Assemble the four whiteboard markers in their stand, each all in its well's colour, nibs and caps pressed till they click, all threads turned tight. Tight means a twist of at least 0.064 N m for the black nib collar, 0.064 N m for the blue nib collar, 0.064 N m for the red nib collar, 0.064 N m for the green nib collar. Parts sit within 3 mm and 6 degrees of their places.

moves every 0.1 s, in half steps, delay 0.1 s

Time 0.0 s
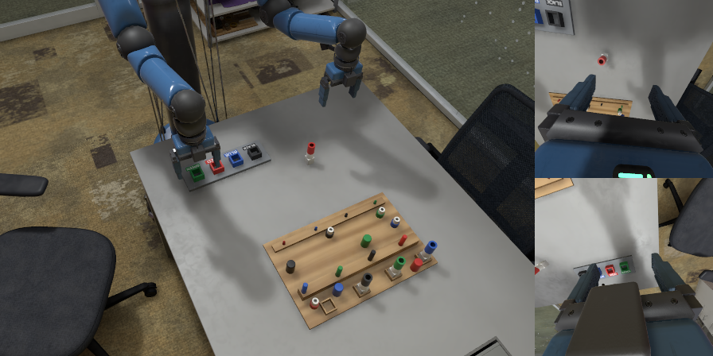C554 R462737425500600500408500460094e419688492 L562733492500600500591500541094e514698551

hold
B500501498
B499504492
B498508483
B496513474
B495517466
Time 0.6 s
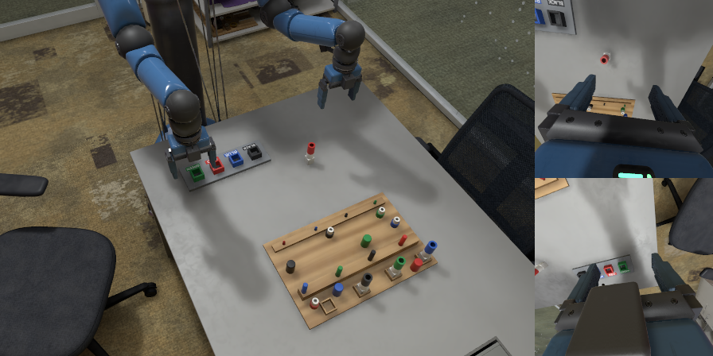C554 R458737426500600500407500463094e418688494 L560733489500600500593500537094e514698550

B495521459
B495524452
B494527446
B493530439
R500500500 L500500500 B492532434
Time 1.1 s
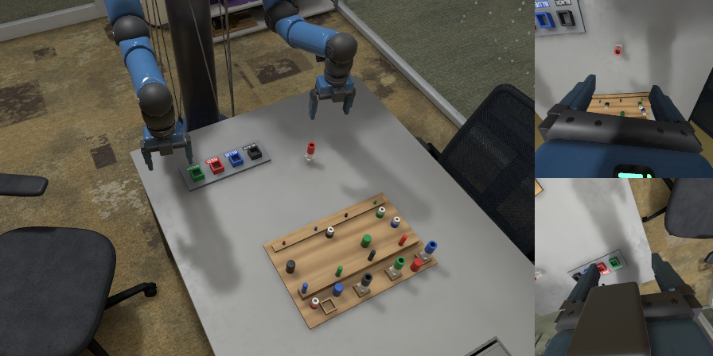C554 R441737431500600500402500480094e414688504 L553733475500600500598500520094e518698544

B492535429
B492537426
B492538423
B492539420
B492540419
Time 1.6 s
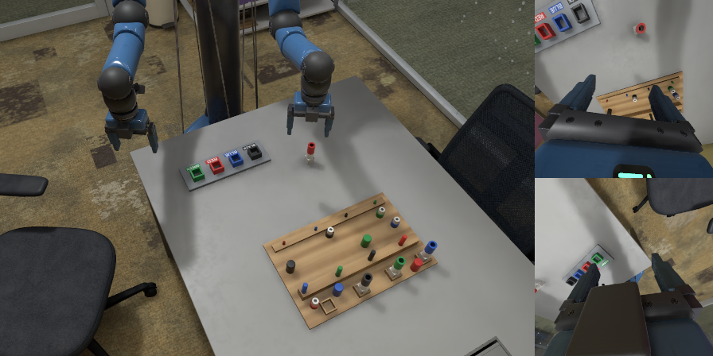C554 R415737445500600500400500509094e410688522 L535733455500600500600500492094e521698532

B492540419
B492540420
B492539421
B491538423
B492536426
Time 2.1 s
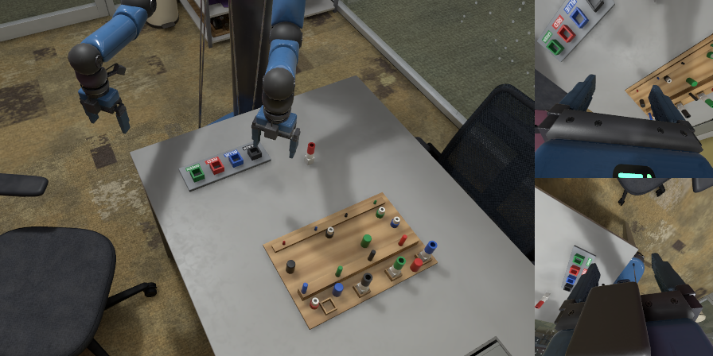C554 R394737467500600500408500539094e412688542 L511733440500600500592500462094e521698517

B492534431
B493532435
B493529440
B494526447
B495523454
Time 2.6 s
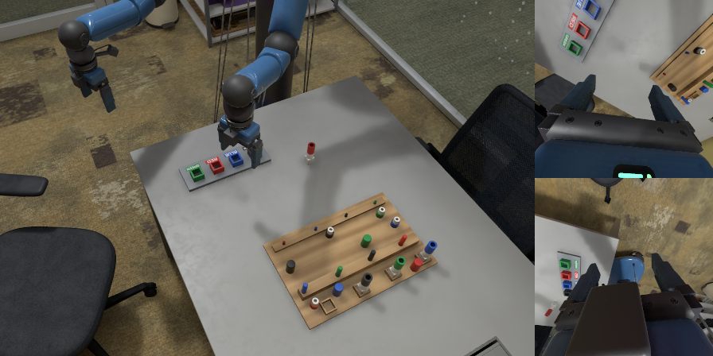C554 R382737489500600500420500561094e419688558 L488733434500600500580500440094e517698506

B495519461
B496515468
B497511477
B498508485
B499503493
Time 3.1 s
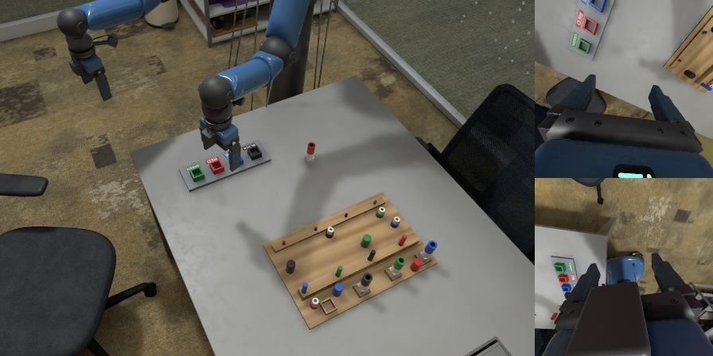C554 R378737501500600500429500570094e424688566 L477733433500600500572500430094e514698500

hold
hold
hold
hold
hold
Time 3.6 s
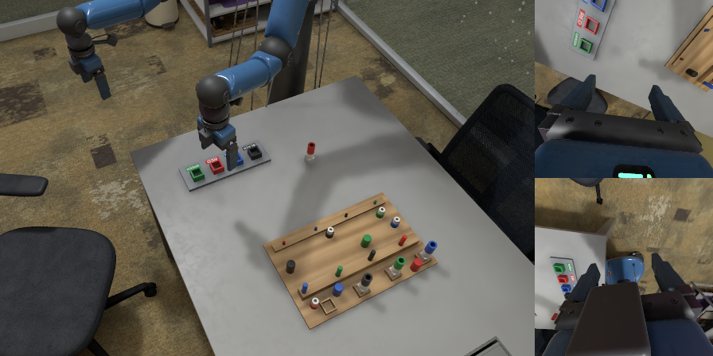C554 R377737502500600500429500571094e424688566 L476733434500600500571500430094e513698500

L519516508501504496500
L539534519502508488460
L560552531502512481460
L577562542502518476460
L592566551505520471500
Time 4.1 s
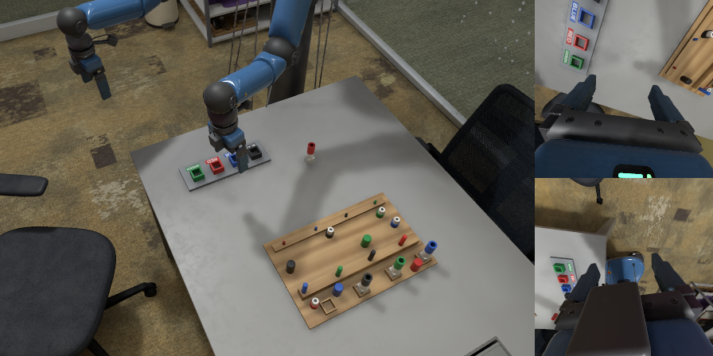C554 R377737502500600500429500571094e424688566 L486742438511599501565494425086e517701505

L598564556507522469464
L601560563510524469500
L601554566511524468500
L601546569514526467500
L602540572516526467500
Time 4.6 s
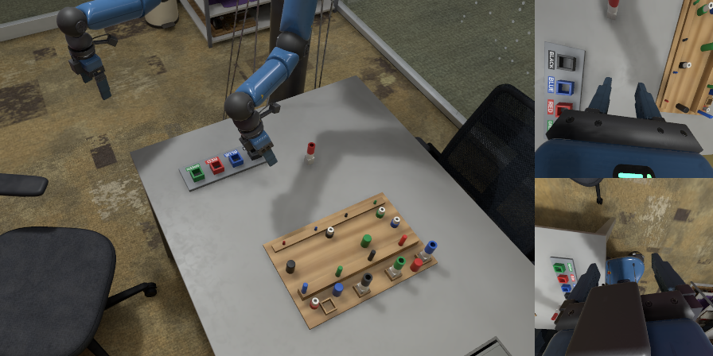C554 R377737502500600500429500571094e424688566 L514758455539592503543485411042e527707522

L602532574518526468500
L599524575521528468500
L590516570521526471500
L576510562517520475500
L555506547514516480500
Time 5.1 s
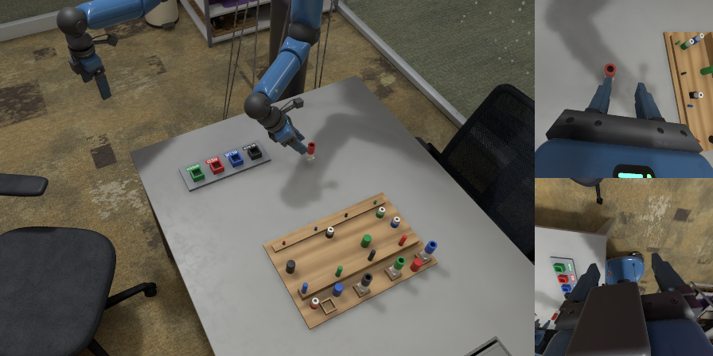C554 R377737502500600500429500571094e424688566 L540766475565576506516493402042e536708541

L538504533511512486500
L525510520508508491500
L517514514505504494500
L508510506
hold
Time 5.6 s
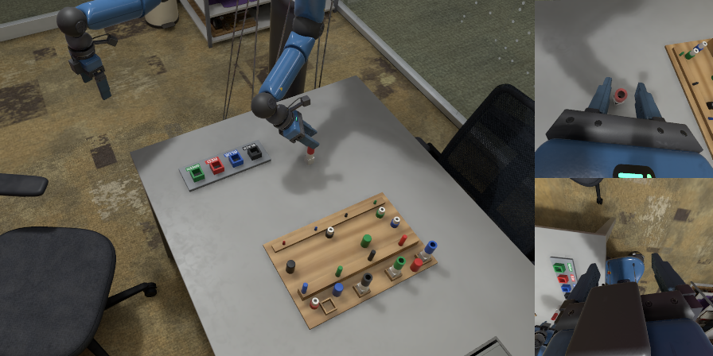C554 R377737502500600500429500571094e424688566 L549768482573568505507500400042e540708548

hold
hold
L499516502500500500492
L499532502
L498538499
L498536499
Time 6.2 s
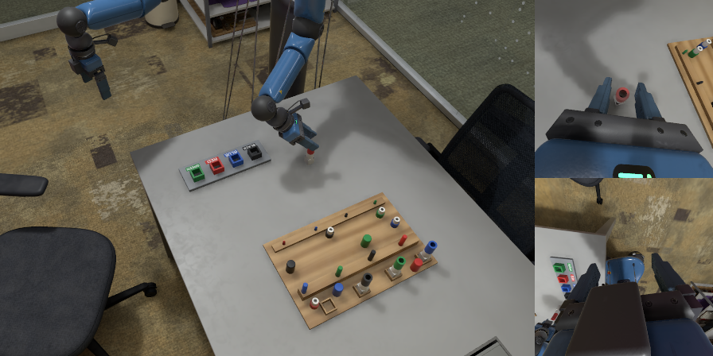C554 R377737502500600500429500571094e424688566 L548772482573568506507500400042e539708547

L500530500
L502520501
L500510500
hold
hold
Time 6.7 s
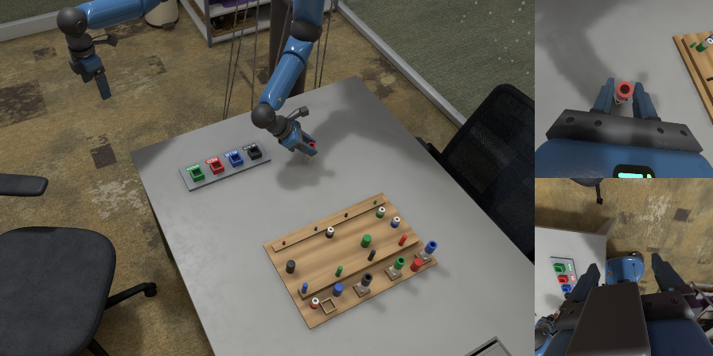C554 R377737502500600500429500571094e424688566 L548779482573568506507500400034e538708545

L500498500500500500483
hold
hold
hold
hold
hold
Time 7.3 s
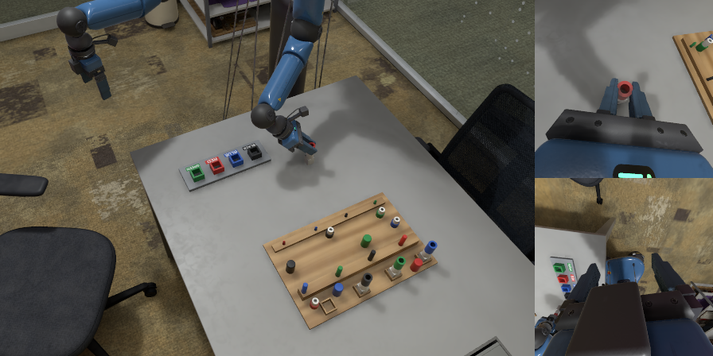C554 R377737502500600500429500571094e424688566 L548779482573568505507500400022e538708545

hold
L502500501500500500494
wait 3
L500492500
L494482501500502500500
L474468500500514500500
L447458499500528500500
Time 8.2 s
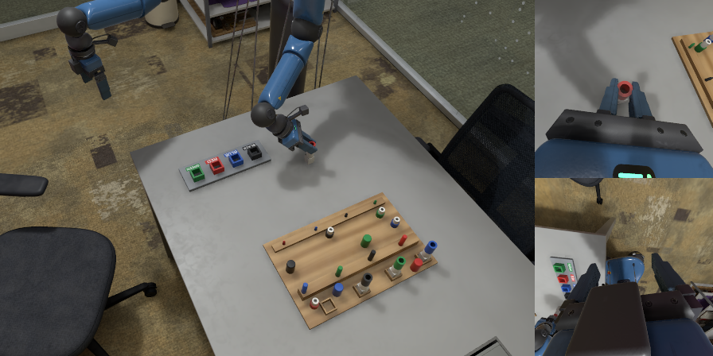C554 R377737502500600500429500571094e424688566 L548777482573568505507500400022e539708545

L419460499500542500500
L397468497500554500500
L387470496500560500500
L383472498502560501500
L379482497502560501500
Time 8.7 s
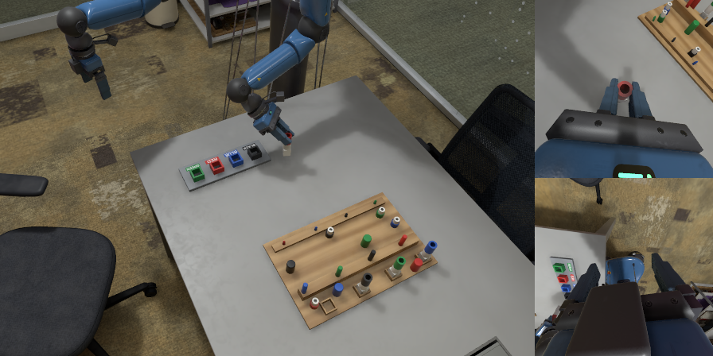C554 R377737502500600500429500571094e424688566 L525767481569568474465500406022e545708545

L376492498500562500500
L375496499500562500500
L375500499502562501500
L373500501502562501500
L377502503500562503500
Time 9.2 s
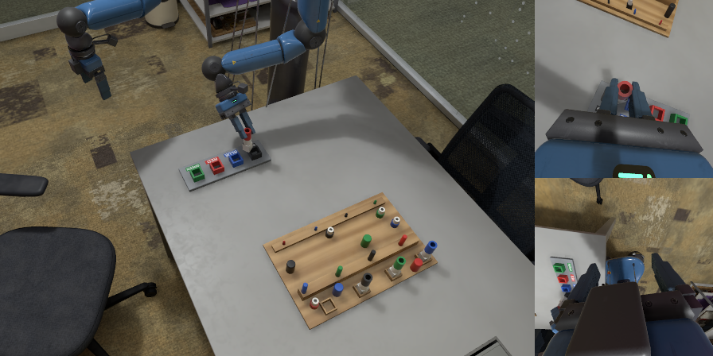C554 R377737502500600500429500571094e424688566 L491764481544568441419500441022e540708539

L392506503499554502500
L411510502500544500500
L432510502502532501500
L452508502502524501500
L466506501500518500500
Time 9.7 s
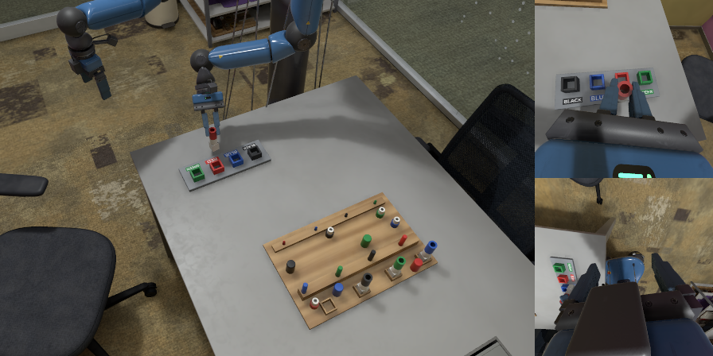C554 R377737502500600500429500571094e424688566 L464766482513568428402500482022e534708537

L473504501499514502500
L484502500
L494500501500502500500
hold
hold
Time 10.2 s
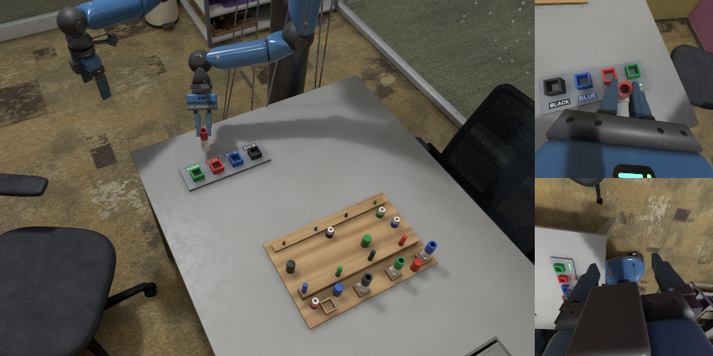C554 R377737502500600500429500571094e424688566 L458767482506568427400500492022e532708537

L518500478
L534502455
L540502445
L540502445
L531506455
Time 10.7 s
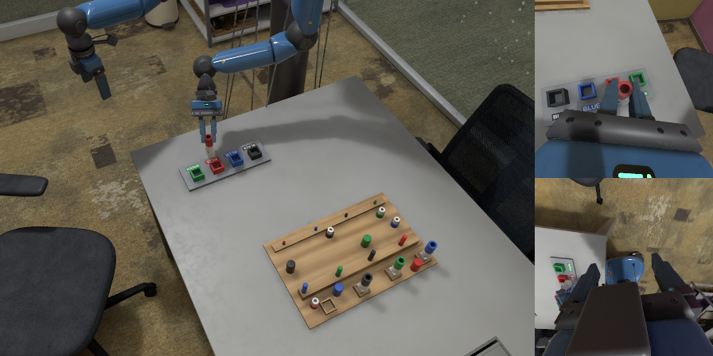C554 R377737502500600500429500571094e424688566 L464768474506568427400500492022e536708537

L520508472
L509508489
L501508498
L500508500
L500508500
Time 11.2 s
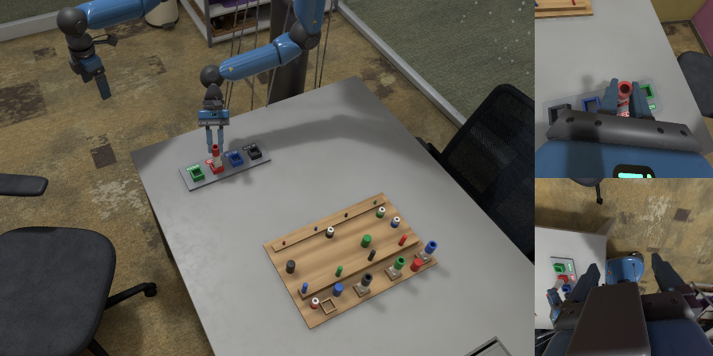C554 R377737502500600500429500571094e424688566 L469770467506568427400500492022e537708538

hold
hold
hold
L500514500
L500528500
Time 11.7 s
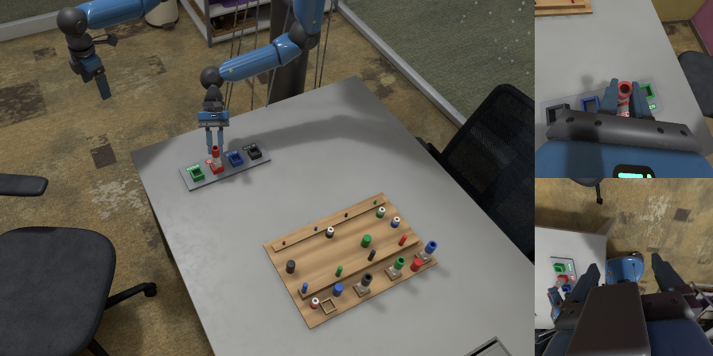C554 R377737502500600500429500571094e424688566 L468771467506568427400500492022e537708538

L502524501
L502514501
hold
L500502500
hold
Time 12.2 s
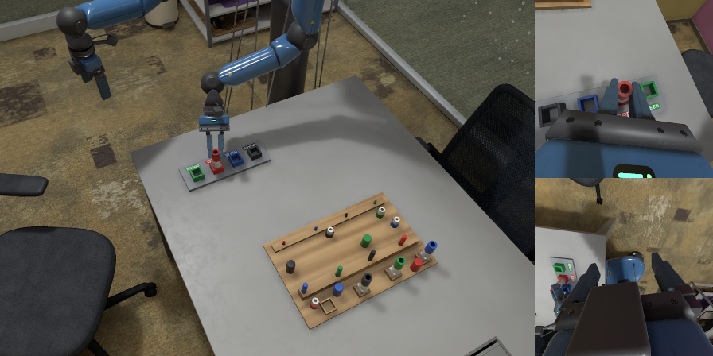C554 R377737502500600500429500571094e424688566 L468776467506568427400500492022e535708537

hold
L500500500500500500520
hold
hold
hold
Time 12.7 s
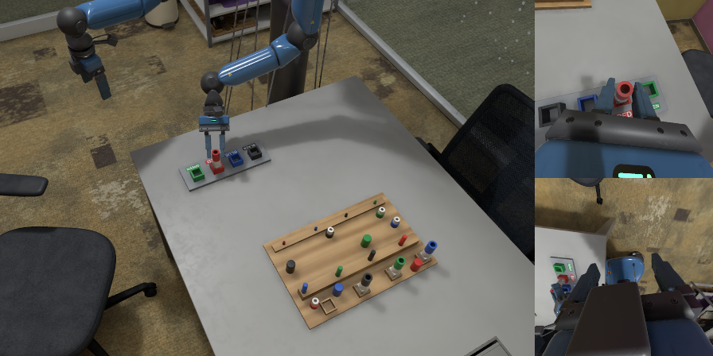C554 R377737502500600500429500571094e424688566 L469776467506568427400500492039e535708537

hold
hold
hold
L500486500
L500472500
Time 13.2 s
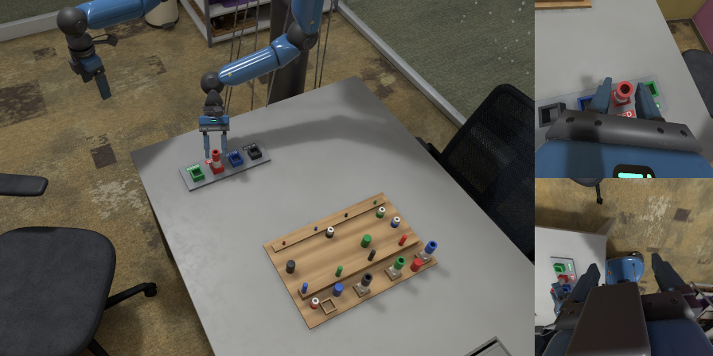C554 R377737502500600500429500571094e424688566 L468776467506568427400500492042e535708537

L502462501
L504456498
L519452482502498501500
L540454463503496500500
L563466441503494500500
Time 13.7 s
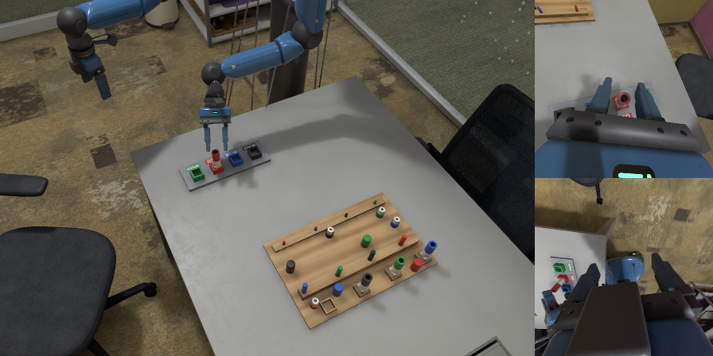C554 R377737502500600500429500571094e424688566 L471764465506569428400499491042e539708539

L579476425503492500500
L585480420503490500500
L587482418503490500500
L587482418503492500500
L588480417504492501500
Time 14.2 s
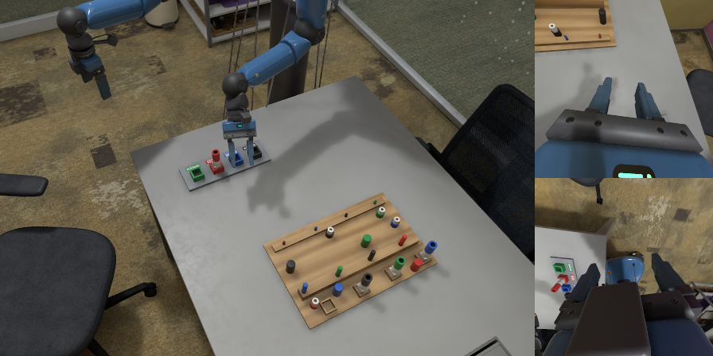C554 R377737502500600500429500571094e424688566 L493758444511572431401500484042e541708543

L587480418504490501500
L587482418503490500500
L587482418503490500500
L586482415503490500500
L586480415503490500500
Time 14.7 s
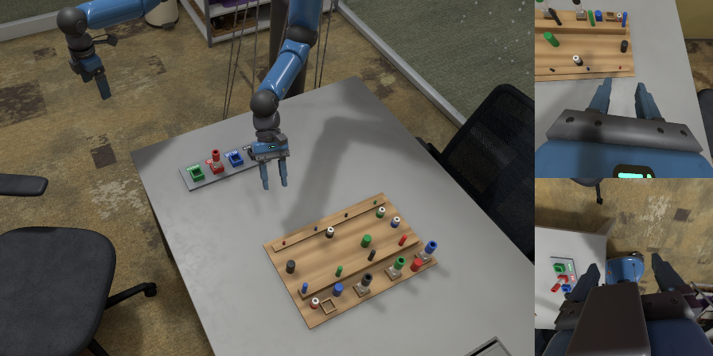C554 R377737502500600500429500571094e424688566 L517753421516574435403500475042e534708537

L587480418504490501500
L587482418504490501500
L587482418504490501500
L587480418504492501500
L587480418504492501500
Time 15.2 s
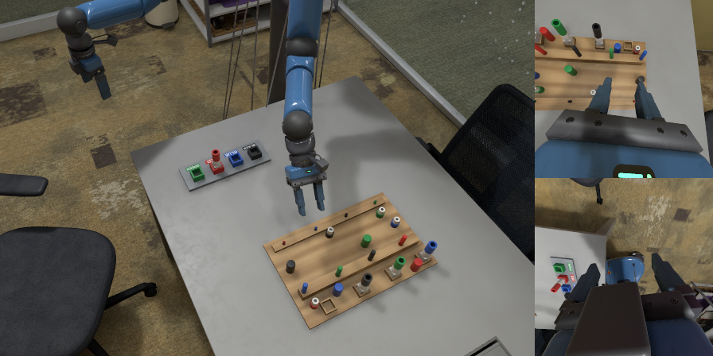C554 R377737502500600500429500571094e424688566 L541748398521577440406500467042e533706516

L587480418503490503500
L584480419503490503500
L584480419503490500500
L581480422503492500500
L572482433503492503500
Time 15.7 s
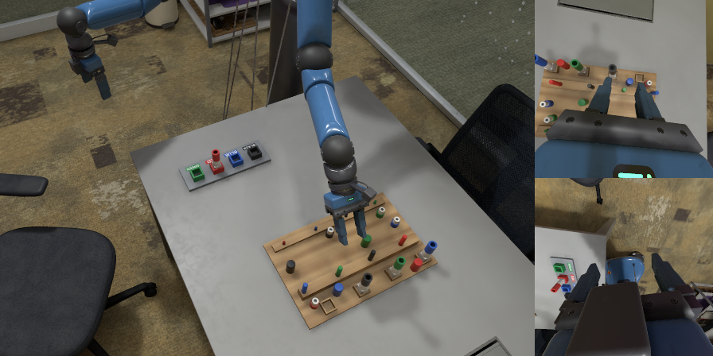C554 R377737502500600500429500571094e424688566 L565743376525580445409500459042e540695490

L561486444503494503500
L544490458502496501500
L527492473500496500500
L512494489
L503496497
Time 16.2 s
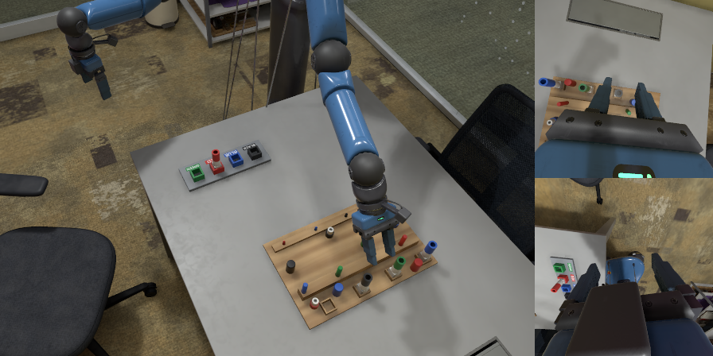C554 R377737502500600500429500571094e424688566 L578740363526581448411500455042e547680472

hold
hold
hold
R500508500e500508500 L500508500e500508500
R500522500e500522500 L500522500e500522500
R500536500e500536500 L499536502e500536500
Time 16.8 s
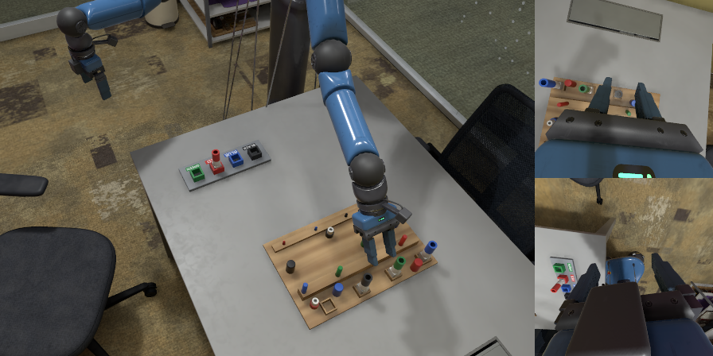C554 R377737502500600500429500571094e424688566 L578741363526581447411500455042e547680471

R500546500e502542501 L500546500e500540500
R500550500e502542501 L500550500e500540497
R500546500e500542500 L500546500e501538498
R500540500e500540500 L502540501e500540500
R502538501e500540500 L502538501e500540500
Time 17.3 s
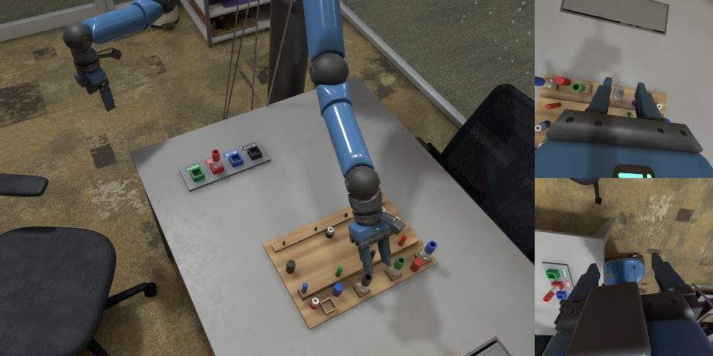C554 R377750502500600500429500571094e424699566 L578753363526581448411500455042e547690471

R502536501e500540500 L500536500e500540500
R500538500e500540500 L499538502e500540500
R500538500e500538500 L500538500e500540500
R500534500e500540500 L500534500e500540500
R499522502e498536499 L500522500e499540502
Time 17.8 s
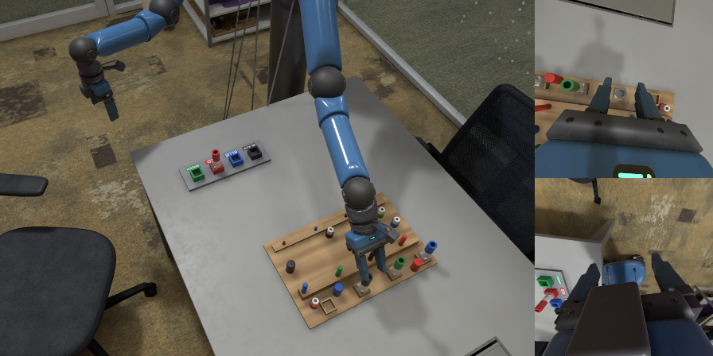C554 R377760502500600500429500571094e424710566 L578763363526581448411500455042e547701471

Re498520499 Le499524502
R500500500
hold
hold
hold
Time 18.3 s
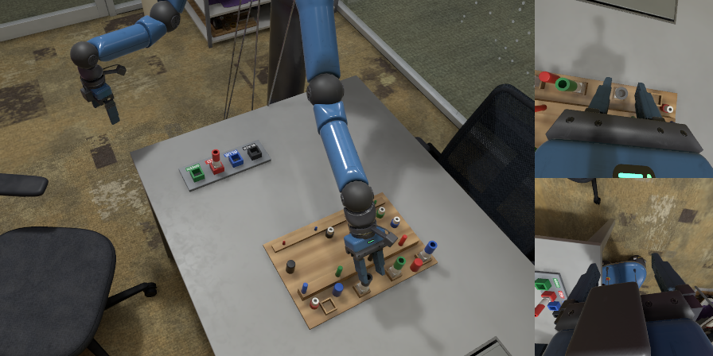C554 R377764502500600500429500571094e424715566 L578767363526581447411500455042e547707472

L499518502500500500492
L500532503
L500536503
L500534500
L500528500
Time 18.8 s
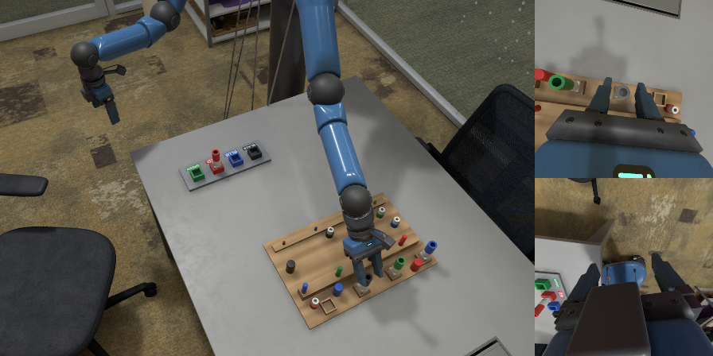C554 R377764502500600500429500571094e424715566 L578773364526581448411500455038e547705471

L500518500
L499510502
L500502500
hold
L502498501500500500484
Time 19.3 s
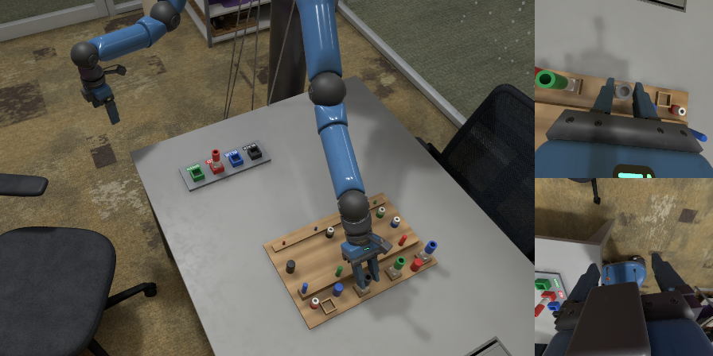C554 R377764502500600500429500571094e424715566 L577777364526581447411500455034e548703468

hold
hold
L500500500
hold
hold
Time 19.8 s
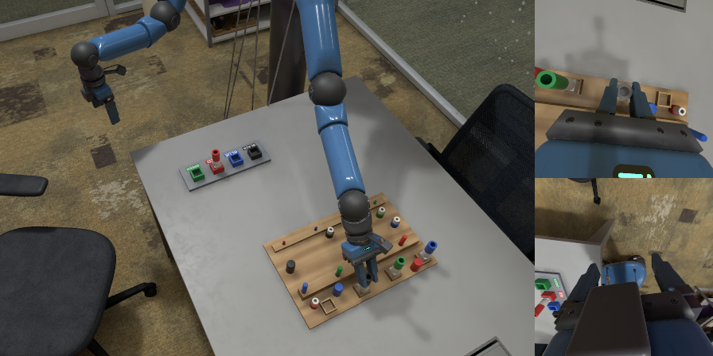C554 R377764502500600500429500571094e424715566 L578777364526581447411500455024e548703469

hold
L500500500500500500492
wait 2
L500480500
L499458502
L492444509
L484436520
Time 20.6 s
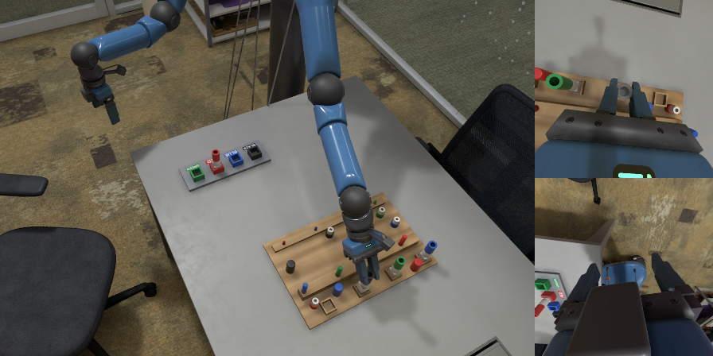C554 R377764502500600500429500571094e424715566 L577771364526581448411500455024e547705471

L467434540
L451434558
L439448572
L432464581
L427486587
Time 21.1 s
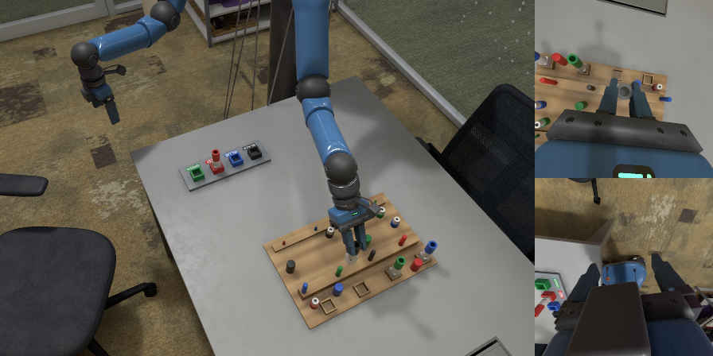C554 R377764502500600500429500571094e424715566 L565755378526581447411500455024e541719486

L426504589
L424512591
L424514591
L424514591
L421512591
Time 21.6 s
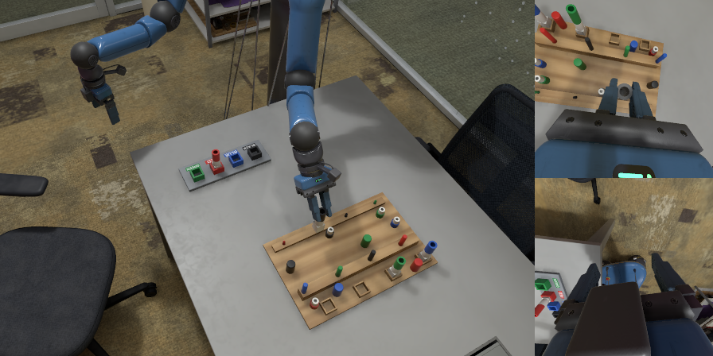C554 R377764502500600500429500571094e424715566 L545756403527581447411500455024e534731508

L421512591
L424514591
L424514591
L423514592
L421514591
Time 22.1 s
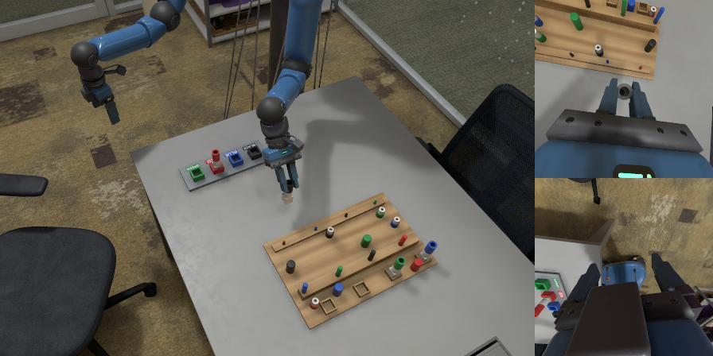C554 R377764502500600500429500571094e424715566 L524759428527581447411500455024e532735530

L423512589
L424512591
L423514592
L421514591
L424514588
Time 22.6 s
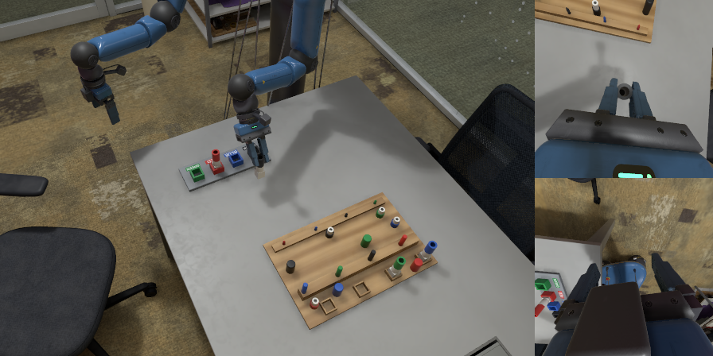C554 R377764502500600500429500571094e424715566 L503762454527580447411500455024e538735542

L430512580
L439512572
L453512555
L467512538
L477514525
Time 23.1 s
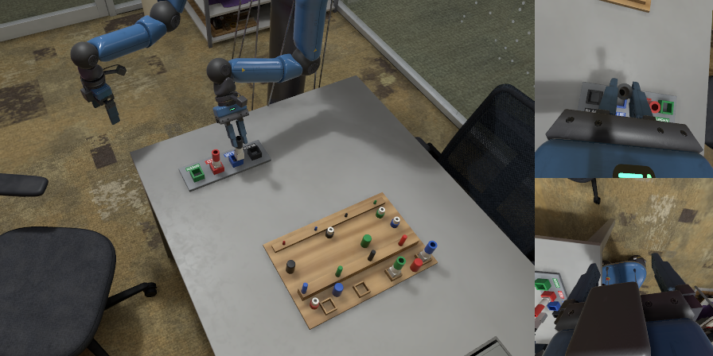C554 R377764502500600500429500571094e424715566 L487764472527581447411500455024e540735540

L485518516
L492514507
hold
hold
L523500513
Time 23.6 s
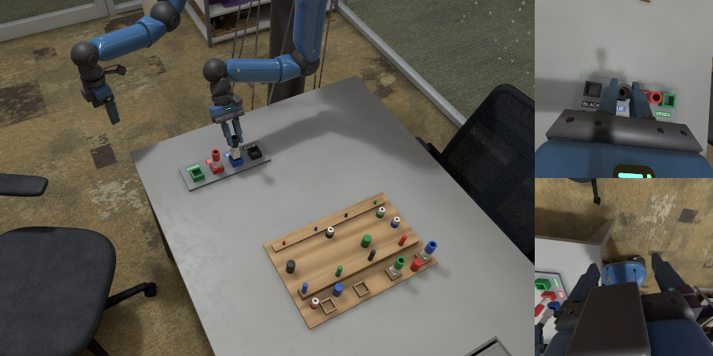C554 R377764502500600500429500571094e424715566 L484767475527581447411500455024e540735540

L548502526
L562504532
L562504532
L547506525
L531510515
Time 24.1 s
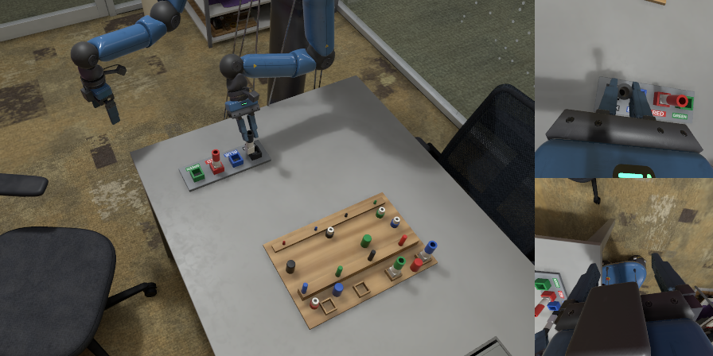C554 R378764502500600500429500571094e424715566 L498768482526581447411499455024e553733545

L515510507
L503510503
L500508500
L500508500
hold
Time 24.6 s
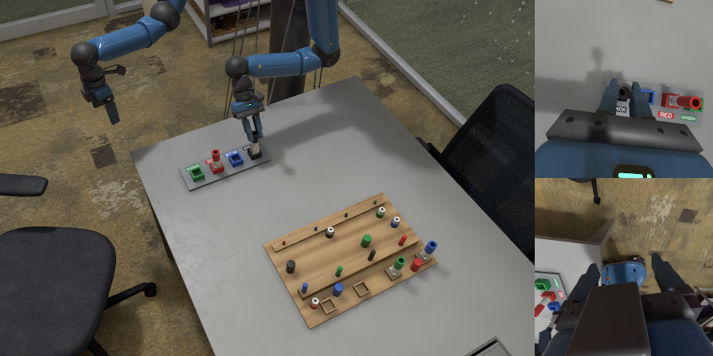C554 R377764502500600500429500571094e424715566 L500771484527581447411500455024e557732547

hold
hold
L500514500
L500528500
L500526500
L500514500
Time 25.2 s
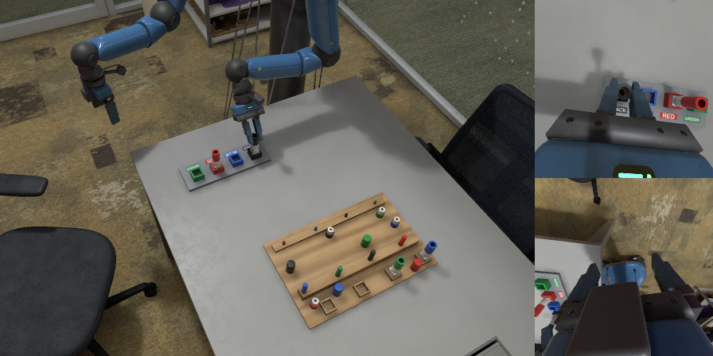C554 R377764502500600500429500571094e424715566 L500775484527581447411500455024e557732547

hold
L500502500
hold
hold
L500502500502500501518
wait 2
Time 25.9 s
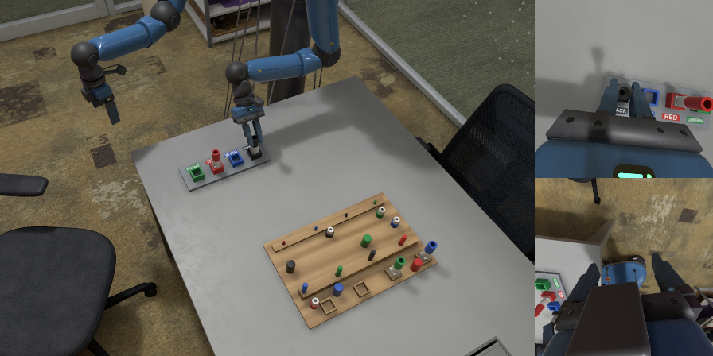C554 R377764502500600500429500571094e424715566 L500776483527581447411500455024e557732548

hold
hold
hold
hold
hold
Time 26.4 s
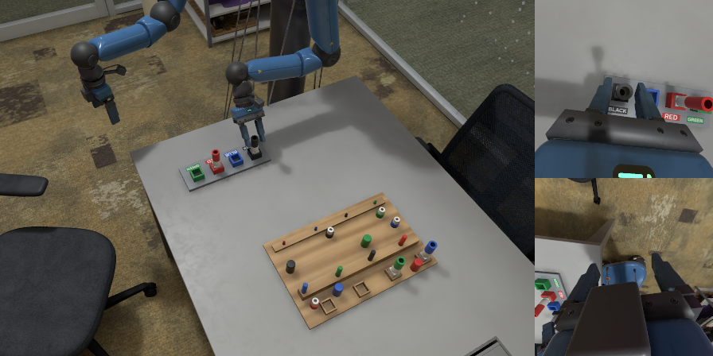C554 R377764502500600500429500571094e424715566 L500777483526581448411500455042e558732548

L502486501
L500472500
L500462500
L503456497498498499500
L513456474498494499500
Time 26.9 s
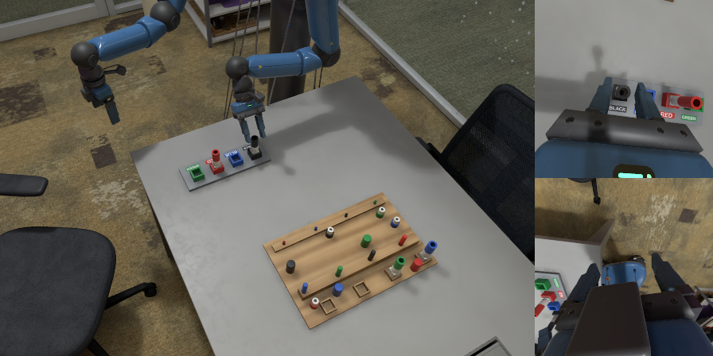C554 R377764502500600500429500571094e424715566 L500770484526581448411500455042e557732548

L527462445498488499500
L544476417497484497500
L558492400495480496500
L567498395495480496500
L570498394495480496500
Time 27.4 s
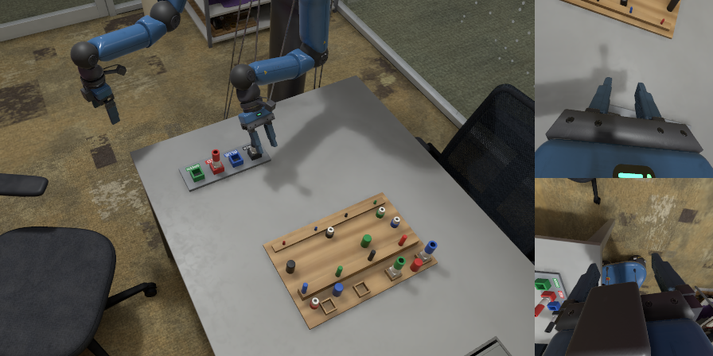C554 R377764502500600500429500571094e424715566 L511764464535579450418500443042e547734549

L574498398494480495500
L579498402494482495500
L584498406495482496500
L587498408495482496500
L590498414495484496500
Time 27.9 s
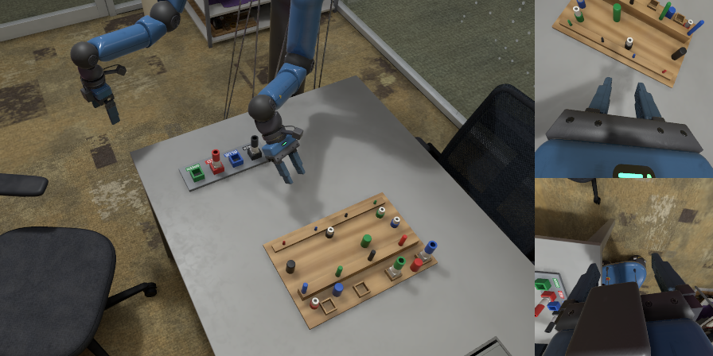C554 R377764502500600500429500571094e424715566 L533763437546576455430500429042e535735538

L593500416495484496500
L598500420497484497500
L602498425497484497500
L603498429497484495500
L605498433497484495500
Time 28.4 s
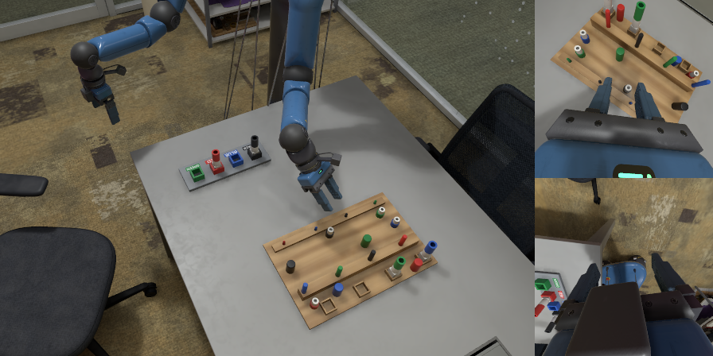C554 R377764502500600500429500571094e424715566 L560763415555574461442500419042e533734518

L609498439497484497500
L612500444497484497500
L615500449498486496500
L617498453498486496500
L618498459498484496500
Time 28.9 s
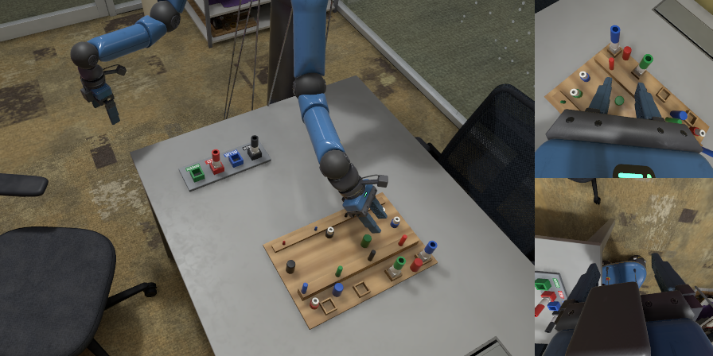C554 R377764502500600500429500571094e424715566 L591763399563571468454501411042e540727498

L616498465497484497500
L607498473497488497500
L593500480498490496500
L573500487500492497500
L550498492498494499500
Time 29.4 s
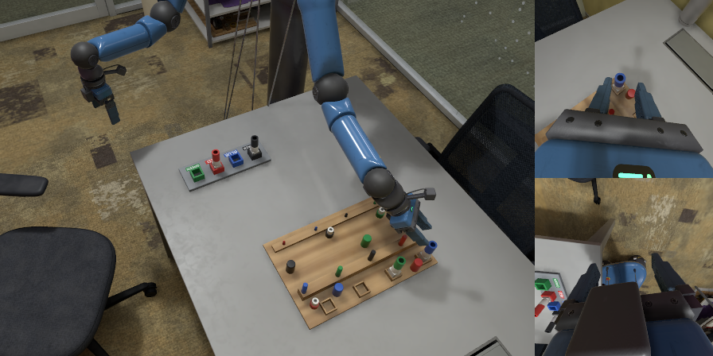C554 R377764502500600500429500571094e424715566 L620762391568569476466501406042e553715482

L535500495498496499500
L527500496498496499500
L514498499
hold
hold
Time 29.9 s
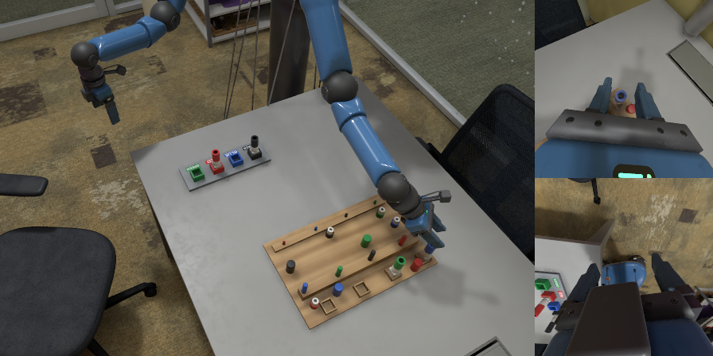C554 R377764502500600500429500571094e424715566 L627762390570568477469500405042e558709477

hold
R500504500 L500504500
R500514500e500516500 L500516500e501514498
R500526500e500528500 L500526500e501528498
R500524500e500528500 L500526500e500528500
R500512500e500514500 Le500514500
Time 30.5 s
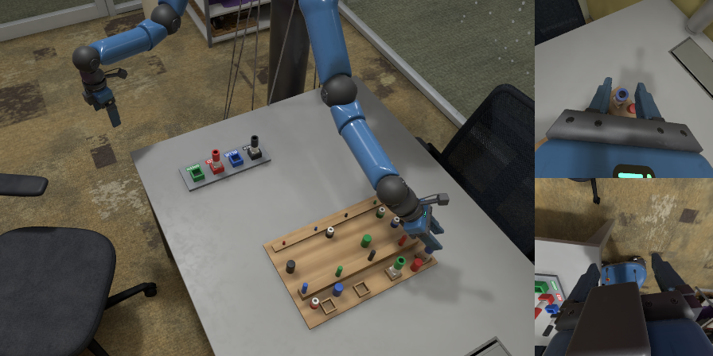C554 R377768502500600500429500571094e424718566 L627767390570568477469500405042e558712477

L500500500
hold
hold
hold
L498516499500500500492
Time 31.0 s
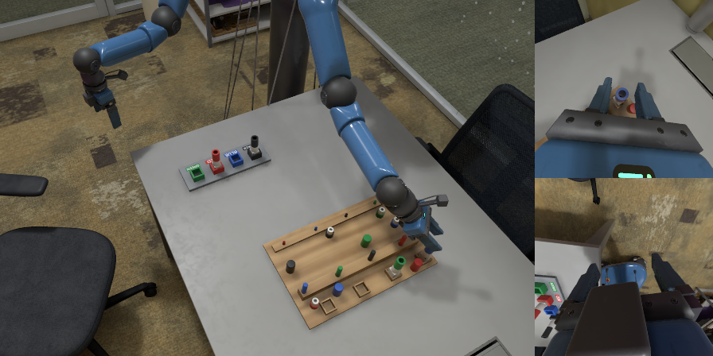C554 R377769502500600500429500571094e424719566 L627767390570568477469500405042e558713477

L498530499
L500534500
L502532501
L500526500
L499518502
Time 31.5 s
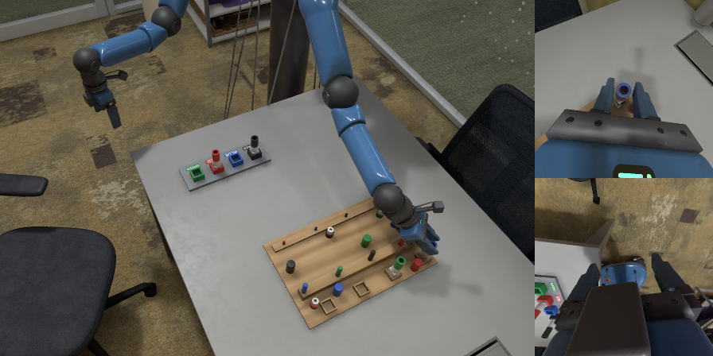C554 R377769502500600500429500571094e424719566 L627775390570568477469500405034e559711475

L500508500
L500502500
hold
L499500502502500501484
hold
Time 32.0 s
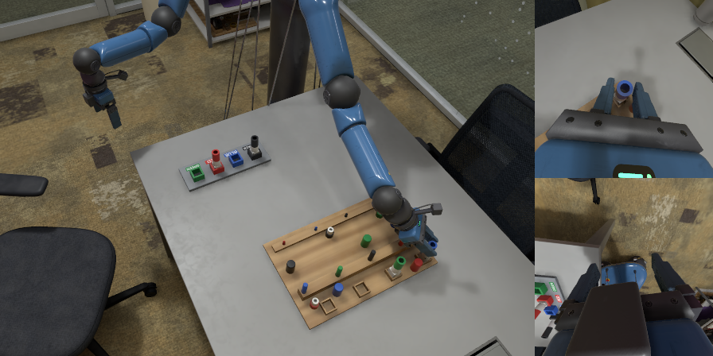C554 R377769502500600500429500571094e424719566 L627777390570568477469500405034e559709473

L500498500500500500500
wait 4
L502500501500500500492
hold
hold
L500500500
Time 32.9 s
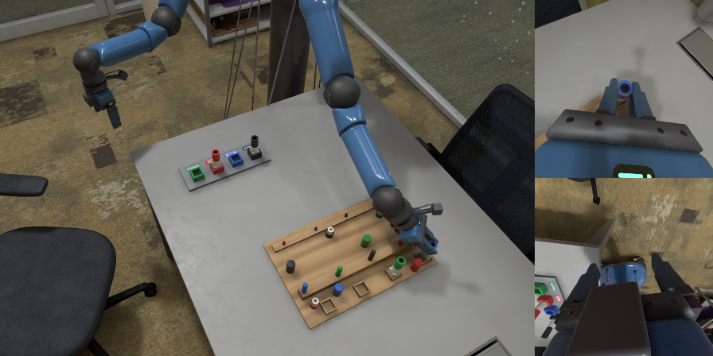C554 R377769502500600500429500571094e424719566 L627777390569568477469500405024e559709473

L500496500
L500480500
L498460499
L490440500500502500500
L472428503500506500500
L441422506500512500500
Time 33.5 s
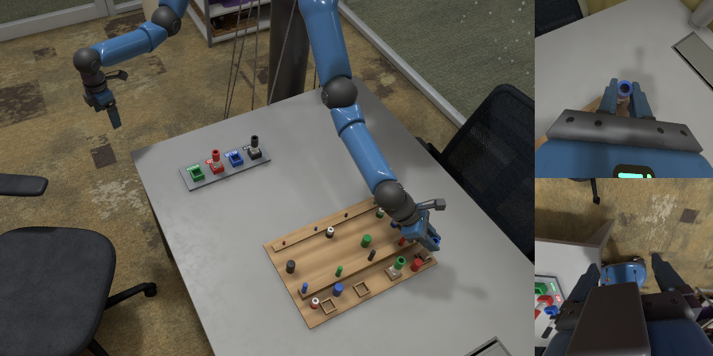C554 R378769502500600500429500571094e424719566 L626769390569569477468500405024e558713477

L411426508500518500500
L392448513498522499500
L381474517501524498500
L377494524501524498500
L375504530500524500500
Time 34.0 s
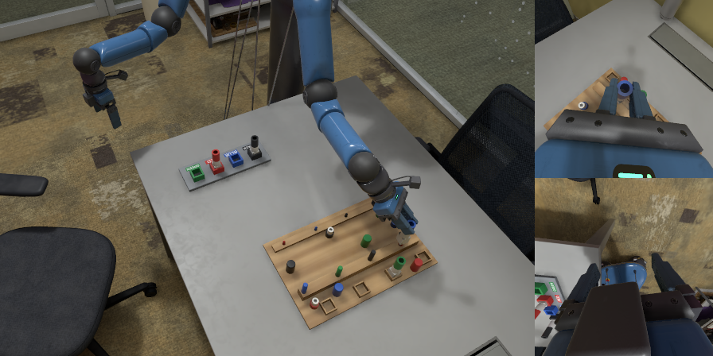C554 R377769502500600500429500571094e424719566 L602753393564568465452500412024e546726490

L377510537500526500500
L379510541500528500500
L380510547500526500500
L380510553500526500500
L385510556500526500500
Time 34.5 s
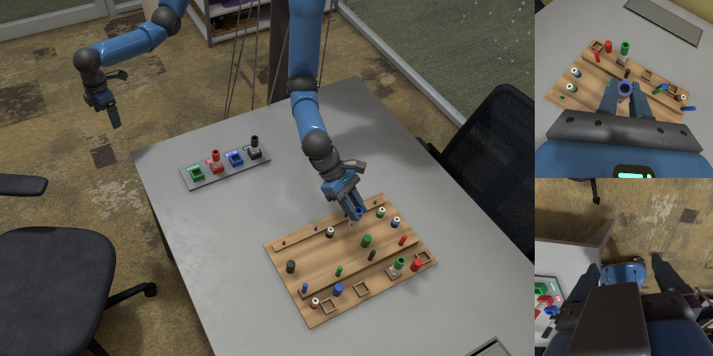C554 R377769502500600500429500571094e424719566 L569755403554568451432500426024e535736510

L389510562502528501500
L392510567502528501500
L393510573500528500500
L396510578500528500500
L399510580499530502500
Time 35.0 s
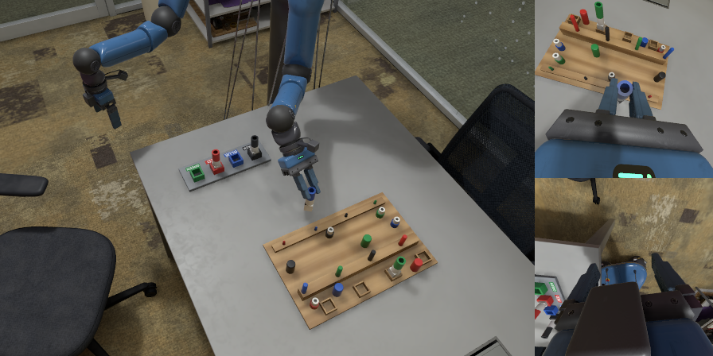C554 R377769502500600500429500571094e424719566 L538757421540568439416501446024e533740532

L404510584499530502500
L406512588502530501500
L410512592502532501500
L415512596500532500500
L417512600500534500500
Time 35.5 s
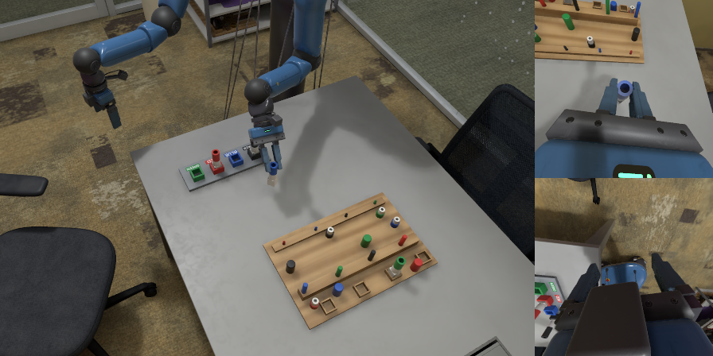C554 R377769502500600500429500571094e424719566 L512759445521568430404500472024e544739550

L420512602502536501500
L423514605502536501500
L427514606502538501500
L436516602502538501500
L444518591500534500500
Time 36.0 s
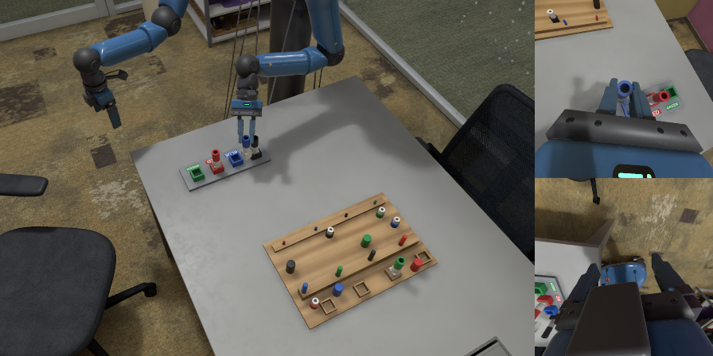C554 R377769502500600500429500571094e424719566 L491762474497568427400500505024e564734551

L458520571500528500500
L471518551502520501500
L478516536502514501500
L483512527500512500500
L490506515
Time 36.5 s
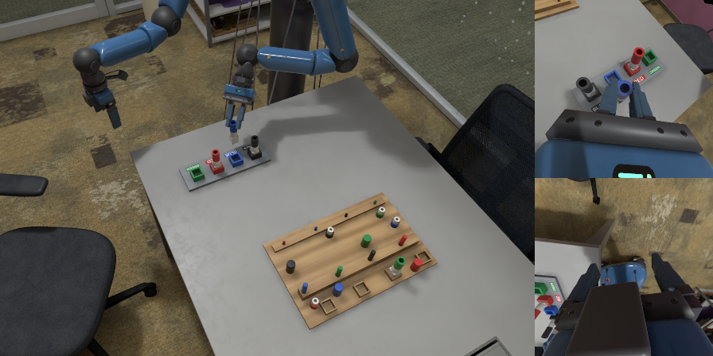C554 R377769502500600500429500571094e424719566 L481766492480568430404500527024e572732541

hold
hold
hold
L506502474
L511502448
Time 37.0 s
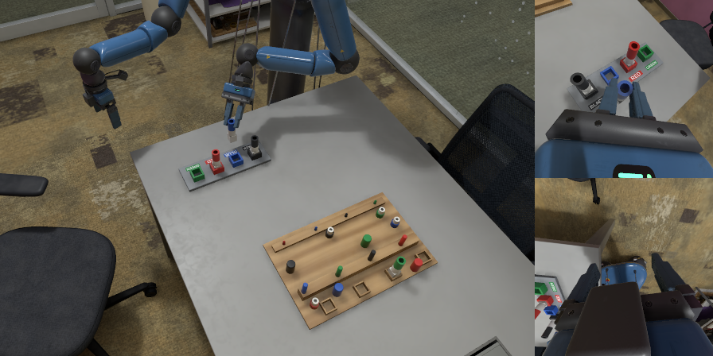C554 R377769502500600500429500571094e424719566 L479767493478568430405500530024e572732539

L516502436
L514504434
L511506448
L506508467
L503508484
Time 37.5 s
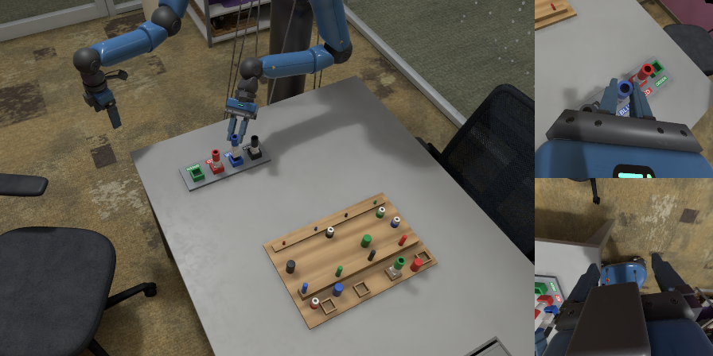C554 R377769502500600500429500571094e424719566 L483769477478568431405500530024e568732553

L501508496
L500508500
L502508501
hold
hold
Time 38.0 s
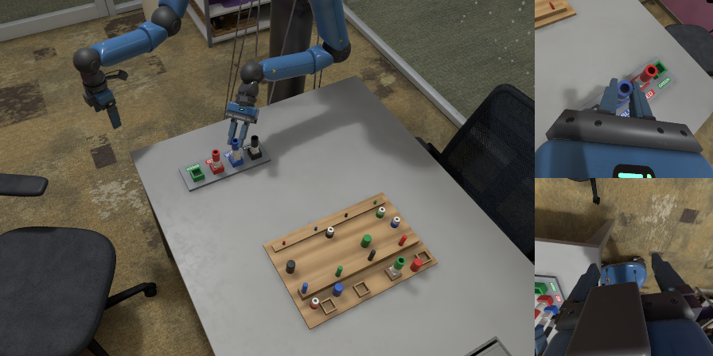C554 R377769502500600500429500571094e424719566 L483771476478568430405500530024e567733554

hold
L500514500
L500528500
L500524500
L500514500
hold
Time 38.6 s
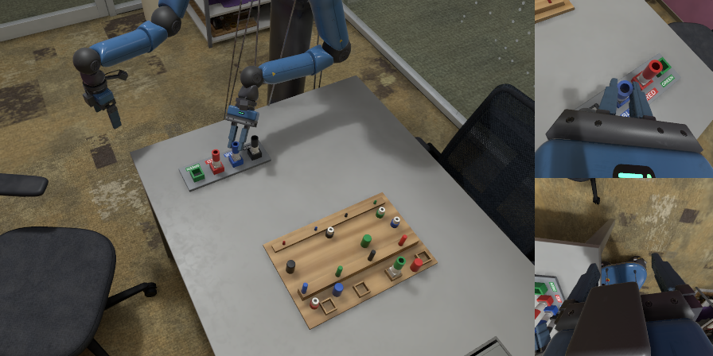C554 R377769502500600500429500571094e424719566 L483775476478568430405500530024e567733554

hold
L500502500500500500518
hold
hold
hold
L500500500
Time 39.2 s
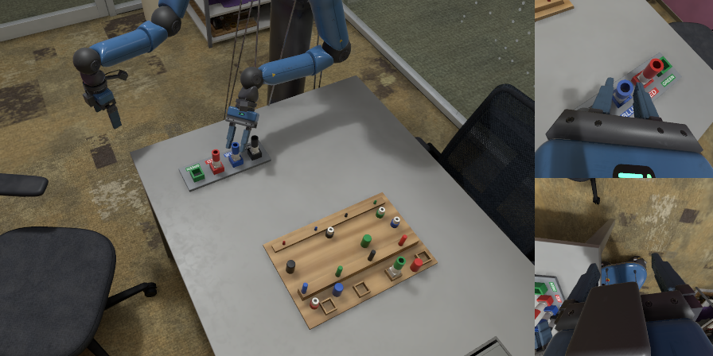C554 R377769502500600500429500571094e424719566 L483776476478568430405500530042e567733554

hold
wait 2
L500486500
L500472500
L500462500
L503456497
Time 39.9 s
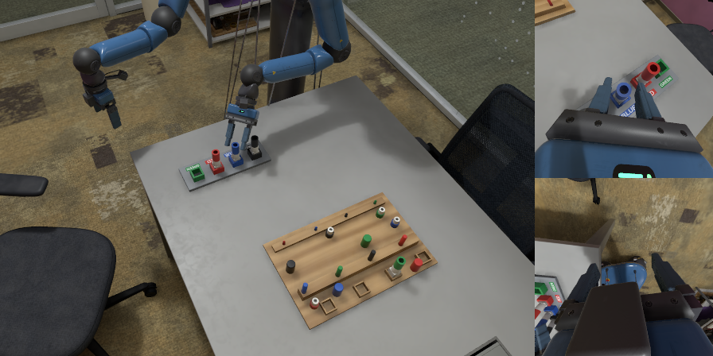C554 R377769502500600500429500571094e424719566 L483772476478568430405500530042e567733554

L513456474503492500500
L529462449503484500500
L544478420503476500500
L556494402504470498500
L566500396504468498500
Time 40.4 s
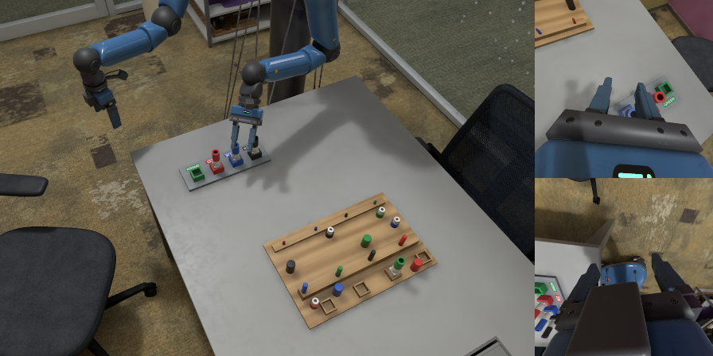C554 R377769502500600500429500571094e424719566 L491763462488570430401499517042e559735557

L570502397504470498500
L574502398506470499500
L578500401504470501500
L579500405503472500500
L581502409504474498500
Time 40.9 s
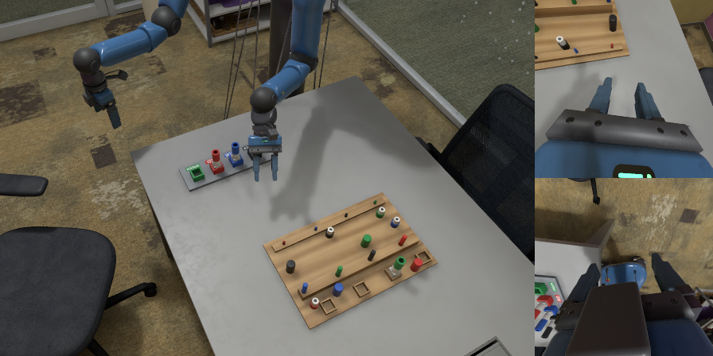C554 R377769502500600500429500571094e424719566 L510764434507573432401499489042e539740547

L584502411504474498500
L588500414504474501500
L591500416504474501500
L594502422503474500500
L596502426503474500500
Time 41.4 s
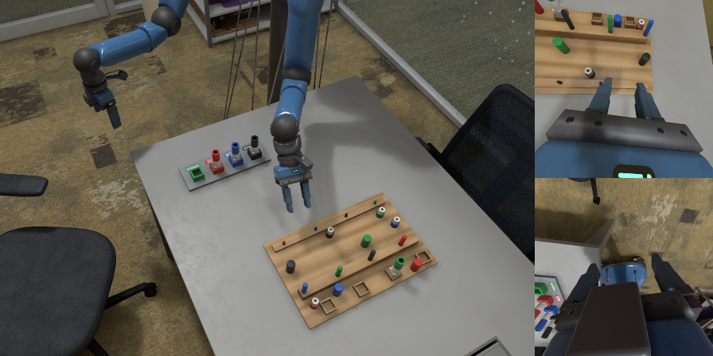C554 R377769502500600500429500571094e424719566 L535764410522576439406500466042e533739525

L601500430502476501500
L602500434503476503500
L604502438504476501500
L607502440503476500500
L609500444502476501500
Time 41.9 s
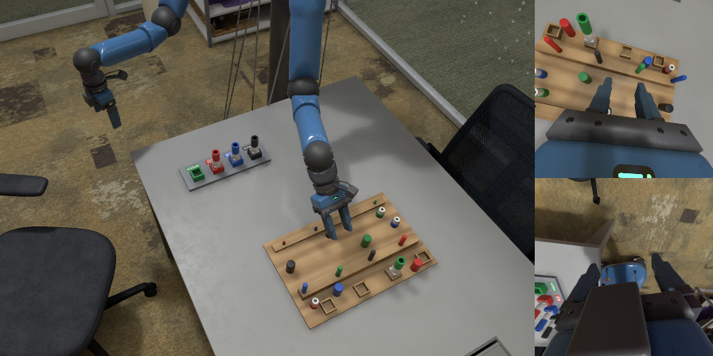C554 R377769502500600500429500571094e424719566 L563765391534578448416500445042e536733503

L611500451503476503500
L610500456503478503500
L601500464502480501500
L589502472502482501500
L566504482502486501500
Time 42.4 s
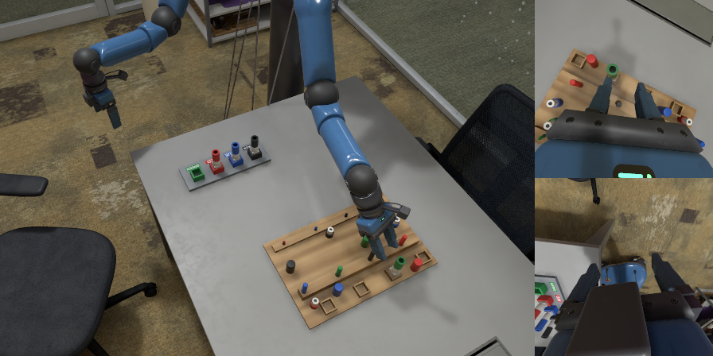C554 R377769502500600500429500571094e424719566 L593765379542580458430500429042e547721483

L546506488500490500500
L529512493500494500500
L517516495500496500500
L506512499
hold
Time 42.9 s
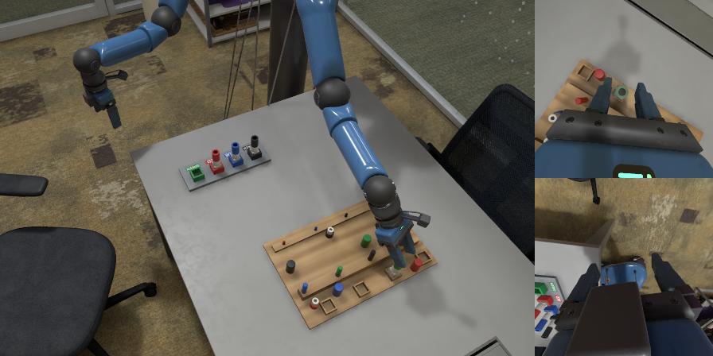C554 R377769502500600500429500571094e424719566 L603768377545581462435500424042e553714475

hold
hold
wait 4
L500514500500500500492
L500528500
L500532500
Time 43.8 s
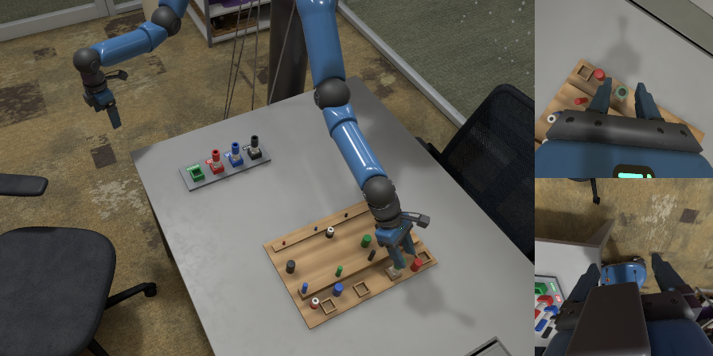C554 R377769502500600500429500571094e424719566 L603769377545581462435500424042e553713475

L500532500
L500526500
L500518500
hold
hold
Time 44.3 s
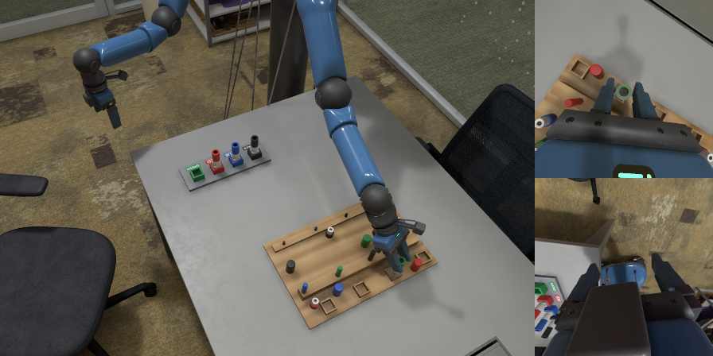C554 R377769502500600500429500571094e424719566 L603777376545581462435500424034e554712474

L499500502500500500484
hold
hold
hold
hold
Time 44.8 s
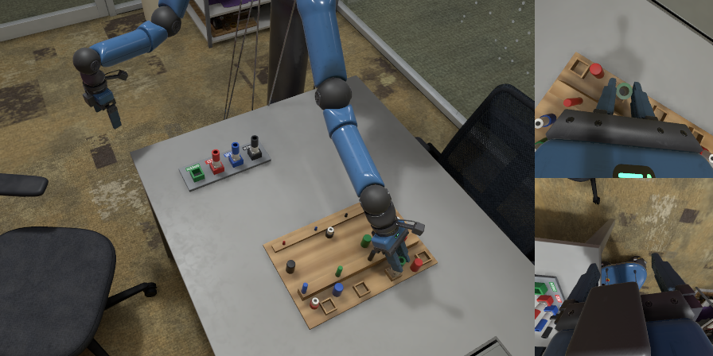C554 R377769502500600500429500571094e424719566 L602777377545581462435500424022e554712474

hold
L500498500500500500494
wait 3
R499494502 L500494500
R499480502e500482500 L500482500e500482500
R500466500e500464500 L502466501e500464500
R500458500e500456500 L502456501e500456500
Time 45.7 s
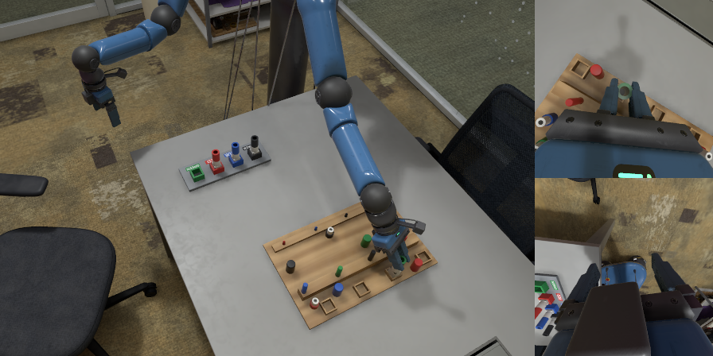C554 R377766502500600500429500571094e424718566 L602774376545581462435500424022e554710474

R502462501e502460501 L500462503e500460500
R502474501e502472501 L499474502e500472500
R502490501 L500488500
hold
hold
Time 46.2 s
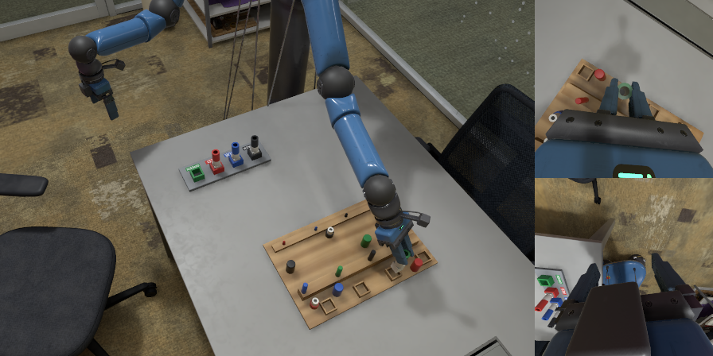C554 R378759502500600500429500571094e424710566 L603767377545581462435500424022e554702474

hold
hold
L482478509
L461454520
L439436531
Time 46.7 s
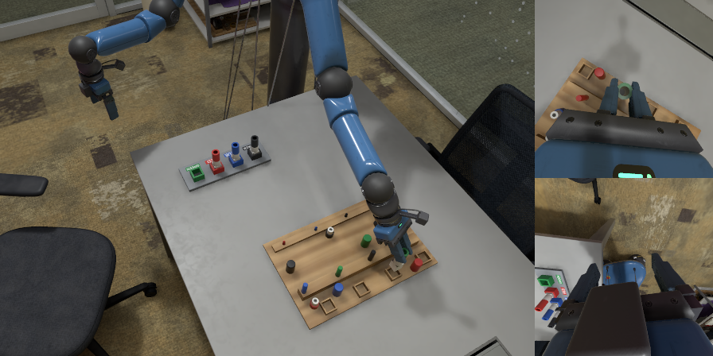C554 R378759502500600500429500571094e424710566 L601766377545581462435500424022e553704475

L423432538
L407454545
L395484551
L390502553
L390508553
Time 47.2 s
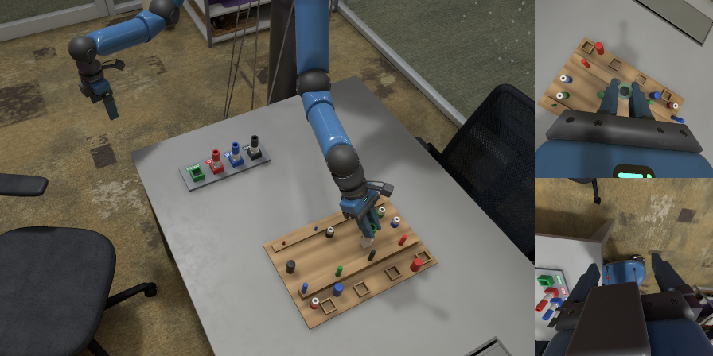C554 R377759502500600500429500571094e424710566 L576753390545581462435500424022e541717489

L390510553
L389512554
L389512554
L389510554
L389510554
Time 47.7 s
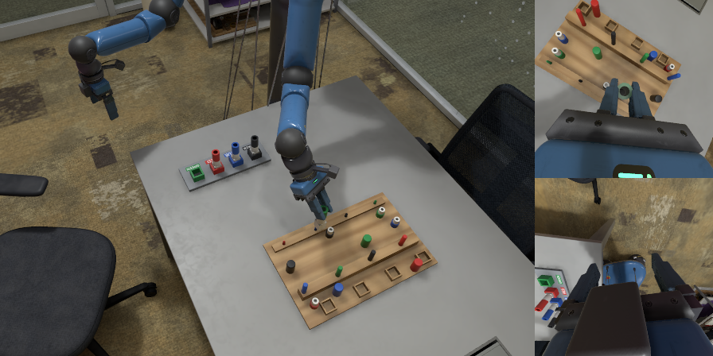C554 R377759502500600500429500571094e424710566 L545756404545581462435500424022e531724503

L390512553
L390512553
L388512553
L389510552
L389510554
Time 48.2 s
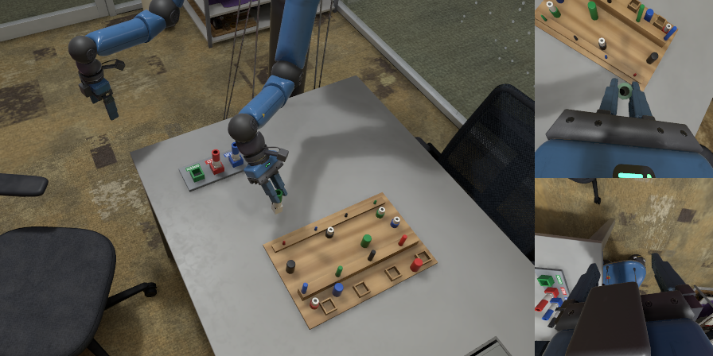C554 R377759502500600500429500571094e424710566 L515758419545581462435500424022e523726512

L390510553
L389510552
L389510552
L390510553
L389510554
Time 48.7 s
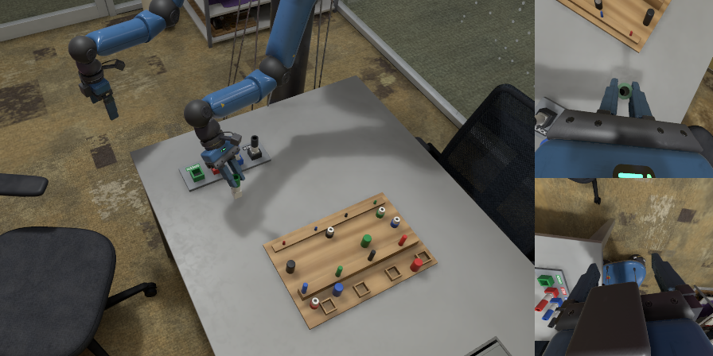C554 R377759502500600500429500571094e424710566 L485761434545581462435500424022e514725514

L389510554
L390510553
L392510551
L404510546
L420510538
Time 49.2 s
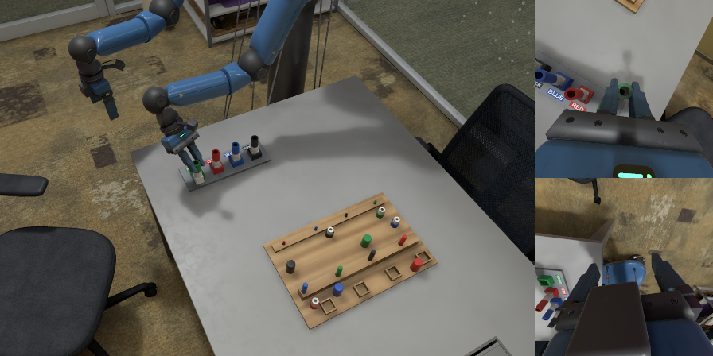C554 R377759502500600500429500571094e424710566 L455764448545580462435500424022e498720513

L441510529
L458510520
L470510515
L477508512
L488502506
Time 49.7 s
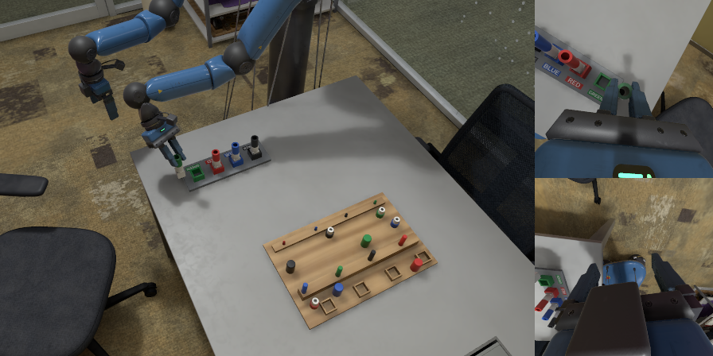C554 R377759502500600500429500571094e424710566 L441767455545581462435500424022e487713513

L496500502
hold
hold
L522500508
L544502515
L555504518
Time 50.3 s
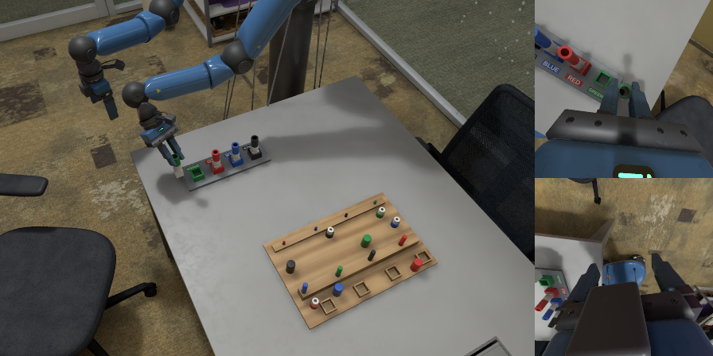C554 R377759502500600500429500571094e424710566 L442767456545581462435500424022e487714514

L553504520
L541506515500498500500
L525508507
L510510503
L502510501
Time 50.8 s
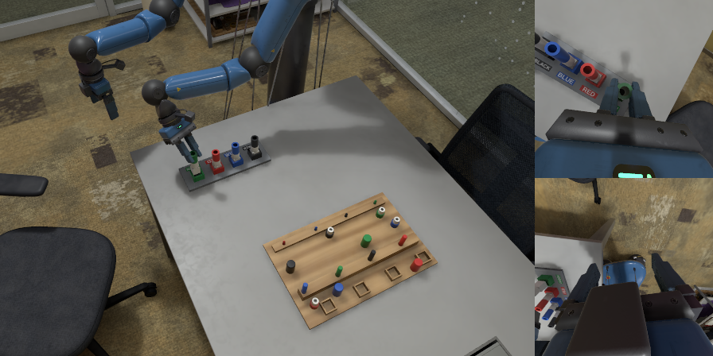C554 R378759502500600500429500571094e424710566 L454769460544581462435500424022e499721519

L500508500
L500506500
L502504501
hold
L500500500
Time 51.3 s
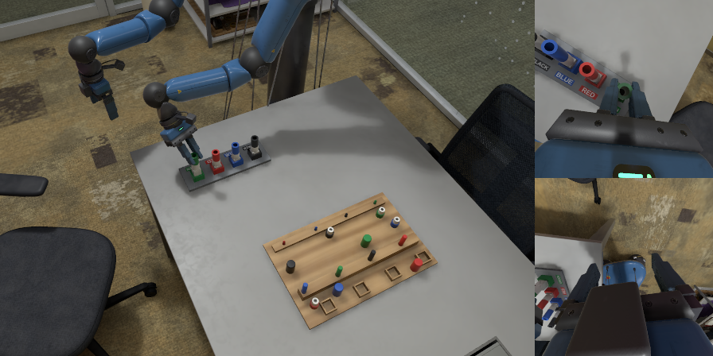C554 R377759502500600500429500571094e424710566 L454771460545581462435500424022e499721519

hold
L500502500
L500514500
L502526501
L500524500
L500514500
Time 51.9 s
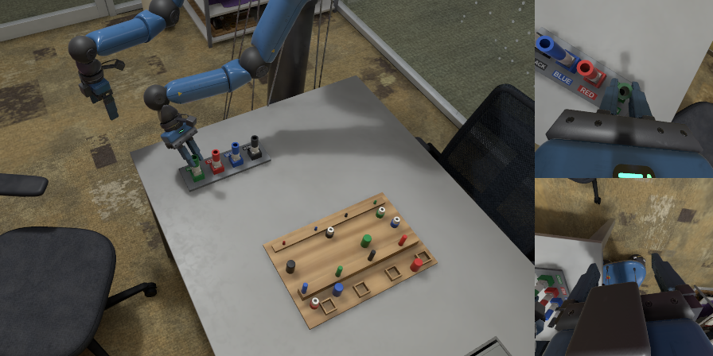C554 R377759502500600500429500571094e424710566 L454775460545581462435500424022e499721519

hold
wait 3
L500502500500500500520
hold
hold
hold
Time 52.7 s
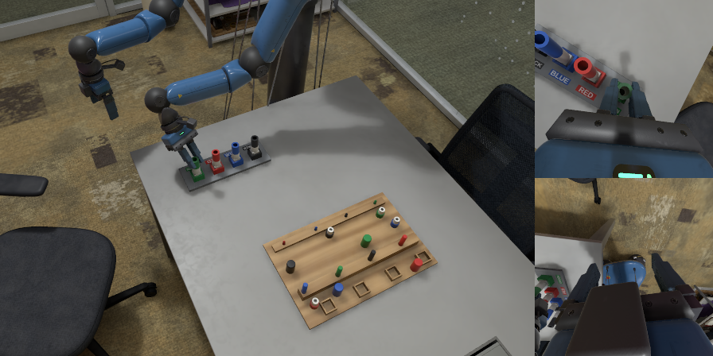C554 R377759502500600500429500571094e424710566 L454776460545581462435500424022e499721519

L500500500
hold
hold
hold
hold
L500486500
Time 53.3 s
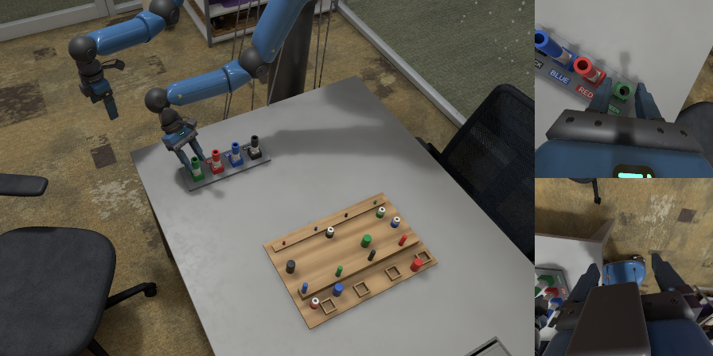C554 R377759502500600500429500571094e424710566 L454777460545581462435500424042e499721519

L500472500
L500462500
L506456499500500500494
L527456486
L555464470502498501500
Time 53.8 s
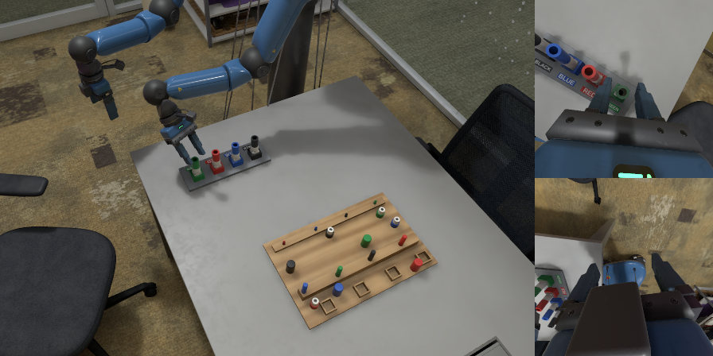C554 R377759502500600500429500571094e424710566 L455768460544581462435500424042e499722519

L583482454503494503500
L602498444503494503500
L609504439503494503500
L610504437502494504500
L610504437500494503500
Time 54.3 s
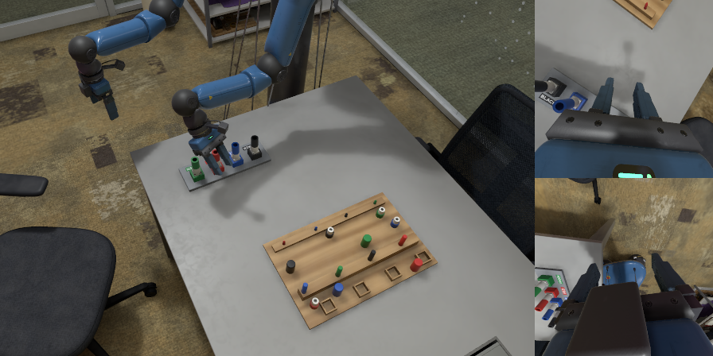C554 R378759502500600500429500571094e424710566 L480765445544584467439500421036e512726518

L610504440502494501500
L610504440503494503500
L609504439502494504500
L607504437502494504500
L608504436502494504500
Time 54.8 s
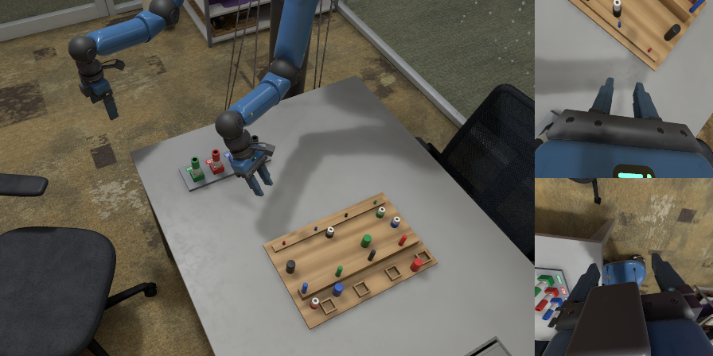C554 R377759502500600500429500571094e424710566 L510766429542586472444500417036e522727516

L610504437502496504500
L609504439500494503500
L607504437500494503500
L608504436502494504500
L608504436502494504500
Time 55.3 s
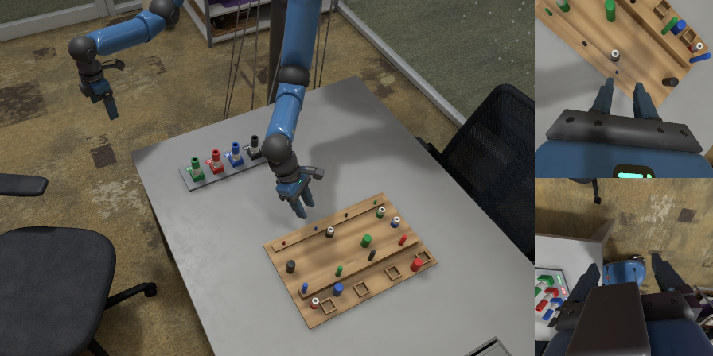C554 R377759502500600500429500571094e424710566 L541768411540588476448500414036e529725506

L610504437502494504500
L610504437502494504500
L607502437502496504500
L598502443500496503500
L586502448500496503500
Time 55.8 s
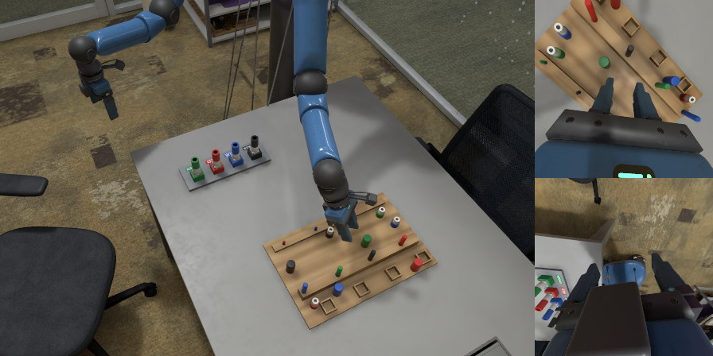C554 R377759502500600500429500571094e424710566 L571769394538590480453500412036e539716488

L567502459500496503500
L547504471
L528510481500498500500
L517512488
L508508493
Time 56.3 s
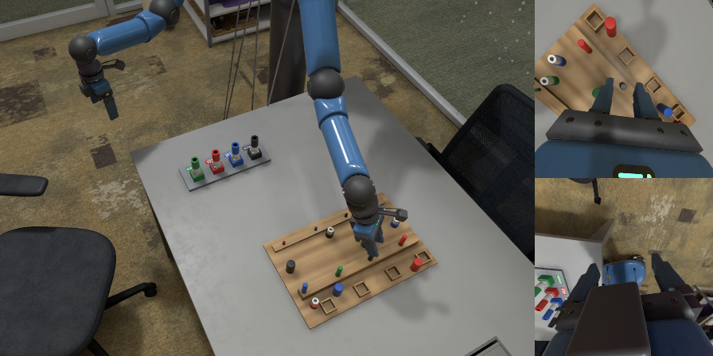C554 R378759502500600500429500571094e424710566 L585771386537591482456500410036e547704474

hold
hold
hold
L499514502500500500487
L500528503
L500526500
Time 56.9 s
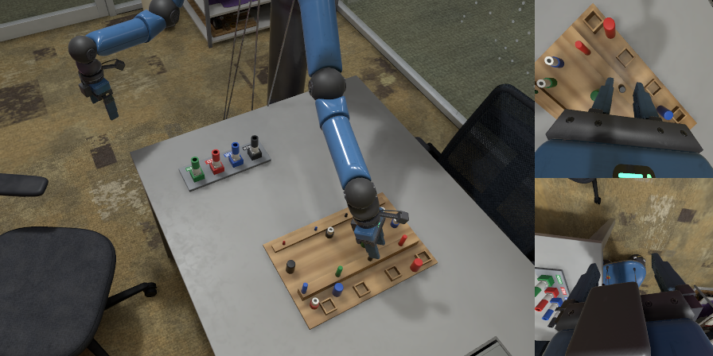C554 R377759502500600500429500571094e424710566 L586773386537591482456500410036e548702473

L501518498
L500510500
hold
hold
L499498502500500503477
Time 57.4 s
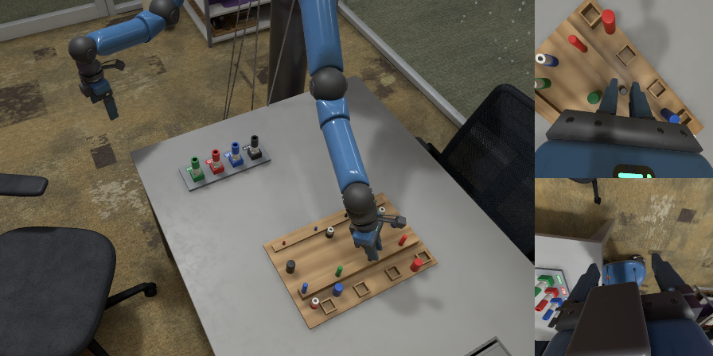C554 R377759502500600500429500571094e424710566 L586778385537591482456500410023e548701471

hold
L502500501500500500500
hold
hold
L500500500
hold
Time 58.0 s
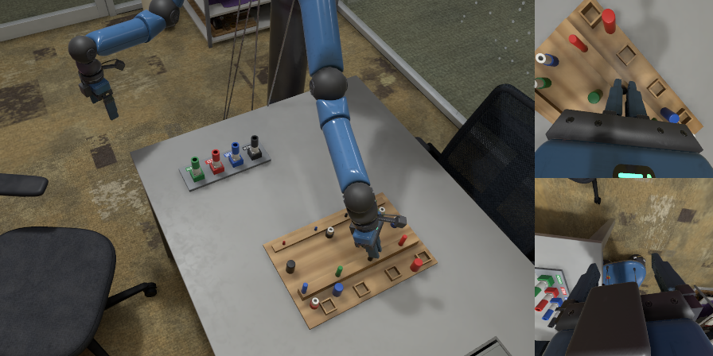C554 R377759502500600500429500571094e424710566 L586778386536591482456500410012e548701471

hold
L500484500
L500468500
L500456500
L499448502
L484446507500504500500
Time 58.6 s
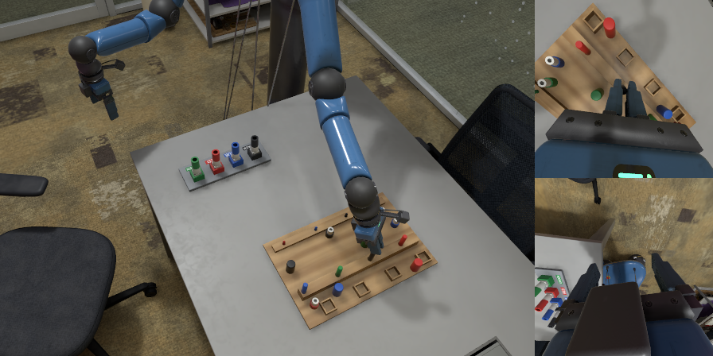C554 R377759502500600500429500571094e424710566 L586770386536591482456500410012e548703473

L463450517500508500500
L431464534501514498500
L404480549501520498500
L393488560500524500500
L395488567500524500500
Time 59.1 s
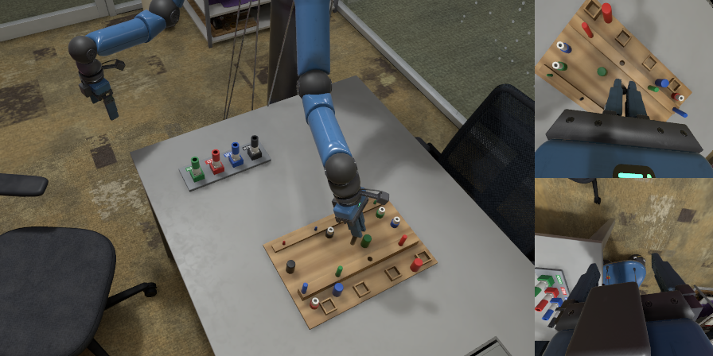C554 R377759502500600500429500571094e424710566 L569760394534591477445500417012e541714485

L399488570502524501500
L403490573502524501500
L406490578500524500500
L409490584500524500500
L413488589502524501500
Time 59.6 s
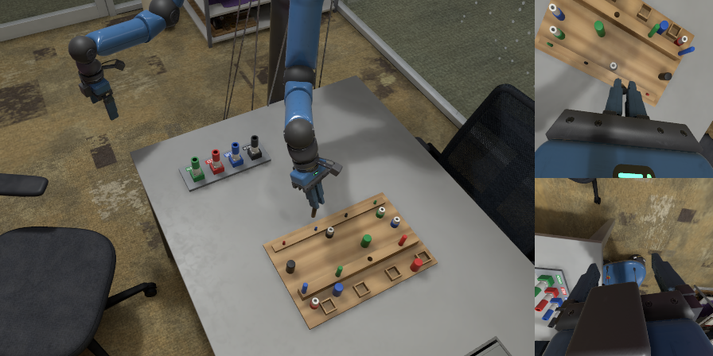C554 R377759502500600500429500571094e424710566 L542757415528591470427500431012e532725506

L417488593502526501500
L421490595502526501500
L425490599502526501500
L431488601500526500500
L436488605500526500500
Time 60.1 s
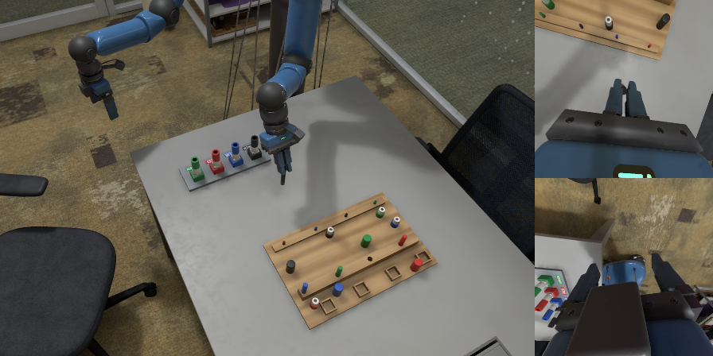C554 R377759502500600500429500571094e424710566 L520753441520591464413500451012e532730529

L440488606502526501500
L445486610503528500500
L451486612503528500500
L455488610502528501500
L464494599502526501500
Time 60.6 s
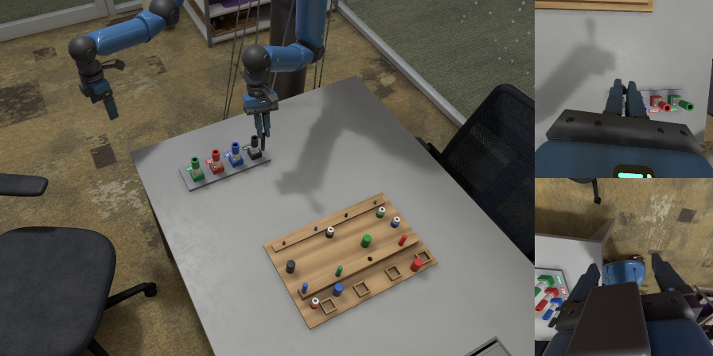C554 R377759502500600500429500571094e424710566 L505749471511591460403500475012e543729548

L473500584502524501500
L481504562502518501500
L486506543500512500500
L490512528500508500500
L495518519502506501500
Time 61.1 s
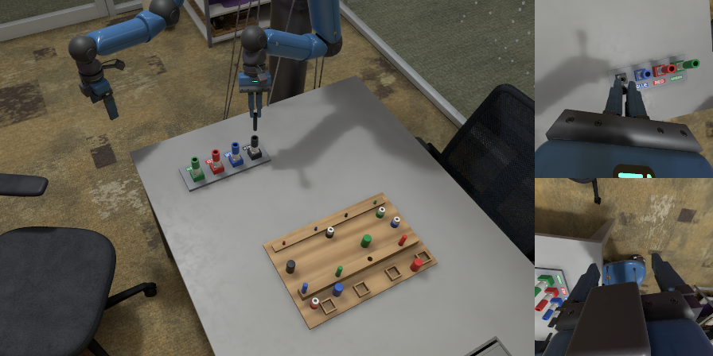C554 R378759502500600500429500571094e424710566 L499749489504591459400500492012e558726553

hold
L500504503
hold
hold
L499502482
L500506464
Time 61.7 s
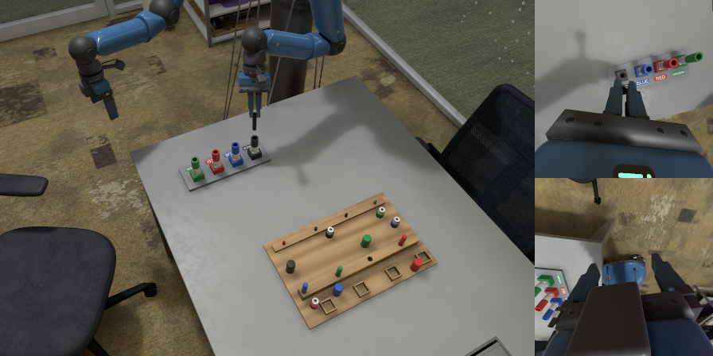C554 R377759502500600500429500571094e424710566 L499751491502592460400500493012e561725554

L501508467
L502510478
L500508490
L501508498
L502508501
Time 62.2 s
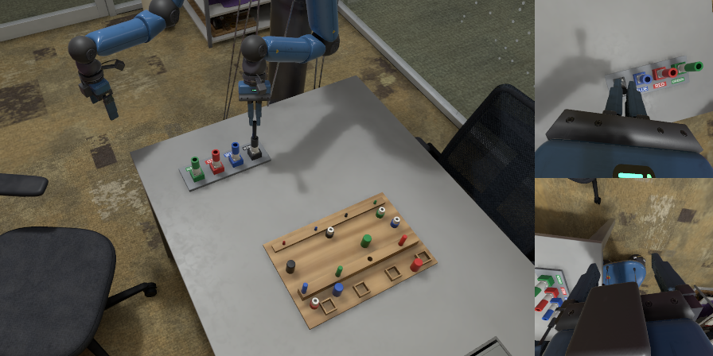C554 R377759502500600500429500571094e424710566 L499754484502592460400500493012e557726555

L500508500
L500504500
hold
hold
L500518500
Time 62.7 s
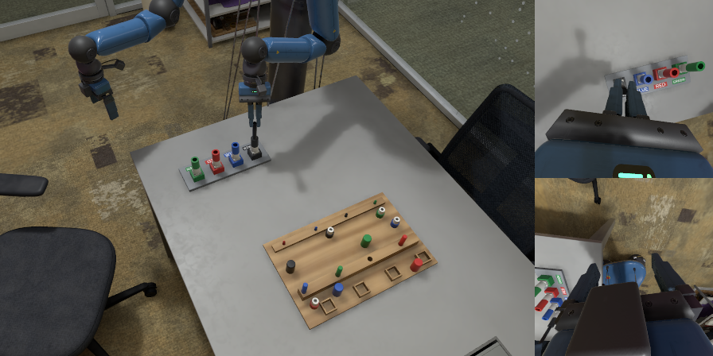C554 R377759502500600500429500571094e424710566 L499755484502591460400500493012e557726555

L500534500
L502546501
L502550501
L503554500
L501554498
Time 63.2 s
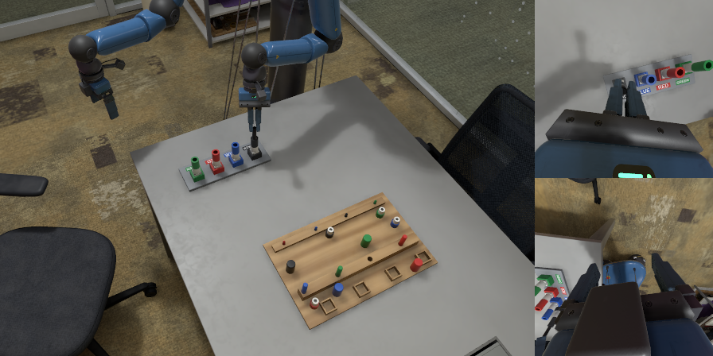C554 R378759502500600500429500571094e424710566 L499761484502591458400499493011e559725556

L500554500
L502552501
L503538500
L503524500
hold
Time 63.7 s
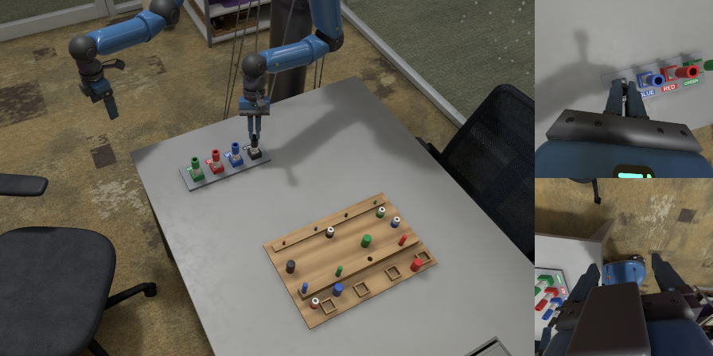C554 R378759502500600500429500571094e424710566 L499769484502591459400499493011e560725557

hold
L502508501
L502500501503500500525
hold
L502498501
L502498501
hold
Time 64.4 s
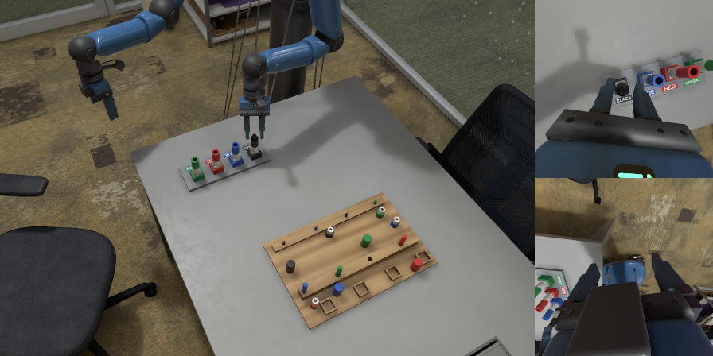C554 R377759502500600500429500571094e424710566 L499769484502591460400500493036e560725557

hold
hold
hold
L500482500
L501466496
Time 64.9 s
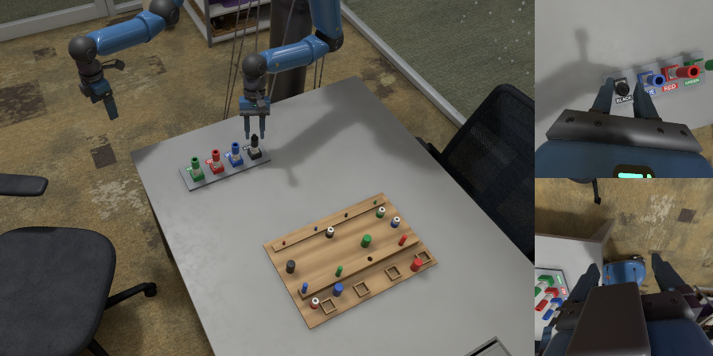C554 R377759502500600500429500571094e424710566 L499769484502592460400500493036e560725557

L507462472496498499500
L517466444494498498500
L525482415493496499500
L530500393490496500500
L535508384488496498500
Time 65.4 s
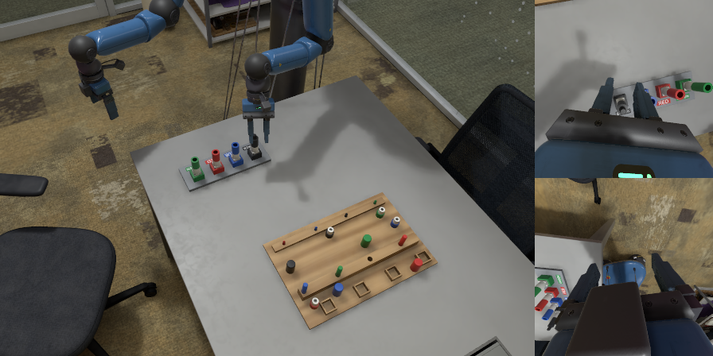C554 R377759502500600500429500571094e424710566 L503761469504590456400500491036e552727557

L536508382488494498500
R500500500 L535508384488494498500
L533508386488496498500
L533506386487496497500
L533506386487496497500
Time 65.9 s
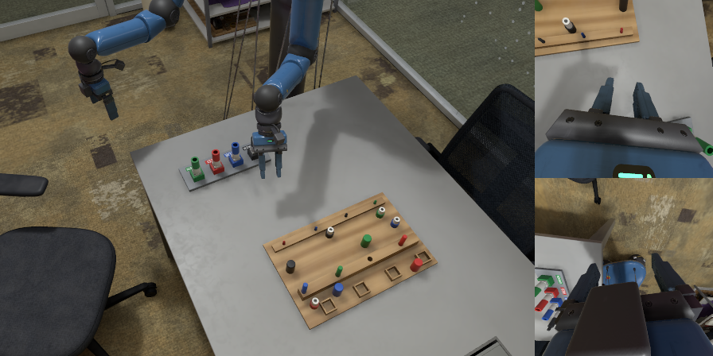C554 R377759502500600500429500571094e424710566 L513763437507585447401500487036e537730543

L532508384488494498500
L532508384488494498500
L533506386488496498500
L533506386488496498500
L532508384488496498500
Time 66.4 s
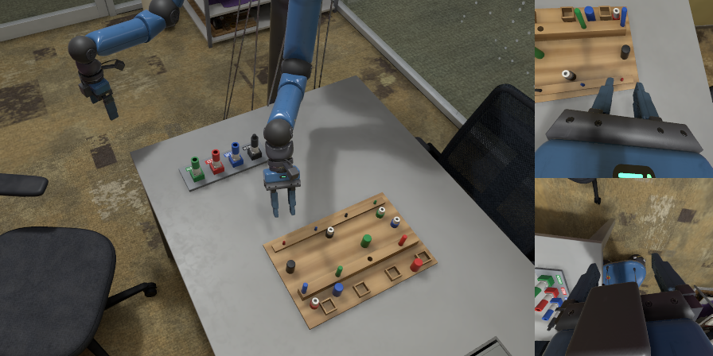C554 R377759502500600500429500571094e424710566 L522765405511579439402500483036e531729521

L532508384488496498500
L532506387488494498500
L530506390488494498500
L526506400490496497500
L522504415491498498500
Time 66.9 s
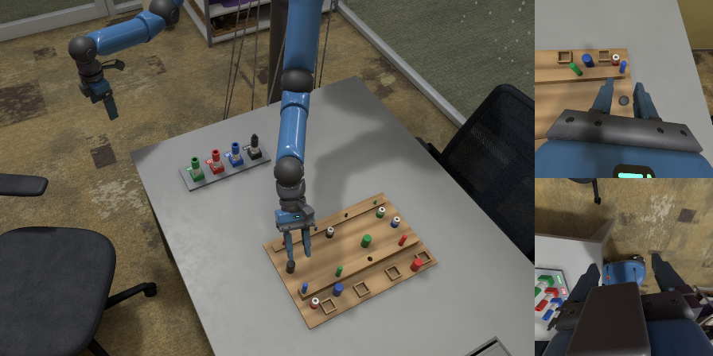C554 R377759502500600500429500571094e424710566 L532767374515572432402500478036e530721496

L517504437493498499500
L510508456
L504514473497498500500
L503514484
L501510493498500499500
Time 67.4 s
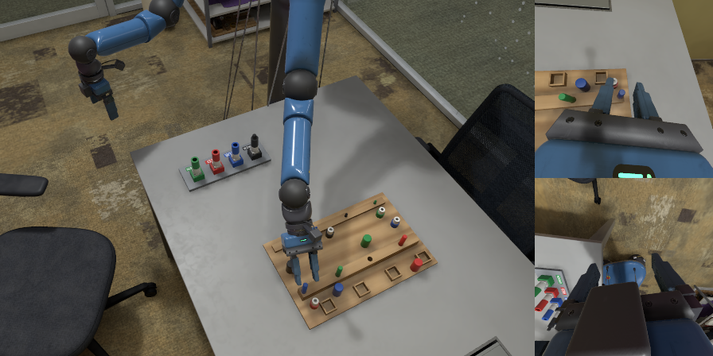C554 R377759502500600500429500571094e424710566 L536770360517569429403500476036e531710480

hold
hold
hold
hold
L500514500500500500487
L500528500
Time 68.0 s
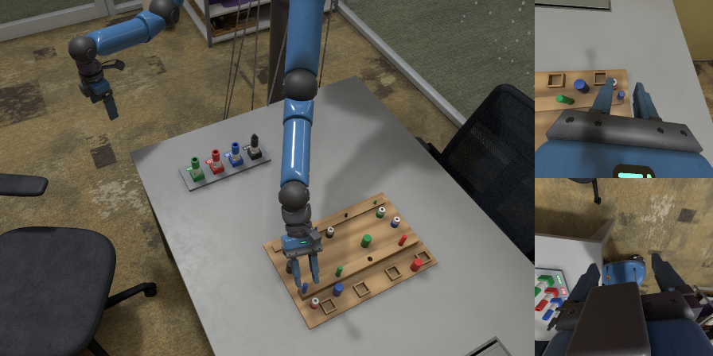C554 R377759502500600500429500571094e424710566 L536771359518568429403500476036e530709478

L500526500
L500518500
L499510502
hold
hold
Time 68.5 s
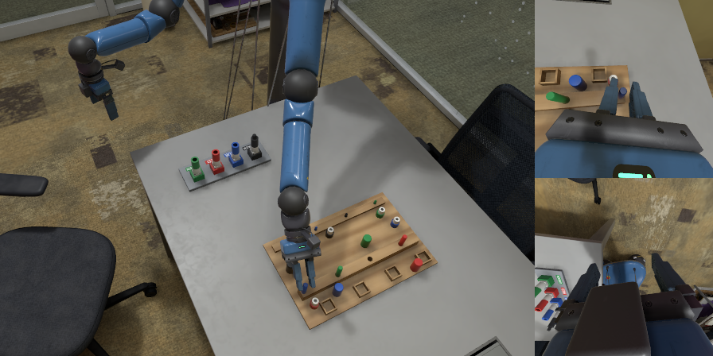C554 R377759502500600500429500571094e424710566 L535777360518568429403500476023e530706475

L500498500500500500477
hold
hold
L502500501
hold
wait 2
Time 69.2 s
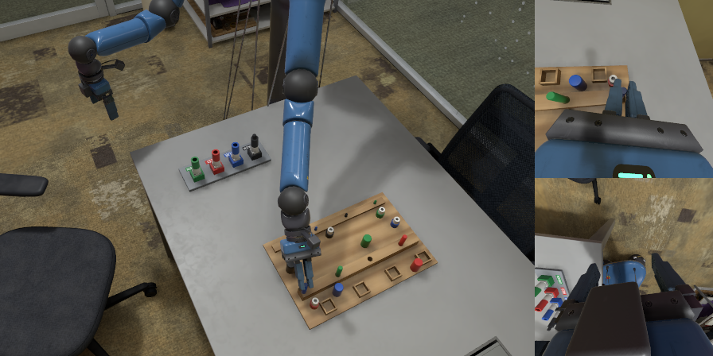C554 R377759502500600500429500571094e424710566 L536777360518568429403500476012e530706475

hold
hold
L501500498
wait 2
L502500501
hold
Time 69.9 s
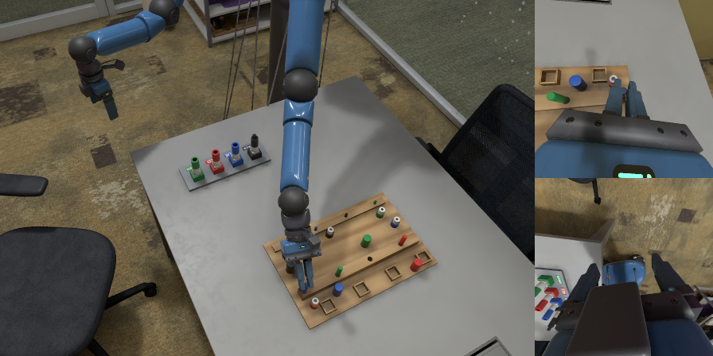C554 R377759502500600500429500571094e424710566 L536777359518568429403500476012e530706475

L502498501
L500486500
L500468500
L500454500
L499448504
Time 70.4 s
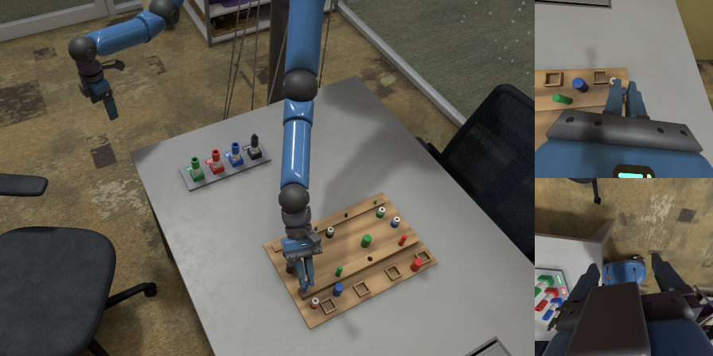C554 R377759502500600500429500571094e424710566 L536773359518568429403500476012e530708477

L491446518500504500500
L479450539500508500500
L461466571500512500500
L445482600500516500500
L438490615500518500500
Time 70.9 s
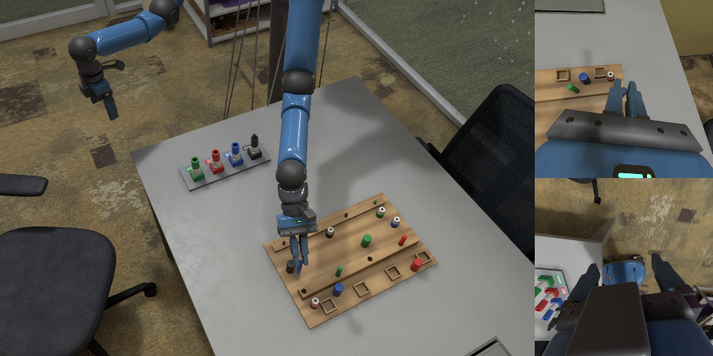C554 R377759502500600500429500571094e424710566 L529760371512568428401500483012e530718490

L438490615500518500500
L438490612500518500500
L437492613500520500500
L437492613500520500500
L437492613500520500500
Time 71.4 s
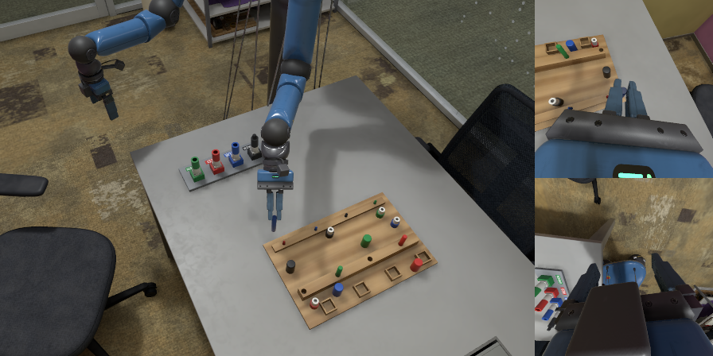C554 R377759502500600500429500571094e424710566 L512757403500568427400500501012e531729520

L437490613500518500500
L437490613499518502500
L437492613502520501500
L438494615502520501500
L438492615500520500500
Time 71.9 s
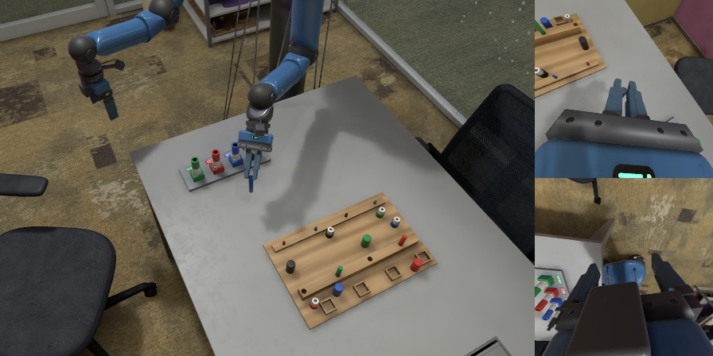C554 R377759502500600500429500571094e424710566 L495754434487568428402500518012e538730544

L437492613500520500500
L437492613502520501500
L437492613502518501500
L443494603500518500500
L450494591500516500500
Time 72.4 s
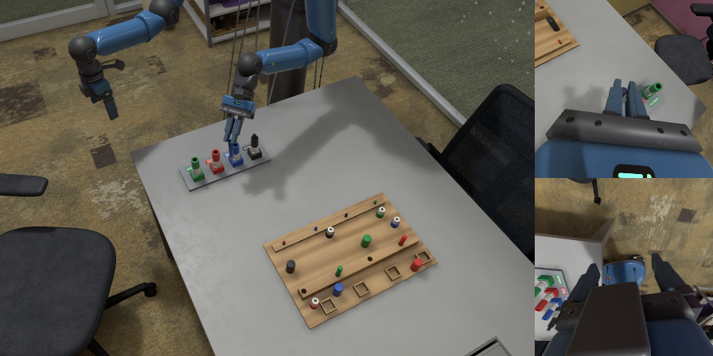C554 R377759502500600500429500571094e424710566 L479751466475568431406501535012e555727554

L462496569502512501500
L470498550502508501500
L478500536500506500500
L484500526500506500500
L492500514
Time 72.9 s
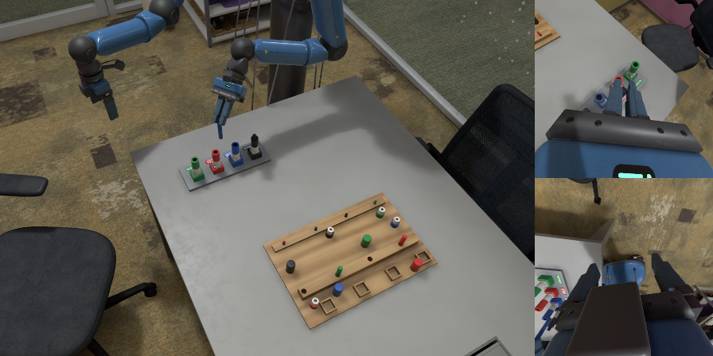C554 R377759502500600500429500571094e424710566 L471750481469568434410500544012e562726548

L498500506
hold
hold
L520502491
L539502480
L549502475
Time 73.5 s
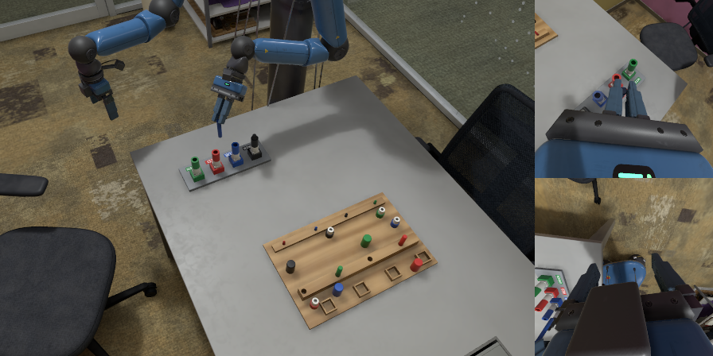C554 R377759502500600500429500571094e424710566 L472751481468569435410500544012e564725548

L550502476
L539506483
L524508489
L511510493
L503508497
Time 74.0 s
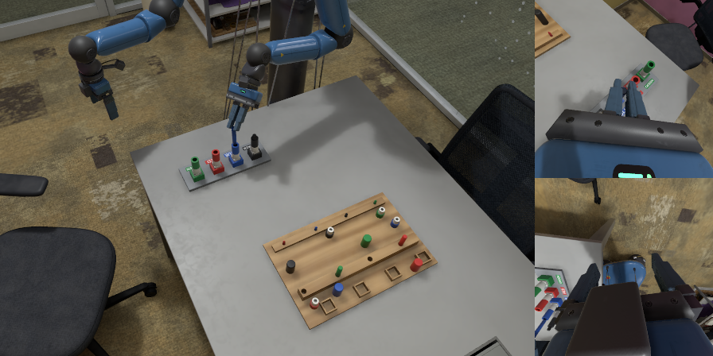C554 R377759502500600500429500571094e424710566 L483752476468568435410500544012e567722559

L500508500
L499508502
hold
hold
L500504500
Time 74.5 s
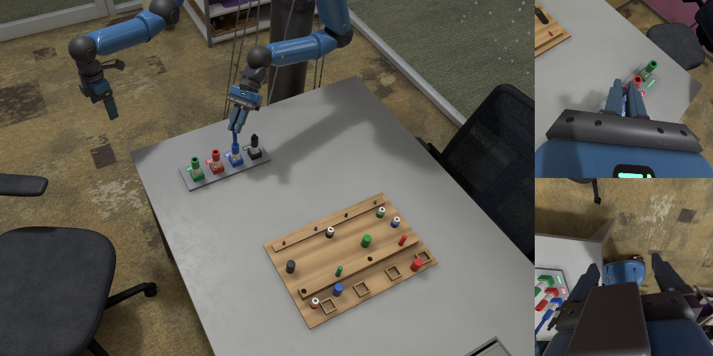C554 R377759502500600500429500571094e424710566 L483754476468568434410500544012e567721560

hold
L500506500
L500518500
L500534500
L500546500
L502552501
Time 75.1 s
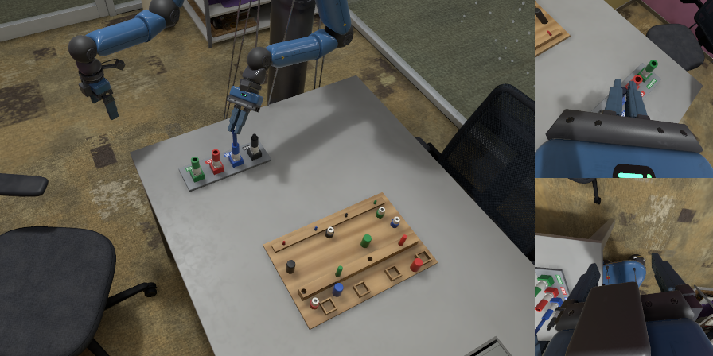C554 R377759502500600500429500571094e424710566 L483756476467567434410500544012e568721560

L503556500
L503556500
L503558500
L503556500
L504542501
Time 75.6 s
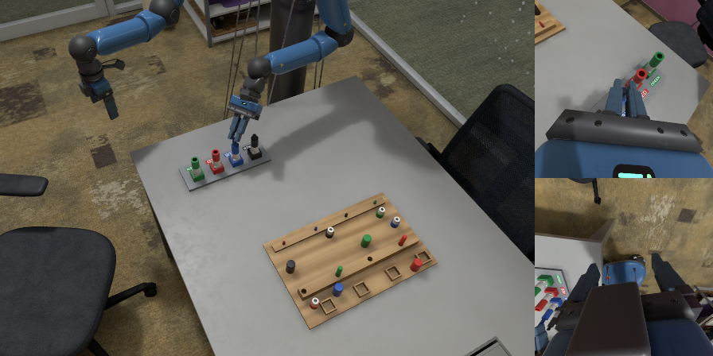C554 R377759502500600500429500571094e424710566 L482765476467567433410500545012e568721560

hold
L503520500
hold
L503516500
L503510500
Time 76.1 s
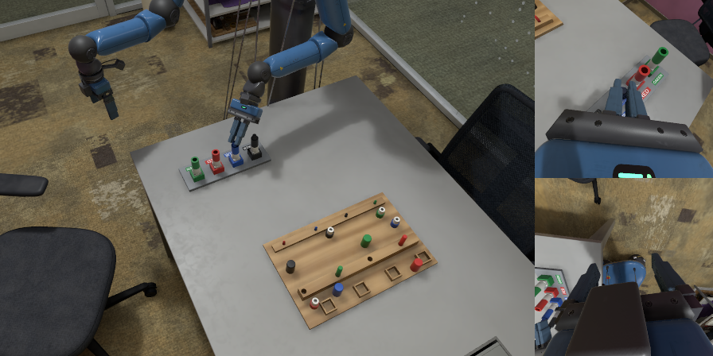C554 R377759502500600500429500571094e424710566 L482768476467567433410500545012e568721560

L503504500504500498524
L503502500
hold
hold
hold
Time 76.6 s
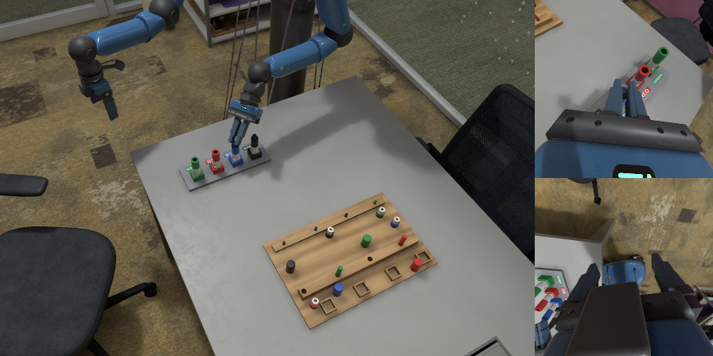C554 R377759502500600500429500571094e424710566 L483768476467568434411500545017e567721560

hold
hold
hold
L500482500
L501464496500498500500
L505460471503488500500
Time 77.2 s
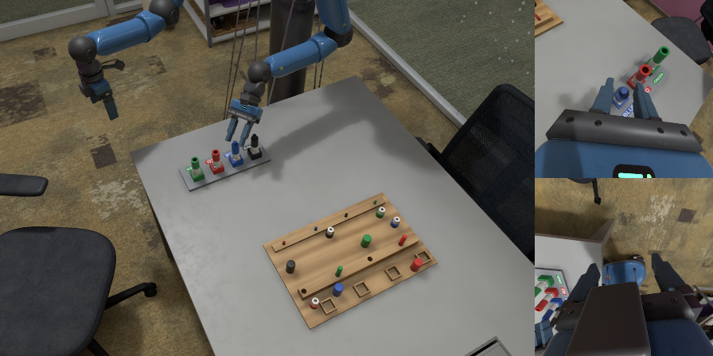C554 R377759502500600500429500571094e424710566 L483767476467568435410500544036e567721560

L512466440505476497500
L524484409508466496500
L536502388510458498500
L549510382510456498500
L559510386510458498500
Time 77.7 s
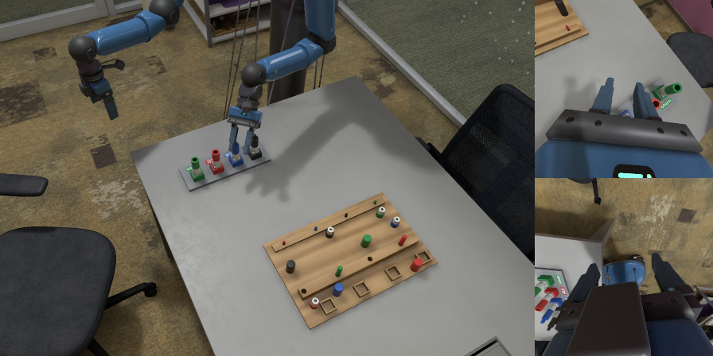C554 R377759502500600500429500571094e424710566 L488761457485573433402499521036e551727555

L570510392511460499500
L576510397510460500500
L584508403508462499500
L591508409508462499500
L596508416509464502500
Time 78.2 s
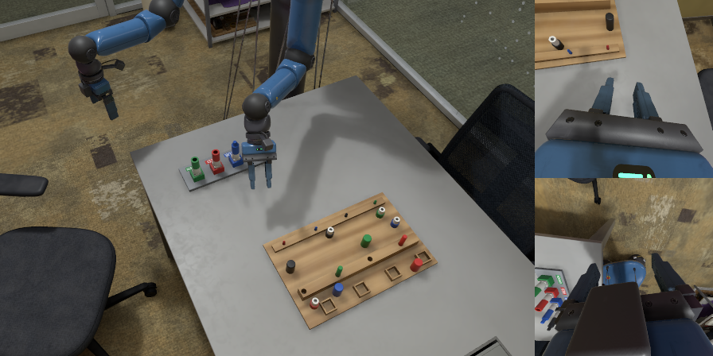C554 R377759502500600500429500571094e424710566 L507763427510579440401500484036e534731535

L601508422509466502500
L607508432507466503500
L611508438506466502500
L615508446506468502500
L617506453507468503500
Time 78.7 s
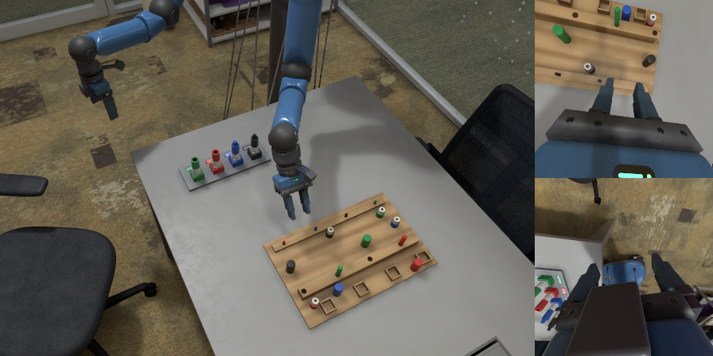C554 R377759502500600500429500571094e424710566 L535766407525584452412500453036e531727513

L621506462506468505500
L623508468505468504500
L624508477505470504500
L626506484505470504500
L626506494505472504500
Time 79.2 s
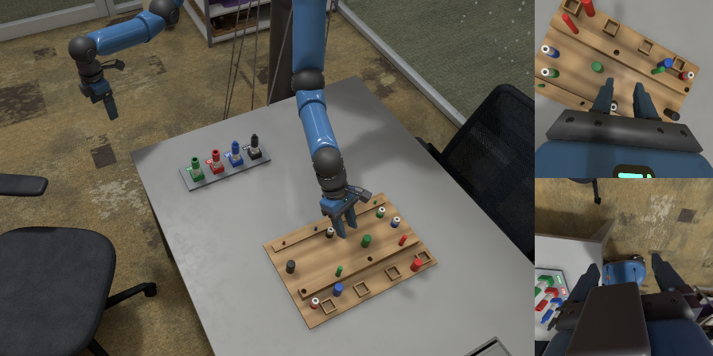C554 R377759502500600500429500571094e424710566 L569768396534588466430500429036e539720496

L624506500503472505500
L615504508503474505500
L601504512503478505500
L576504510503482503500
L554504510502488501500
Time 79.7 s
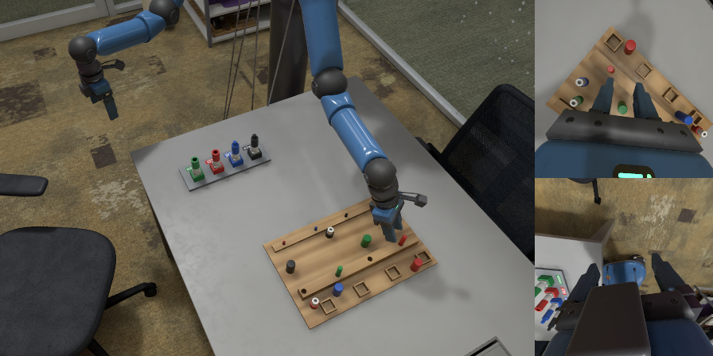C554 R377759502500600500429500571094e424710566 L601769397536591479449500414036e553711484

L533510506500492500500
L521516506
L509510502500498500500
hold
hold
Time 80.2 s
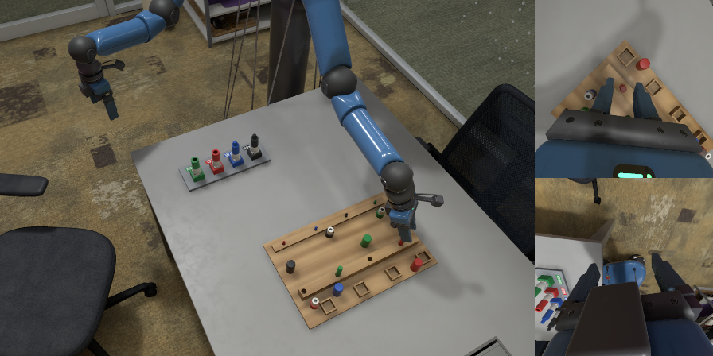C554 R377759502500600500429500571094e424710566 L610772398537591482456500410036e558708482

hold
L500514500500500500487
L500526500
L500526500
L500518500
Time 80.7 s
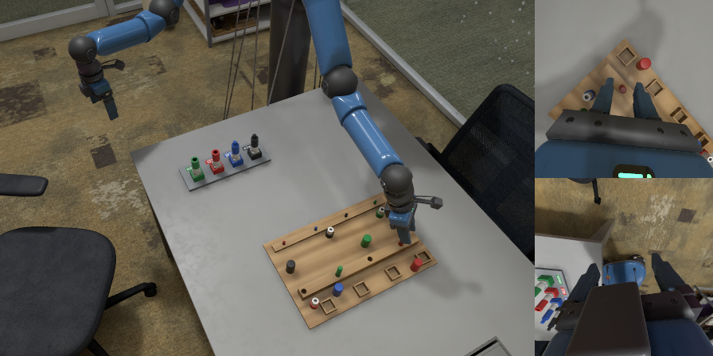C554 R377759502500600500429500571094e424710566 L610775398537591482456500410036e558707481

L502510501
hold
hold
L500498500500500500469
hold
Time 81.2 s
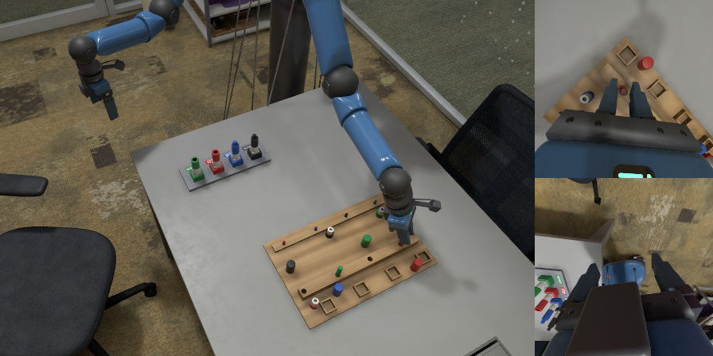C554 R377759502500600500429500571094e424710566 L611778398537591482456500410023e558707480

hold
hold
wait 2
L500484500
L500468500
L499456502
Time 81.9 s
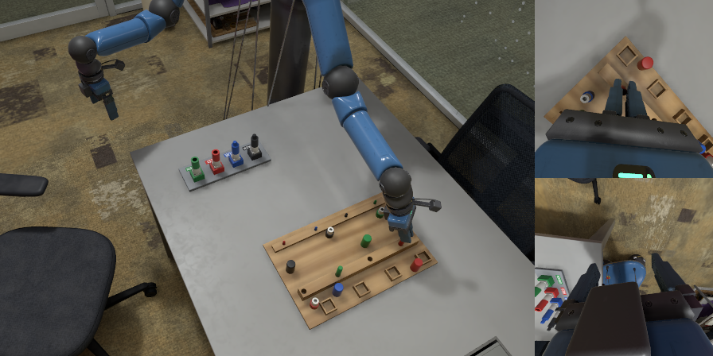C554 R377759502500600500429500571094e424710566 L611776398537591482456500410012e558707481

L496448505
L481446511500504500500
L462450518500510500500
L430466536500518500500
L402482552500524500500
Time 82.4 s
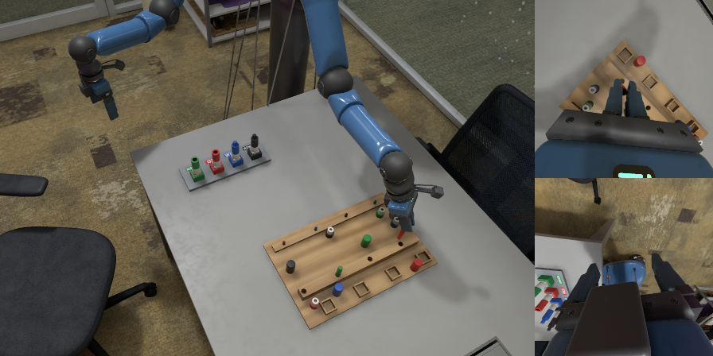C554 R377759502500600500429500571094e424710566 L606763400536591480453500412012e555712486

L390490560502528501500
L387490560502528501500
L387490560500528500500
L388492559500528500500
L388492559502528501500
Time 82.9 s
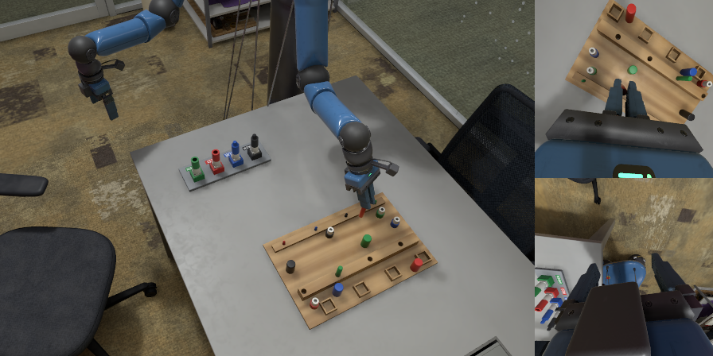C554 R377759502500600500429500571094e424710566 L577759416530591472432500426012e542725507

L388490559502528501500
L387490560502528501500
L387490560502528501500
L387490560500528500500
L385492559500530500500
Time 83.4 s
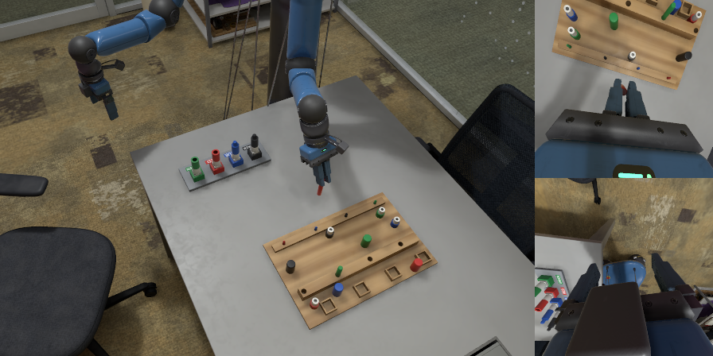C554 R377759502500600500429500571094e424710566 L547756432522591466416500446012e534730527

L385492559502530501500
L387490560502528501500
L387490560502528501500
L385490559502528501500
L387492560502528501500
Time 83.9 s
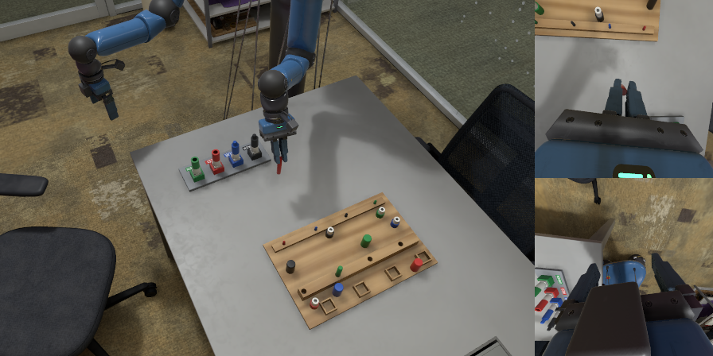C554 R377759502500600500429500571094e424710566 L516753448513591461404501471012e536731540

L386490562500528503500
L386490562500528503500
L388492559502528501500
L402494552502526501500
L416494543502522501500
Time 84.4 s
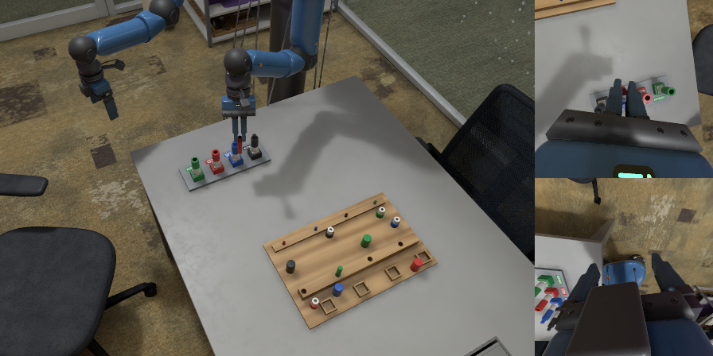C554 R377759502500600500429500571094e424710566 L486750465502591459400500496012e537731539

L437500534502516501500
L456504523500510500500
L470510515500506500500
L481516511502504501500
L491512505
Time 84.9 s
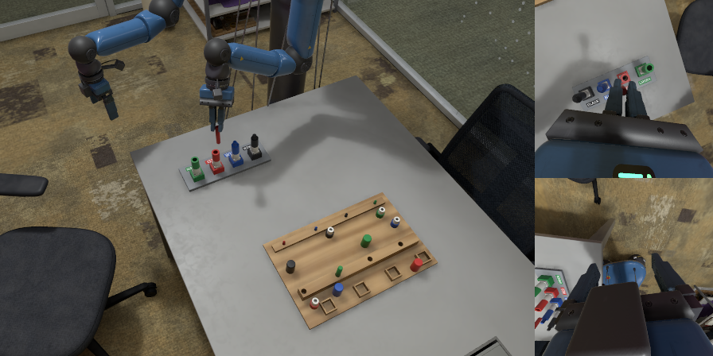C554 R377759502500600500429500571094e424710566 L470750473497591459400501509012e533731536

L499504502500502500500
L500500500
hold
hold
hold
L499502482
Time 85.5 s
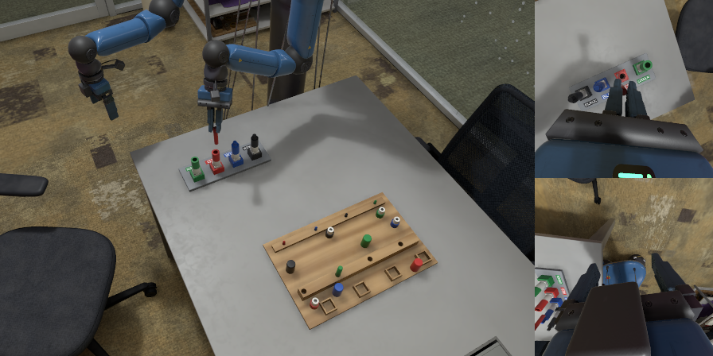C554 R377759502500600500429500571094e424710566 L469752474496591460401500511012e533731536

L496506466
L497508469
L499510479
L500508490
L500508497
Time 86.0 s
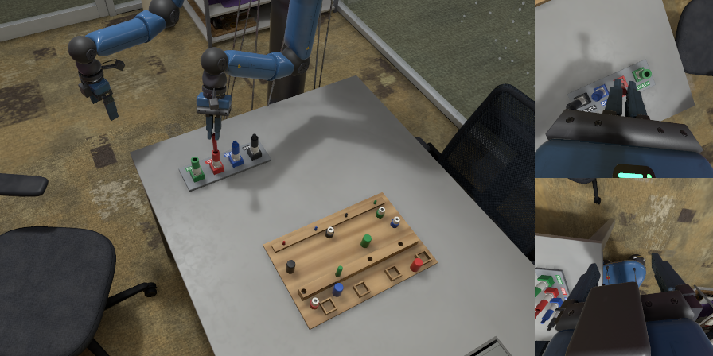C554 R377759502500600500429500571094e424710566 L468754468496592460401500511012e531730534

L502508501
L502508501
hold
hold
L500518500
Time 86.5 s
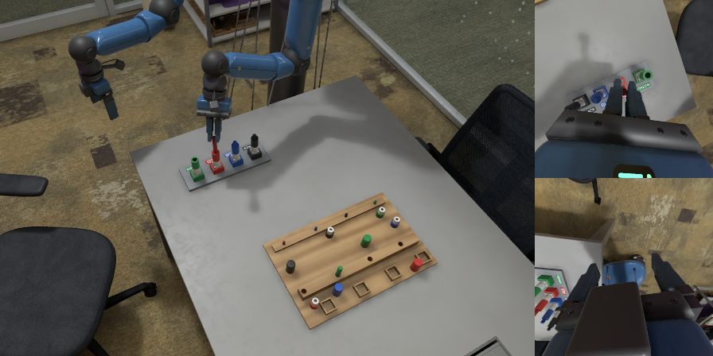C554 R377759502500600500429500571094e424710566 L468755468496591460401500511012e531730535

L500534500
L500544500
L502548501
L500548500
L500548500
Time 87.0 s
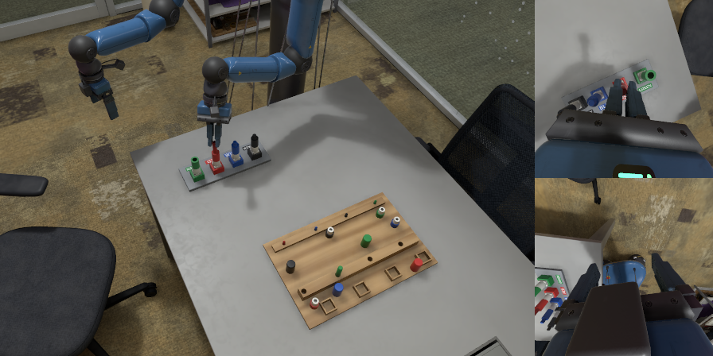C554 R377759502500600500429500571094e424710566 L468762468495591459401500511012e533731536

L502548501
L502544501
L502532501
hold
hold
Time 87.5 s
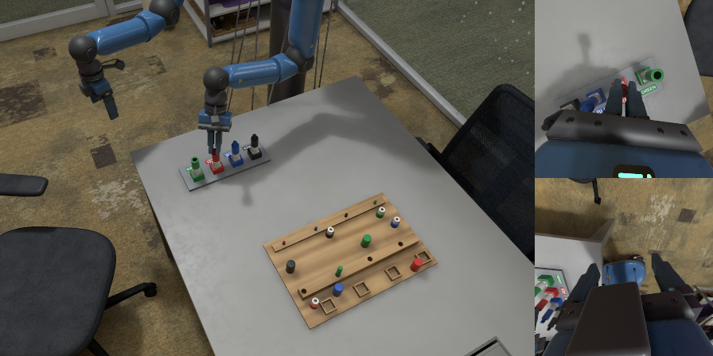C554 R378759502500600500429500571094e424710566 L468769467495591459401500511012e535731537

hold
L503510500
L503502500503500500524
L502500501
L502500501
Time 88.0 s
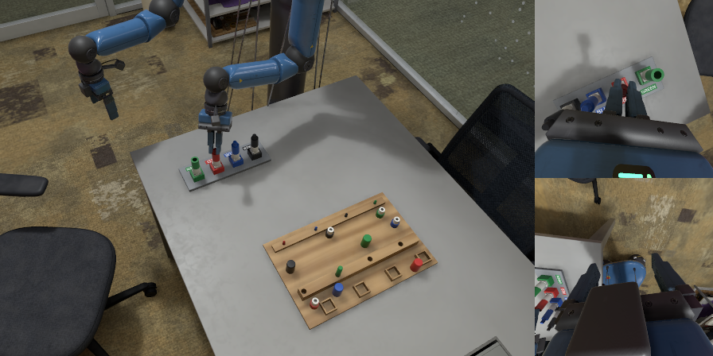C554 R377759502500600500429500571094e424710566 L468769468495591459401499511012e535731537

hold
L500498500
hold
hold
hold
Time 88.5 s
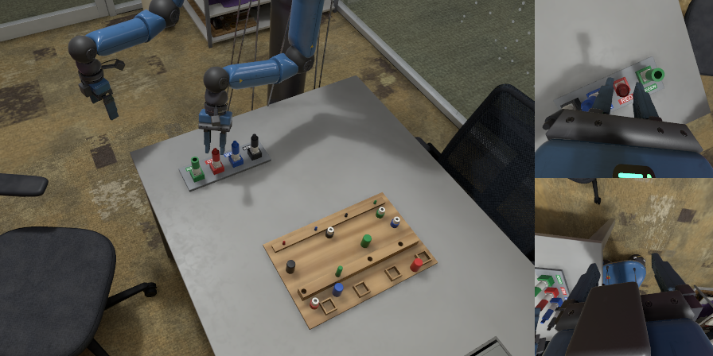C554 R377759502500600500429500571094e424710566 L468769468495591459401500511036e535731537

L500482500
L503464497
L521458481500496500500
L541466459501490498500
L563484435500486500500
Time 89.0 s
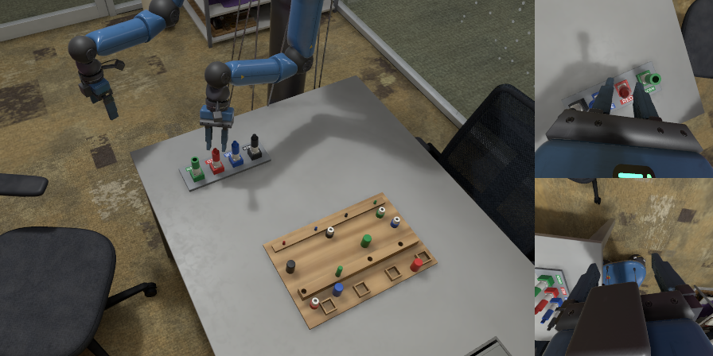C554 R377759502500600500429500571094e424710566 L471762465496591460400500509036e534731537

L579500418500482500500
L586508413500482500500
L587508411498482499500
L588508414498480499500
L586508413498480499500
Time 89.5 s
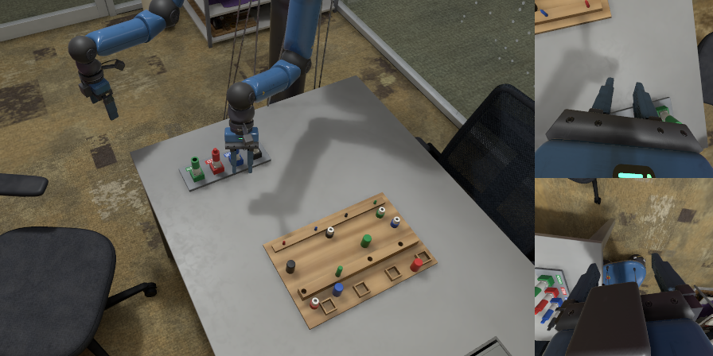C554 R377759502500600500429500571094e424710566 L493763442503592460400499492036e532730532

L586508413498482499500
L586508413498482499500
L587508411498480499500
L587508411500480500500
L584508411500482500500
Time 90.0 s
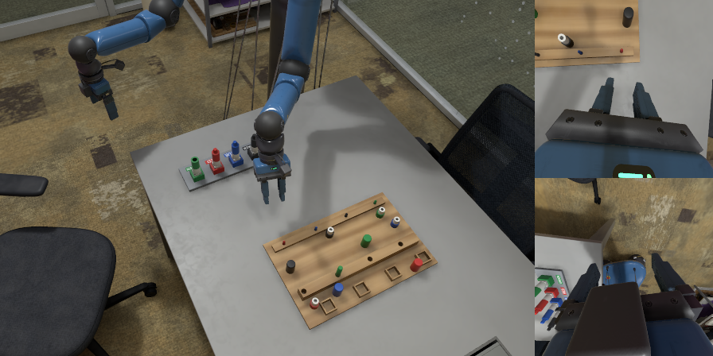C554 R377759502500600500429500571094e424710566 L517765418510592461403500474036e529729519

L584510411498482499500
L586508413498480499500
L586508413498480499500
L586508413498482499500
L583508413500482500500
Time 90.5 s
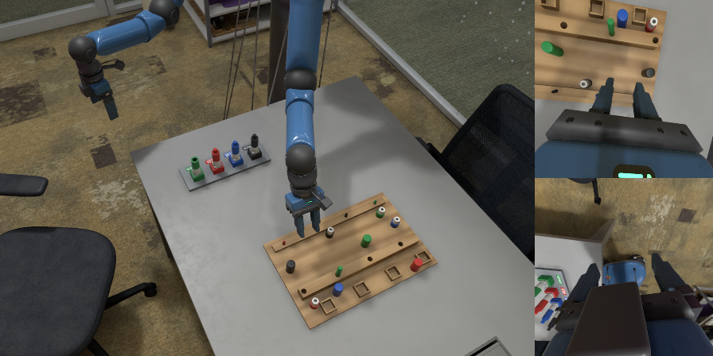C554 R377759502500600500429500571094e424710566 L540768393517591463409500458036e533721497

L575506419500484500500
L565504432498486499500
L549506449498488499500
L533506465498492499500
L520510478498496499500
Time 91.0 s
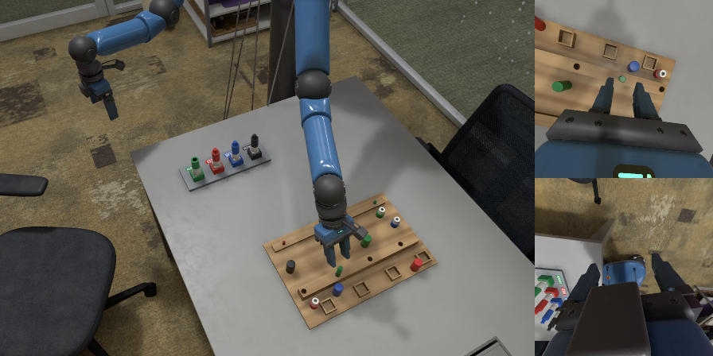C554 R377759502500600500429500571094e424710566 L558770375522592466416500446036e539706475

L513514484500498500500
L506510492500498500500
hold
hold
hold
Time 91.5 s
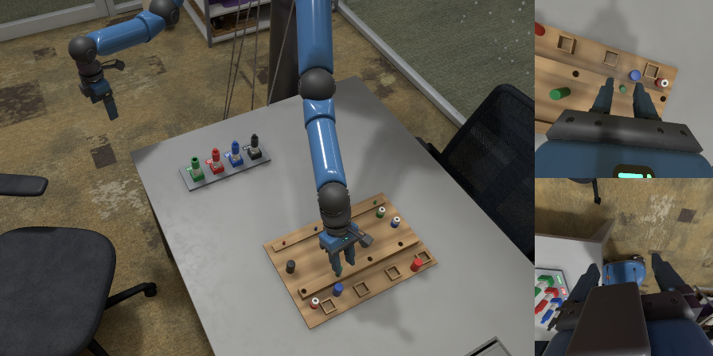C554 R377759502500600500429500571094e424710566 L561772372523591466417500444036e541701470

hold
hold
L499500502
hold
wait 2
L500512500500500500487
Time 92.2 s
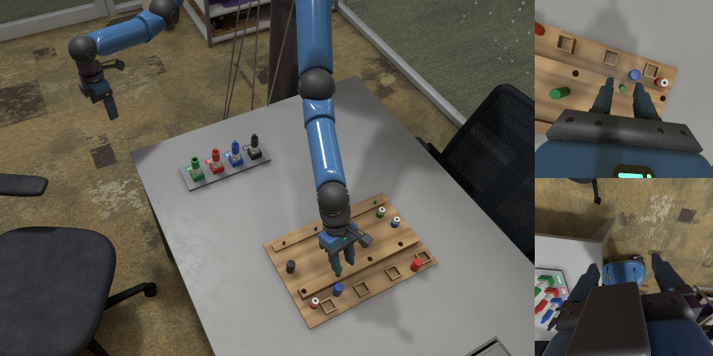C554 R377759502500600500429500571094e424710566 L561772373523591466417500444036e540701470

L500526500
L500526500
L500518500
hold
L502502501
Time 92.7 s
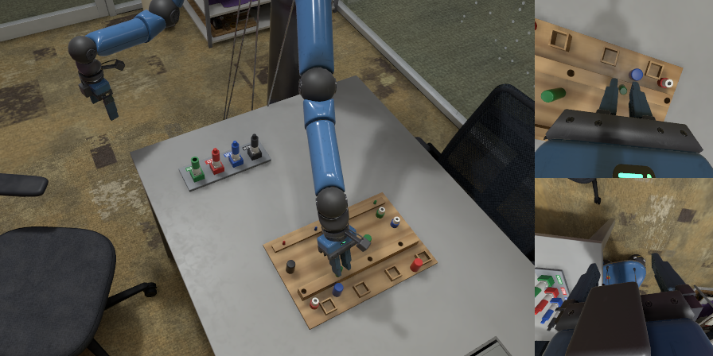C554 R377759502500600500429500571094e424710566 L561778373523591466417500444023e541699468

hold
L500500500500500500477
hold
hold
hold
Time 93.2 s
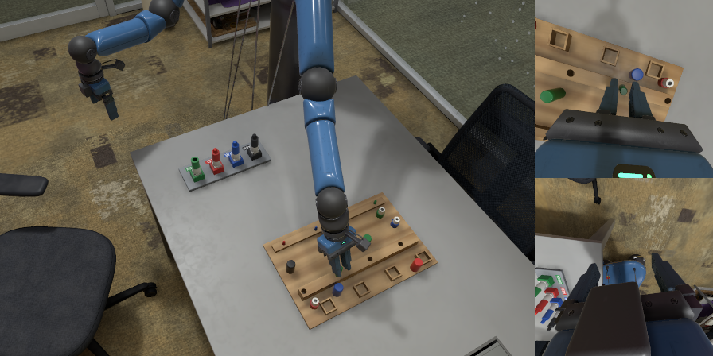C554 R377759502500600500429500571094e424710566 L561778372523591466417500444020e541698468

hold
hold
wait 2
L500484500
L500466500
L502454501
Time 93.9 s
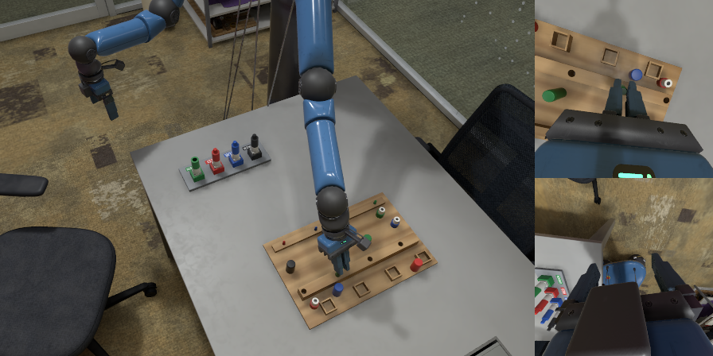C554 R377759502500600500429500571094e424710566 L561775372523591466417500444012e540699468

L499448504
L487446513500502500500
L469452526500508500500
L443466549500514500500
L419480568500518500500
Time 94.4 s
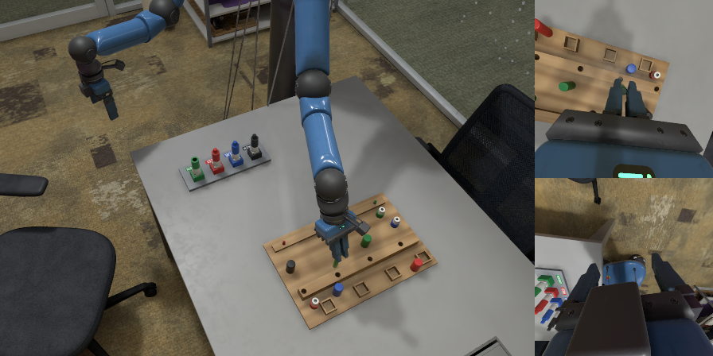C554 R377759502500600500429500571094e424710566 L556762377521591465415500448012e539706475

L410488579500520500500
L406488581502522501500
L406490581502522501500
L407490580500522500500
L407490580500522500500
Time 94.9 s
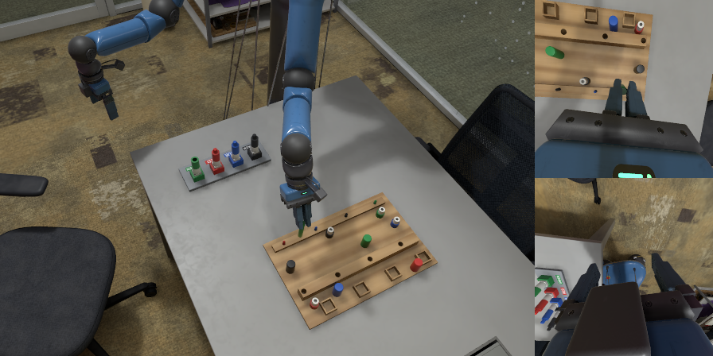C554 R377759502500600500429500571094e424710566 L531758398514591461406500465012e531721497

L407490580502522501500
L406490581502522501500
L406490581502522501500
L406490581500522500500
L407490580500522500500
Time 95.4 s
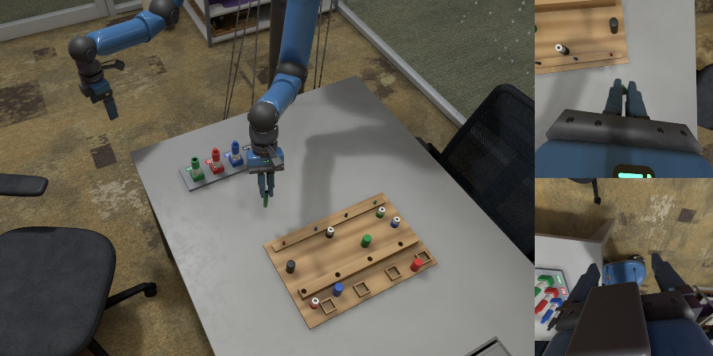C554 R377759502500600500429500571094e424710566 L506755420506591459401500485012e527727514

L407488580502522501500
L407488580502522501500
L406490581501522498500
L405490580500522500500
L406490581502522501500
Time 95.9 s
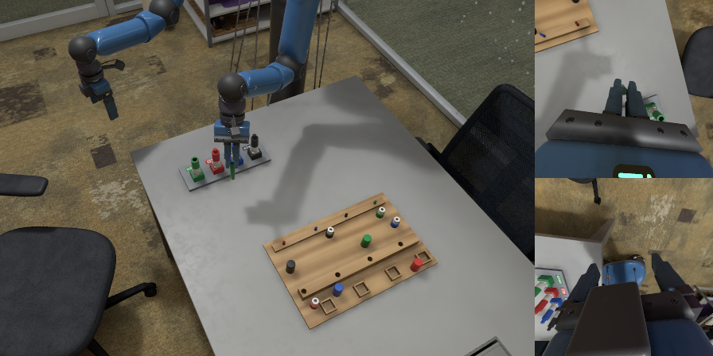C554 R377759502500600500429500571094e424710566 L481751442498591459400501506012e526729525

L407488580502522501500
L415490573502520501500
L426494563502518501500
L444498547502514501500
L460504534500510500500
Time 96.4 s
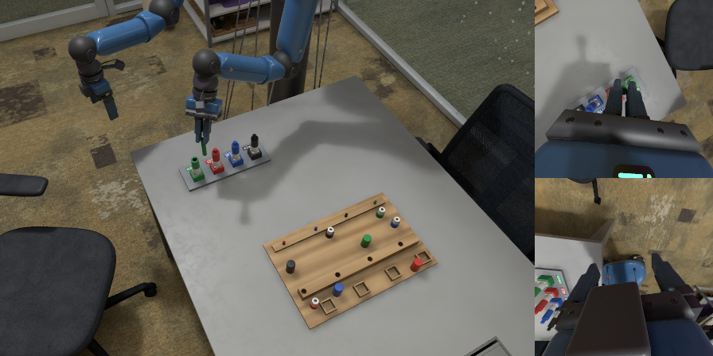C554 R377759502500600500429500571094e424710566 L459749462490591460403500524012e523729528

L474512523500506500500
L484516513500504500500
L493510505
hold
hold
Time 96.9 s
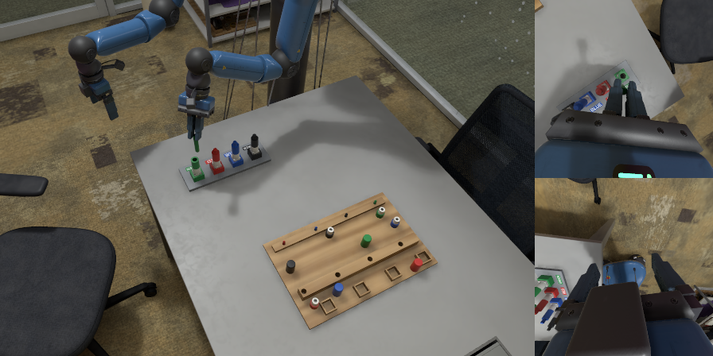C554 R377759502500600500429500571094e424710566 L454751466489591461404500528012e522729529

L495502483
L490506468
L491508470
L494510479
L498510490
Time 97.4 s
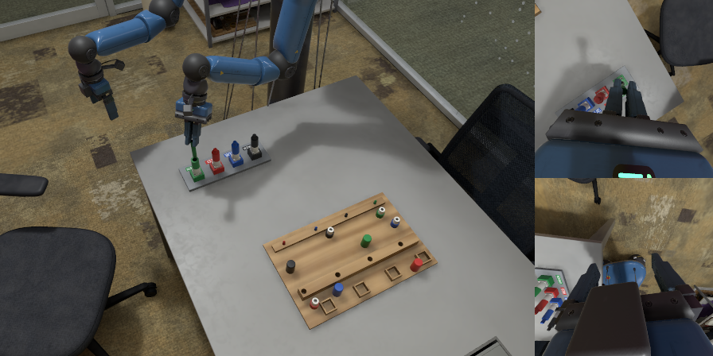C554 R377759502500600500429500571094e424710566 L452753461489591461404500528012e520729527

L500508497
L502508501
L502508501
hold
hold
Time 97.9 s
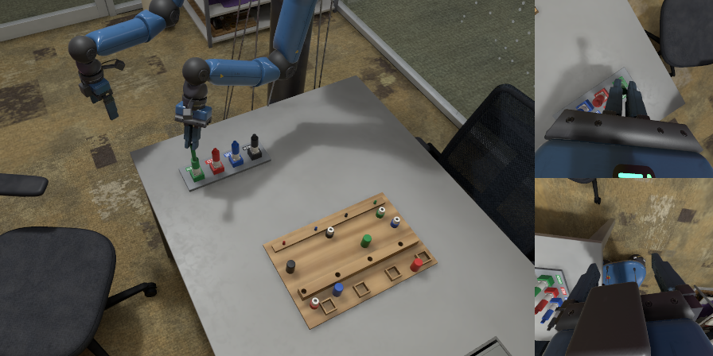C554 R377759502500600500429500571094e424710566 L452755460489591461404500528012e520729527

L500518500
L500534500
L502544501
L502548501
L500550500
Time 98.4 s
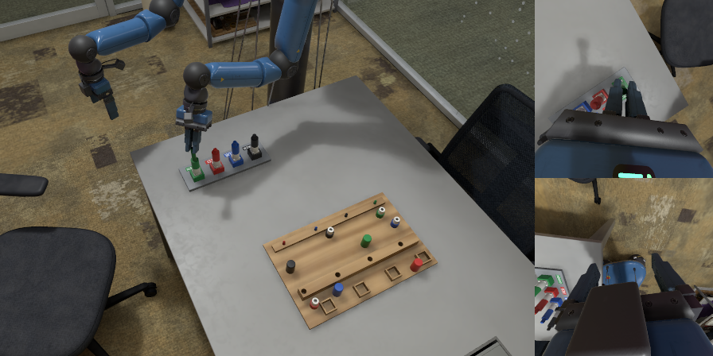C554 R378759502500600500429500571094e424710566 L452760460489591460404500528012e521729528

L500550500
L502550501
L502548501
L502536501
hold
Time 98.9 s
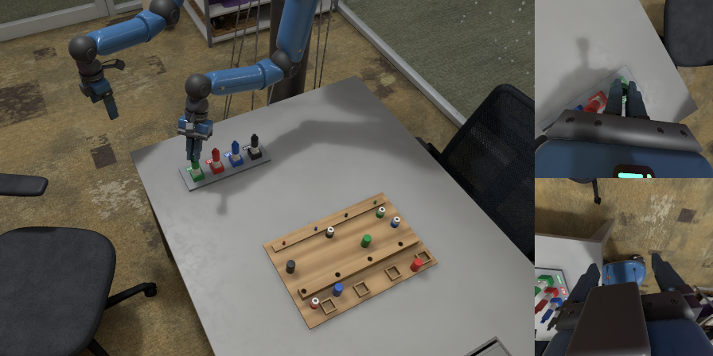C554 R378759502500600500429500571094e424710566 L452769460488591460404500528012e523729529

hold
hold
L503508500
L503500500504500498524
L500498500503500500500
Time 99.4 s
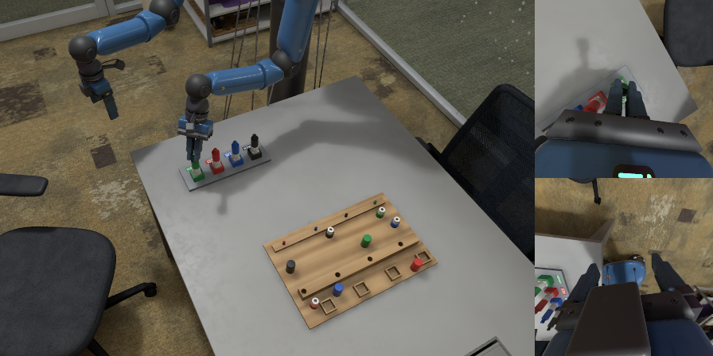C554 R377759502500600500429500571094e424710566 L452769460488591460404500528012e523730529

hold
hold
hold
hold
hold
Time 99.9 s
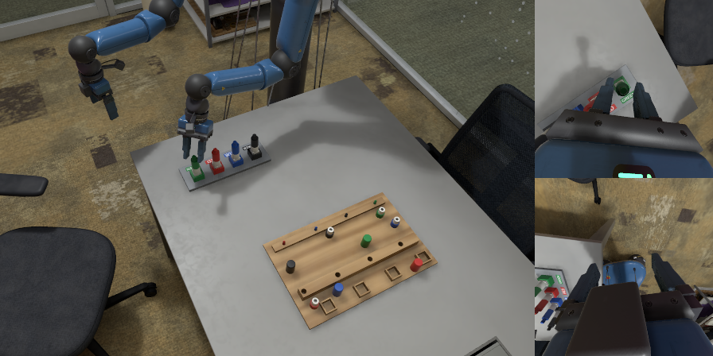C554 R377759502500600500429500571094e424710566 L452769460488591461404500528036e523730529

hold
L500482500
L506464502
L526458513
L550464525
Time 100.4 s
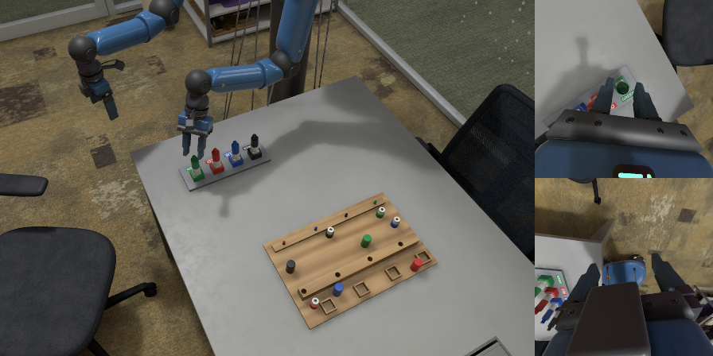C554 R377759502500600500429500571094e424710566 L453764461488591461404500528036e523729529

L576478536
L594492543
L591498543
L578500537
L555504527
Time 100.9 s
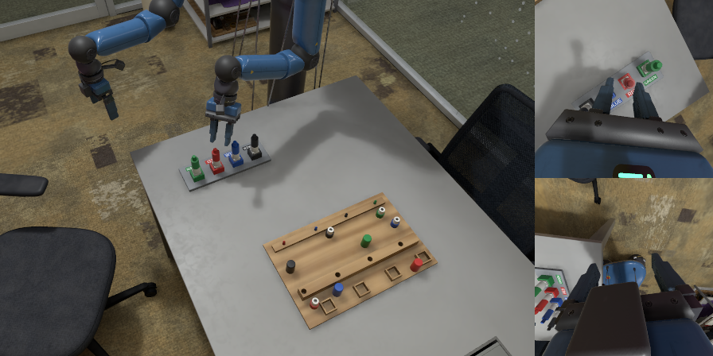C554 R378759502500600500429500571094e424710566 L475760471488591461404499528036e539730541

L537510517
L522516510
L513518506
L507512503
L502504501
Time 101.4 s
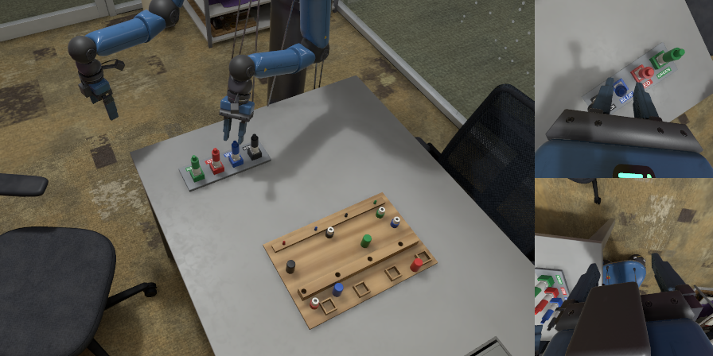C554 R377759502500600500429500571094e424710566 L483763475488591461404500528036e548729549

hold
hold
L500500500500500500464
hold
hold
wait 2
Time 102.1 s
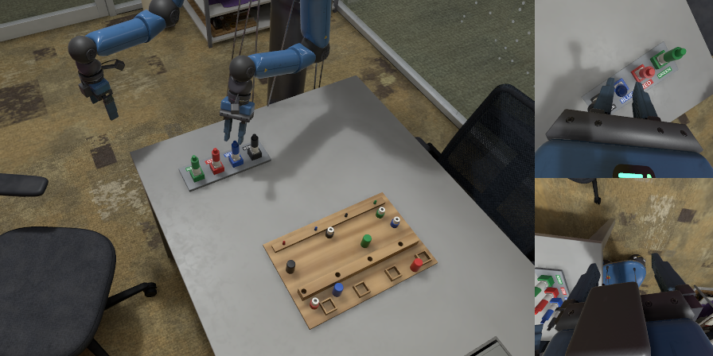C554 R377759502500600500429500571094e424710566 L483764475488591461404500528026e548729549

hold
L500502500
L500510500
L500518500
L500512500
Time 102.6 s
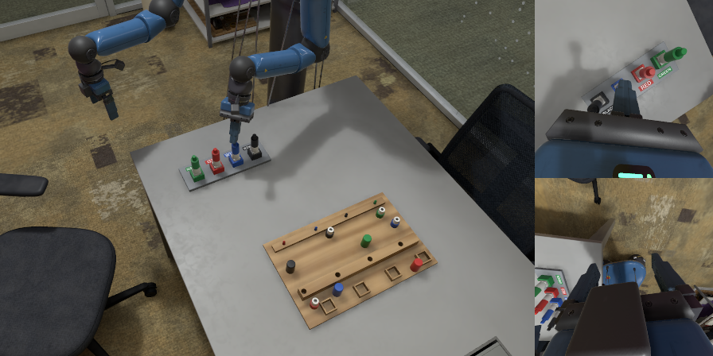C554 R377759502500600500429500571094e424710566 L483765475488591461404500528000e548729549

L500504500
hold
hold
L500510500
L500516500
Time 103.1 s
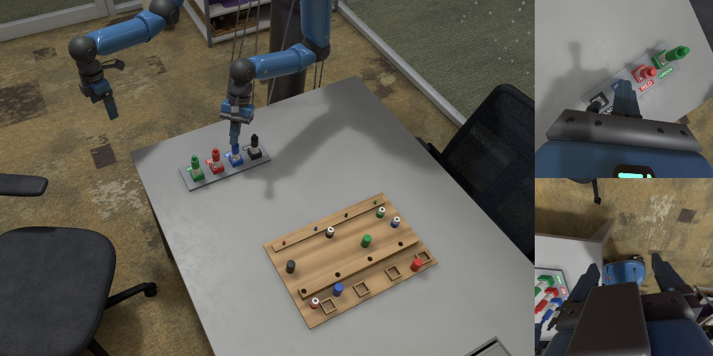C554 R377759502500600500429500571094e424710566 L483766474488591461404500528000e548729549

L502522501
L502526501
L503526500
L503524500
L503514500
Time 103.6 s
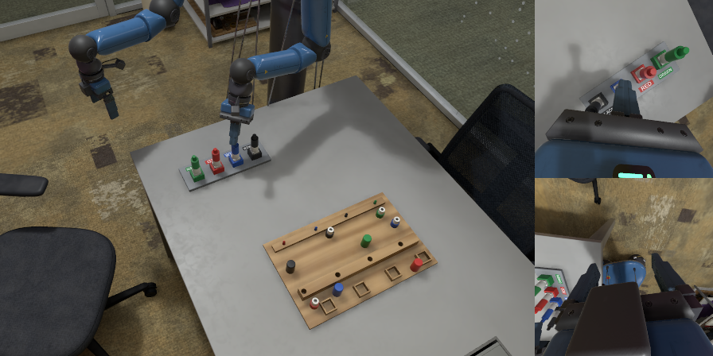C554 R378759503500600500429500571094e424710566 L482766475488591460404499528000e549729549

L503504500
L501502498
hold
hold
L502492501
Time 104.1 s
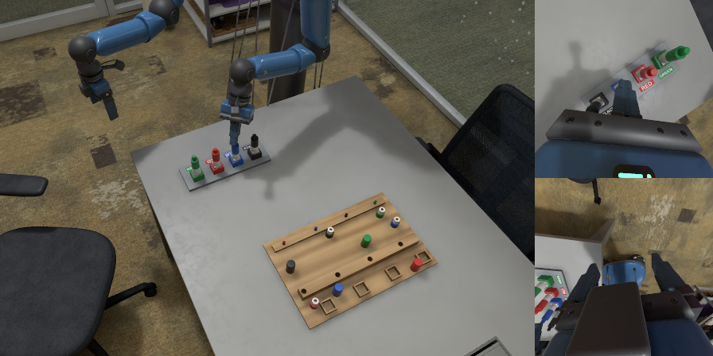C554 R377759502500600500429500571094e424710566 L483766474488591461404500528000e548729549

L500484500
L498488499
L500496500
hold
hold
L511486493501490498500
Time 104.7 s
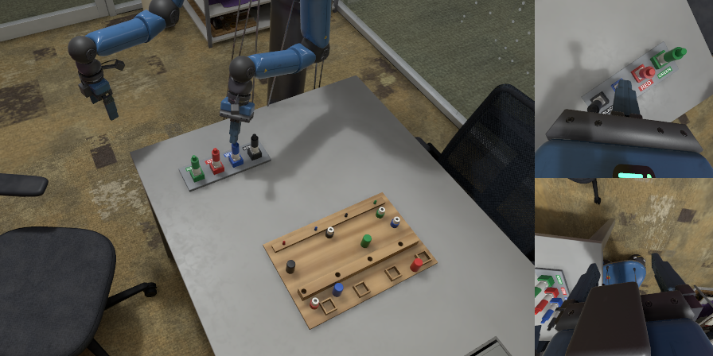C554 R377759502500600500429500571094e424710566 L483764474488591461404500528000e548729549

L522476482504478498536
L542486464506458499500
L563504448508438499500
L576516438512426502500
L583522436513418503500
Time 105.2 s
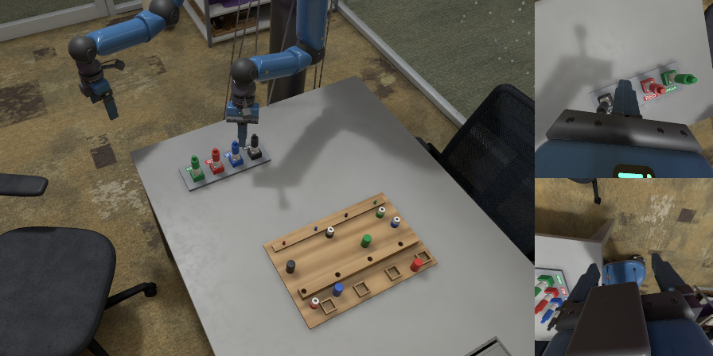C554 R377759502500600500429500571094e424710566 L492762467501593463400500497000e542730546

L587522434513414503500
L585522433512412504500
L584524431509412508500
L584524431508412509500
L582524430507410511500
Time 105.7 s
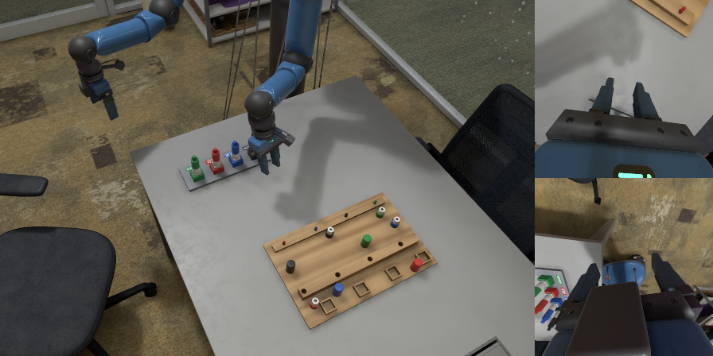C554 R377759502500600500429500571094e424710566 L514768449518597484433500426036e532730531

L582524430504408511500
L582524427503408513500
L582524424500408513500
L582522424497408513500
L579522425494412513500
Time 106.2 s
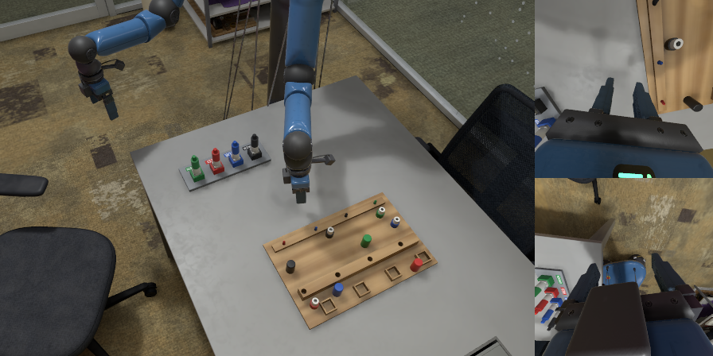C554 R377759502500600500429500571094e424710566 L537775429512599502514501401036e533726507

L570520433492420509500
L558516444492432507500
L544514458493450505500
L529514470495466503500
L517516483497480500500
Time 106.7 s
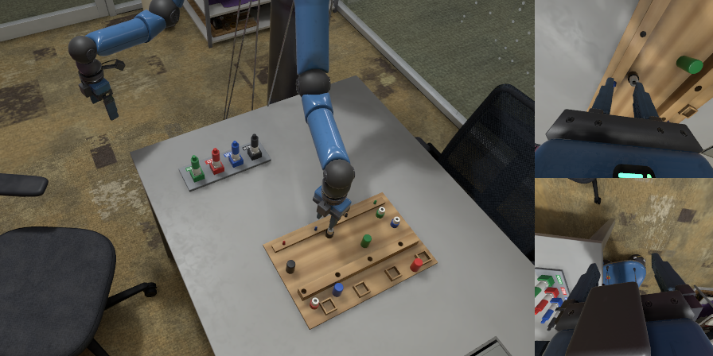C554 R377759502500600500429500571094e424710566 L555780412501600501574500433036e542717490

L509518489497490500500
L504512495
hold
L499500502500500500500
hold
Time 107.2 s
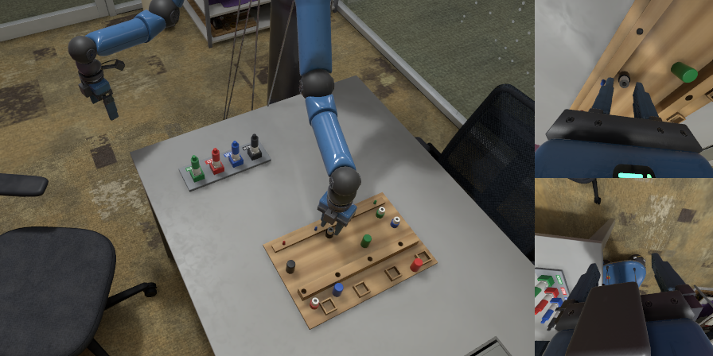C554 R377759502500600500429500571094e424710566 L557784409500600500581500441036e543715488

L500502500500500500492
L503514500
L502526501
L502526501
L500518500
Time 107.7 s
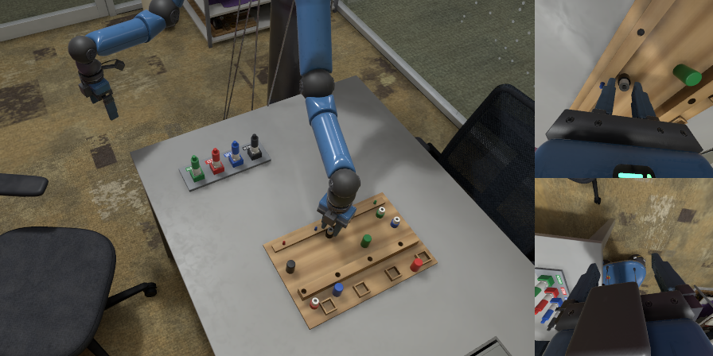C554 R377759502500600500429500571094e424710566 L558787409500600500581500441028e544715487

L500510500
hold
hold
L500498500500500500486
hold
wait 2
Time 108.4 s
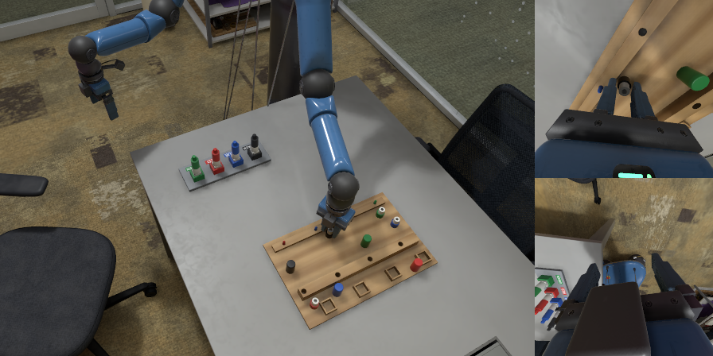C554 R377759502500600500429500571094e424710566 L558790409500600500581500441028e544715487

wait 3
L500500500500500500496
hold
hold
R500494500 L500494500
R500482500e500482500 L500482500e500482500
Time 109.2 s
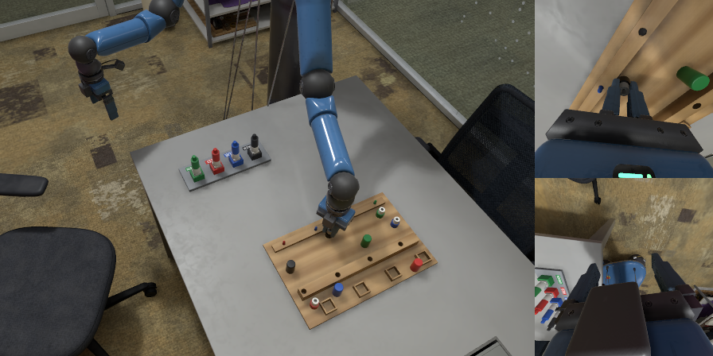C554 R377759502500600500429500571094e424710566 L557790409500600500581500441017e544715486

R500466500e500464500 L502466501e500464500
R500458500e500456500 L502458501e500456500
R502460501e500460500 L500460503e500458500
R502470501e500470500 L499472502e500468500
L500488500e500484500
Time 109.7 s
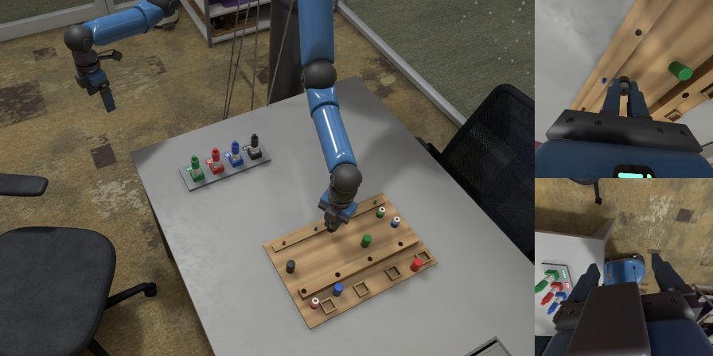C554 R377749502500600500429500571094e424701566 L558780409500600500581500441017e544706487

hold
hold
hold
hold
L485492521500480500500
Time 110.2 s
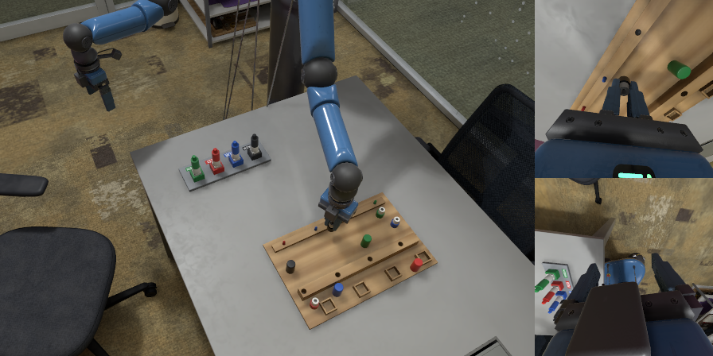C554 R377749502500600500429500571094e424699566 L558780409500600500581500441017e544704487

L466484545500456500500
L450478568500434500500
L439472585500418500500
L433472592502410501500
L433472592502408501500
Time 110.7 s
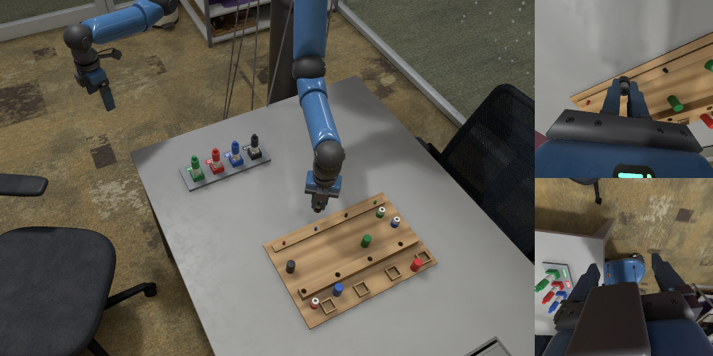C554 R377749502500600500429500571094e424699566 L546774425501600499600499492017e538713503

L433472592502408501500
L433472592502408501500
L433472592502408501500
L433472592502408501500
L434472591502410501500
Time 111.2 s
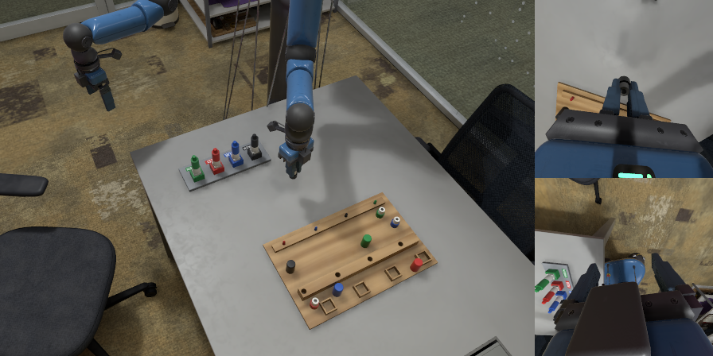C554 R377749502500600500429500571094e424699566 L528766450501600500570500571017e534720527

L436474589502412501500
L437474588500414503500
L438476583500416503500
L444478576502424501500
L453482565502436501500
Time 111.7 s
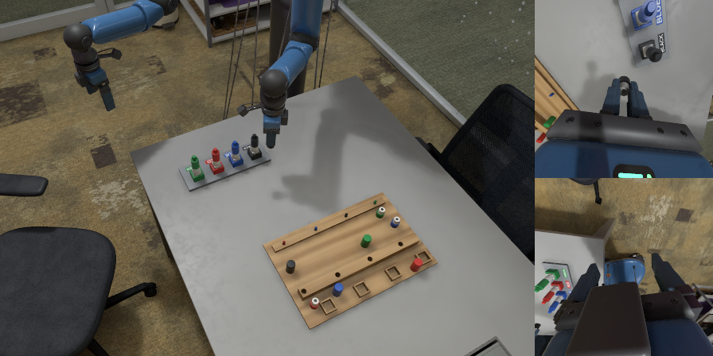C554 R377749502500600500429500571094e424699566 L510759474500600499497501600017e538720546

L465490549502452501500
L475498534502466501500
L482508522502476501500
L490516515500484500500
L495514509
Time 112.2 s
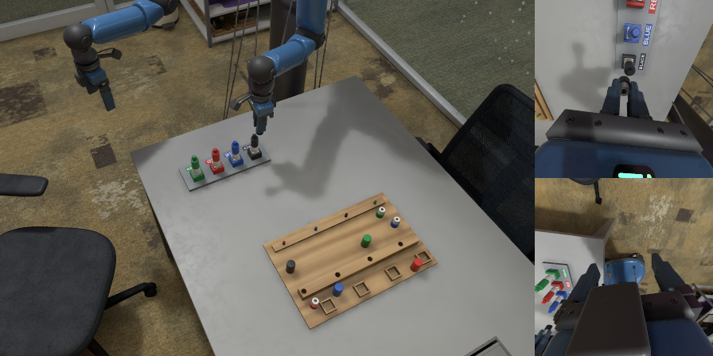C554 R377749502500600500429500571094e424699566 L503759484500600500461500592017e543719551

hold
hold
L490502500
L480504502
L483508502
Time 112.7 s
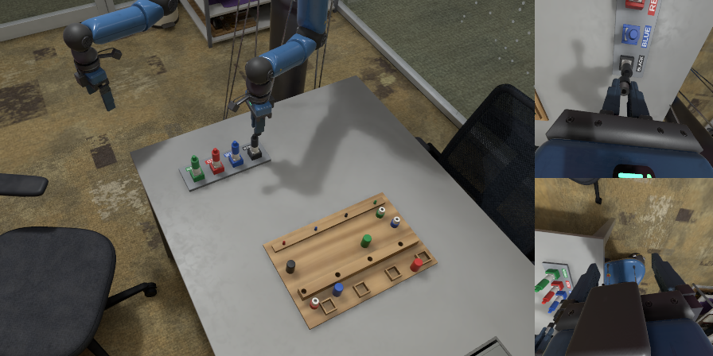C554 R377749502500600500429500571094e424699566 L502760485500600500460500592017e544719551

L492510501
L497512500
L499516502
L499518502
L500516500
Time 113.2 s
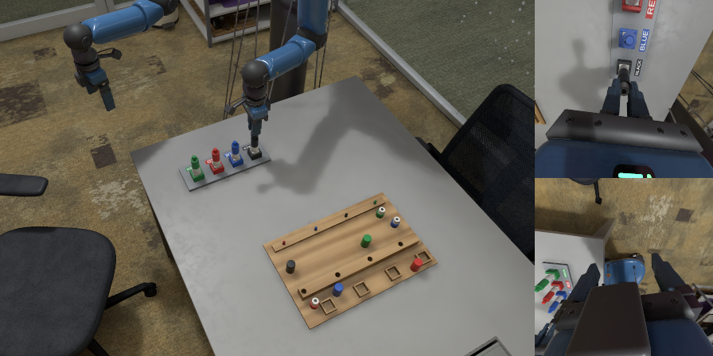C554 R377749502500600500429500571094e424699566 L499764486500600500460500592017e544719550

hold
hold
L500502500500546500500
L500502500500594500500
L500502500500610500500
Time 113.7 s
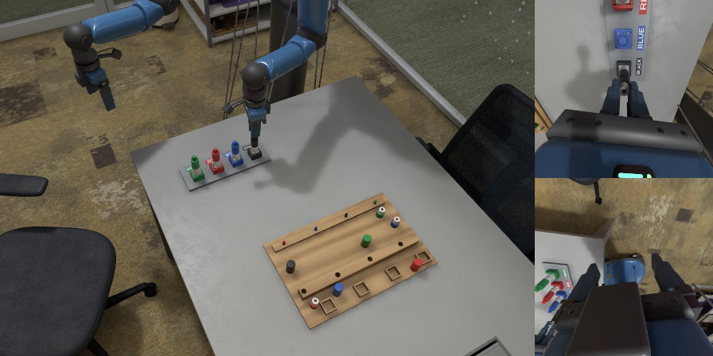C554 R377749502500600500429500571094e424699566 L499765485500600500483500598017e544719551

L500502500500612500500
L500502500500614500500
L501502498500612500500
L501502498500612500500
L500502500500614500500
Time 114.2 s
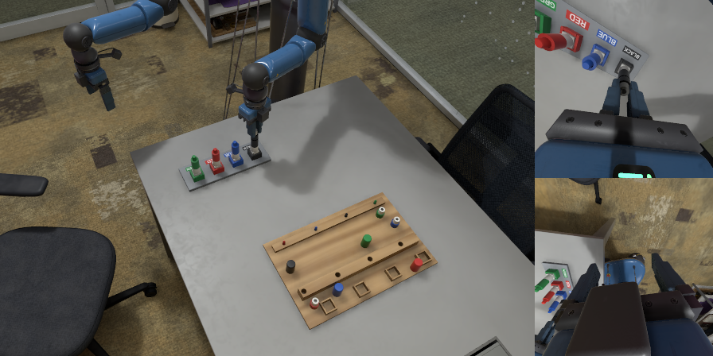C554 R377749502500600500429500571094e424699566 L499765485500600500577500564017e544719551

L500502500497614500500
L500502500499612502500
L500502500500612500500
L498502499500612500500
L498502499500614500500
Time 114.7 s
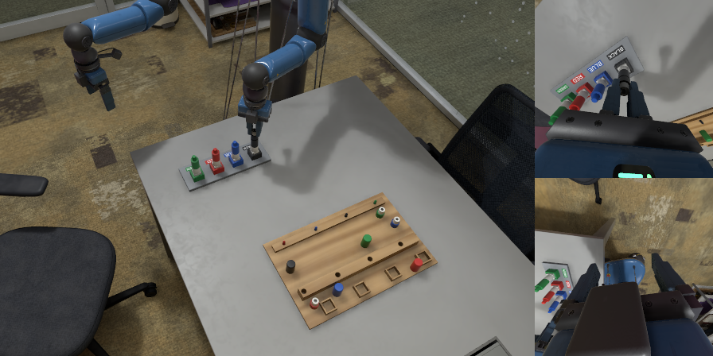C554 R378749502500600500429500571094e424699566 L499765486500600500593500464017e544719551

L500502500500614500500
L500502500499612502500
L500502500499612502500
L500502500500612500500
L500502500500614500500
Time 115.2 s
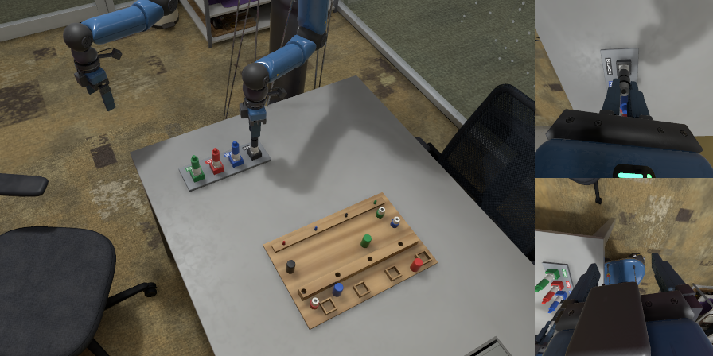C554 R378749502500600500429500571094e424699566 L499765486500600500514500401017e544719551

L500502500500614500500
L500502500500612500500
L500502500499612502500
L500502500499614502500
L500502500500614500500
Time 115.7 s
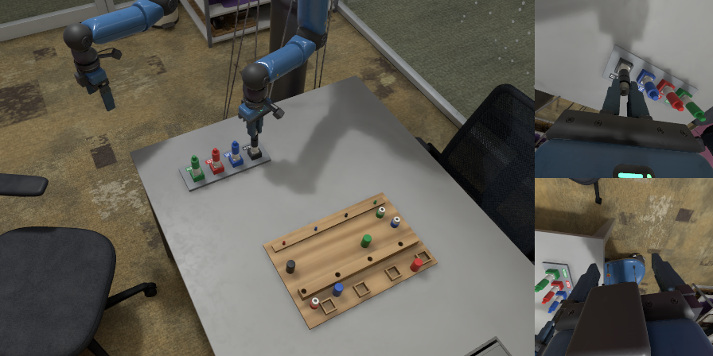C554 R377749502500600500429500571094e424699566 L499765485500600500420500439017e544719551

L498502499500612500500
L500502500499612502500
L500502500499606502500
L500502500499566502500
L500502500500524500500
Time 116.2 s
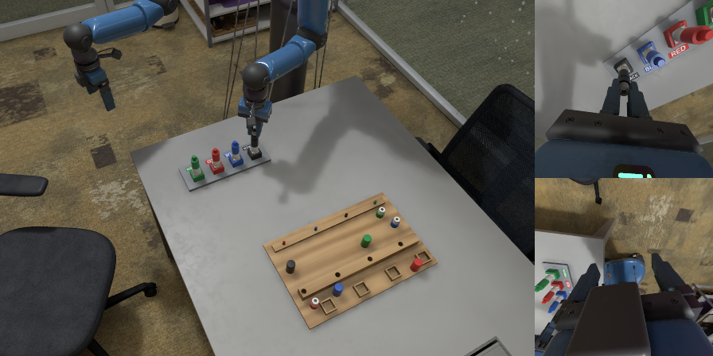C554 R377749502500600500429500571094e424699566 L499766485500600500406500534017e544719551

hold
hold
L500502500500500500511
hold
hold
hold
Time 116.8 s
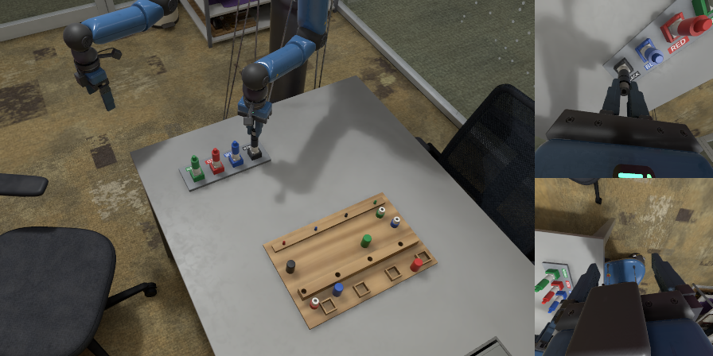C554 R377749502500600500429500571094e424699566 L499766485500600500408500538024e544719551

hold
hold
L500498500500474500500
L500498500500430500500
L500498500500398500500
L500498500500390500500
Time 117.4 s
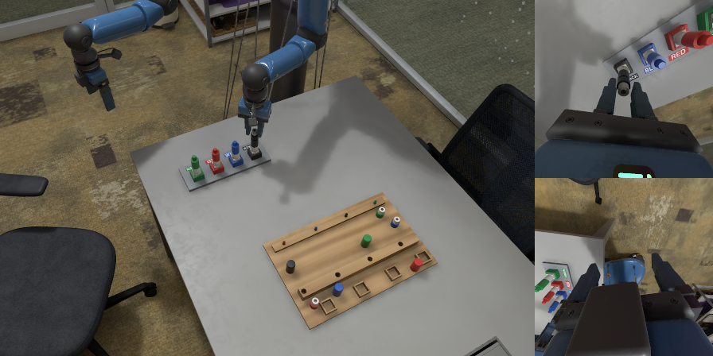C554 R377749502500600500429500571094e424699566 L499766485500600500401500514028e544719551

L500498500500388500500
L500500500500388500500
L502500501500388500500
L502500501500388500500
L500500500500388500500
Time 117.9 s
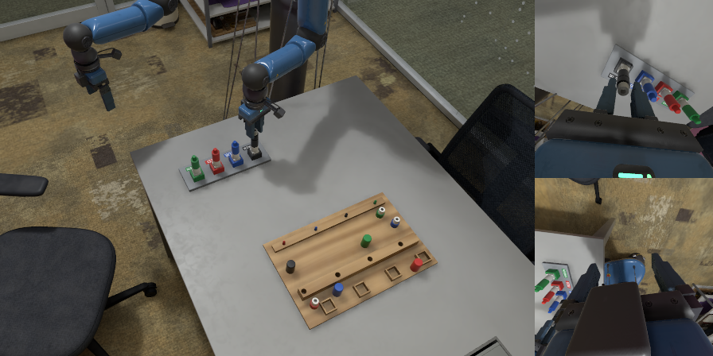C554 R377749502500600500429500571094e424699566 L499766485500600500439500421028e544719551

L500500500500388500500
L500500500500388500500
L499498502500388500500
L499498502502388501500
L500500500502388501500
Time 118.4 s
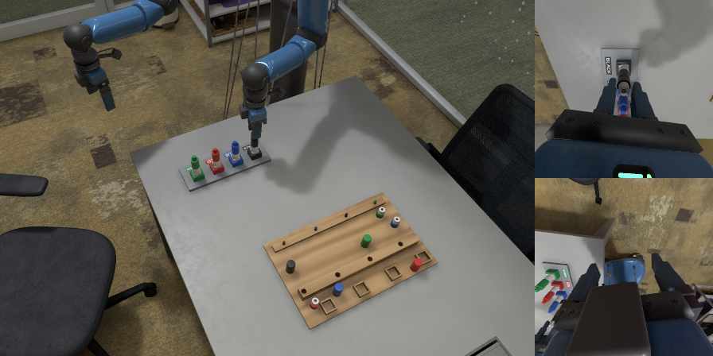C554 R377749502500600500429500571094e424699566 L499766485500600500540500408028e544719551

L500500500500388500500
L500500500500388500500
L500500500500390500500
L502500501500388500500
L500498500500388500500
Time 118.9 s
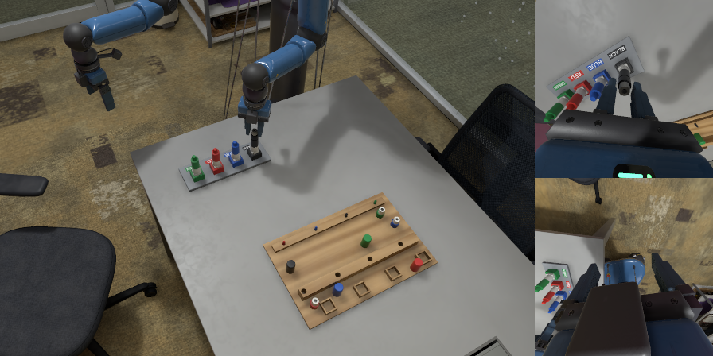C554 R377749502500600500429500571094e424699566 L499766485500600500600500491028e544719551

L500500500500388500500
L500500500500388500500
L502500501500388500500
L500498500500388500500
L500500500500388500500
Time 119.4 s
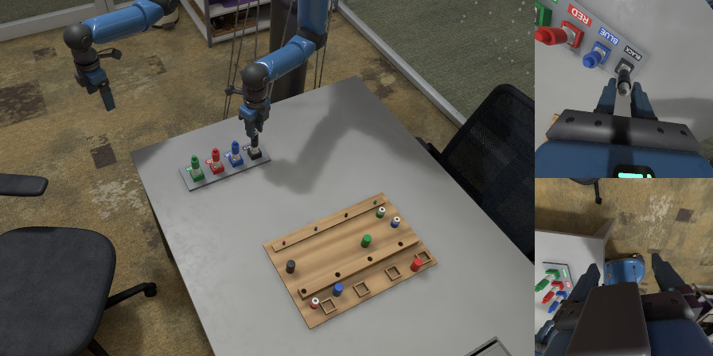C554 R377749502500600500429500571094e424699566 L499766485500600500556500583028e544719551

L500500500499412502486
L500500500499452502500
L500498500500480500500
hold
hold
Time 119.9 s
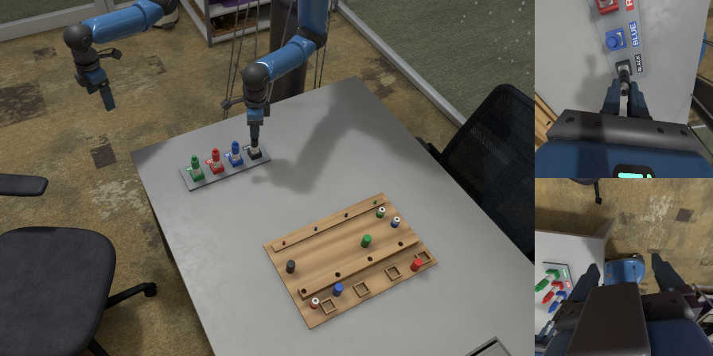C554 R377749502500600500429500571094e424699566 L499766485500600500494500600017e544719551

hold
L502500501500500500496
hold
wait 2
L500500500500548500500
L500502500500596500500
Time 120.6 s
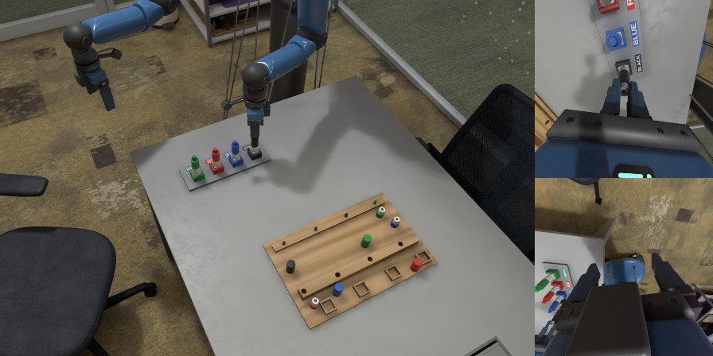C554 R377749502500600500429500571094e424699566 L499766485500600500494500600017e544719551

L500502500500612500500
L500502500500614500500
L500502500500614500500
L500502500500612500500
L500502500500612500500
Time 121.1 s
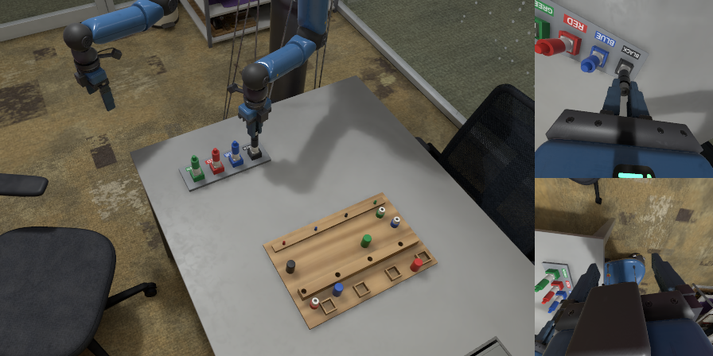C554 R377749502500600500429500571094e424699566 L499766486500600500581500559017e544719551

L500502500500614500500
L498502499500614500500
L498502499500612500500
L500502500499612502500
L500502500499614502500
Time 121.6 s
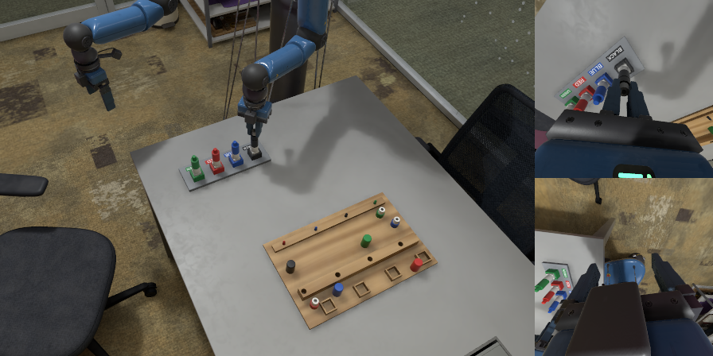C554 R378749502500600500429500571094e424699566 L499766486500600500590500457017e544719550

L500502500500614500500
L498502499500612500500
L498502499499612502500
L500502500499614502500
L500502500497614500500
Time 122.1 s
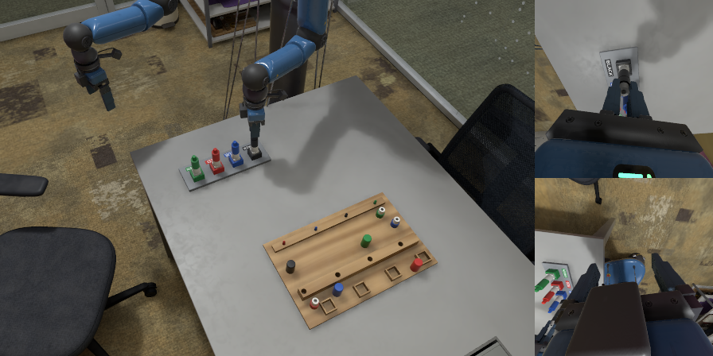C554 R377749502500600500429500571094e424699566 L499766486500600501505501400017e544719551

L500502500498614499500
L498502499500614500500
L500502497500612500500
L500502500499612502500
L500502500499614502500
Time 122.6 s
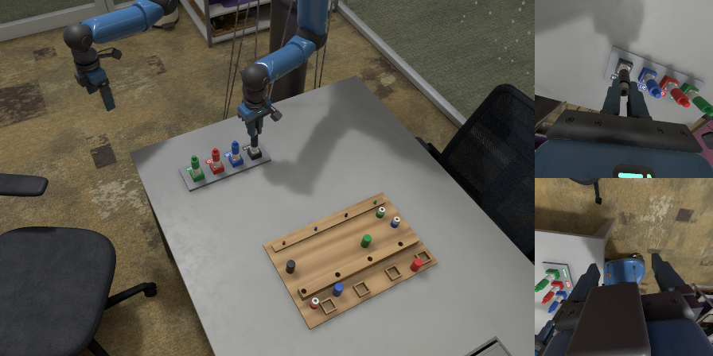C554 R377749502500600500429500571094e424699566 L499766485500600501414501448017e544719550

L500502500499614502500
L500502500500606500500
L500502500500566500500
hold
hold
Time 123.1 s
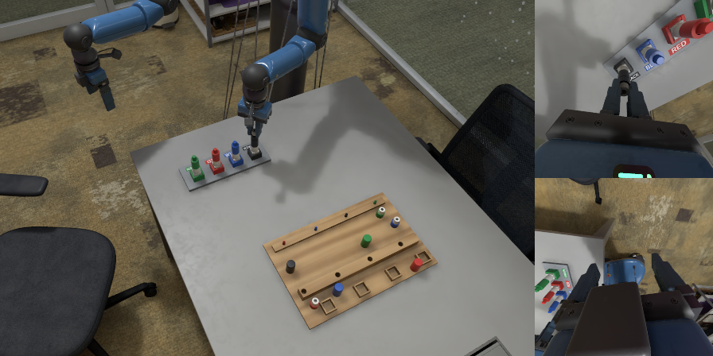C554 R377749502500600500429500571094e424699566 L499766485500600500407500538017e544719551

hold
L500502500499500502511
hold
hold
hold
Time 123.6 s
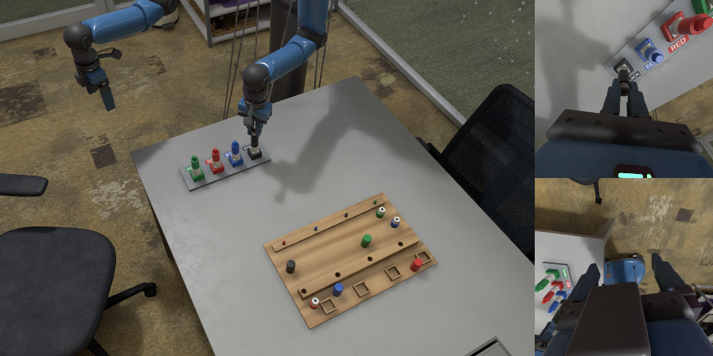C554 R377749502500600500429500571094e424699566 L499766485500600500408500539023e544719551

hold
hold
L500498500500472500500
L500498500500426500500
L500498500500394500500
L500498500500384500500
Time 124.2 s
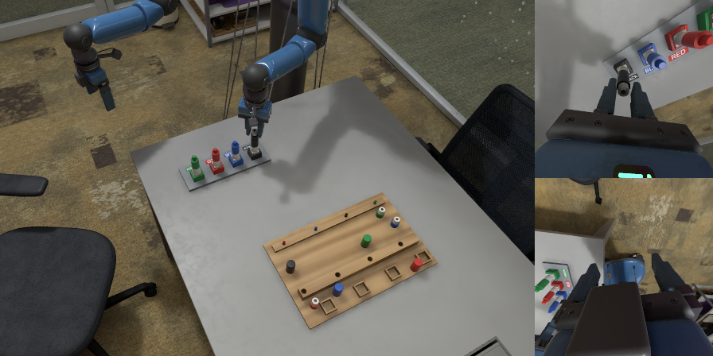C554 R377749502500600500429500571094e424699566 L499766485500600500401500514028e544719551

L500498500500382500500
L500500500500382500500
L500500500502382501500
L500500500502382501500
L500500500500382500500
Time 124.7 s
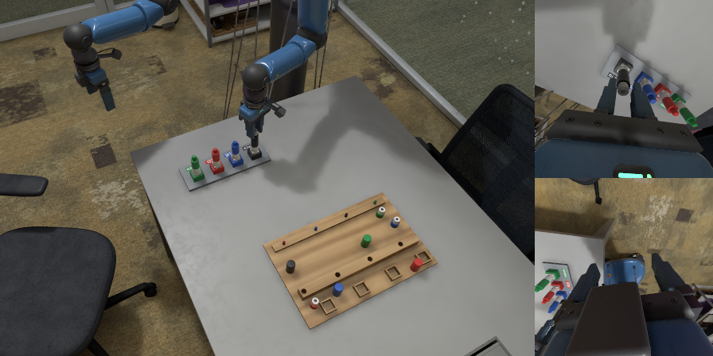C554 R377749502500600500429500571094e424699566 L499766485500600500444500417028e544719551

L500500500501384498500
L502500501500382500500
L500498500500382500500
L499498502502384501500
L500500500502382501500
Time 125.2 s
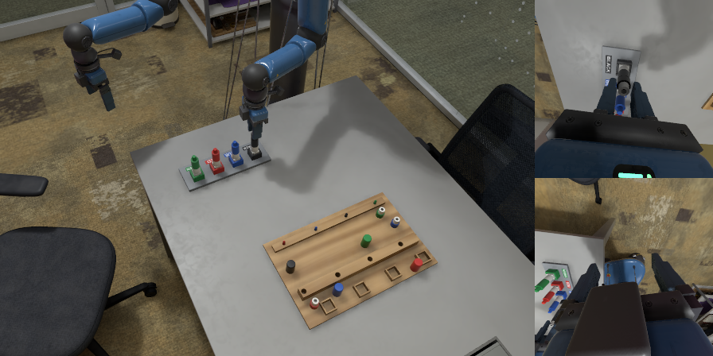C554 R377749502500600500429500571094e424699566 L499766485500600500550500413028e544719551

L502500501500382500500
L500500500500384500500
L500500500500382500500
L500500500500382500500
L500500500500382500500
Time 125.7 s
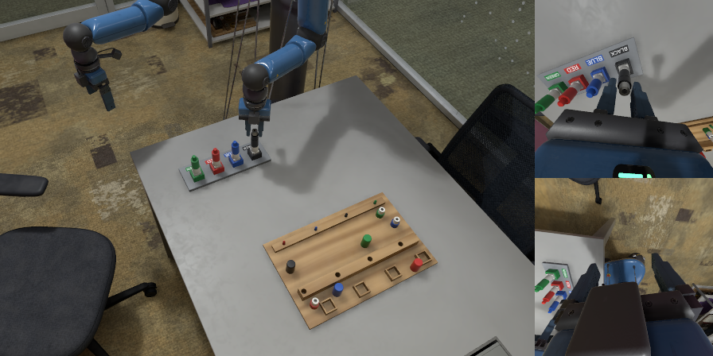C554 R377749502500600500429500571094e424699566 L499766485500600500600500507028e544719551

L500500500500384500500
L500498500500384500500
L500498500500382500500
L502500501500382500500
L502500501500382500500
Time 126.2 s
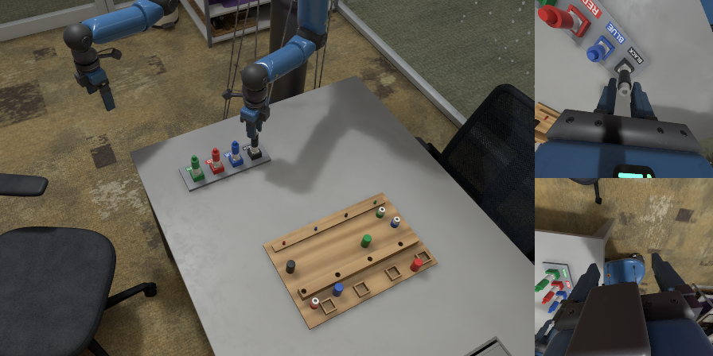C554 R377749502500600500429500571094e424699566 L499766485500600500537500593028e544719550

L500500500500382500500
L500500500499382502500
L500500500499406502486
L500498500500450500500
L500498500500482500500
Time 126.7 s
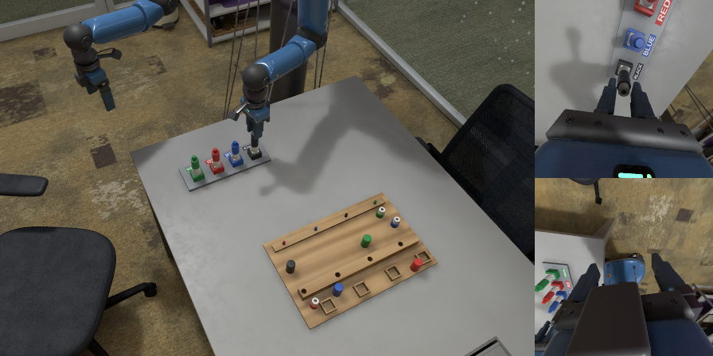C554 R377749502500600500429500571094e424699566 L499766485500600500438500578028e544719551

L499500502500494500500
hold
L500500500
hold
L500500500500500500496
hold
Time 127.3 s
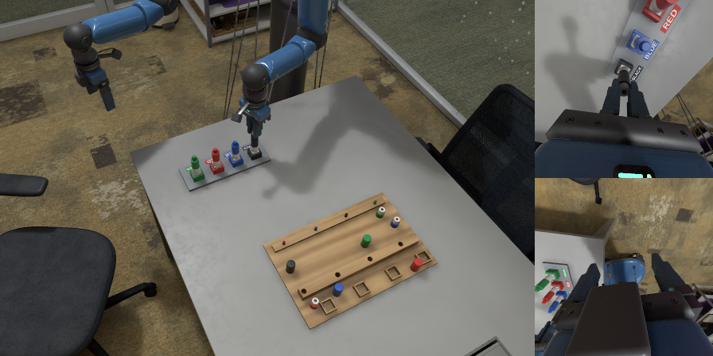C554 R377749502500600500429500571094e424699566 L499766485500600500431500573017e544719551

hold
L500502500500550500500
L500502500500600500500
L500504500500616500500
L500504500500618500500
L500504500500618500500
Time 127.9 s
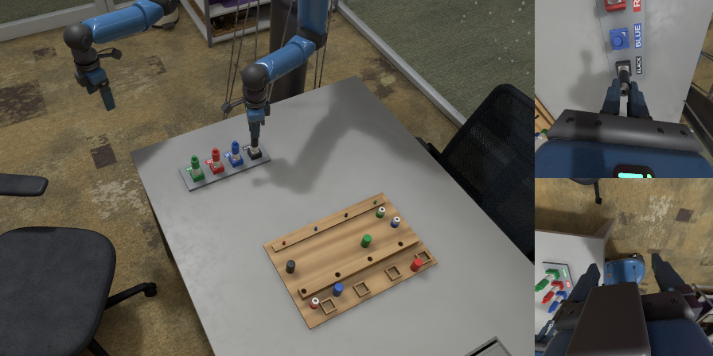C554 R377749502500600500429500571094e424699566 L499766485500600500494500600017e544719551

L501504498500618500500
L501504498500618500500
L500504500499618502500
L500504500499618502500
L501502498500618500500
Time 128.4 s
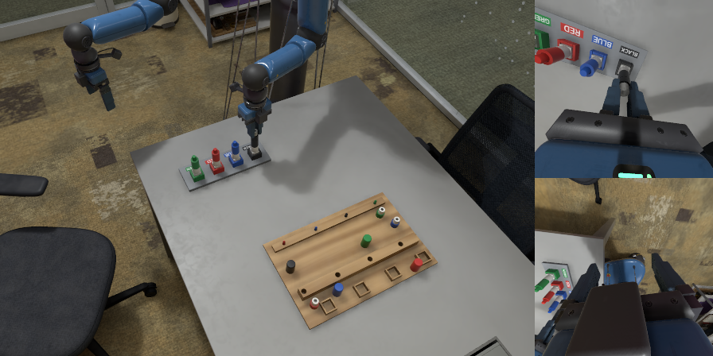C554 R377749502500600500429500571094e424699566 L499766486500600500587500549017e544719551

L500502497500618500500
L498504499499620502500
L500504500497618500500
L500502500497618500500
L500504500500618500500
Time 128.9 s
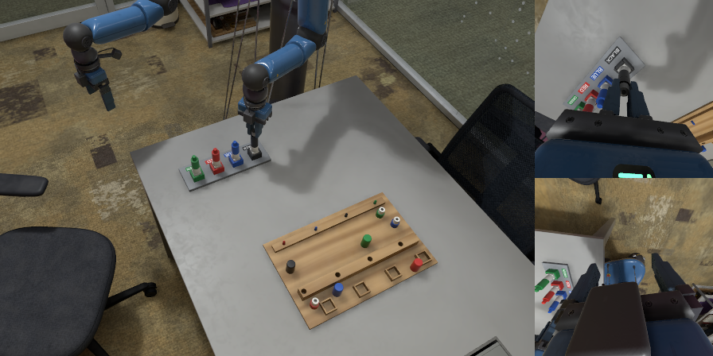C554 R378749502500600500429500571094e424699566 L499766486500600500582500443017e544719551

L498504499500618500500
L498504499500618500500
L498504499500618500500
L500504500500618500500
L500504500499618502500
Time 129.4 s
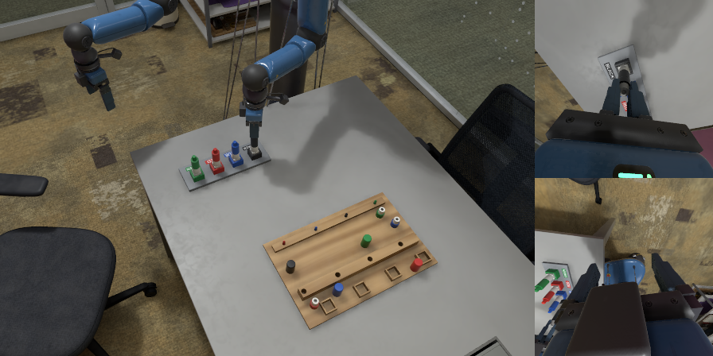C554 R378749502500600500429500571094e424699566 L499766485500600501485501401017e544719550

L500504500499618502500
L500502500499618502500
L500502500500618500500
L498502499498618499500
L500502500499618502500
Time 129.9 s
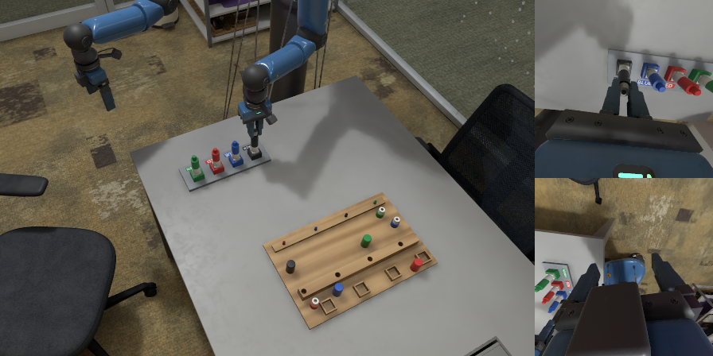C554 R378749502500600500429500571094e424699566 L499766485500600500405501470017e544719551

L500502500499610502500
L500502500500568500500
L500502500500526500500
hold
hold
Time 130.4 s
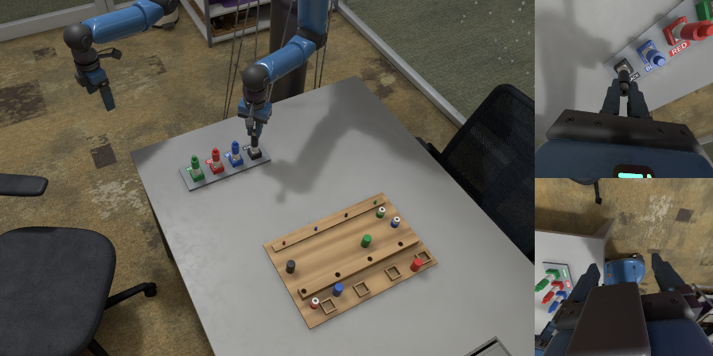C554 R377749502500600500429500571094e424699566 L499767485500600500406500533017e544719551

L500500500500494500500
L500500500500490500519
L500500500500492500500
hold
hold
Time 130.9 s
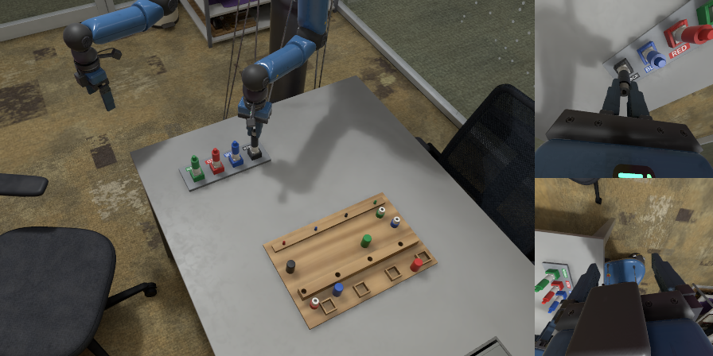C554 R377749502500600500429500571094e424699566 L499767485500600500404500529017e544719551

hold
hold
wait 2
L500490500
L500480500
L500472500
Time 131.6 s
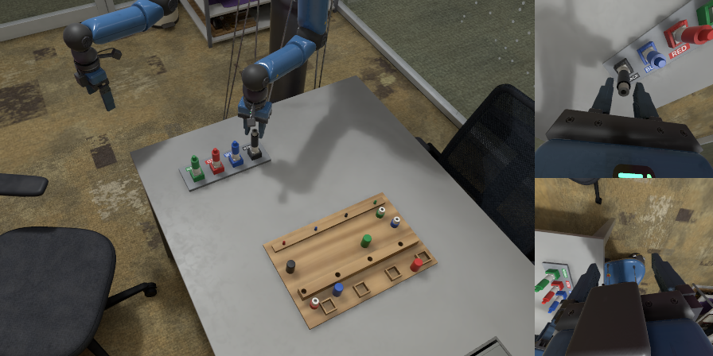C554 R377749502500600500429500571094e424699566 L499766485500600500404500529036e544719551

L504468498500496500500
L524464486500482500500
L548466472500466500500
L575484455500450500500
L596502441500436500500
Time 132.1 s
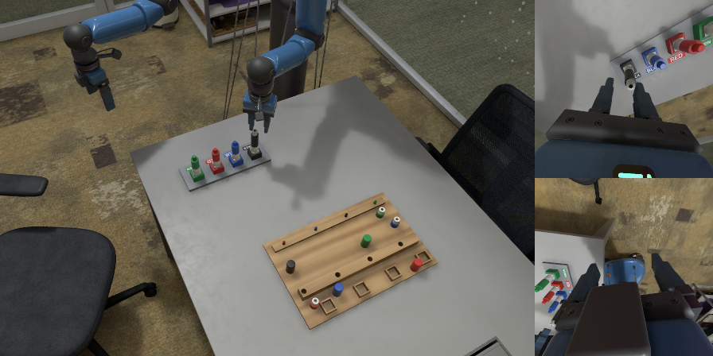C554 R377749502500600500429500571094e424699566 L504757482500600500401500515036e542719550

L606514436500428500500
L607518437501428498500
L607520437500428497500
L606518436500428497500
L606518436500428497500
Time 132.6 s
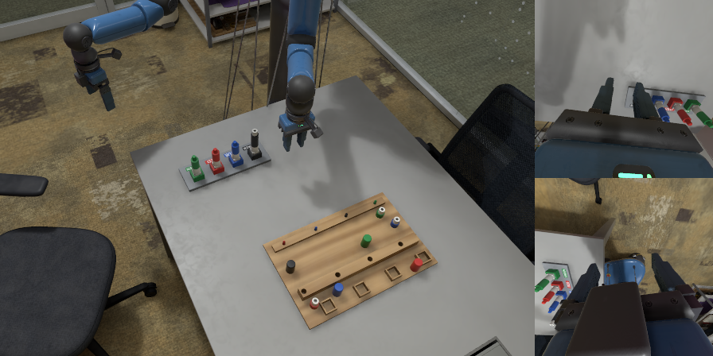C554 R377749502500600500429500571094e424699566 L532760466499600500412499452036e535720543

L606518436498428499500
L606520436498428499500
L606520436500428497500
L606518436501428498500
L606518436500426500500
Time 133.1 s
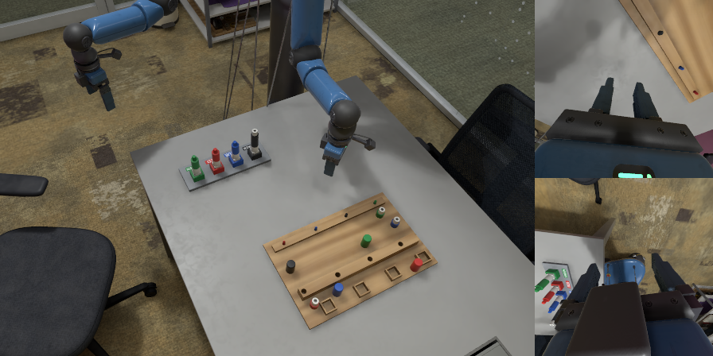C554 R377749502500600500429500571094e424699566 L561765448499600500462500407036e539719524

L606518436498426499500
L606518436500428497500
L606518436500430497500
L603516436500430497500
L591514445498436499500
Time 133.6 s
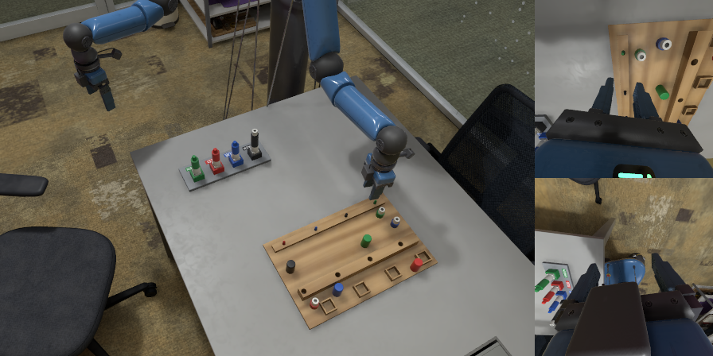C554 R377749502500600500429500571094e424699566 L590770431499600500530501405036e553711502

L576512453498448499500
L556510466500462500500
L534504476500474500500
L516502490498488499500
L505500497
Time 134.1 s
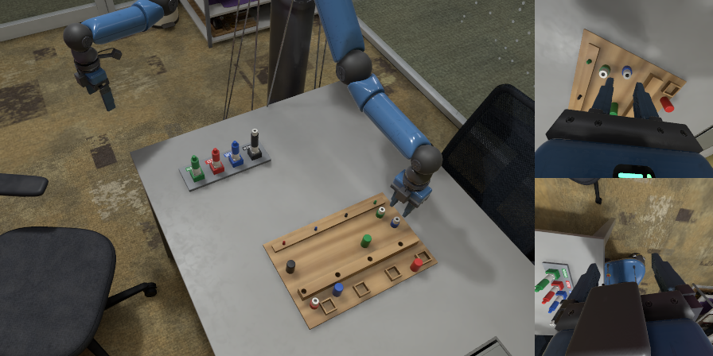C554 R378749502500600500429500571094e424699566 L609774420499600501568501427036e567697485

hold
hold
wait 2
L498500499
L500500497
hold
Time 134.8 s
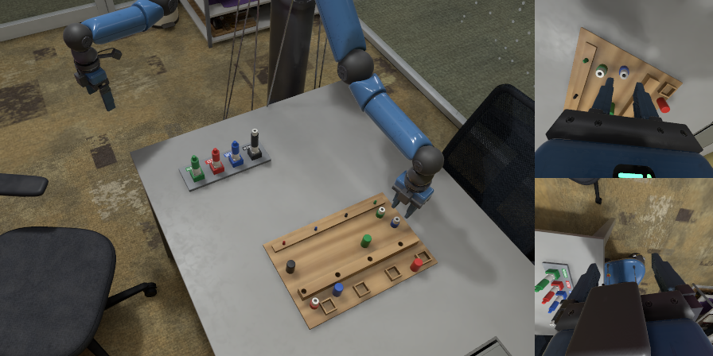C554 R378749502500600500429500571094e424699566 L609774419500600500569500427036e568696485

L500500500
hold
hold
R500504500 L502504501
R500518500e500518500 L502516501e500518500
R499534502e500536500 L500532500e500536500
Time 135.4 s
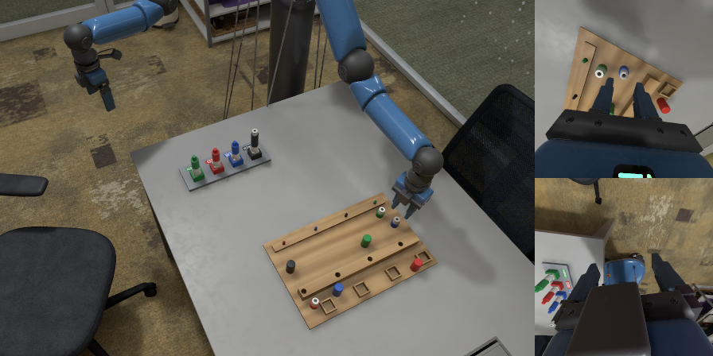C554 R377749502500600500429500571094e424699566 L609775419500600500569500427036e568696485

R500542500e500544500 L499542502e500544500
R498536499e500540500 L498538499e500540500
R500526500e500532500 L500528500e500532500
Re500516500 Le500516500
hold
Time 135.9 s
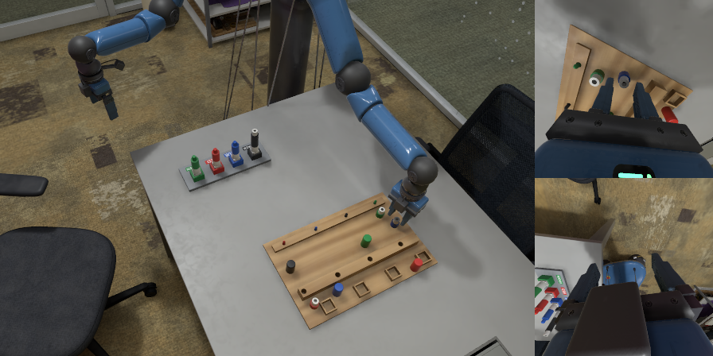C554 R377759502500600500429500571094e424709566 L609784419500600500569500427036e568706485

hold
hold
R500502500
L500504500500498500492
L500516500
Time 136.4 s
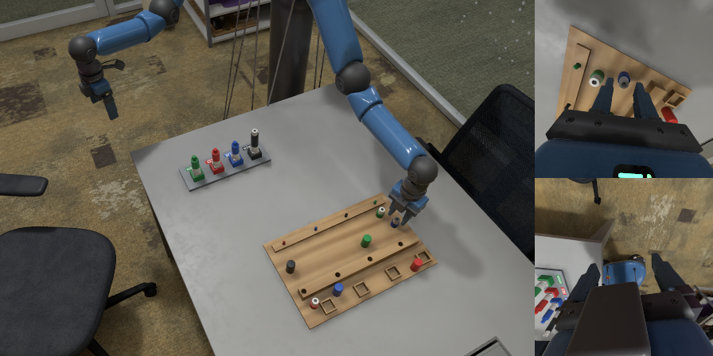C554 R377759502500600500429500571094e424710566 L609784419500600500569500428036e568706485

L500524500
L500524500
L500518500
L500508500
hold
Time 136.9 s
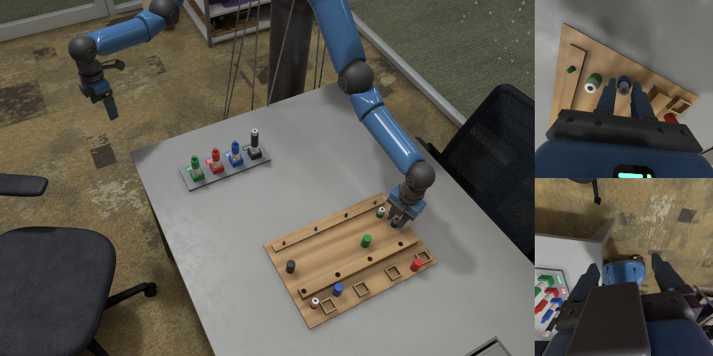C554 R377759502500600500429500571094e424710566 L609790419500600500569500428028e569704483

L500500503500500500485
hold
L500500500
hold
hold
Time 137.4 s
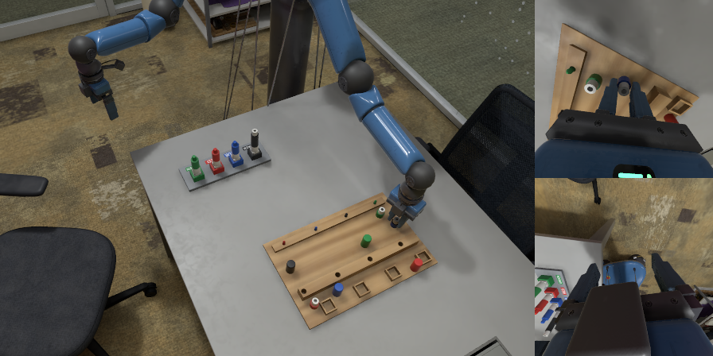C554 R377759502500600500429500571094e424710566 L609790419500600500569500428024e569704483

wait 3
R500498500 L500498500
R500488500e500490500 L500488500e500490500
R500472500e500472500 L500470500e500472500
R500456500e500460500 L502456501e499462502
R500450503e500458500 L500450503e497462503
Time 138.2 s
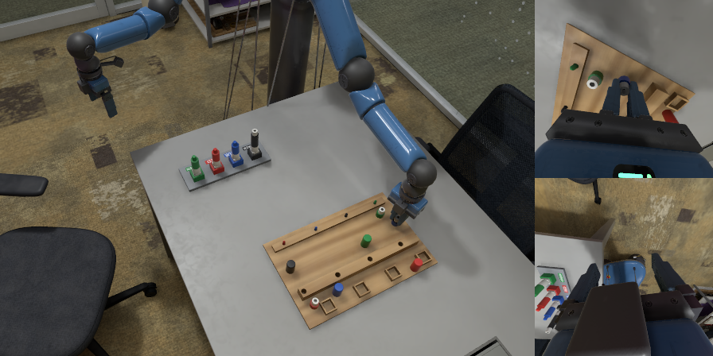C554 R377756502500600500429500571094e424707566 L609787419500600500569500428017e569701483

R500450503e500458500 L500450503e497464503
R500458500e500460500 L500458500e500460500
R500472500e500462500 L500472500e502456494
Re502476501 Le502470494
hold
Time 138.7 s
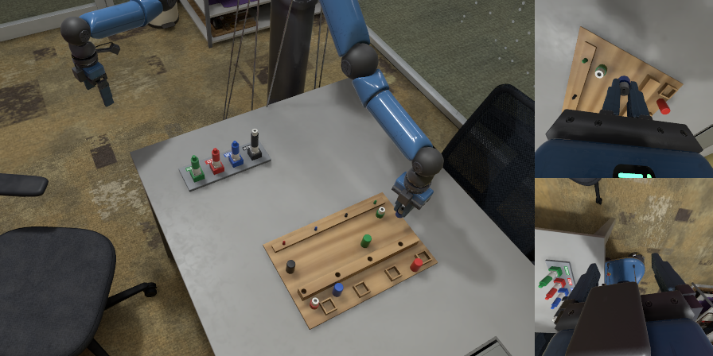C554 R377744502500600500429500571094e424696566 L609774419500600500569500428017e569690483

R500500500
hold
hold
L472494513500482500500
L442488528500464500500
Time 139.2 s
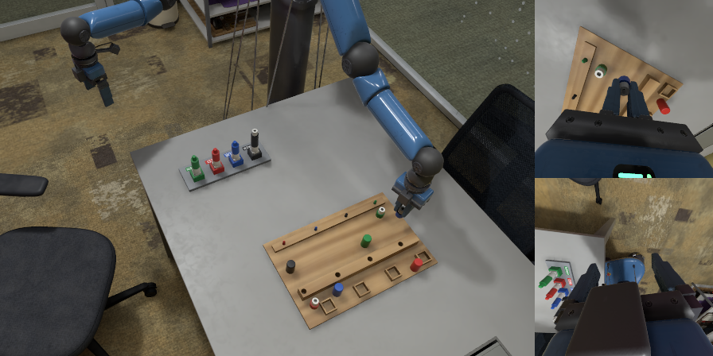C554 R377744502500600500429500571094e424695566 L609774419500600500571500429017e569689483

L419486540500450500500
L405482544500440500500
L395482551502432501500
L389482554502426501500
L386482555502424501500
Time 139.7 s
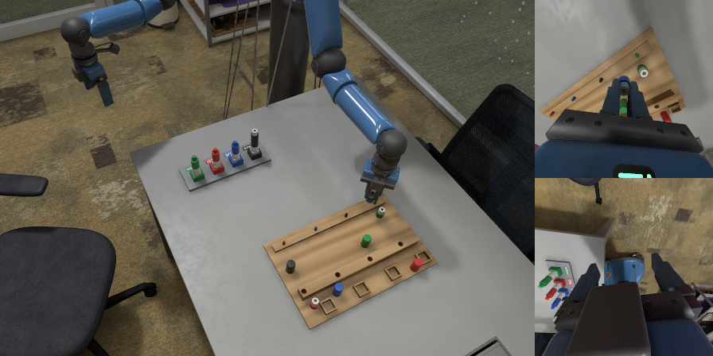C554 R377744502500600500429500571094e424695566 L584770431500600500597500476017e552706501

L385480554502424501500
L385480554502424501500
L384482555499424502500
L384482555499424502500
L385480556502424501500
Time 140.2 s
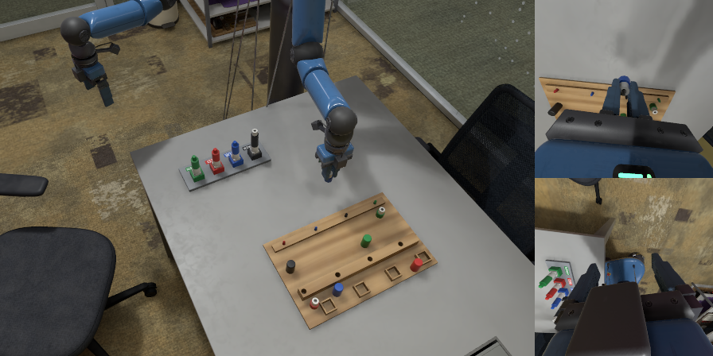C554 R377744502500600500429500571094e424695566 L553765446501600499589500546017e538714522

L386480555502424501500
L386482555500424503500
L384482555500424503500
L384482555500424503500
L385480554502424501500
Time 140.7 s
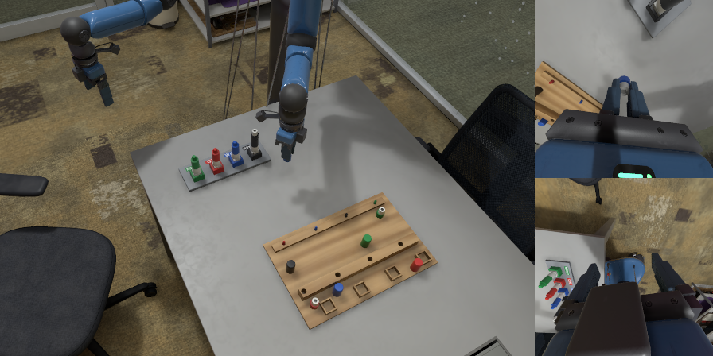C554 R377744502500600500429500571094e424695566 L522760460501600500537500593017e535715537

L386480555502426501500
L395486551499430502500
L407494545500438503500
L427500533500452503500
L447504524502466501500
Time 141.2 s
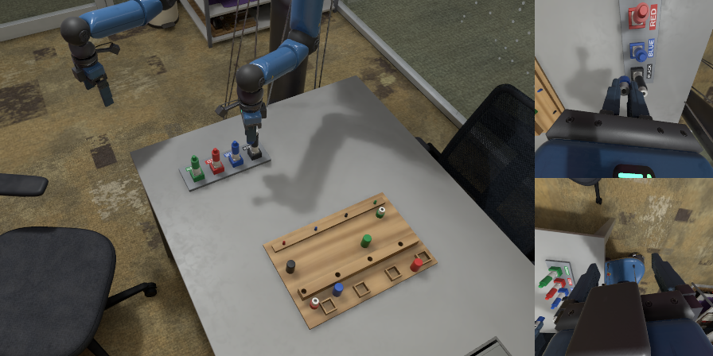C554 R377744502500600500429500571094e424695566 L494757474500600500475500597017e536715540

L466510516502476501500
L480518509500486500500
L491514505500494500500
L496506502
hold
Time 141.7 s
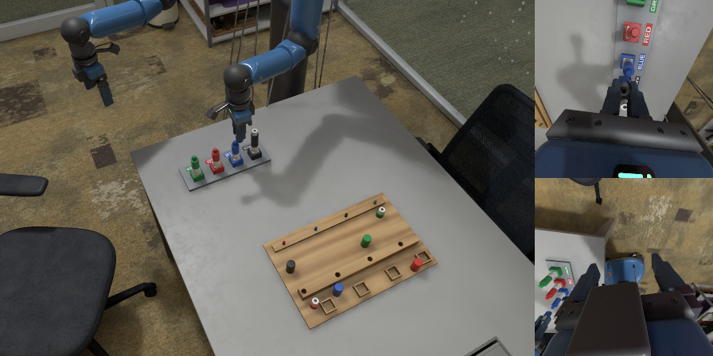C554 R377744502500600500429500571094e424695566 L487760477500600500460500592017e536715539

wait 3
L502498501
hold
hold
L490502502
L480506502
L480508502
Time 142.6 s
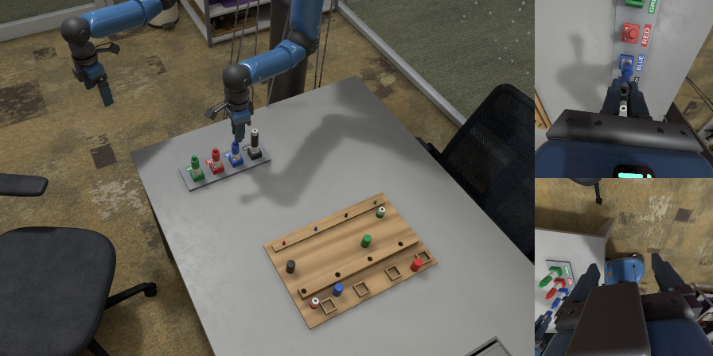C554 R377744502500600500429500571094e424695566 L486760477500600500460500592017e536715538

L489510501
L496512499
L500514500
L502516501
L502516501
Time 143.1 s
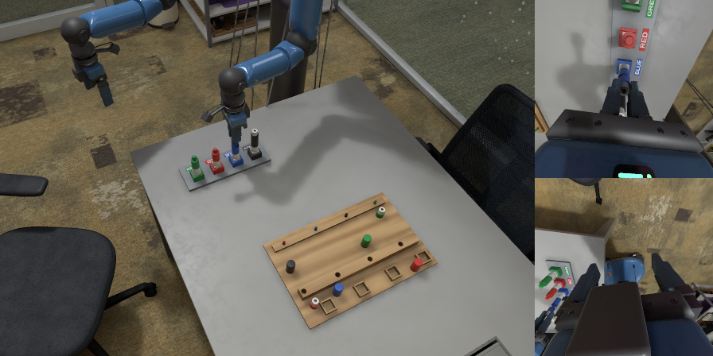C554 R377744502500600500429500571094e424695566 L484764478500600500460500592017e535715538

L500510500
hold
hold
L500500500499546502500
L500500500499594502500
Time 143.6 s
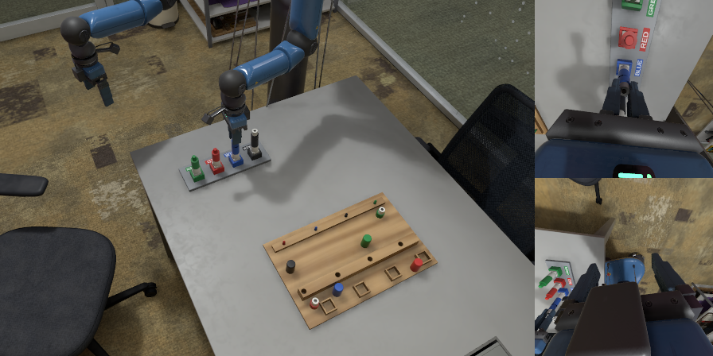C554 R377744502500600500429500571094e424695566 L484765478500600500464500593017e535715538

L500500500500612500500
L500500500500614500500
L500500500500614500500
L500500500500614500500
L500500500500614500500
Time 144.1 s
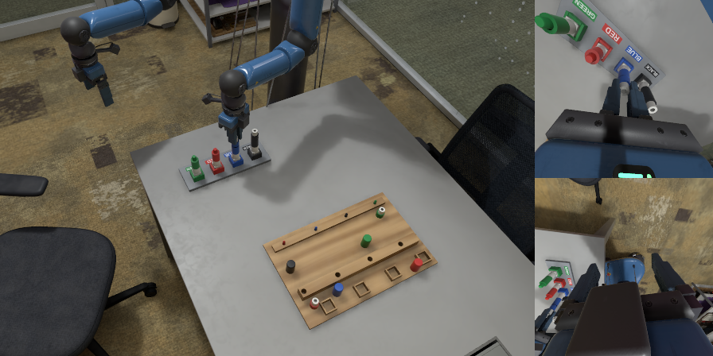C554 R377744502500600500429500571094e424695566 L484765477500600500564500577017e535715538

L500500500500612500500
L500500500500612500500
L500500500500614500500
L500500500500614500500
L500500500500614500500
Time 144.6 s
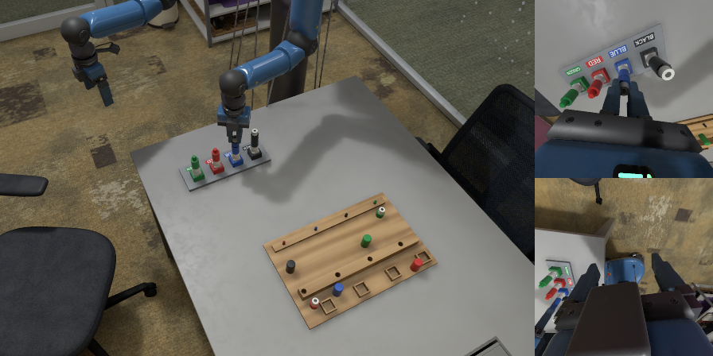C554 R377744502500600500429500571094e424695566 L484765477500600500598500480017e535715538

L500500500500614500500
L500500500500614500500
L500500500500612500500
L500500500500612500500
L500500500500614500500
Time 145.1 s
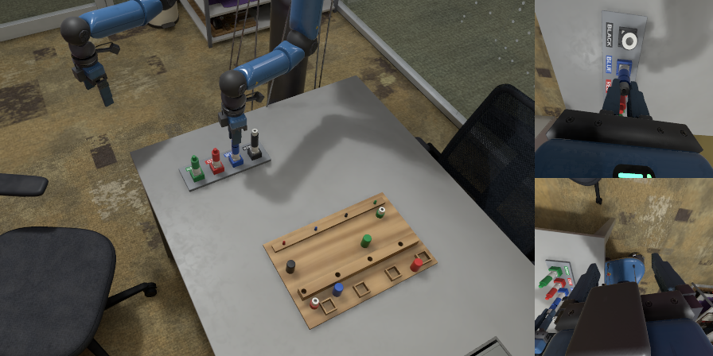C554 R377744502500600500429500571094e424695566 L484765477500600500539500408017e535715538

L500500500500614500500
L500500500500614500500
L502500501500614500500
L502500501498614499500
L500500500500614500500
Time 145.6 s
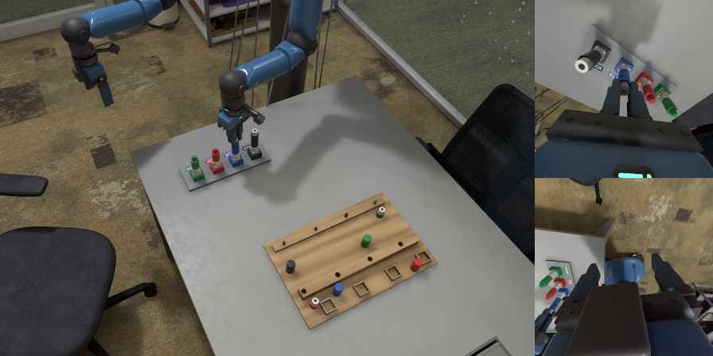C554 R377744502500600500429500571094e424695566 L484766478500600500429500430017e535715538

L500500500500614500500
L500500500500614500500
L500500500499612502500
L500500500500606500500
L500500500500566500500
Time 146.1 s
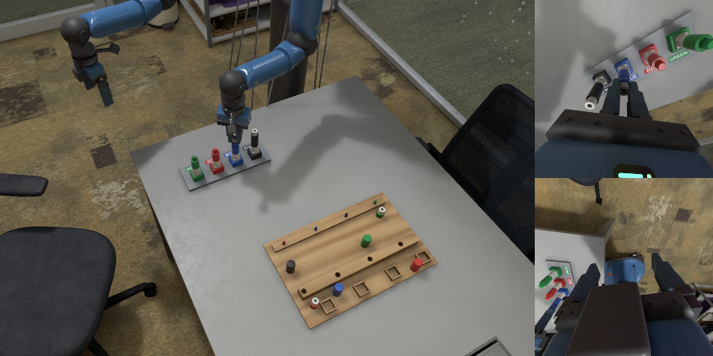C554 R377744502500600500429500571094e424695566 L484766478500600500404500529017e535715538

hold
hold
L500500500500500500500
L500500500500502500511
hold
hold
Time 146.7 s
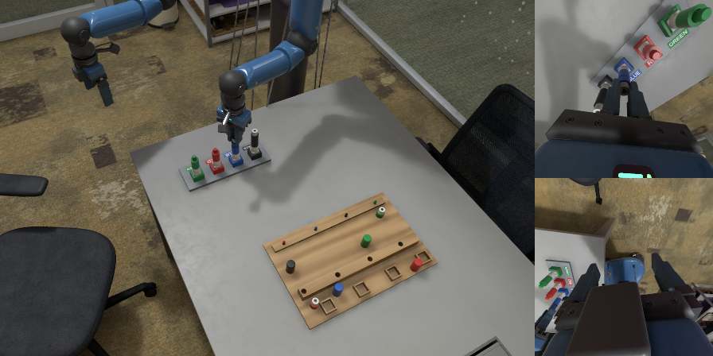C554 R377744502500600500429500571094e424695566 L484766478500600500412500547017e535715538

hold
L500500500500492500500
L500498500500452500500
L500498500500412500500
L500498500500394500500
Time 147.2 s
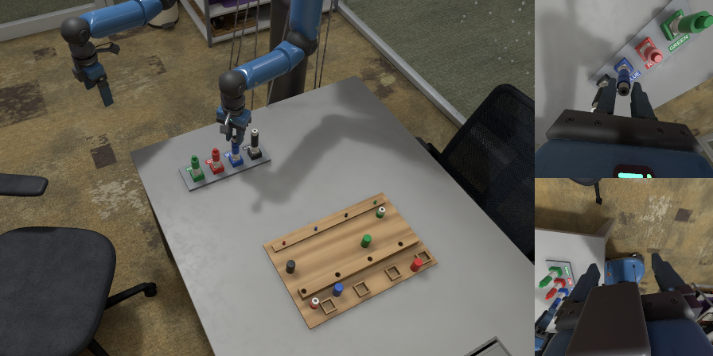C554 R377744502500600500429500571094e424695566 L484766477500600500406500533028e535715538

L502498501500392500500
L502500501500392500500
L500500500500390500500
L500500500500390500500
L500500500500390500500
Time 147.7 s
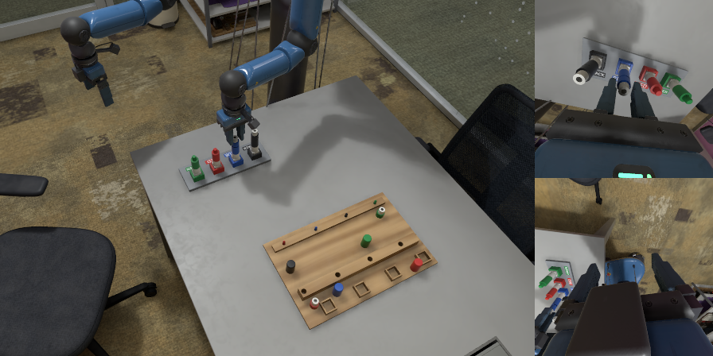C554 R377744502500600500429500571094e424695566 L484765477500600500423500437028e535715538

L500500500500390500500
L500498500500392500500
L500498500500392500500
L502500501500390500500
L502500501500390500500
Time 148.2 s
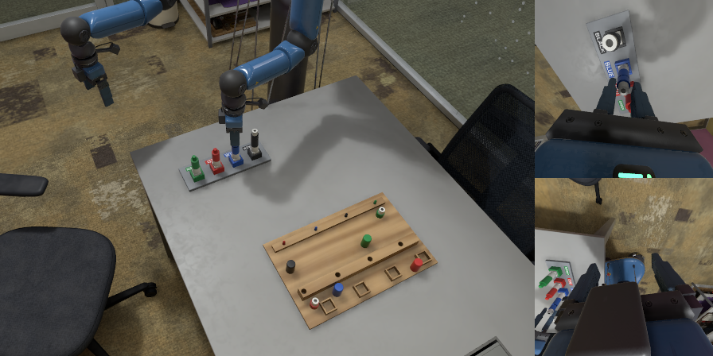C554 R377744502500600500429500571094e424695566 L484765477500600500515500401028e535715538

L500500500500390500500
L500500500500390500500
L500500500500392500500
L499498502502392501500
L499498502502390501500
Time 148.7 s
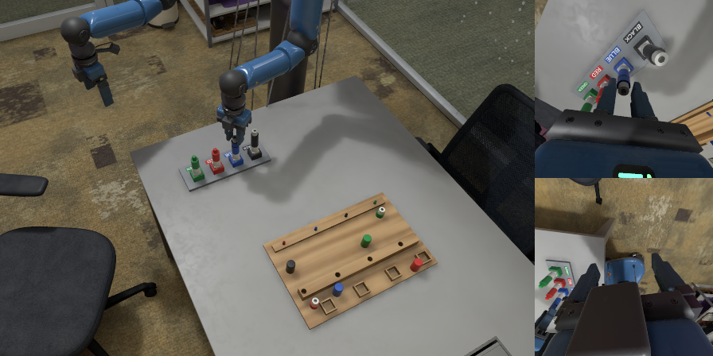C554 R377744502500600500429500571094e424695566 L484766477500600500593500464028e535715538

L500500500500390500500
L500500500500392500500
L500500500500392500500
L500500500500390500500
L500500500500390500500
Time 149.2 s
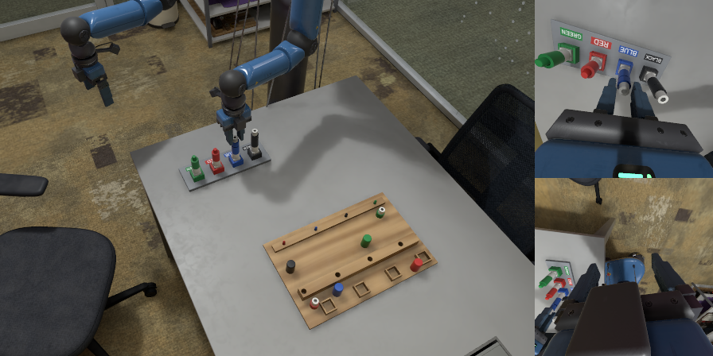C554 R377744502500600500429500571094e424695566 L484765478500600500579500562028e535715538

L500498500500396500486
L502498501500432500500
L502500501500470500500
L500500500500490500500
hold
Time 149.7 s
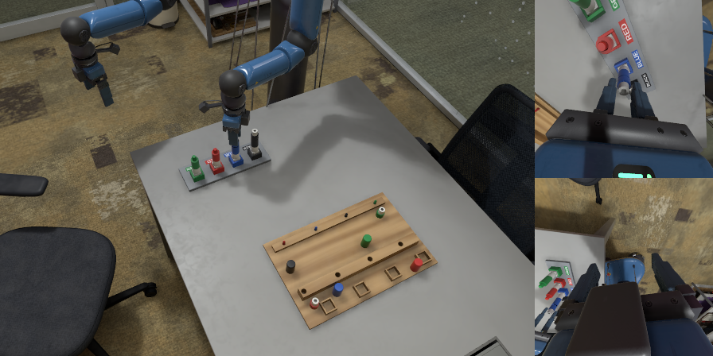C554 R377744502500600500429500571094e424695566 L484765478500600500518500598028e535715538

hold
hold
L500500500500500500496
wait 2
L500500500500546500500
L500500500500594500500
L500500500500610500500
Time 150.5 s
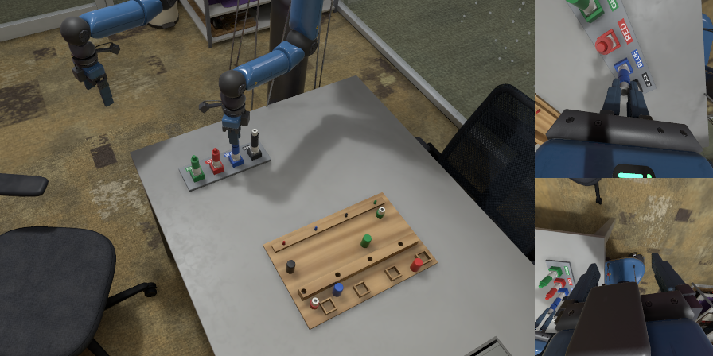C554 R377744502500600500429500571094e424695566 L484766477500600500529500596017e535715538

L500500500499610502500
L500500500499610502500
L500500500500610500500
L500500500500612500500
L500500500500612500500
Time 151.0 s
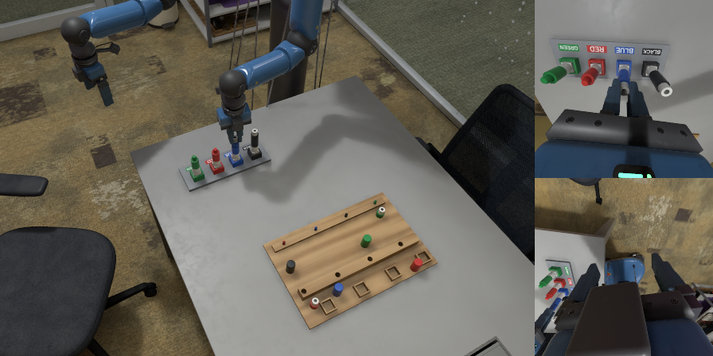C554 R377744502500600500429500571094e424695566 L484766478500600500597500523017e535715538

L500500500500610500500
L500500500500610500500
L500500500500610500500
L500500500500610500500
L500500500500610500500
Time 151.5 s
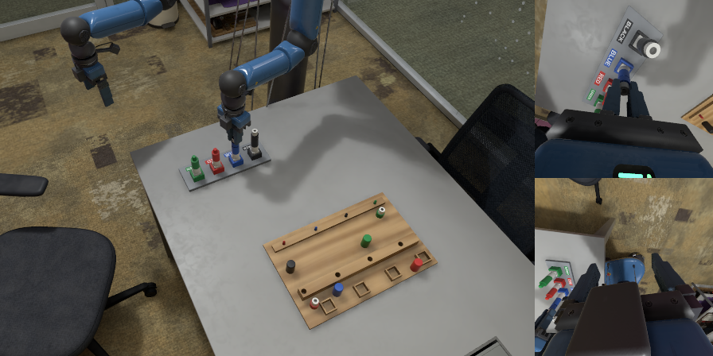C554 R377744502500600500429500571094e424695566 L484766477500600500568500427017e535715538

L500500500500610500500
L500500500500612500500
L500500500500612500500
L500500500500610500500
L500500500500610500500
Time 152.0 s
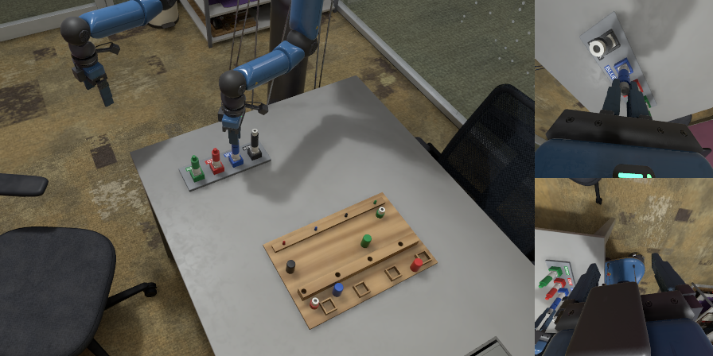C554 R377744502500600500429500571094e424695566 L484766477500600500469500405017e535715538

L500500500500610500500
L500500500500610500500
L500500500500612500500
L502500501500612500500
L502500501500610500500
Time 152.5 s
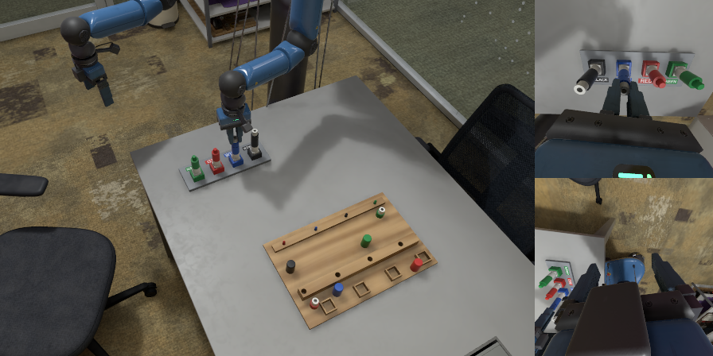C554 R377744502500600500429500571094e424695566 L484766477500600500402500479017e535715538

L500500500500602500500
L500500500500564500500
L500500500500522500500
hold
hold
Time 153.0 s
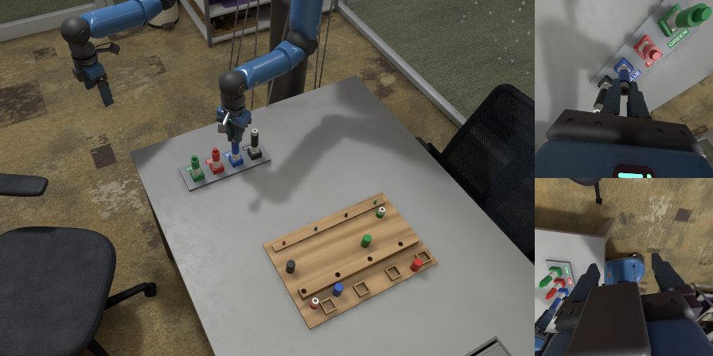C554 R377744502500600500429500571094e424695566 L484766478500600500412500548017e535715538

L500500500500500500511
hold
hold
hold
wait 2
L500500500500474500500
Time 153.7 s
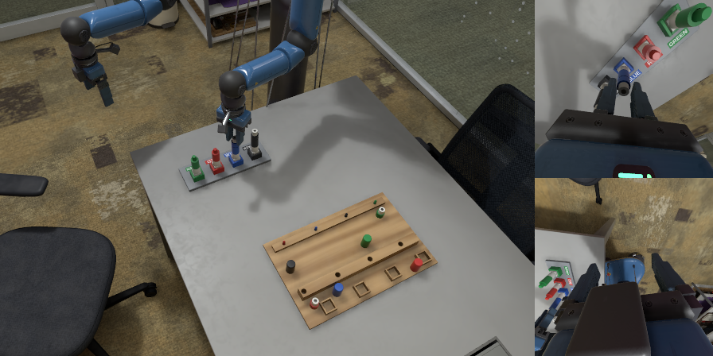C554 R377744502500600500429500571094e424695566 L484766477500600500412500548028e535715538

L500498500500426500500
L500498500500394500500
L502498501500384500500
L502498501500382500500
L500500500500382500500
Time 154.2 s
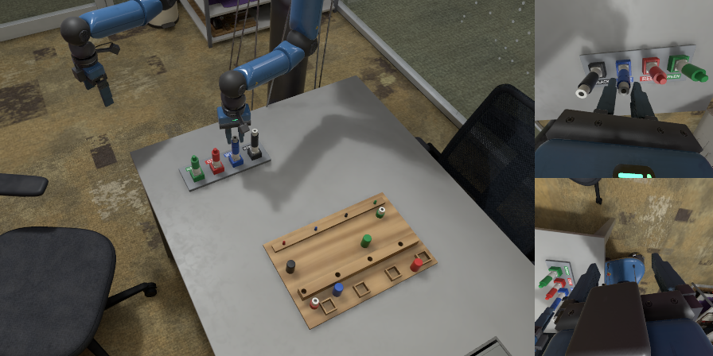C554 R377744502500600500429500571094e424695566 L484766478500600500405500469028e535715538

L500500500500382500500
L500500500500382500500
L500500500500384500500
L500500500500384500500
L502500501500382500500
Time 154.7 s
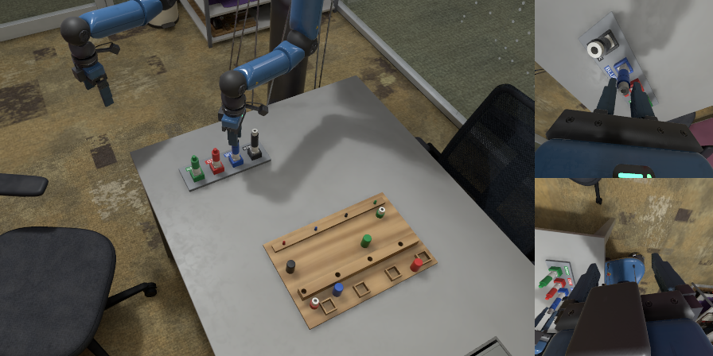C554 R377744502500600500429500571094e424695566 L484766477500600500486500401028e535715538

L502498501500382500500
L500498500500382500500
L500500500500382500500
L500500500502382501500
L500500500502382501500
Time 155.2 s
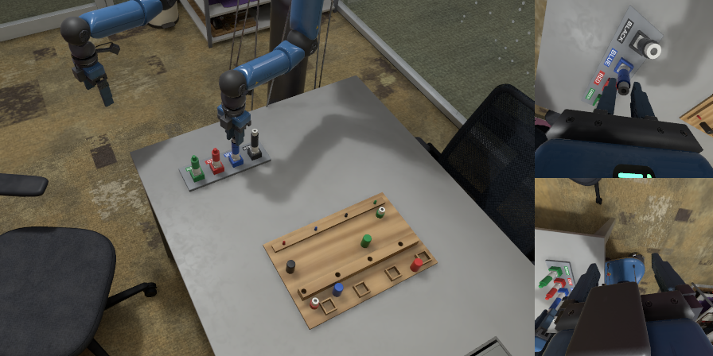C554 R377744502500600500429500571094e424695566 L484766477500600500583500445028e535715538

L500500500500384500500
L500500500500384500500
L500498500500382500500
L500498500500382500500
L499500502500382500500
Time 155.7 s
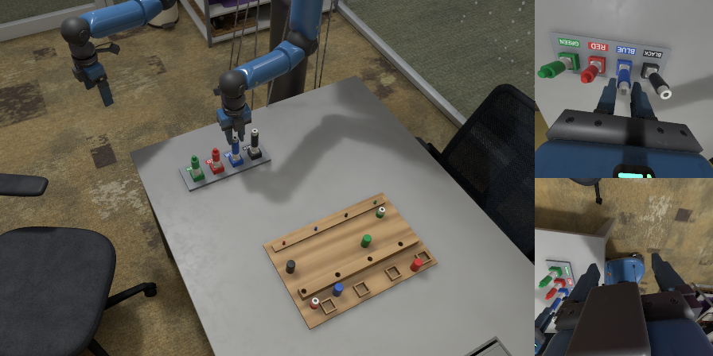C554 R377744502500600500429500571094e424695566 L484766477500600500586500551028e535715538

L500500500500384500500
L500500500500384500500
L502500501500382500500
L502498501500382500500
L500498500500382500500
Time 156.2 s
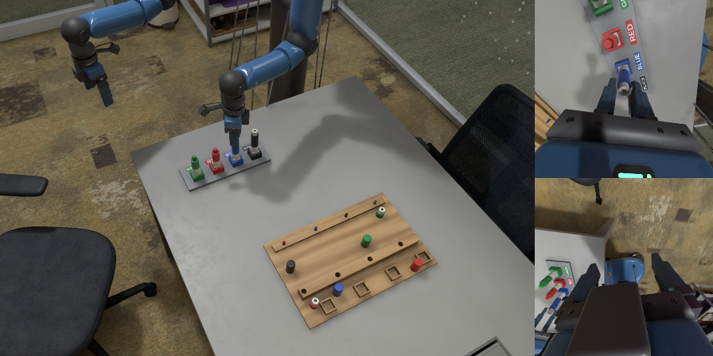C554 R377744502500600500429500571094e424695566 L484766478500600500493500600028e535715538

L500500500500406500486
L500500500500448500500
L500500500500480500500
hold
hold
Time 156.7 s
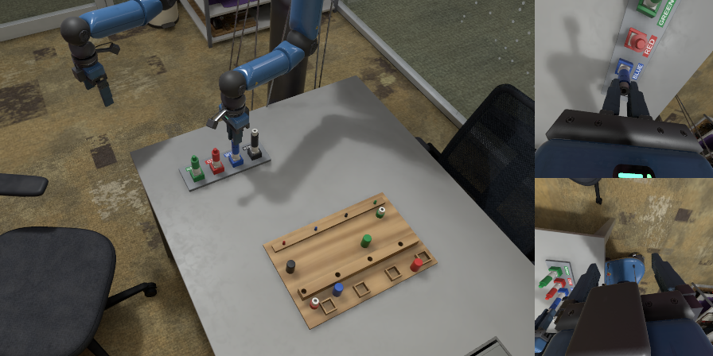C554 R377744502500600500429500571094e424695566 L484766477500600500439500579017e535715538

hold
L500500500500500500496
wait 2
L500500500500550500500
L500502500500600500500
L500502500500616500500
L502502501500616500500
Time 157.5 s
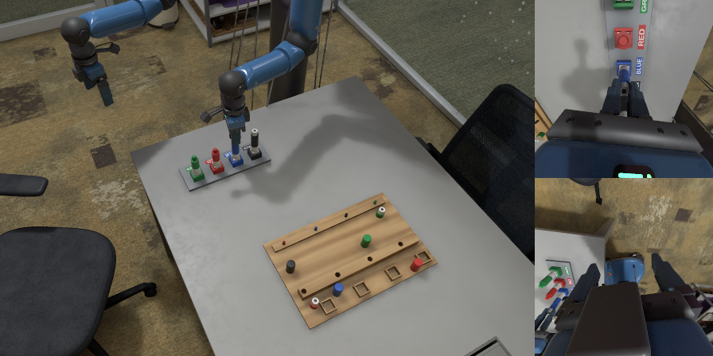C554 R377744502500600500429500571094e424695566 L484766477501600500483500598017e535715538

L502502501500618500500
L500502500500618500500
L500502500500618500500
L500502500500618500500
L500502500500618500500
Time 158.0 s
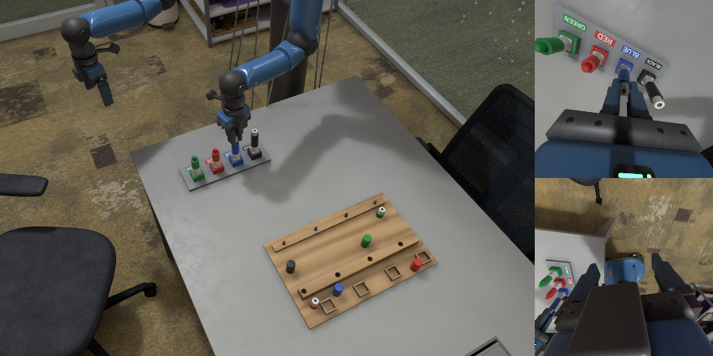C554 R377744502500600500429500571094e424695566 L484766478500600500581500559017e535715538

L500502500500618500500
L500502500500616500500
L500502500500616500500
L500502500500618500500
L500502500500618500500
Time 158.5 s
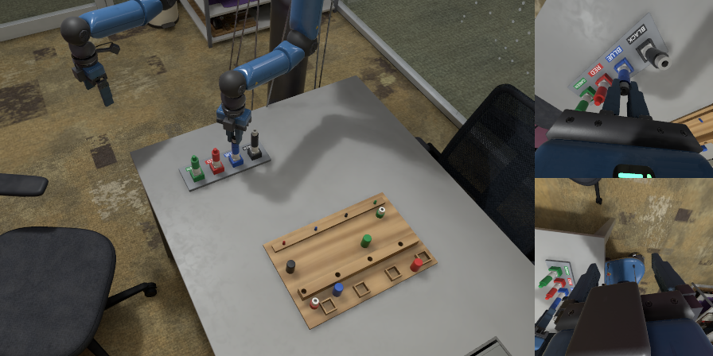C554 R377744502500600500429500571094e424695566 L484766478500600500588500453017e535715538

L500502500500618500500
L500502500500618500500
L500502500500618500500
L500502500500618500500
L500502500500616500500
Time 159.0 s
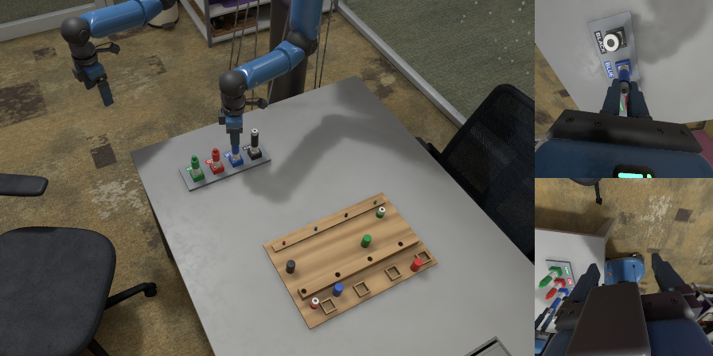C554 R377744502500600500429500571094e424695566 L484766478500600500496500400017e535715538

L500502500500616500500
L500502500500618500500
L500502500500618500500
L500502500500618500500
L500502500500618500500
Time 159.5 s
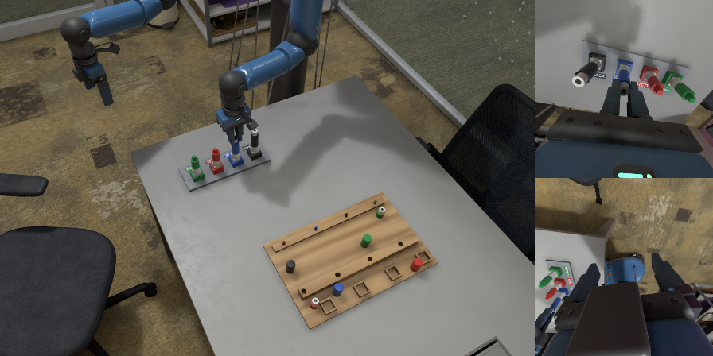C554 R377744502500600500429500571094e424695566 L484766478501600500409501460017e535715538

L500502500500618500500
L500502500502610501500
L500502500502568501500
L500500500499524502500
hold
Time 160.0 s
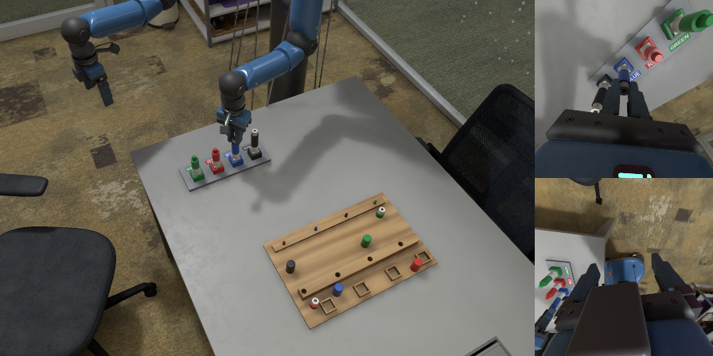C554 R377744502500600500429500571094e424695566 L484766478500600501409500543017e535715538

L500500500500502500500
hold
hold
L500500500500494500500
L500498500500490500519
hold
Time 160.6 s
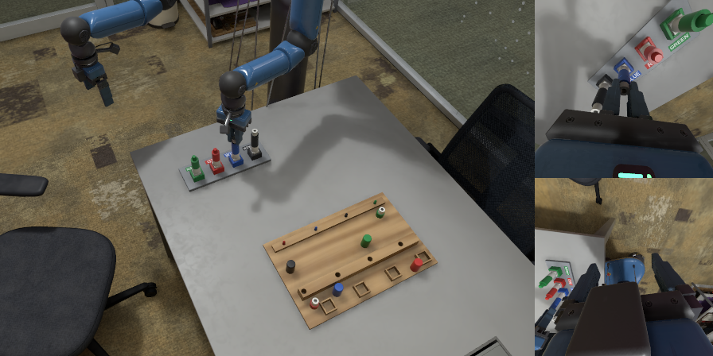C554 R377744502500600500429500571094e424695566 L484766478500600500409500542017e535715538

L500498500500498500500
hold
L500500500
hold
hold
hold
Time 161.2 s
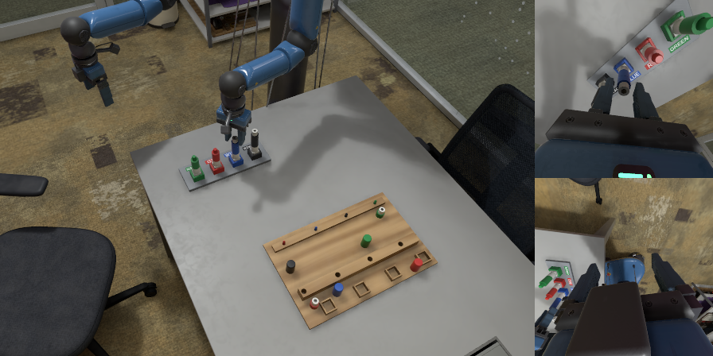C554 R377744502500600500429500571094e424695566 L484766478500600500408500539036e535715538

L500490500
L500480500
L500474500
L503470497499498502500
L513462474496494502500
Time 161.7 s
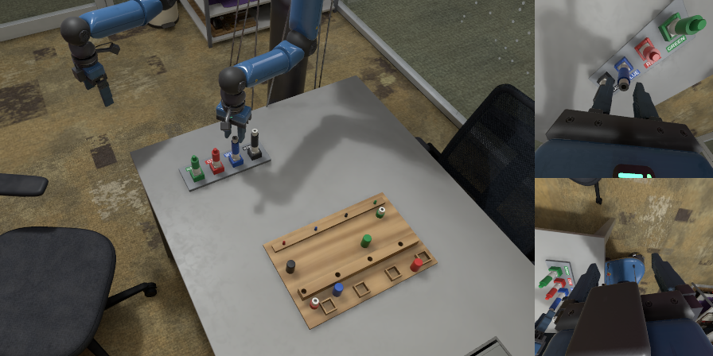C554 R377744502500600500429500571094e424695566 L484762477500600500408500539036e535715538

L525460443490490502500
L539470413483484505500
L550482391479480506500
L554486382478478505500
L556486380478478505500
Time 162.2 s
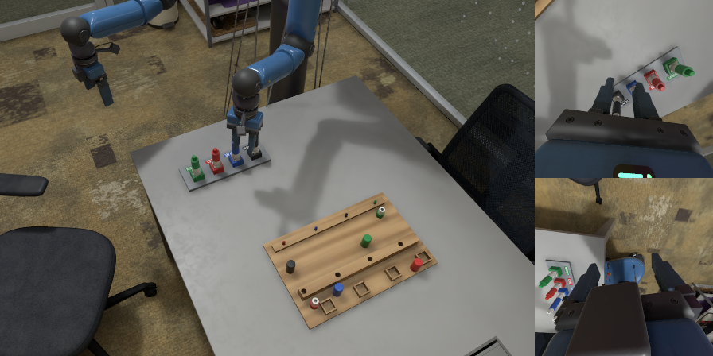C554 R377744502500600500429500571094e424695566 L493754456496599487403500526036e532715533

L556486380477478502500
L557486379476478501500
L556486380476478501500
L556486380476478501500
L558486380476476501500
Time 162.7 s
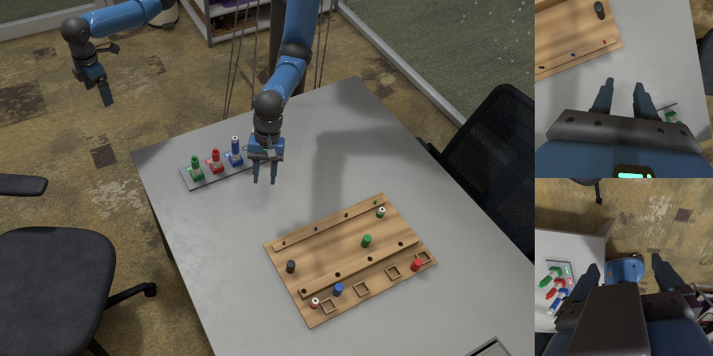C554 R377744502500600500429500571094e424695566 L508750423498594466400500505036e530714520

L558484380476476498500
L557484382477478497500
L558484380477478497500
L557484382475478496500
L559484383475478496500
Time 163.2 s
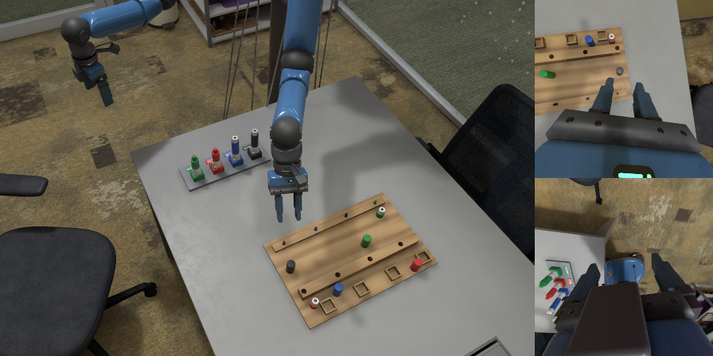C554 R377744502500600500429500571094e424695566 L525746390509585448401500483036e530708502

L559484383477478494500
L556484386477478494500
L550486399479480494500
L542488416484484495500
L530490437488488496500
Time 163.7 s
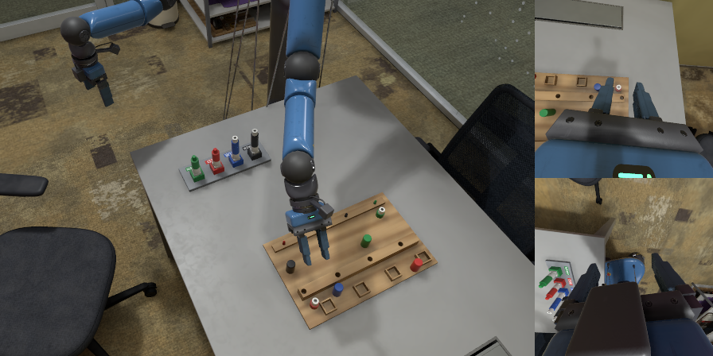C554 R377744502500600500429500571094e424695566 L540742360525572436407500464036e530695480

L520492459490492497500
L508496481
hold
hold
hold
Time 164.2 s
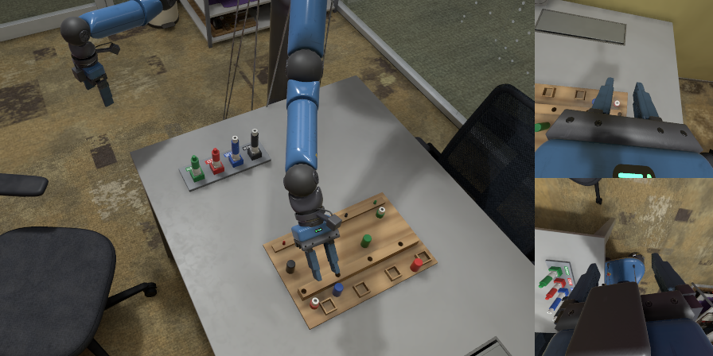C554 R377744502500600500429500571094e424695566 L544741353529568433408500460036e531687471

hold
hold
R500502500 L500502500
R502512501e500512500 L500510500e498510499
R502524501e500526500 L500522500e500526500
R500536500e500538500 L499536502e500538500
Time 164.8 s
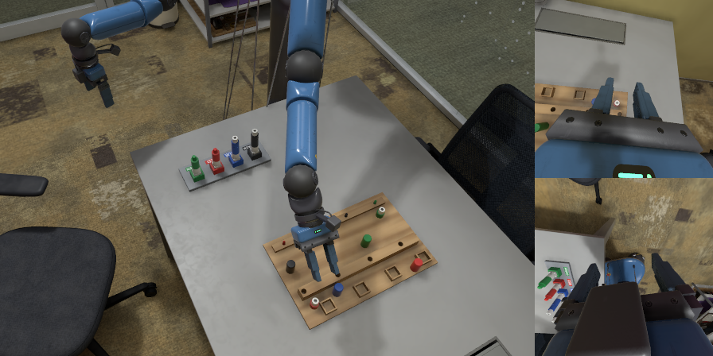C554 R377746502500600500429500571094e424695566 L543743353529568433408500460036e531687471

R498544499e500540500 L500546500e498538499
R500550500e500542500 L500552500e500536497
R500544500e500540500 L500544500e500538497
R500538500e500540500 L502538501e500540500
R500538500e500540500 L500538503e500540500
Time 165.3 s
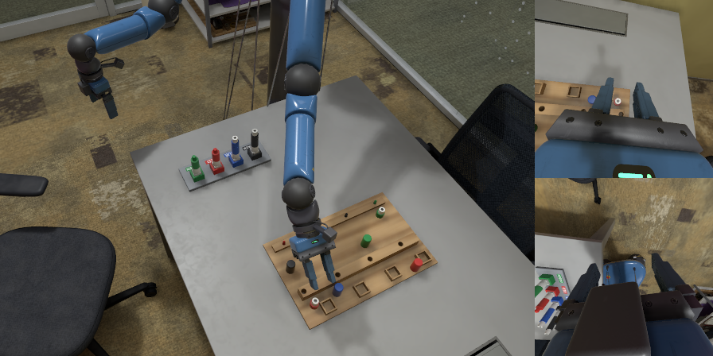C554 R377758502500600500429500571094e424706566 L543755352529568433408500460036e531698470

R502536501e500540500 L502536501e500538500
R502536501e500540500 L500536500e498538499
R500540500e500540500 L500538500e498538499
R500538500e500540500 L500538500e498540499
R500538500e500540500 L500538500e498540499
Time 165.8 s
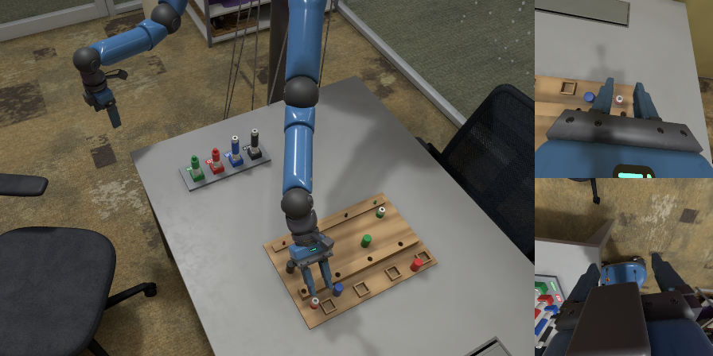C554 R377769502500600500429500571094e424717566 L543766353529568433408500460036e531708470

R500536500e500540500 L500536500e500540500
R500538500e500540500 L499538502e500540500
R500538500e500540500 L499540502e500540500
R499538502e500540500 L500538500e500540500
R499532502e500540500 L502530501e500542500
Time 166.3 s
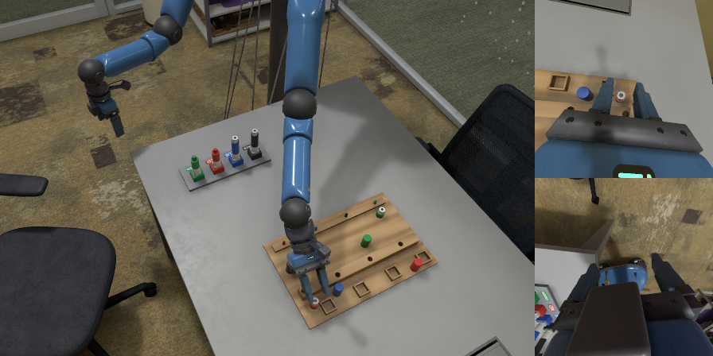C554 R377780502500600500429500571094e424728566 L543777353529568433408500460036e531720470

R500520500e498534499 L502520501e500536503
Re498516499 Le500518500
hold
R502500501
hold
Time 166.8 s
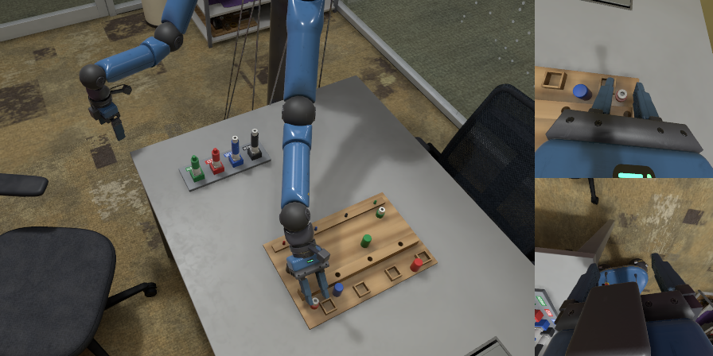C554 R377783502500600500429500571094e424734566 L543781353529568433408500460036e531727471

hold
L498516499500500500492
L498530499
L498530499
L499522502
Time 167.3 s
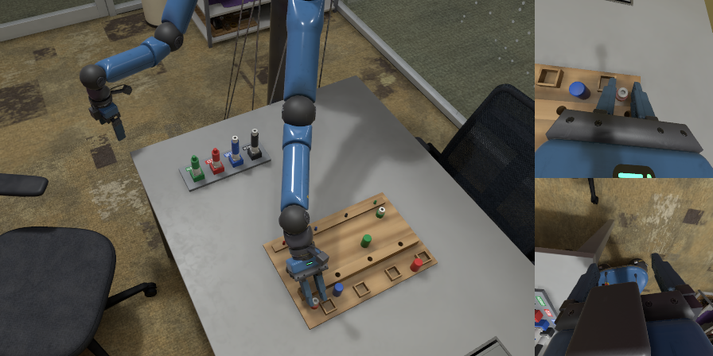C554 R377784502500600500429500571094e424734566 L543785353529568433408500460028e531725470

L499510502
hold
hold
L500500500500500500486
hold
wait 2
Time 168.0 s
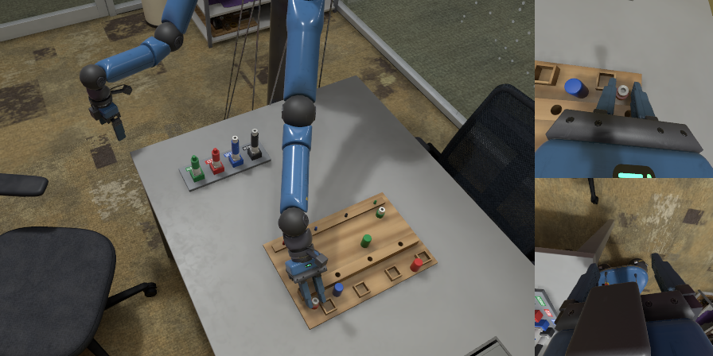C554 R377784502500600500429500571094e424735566 L543787353529568433408500460028e530724468

hold
hold
hold
L502500501500500500496
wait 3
R500496500 L500496500
R500486500e500488500 L500486500e498486499
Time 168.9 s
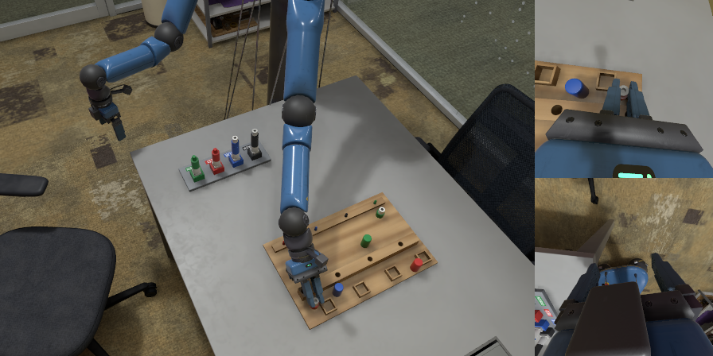C554 R377784502500600500429500571094e424734566 L543787353529568433408500460017e530724469

R500474500e500474500 L500472500e500470497
R500462500e500462500 L500460500e498460499
R500452503e500458500 L500452503e500462503
R500444503e500456500 L500446503e499462504
R500448500e500456500 L500448500e500460503
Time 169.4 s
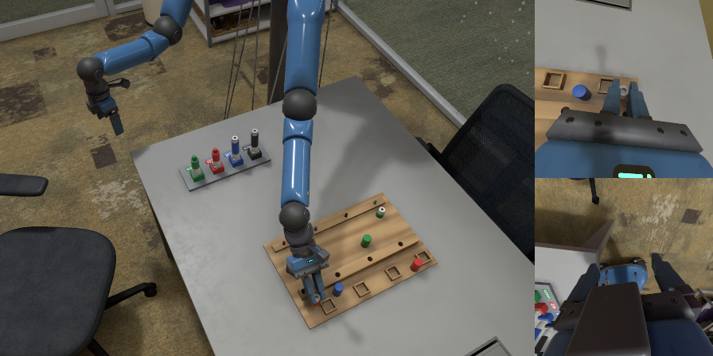C554 R377775502500600500429500571094e424727566 L543779352529568433408500460017e530717469

R500456500e500458500 L500454500e500458500
R500462500e500458500 L500460500e500456497
R500460500e500458500 L500458500e498456499
R500458500e500458500 L500458500e500458500
R500458500e500458500 L502458501e500458500
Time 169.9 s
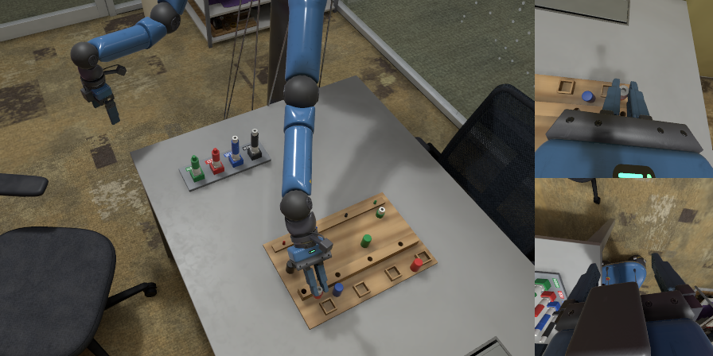C554 R377763502500600500429500571094e424715566 L543766352529568433408500460017e530705469

R502458501e500458500 L502456501e500458500
R502456501e500458500 L500456500e500456500
R500460500e500458500 L500462500e500456497
R500470500e500460500 L500470500e499452494
R500484500e502472501 L500482500e499466494
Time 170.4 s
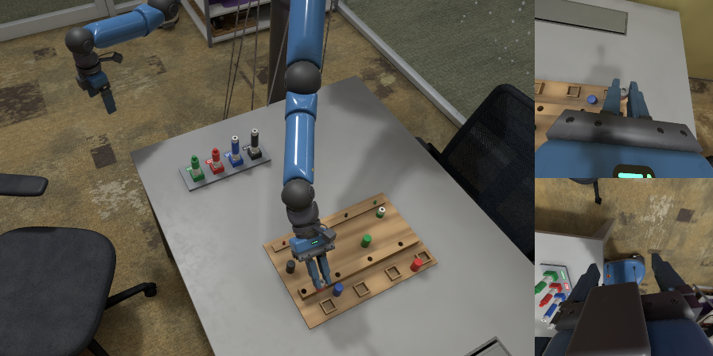C554 R377751502500600500429500571094e424703566 L543754352529568433408500460017e530693469

hold
hold
hold
hold
hold
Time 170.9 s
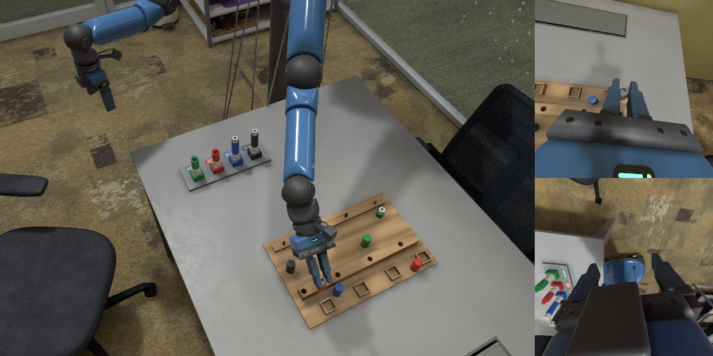C554 R377749502500600500429500571094e424700566 L543752352529568433408500460017e530689468

L494498513500486516500
L487500528499468533500
L477504541498454547500
L471506549498444557500
L467506553499438561500
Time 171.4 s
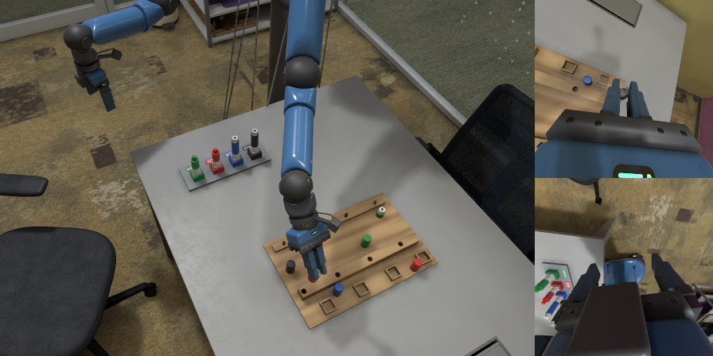C554 R377749502500600500429500571094e424700566 L539753359526575440426476437017e530693472

L462506557502434561500
L458506559506434559500
L454506560510434557500
L453506562512432556500
L448506564514432553500
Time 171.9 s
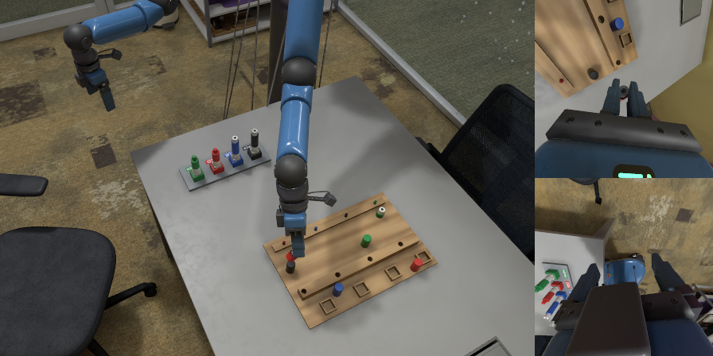C554 R377749502500600500429500571094e424700566 L528755375513589456498456410017e529700480

L446506567517432549500
L445504568519432549500
L445504571524432547500
L444504573529432544500
L441504576531432541500
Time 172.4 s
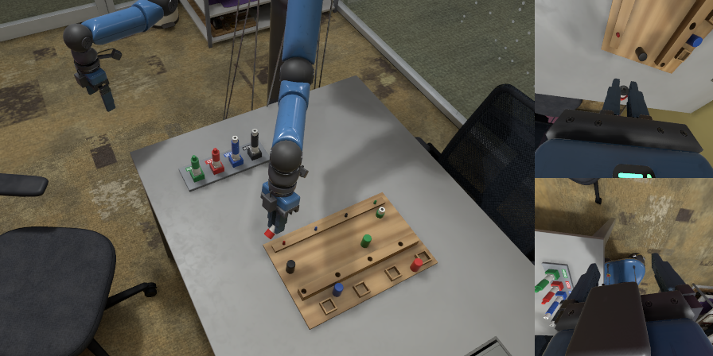C554 R377749502500600500429500571094e424700566 L513756394492596475568487428017e528706487

L440504578534432538500
L440502580539434534500
L441502583543436532500
L444502586547438528500
L445502587551440526500
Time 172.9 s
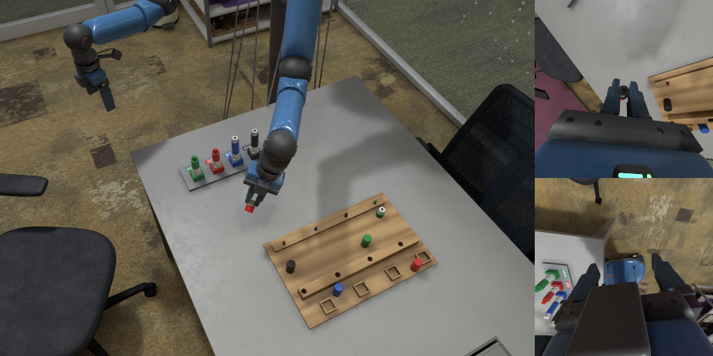C554 R377749502500600500429500571094e424700566 L497757416469595497594530486017e528710496

L447502591555440521500
L452500595557444518500
L455500597560448512500
L461500597563452507500
L470498589559460504500
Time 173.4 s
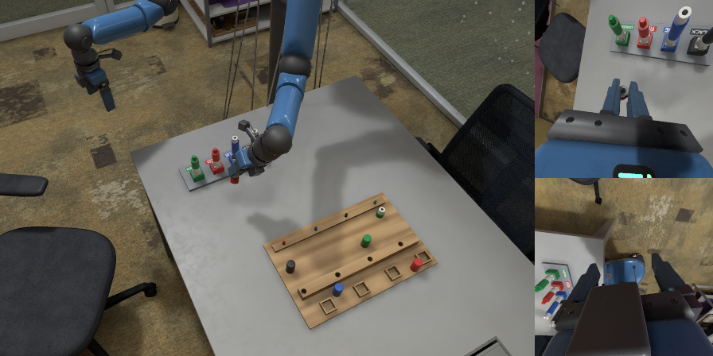C554 R377749502500600500429500571094e424700566 L484757442449583523578533553017e529715506

L477498576551468500500
R500498500 L485500560540476499500
L490500544530484498500
L494498533524488499500
L497498526518492497500
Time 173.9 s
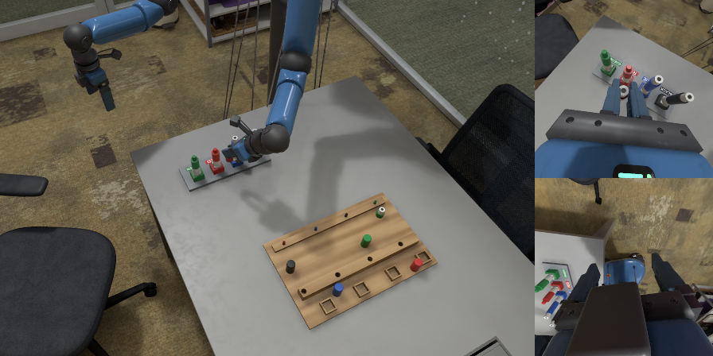C554 R377749502500600500429500571094e424700566 L479757459442570541562506579017e530717514

L499500514510496498500
L499500504
hold
hold
L482500513
L463502527
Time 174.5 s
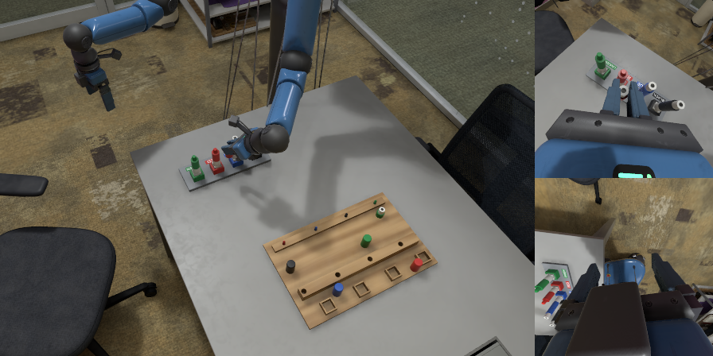C554 R377749502500600500429500571094e424700566 L479757462441568543559500580017e530718515

L455504533
L457504534
L467506525
L480510515
L492514507
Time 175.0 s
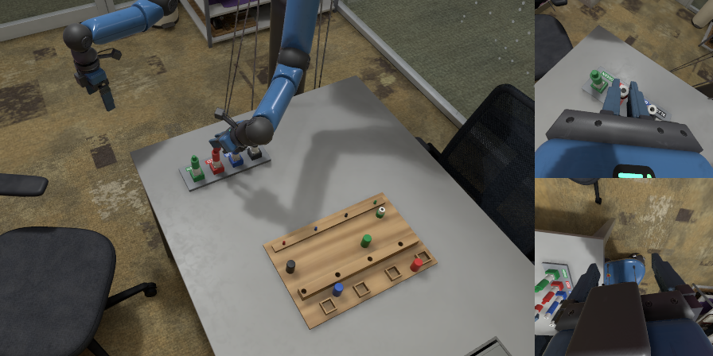C554 R377749502500600500429500571094e424700566 L468758470442569543559500580017e529719520

L499516502
L500516500
L500516500
hold
hold
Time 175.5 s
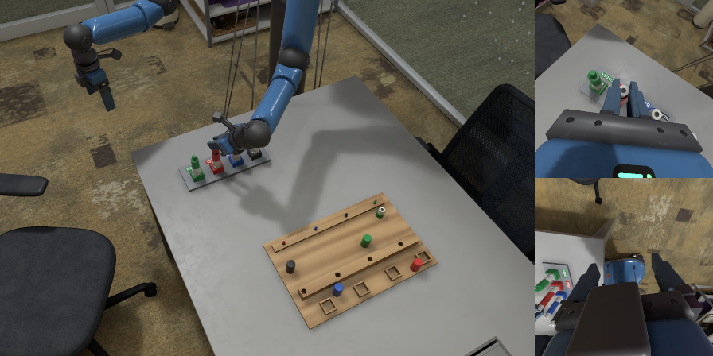C554 R377749502500600500429500571094e424700566 L467763471441568543559500580017e529719520

L500502500500500500519
hold
hold
hold
L500500500
hold
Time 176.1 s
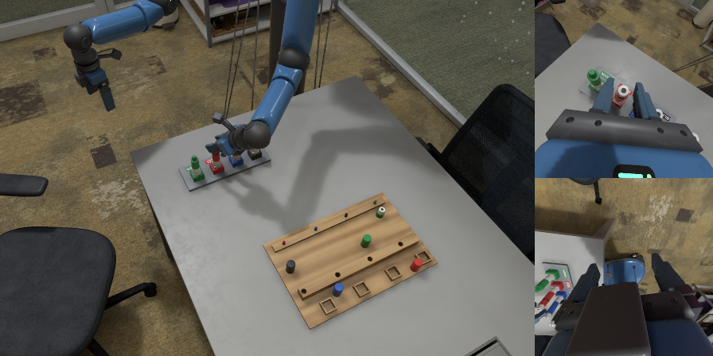C554 R377749502500600500429500571094e424700566 L467763471441568544559500580036e528719520

hold
hold
L499500502483494476500
L499502502466488450500
L500502500461484440500
L504504498462484439500
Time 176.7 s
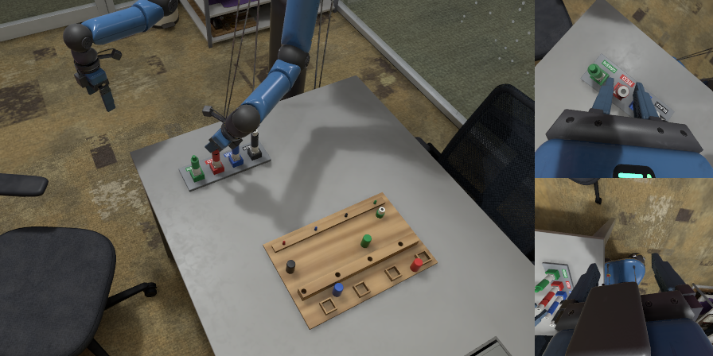C554 R377749502500600500429500571094e424700566 L467764471458587528554499584036e528719524

L508506493465486438500
L511510493468486444478
L507506495479490465500
hold
L503500500500500497500
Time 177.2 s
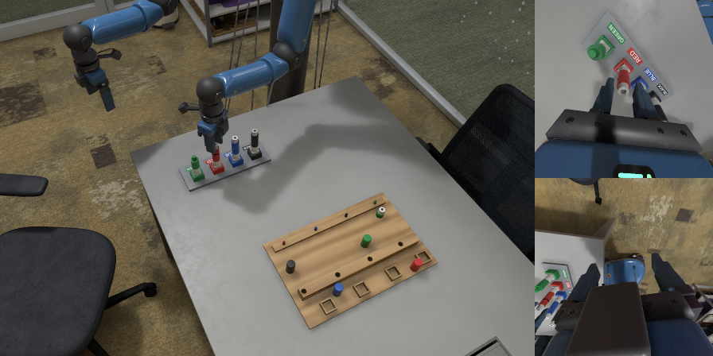C554 R377749502500600500429500571094e424700566 L468765470500600500544500590027e524719526

hold
hold
hold
L500500500500500500496
hold
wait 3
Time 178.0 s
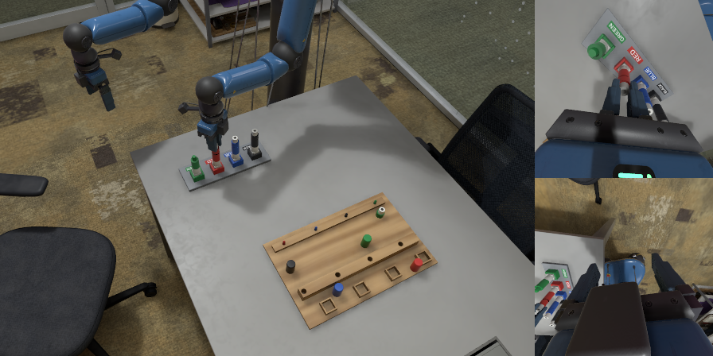C554 R377749502500600500429500571094e424700566 L468765470500600500544500590017e524719526

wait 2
L502500501500550500500
L502500501500598500500
L500500500500612500500
L500500500500614500500
L500500500500616500500
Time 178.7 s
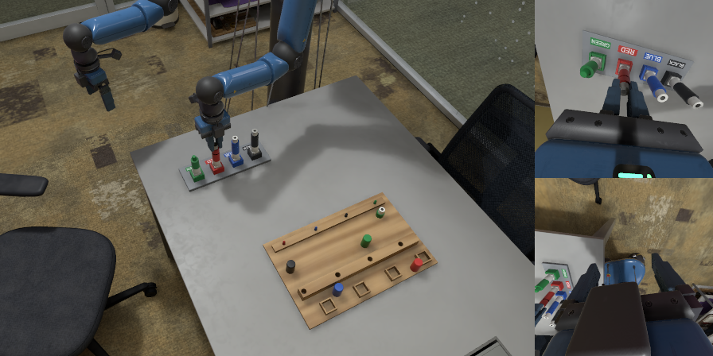C554 R377749502500600500429500571094e424700566 L468765470500600500591500541017e524719526

L500500500500616500500
L500500500500616500500
L500500500500616500500
L500500500500614500500
L502500501500614500500
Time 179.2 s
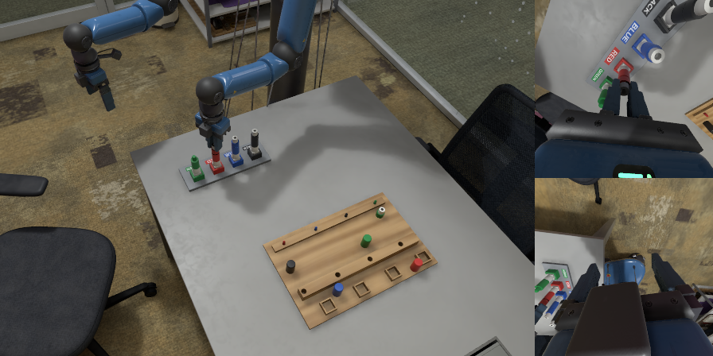C554 R377749502500600500429500571094e424700566 L468765470500600500578500438017e524719526

L502500501500616500500
L500500500500616500500
L500500500500614500500
L499500502500614500500
L499500502500616500500
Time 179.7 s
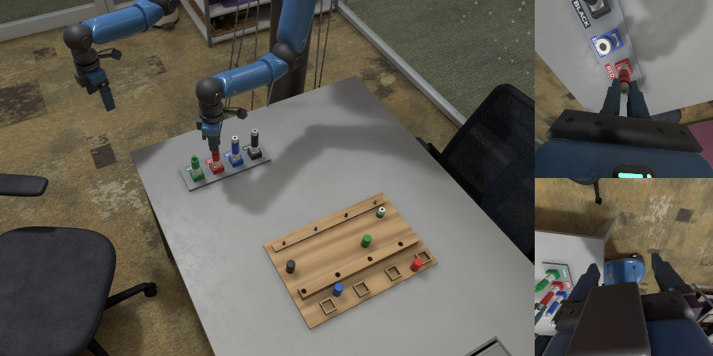C554 R377749502500600500429500571094e424700566 L468765470500600500481500402017e524719526

L502500501500616500500
L502500501500616500500
L502500501500616500500
L502500501500614500500
L502500501500614500500
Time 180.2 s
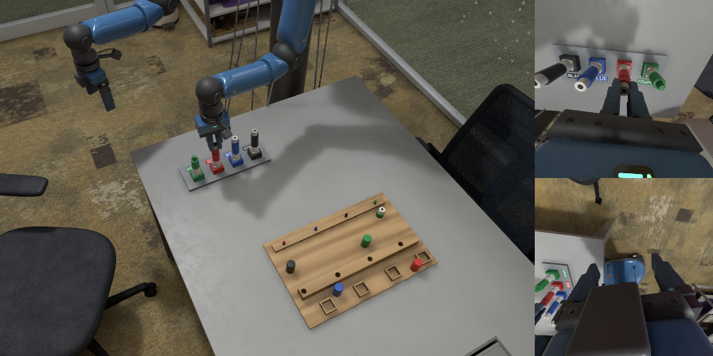C554 R377749502500600500429500571094e424700566 L468765470500600500404500473017e524719526

L500500500500616500500
L500500500500608500500
L502500501500568500500
hold
hold
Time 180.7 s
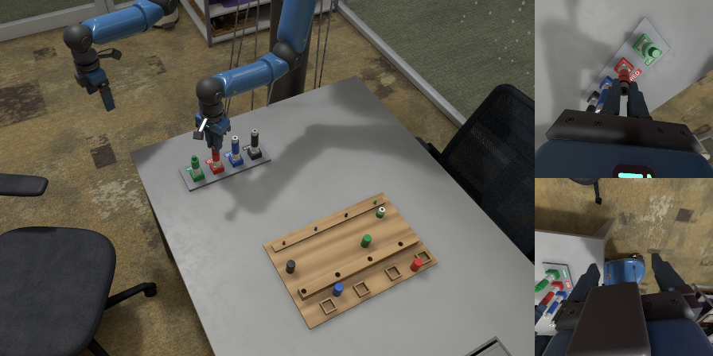C554 R377749502500600500429500571094e424700566 L468765470500600500416500554017e524719526

L500500500501500498500
hold
hold
L502500501500500500511
hold
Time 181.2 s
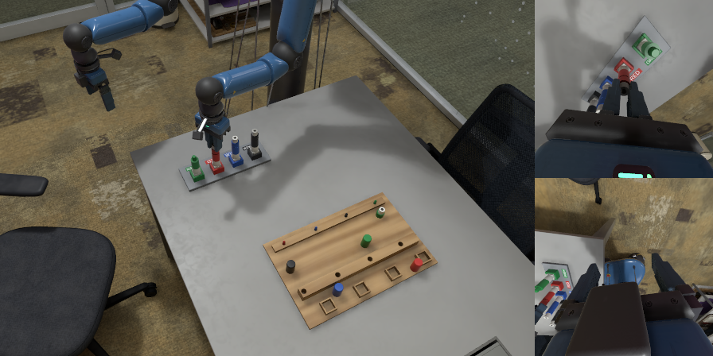C554 R377749502500600500429500571094e424700566 L468765470500600500416500554017e524719526

hold
hold
L500500500500492500500
L500498500500450500500
L500498500500406500500
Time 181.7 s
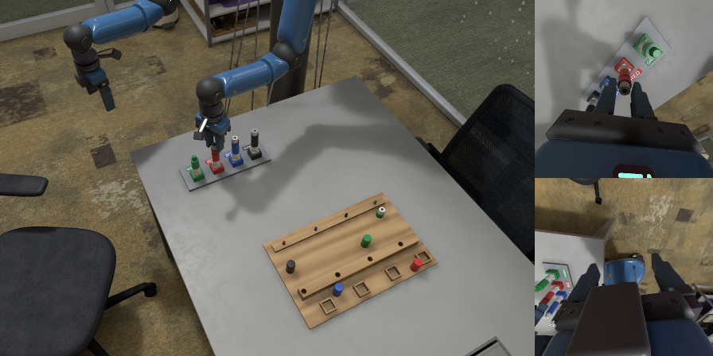C554 R377749502500600500429500571094e424700566 L468765470500600500412500547028e524719526

L500498500500386500500
L500498500500384500500
L500500500500382500500
L500500500500382500500
L499500502500382500500
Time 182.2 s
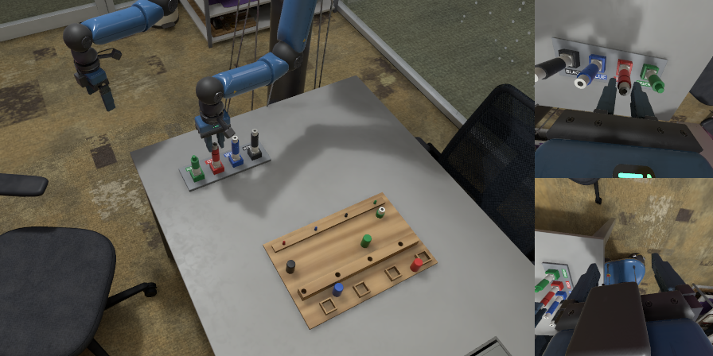C554 R377749502500600500429500571094e424700566 L468765470500600500417500445028e524719526

L499498502500382500500
L500500500500384500500
L500500500500384500500
L502500501502382501500
L502498501502382501500
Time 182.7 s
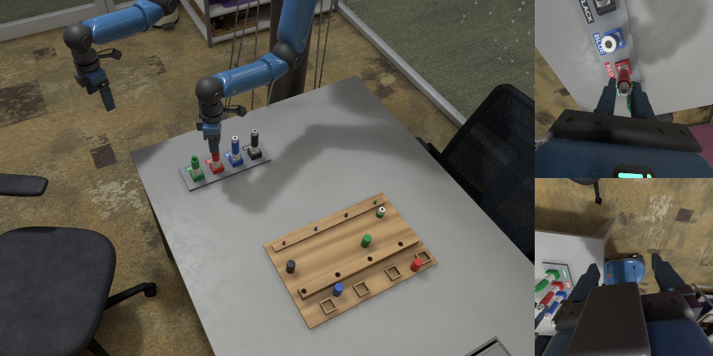C554 R377749502500600500429500571094e424700566 L468765470500600500501500400028e524719526

L500498500500382500500
L500500500500382500500
L500500500500384500500
L500500500500384500500
L500500500500382500500
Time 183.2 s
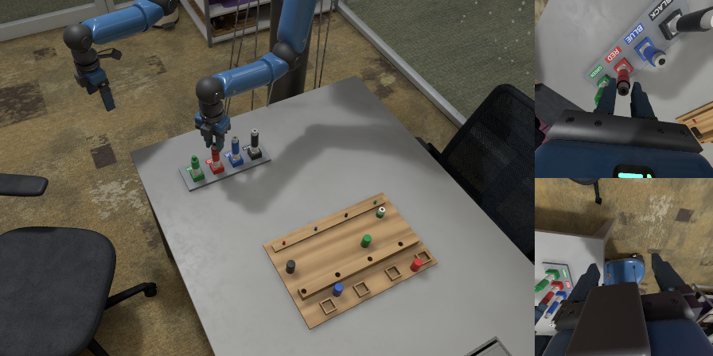C554 R377749502500600500429500571094e424700566 L468765470500600500595500468028e524719526

L500500500502382501500
L500498500502382501500
L502498501500384500500
L500500500500384500500
L500500500500382500500
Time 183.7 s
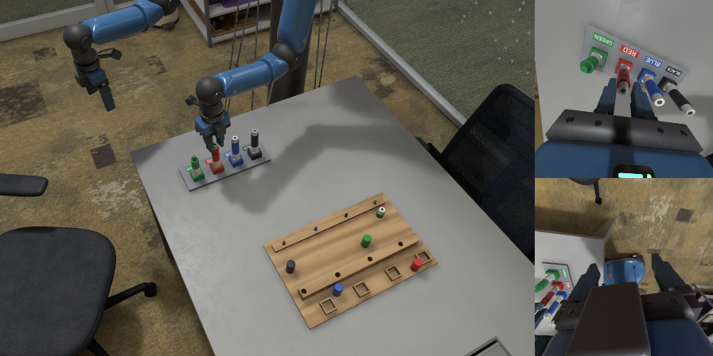C554 R377749502500600500429500571094e424700566 L468765470500600500570500571028e524719526

L500498500500382500500
L500498500500382500500
L500500500500384500500
L502500501500390500486
L502500501500426500500
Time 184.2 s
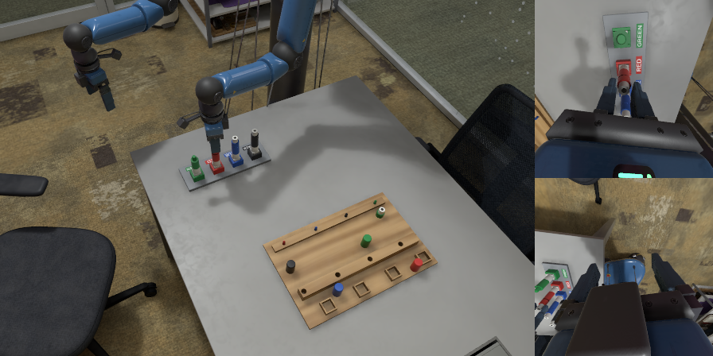C554 R377749502500600500429500571094e424700566 L468765470500600500467500595028e524719526

L500500500500466500500
hold
hold
hold
L500498500500500500496
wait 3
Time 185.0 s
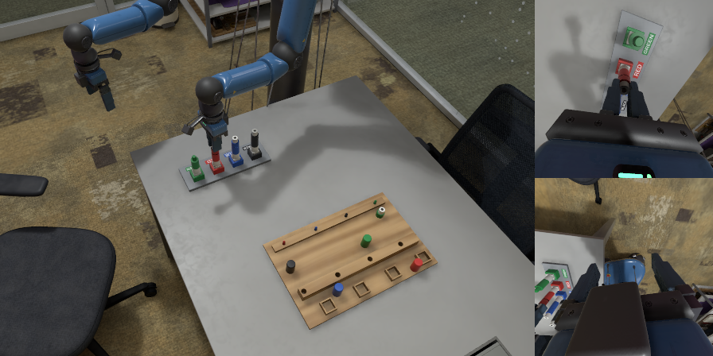C554 R377749502500600500429500571094e424700566 L468765470500600500445500583017e524719526

L500500500500546500500
L500500500500594500500
L500500500500608500500
L500500503500610500500
L500500503500610500500
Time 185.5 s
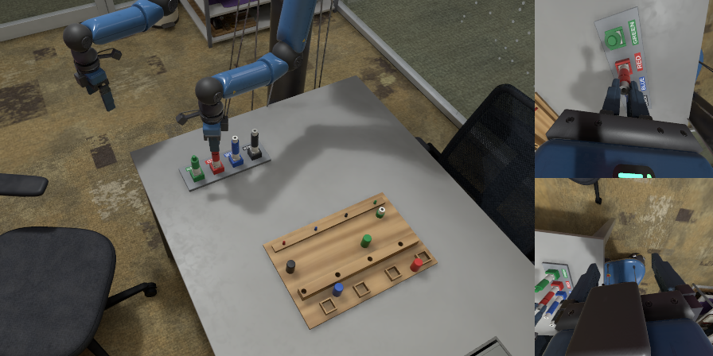C554 R377749502500600500429500571094e424700566 L468765469500600500507500600017e524719526

L502500501502610501500
L502500501502610501500
L500500500500610500500
L499500502500610500500
L502500501501610498500
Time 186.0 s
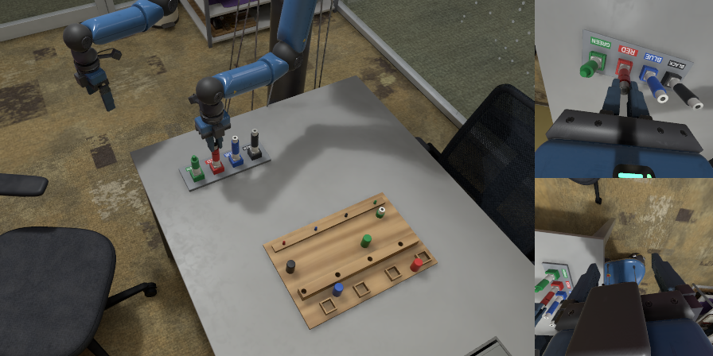C554 R377749502500600500429500571094e424700566 L468765469500600500590500543017e524719526

L502500501500610500500
L502500501500610500500
L502500501500608500500
L500500500501610498500
L500500500500610497500
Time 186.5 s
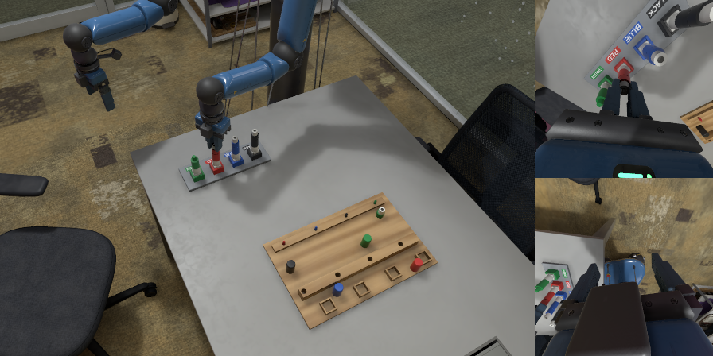C554 R377749502500600500429500571094e424700566 L468765470499600500583500444017e524719526

L502500501498610499500
L502500501500610500500
L500500500500610500500
L500500500500610500500
L502500501500610500500
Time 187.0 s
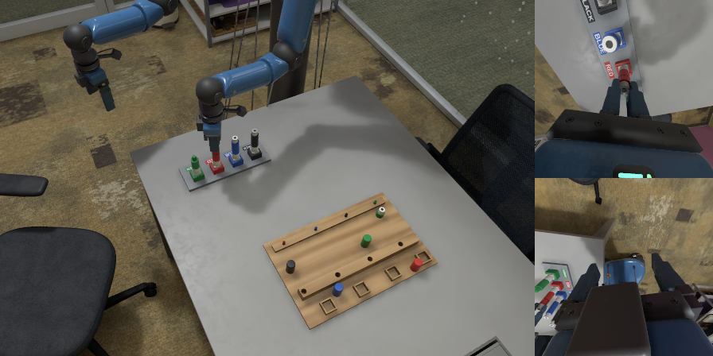C554 R377749502500600500429500571094e424700566 L468765470500600500493500400017e524719526

L502500501500610500500
L500500500500610500500
L500500500500610500500
L502500501500610500500
L502500501500610500500
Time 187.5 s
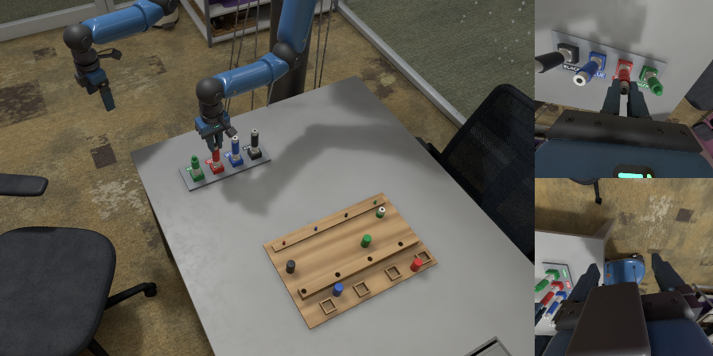C554 R377749502500600500429500571094e424700566 L468766470500600500410500456017e524719526

L500500500500610500500
L500500500500610500500
L502500501498602499500
L502500501498564499500
hold
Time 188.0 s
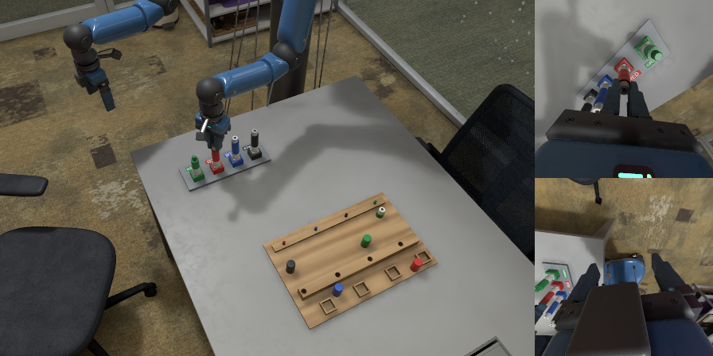C554 R377749502500600500429500571094e424700566 L468766470500600500413500550017e524719526

L500500500
L500500500501500498500
hold
L500500500500500500511
hold
hold
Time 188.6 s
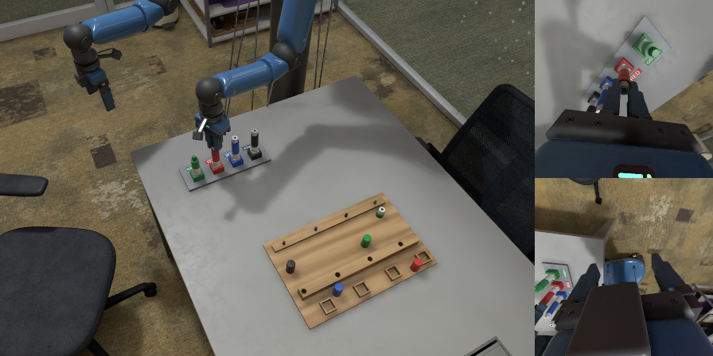C554 R377749502500600500429500571094e424700566 L468766470500600500416500554017e524719526

hold
hold
hold
L500498500500492500500
L500498500500450500500
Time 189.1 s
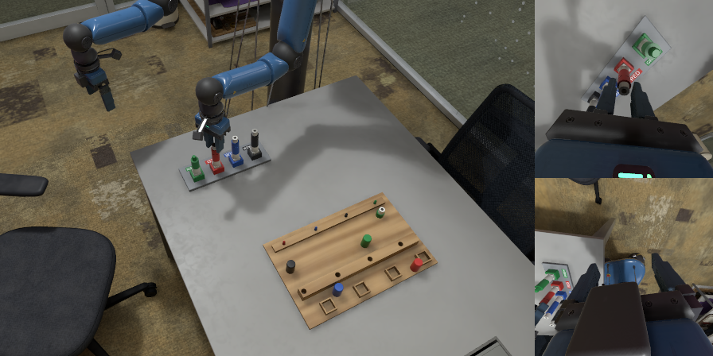C554 R377749502500600500429500571094e424700566 L468766470500600500416500554028e524719526

L498498499500406500500
L498500499500386500500
L500500500500384500500
L500498500500384500500
L500498500500382500500
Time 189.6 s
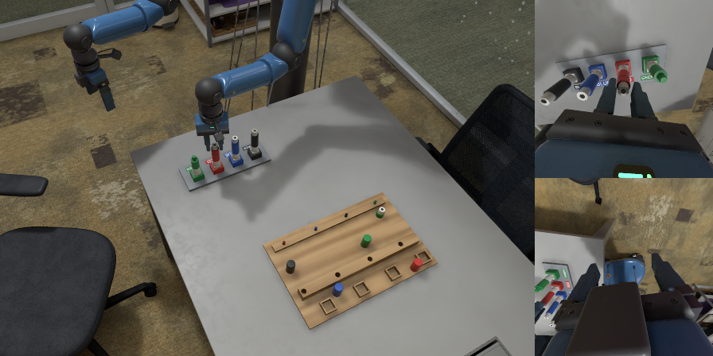C554 R377749502500600500429500571094e424700566 L468766469500600500403500476028e523719526

L500500500500382500500
L500500500500382500500
L500500500500382500500
L500498500500382500500
L502498501500384500500
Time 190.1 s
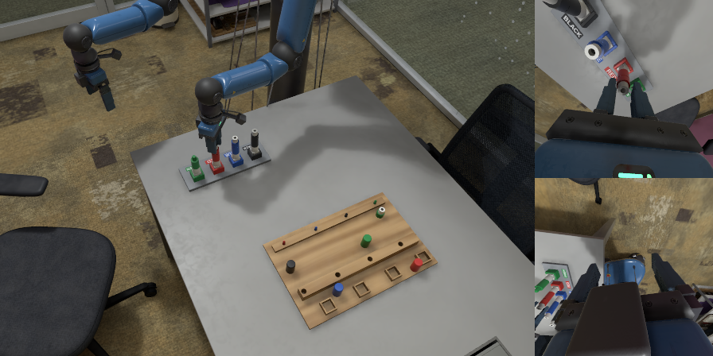C554 R377749502500600500429500571094e424700566 L468766469500600500480500402028e523719526

L502500501500384500500
L500500500500382500500
L500500500500382500500
L500500500500382500500
L500500500500384500500
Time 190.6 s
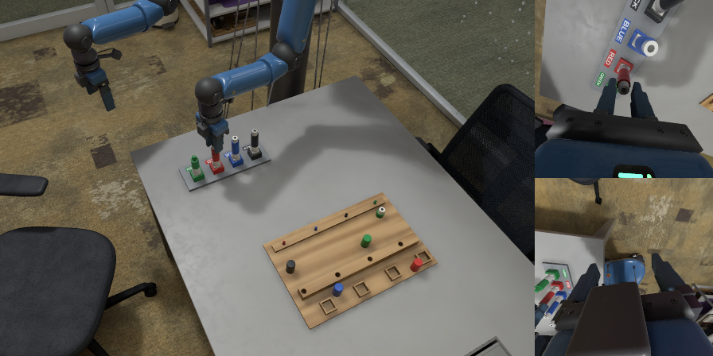C554 R377749502500600500429500571094e424700566 L468766469500600500579500439028e523719526

L500498500500384500500
L500498500500382500500
L500500500499382502500
L502500501499382502500
L502500501500382500500
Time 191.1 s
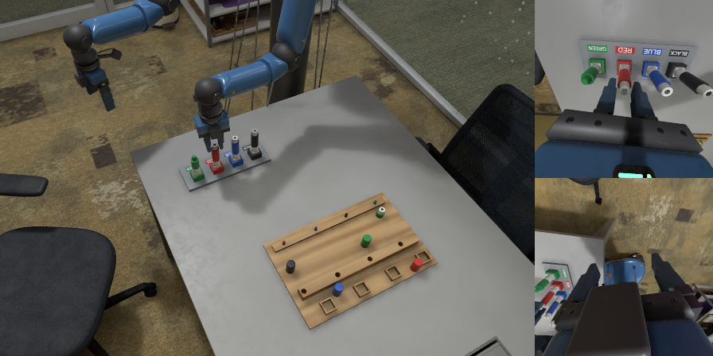C554 R377749502500600500429500571094e424700566 L468766469500600500590500544028e523719526

L500500500502384501500
L500498500500384500500
L500498500500382500500
L500500500500382500500
L500500500500390500486
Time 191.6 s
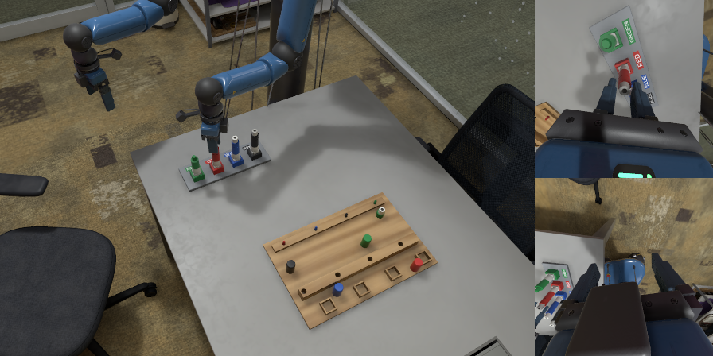C554 R377749502500600500429500571094e424700566 L468765469500600500500500600028e523719526

L500500500500426500500
L500498500500466500500
hold
hold
hold
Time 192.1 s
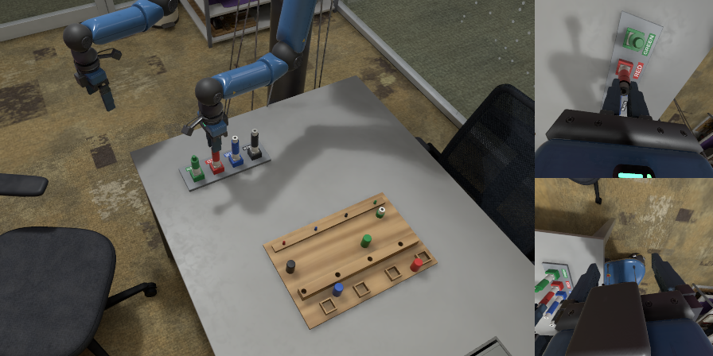C554 R377749502500600500429500571094e424700566 L468766469500600500445500584017e523719526

L502500501500500500496
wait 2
L500500500500550500500
L500502500500600500500
L500502500500616500500
L500502500500616500500
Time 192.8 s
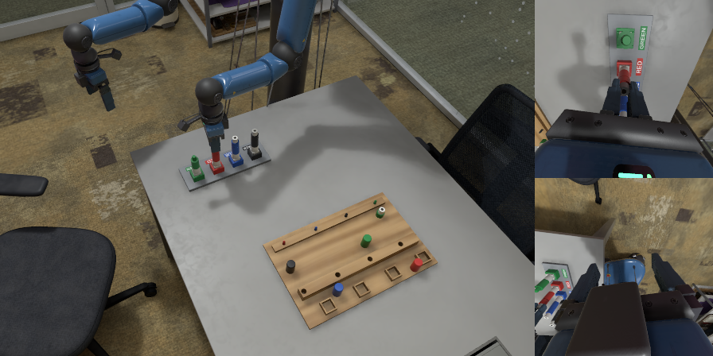C554 R377749502500600500429500571094e424700566 L468766469500600500479500598017e523719526

L502502501500618500500
L502502501500618500500
L500502500500616500500
L500502500500616500500
L501502498498618499500
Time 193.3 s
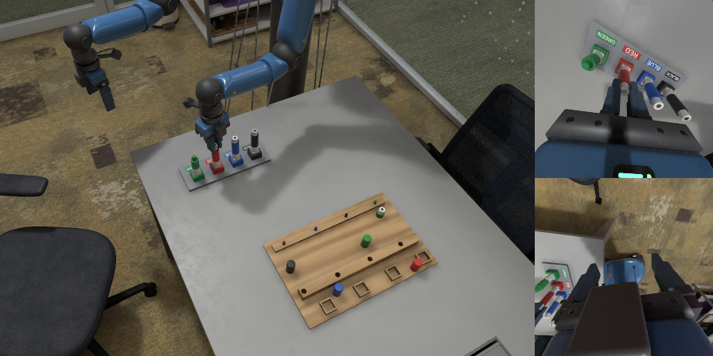C554 R377749502500600500429500571094e424700566 L468766469500600500578500562017e524719526

L501502498498618499500
L500502500500618500500
L500502500500618500500
L502502501500616500500
L502502501500616500500
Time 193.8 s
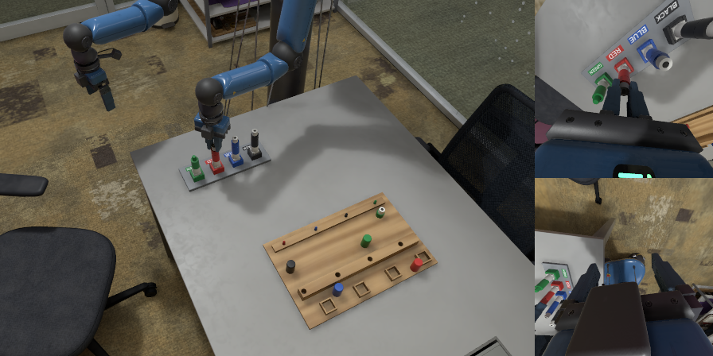C554 R377749502500600500429500571094e424700566 L468766469500600500590500456017e523719526

L501502498498618499500
L501502498498618499500
L500502500498618499500
L500502500500618500500
L500502500500616500500
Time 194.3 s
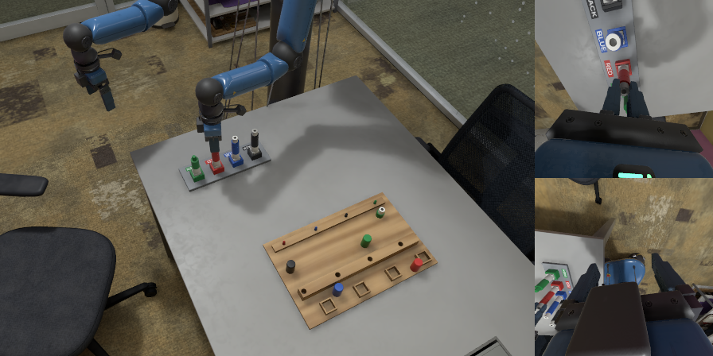C554 R377749502500600500429500571094e424700566 L468766469500600500500500400017e524719526

L500502500500616500500
L500502500498618499500
L501502498498618499500
L500502500500618500500
L500502500500618500500
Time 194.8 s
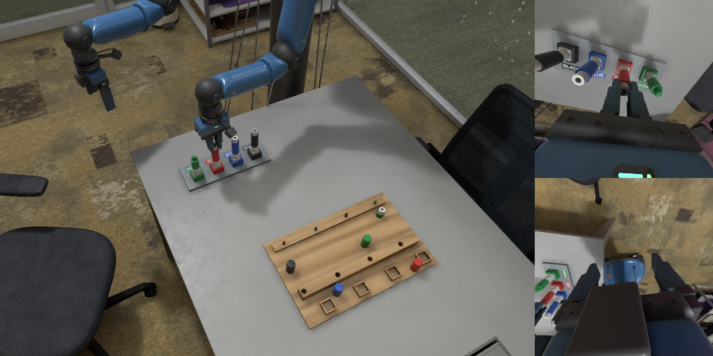C554 R377749502500600500429500571094e424700566 L468766469500600500410500456017e523719526

L500502500500618500500
L500502500500610500500
L500500500500570500500
L502500501
hold
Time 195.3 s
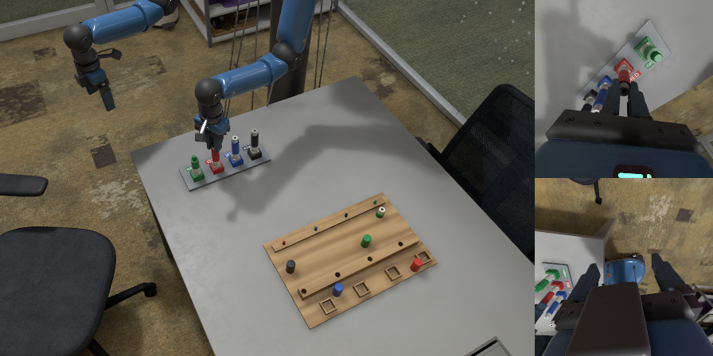C554 R377749502500600500429500571094e424700566 L468766469500600500412500548017e523719526

hold
L500500500500496500500
L500498500500490500519
hold
hold
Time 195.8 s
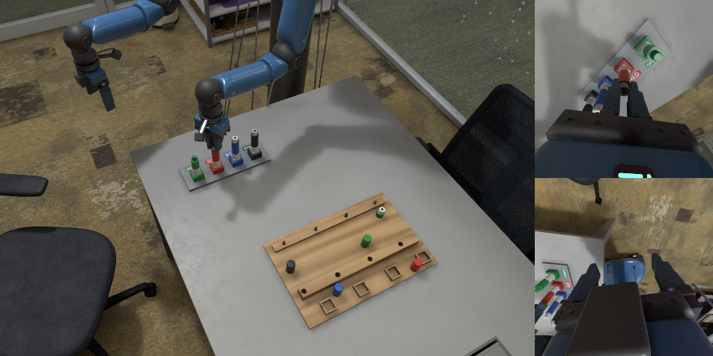C554 R377749502500600500429500571094e424700566 L468766469500600500411500546017e523719526

hold
hold
hold
hold
hold
L500492500
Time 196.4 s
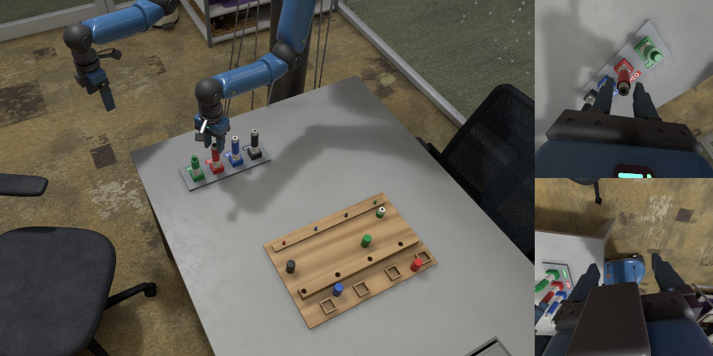C554 R377749502500600500429500571094e424700566 L468766469500600500411500545036e523719526

L502482501
L500474500
L504470498500496500500
L526466493500482500500
L554466484500464500500
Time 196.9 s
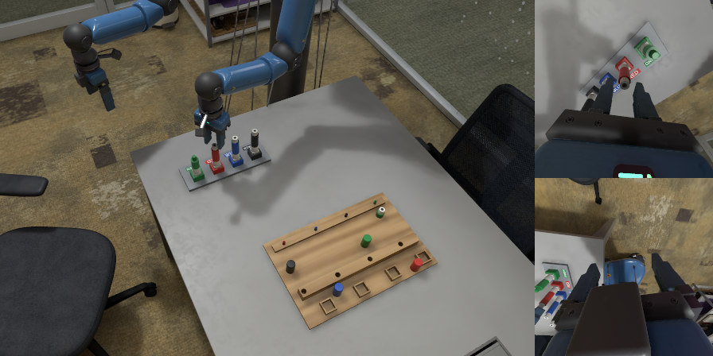C554 R377749502500600500429500571094e424700566 L469760469500600500409500542036e523719525

L583482474500444500500
L603504468500430500500
L613516465500424500500
L613522465500422500500
L613524465500422500500
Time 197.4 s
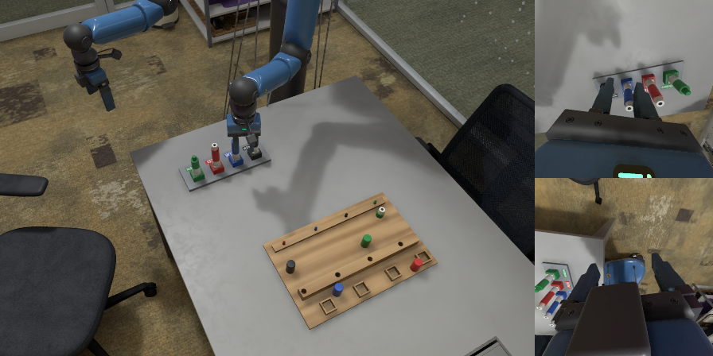C554 R377749502500600500429500571094e424700566 L495759461499600500401499484036e530720529

L613524465501422498500
L613524465500422497500
L613524465500422497500
L613524465500422497500
L614524464498422499500
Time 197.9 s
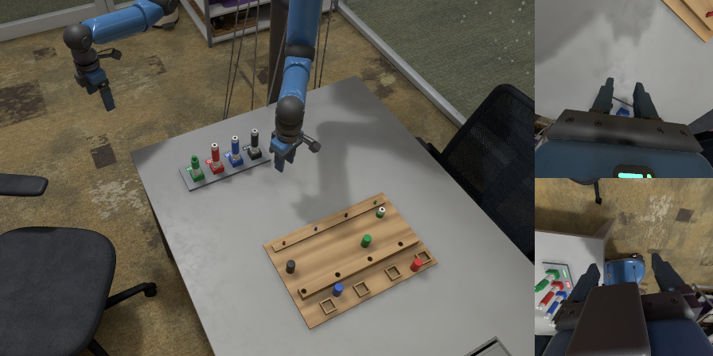C554 R377749502500600500429500571094e424700566 L525765451499600501439500421036e534720530

L613522462498422499500
L614522464501422498500
L614524464500422497500
L614524464500422497500
L614522464498424499500
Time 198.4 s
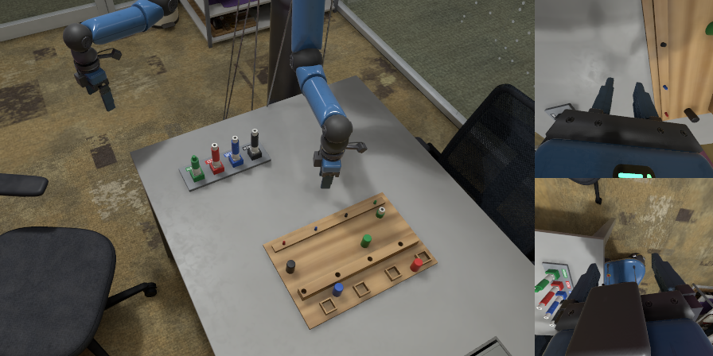C554 R377749502500600500429500571094e424700566 L556772442500600500509500400036e538719521

L613522462498422499500
L611524464501422498500
L610522466501426498500
L596518470498434499500
L580516474498446499500
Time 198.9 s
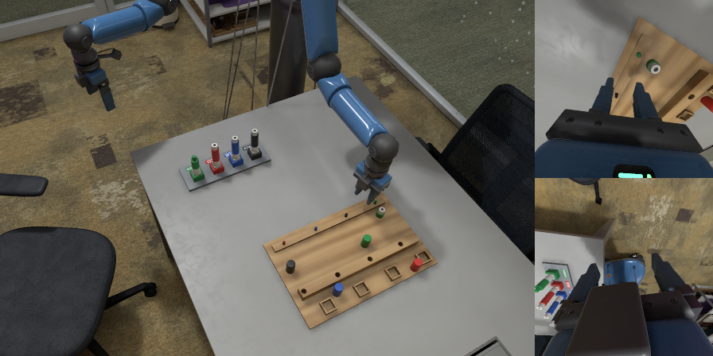C554 R377749502500600500429500571094e424700566 L587778432499600501572501431036e550713505

L558514480498460499500
L540512486500472497500
L522516492500484497500
L514516496498492499500
L506512499500496500500
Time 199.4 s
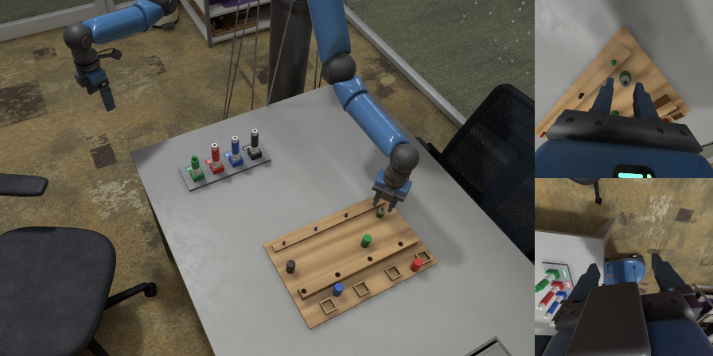C554 R377749502500600500429500571094e424700566 L599783428500600500589500455036e559707496

hold
hold
hold
L498514499500500500492
L500528497
L500528497
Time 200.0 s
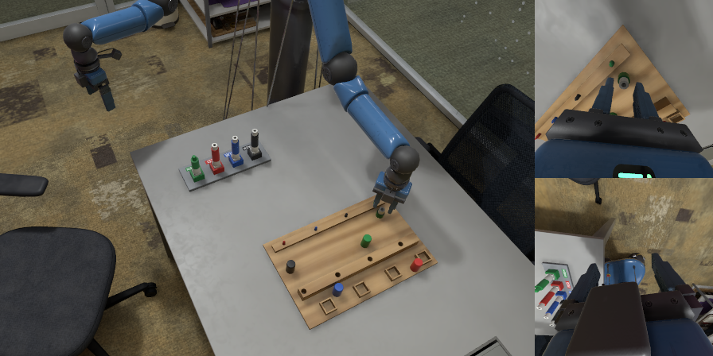C554 R377749502500600500429500571094e424700566 L599785428500600500590500456036e560706494

L500520500
hold
hold
L500500500500500500486
hold
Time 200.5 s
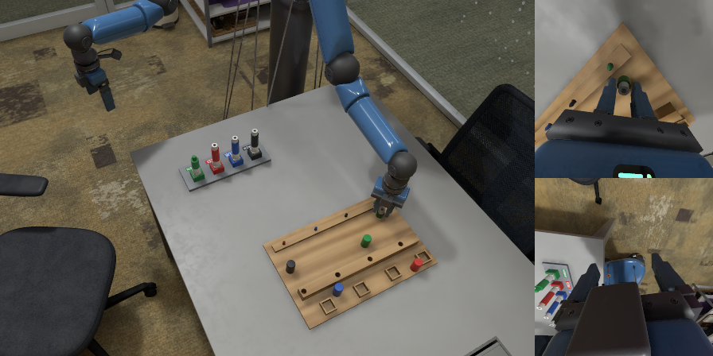C554 R377749502500600500429500571094e424700566 L599789428500600500590500456028e561705493

hold
hold
L500500500500500500496
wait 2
L502492501
L496482502500498500500
L477464507500488500500
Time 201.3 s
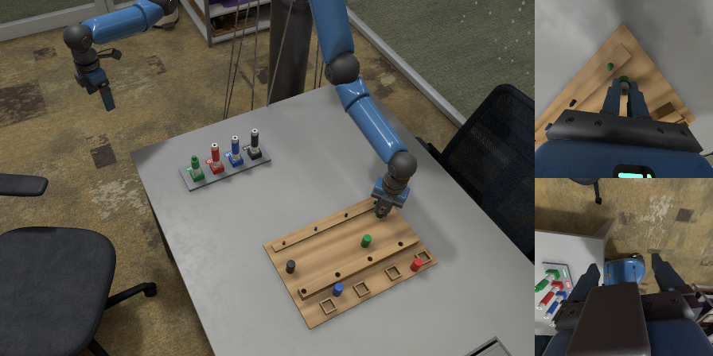C554 R377749502500600500429500571094e424700566 L599789428500600500590500456017e561705493

L450448511500476500500
L417454520500460500500
L389466526500448500500
L376474529500442500500
L376476529500440503500
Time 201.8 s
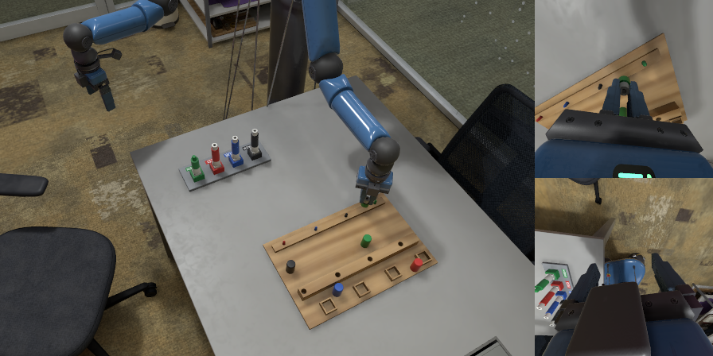C554 R377749502500600500429500571094e424700566 L582778432501600500599499483017e549713505

L376476529500440503500
L376476529500438503500
L376476529500438503500
L376476529502440501500
L376474529502440501500
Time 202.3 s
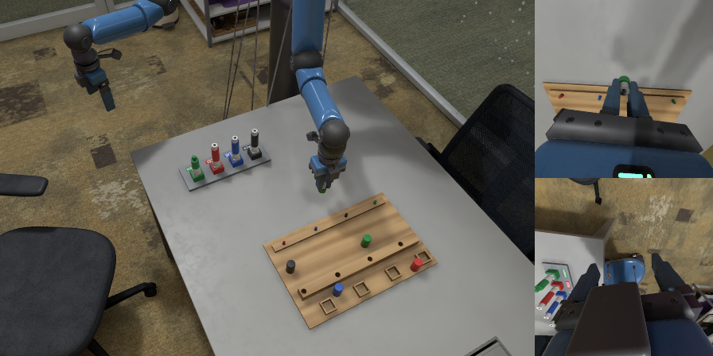C554 R377749502500600500429500571094e424700566 L549771439500600500592500540017e537719519

L376474529500440503500
L376476529500440503500
L376476529500440500500
L376474529502438501500
L376474529500438503500
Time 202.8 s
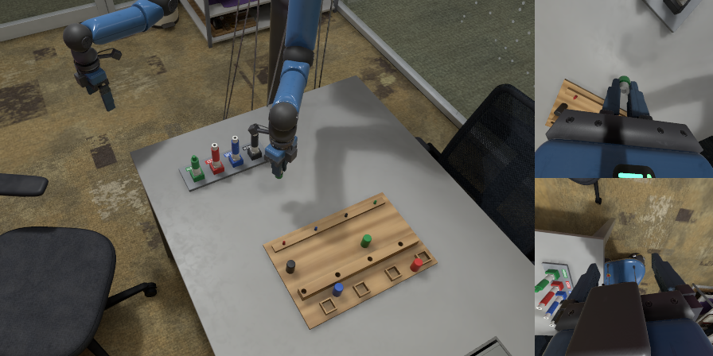C554 R377749502500600500429500571094e424700566 L515764447501600500556500583017e532720525

L376474529500440503500
L376476529502440501500
L375478528502440501500
L378478527499440502500
L389486526499446502500
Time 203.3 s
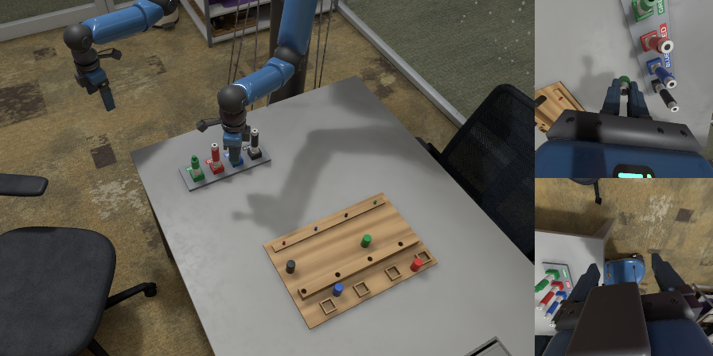C554 R377749502500600500429500571094e424700566 L482758455501600500502500600017e524718520

L404496523502454501500
L428502516502464501500
L450506511502474501500
L469512506499484502500
L481518505499492502500
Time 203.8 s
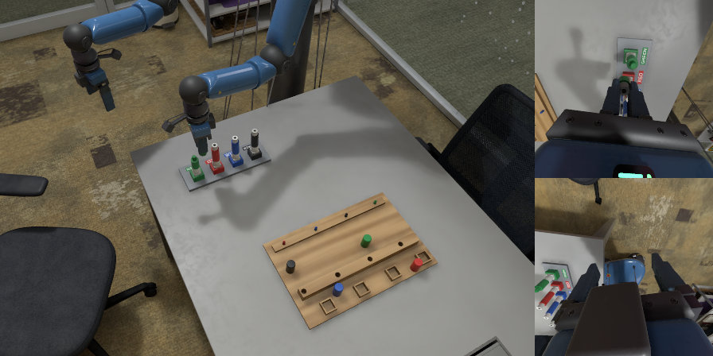C554 R377749502500600500429500571094e424700566 L459757461500600500463500593017e514716516

hold
L497502500
L500500500500500500500
hold
L499500502
L490502502
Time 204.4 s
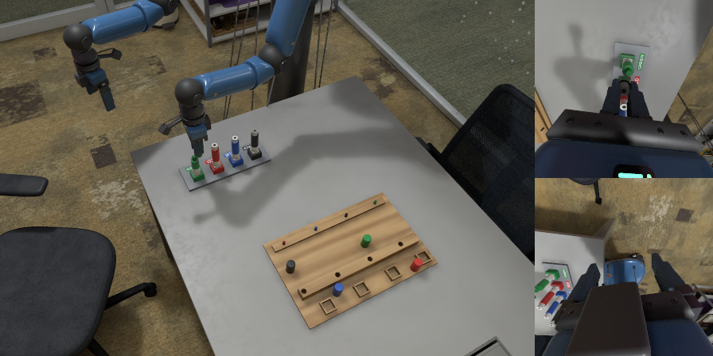C554 R377749502500600500429500571094e424700566 L456760461500600500460500592017e513715516

L482504501
L483508502
L489510501
L496514499
L500516500
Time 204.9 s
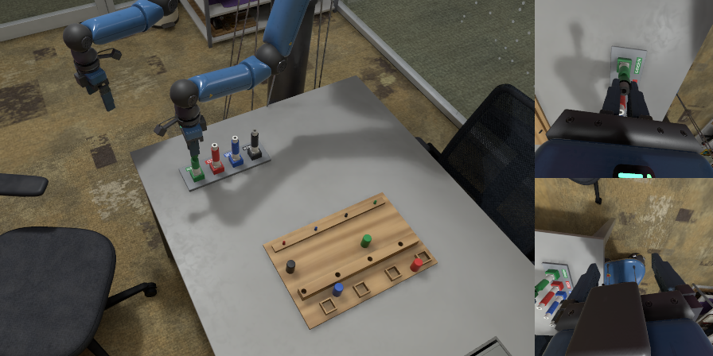C554 R377749502500600500429500571094e424700566 L453761462500600500460500592017e511715515

L502518501
L502516501
L500508500
L500502500
hold
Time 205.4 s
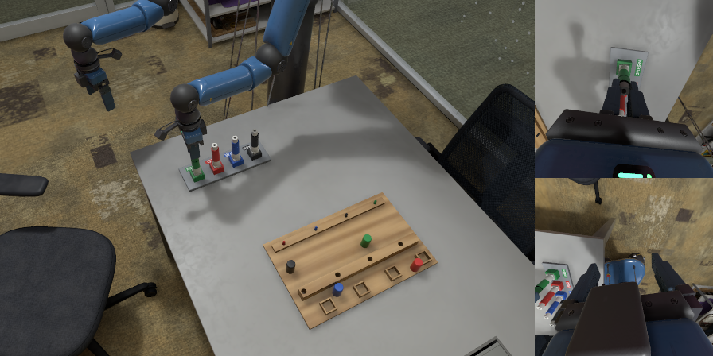C554 R377749502500600500429500571094e424700566 L453765462500600500460500592017e511715516

hold
L500502500500548500500
L500502500500598500500
L500502500500614500500
L500502500500616500500
L500502500500618500500
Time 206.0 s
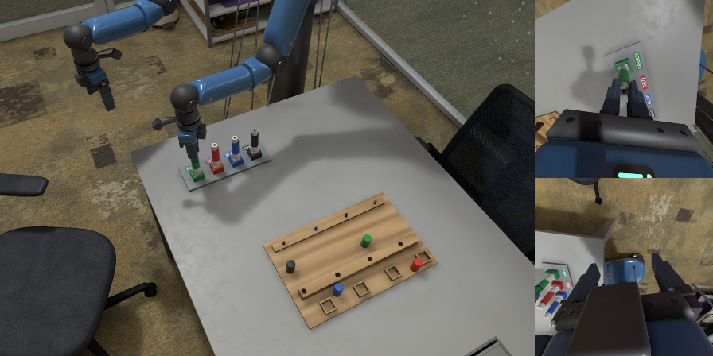C554 R377749502500600500429500571094e424700566 L453765462500600500516500599017e511715516

L500502500500618500500
L500502500500618500500
L500502500500618500500
L500502500499616502500
L500502500499616502500
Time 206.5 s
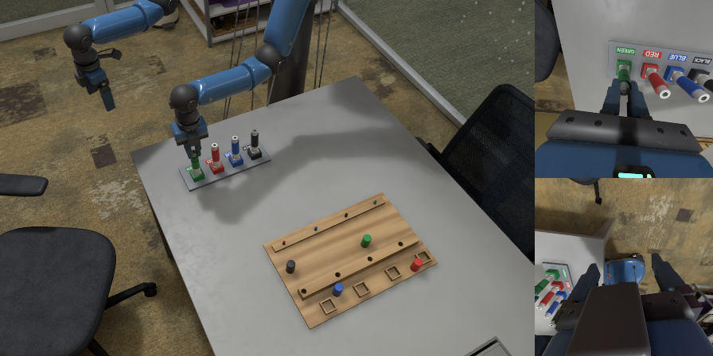C554 R377749502500600500429500571094e424700566 L453765462500600500595500530017e511715515

L500502500500618500500
L500502500500618500500
L500502500500616500500
L500502500500616500500
L500502500500616500500
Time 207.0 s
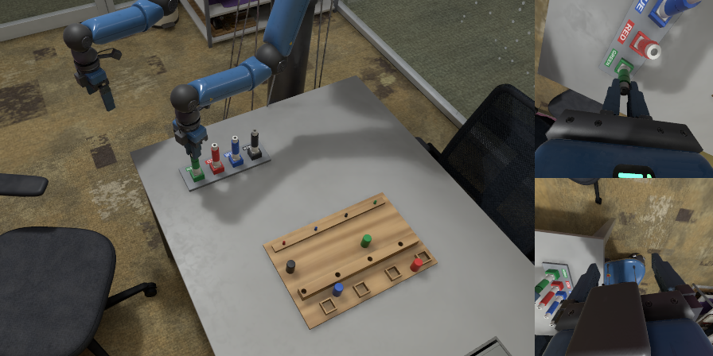C554 R377749502500600500429500571094e424700566 L453765462500600500570500428017e511715516

L500502500499616502500
L500502500499618502500
L500502500500618500500
L500502500500616500500
L500502500500616500500
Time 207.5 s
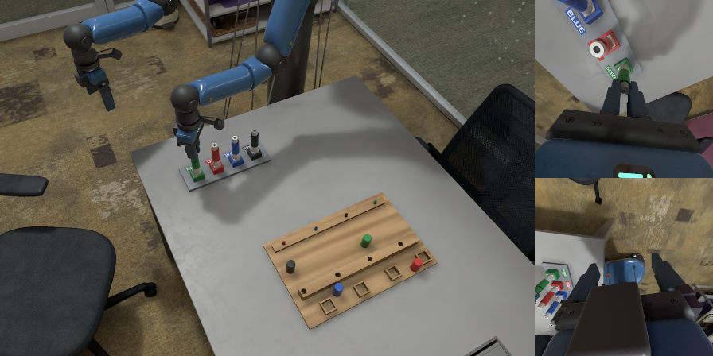C554 R377749502500600500429500571094e424700566 L453765462500600500466500406017e511715515

L500502500499616502500
L500502500499616502500
L500502500500616500500
L500502500500616500500
L500502500499616502500
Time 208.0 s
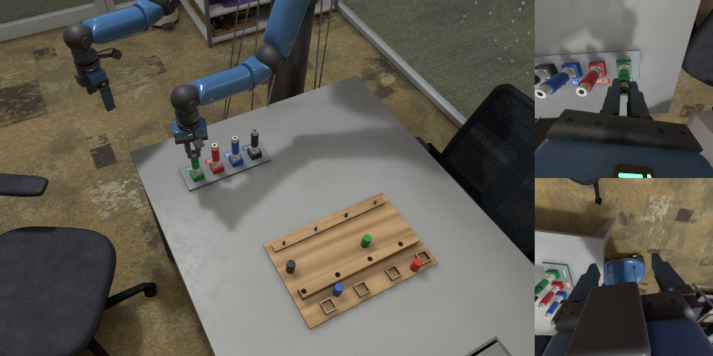C554 R377749502500600500429500571094e424700566 L453765462500600500401500487017e511715515

L500502500499608502500
L500502500500566500500
L500502500500522500500
L500502500500504500500
hold
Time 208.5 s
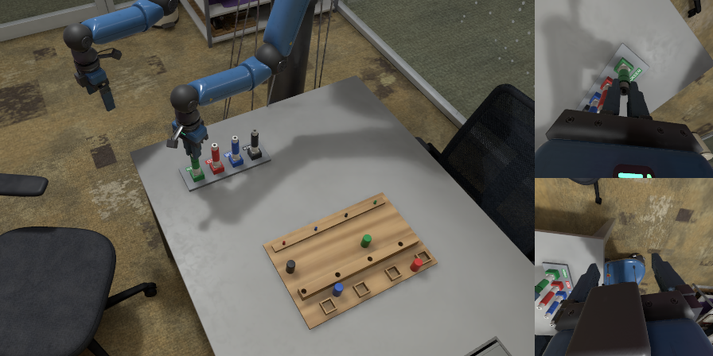C554 R377749502500600500429500571094e424700566 L453765462500600500418500557017e511715515

hold
L500502500500498500511
hold
hold
hold
L500498500500492500500
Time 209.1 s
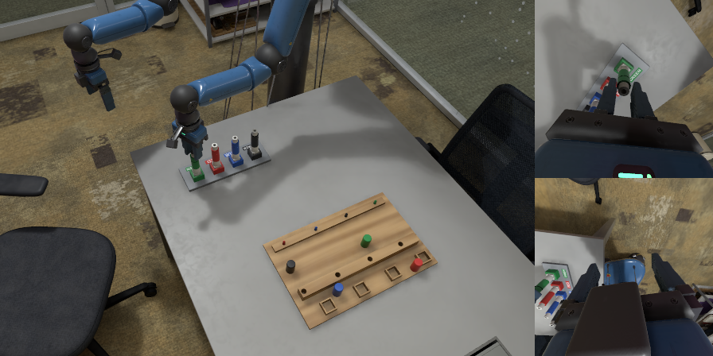C554 R377749502500600500429500571094e424700566 L453766462500600500418500558028e511715515

L502496501500450500500
L502496501500406500500
L500498500500388500500
L500500500500384500500
L500500500500382500500
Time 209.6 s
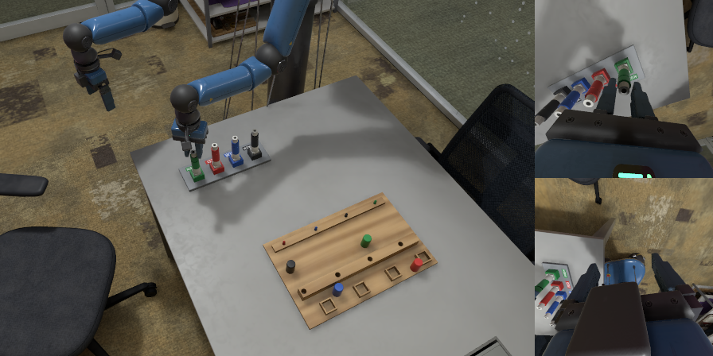C554 R377749502500600500429500571094e424700566 L453765462500600500400500503028e511715515

L500500500500384500500
L500500500500384500500
L502500501500382500500
L502498501500382500500
L500498500500384500500
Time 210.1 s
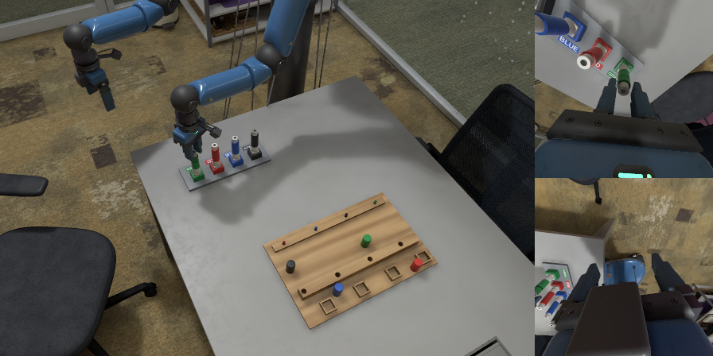C554 R377749502500600500429500571094e424700566 L453765462500600500454500411028e511715516

L500500500500384500500
L500500500500382500500
L500500500500382500500
L500500500500384500500
L500498500502384501500
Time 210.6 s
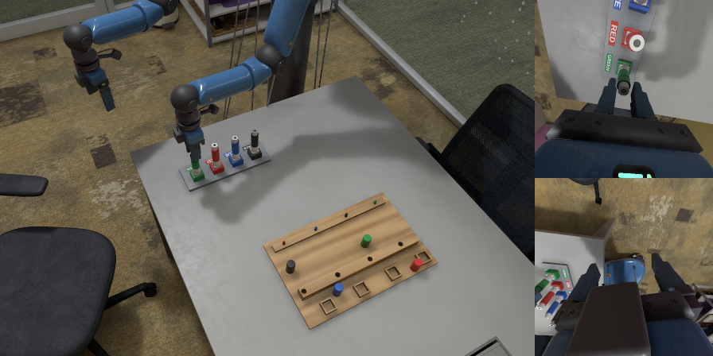C554 R377749502500600500429500571094e424700566 L453765462500600500550500413028e511715516

L500498500502384501500
L500500500500382500500
L502500501500382500500
L502500501500384500500
L500500500500384500500
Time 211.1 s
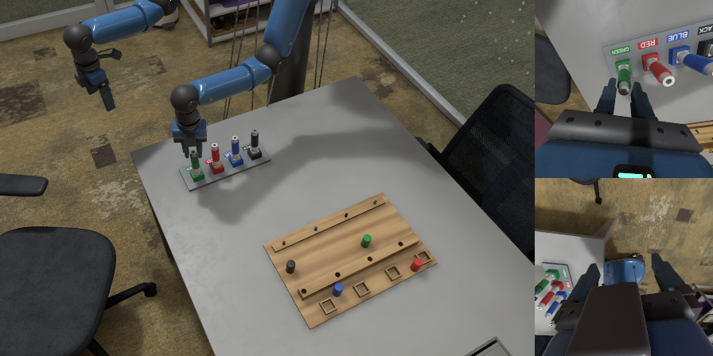C554 R377749502500600500429500571094e424700566 L453765462500600500599500517028e511715516

L500498500500384500500
L500498500500390500486
L500500500500426500500
L500500500500466500500
hold
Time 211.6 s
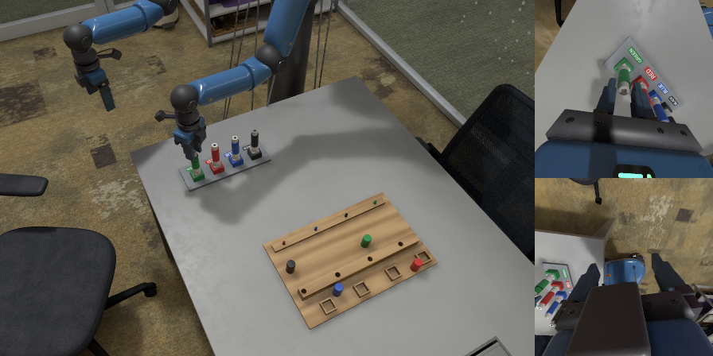C554 R377749502500600500429500571094e424700566 L453765461500600500541500591028e511715515

hold
hold
hold
L502500501500500500496
hold
hold
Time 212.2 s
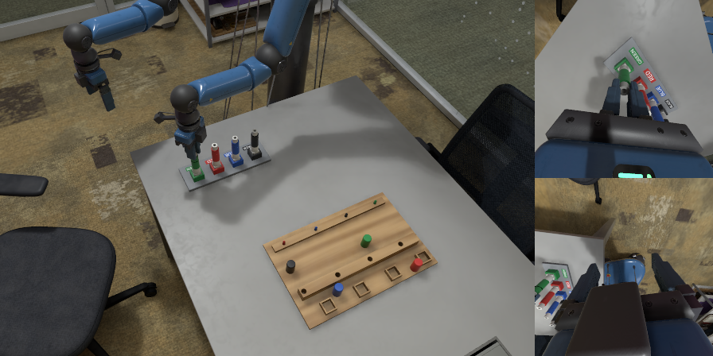C554 R377749502500600500429500571094e424700566 L453765461500600500537500593017e511715516

L500500500500546500500
L500500500500590500500
L500502500500606500500
L500502500500608500500
L500502500500608500500
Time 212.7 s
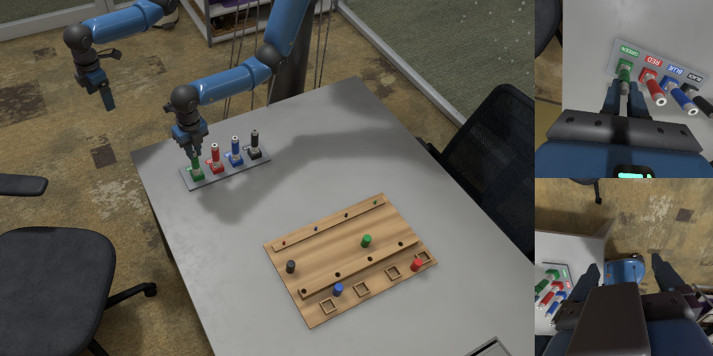C554 R377749502500600500429500571094e424700566 L453765461500600500586500552017e511715516

L500502500500608500500
L502502501500608500500
L502502501500608500500
L500502500500608500500
L500502500498608499500
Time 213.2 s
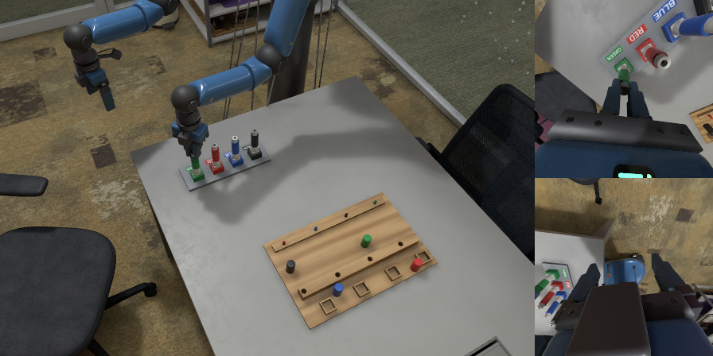C554 R377749502500600500429500571094e424700566 L453765462499600500588500453017e511715516

L500502500498608499500
L500502500500608500500
L500502500500608500500
L500502500500608500500
L500502500500608500500
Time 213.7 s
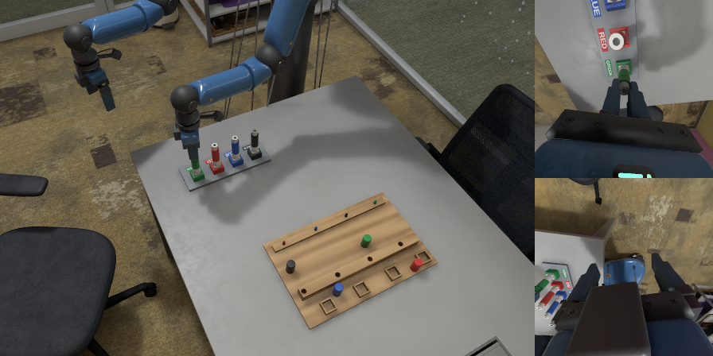C554 R377749502500600500429500571094e424700566 L452766462500600500506500400017e511715515

L500502500500608500500
L500502500499610502500
L500502500499610502500
L500502500499608502500
L500502500500608500500
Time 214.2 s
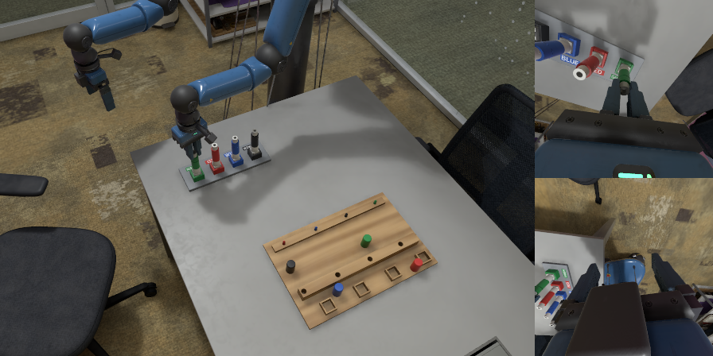C554 R377749502500600500429500571094e424700566 L453766462500600500417500444017e511715515

L500502500500608500500
L500502500499608502500
L500502500499608502500
L500502500500600500500
L500502500500562500500
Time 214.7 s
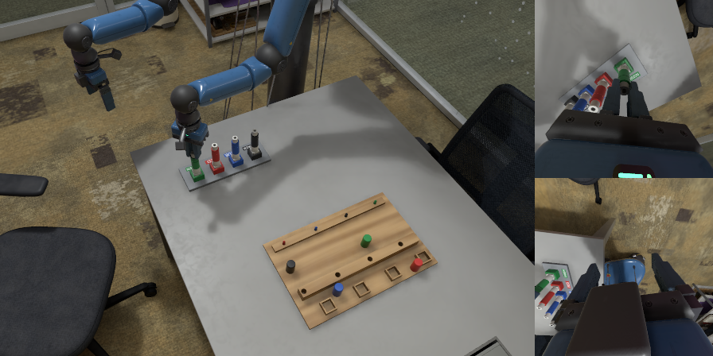C554 R377749502500600500429500571094e424700566 L453766462500600500409500541017e511715516

L500502500500522500500
hold
hold
L500502500499500502511
hold
hold
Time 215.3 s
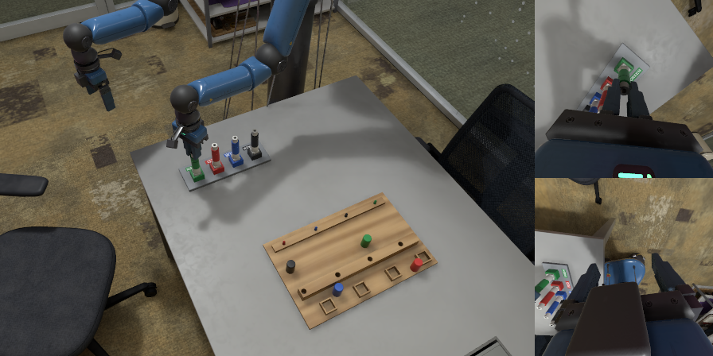C554 R377749502500600500429500571094e424700566 L453766462500600500419500558017e511715516

hold
L500500500
hold
L500498500500472500500
L500498500500426500500
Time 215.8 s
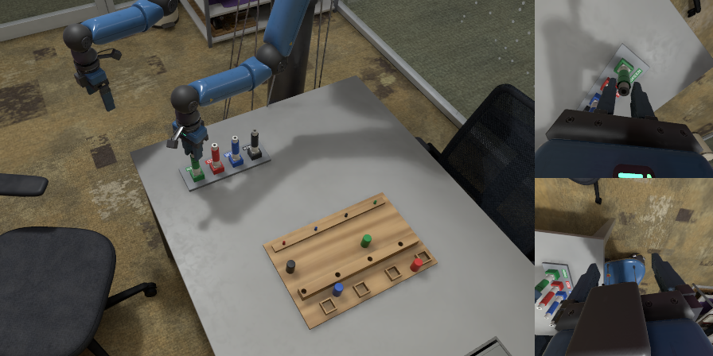C554 R377749502500600500429500571094e424700566 L453766461500600500418500558028e511715516

L500498500500394500500
L502498501500384500500
L500498500502382501500
L500500500502382501500
L500500500500382500500
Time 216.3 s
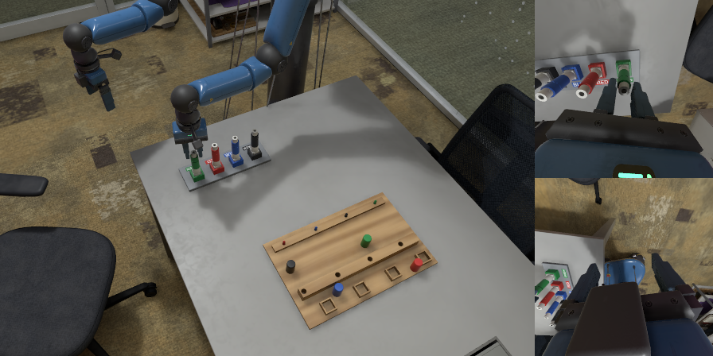C554 R377749502500600500429500571094e424700566 L453766462500600500405500469028e511715516

L502500501501382498500
L502498501500384500500
L500498500500384500500
L500500500500382500500
L500500500500382500500
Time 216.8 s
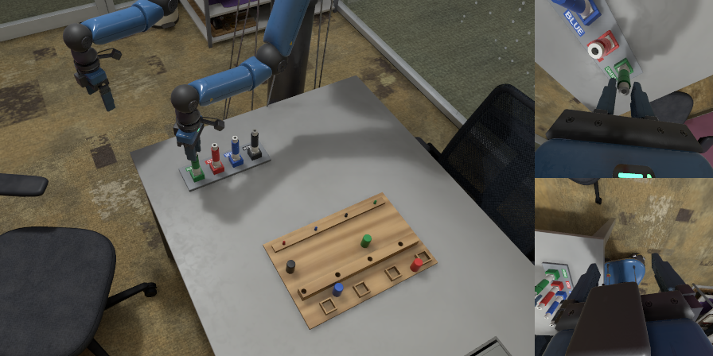C554 R377749502500600500429500571094e424700566 L453766462500600500486500401028e511715516

L500500500500384500500
L500500500502384501500
L500498500502382501500
L500498500500382500500
L500500500500382500500
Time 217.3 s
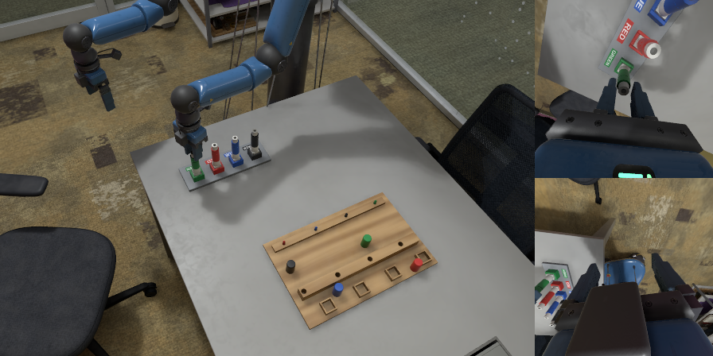C554 R377749502500600500429500571094e424700566 L453766461500600500583500444028e511715516

L499500502500382500500
L502500501500384500500
L502500501500384500500
L500500500500382500500
L500498500500382500500
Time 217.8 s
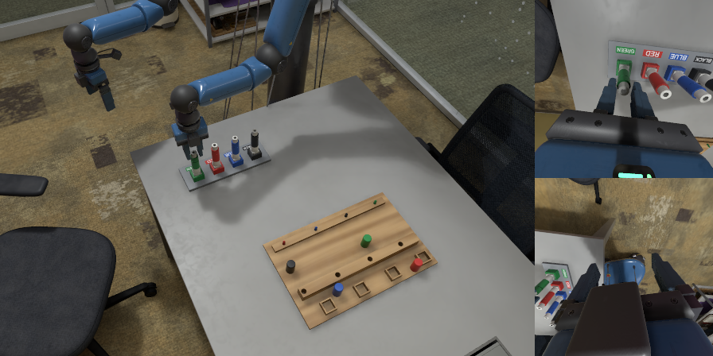C554 R377749502500600500429500571094e424700566 L453766462500600500587500549028e511715516

L500498500500382500500
L500500500500382500500
L500500500500382500500
L500500500499384502500
L500498500499408502486
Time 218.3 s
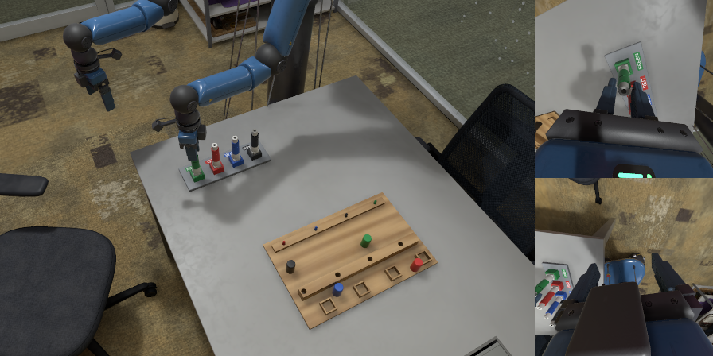C554 R377749502500600500429500571094e424700566 L453766461500600500493500600028e511715515

L502498501500448500500
L502500501500480500500
hold
hold
L500500500500500500500
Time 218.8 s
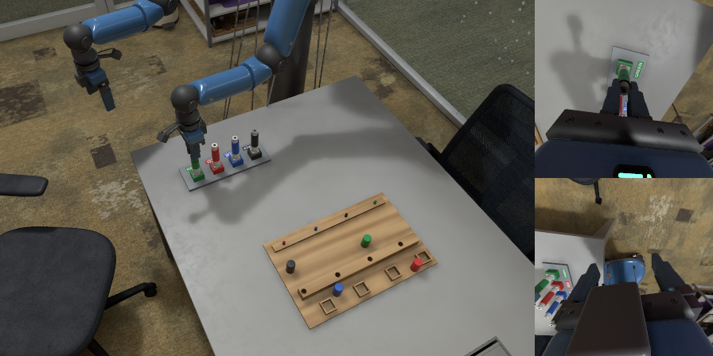C554 R377749502500600500429500571094e424700566 L453766461500600500450500586017e511715516

L500500500500500500496
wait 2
L500502500500550500500
L500504500500598500500
L500504500500616500500
L500504500500618500500
L500504500500618500500
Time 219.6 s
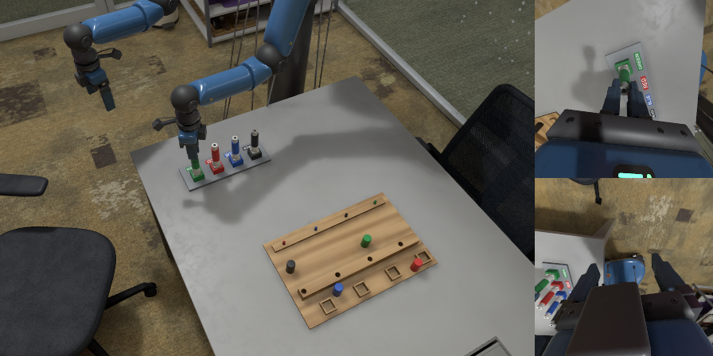C554 R377749502500600500429500571094e424700566 L453766461500600500517501599017e511715516

L500504500500618500500
R500500500 L502504501500618500500
L502504501500618500500
L500504500500618500500
L500504500500618500500
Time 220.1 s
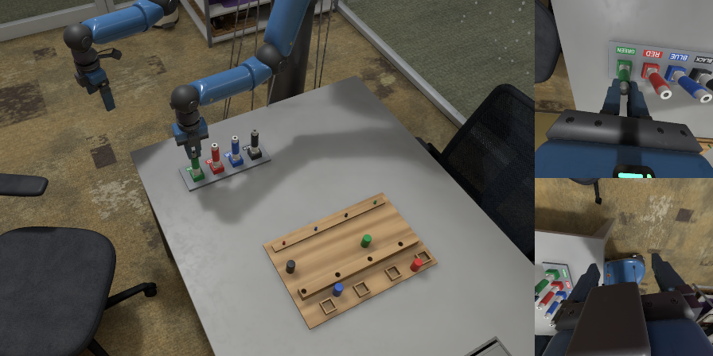C554 R377749502500600500429500571094e424700566 L453766462500600500596501528017e511715516

L500504500500618500500
L500504500500618500500
L500504500498618499500
L502504501500620500500
L502504501500618500500
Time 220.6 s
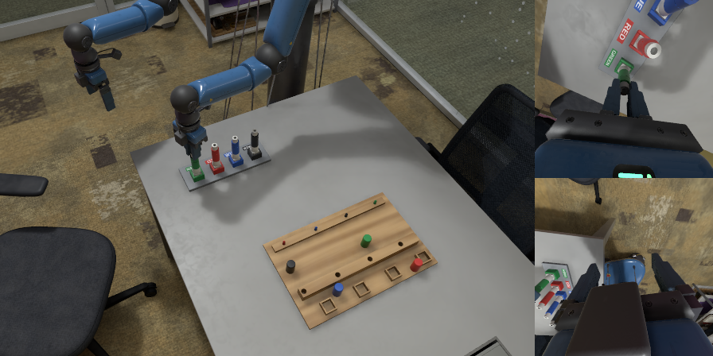C554 R377749502500600500429500571094e424700566 L452766462500600500568500426017e511715515

L502504501500618500500
L500504500500620500500
L500504500500618500500
L500504500500618500500
L500504500500618500500
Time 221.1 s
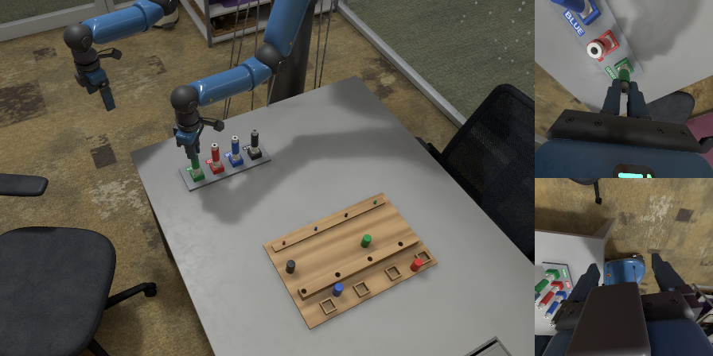C554 R377749502500600500429500571094e424700566 L452766462500600500474500403017e511715515

L500504500499618502500
L500504500499618502500
L500504500500618500500
L500504500500618500500
L500504500499620502500
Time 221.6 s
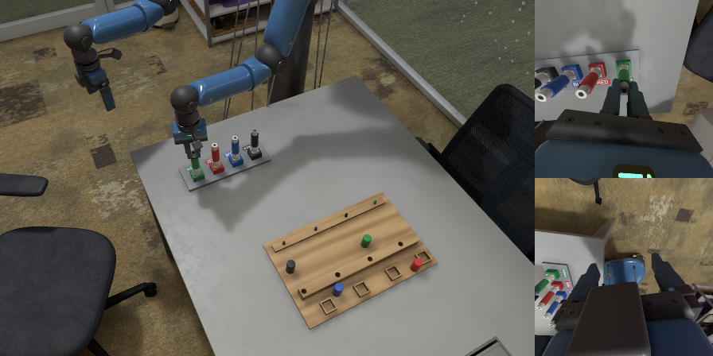C554 R377749502500600500429500571094e424700566 L453766462500600500400500492017e511715515

L500502500499612502500
L500502500500570500500
hold
L502502501500504500500
hold
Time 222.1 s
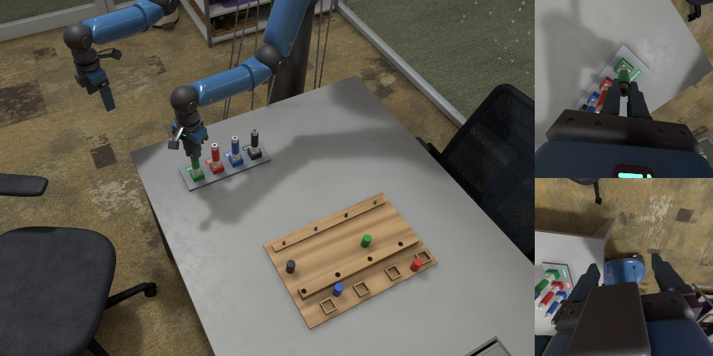C554 R377749502500600500429500571094e424700566 L452766461500600500415500553017e511715515

hold
L502500501500494500500
L502500501500490500519
L502500501500492500500
hold
hold
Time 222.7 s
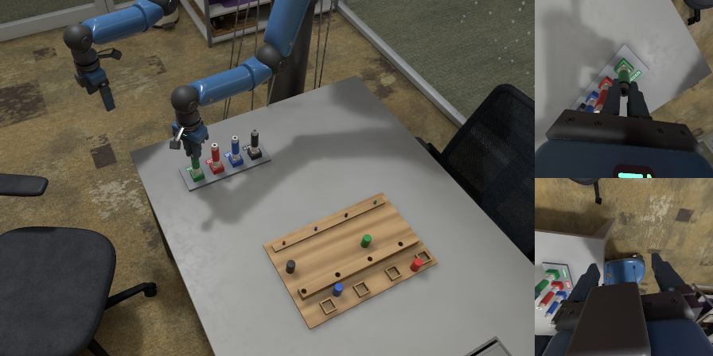C554 R377749502500600500429500571094e424700566 L453766461500600500413500550017e511715516

hold
hold
hold
hold
L500490500
L500480500
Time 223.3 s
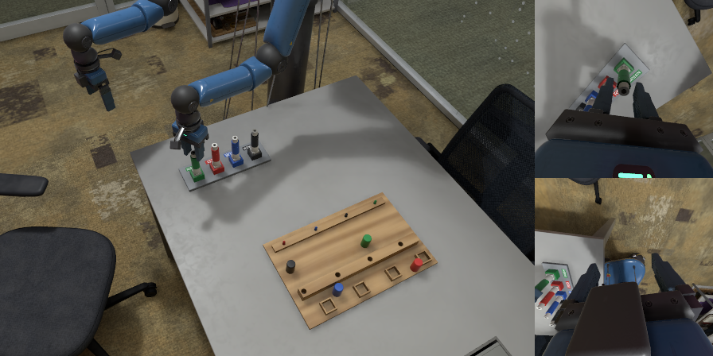C554 R377749502500600500429500571094e424700566 L453766462500600500413500549036e511715516

L500474500
L503470500
L525464492499494502500
L552466483496486502497
L583486474493478502500
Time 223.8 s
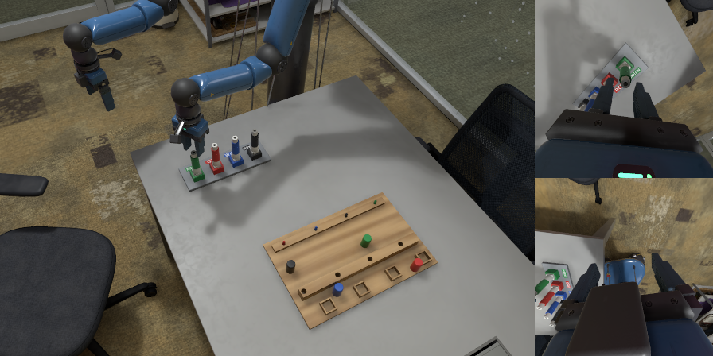C554 R377749502500600500429500571094e424700566 L455759461499600499412500548036e512715516

L603506468490472502500
L611518464489470504500
L611524464489470504500
L609526464489470501500
L609528464487470500500
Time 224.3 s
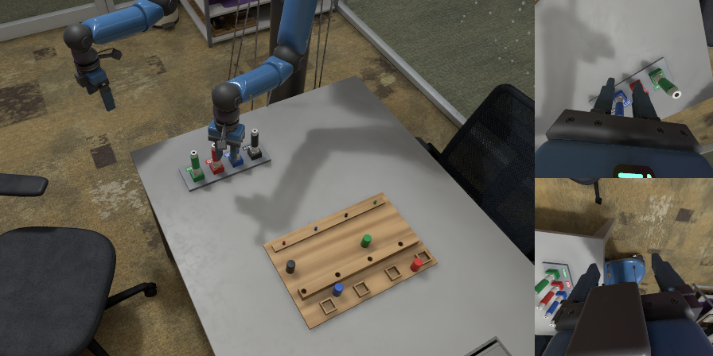C554 R378749502500600500429500571094e424700566 L482760452497599490403499524033e526719523

L611528464487472500500
L614526464488472498500
L613526462488470498500
L611526464488470498500
L613526465488470498500
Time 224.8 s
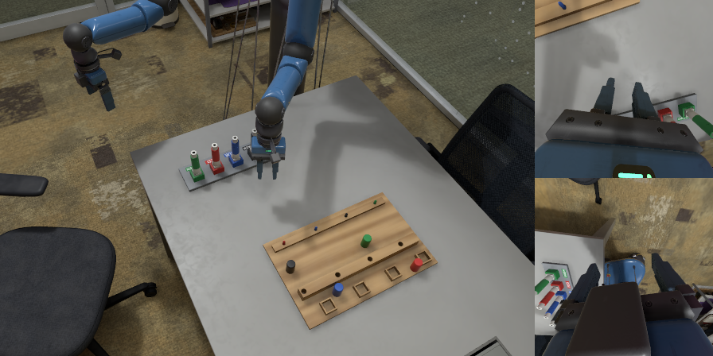C554 R377749502500600500429500571094e424700566 L512767442500598479400500496033e533720531

L613526462487470497500
L613528462488470496500
L614526464488470496500
L614526464489470494500
L610524466489472494500
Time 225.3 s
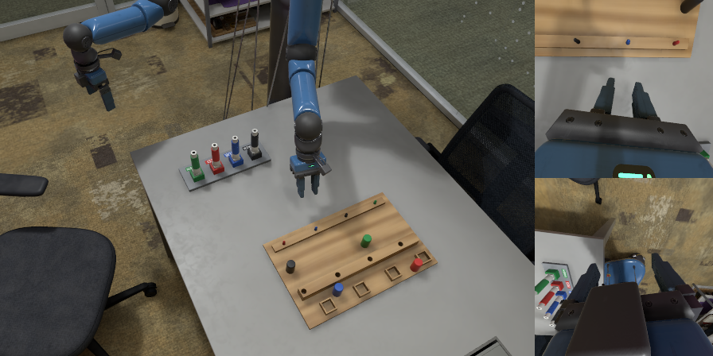C554 R377749502500600500429500571094e424700566 L544775432509595471405499468033e535720529

L598522468489476494500
L584518473492478494500
L562514481494482495500
L543514486495488496500
L528516491497494497500
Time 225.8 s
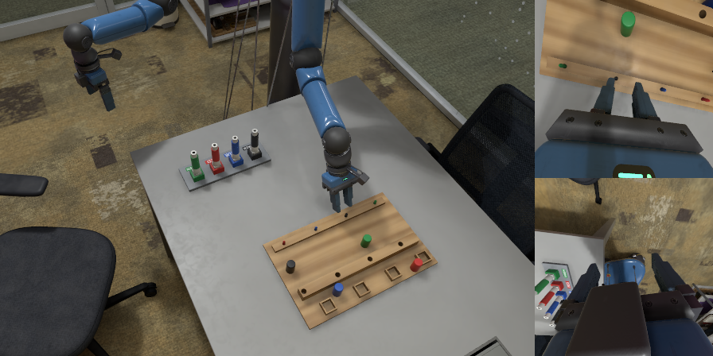C554 R377749502500600500429500571094e424700566 L568781425520592467415500448033e538719522

L518516494498496499500
L510510498
hold
L499500502
hold
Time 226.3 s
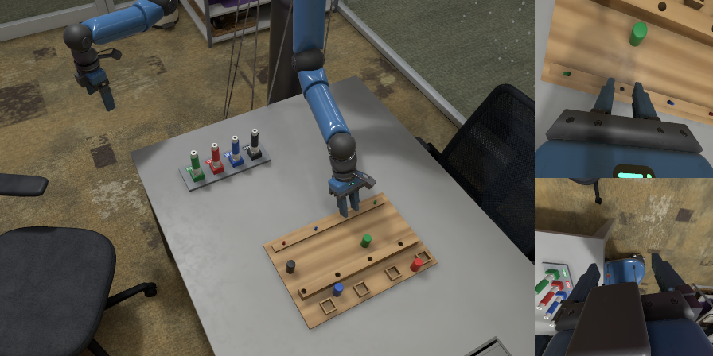C554 R377749502500600500429500571094e424700566 L573784423522591466417500445033e539719520

hold
hold
L500514500500500500485
L500528500
L500526500
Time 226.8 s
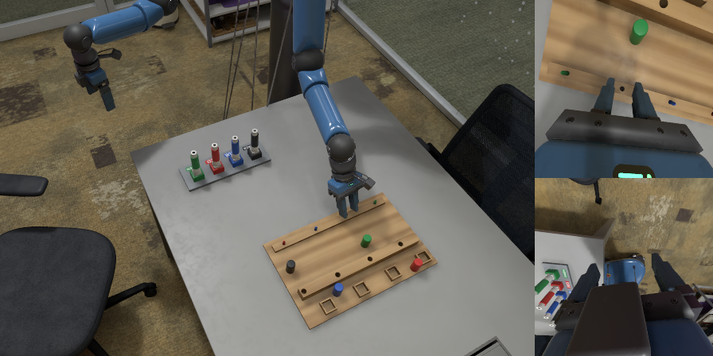C554 R377749502500600500429500571094e424700566 L573786423522591466417500445033e539719519

L500518500
L500510500
hold
hold
L501498498500500500488
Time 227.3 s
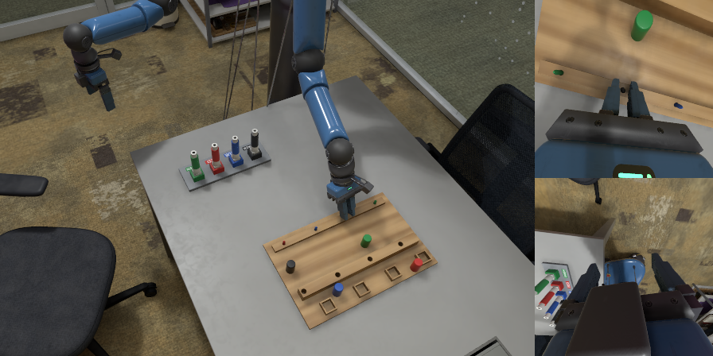C554 R377749502500600500429500571094e424700566 L573790423522591466417500445018e539719519

hold
hold
hold
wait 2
L500484500
L496468502
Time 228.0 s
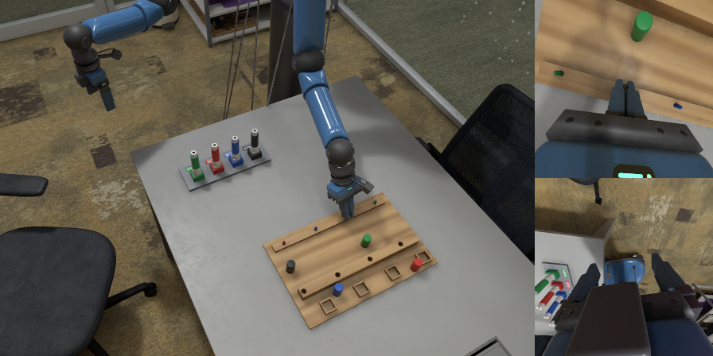C554 R377749502500600500429500571094e424700566 L573789423522591466417500445007e540718518

L483456505500502500500
L461450510500504500500
L427456521500508500500
L398464531500512500500
L388468540500514500500
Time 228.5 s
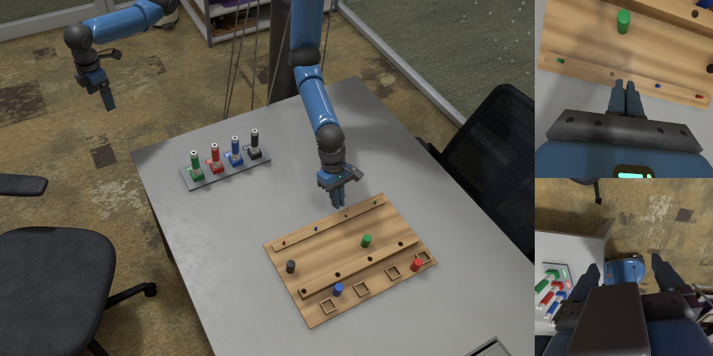C554 R377749502500600500429500571094e424700566 L561778426521591465414500448007e537720524

L390470547500516500500
L395470557500516500500
L399468565502516501500
L405466573502518501500
L410466579499518502500
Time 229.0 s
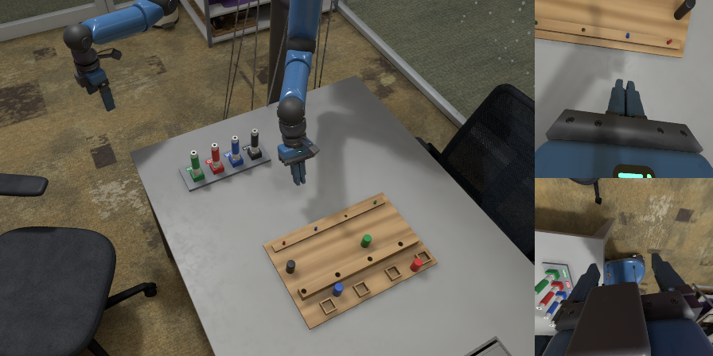C554 R377749502500600500429500571094e424700566 L531768441516591462408501462007e535721541

L418464588499518502500
L428462596502518501500
L440462600502520501500
L448462602502520501500
L462462598502520501500
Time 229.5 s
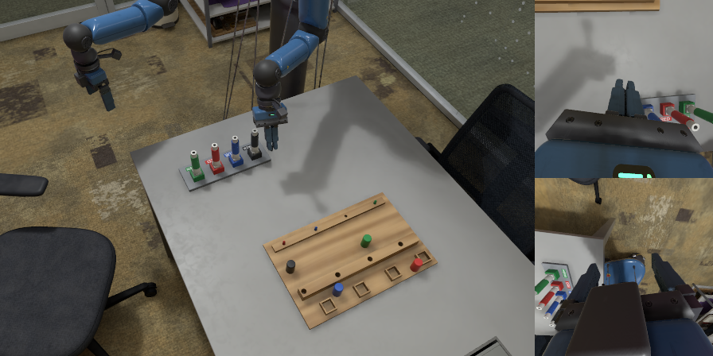C554 R377749502500600500429500571094e424700566 L512758467509591460402500478007e546718557

L476468586502518501500
L488484570502514501500
L495500550500512500500
L498512534500508500500
L500518523502506501500
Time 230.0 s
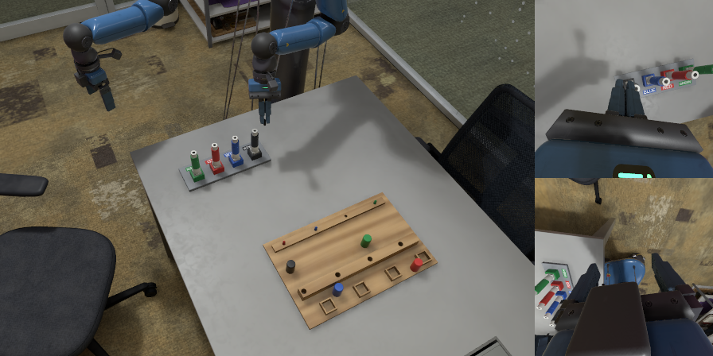C554 R377749502500600500429500571094e424700566 L507753486503591459400500492007e563712563

L498512512
hold
L500500500
hold
L497500497
L479502488
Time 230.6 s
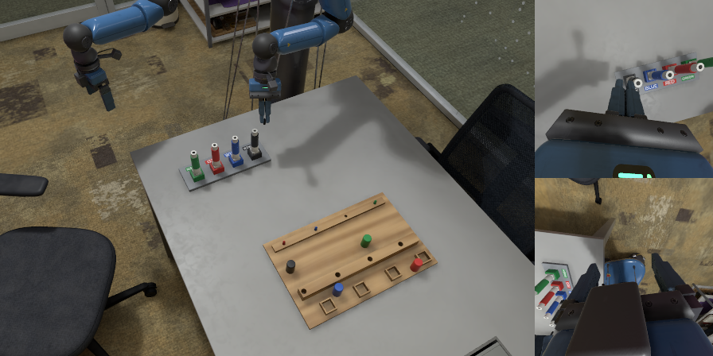C554 R377749502500600500429500571094e424700566 L507755488502591459400500494007e566711564

L462506477
L465508477
L477510484
L489510494
L498508499500500500500
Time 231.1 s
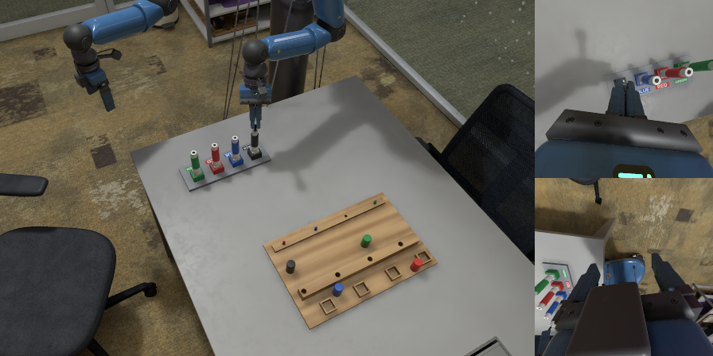C554 R377749502500600500429500571094e424700566 L499757484502591459400500494007e560714558

L502506501
L502506501
L500506500
hold
hold
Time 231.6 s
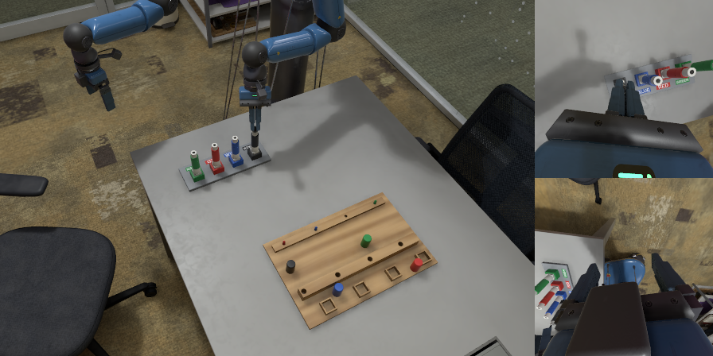C554 R377749502500600500429500571094e424700566 L500759484502591459400500494007e560715558

hold
L502504501
L502510501
L500514500
L500516500
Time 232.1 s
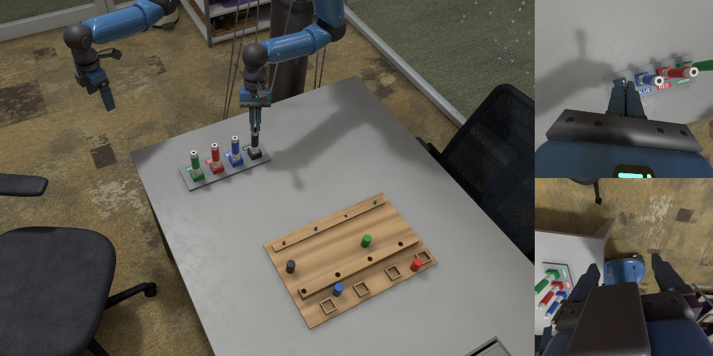C554 R377749502500600500429500571094e424700566 L500760484502591459400500494007e560714558

L502520501
L502524501
hold
hold
L503512500
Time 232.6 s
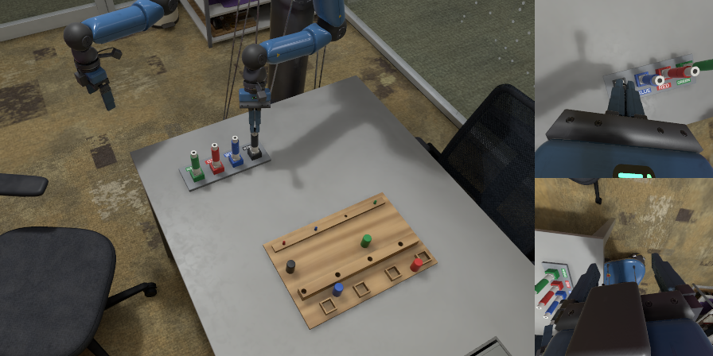C554 R377749503500600500429500571094e424700566 L499761484502591458400499494007e560714558

L503504500
L501494498
L500488500
L500488500
hold
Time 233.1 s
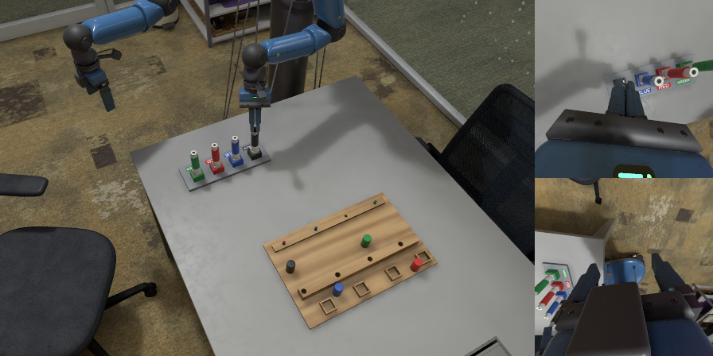C554 R377749502500600500429500571094e424700566 L499760484502591459400500494007e560715558

hold
hold
L500506500
L500510500500500500527
L500508500
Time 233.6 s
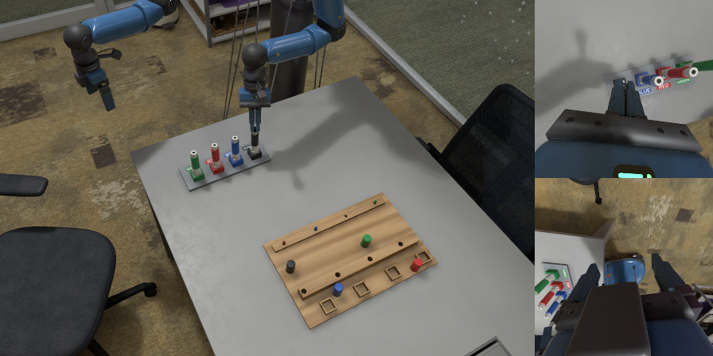C554 R377749502500600500429500571094e424700566 L499761484502591459400500494007e560715558

hold
hold
hold
hold
hold
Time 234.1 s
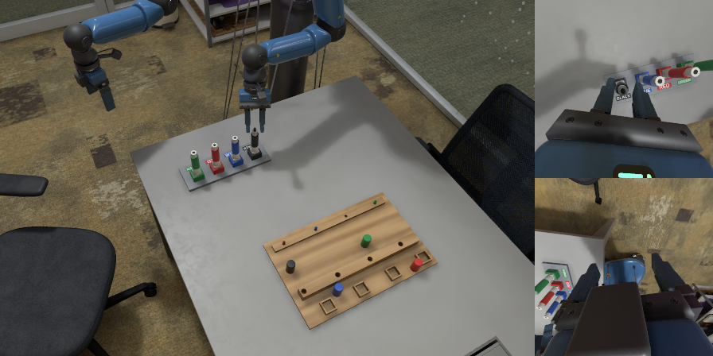C554 R377749502500600500429500571094e424700566 L499761484502591459400500494034e560714558

hold
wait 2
L502480501
L503462497500498500500
L519464474500492500500
L536476446500486500500
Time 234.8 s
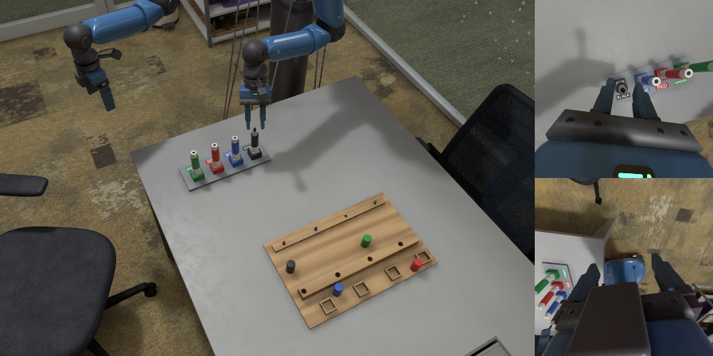C554 R377749502500600500429500571094e424700566 L500756483503591459400500493034e560715558

L549502424500480500500
L560528410498474499500
L566540402498472499500
L566542402500472500500
L566542402500474500500
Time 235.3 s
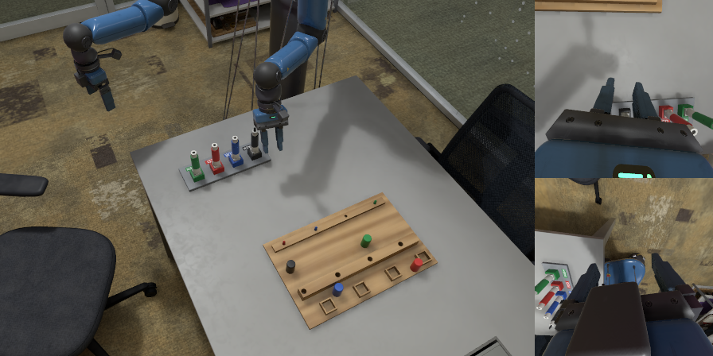C554 R377749502500600500429500571094e424700566 L515761460511591461404500471034e544718556

L566540402498474499500
L566540402498472499500
L565542403498472499500
L565542403498474499500
L564540405500474497500
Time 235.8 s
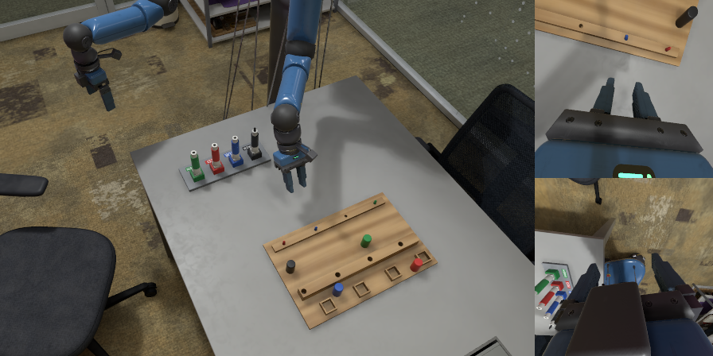C554 R377749502500600500429500571094e424700566 L534772433521591465415500448034e534721535

L556534414498476499500
L548530428500480500500
L534524448500484500500
L523520465498490499500
L513520477498494499500
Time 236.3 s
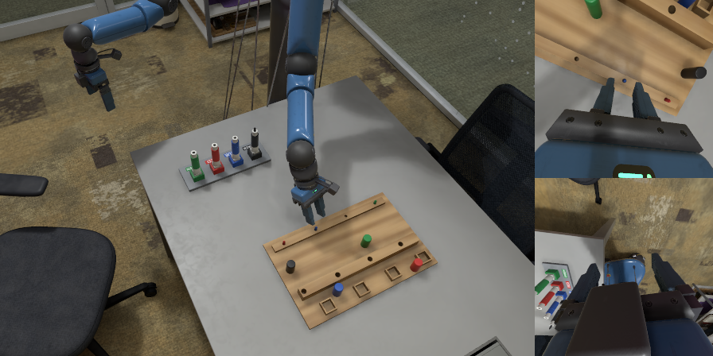C554 R377749502500600500429500571094e424700566 L547781414527592470426500433034e534717512

L507518488500496500500
L504510495
L501504498
hold
hold
L498512499500500500484
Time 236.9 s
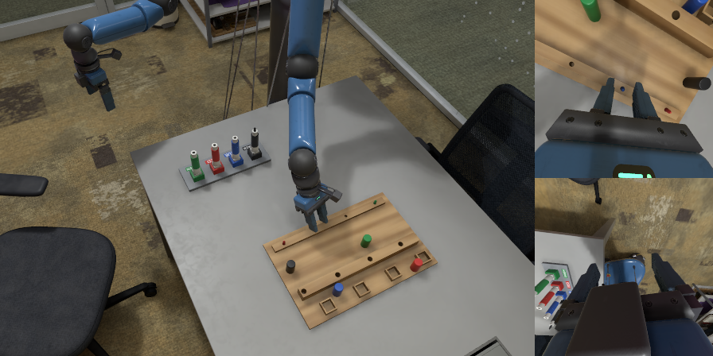C554 R377749502500600500429500571094e424700566 L549784411528591471428500431034e534715507

L498526499
L500526500
L500520503
L502510501
L500502500
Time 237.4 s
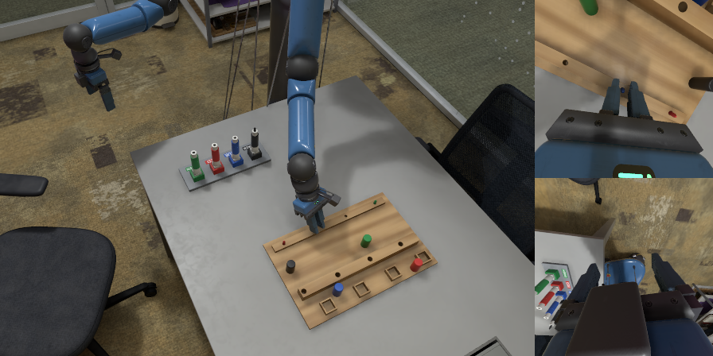C554 R377749502500600500429500571094e424700566 L548789411528591471428500431018e534715505

hold
L499500502500500500489
hold
hold
hold
hold
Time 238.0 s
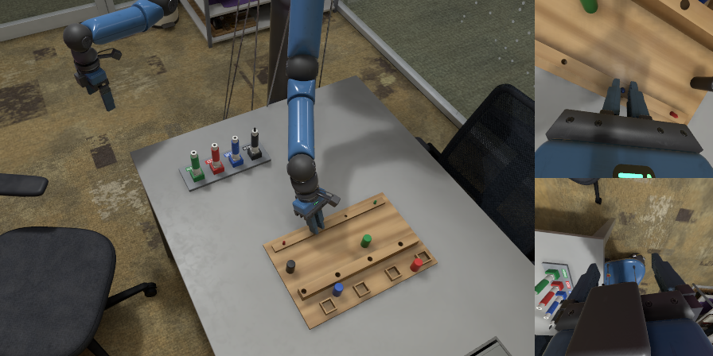C554 R377749502500600500429500571094e424700566 L548790411528591471428500431010e534715505

hold
hold
L500498500500500500497
hold
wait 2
L502486501
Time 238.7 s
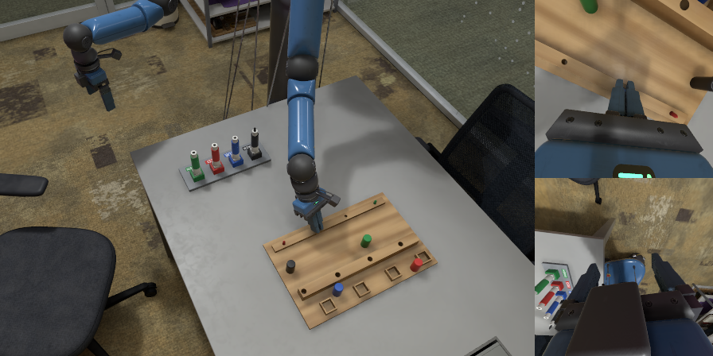C554 R377749502500600500429500571094e424700566 L548790411528591471428500431006e534715505

L500470503
L491454511500504500500
L478446524500508500500
L459452551500514500500
L440458575500520500500
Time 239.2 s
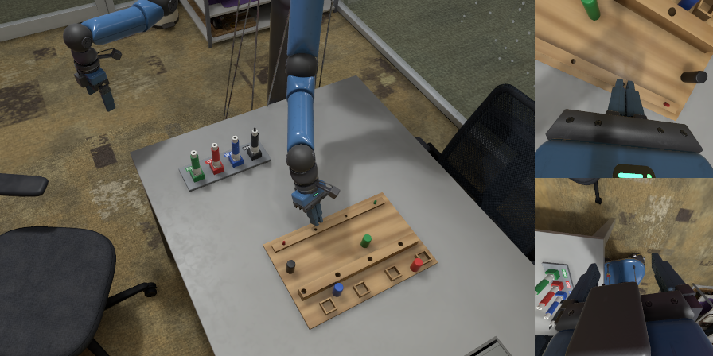C554 R377749502500600500429500571094e424700566 L546781413527591470426500433006e533717511

L431462586500524500500
L430464587500526500500
L430464587500526500500
L428464586500524500500
L428464586502524501500
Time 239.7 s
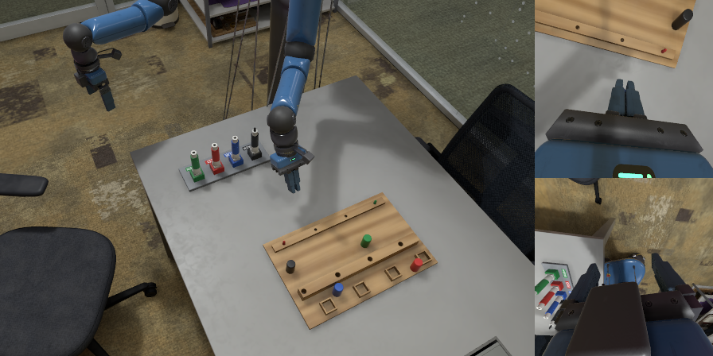C554 R377749502500600500429500571094e424700566 L528770436520591464413500451006e534721535

L428464586502526501500
L430464587500526500500
L428464589500526500500
L430466587502524501500
L432468581502524501500
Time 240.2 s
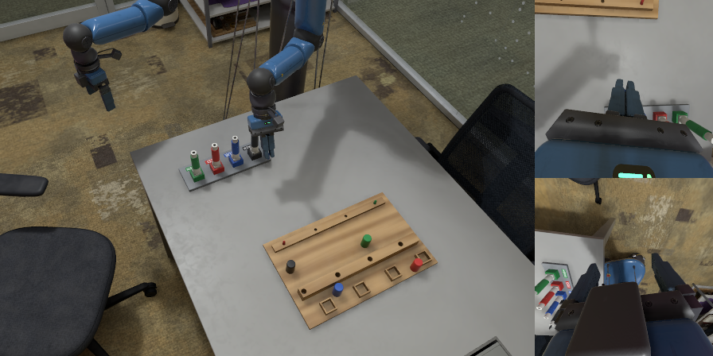C554 R377749502500600500429500571094e424700566 L509759460512591460404500473006e543719550

L441472570502522501500
L452478559502518501500
L463490542502512501500
L472500531502508501500
L482510522500506500500
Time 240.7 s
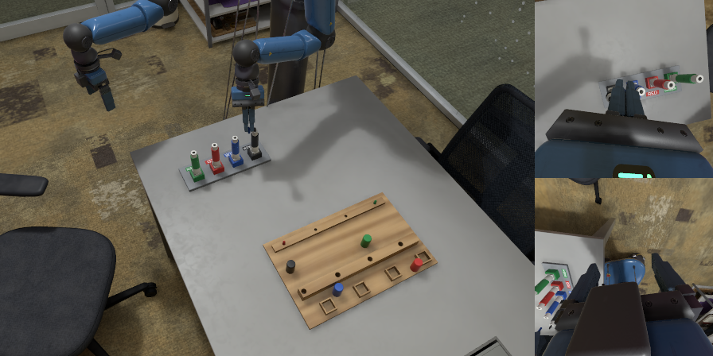C554 R377749502500600500429500571094e424700566 L494752477504591459400500490006e551718551

L489516514500504500500
hold
L499502502
hold
hold
L479502488
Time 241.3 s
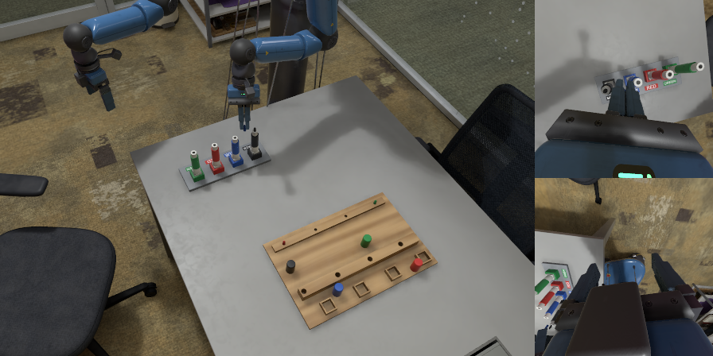C554 R377749502500600500429500571094e424700566 L491755481503591459400500493006e553718551

L460506476
L463508475
L475510483
L488510493
L498508499
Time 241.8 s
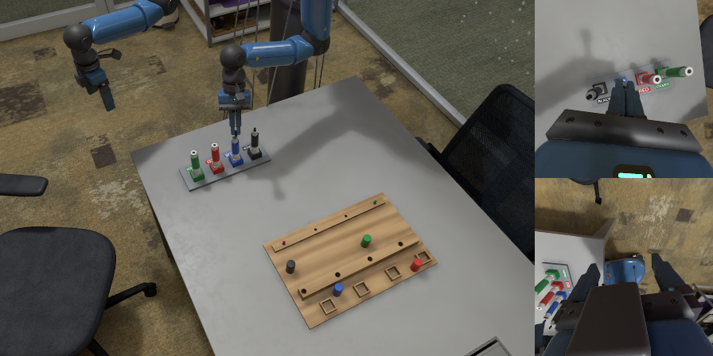C554 R377749502500600500429500571094e424700566 L484757476503591459400500493006e546719545

L502508501
L502508501
hold
hold
hold
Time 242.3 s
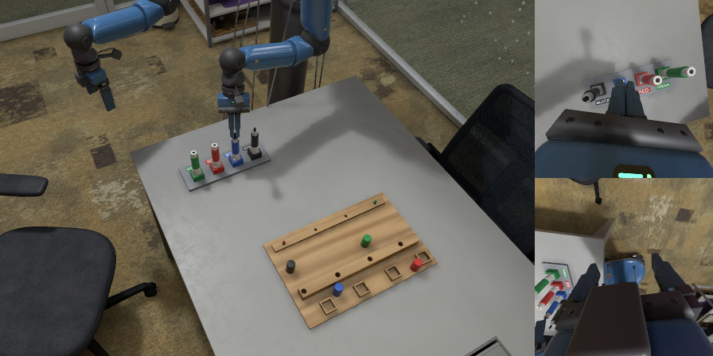C554 R377749502500600500429500571094e424700566 L484759476503591459400500493006e546719545

hold
L500506500
L500512500
L502514501
L502514501
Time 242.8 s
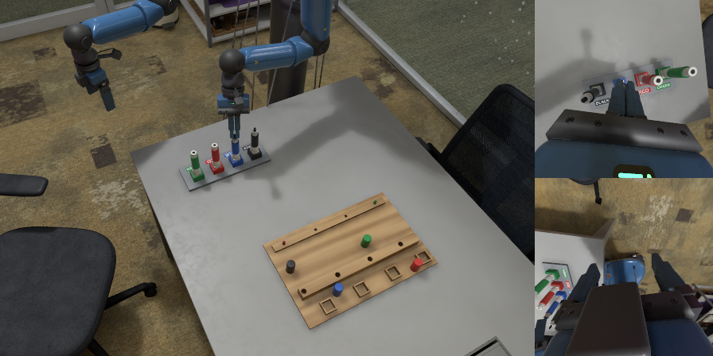C554 R377749502500600500429500571094e424700566 L484760476503591459400500493006e547719546

L502518501
L502524501
hold
hold
L501512498
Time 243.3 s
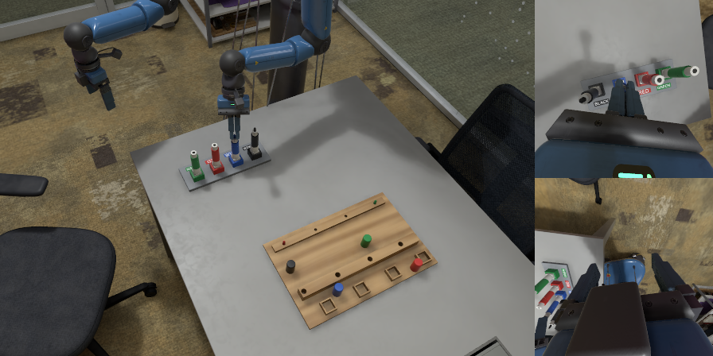C554 R378749503500600500429500571094e424700566 L484761476502591458400499493006e547719546

L503502500
L501494498
L500488500
L500488500
L502492501
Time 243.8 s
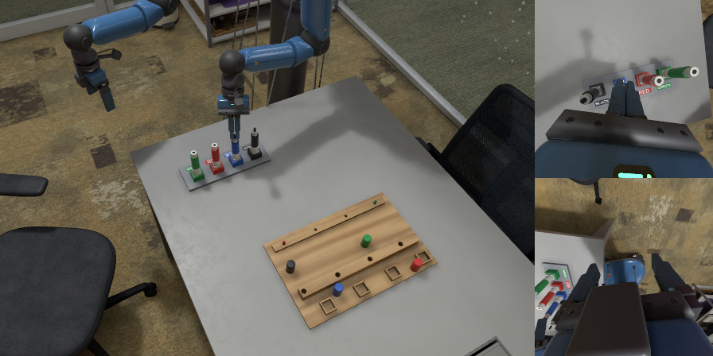C554 R377749502500600500429500571094e424700566 L484760476503591459400500493006e547719546

hold
hold
L500508500
L500514500500500500528
hold
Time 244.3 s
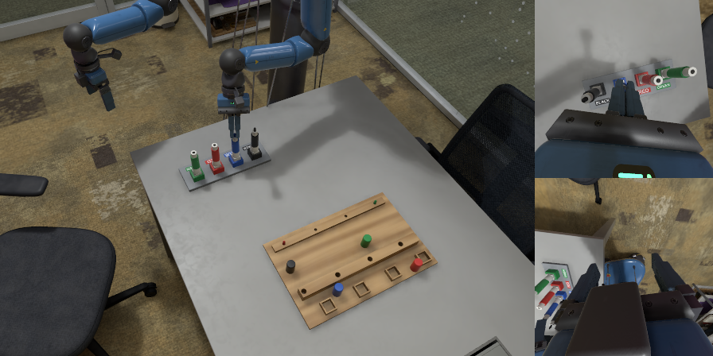C554 R377749502500600500429500571094e424700566 L484760476503591459400500493006e547719546

hold
hold
hold
hold
hold
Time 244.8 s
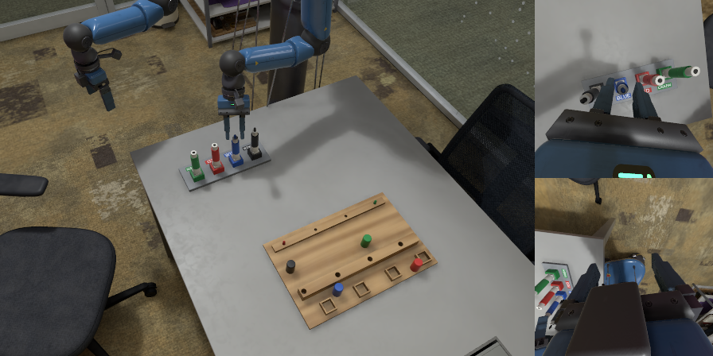C554 R377749502500600500429500571094e424700566 L484761476503591459400500493034e547719546

hold
L500482500
L503464497
L514462473500496500500
L528474443500490500500
L541502417500484500500
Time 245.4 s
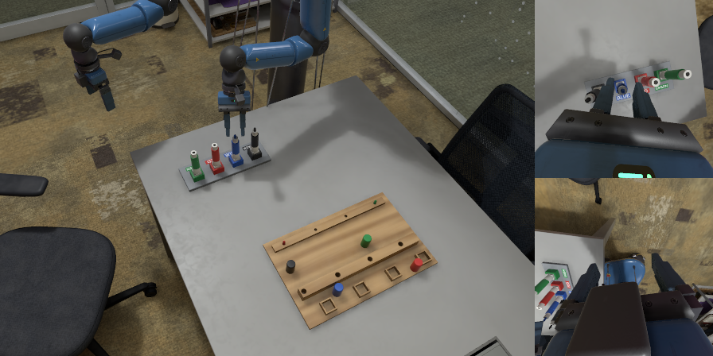C554 R377749502500600500429500571094e424700566 L485755473503591459400500492034e545720545

L549528404500480500500
L555540397500480500500
L554542395498480499500
L556542396498480499500
L555542397498480499500
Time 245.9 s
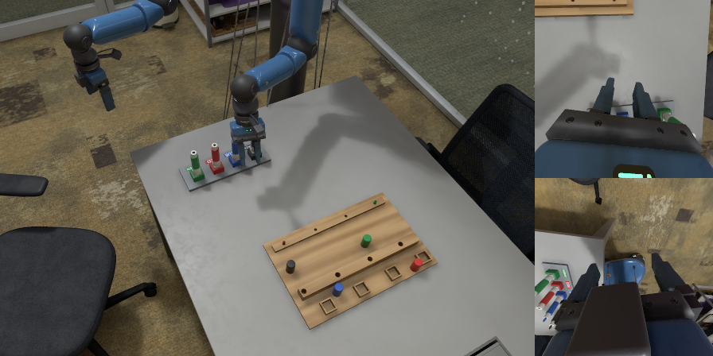C554 R377749502500600500429500571094e424700566 L498762447510591461403500475034e535721537

L553542396500480500500
L553540396500478500500
L553540396498478499500
L550540399498480499500
L546536411498484499500
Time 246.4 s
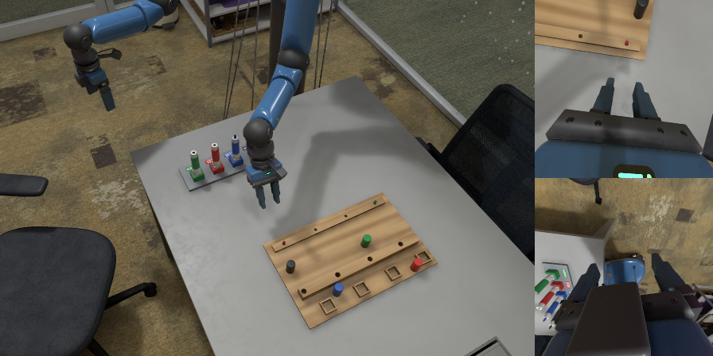C554 R377749502500600500429500571094e424700566 L513773419518592464410500456034e528718516

L540530425498486499500
L530524444499488502500
L517520463499492502500
L510520478
L506518487500498500500
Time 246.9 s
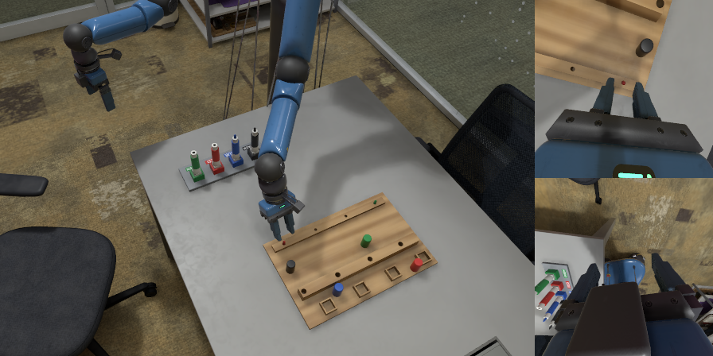C554 R377749502500600500429500571094e424700566 L523781400522591466416500445034e526711497

L502512494
hold
hold
L500498500
L500500500498500499483
L500512500
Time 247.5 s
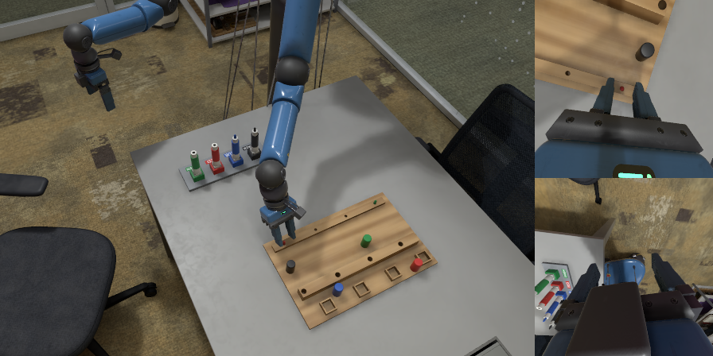C554 R377749502500600500429500571094e424700566 L524784398522591466417500445034e526709494

L500526503
L502526501
L500520500
hold
hold
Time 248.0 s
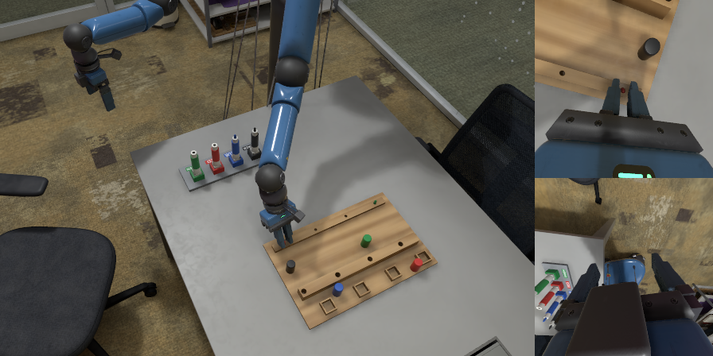C554 R377749502500600500429500571094e424700566 L524789398523591466417500445017e525708492

L500498500500500500489
hold
hold
hold
L500500500500500500497
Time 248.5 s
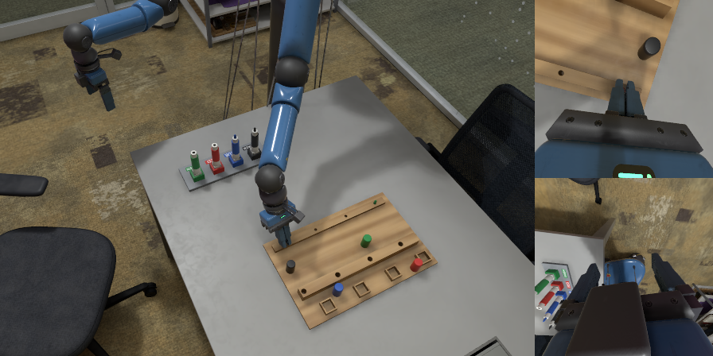C554 R377749502500600500429500571094e424700566 L524790398523591466417500445007e525708492

hold
hold
L500486503
L499468504
L492454514500502500500
L483446530500506500500
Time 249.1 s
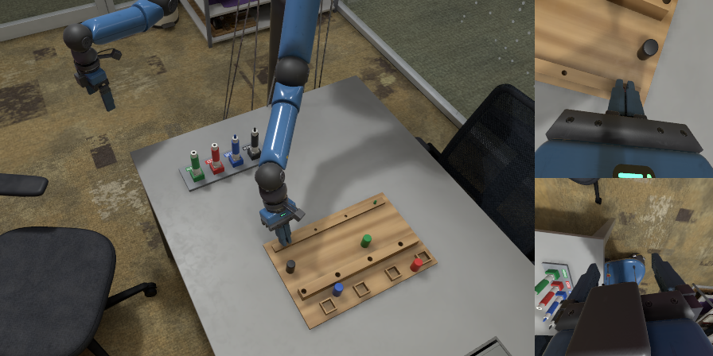C554 R377749502500600500429500571094e424700566 L523786398523591466417500445007e526709494

L466448558500514500500
L451454586500518500500
L444458598500520500500
L442460600500522500500
L442460600503522500500
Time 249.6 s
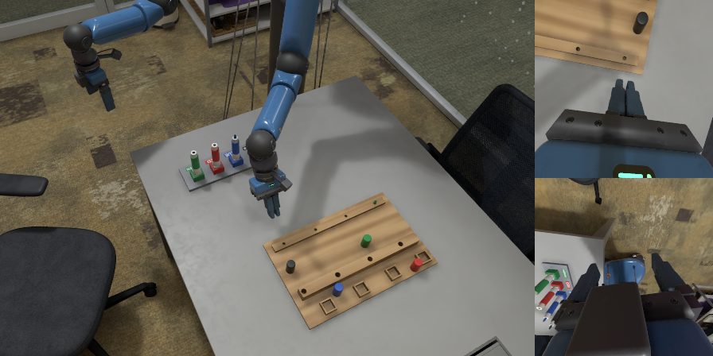C554 R377749502500600500429500571094e424700566 L513773416518591463410500456007e527717514

L444460598503522500500
L444460598500522500500
L442460600500520500500
L442460600500520500500
L445460597502520501500
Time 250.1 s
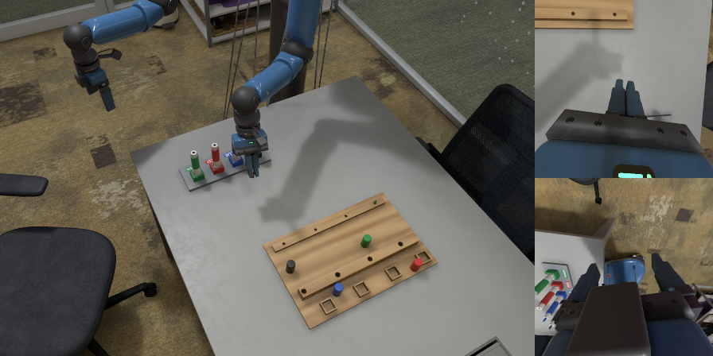C554 R377749502500600500429500571094e424700566 L497761443510591460403500475007e533721534

L451466586502518501500
L457472573503516500500
L466482555501512498500
L477492538500510500500
L486506524
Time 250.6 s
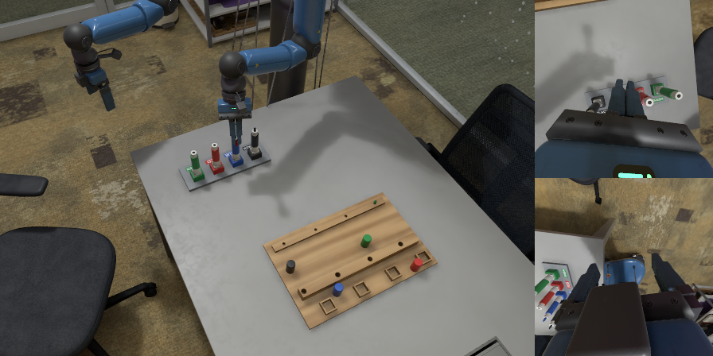C554 R377749502500600500429500571094e424700566 L485753465504591459400501490007e539720541

L492516514502502501500
L497514507
hold
L500500500
hold
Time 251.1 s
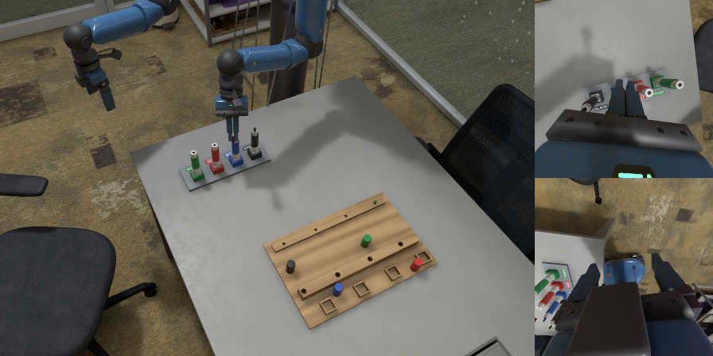C554 R377749502500600500429500571094e424700566 L483755469503591459400500493007e541720542

L496500499
L478500498
L457502496
L444504496
L444504496
L458504497
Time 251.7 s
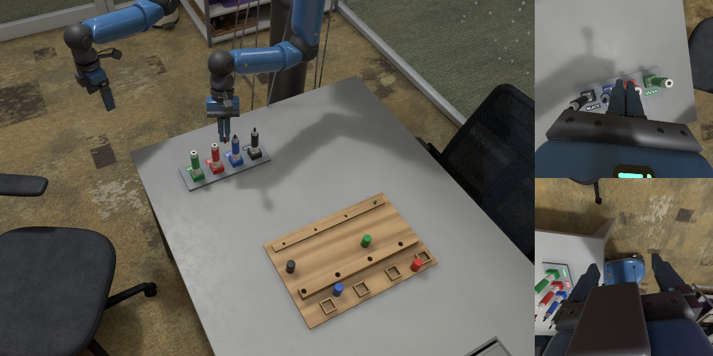C554 R377749502500600500429500571094e424700566 L475756468503591459400500493007e536721538

L474508500
L489508501
L498508499
L501508498
L500508500
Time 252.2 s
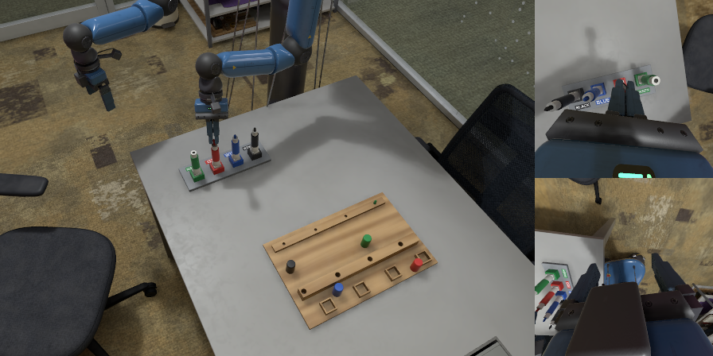C554 R377749502500600500429500571094e424700566 L468758468503591459400500493007e532721535

hold
hold
hold
L502506501
L502512501
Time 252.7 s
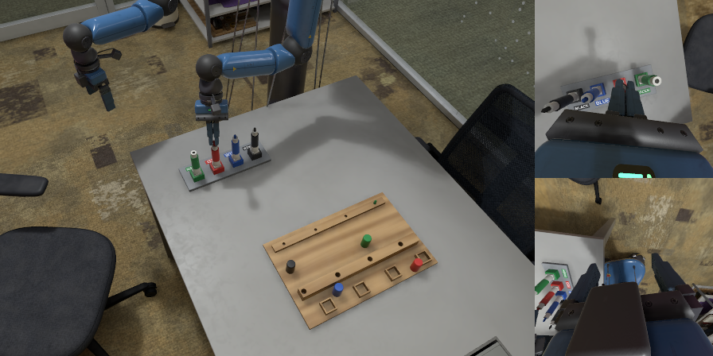C554 R377749502500600500429500571094e424700566 L468759468503591459400500493007e532721535

L500514500
L500514500
L500518500
L503524500
L503526500
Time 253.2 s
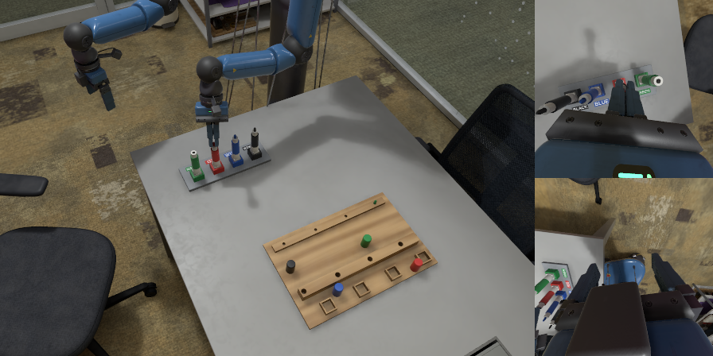C554 R378749502500600500429500571094e424700566 L468761468502591458400499493007e532720536

L503522500
L501512498
L501504498
L501494498
L503488500
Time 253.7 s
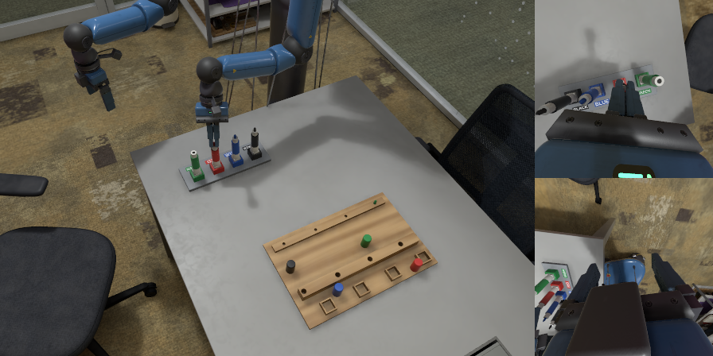C554 R377749502500600500429500571094e424700566 L468761468503591459400500493007e532721536

L500488500
hold
hold
hold
L500506500
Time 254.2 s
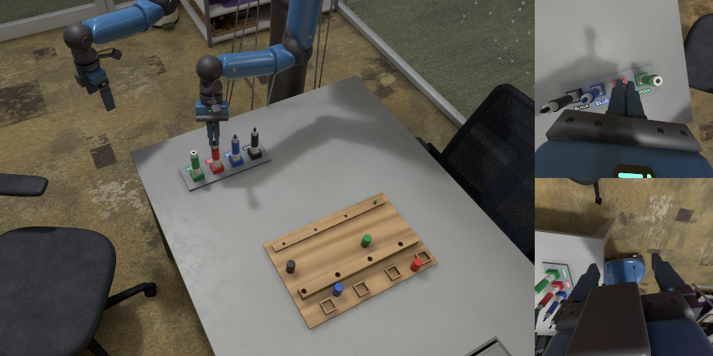C554 R377749502500600500429500571094e424700566 L468760468503591459400500493007e532721535

L500510500500500500527
L502508501
hold
hold
hold
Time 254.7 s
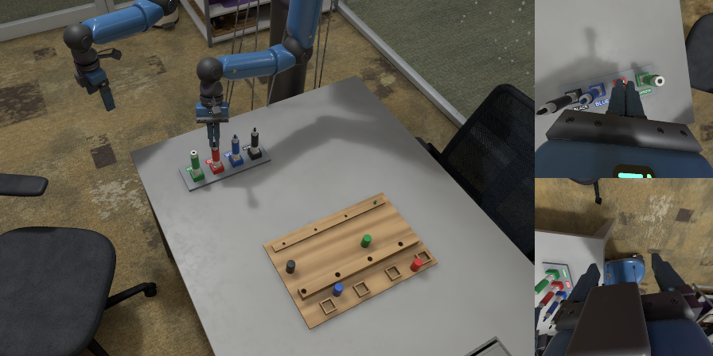C554 R377749502500600500429500571094e424700566 L468761468503591459400500493010e532721536

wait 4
L500498500
hold
hold
hold
L500482500
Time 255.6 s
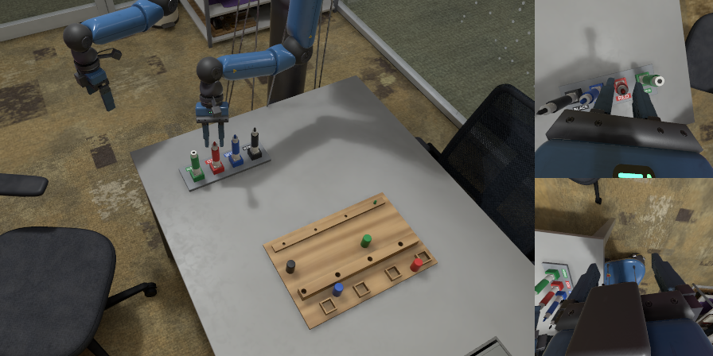C554 R377749502500600500429500571094e424700566 L468761468503591459400500493034e532721536

L506464499500498500500
L532458492500488500500
L565464483500474500500
L596490477500460500500
L615514472500452500500
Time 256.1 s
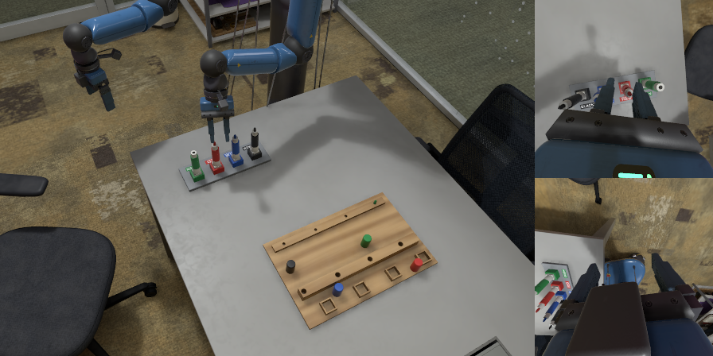C554 R377749502500600500429500571094e424700566 L475753466506591460401500483034e533721536

L622526473501450498500
L622528473500450497500
L621530471498448499500
L622530473498448499500
L622530473498448499500
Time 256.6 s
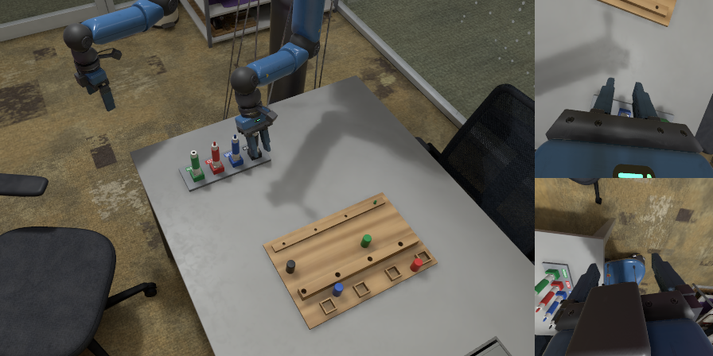C554 R377749502500600500429500571094e424700566 L508759458524592467420500440034e538720542

L619530473500448500500
L619528473500450500500
L619528473500450497500
L619530473500448497500
L619530473498448499500
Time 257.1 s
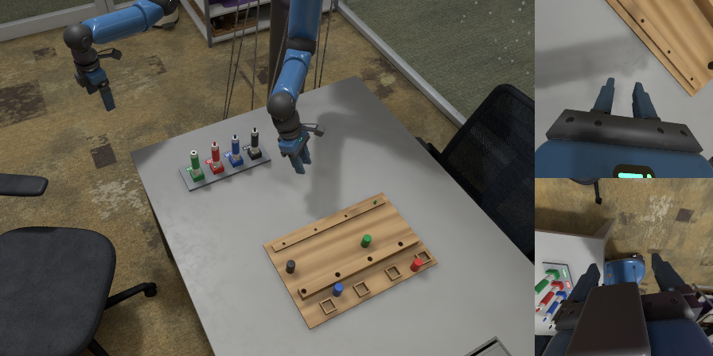C554 R377749502500600500429500571094e424700566 L538766451535592481452500412034e535721539

L619528473498450499500
L617528473501450498500
L617530473501448498500
L614528474498450499500
L605526475498454499500
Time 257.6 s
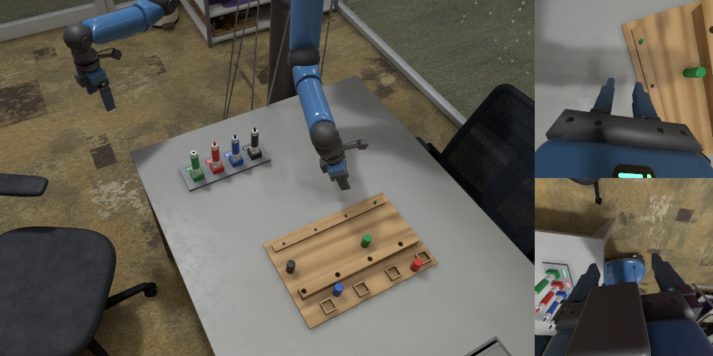C554 R377749502500600500429500571094e424700566 L573775444540592502504501400034e537719521

L592522479500460500500
L569518484500470500500
L547514489498480499500
L529516493498488499500
L517518495500492500500
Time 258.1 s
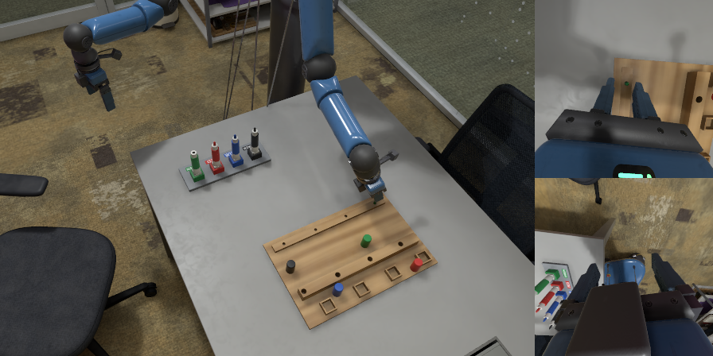C554 R378749502500600500429500571094e424700566 L596782438537592515537500407034e547713504

L507510498
hold
L500500500
hold
L500502500500500500484
L500514500
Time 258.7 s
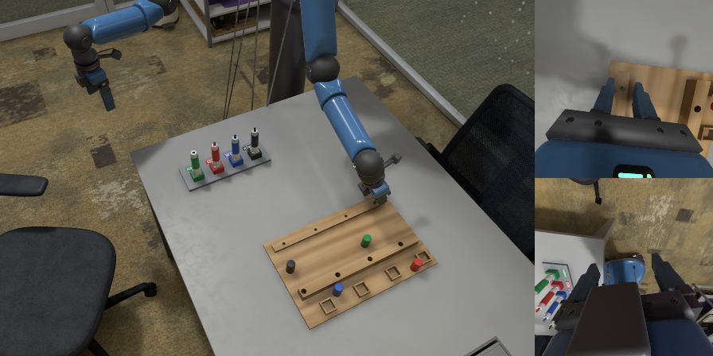C554 R377749502500600500429500571094e424700566 L598784438537592516540500408034e548712501

L501524498
L501524498
L500520500
L499510502
hold
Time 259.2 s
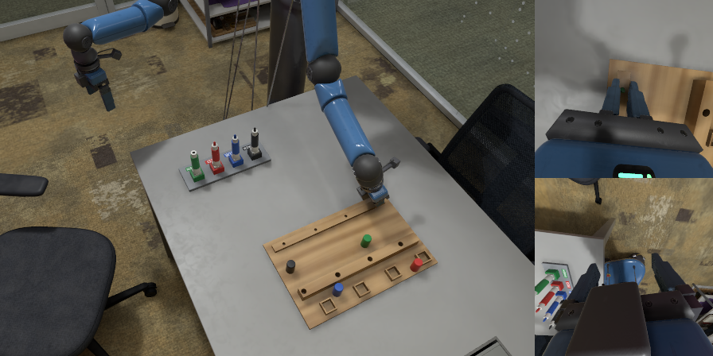C554 R377749502500600500429500571094e424700566 L598789438537592517540500408018e549711499

hold
L500500500498500499489
hold
hold
hold
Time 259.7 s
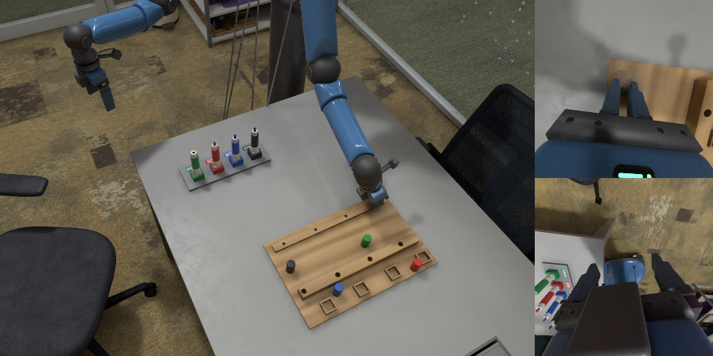C554 R377749502500600500429500571094e424700566 L598790438537591516540499408015e549711500

hold
hold
L500500500500500500497
hold
hold
L500484500
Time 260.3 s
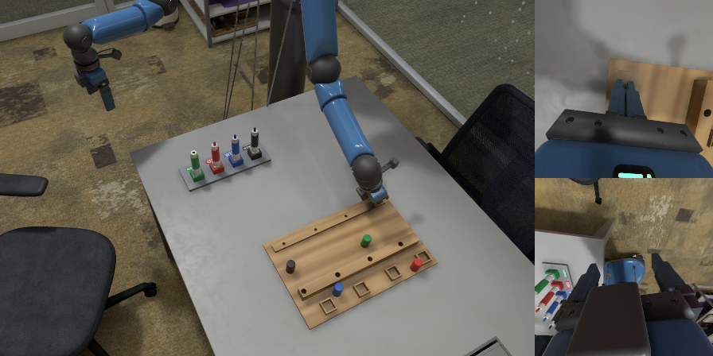C554 R377749502500600500429500571094e424700566 L598790438537591516540499408006e549711500

L498468499
L483456492500504500500
L463450483502510501500
L430458469500516500500
L400470458500522500500
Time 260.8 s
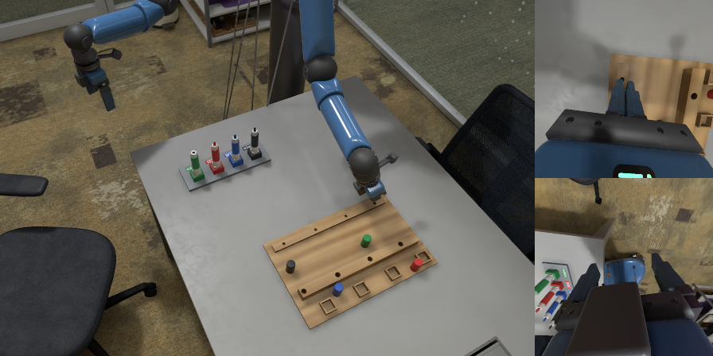C554 R377749502500600500429500571094e424700566 L592780435538592514535500407006e546713502

L385478458501526498500
L381476463500526500500
L382476471500526500500
L380476480502526501500
L378476489502526501500
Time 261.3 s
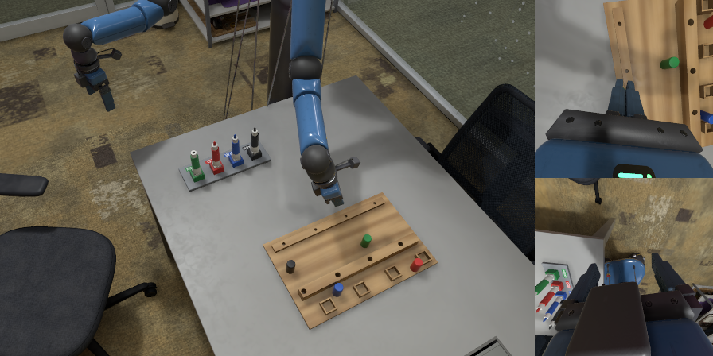C554 R377749502500600500429500571094e424700566 L560773425541591505512500401006e536714502

L379476494499526502500
L378478502499526502500
L379478510502526501500
L380476519502526501500
L382474525500526500500
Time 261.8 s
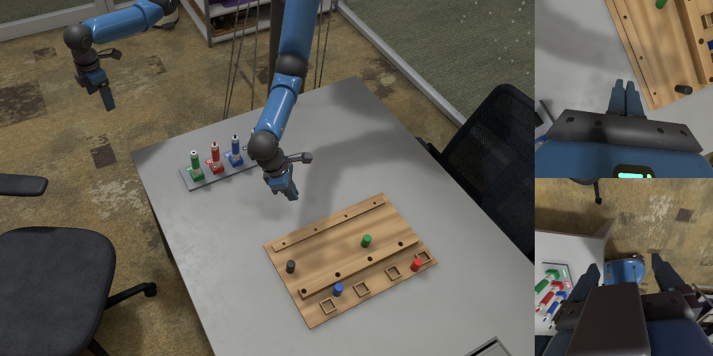C554 R377749502500600500429500571094e424700566 L526766426541591495486500401006e526714505

L383474534500528500500
L385476541500528503500
L387476550500526503500
L391476556500526500500
L396476562500528500500
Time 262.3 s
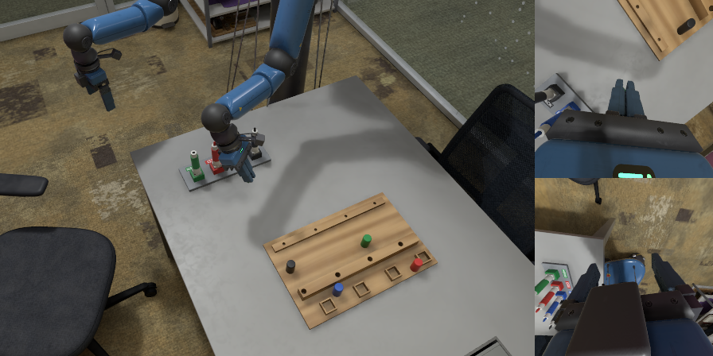C554 R377749502500600500429500571094e424700566 L494759437538591484461500408006e518715511

L401476569502528501500
L406474575502528501500
L412476580502528501500
L423486579502524501500
L435498574500522500500
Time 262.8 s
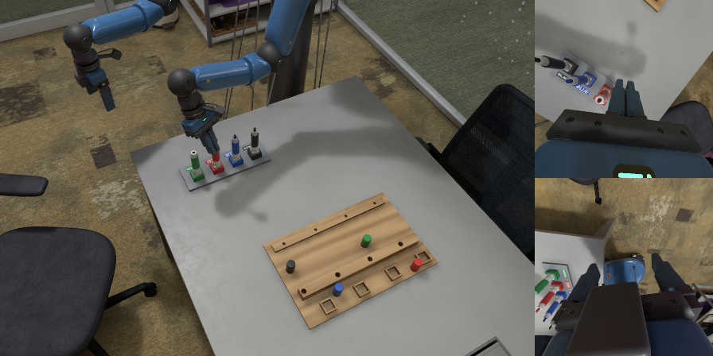C554 R377749502500600500429500571094e424700566 L468753457532591475438500421006e512716519

L455506559500518500500
L470510543502512501500
L479510529502508501500
L485508521502506501500
L493504512
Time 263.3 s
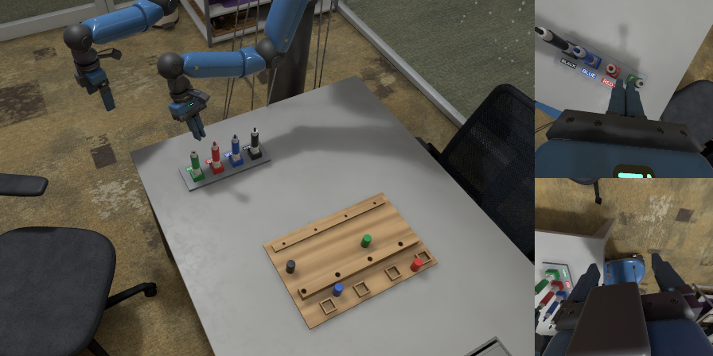C554 R377749502500600500429500571094e424700566 L457755470529591471428500430006e510716524

hold
hold
hold
L495500481
L490502464
L488502457
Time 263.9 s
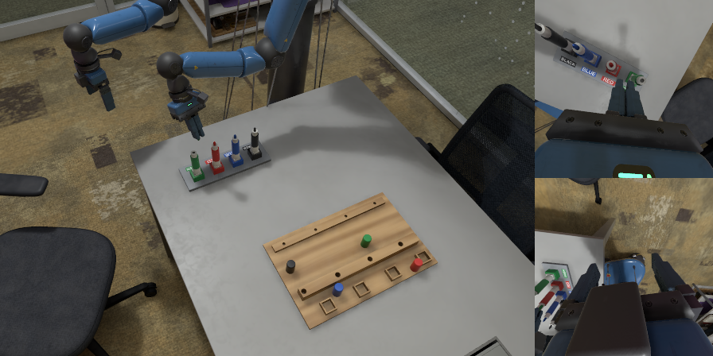C554 R377749502500600500429500571094e424700566 L456755470528591471428500431006e509716524

L488504457
L492506468
L495508481
L498508493
L500508500
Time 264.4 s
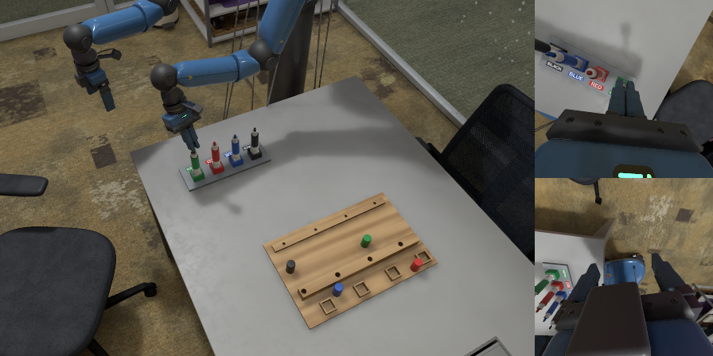C554 R377749502500600500429500571094e424700566 L454757460528592471428500431006e505714519

L502508501
L500508500
hold
hold
hold
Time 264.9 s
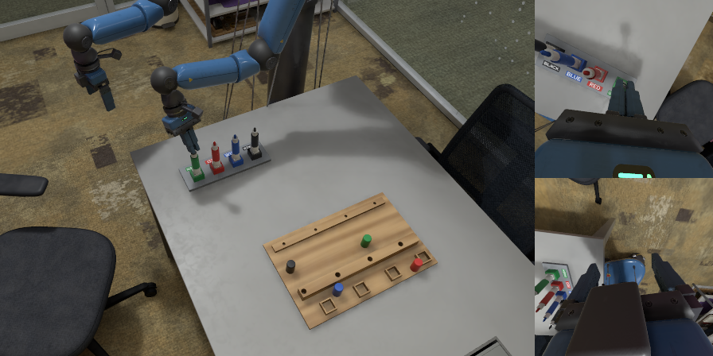C554 R377749502500600500429500571094e424700566 L454759460528591471428500431006e505714519

L502504501
L502512501
L500516500
L500516500
L502520501
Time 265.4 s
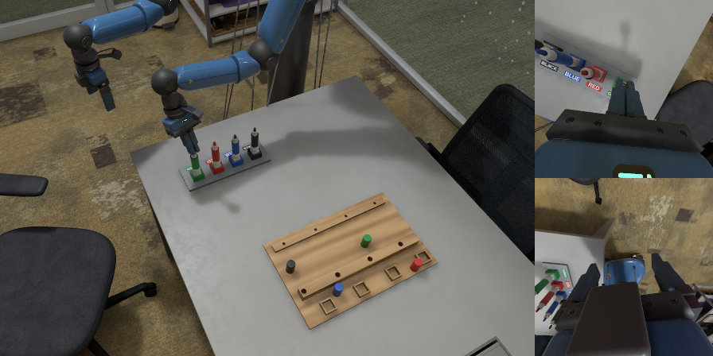C554 R377749502500600500429500571094e424700566 L454761460528591471428500431006e505714519

L502524501
hold
hold
L504514498
L503504500
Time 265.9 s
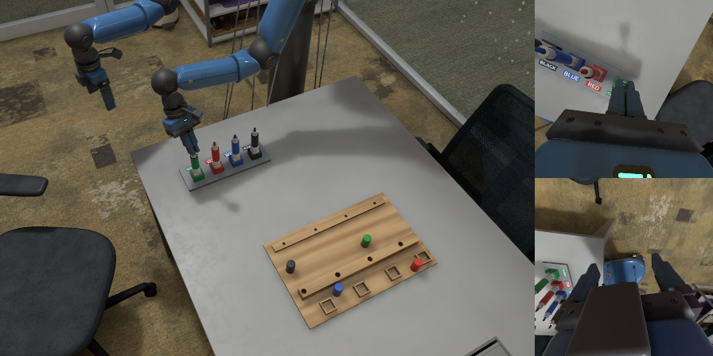C554 R378749502500600500429500571094e424700566 L453761460528591470428499431007e505714519

L503496500
L503488500
hold
L502494501
hold
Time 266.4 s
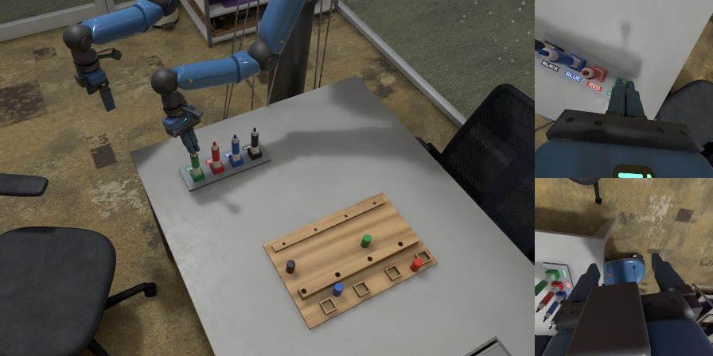C554 R377749502500600500429500571094e424700566 L454760460528592471428500431007e505714519

L500498500
hold
L500504500
L500510500498500499527
hold
L502502501500500500500
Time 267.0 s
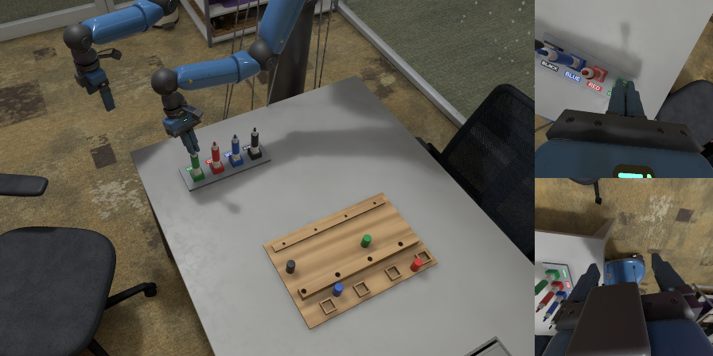C554 R377749502500600500429500571094e424700566 L454761460528591471428500431007e505714519

hold
hold
hold
hold
hold
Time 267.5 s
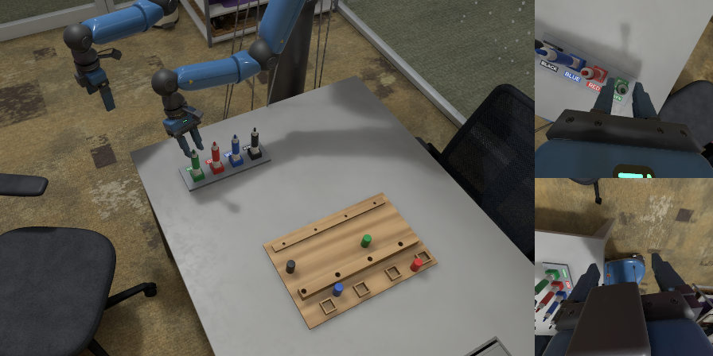C554 R377749502500600500429500571094e424700566 L454761460528591471428500431034e505714519

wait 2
L500480500
L504464495500502500508
L525472472498506499500
L552490445497510497500
L571508421495514496500
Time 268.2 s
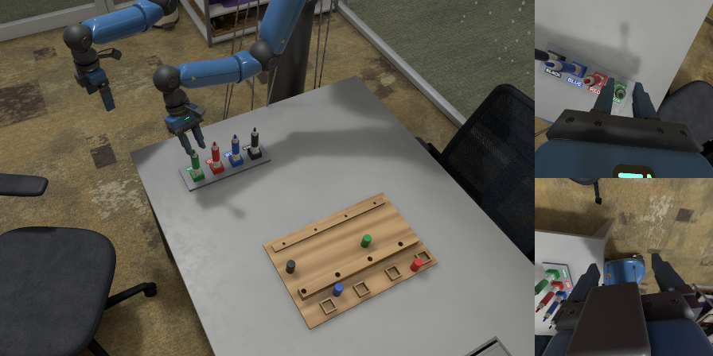C554 R377749502500600500429500571094e424700566 L458756456528591469426500433035e506714519

L581520409494516495500
L585526407494516495500
L585526407494518495500
L584526406493518497500
L584526406493518497500
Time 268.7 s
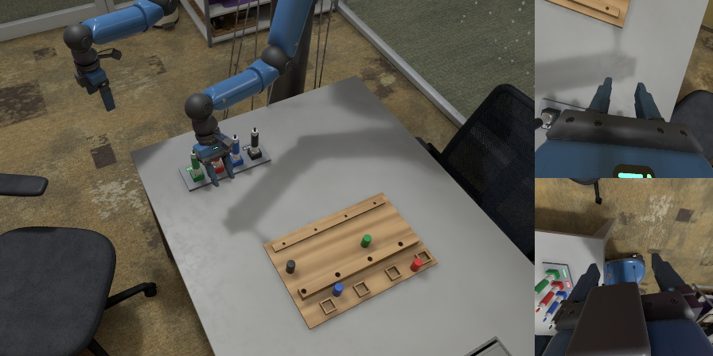C554 R377749502500600500429500571094e424700566 L480762431526588461416500445042e515716516

L585526407493518497500
L585526407493518497500
L584526406493518497500
L581524406493516497500
L583524407493516497500
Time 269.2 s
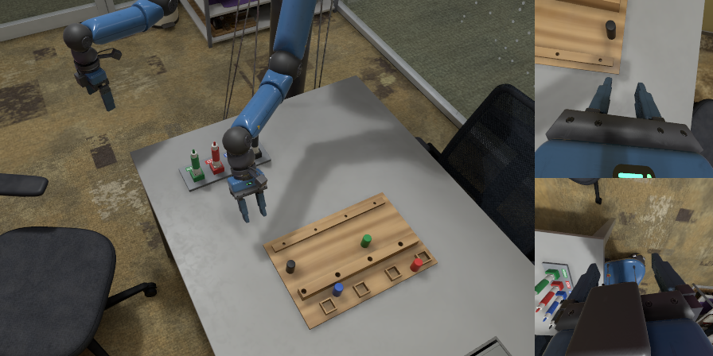C554 R377749502500600500429500571094e424700566 L503769405521585452408500460042e521715508

L583524407493518499500
L575522414493516499500
L565520426493514499500
L550516445494510498500
L533514462496506499500
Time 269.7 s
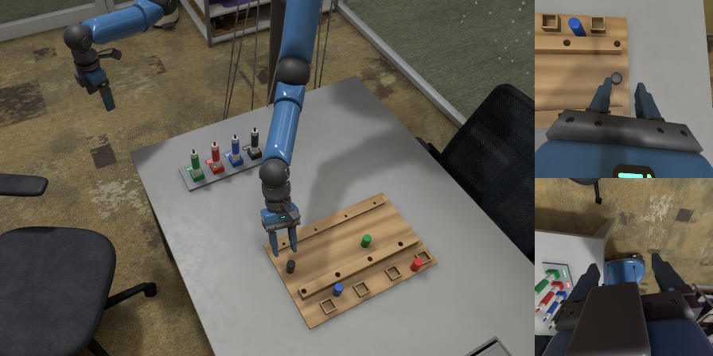C554 R377749502500600500429500571094e424700566 L524776382515582444404500473042e527709493

L519518477497504500500
L510520488
L504512495500502500500
hold
L500500500
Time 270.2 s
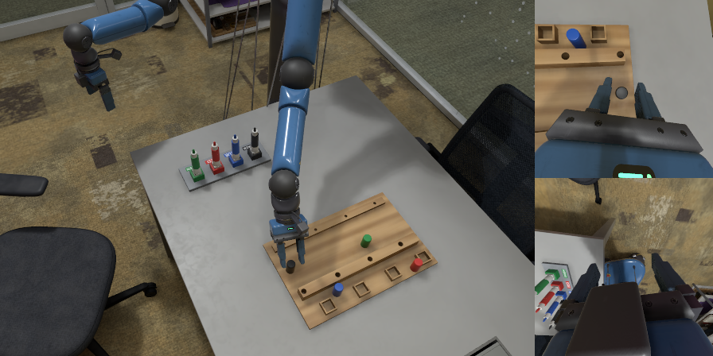C554 R377749502500600500429500571094e424700566 L527780378514581443403500476042e528705486

hold
L500502500500500500494
L499516502
L499532502
L502534501
L500526500
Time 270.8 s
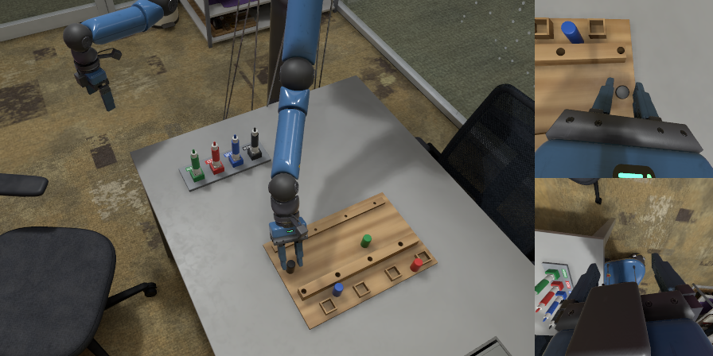C554 R377749502500600500429500571094e424700566 L527785378514581443403500477036e528703484

L500514500
L500502500
hold
L500500503500500500476
hold
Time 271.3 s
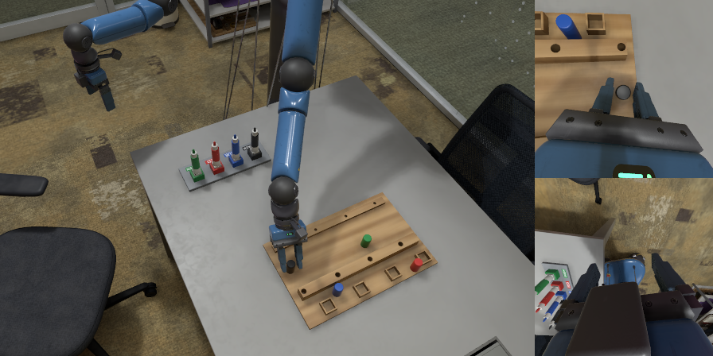C554 R377749502500600500429500571094e424700566 L527787378514581443403500476036e528701481

L500500500
hold
hold
hold
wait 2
L500492500
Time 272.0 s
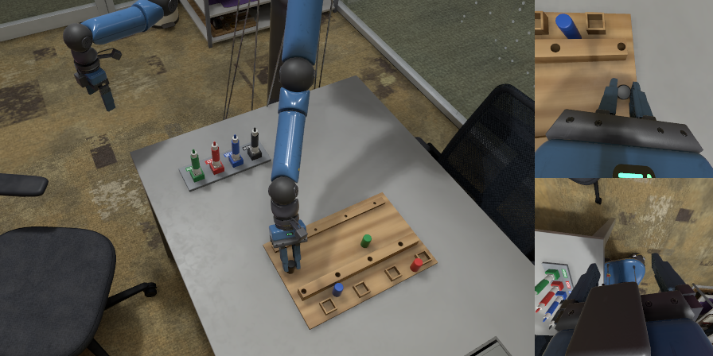C554 R377749502500600500429500571094e424700566 L527787378514581443403500476024e528701481

L497482503
L489470520500502500500
L478458536500506500500
L468454559500510500500
L457456581500514500500
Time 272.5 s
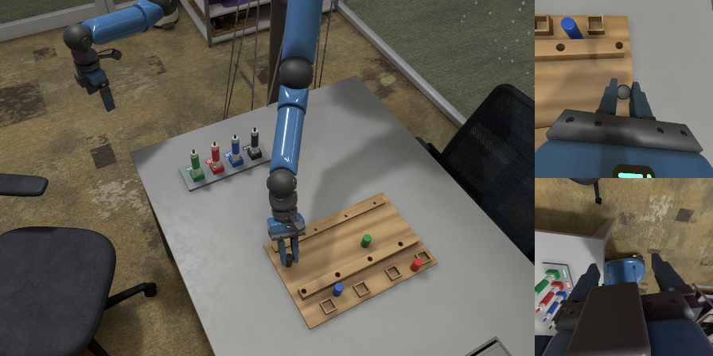C554 R377749502500600500429500571094e424700566 L525781382513581443402500478024e528708491

L451458596498516499500
L451458605500518500500
L456460608500518500500
L460460609500518500500
L462460611500518500500
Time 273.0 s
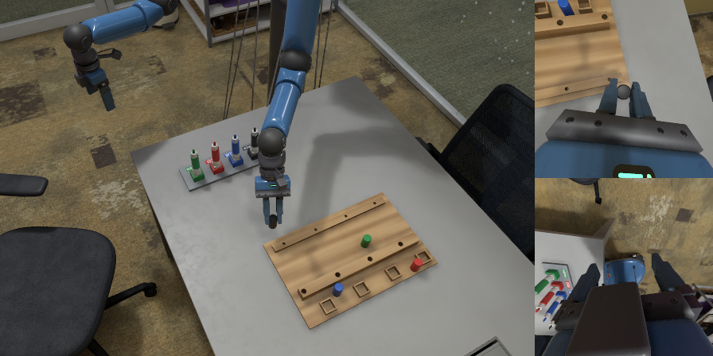C554 R377749502500600500429500571094e424700566 L513769408504581441400500493024e530719520

L465460613500518500500
L471460615502518501500
L475460616502518501500
L478458616500516500500
L482458614500516500500
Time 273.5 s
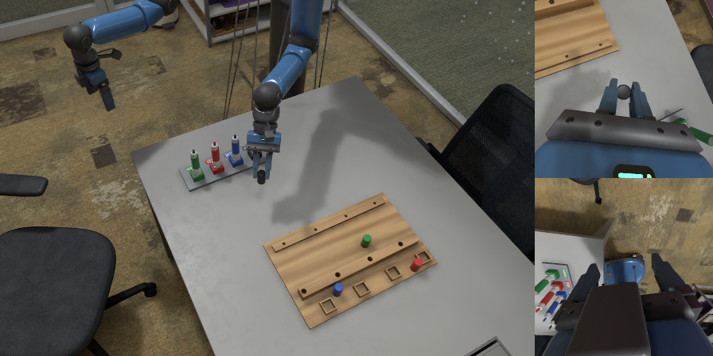C554 R377749502500600500429500571094e424700566 L504758439494581441400500510024e539720547

L487462608500518500500
L492466599500516500500
L494472580502512501500
L496480559502510501500
L497486542
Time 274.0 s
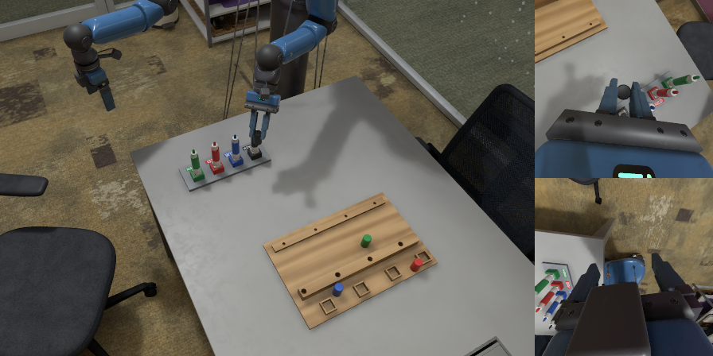C554 R377749502500600500429500571094e424700566 L501748467486581443403500524024e554714565

L499490530500504500500
L499492520500504500500
L500496510
hold
hold
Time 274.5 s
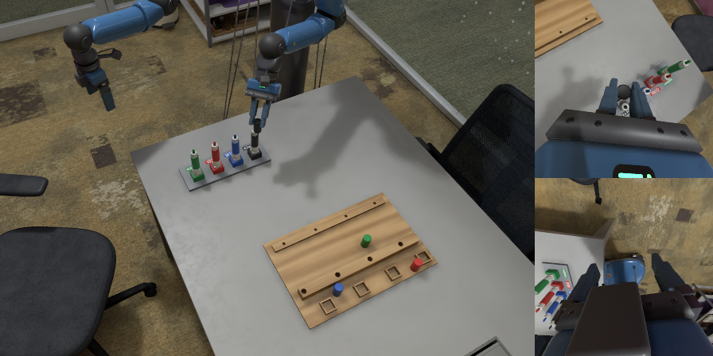C554 R377749502500600500429500571094e424700566 L501745475483581443404500528024e561711569

L494512523
L489524545
L489526542
L495524529
L499526514
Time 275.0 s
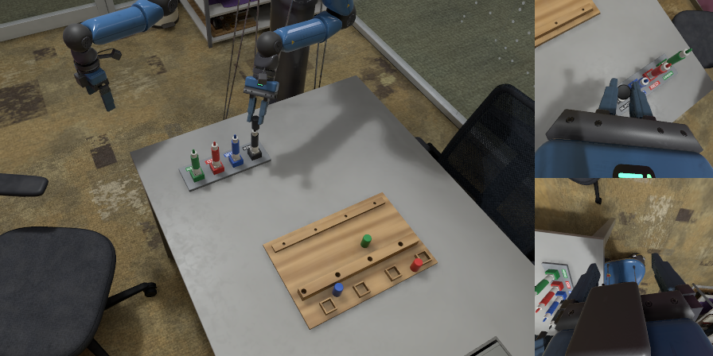C554 R377749502500600500429500571094e424700566 L499749481484581443404500528024e569708567

L499530504
L497524500
L498514499
L500508500
L502506501
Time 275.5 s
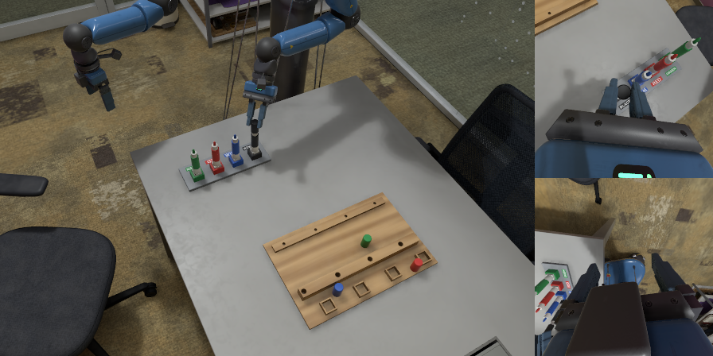C554 R377749502500600500429500571094e424700566 L499756483484581443404500528024e571708566

hold
L500502500
hold
hold
L500502500
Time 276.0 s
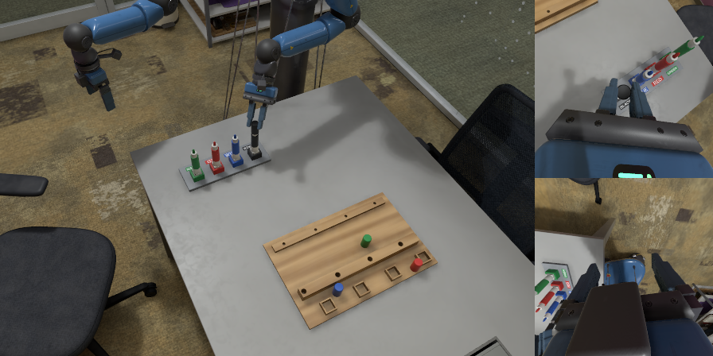C554 R377749502500600500429500571094e424700566 L499757483484581443404500528024e571708566

L500508500
L500510500
L500510500
L500512500
L500514500
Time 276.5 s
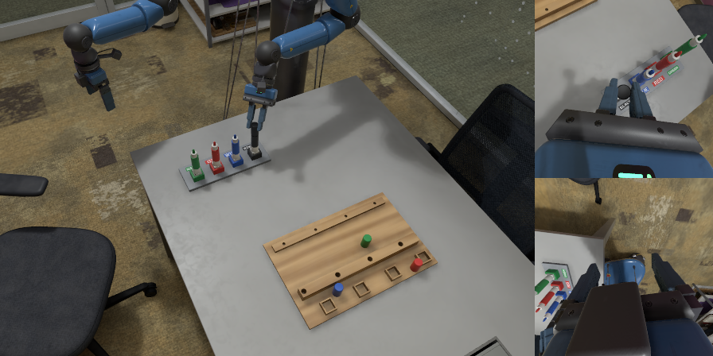C554 R377749502500600500429500571094e424700566 L499759483483581443404500528024e571708566

L502518501
L502524501
hold
hold
L503516500
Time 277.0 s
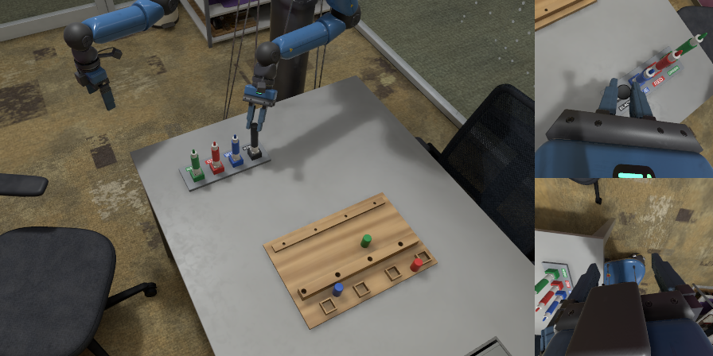C554 R378749503500600500429500571094e424700566 L498759483483580442404500528024e572708565

L503508500
L501498498
L501492498
L500490500
hold
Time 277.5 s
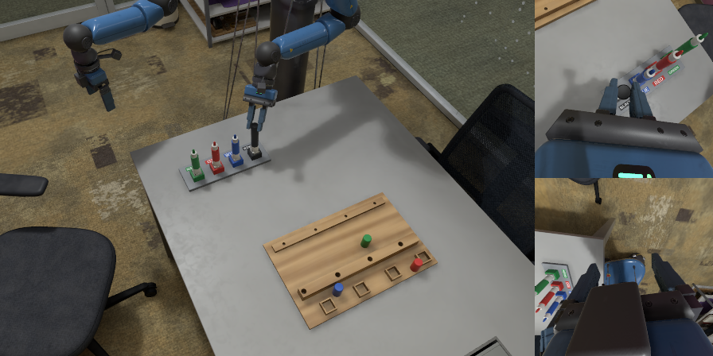C554 R377749502500600500429500571094e424700566 L499759483483581443404500528024e571708566

hold
hold
hold
L500504500
L500508500500500500518
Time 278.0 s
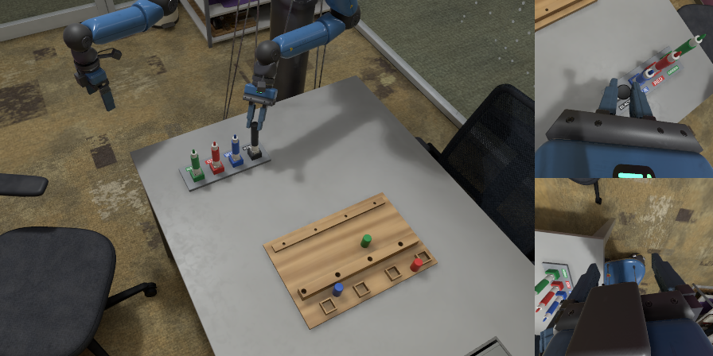C554 R377749502500600500429500571094e424700566 L499758483483581443404500528024e571708566

L500506500
hold
hold
hold
hold
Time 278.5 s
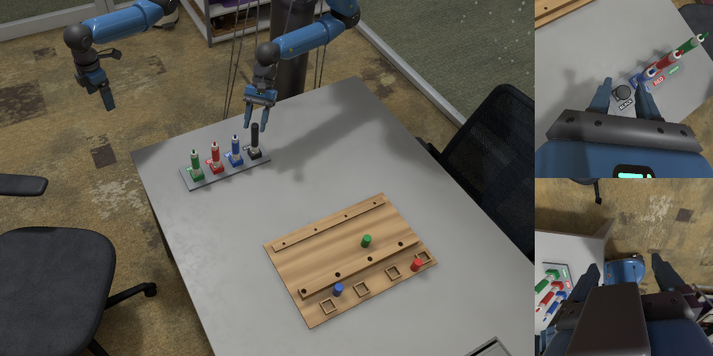C554 R377749502500600500429500571094e424700566 L499759483483581443404500528042e571708566

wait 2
L502490501
L502480501
L500472500
L499466494
L491464470500496500500
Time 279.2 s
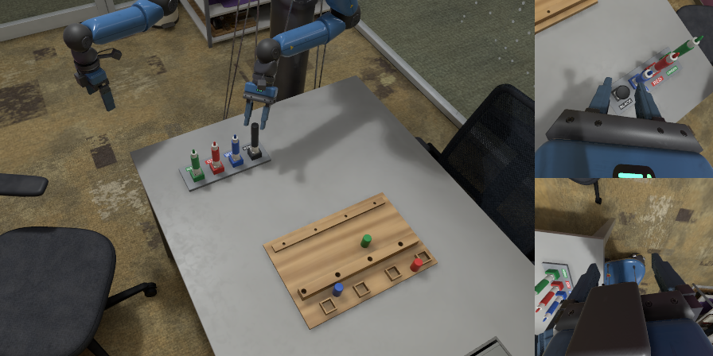C554 R377749502500600500429500571094e424700566 L499755483483581443404500528042e572708566

L482468439497490500500
L479486408494484501500
L481504384494480501500
L489510373494478501500
L499510373494480501500
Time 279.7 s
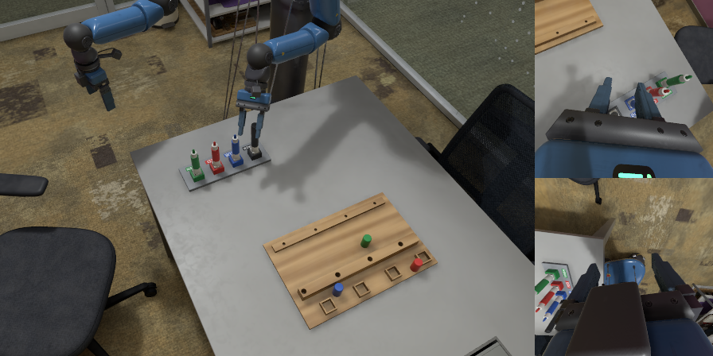C554 R377749502500600500429500571094e424700566 L495750464489579439401500517042e554716558

L511510375494482501500
L519510374494482501500
L528510376494482501500
L537510378496482499500
L547510381494482498500
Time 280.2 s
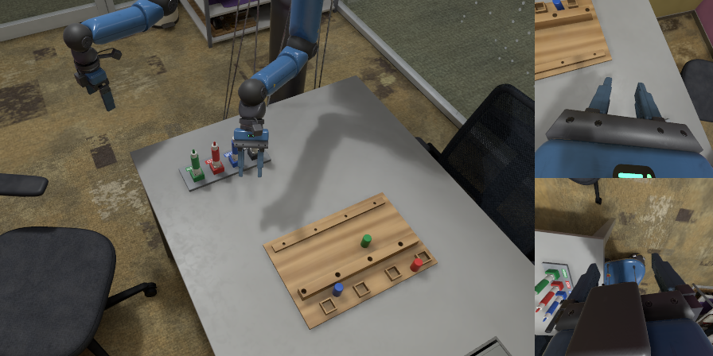C554 R377749502500600500429500571094e424700566 L498753429500576435400499499042e535721537

L555508385494482498500
L564508389496484499500
L570508394494484501500
L578508401494484501500
L585508404496484499500
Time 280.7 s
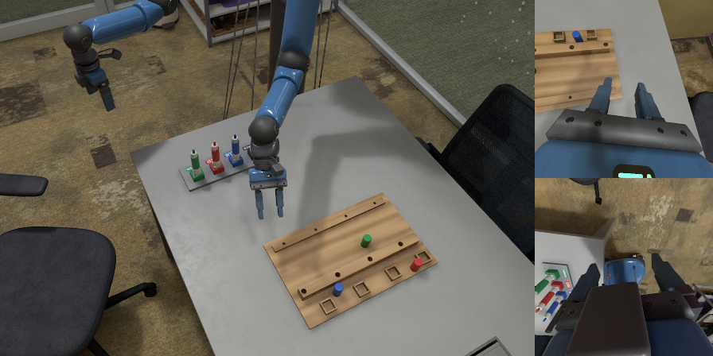C554 R377749502500600500429500571094e424700566 L511755400510574433401500485042e528717514

L591510409494484498500
L595510417494484498500
L602508425496484499500
L604508432496486499500
L596508444496486499500
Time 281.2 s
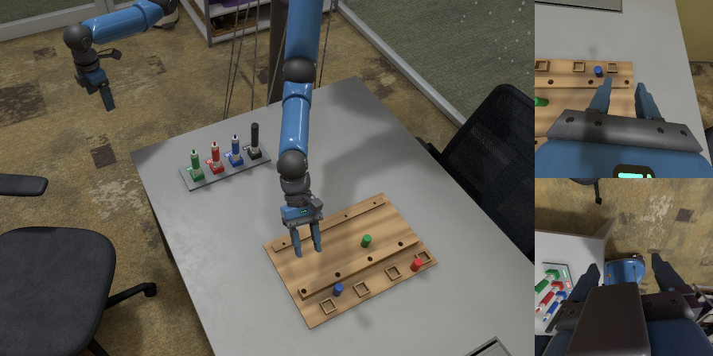C554 R377749502500600500429500571094e424700566 L539758373522570432405500469042e531709492

L585506458497488497500
L563504473498492499500
L539504483
L519502492500498500500
L506500499498498499500
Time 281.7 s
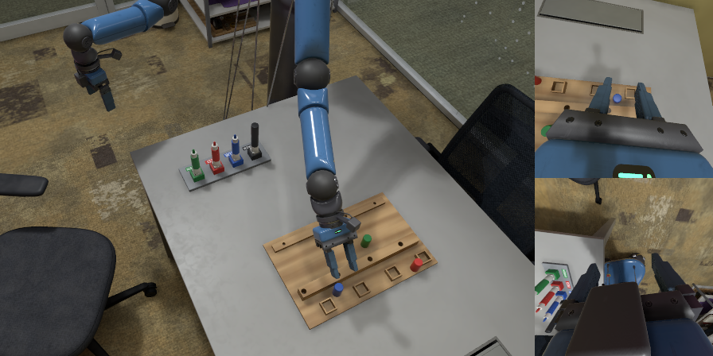C554 R377749502500600500429500571094e424700566 L559759362529569433408500461042e538699478

hold
hold
R500500500
R500508500e500510500 L500508500e500510500
R500524500e500526500 L500524500e500526500
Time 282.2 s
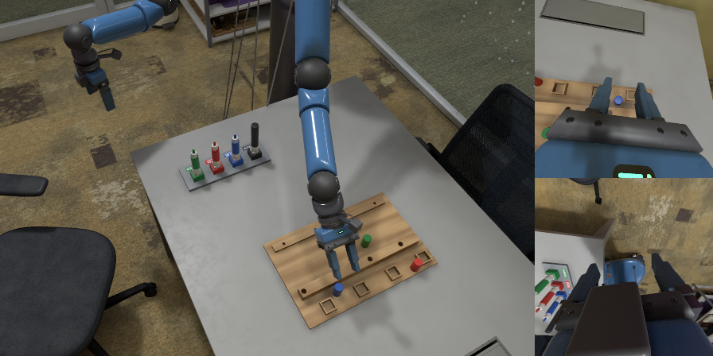C554 R377749502500600500429500571094e424700566 L560759362530568433408500460042e538699478

R502540501e500540500 L500540500e500538500
R500550500e502544501 L500550500e500540497
R500552500e502542501 L500552500e501538496
R500544500e500540500 L500544500e500538497
R500536500e500540500 L500536500e500540500
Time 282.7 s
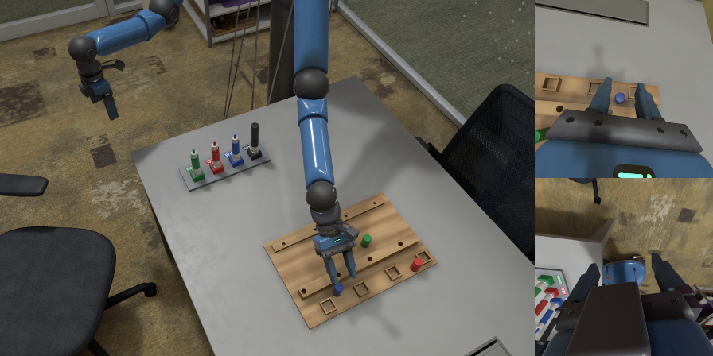C554 R377759502500600500429500571094e424709566 L560769362530568433408500460042e538708478

R500534500e500540500 L500536500e500542500
R500530500e500540500 L500530500e500544503
R500516500e500528500 L500514500e501534506
hold
hold
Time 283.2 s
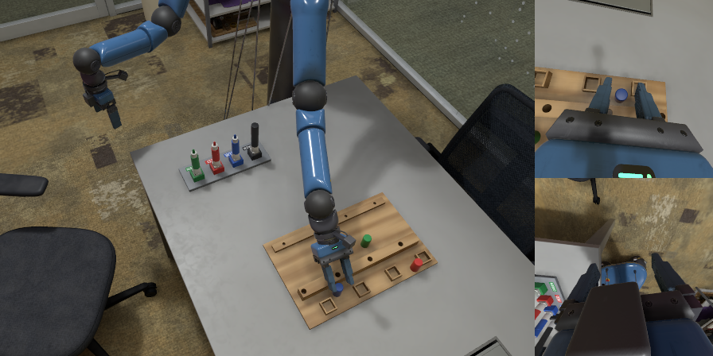C554 R377769502500600500429500571094e424720566 L560779361530568433408500460042e538719478

hold
hold
L499520502500500500493
L499536502
L500536500
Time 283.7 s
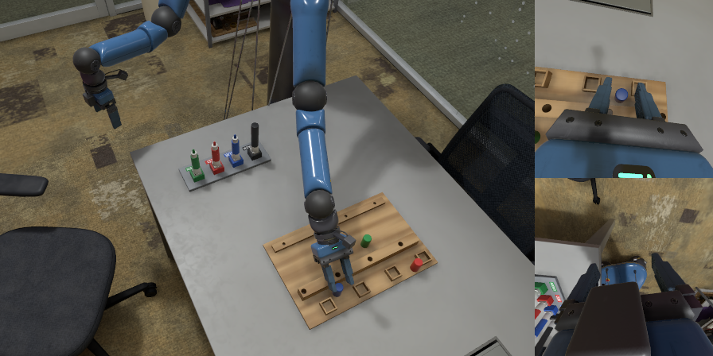C554 R377769502500600500429500571094e424720566 L560781362530568433408500460042e538718478

L500526500
L500514503
L500502500
hold
L500500500500500500477
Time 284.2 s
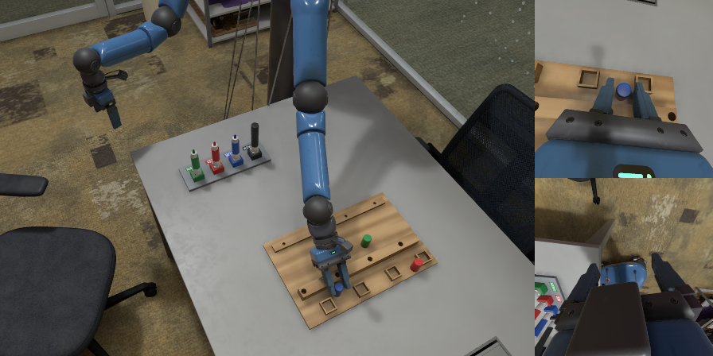C554 R377769502500600500429500571094e424720566 L560787362530568433408500460035e538716475

hold
hold
hold
hold
hold
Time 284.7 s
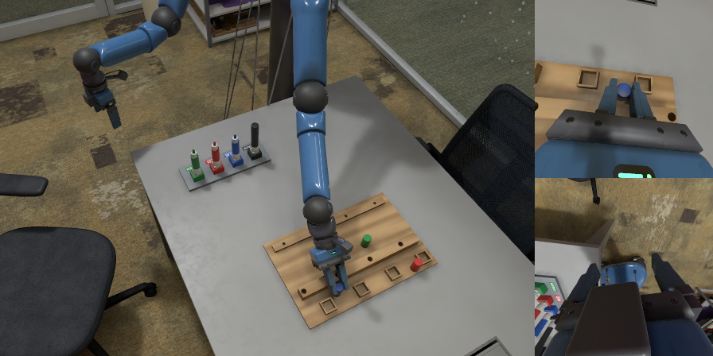C554 R377769502500600500429500571094e424720566 L560787362530568433408500460024e538716475

hold
hold
L500490500
L499478502
L497452503
L488430508500502500500
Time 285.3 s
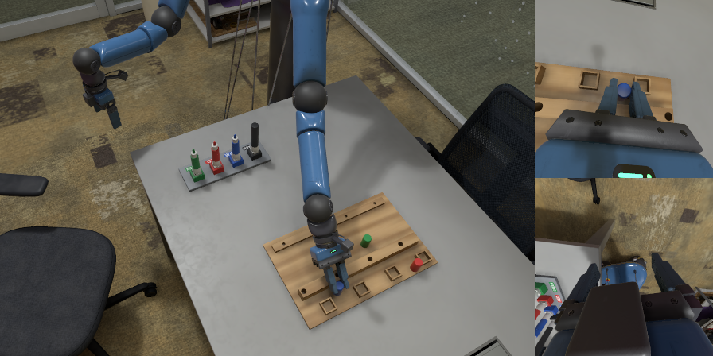C554 R377769502500600500429500571094e424720566 L560783362530568433408500460024e538717476

L453436529500508500500
L419456553500514500500
L403470569500516500500
L404474574500518500500
L407476577500518500500
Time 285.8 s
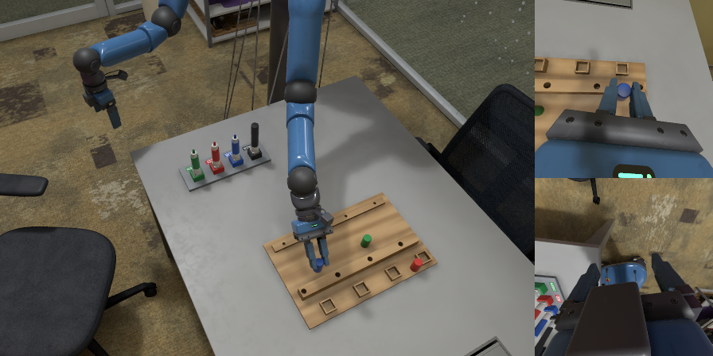C554 R377769502500600500429500571094e424720566 L542770374522568430405500470024e533729493

L410478579500516500500
L414478585500516500500
L418478588500518500500
L423478592500518500500
L426476595502518501500
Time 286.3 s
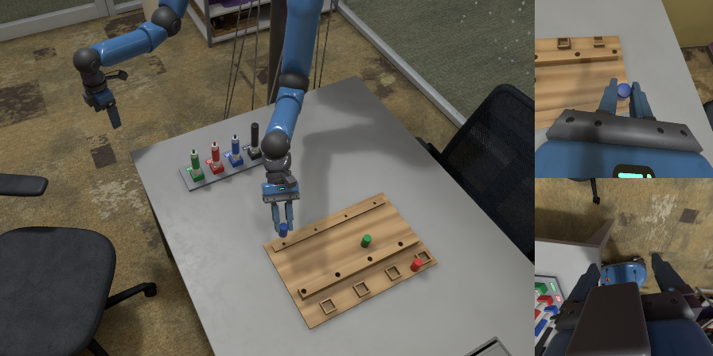C554 R377769502500600500429500571094e424720566 L519763397511568427401500485024e530738514

L429476597502518501500
L432478600500518500500
L438478602500518500500
L441476604500518500500
L447476607500518500500
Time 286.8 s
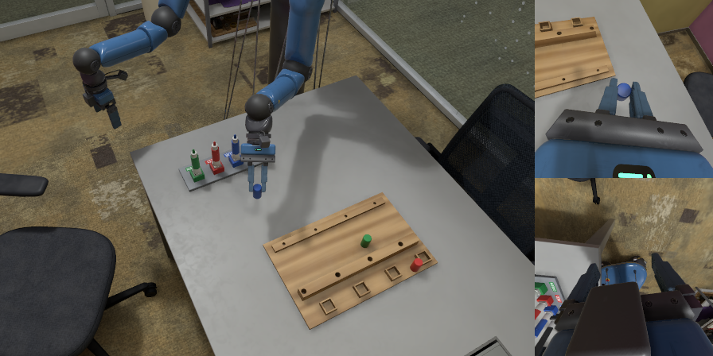C554 R377769502500600500429500571094e424720566 L501756425499568427400500502024e534740535

L452476608502518501500
L455476610502518501500
L460476609500518500500
L468478597500518500500
L475482582500516500500
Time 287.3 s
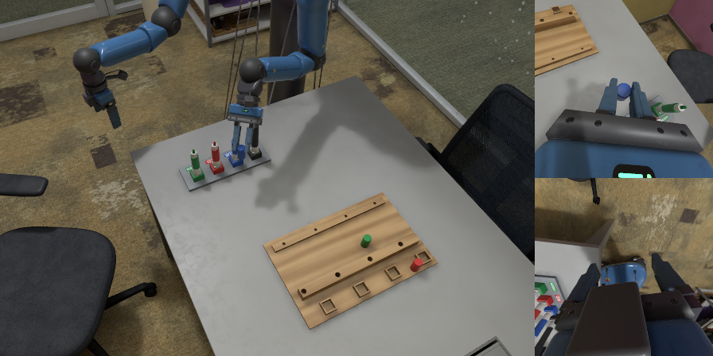C554 R377769502500600500429500571094e424720566 L489749455486568428402500519024e546739550

R500500500 L483488563500512500500
L488494544502508501500
L492504529
L495512519500504500500
L497510510
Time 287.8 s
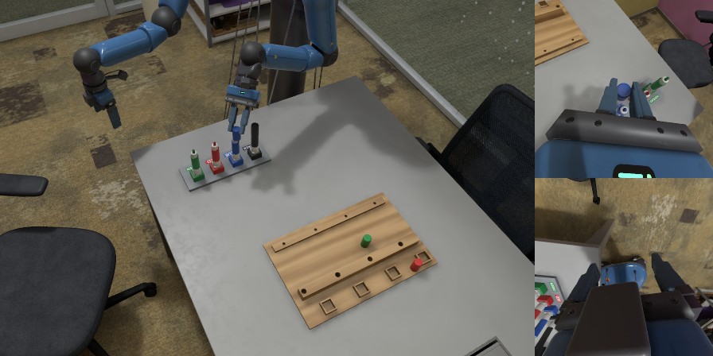C554 R377769502500600500429500571094e424720566 L485747469480568430404500527024e557736553

hold
hold
L500500500
L500502503
L496504517
L493506531
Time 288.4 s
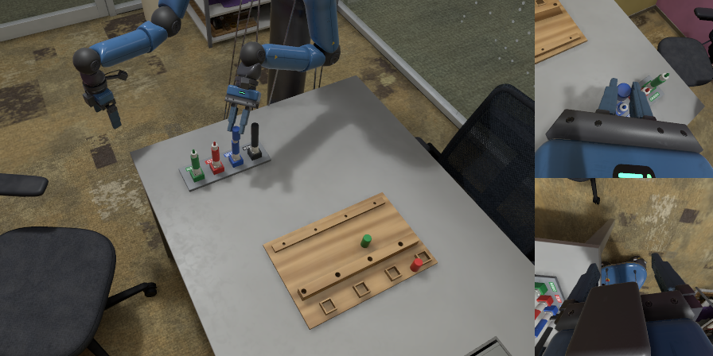C554 R377769502500600500429500571094e424720566 L485748470479568430404500528024e559736554

L495508529
L495512522
L497522510
L497528503
L500522500
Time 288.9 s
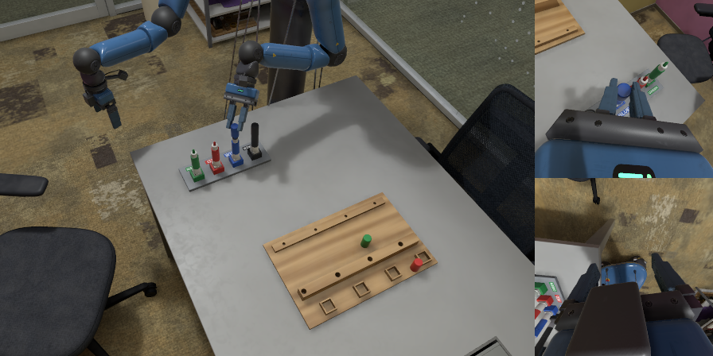C554 R377769502500600500429500571094e424720566 L483752476479568430404500528024e564735552

L502514501
L500510500
L500508500
hold
hold
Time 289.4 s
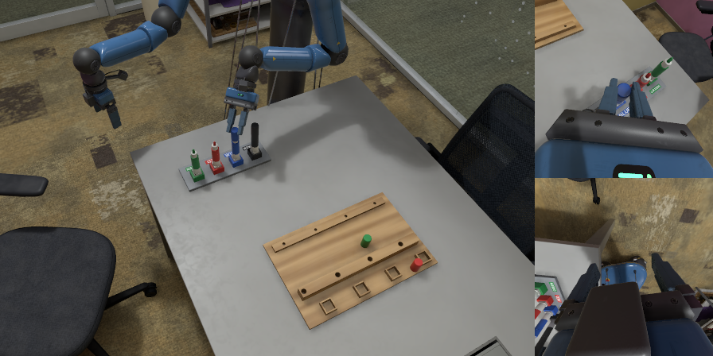C554 R377769502500600500429500571094e424720566 L483756476479568430404500528024e565734552

hold
L500504500
L500508500
L500510500
L500510500
L502512501
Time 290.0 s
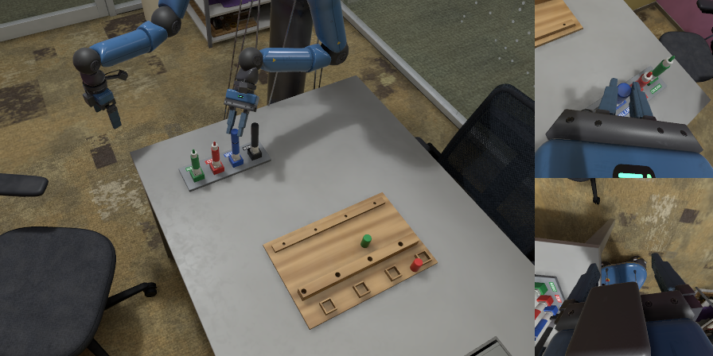C554 R377769502500600500429500571094e424720566 L483758476479568430404500528024e565734553

L502514501
L502518501
L502522501
L501524498
L501522498
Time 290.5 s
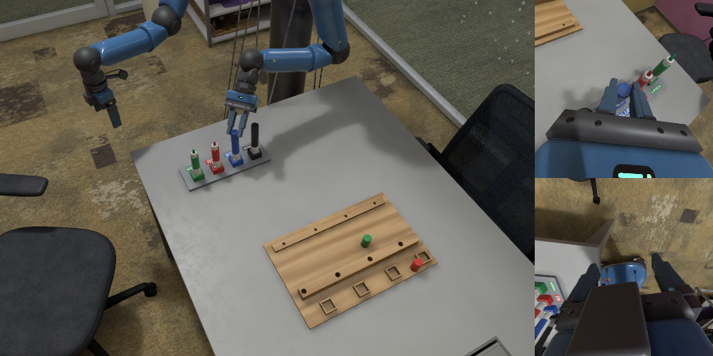C554 R378768502500600500429500571094e424720566 L483759476479566428404500528024e566733553

L501514498
L501506498
L501498498
L501492498
L500490500
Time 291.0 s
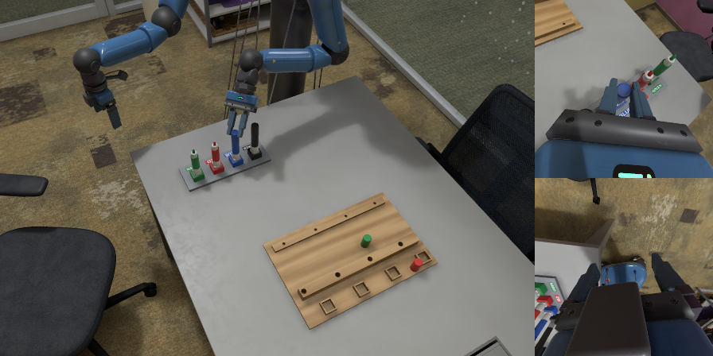C554 R377769502500600500429500571094e424720566 L483759476479568430404500528024e566734553

hold
hold
hold
L500506500
L500508500500500500518
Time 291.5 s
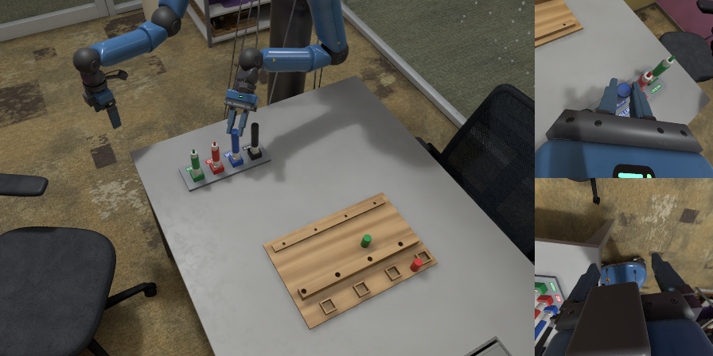C554 R377769502500600500429500571094e424720566 L483758476479568430404500528024e565734553

L502506501
hold
hold
hold
hold
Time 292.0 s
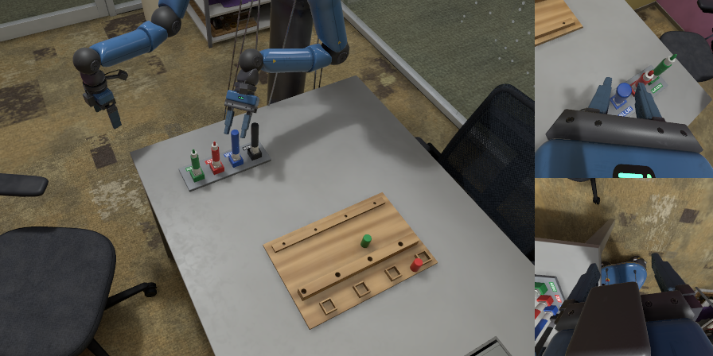C554 R377769502500600500429500571094e424720566 L483759476479568430404500528042e566734553

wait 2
L500488500
L500478500
L500472500
L501468496500498500500
L513464474500492500500
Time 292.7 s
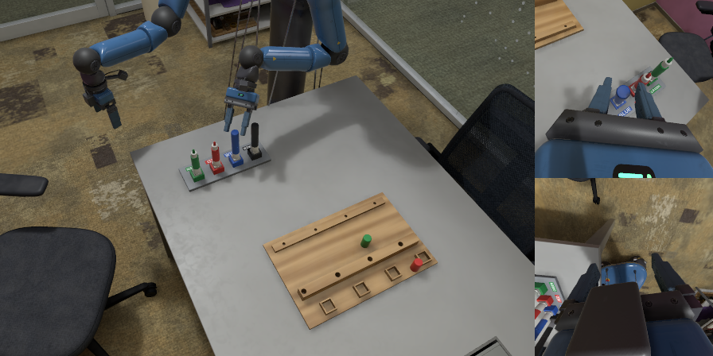C554 R377769502500600500429500571094e424720566 L483755476479568430404500528042e565734553

L530466450500486500500
L549488424500480500500
L561510405500476500500
L569520399500474500500
L572524401500474500500
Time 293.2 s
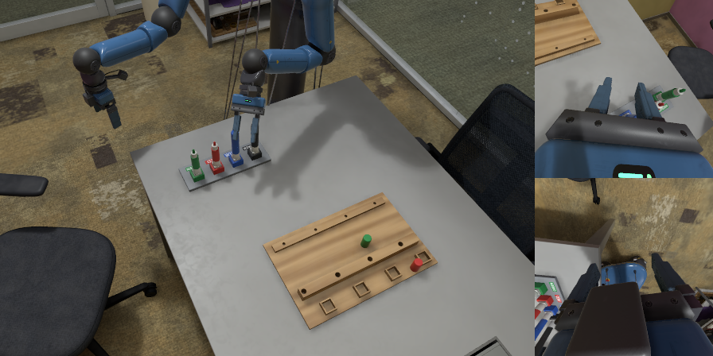C554 R377769502500600500429500571094e424720566 L493750460490568428401500514042e553737555

L575524404498476499500
L580524408498476499500
L584524411500476500500
L586522413500478500500
L589522415498478499500
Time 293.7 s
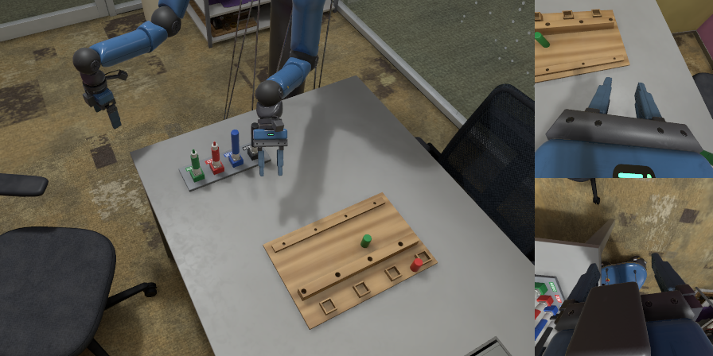C554 R377769502500600500429500571094e424720566 L514757433506568427400499491042e539740547

L593522420498478499500
L594522425500478500500
L597520427500478500500
L601520432500480497500
L603520436500480497500
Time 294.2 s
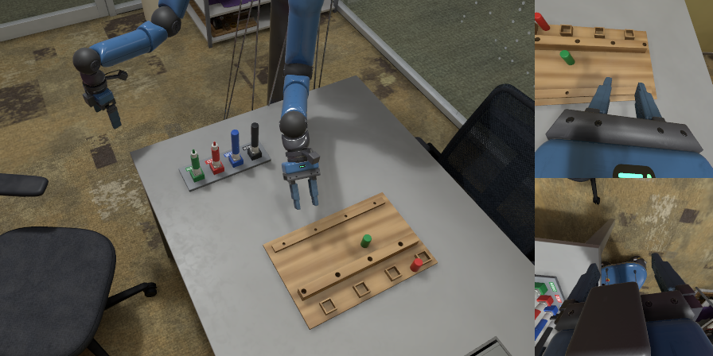C554 R377769502500600500429500571094e424720566 L540763411521568430404499471042e534740530

L605520441500480500500
L608520443500480500500
L610520447500480500500
L611520451500480500500
L612520457500480500500
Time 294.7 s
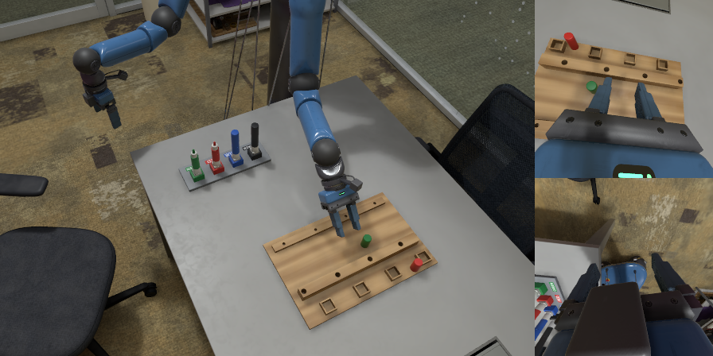C554 R377769502500600500429500571094e424720566 L570768395534568435411500454042e538737512

L614520461500480500500
L614518466498480499500
L615518472498482499500
L604518479500484500500
L588516484500484500500
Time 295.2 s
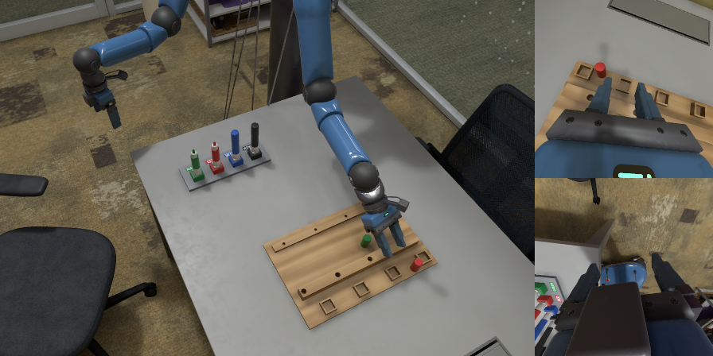C554 R377769502500600500429500571094e424720566 L602773384545568442421500439042e549728494

L564514490500488500500
L543512494500492500500
L527516496
L515518497500498500500
L507514501
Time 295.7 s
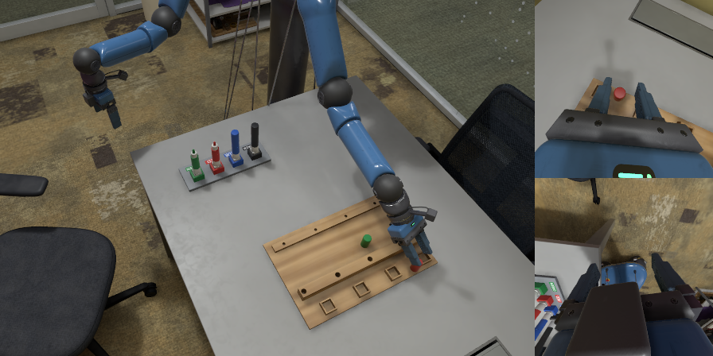C554 R377769502500600500429500571094e424720566 L618777381550568447427500431042e558720484

hold
hold
hold
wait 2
L497500500
hold
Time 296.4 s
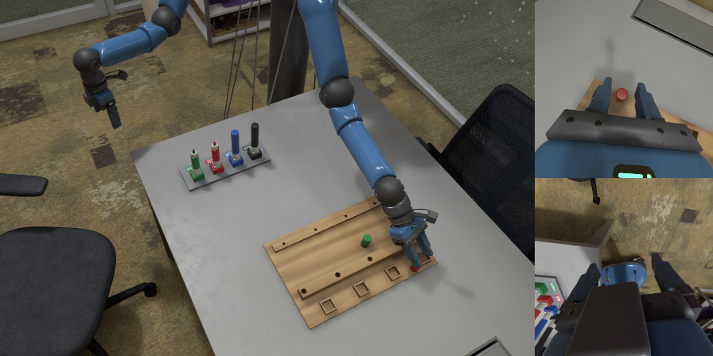C554 R377769502500600500429500571094e424720566 L619779381550568447428500431042e558719483

hold
hold
L500518500500500500493
L500534500
L500534500
L500524500
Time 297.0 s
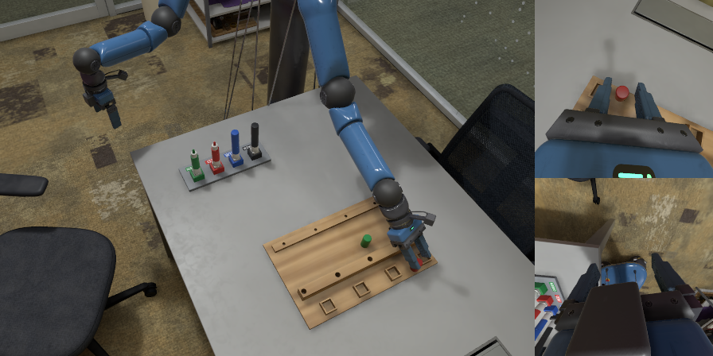C554 R377769502500600500429500571094e424720566 L619783382550568447428500431042e559718482

L500514500
hold
hold
L500498503500500500477
hold
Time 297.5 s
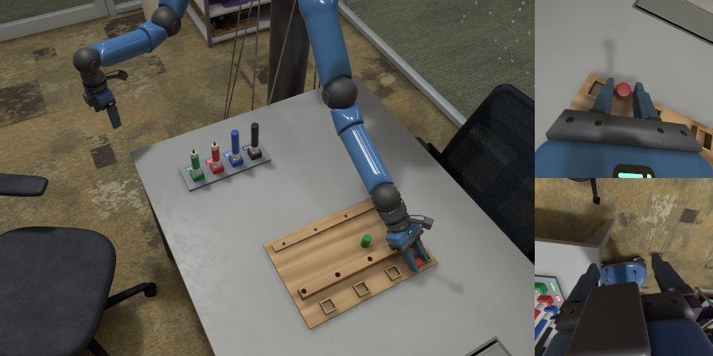C554 R377769502500600500429500571094e424720566 L619787381550568447428500431035e560716480

L500500500
hold
hold
hold
L500492500
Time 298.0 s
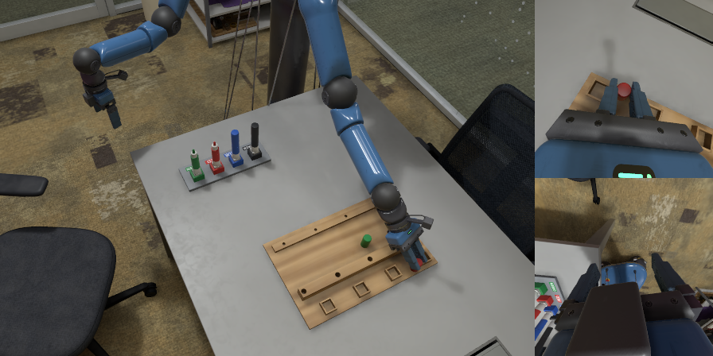C554 R377769502500600500429500571094e424720566 L619787382550568447428500431024e560716480

L497480500
L484456500500502500500
L462440503500508500500
L423448507500516500500
L389468510500520500500
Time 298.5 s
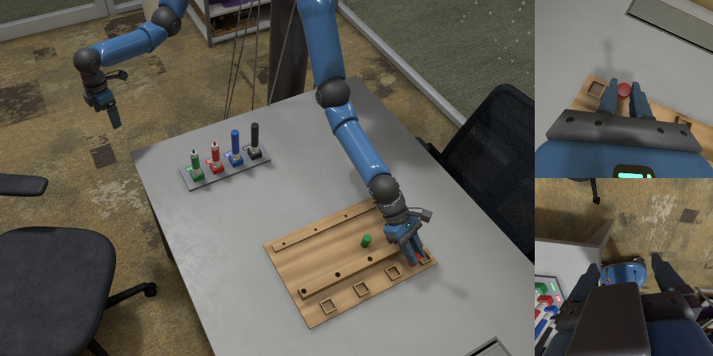C554 R377769502500600500429500571094e424720566 L613777382548568445425500434024e556722486

L375478515498524499500
L372478518498524499500
L374480522500524500500
L375480528500524500500
L377480534500524500500
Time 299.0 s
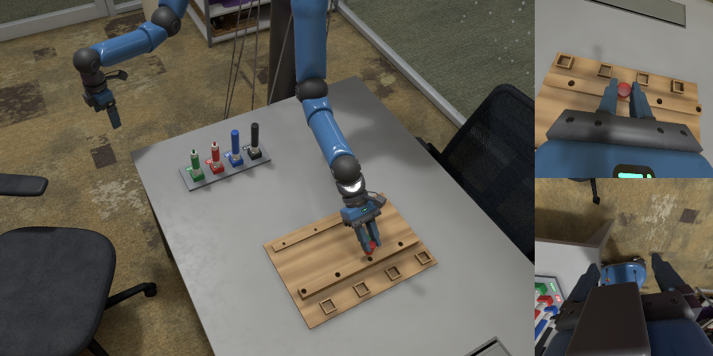C554 R377769502500600500429500571094e424720566 L579770387535568436412500452024e543733502

L377480537500526500500
L379478541502526501500
L381478545502524501500
L383480549500524500500
L385480554500524500500
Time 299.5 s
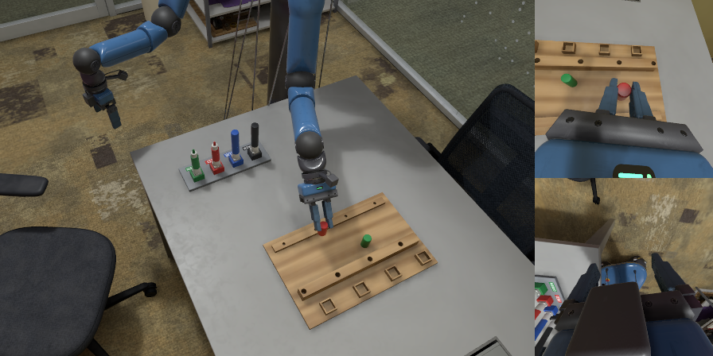C554 R377769502500600500429500571094e424720566 L546764399520568430404500473024e535738517

L385480559500526500500
L387480563499526502500
L390480566499526502500
L393478568502526501500
L394478574502526501500
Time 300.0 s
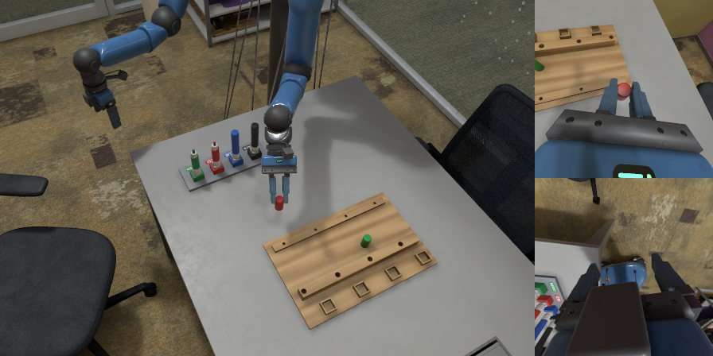C554 R377769502500600500429500571094e424720566 L515758416503568427400500497024e533740532

L398478579500526500500
L401478582500526500500
L404478584502526501500
L407478587502528501500
L412478590500528500500
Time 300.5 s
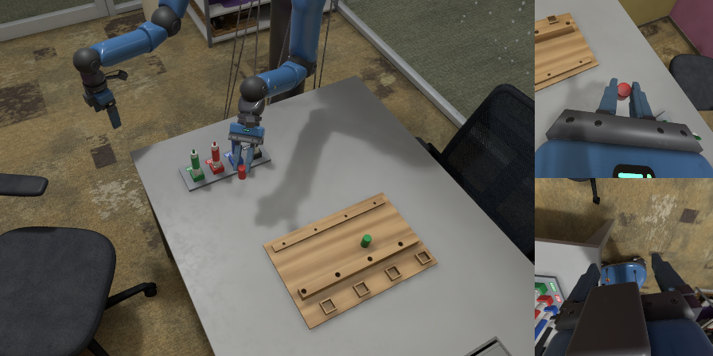C554 R377769502500600500429500571094e424720566 L488752438485568428402500521024e538740542

L422478584500526500500
L435480574502524501500
L451486558502518501500
L465494541500514500500
L476506527500510500500
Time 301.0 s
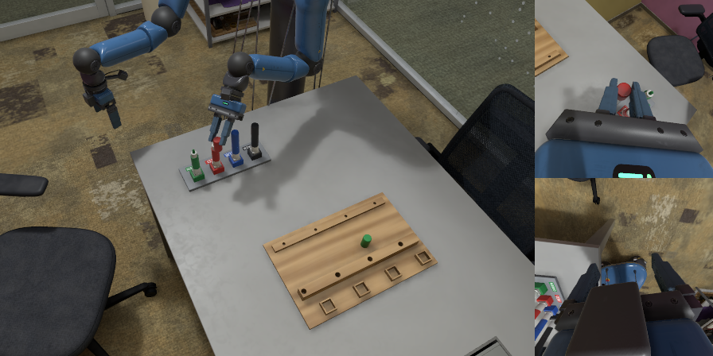C554 R377769502500600500429500571094e424720566 L471746458470568433409500541024e543740545

L485514519
L492510509500502500500
hold
hold
hold
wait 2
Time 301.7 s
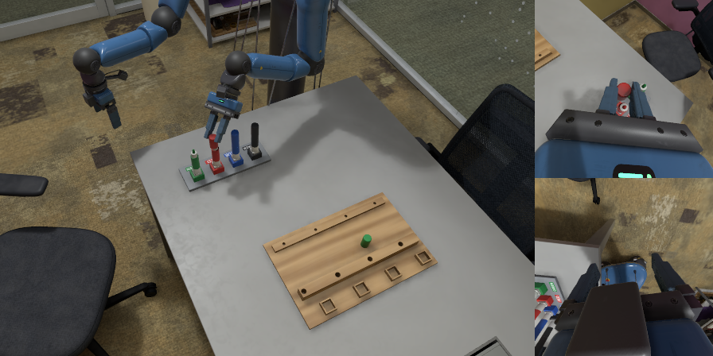C554 R377769502500600500429500571094e424720566 L468748462468568434410501544024e545740545

hold
L503498500
hold
L500500500
hold
L500500503
L499502517
L498504532
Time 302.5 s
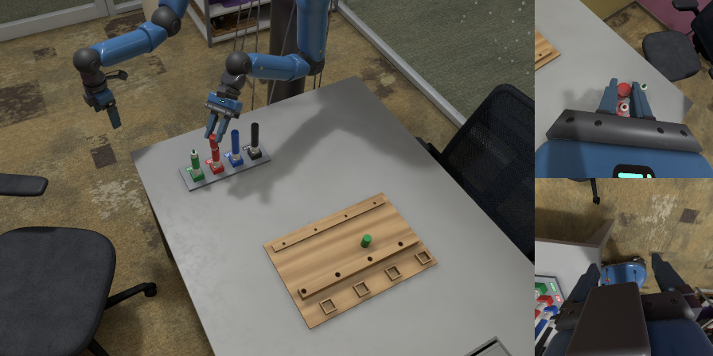C554 R377769502500600500429500571094e424720566 L468748462468568434410501544024e545740545

L498508532
L500512523
L498522512
L499528504
L500522500
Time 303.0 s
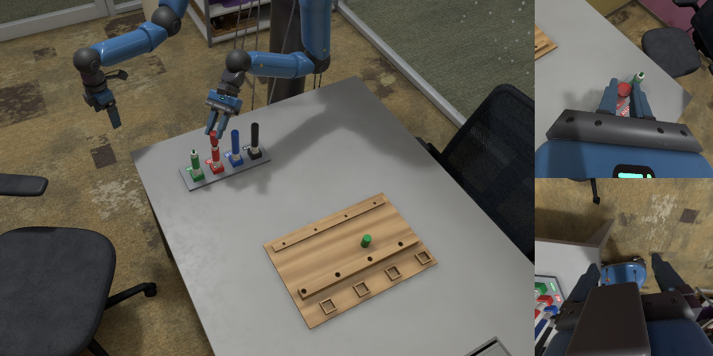C554 R377769502500600500429500571094e424720566 L467752468468568434410501544024e550739547

L501514498
L500510500
L502508501
hold
L500500500
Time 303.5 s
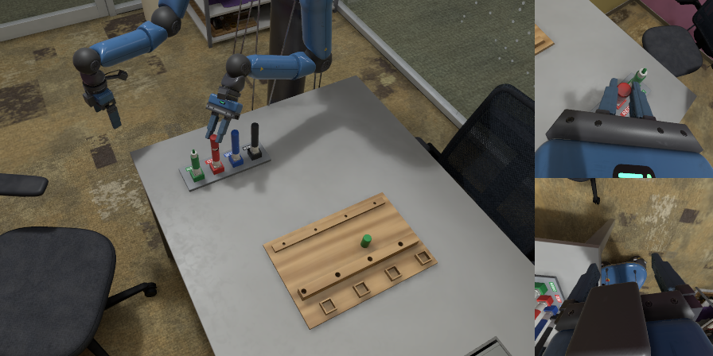C554 R377769502500600500429500571094e424720566 L468756468468568434410501544024e551738548

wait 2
L500504500
L500508500
L500510500
L500510500
L500512500
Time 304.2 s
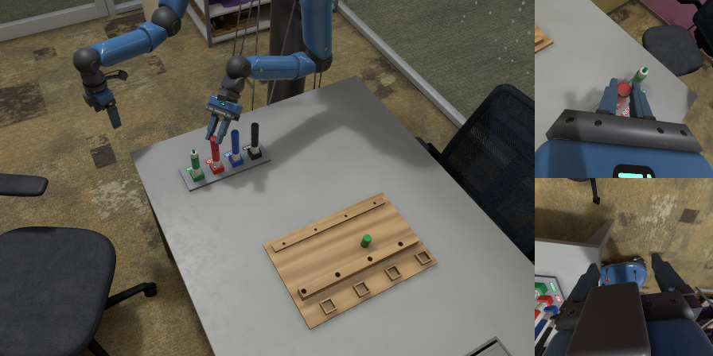C554 R377769502500600500429500571094e424720566 L467758468468568434410501544024e552738548

L500514500
L502518501
L502522501503500500500
L503524500
L501522498
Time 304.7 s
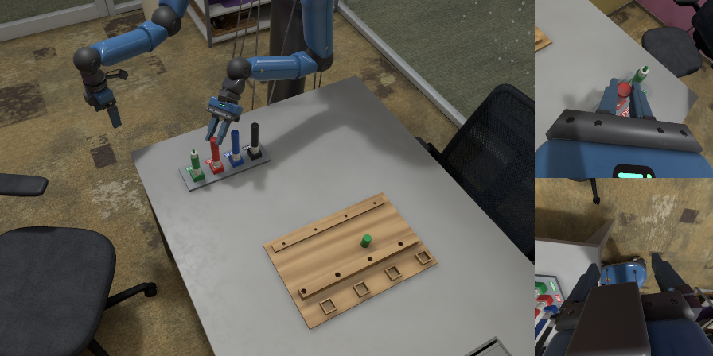C554 R378768502500600500429500571094e424720566 L467759468467567433410500544024e553738548

L501514498
L501508498
L500500497
L501492498
hold
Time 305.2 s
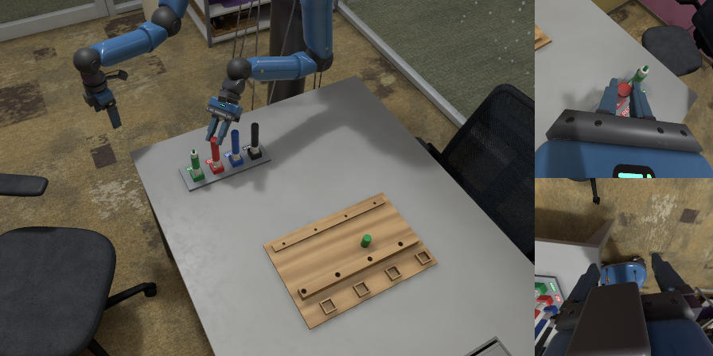C554 R377769502500600500429500571094e424720566 L467759468467568434410500544024e552738548

hold
hold
hold
L500502500
L500506500500500500518
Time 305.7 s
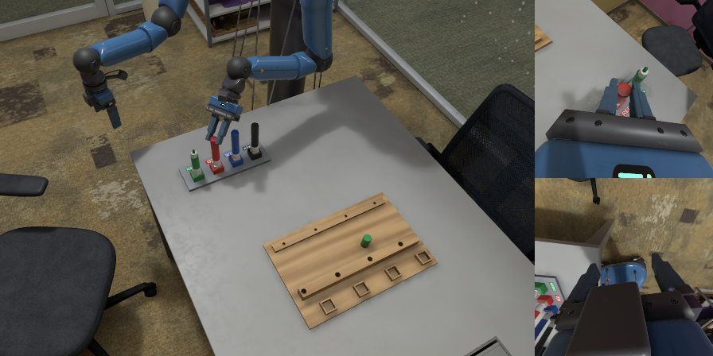C554 R377769502500600500429500571094e424720566 L467758468467568434410500544024e552738548

L500506500
hold
hold
hold
hold
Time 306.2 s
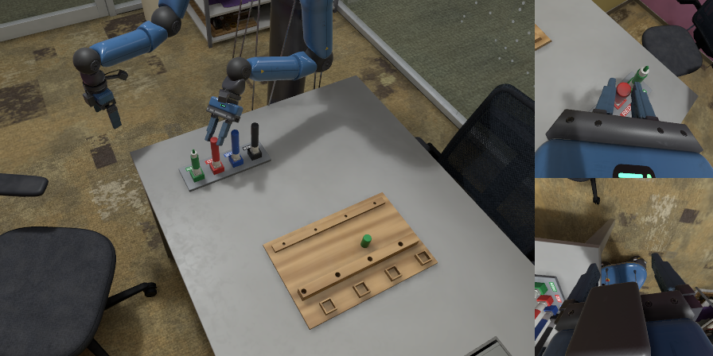C554 R377769502500600500429500571094e424720566 L467759468467568434410500544037e552738548

hold
hold
L502490501
L502478501
L500470500
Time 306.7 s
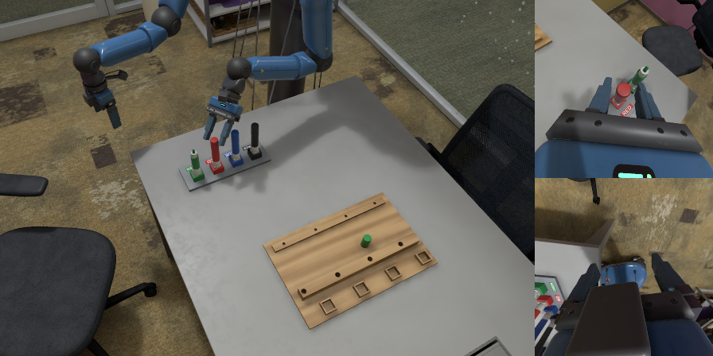C554 R377769502500600500429500571094e424720566 L468757468468568434410500544042e552738548

L503468497501500498500
L525464484503492497500
L555466467504482498500
L584486450507472498500
L605508441510464498500
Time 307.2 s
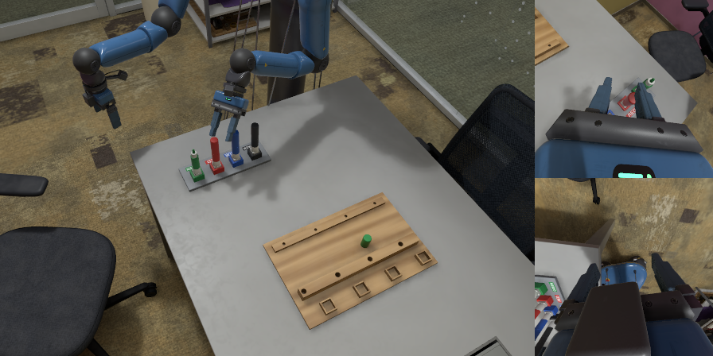C554 R377769502500600500429500571094e424720566 L476749463474570433407500536042e549739548

L611522436510462498500
L613528437510462498500
L613530437510462498500
L613532437510462498500
L611532436511462499500
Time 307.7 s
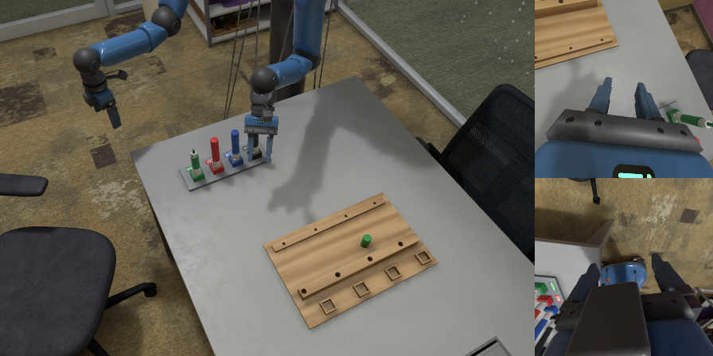C554 R377769502500600500429500571094e424720566 L506755445499577436400499502042e542739550

L611530438510462500500
L611530438510462500500
L610530440512460502500
L609530439510460503500
L609530439509462502500
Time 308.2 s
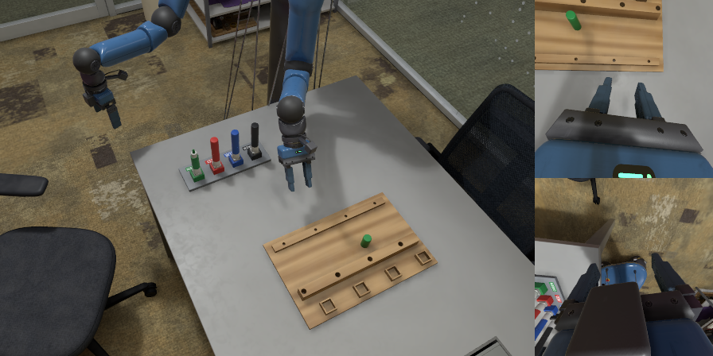C554 R377769502500600500429500571094e424720566 L536764428518583448406499466042e534741536

L609530439509462502500
L609530439509462505500
L607530440508462506500
L605528441508464506500
L595526446508466506500
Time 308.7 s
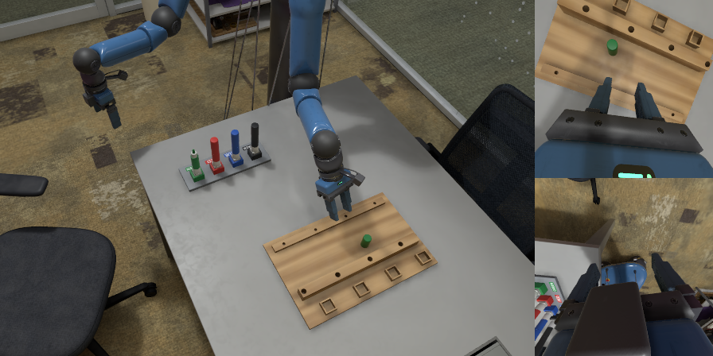C554 R377769502500600500429500571094e424720566 L566772412530589464424499435042e537737513

L582522453506470505500
L562518465503478503500
L541516474502484501500
L524520486502490501500
L513520493
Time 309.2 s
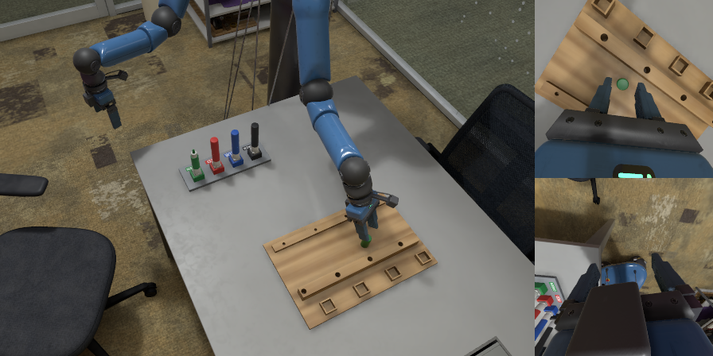C554 R377769502500600500429500571094e424720566 L584778401533591475440500420042e545729494

L505514497500498500500
hold
hold
hold
L500516500500500500493
L501534498
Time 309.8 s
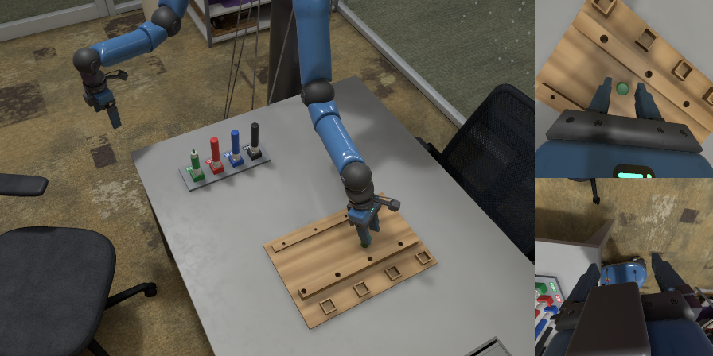C554 R377769502500600500429500571094e424720566 L585780401533591476441500419042e546728492

L501536498
L500526500
L500514503
hold
L500498500
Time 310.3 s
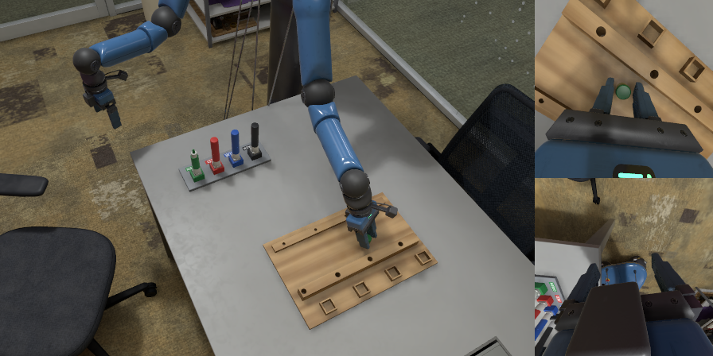C554 R377769502500600500429500571094e424720566 L585788401533591476441500419035e546728492

L500498500500500500477
hold
L500500500
hold
hold
hold
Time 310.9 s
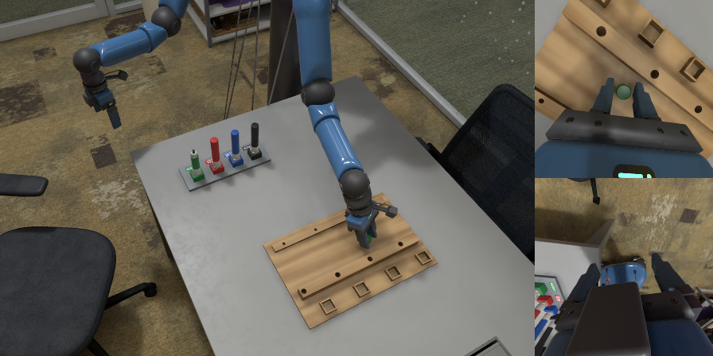C554 R377769502500600500429500571094e424720566 L585788401533591476441500419035e546728492

hold
hold
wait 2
L500492500
L494482501500502500500
L469468503500506500500
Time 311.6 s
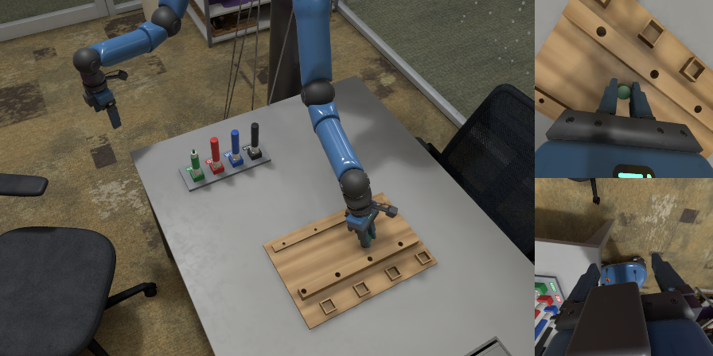C554 R377769502500600500429500571094e424720566 L585787401533591476441500419024e546728492

L440458508500512500500
L407458513500518500500
L387466519500522500500
L380470524500524500500
L379470529502526501500
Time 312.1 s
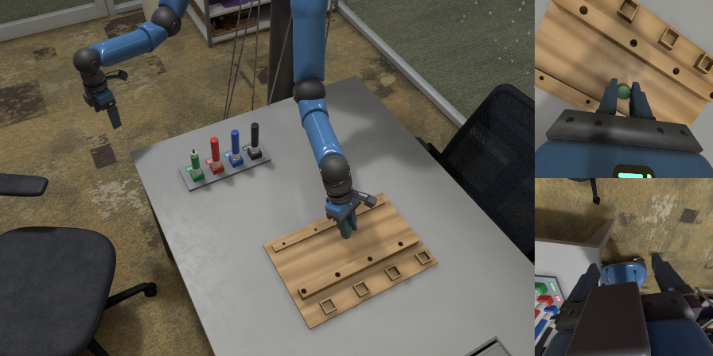C554 R377769502500600500429500571094e424720566 L566778403530591472431500428024e539732499

L380472531502526501500
L381472535500524500500
L383472539500524500500
L385470544502524501500
L384470548502524501500
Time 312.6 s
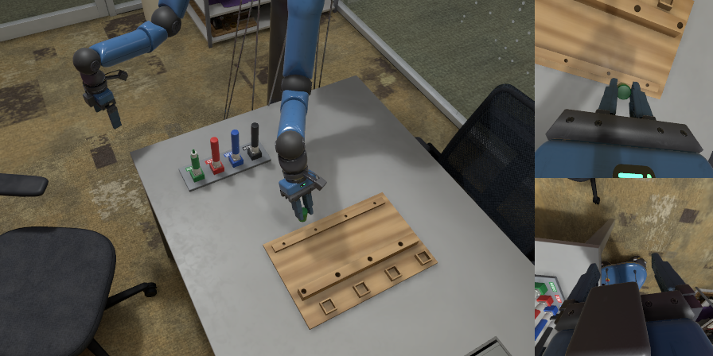C554 R377769502500600500429500571094e424720566 L533769413523591465416500446024e531736510

L386472552502524501500
L388472556500526503500
L391470559499526502500
L393470563500526500500
L395470567502524501500
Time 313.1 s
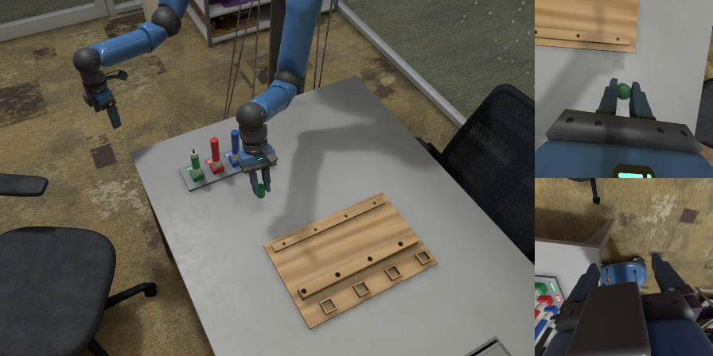C554 R377769502500600500429500571094e424720566 L502761427513591461405500467024e526738518

L398470572502526501500
L400470573502526501500
L403470576502526501500
L407468577500526500500
L418472573500524500500
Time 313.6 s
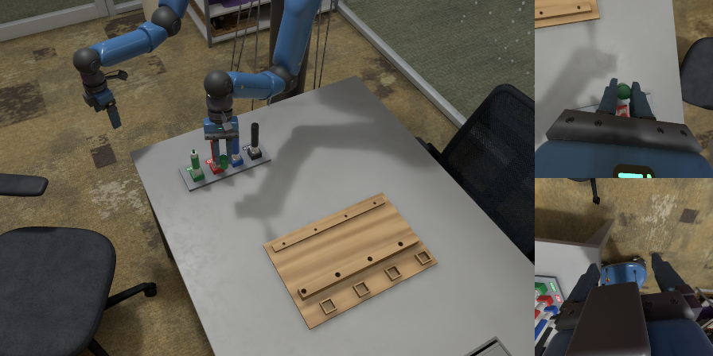C554 R377769502500600500429500571094e424720566 L475753447504591459400500491024e520738522

L433476564502520501500
L450484549503516500500
L465494534500512500500
L477506522500508500500
L486514514
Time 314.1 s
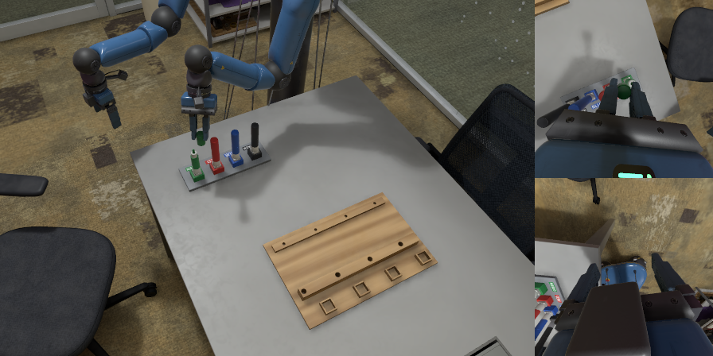C554 R377769502500600500429500571094e424720566 L458747463497591459400500509024e516738524

L494510508502502501500
L497504503
hold
hold
L490502484
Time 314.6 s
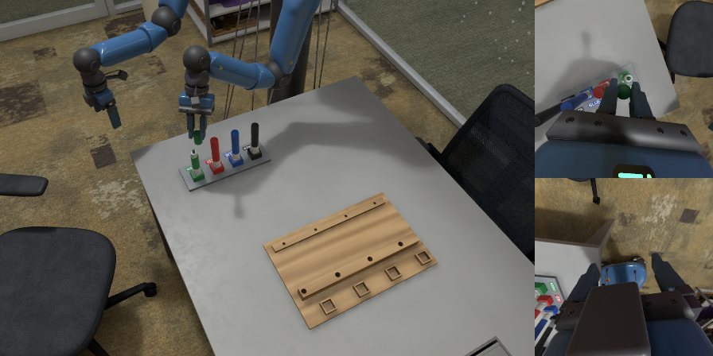C554 R377769502500600500429500571094e424720566 L456749465496591460401500511024e516738525

L481504472
L482506475
L488512483
L495520491
L501528498
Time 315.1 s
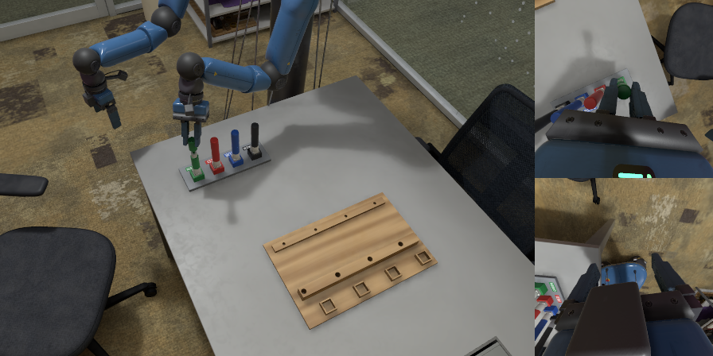C554 R377769502500600500429500571094e424720566 L452752460496591460401500511024e513737523

L502522501
L502512501
L500508500
L500508500
L500506500
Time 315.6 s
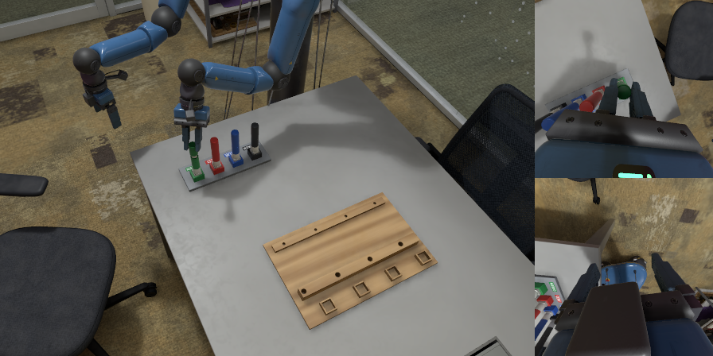C554 R377769502500600500429500571094e424720566 L453757460495591460401500511024e515737524

hold
hold
hold
L502504501
L500508500
L500510500
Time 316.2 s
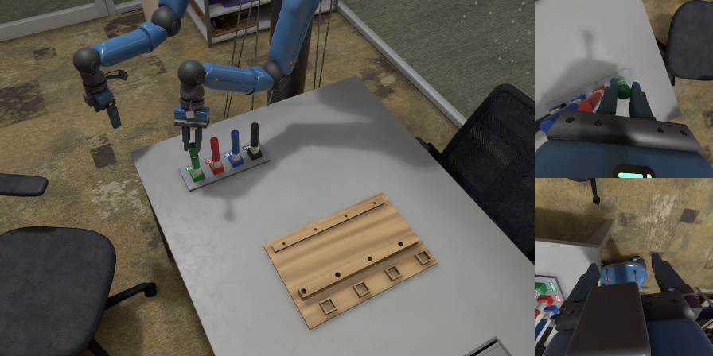C554 R377769502500600500429500571094e424720566 L453758460496591460401500511024e515738524

L500510500
L500512500
L500514500
L502522501
L502526501
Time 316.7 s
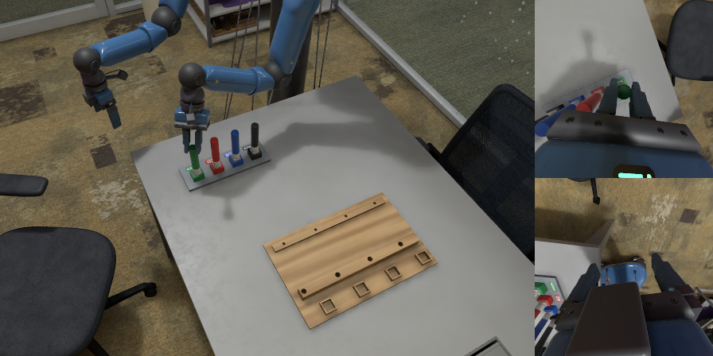C554 R377769502500600500429500571094e424720566 L452760460495591459401500511024e516738525

L501526498
hold
L501518498
L501510498
L500500497
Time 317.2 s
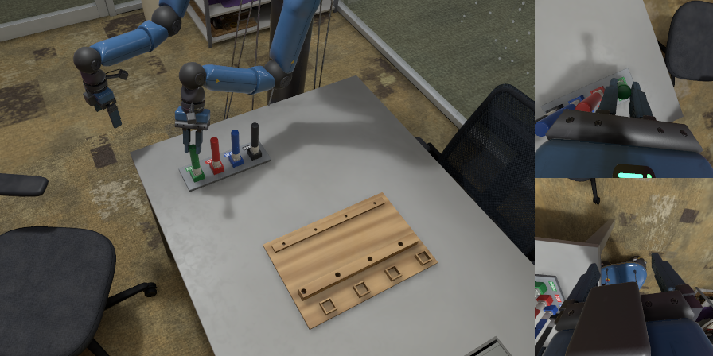C554 R378769502500600500429500571094e424720566 L453760460495591459401500511024e516738525

L501492498
hold
L500494500
hold
hold
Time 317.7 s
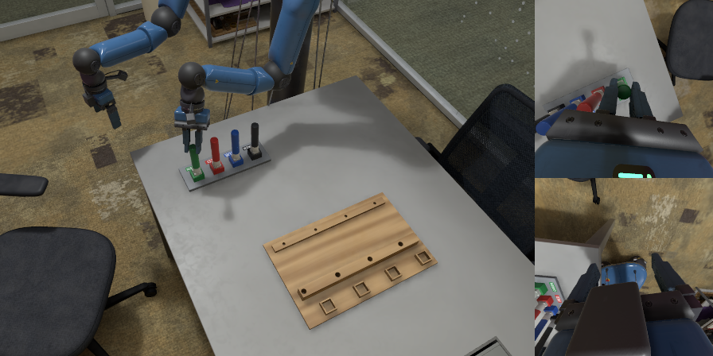C554 R377769502500600500429500571094e424720566 L453759460496591460401500511024e516738524

L500504500
L500508500500500500518
hold
hold
hold
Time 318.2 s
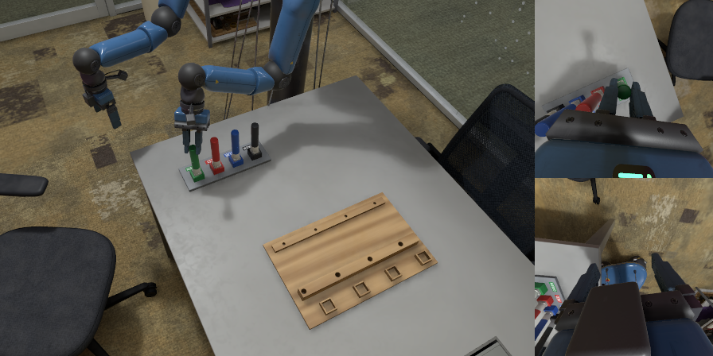C554 R377769502500600500429500571094e424720566 L453760460496591460401500511025e516738525

hold
hold
hold
hold
L502490501
L500480500
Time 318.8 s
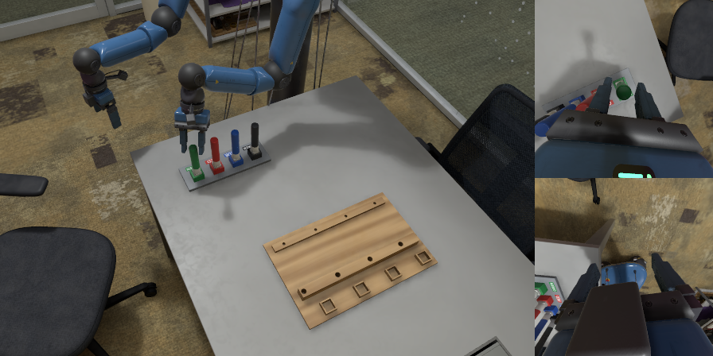C554 R377769502500600500429500571094e424720566 L453760460496591460401500511042e516738525

L500470500
L498464499
L486460489
L472456475500500500540
L462466464500500500540
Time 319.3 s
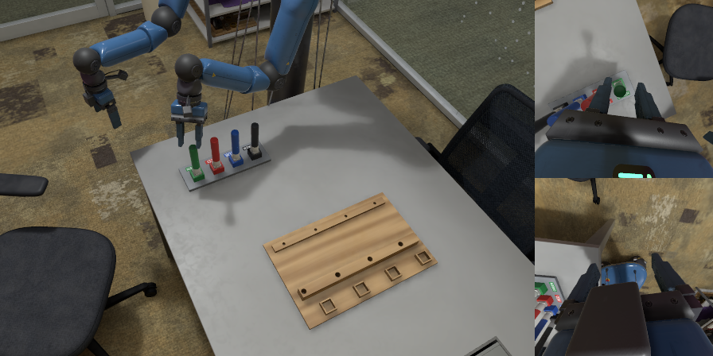C554 R377769502500600500429500571094e424720566 L450750458495591460401500511042e512736522

L459478462500500500540
L464486468500500500540
L475490477500500500540
L481492482500500500540
L484494487500500500526
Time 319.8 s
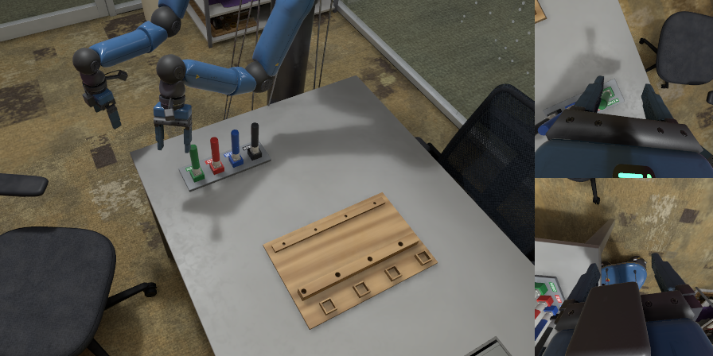C554 R377769502500600500429500571094e424720566 L441746449496592460401500510075e501731514

L491496492
hold
hold
hold
hold
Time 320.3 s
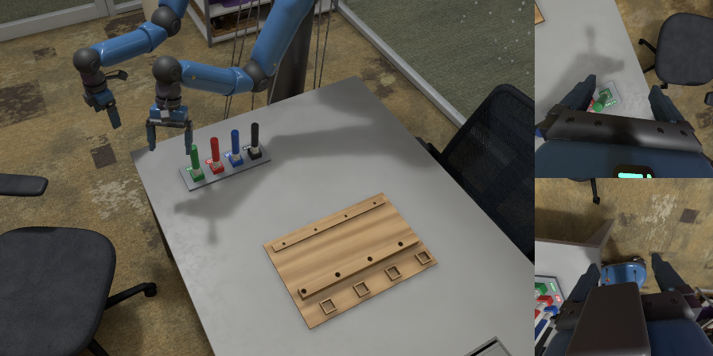C554 R377769502500600500429500571094e424720566 L440745448496592460401500510093e499730512

hold
hold
hold
hold
hold
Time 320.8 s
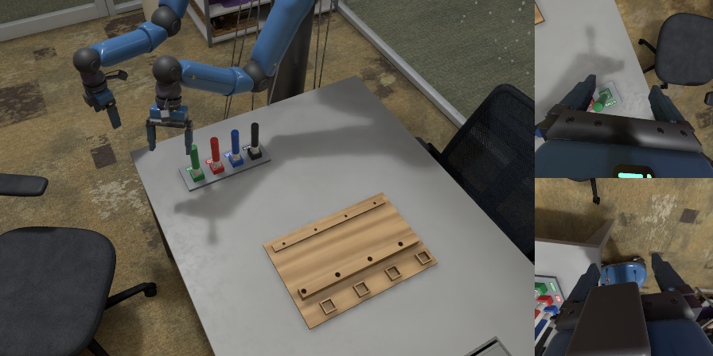C554 R377769502500600500429500571094e424720566 L440745448496592460401500510093e499730512

done
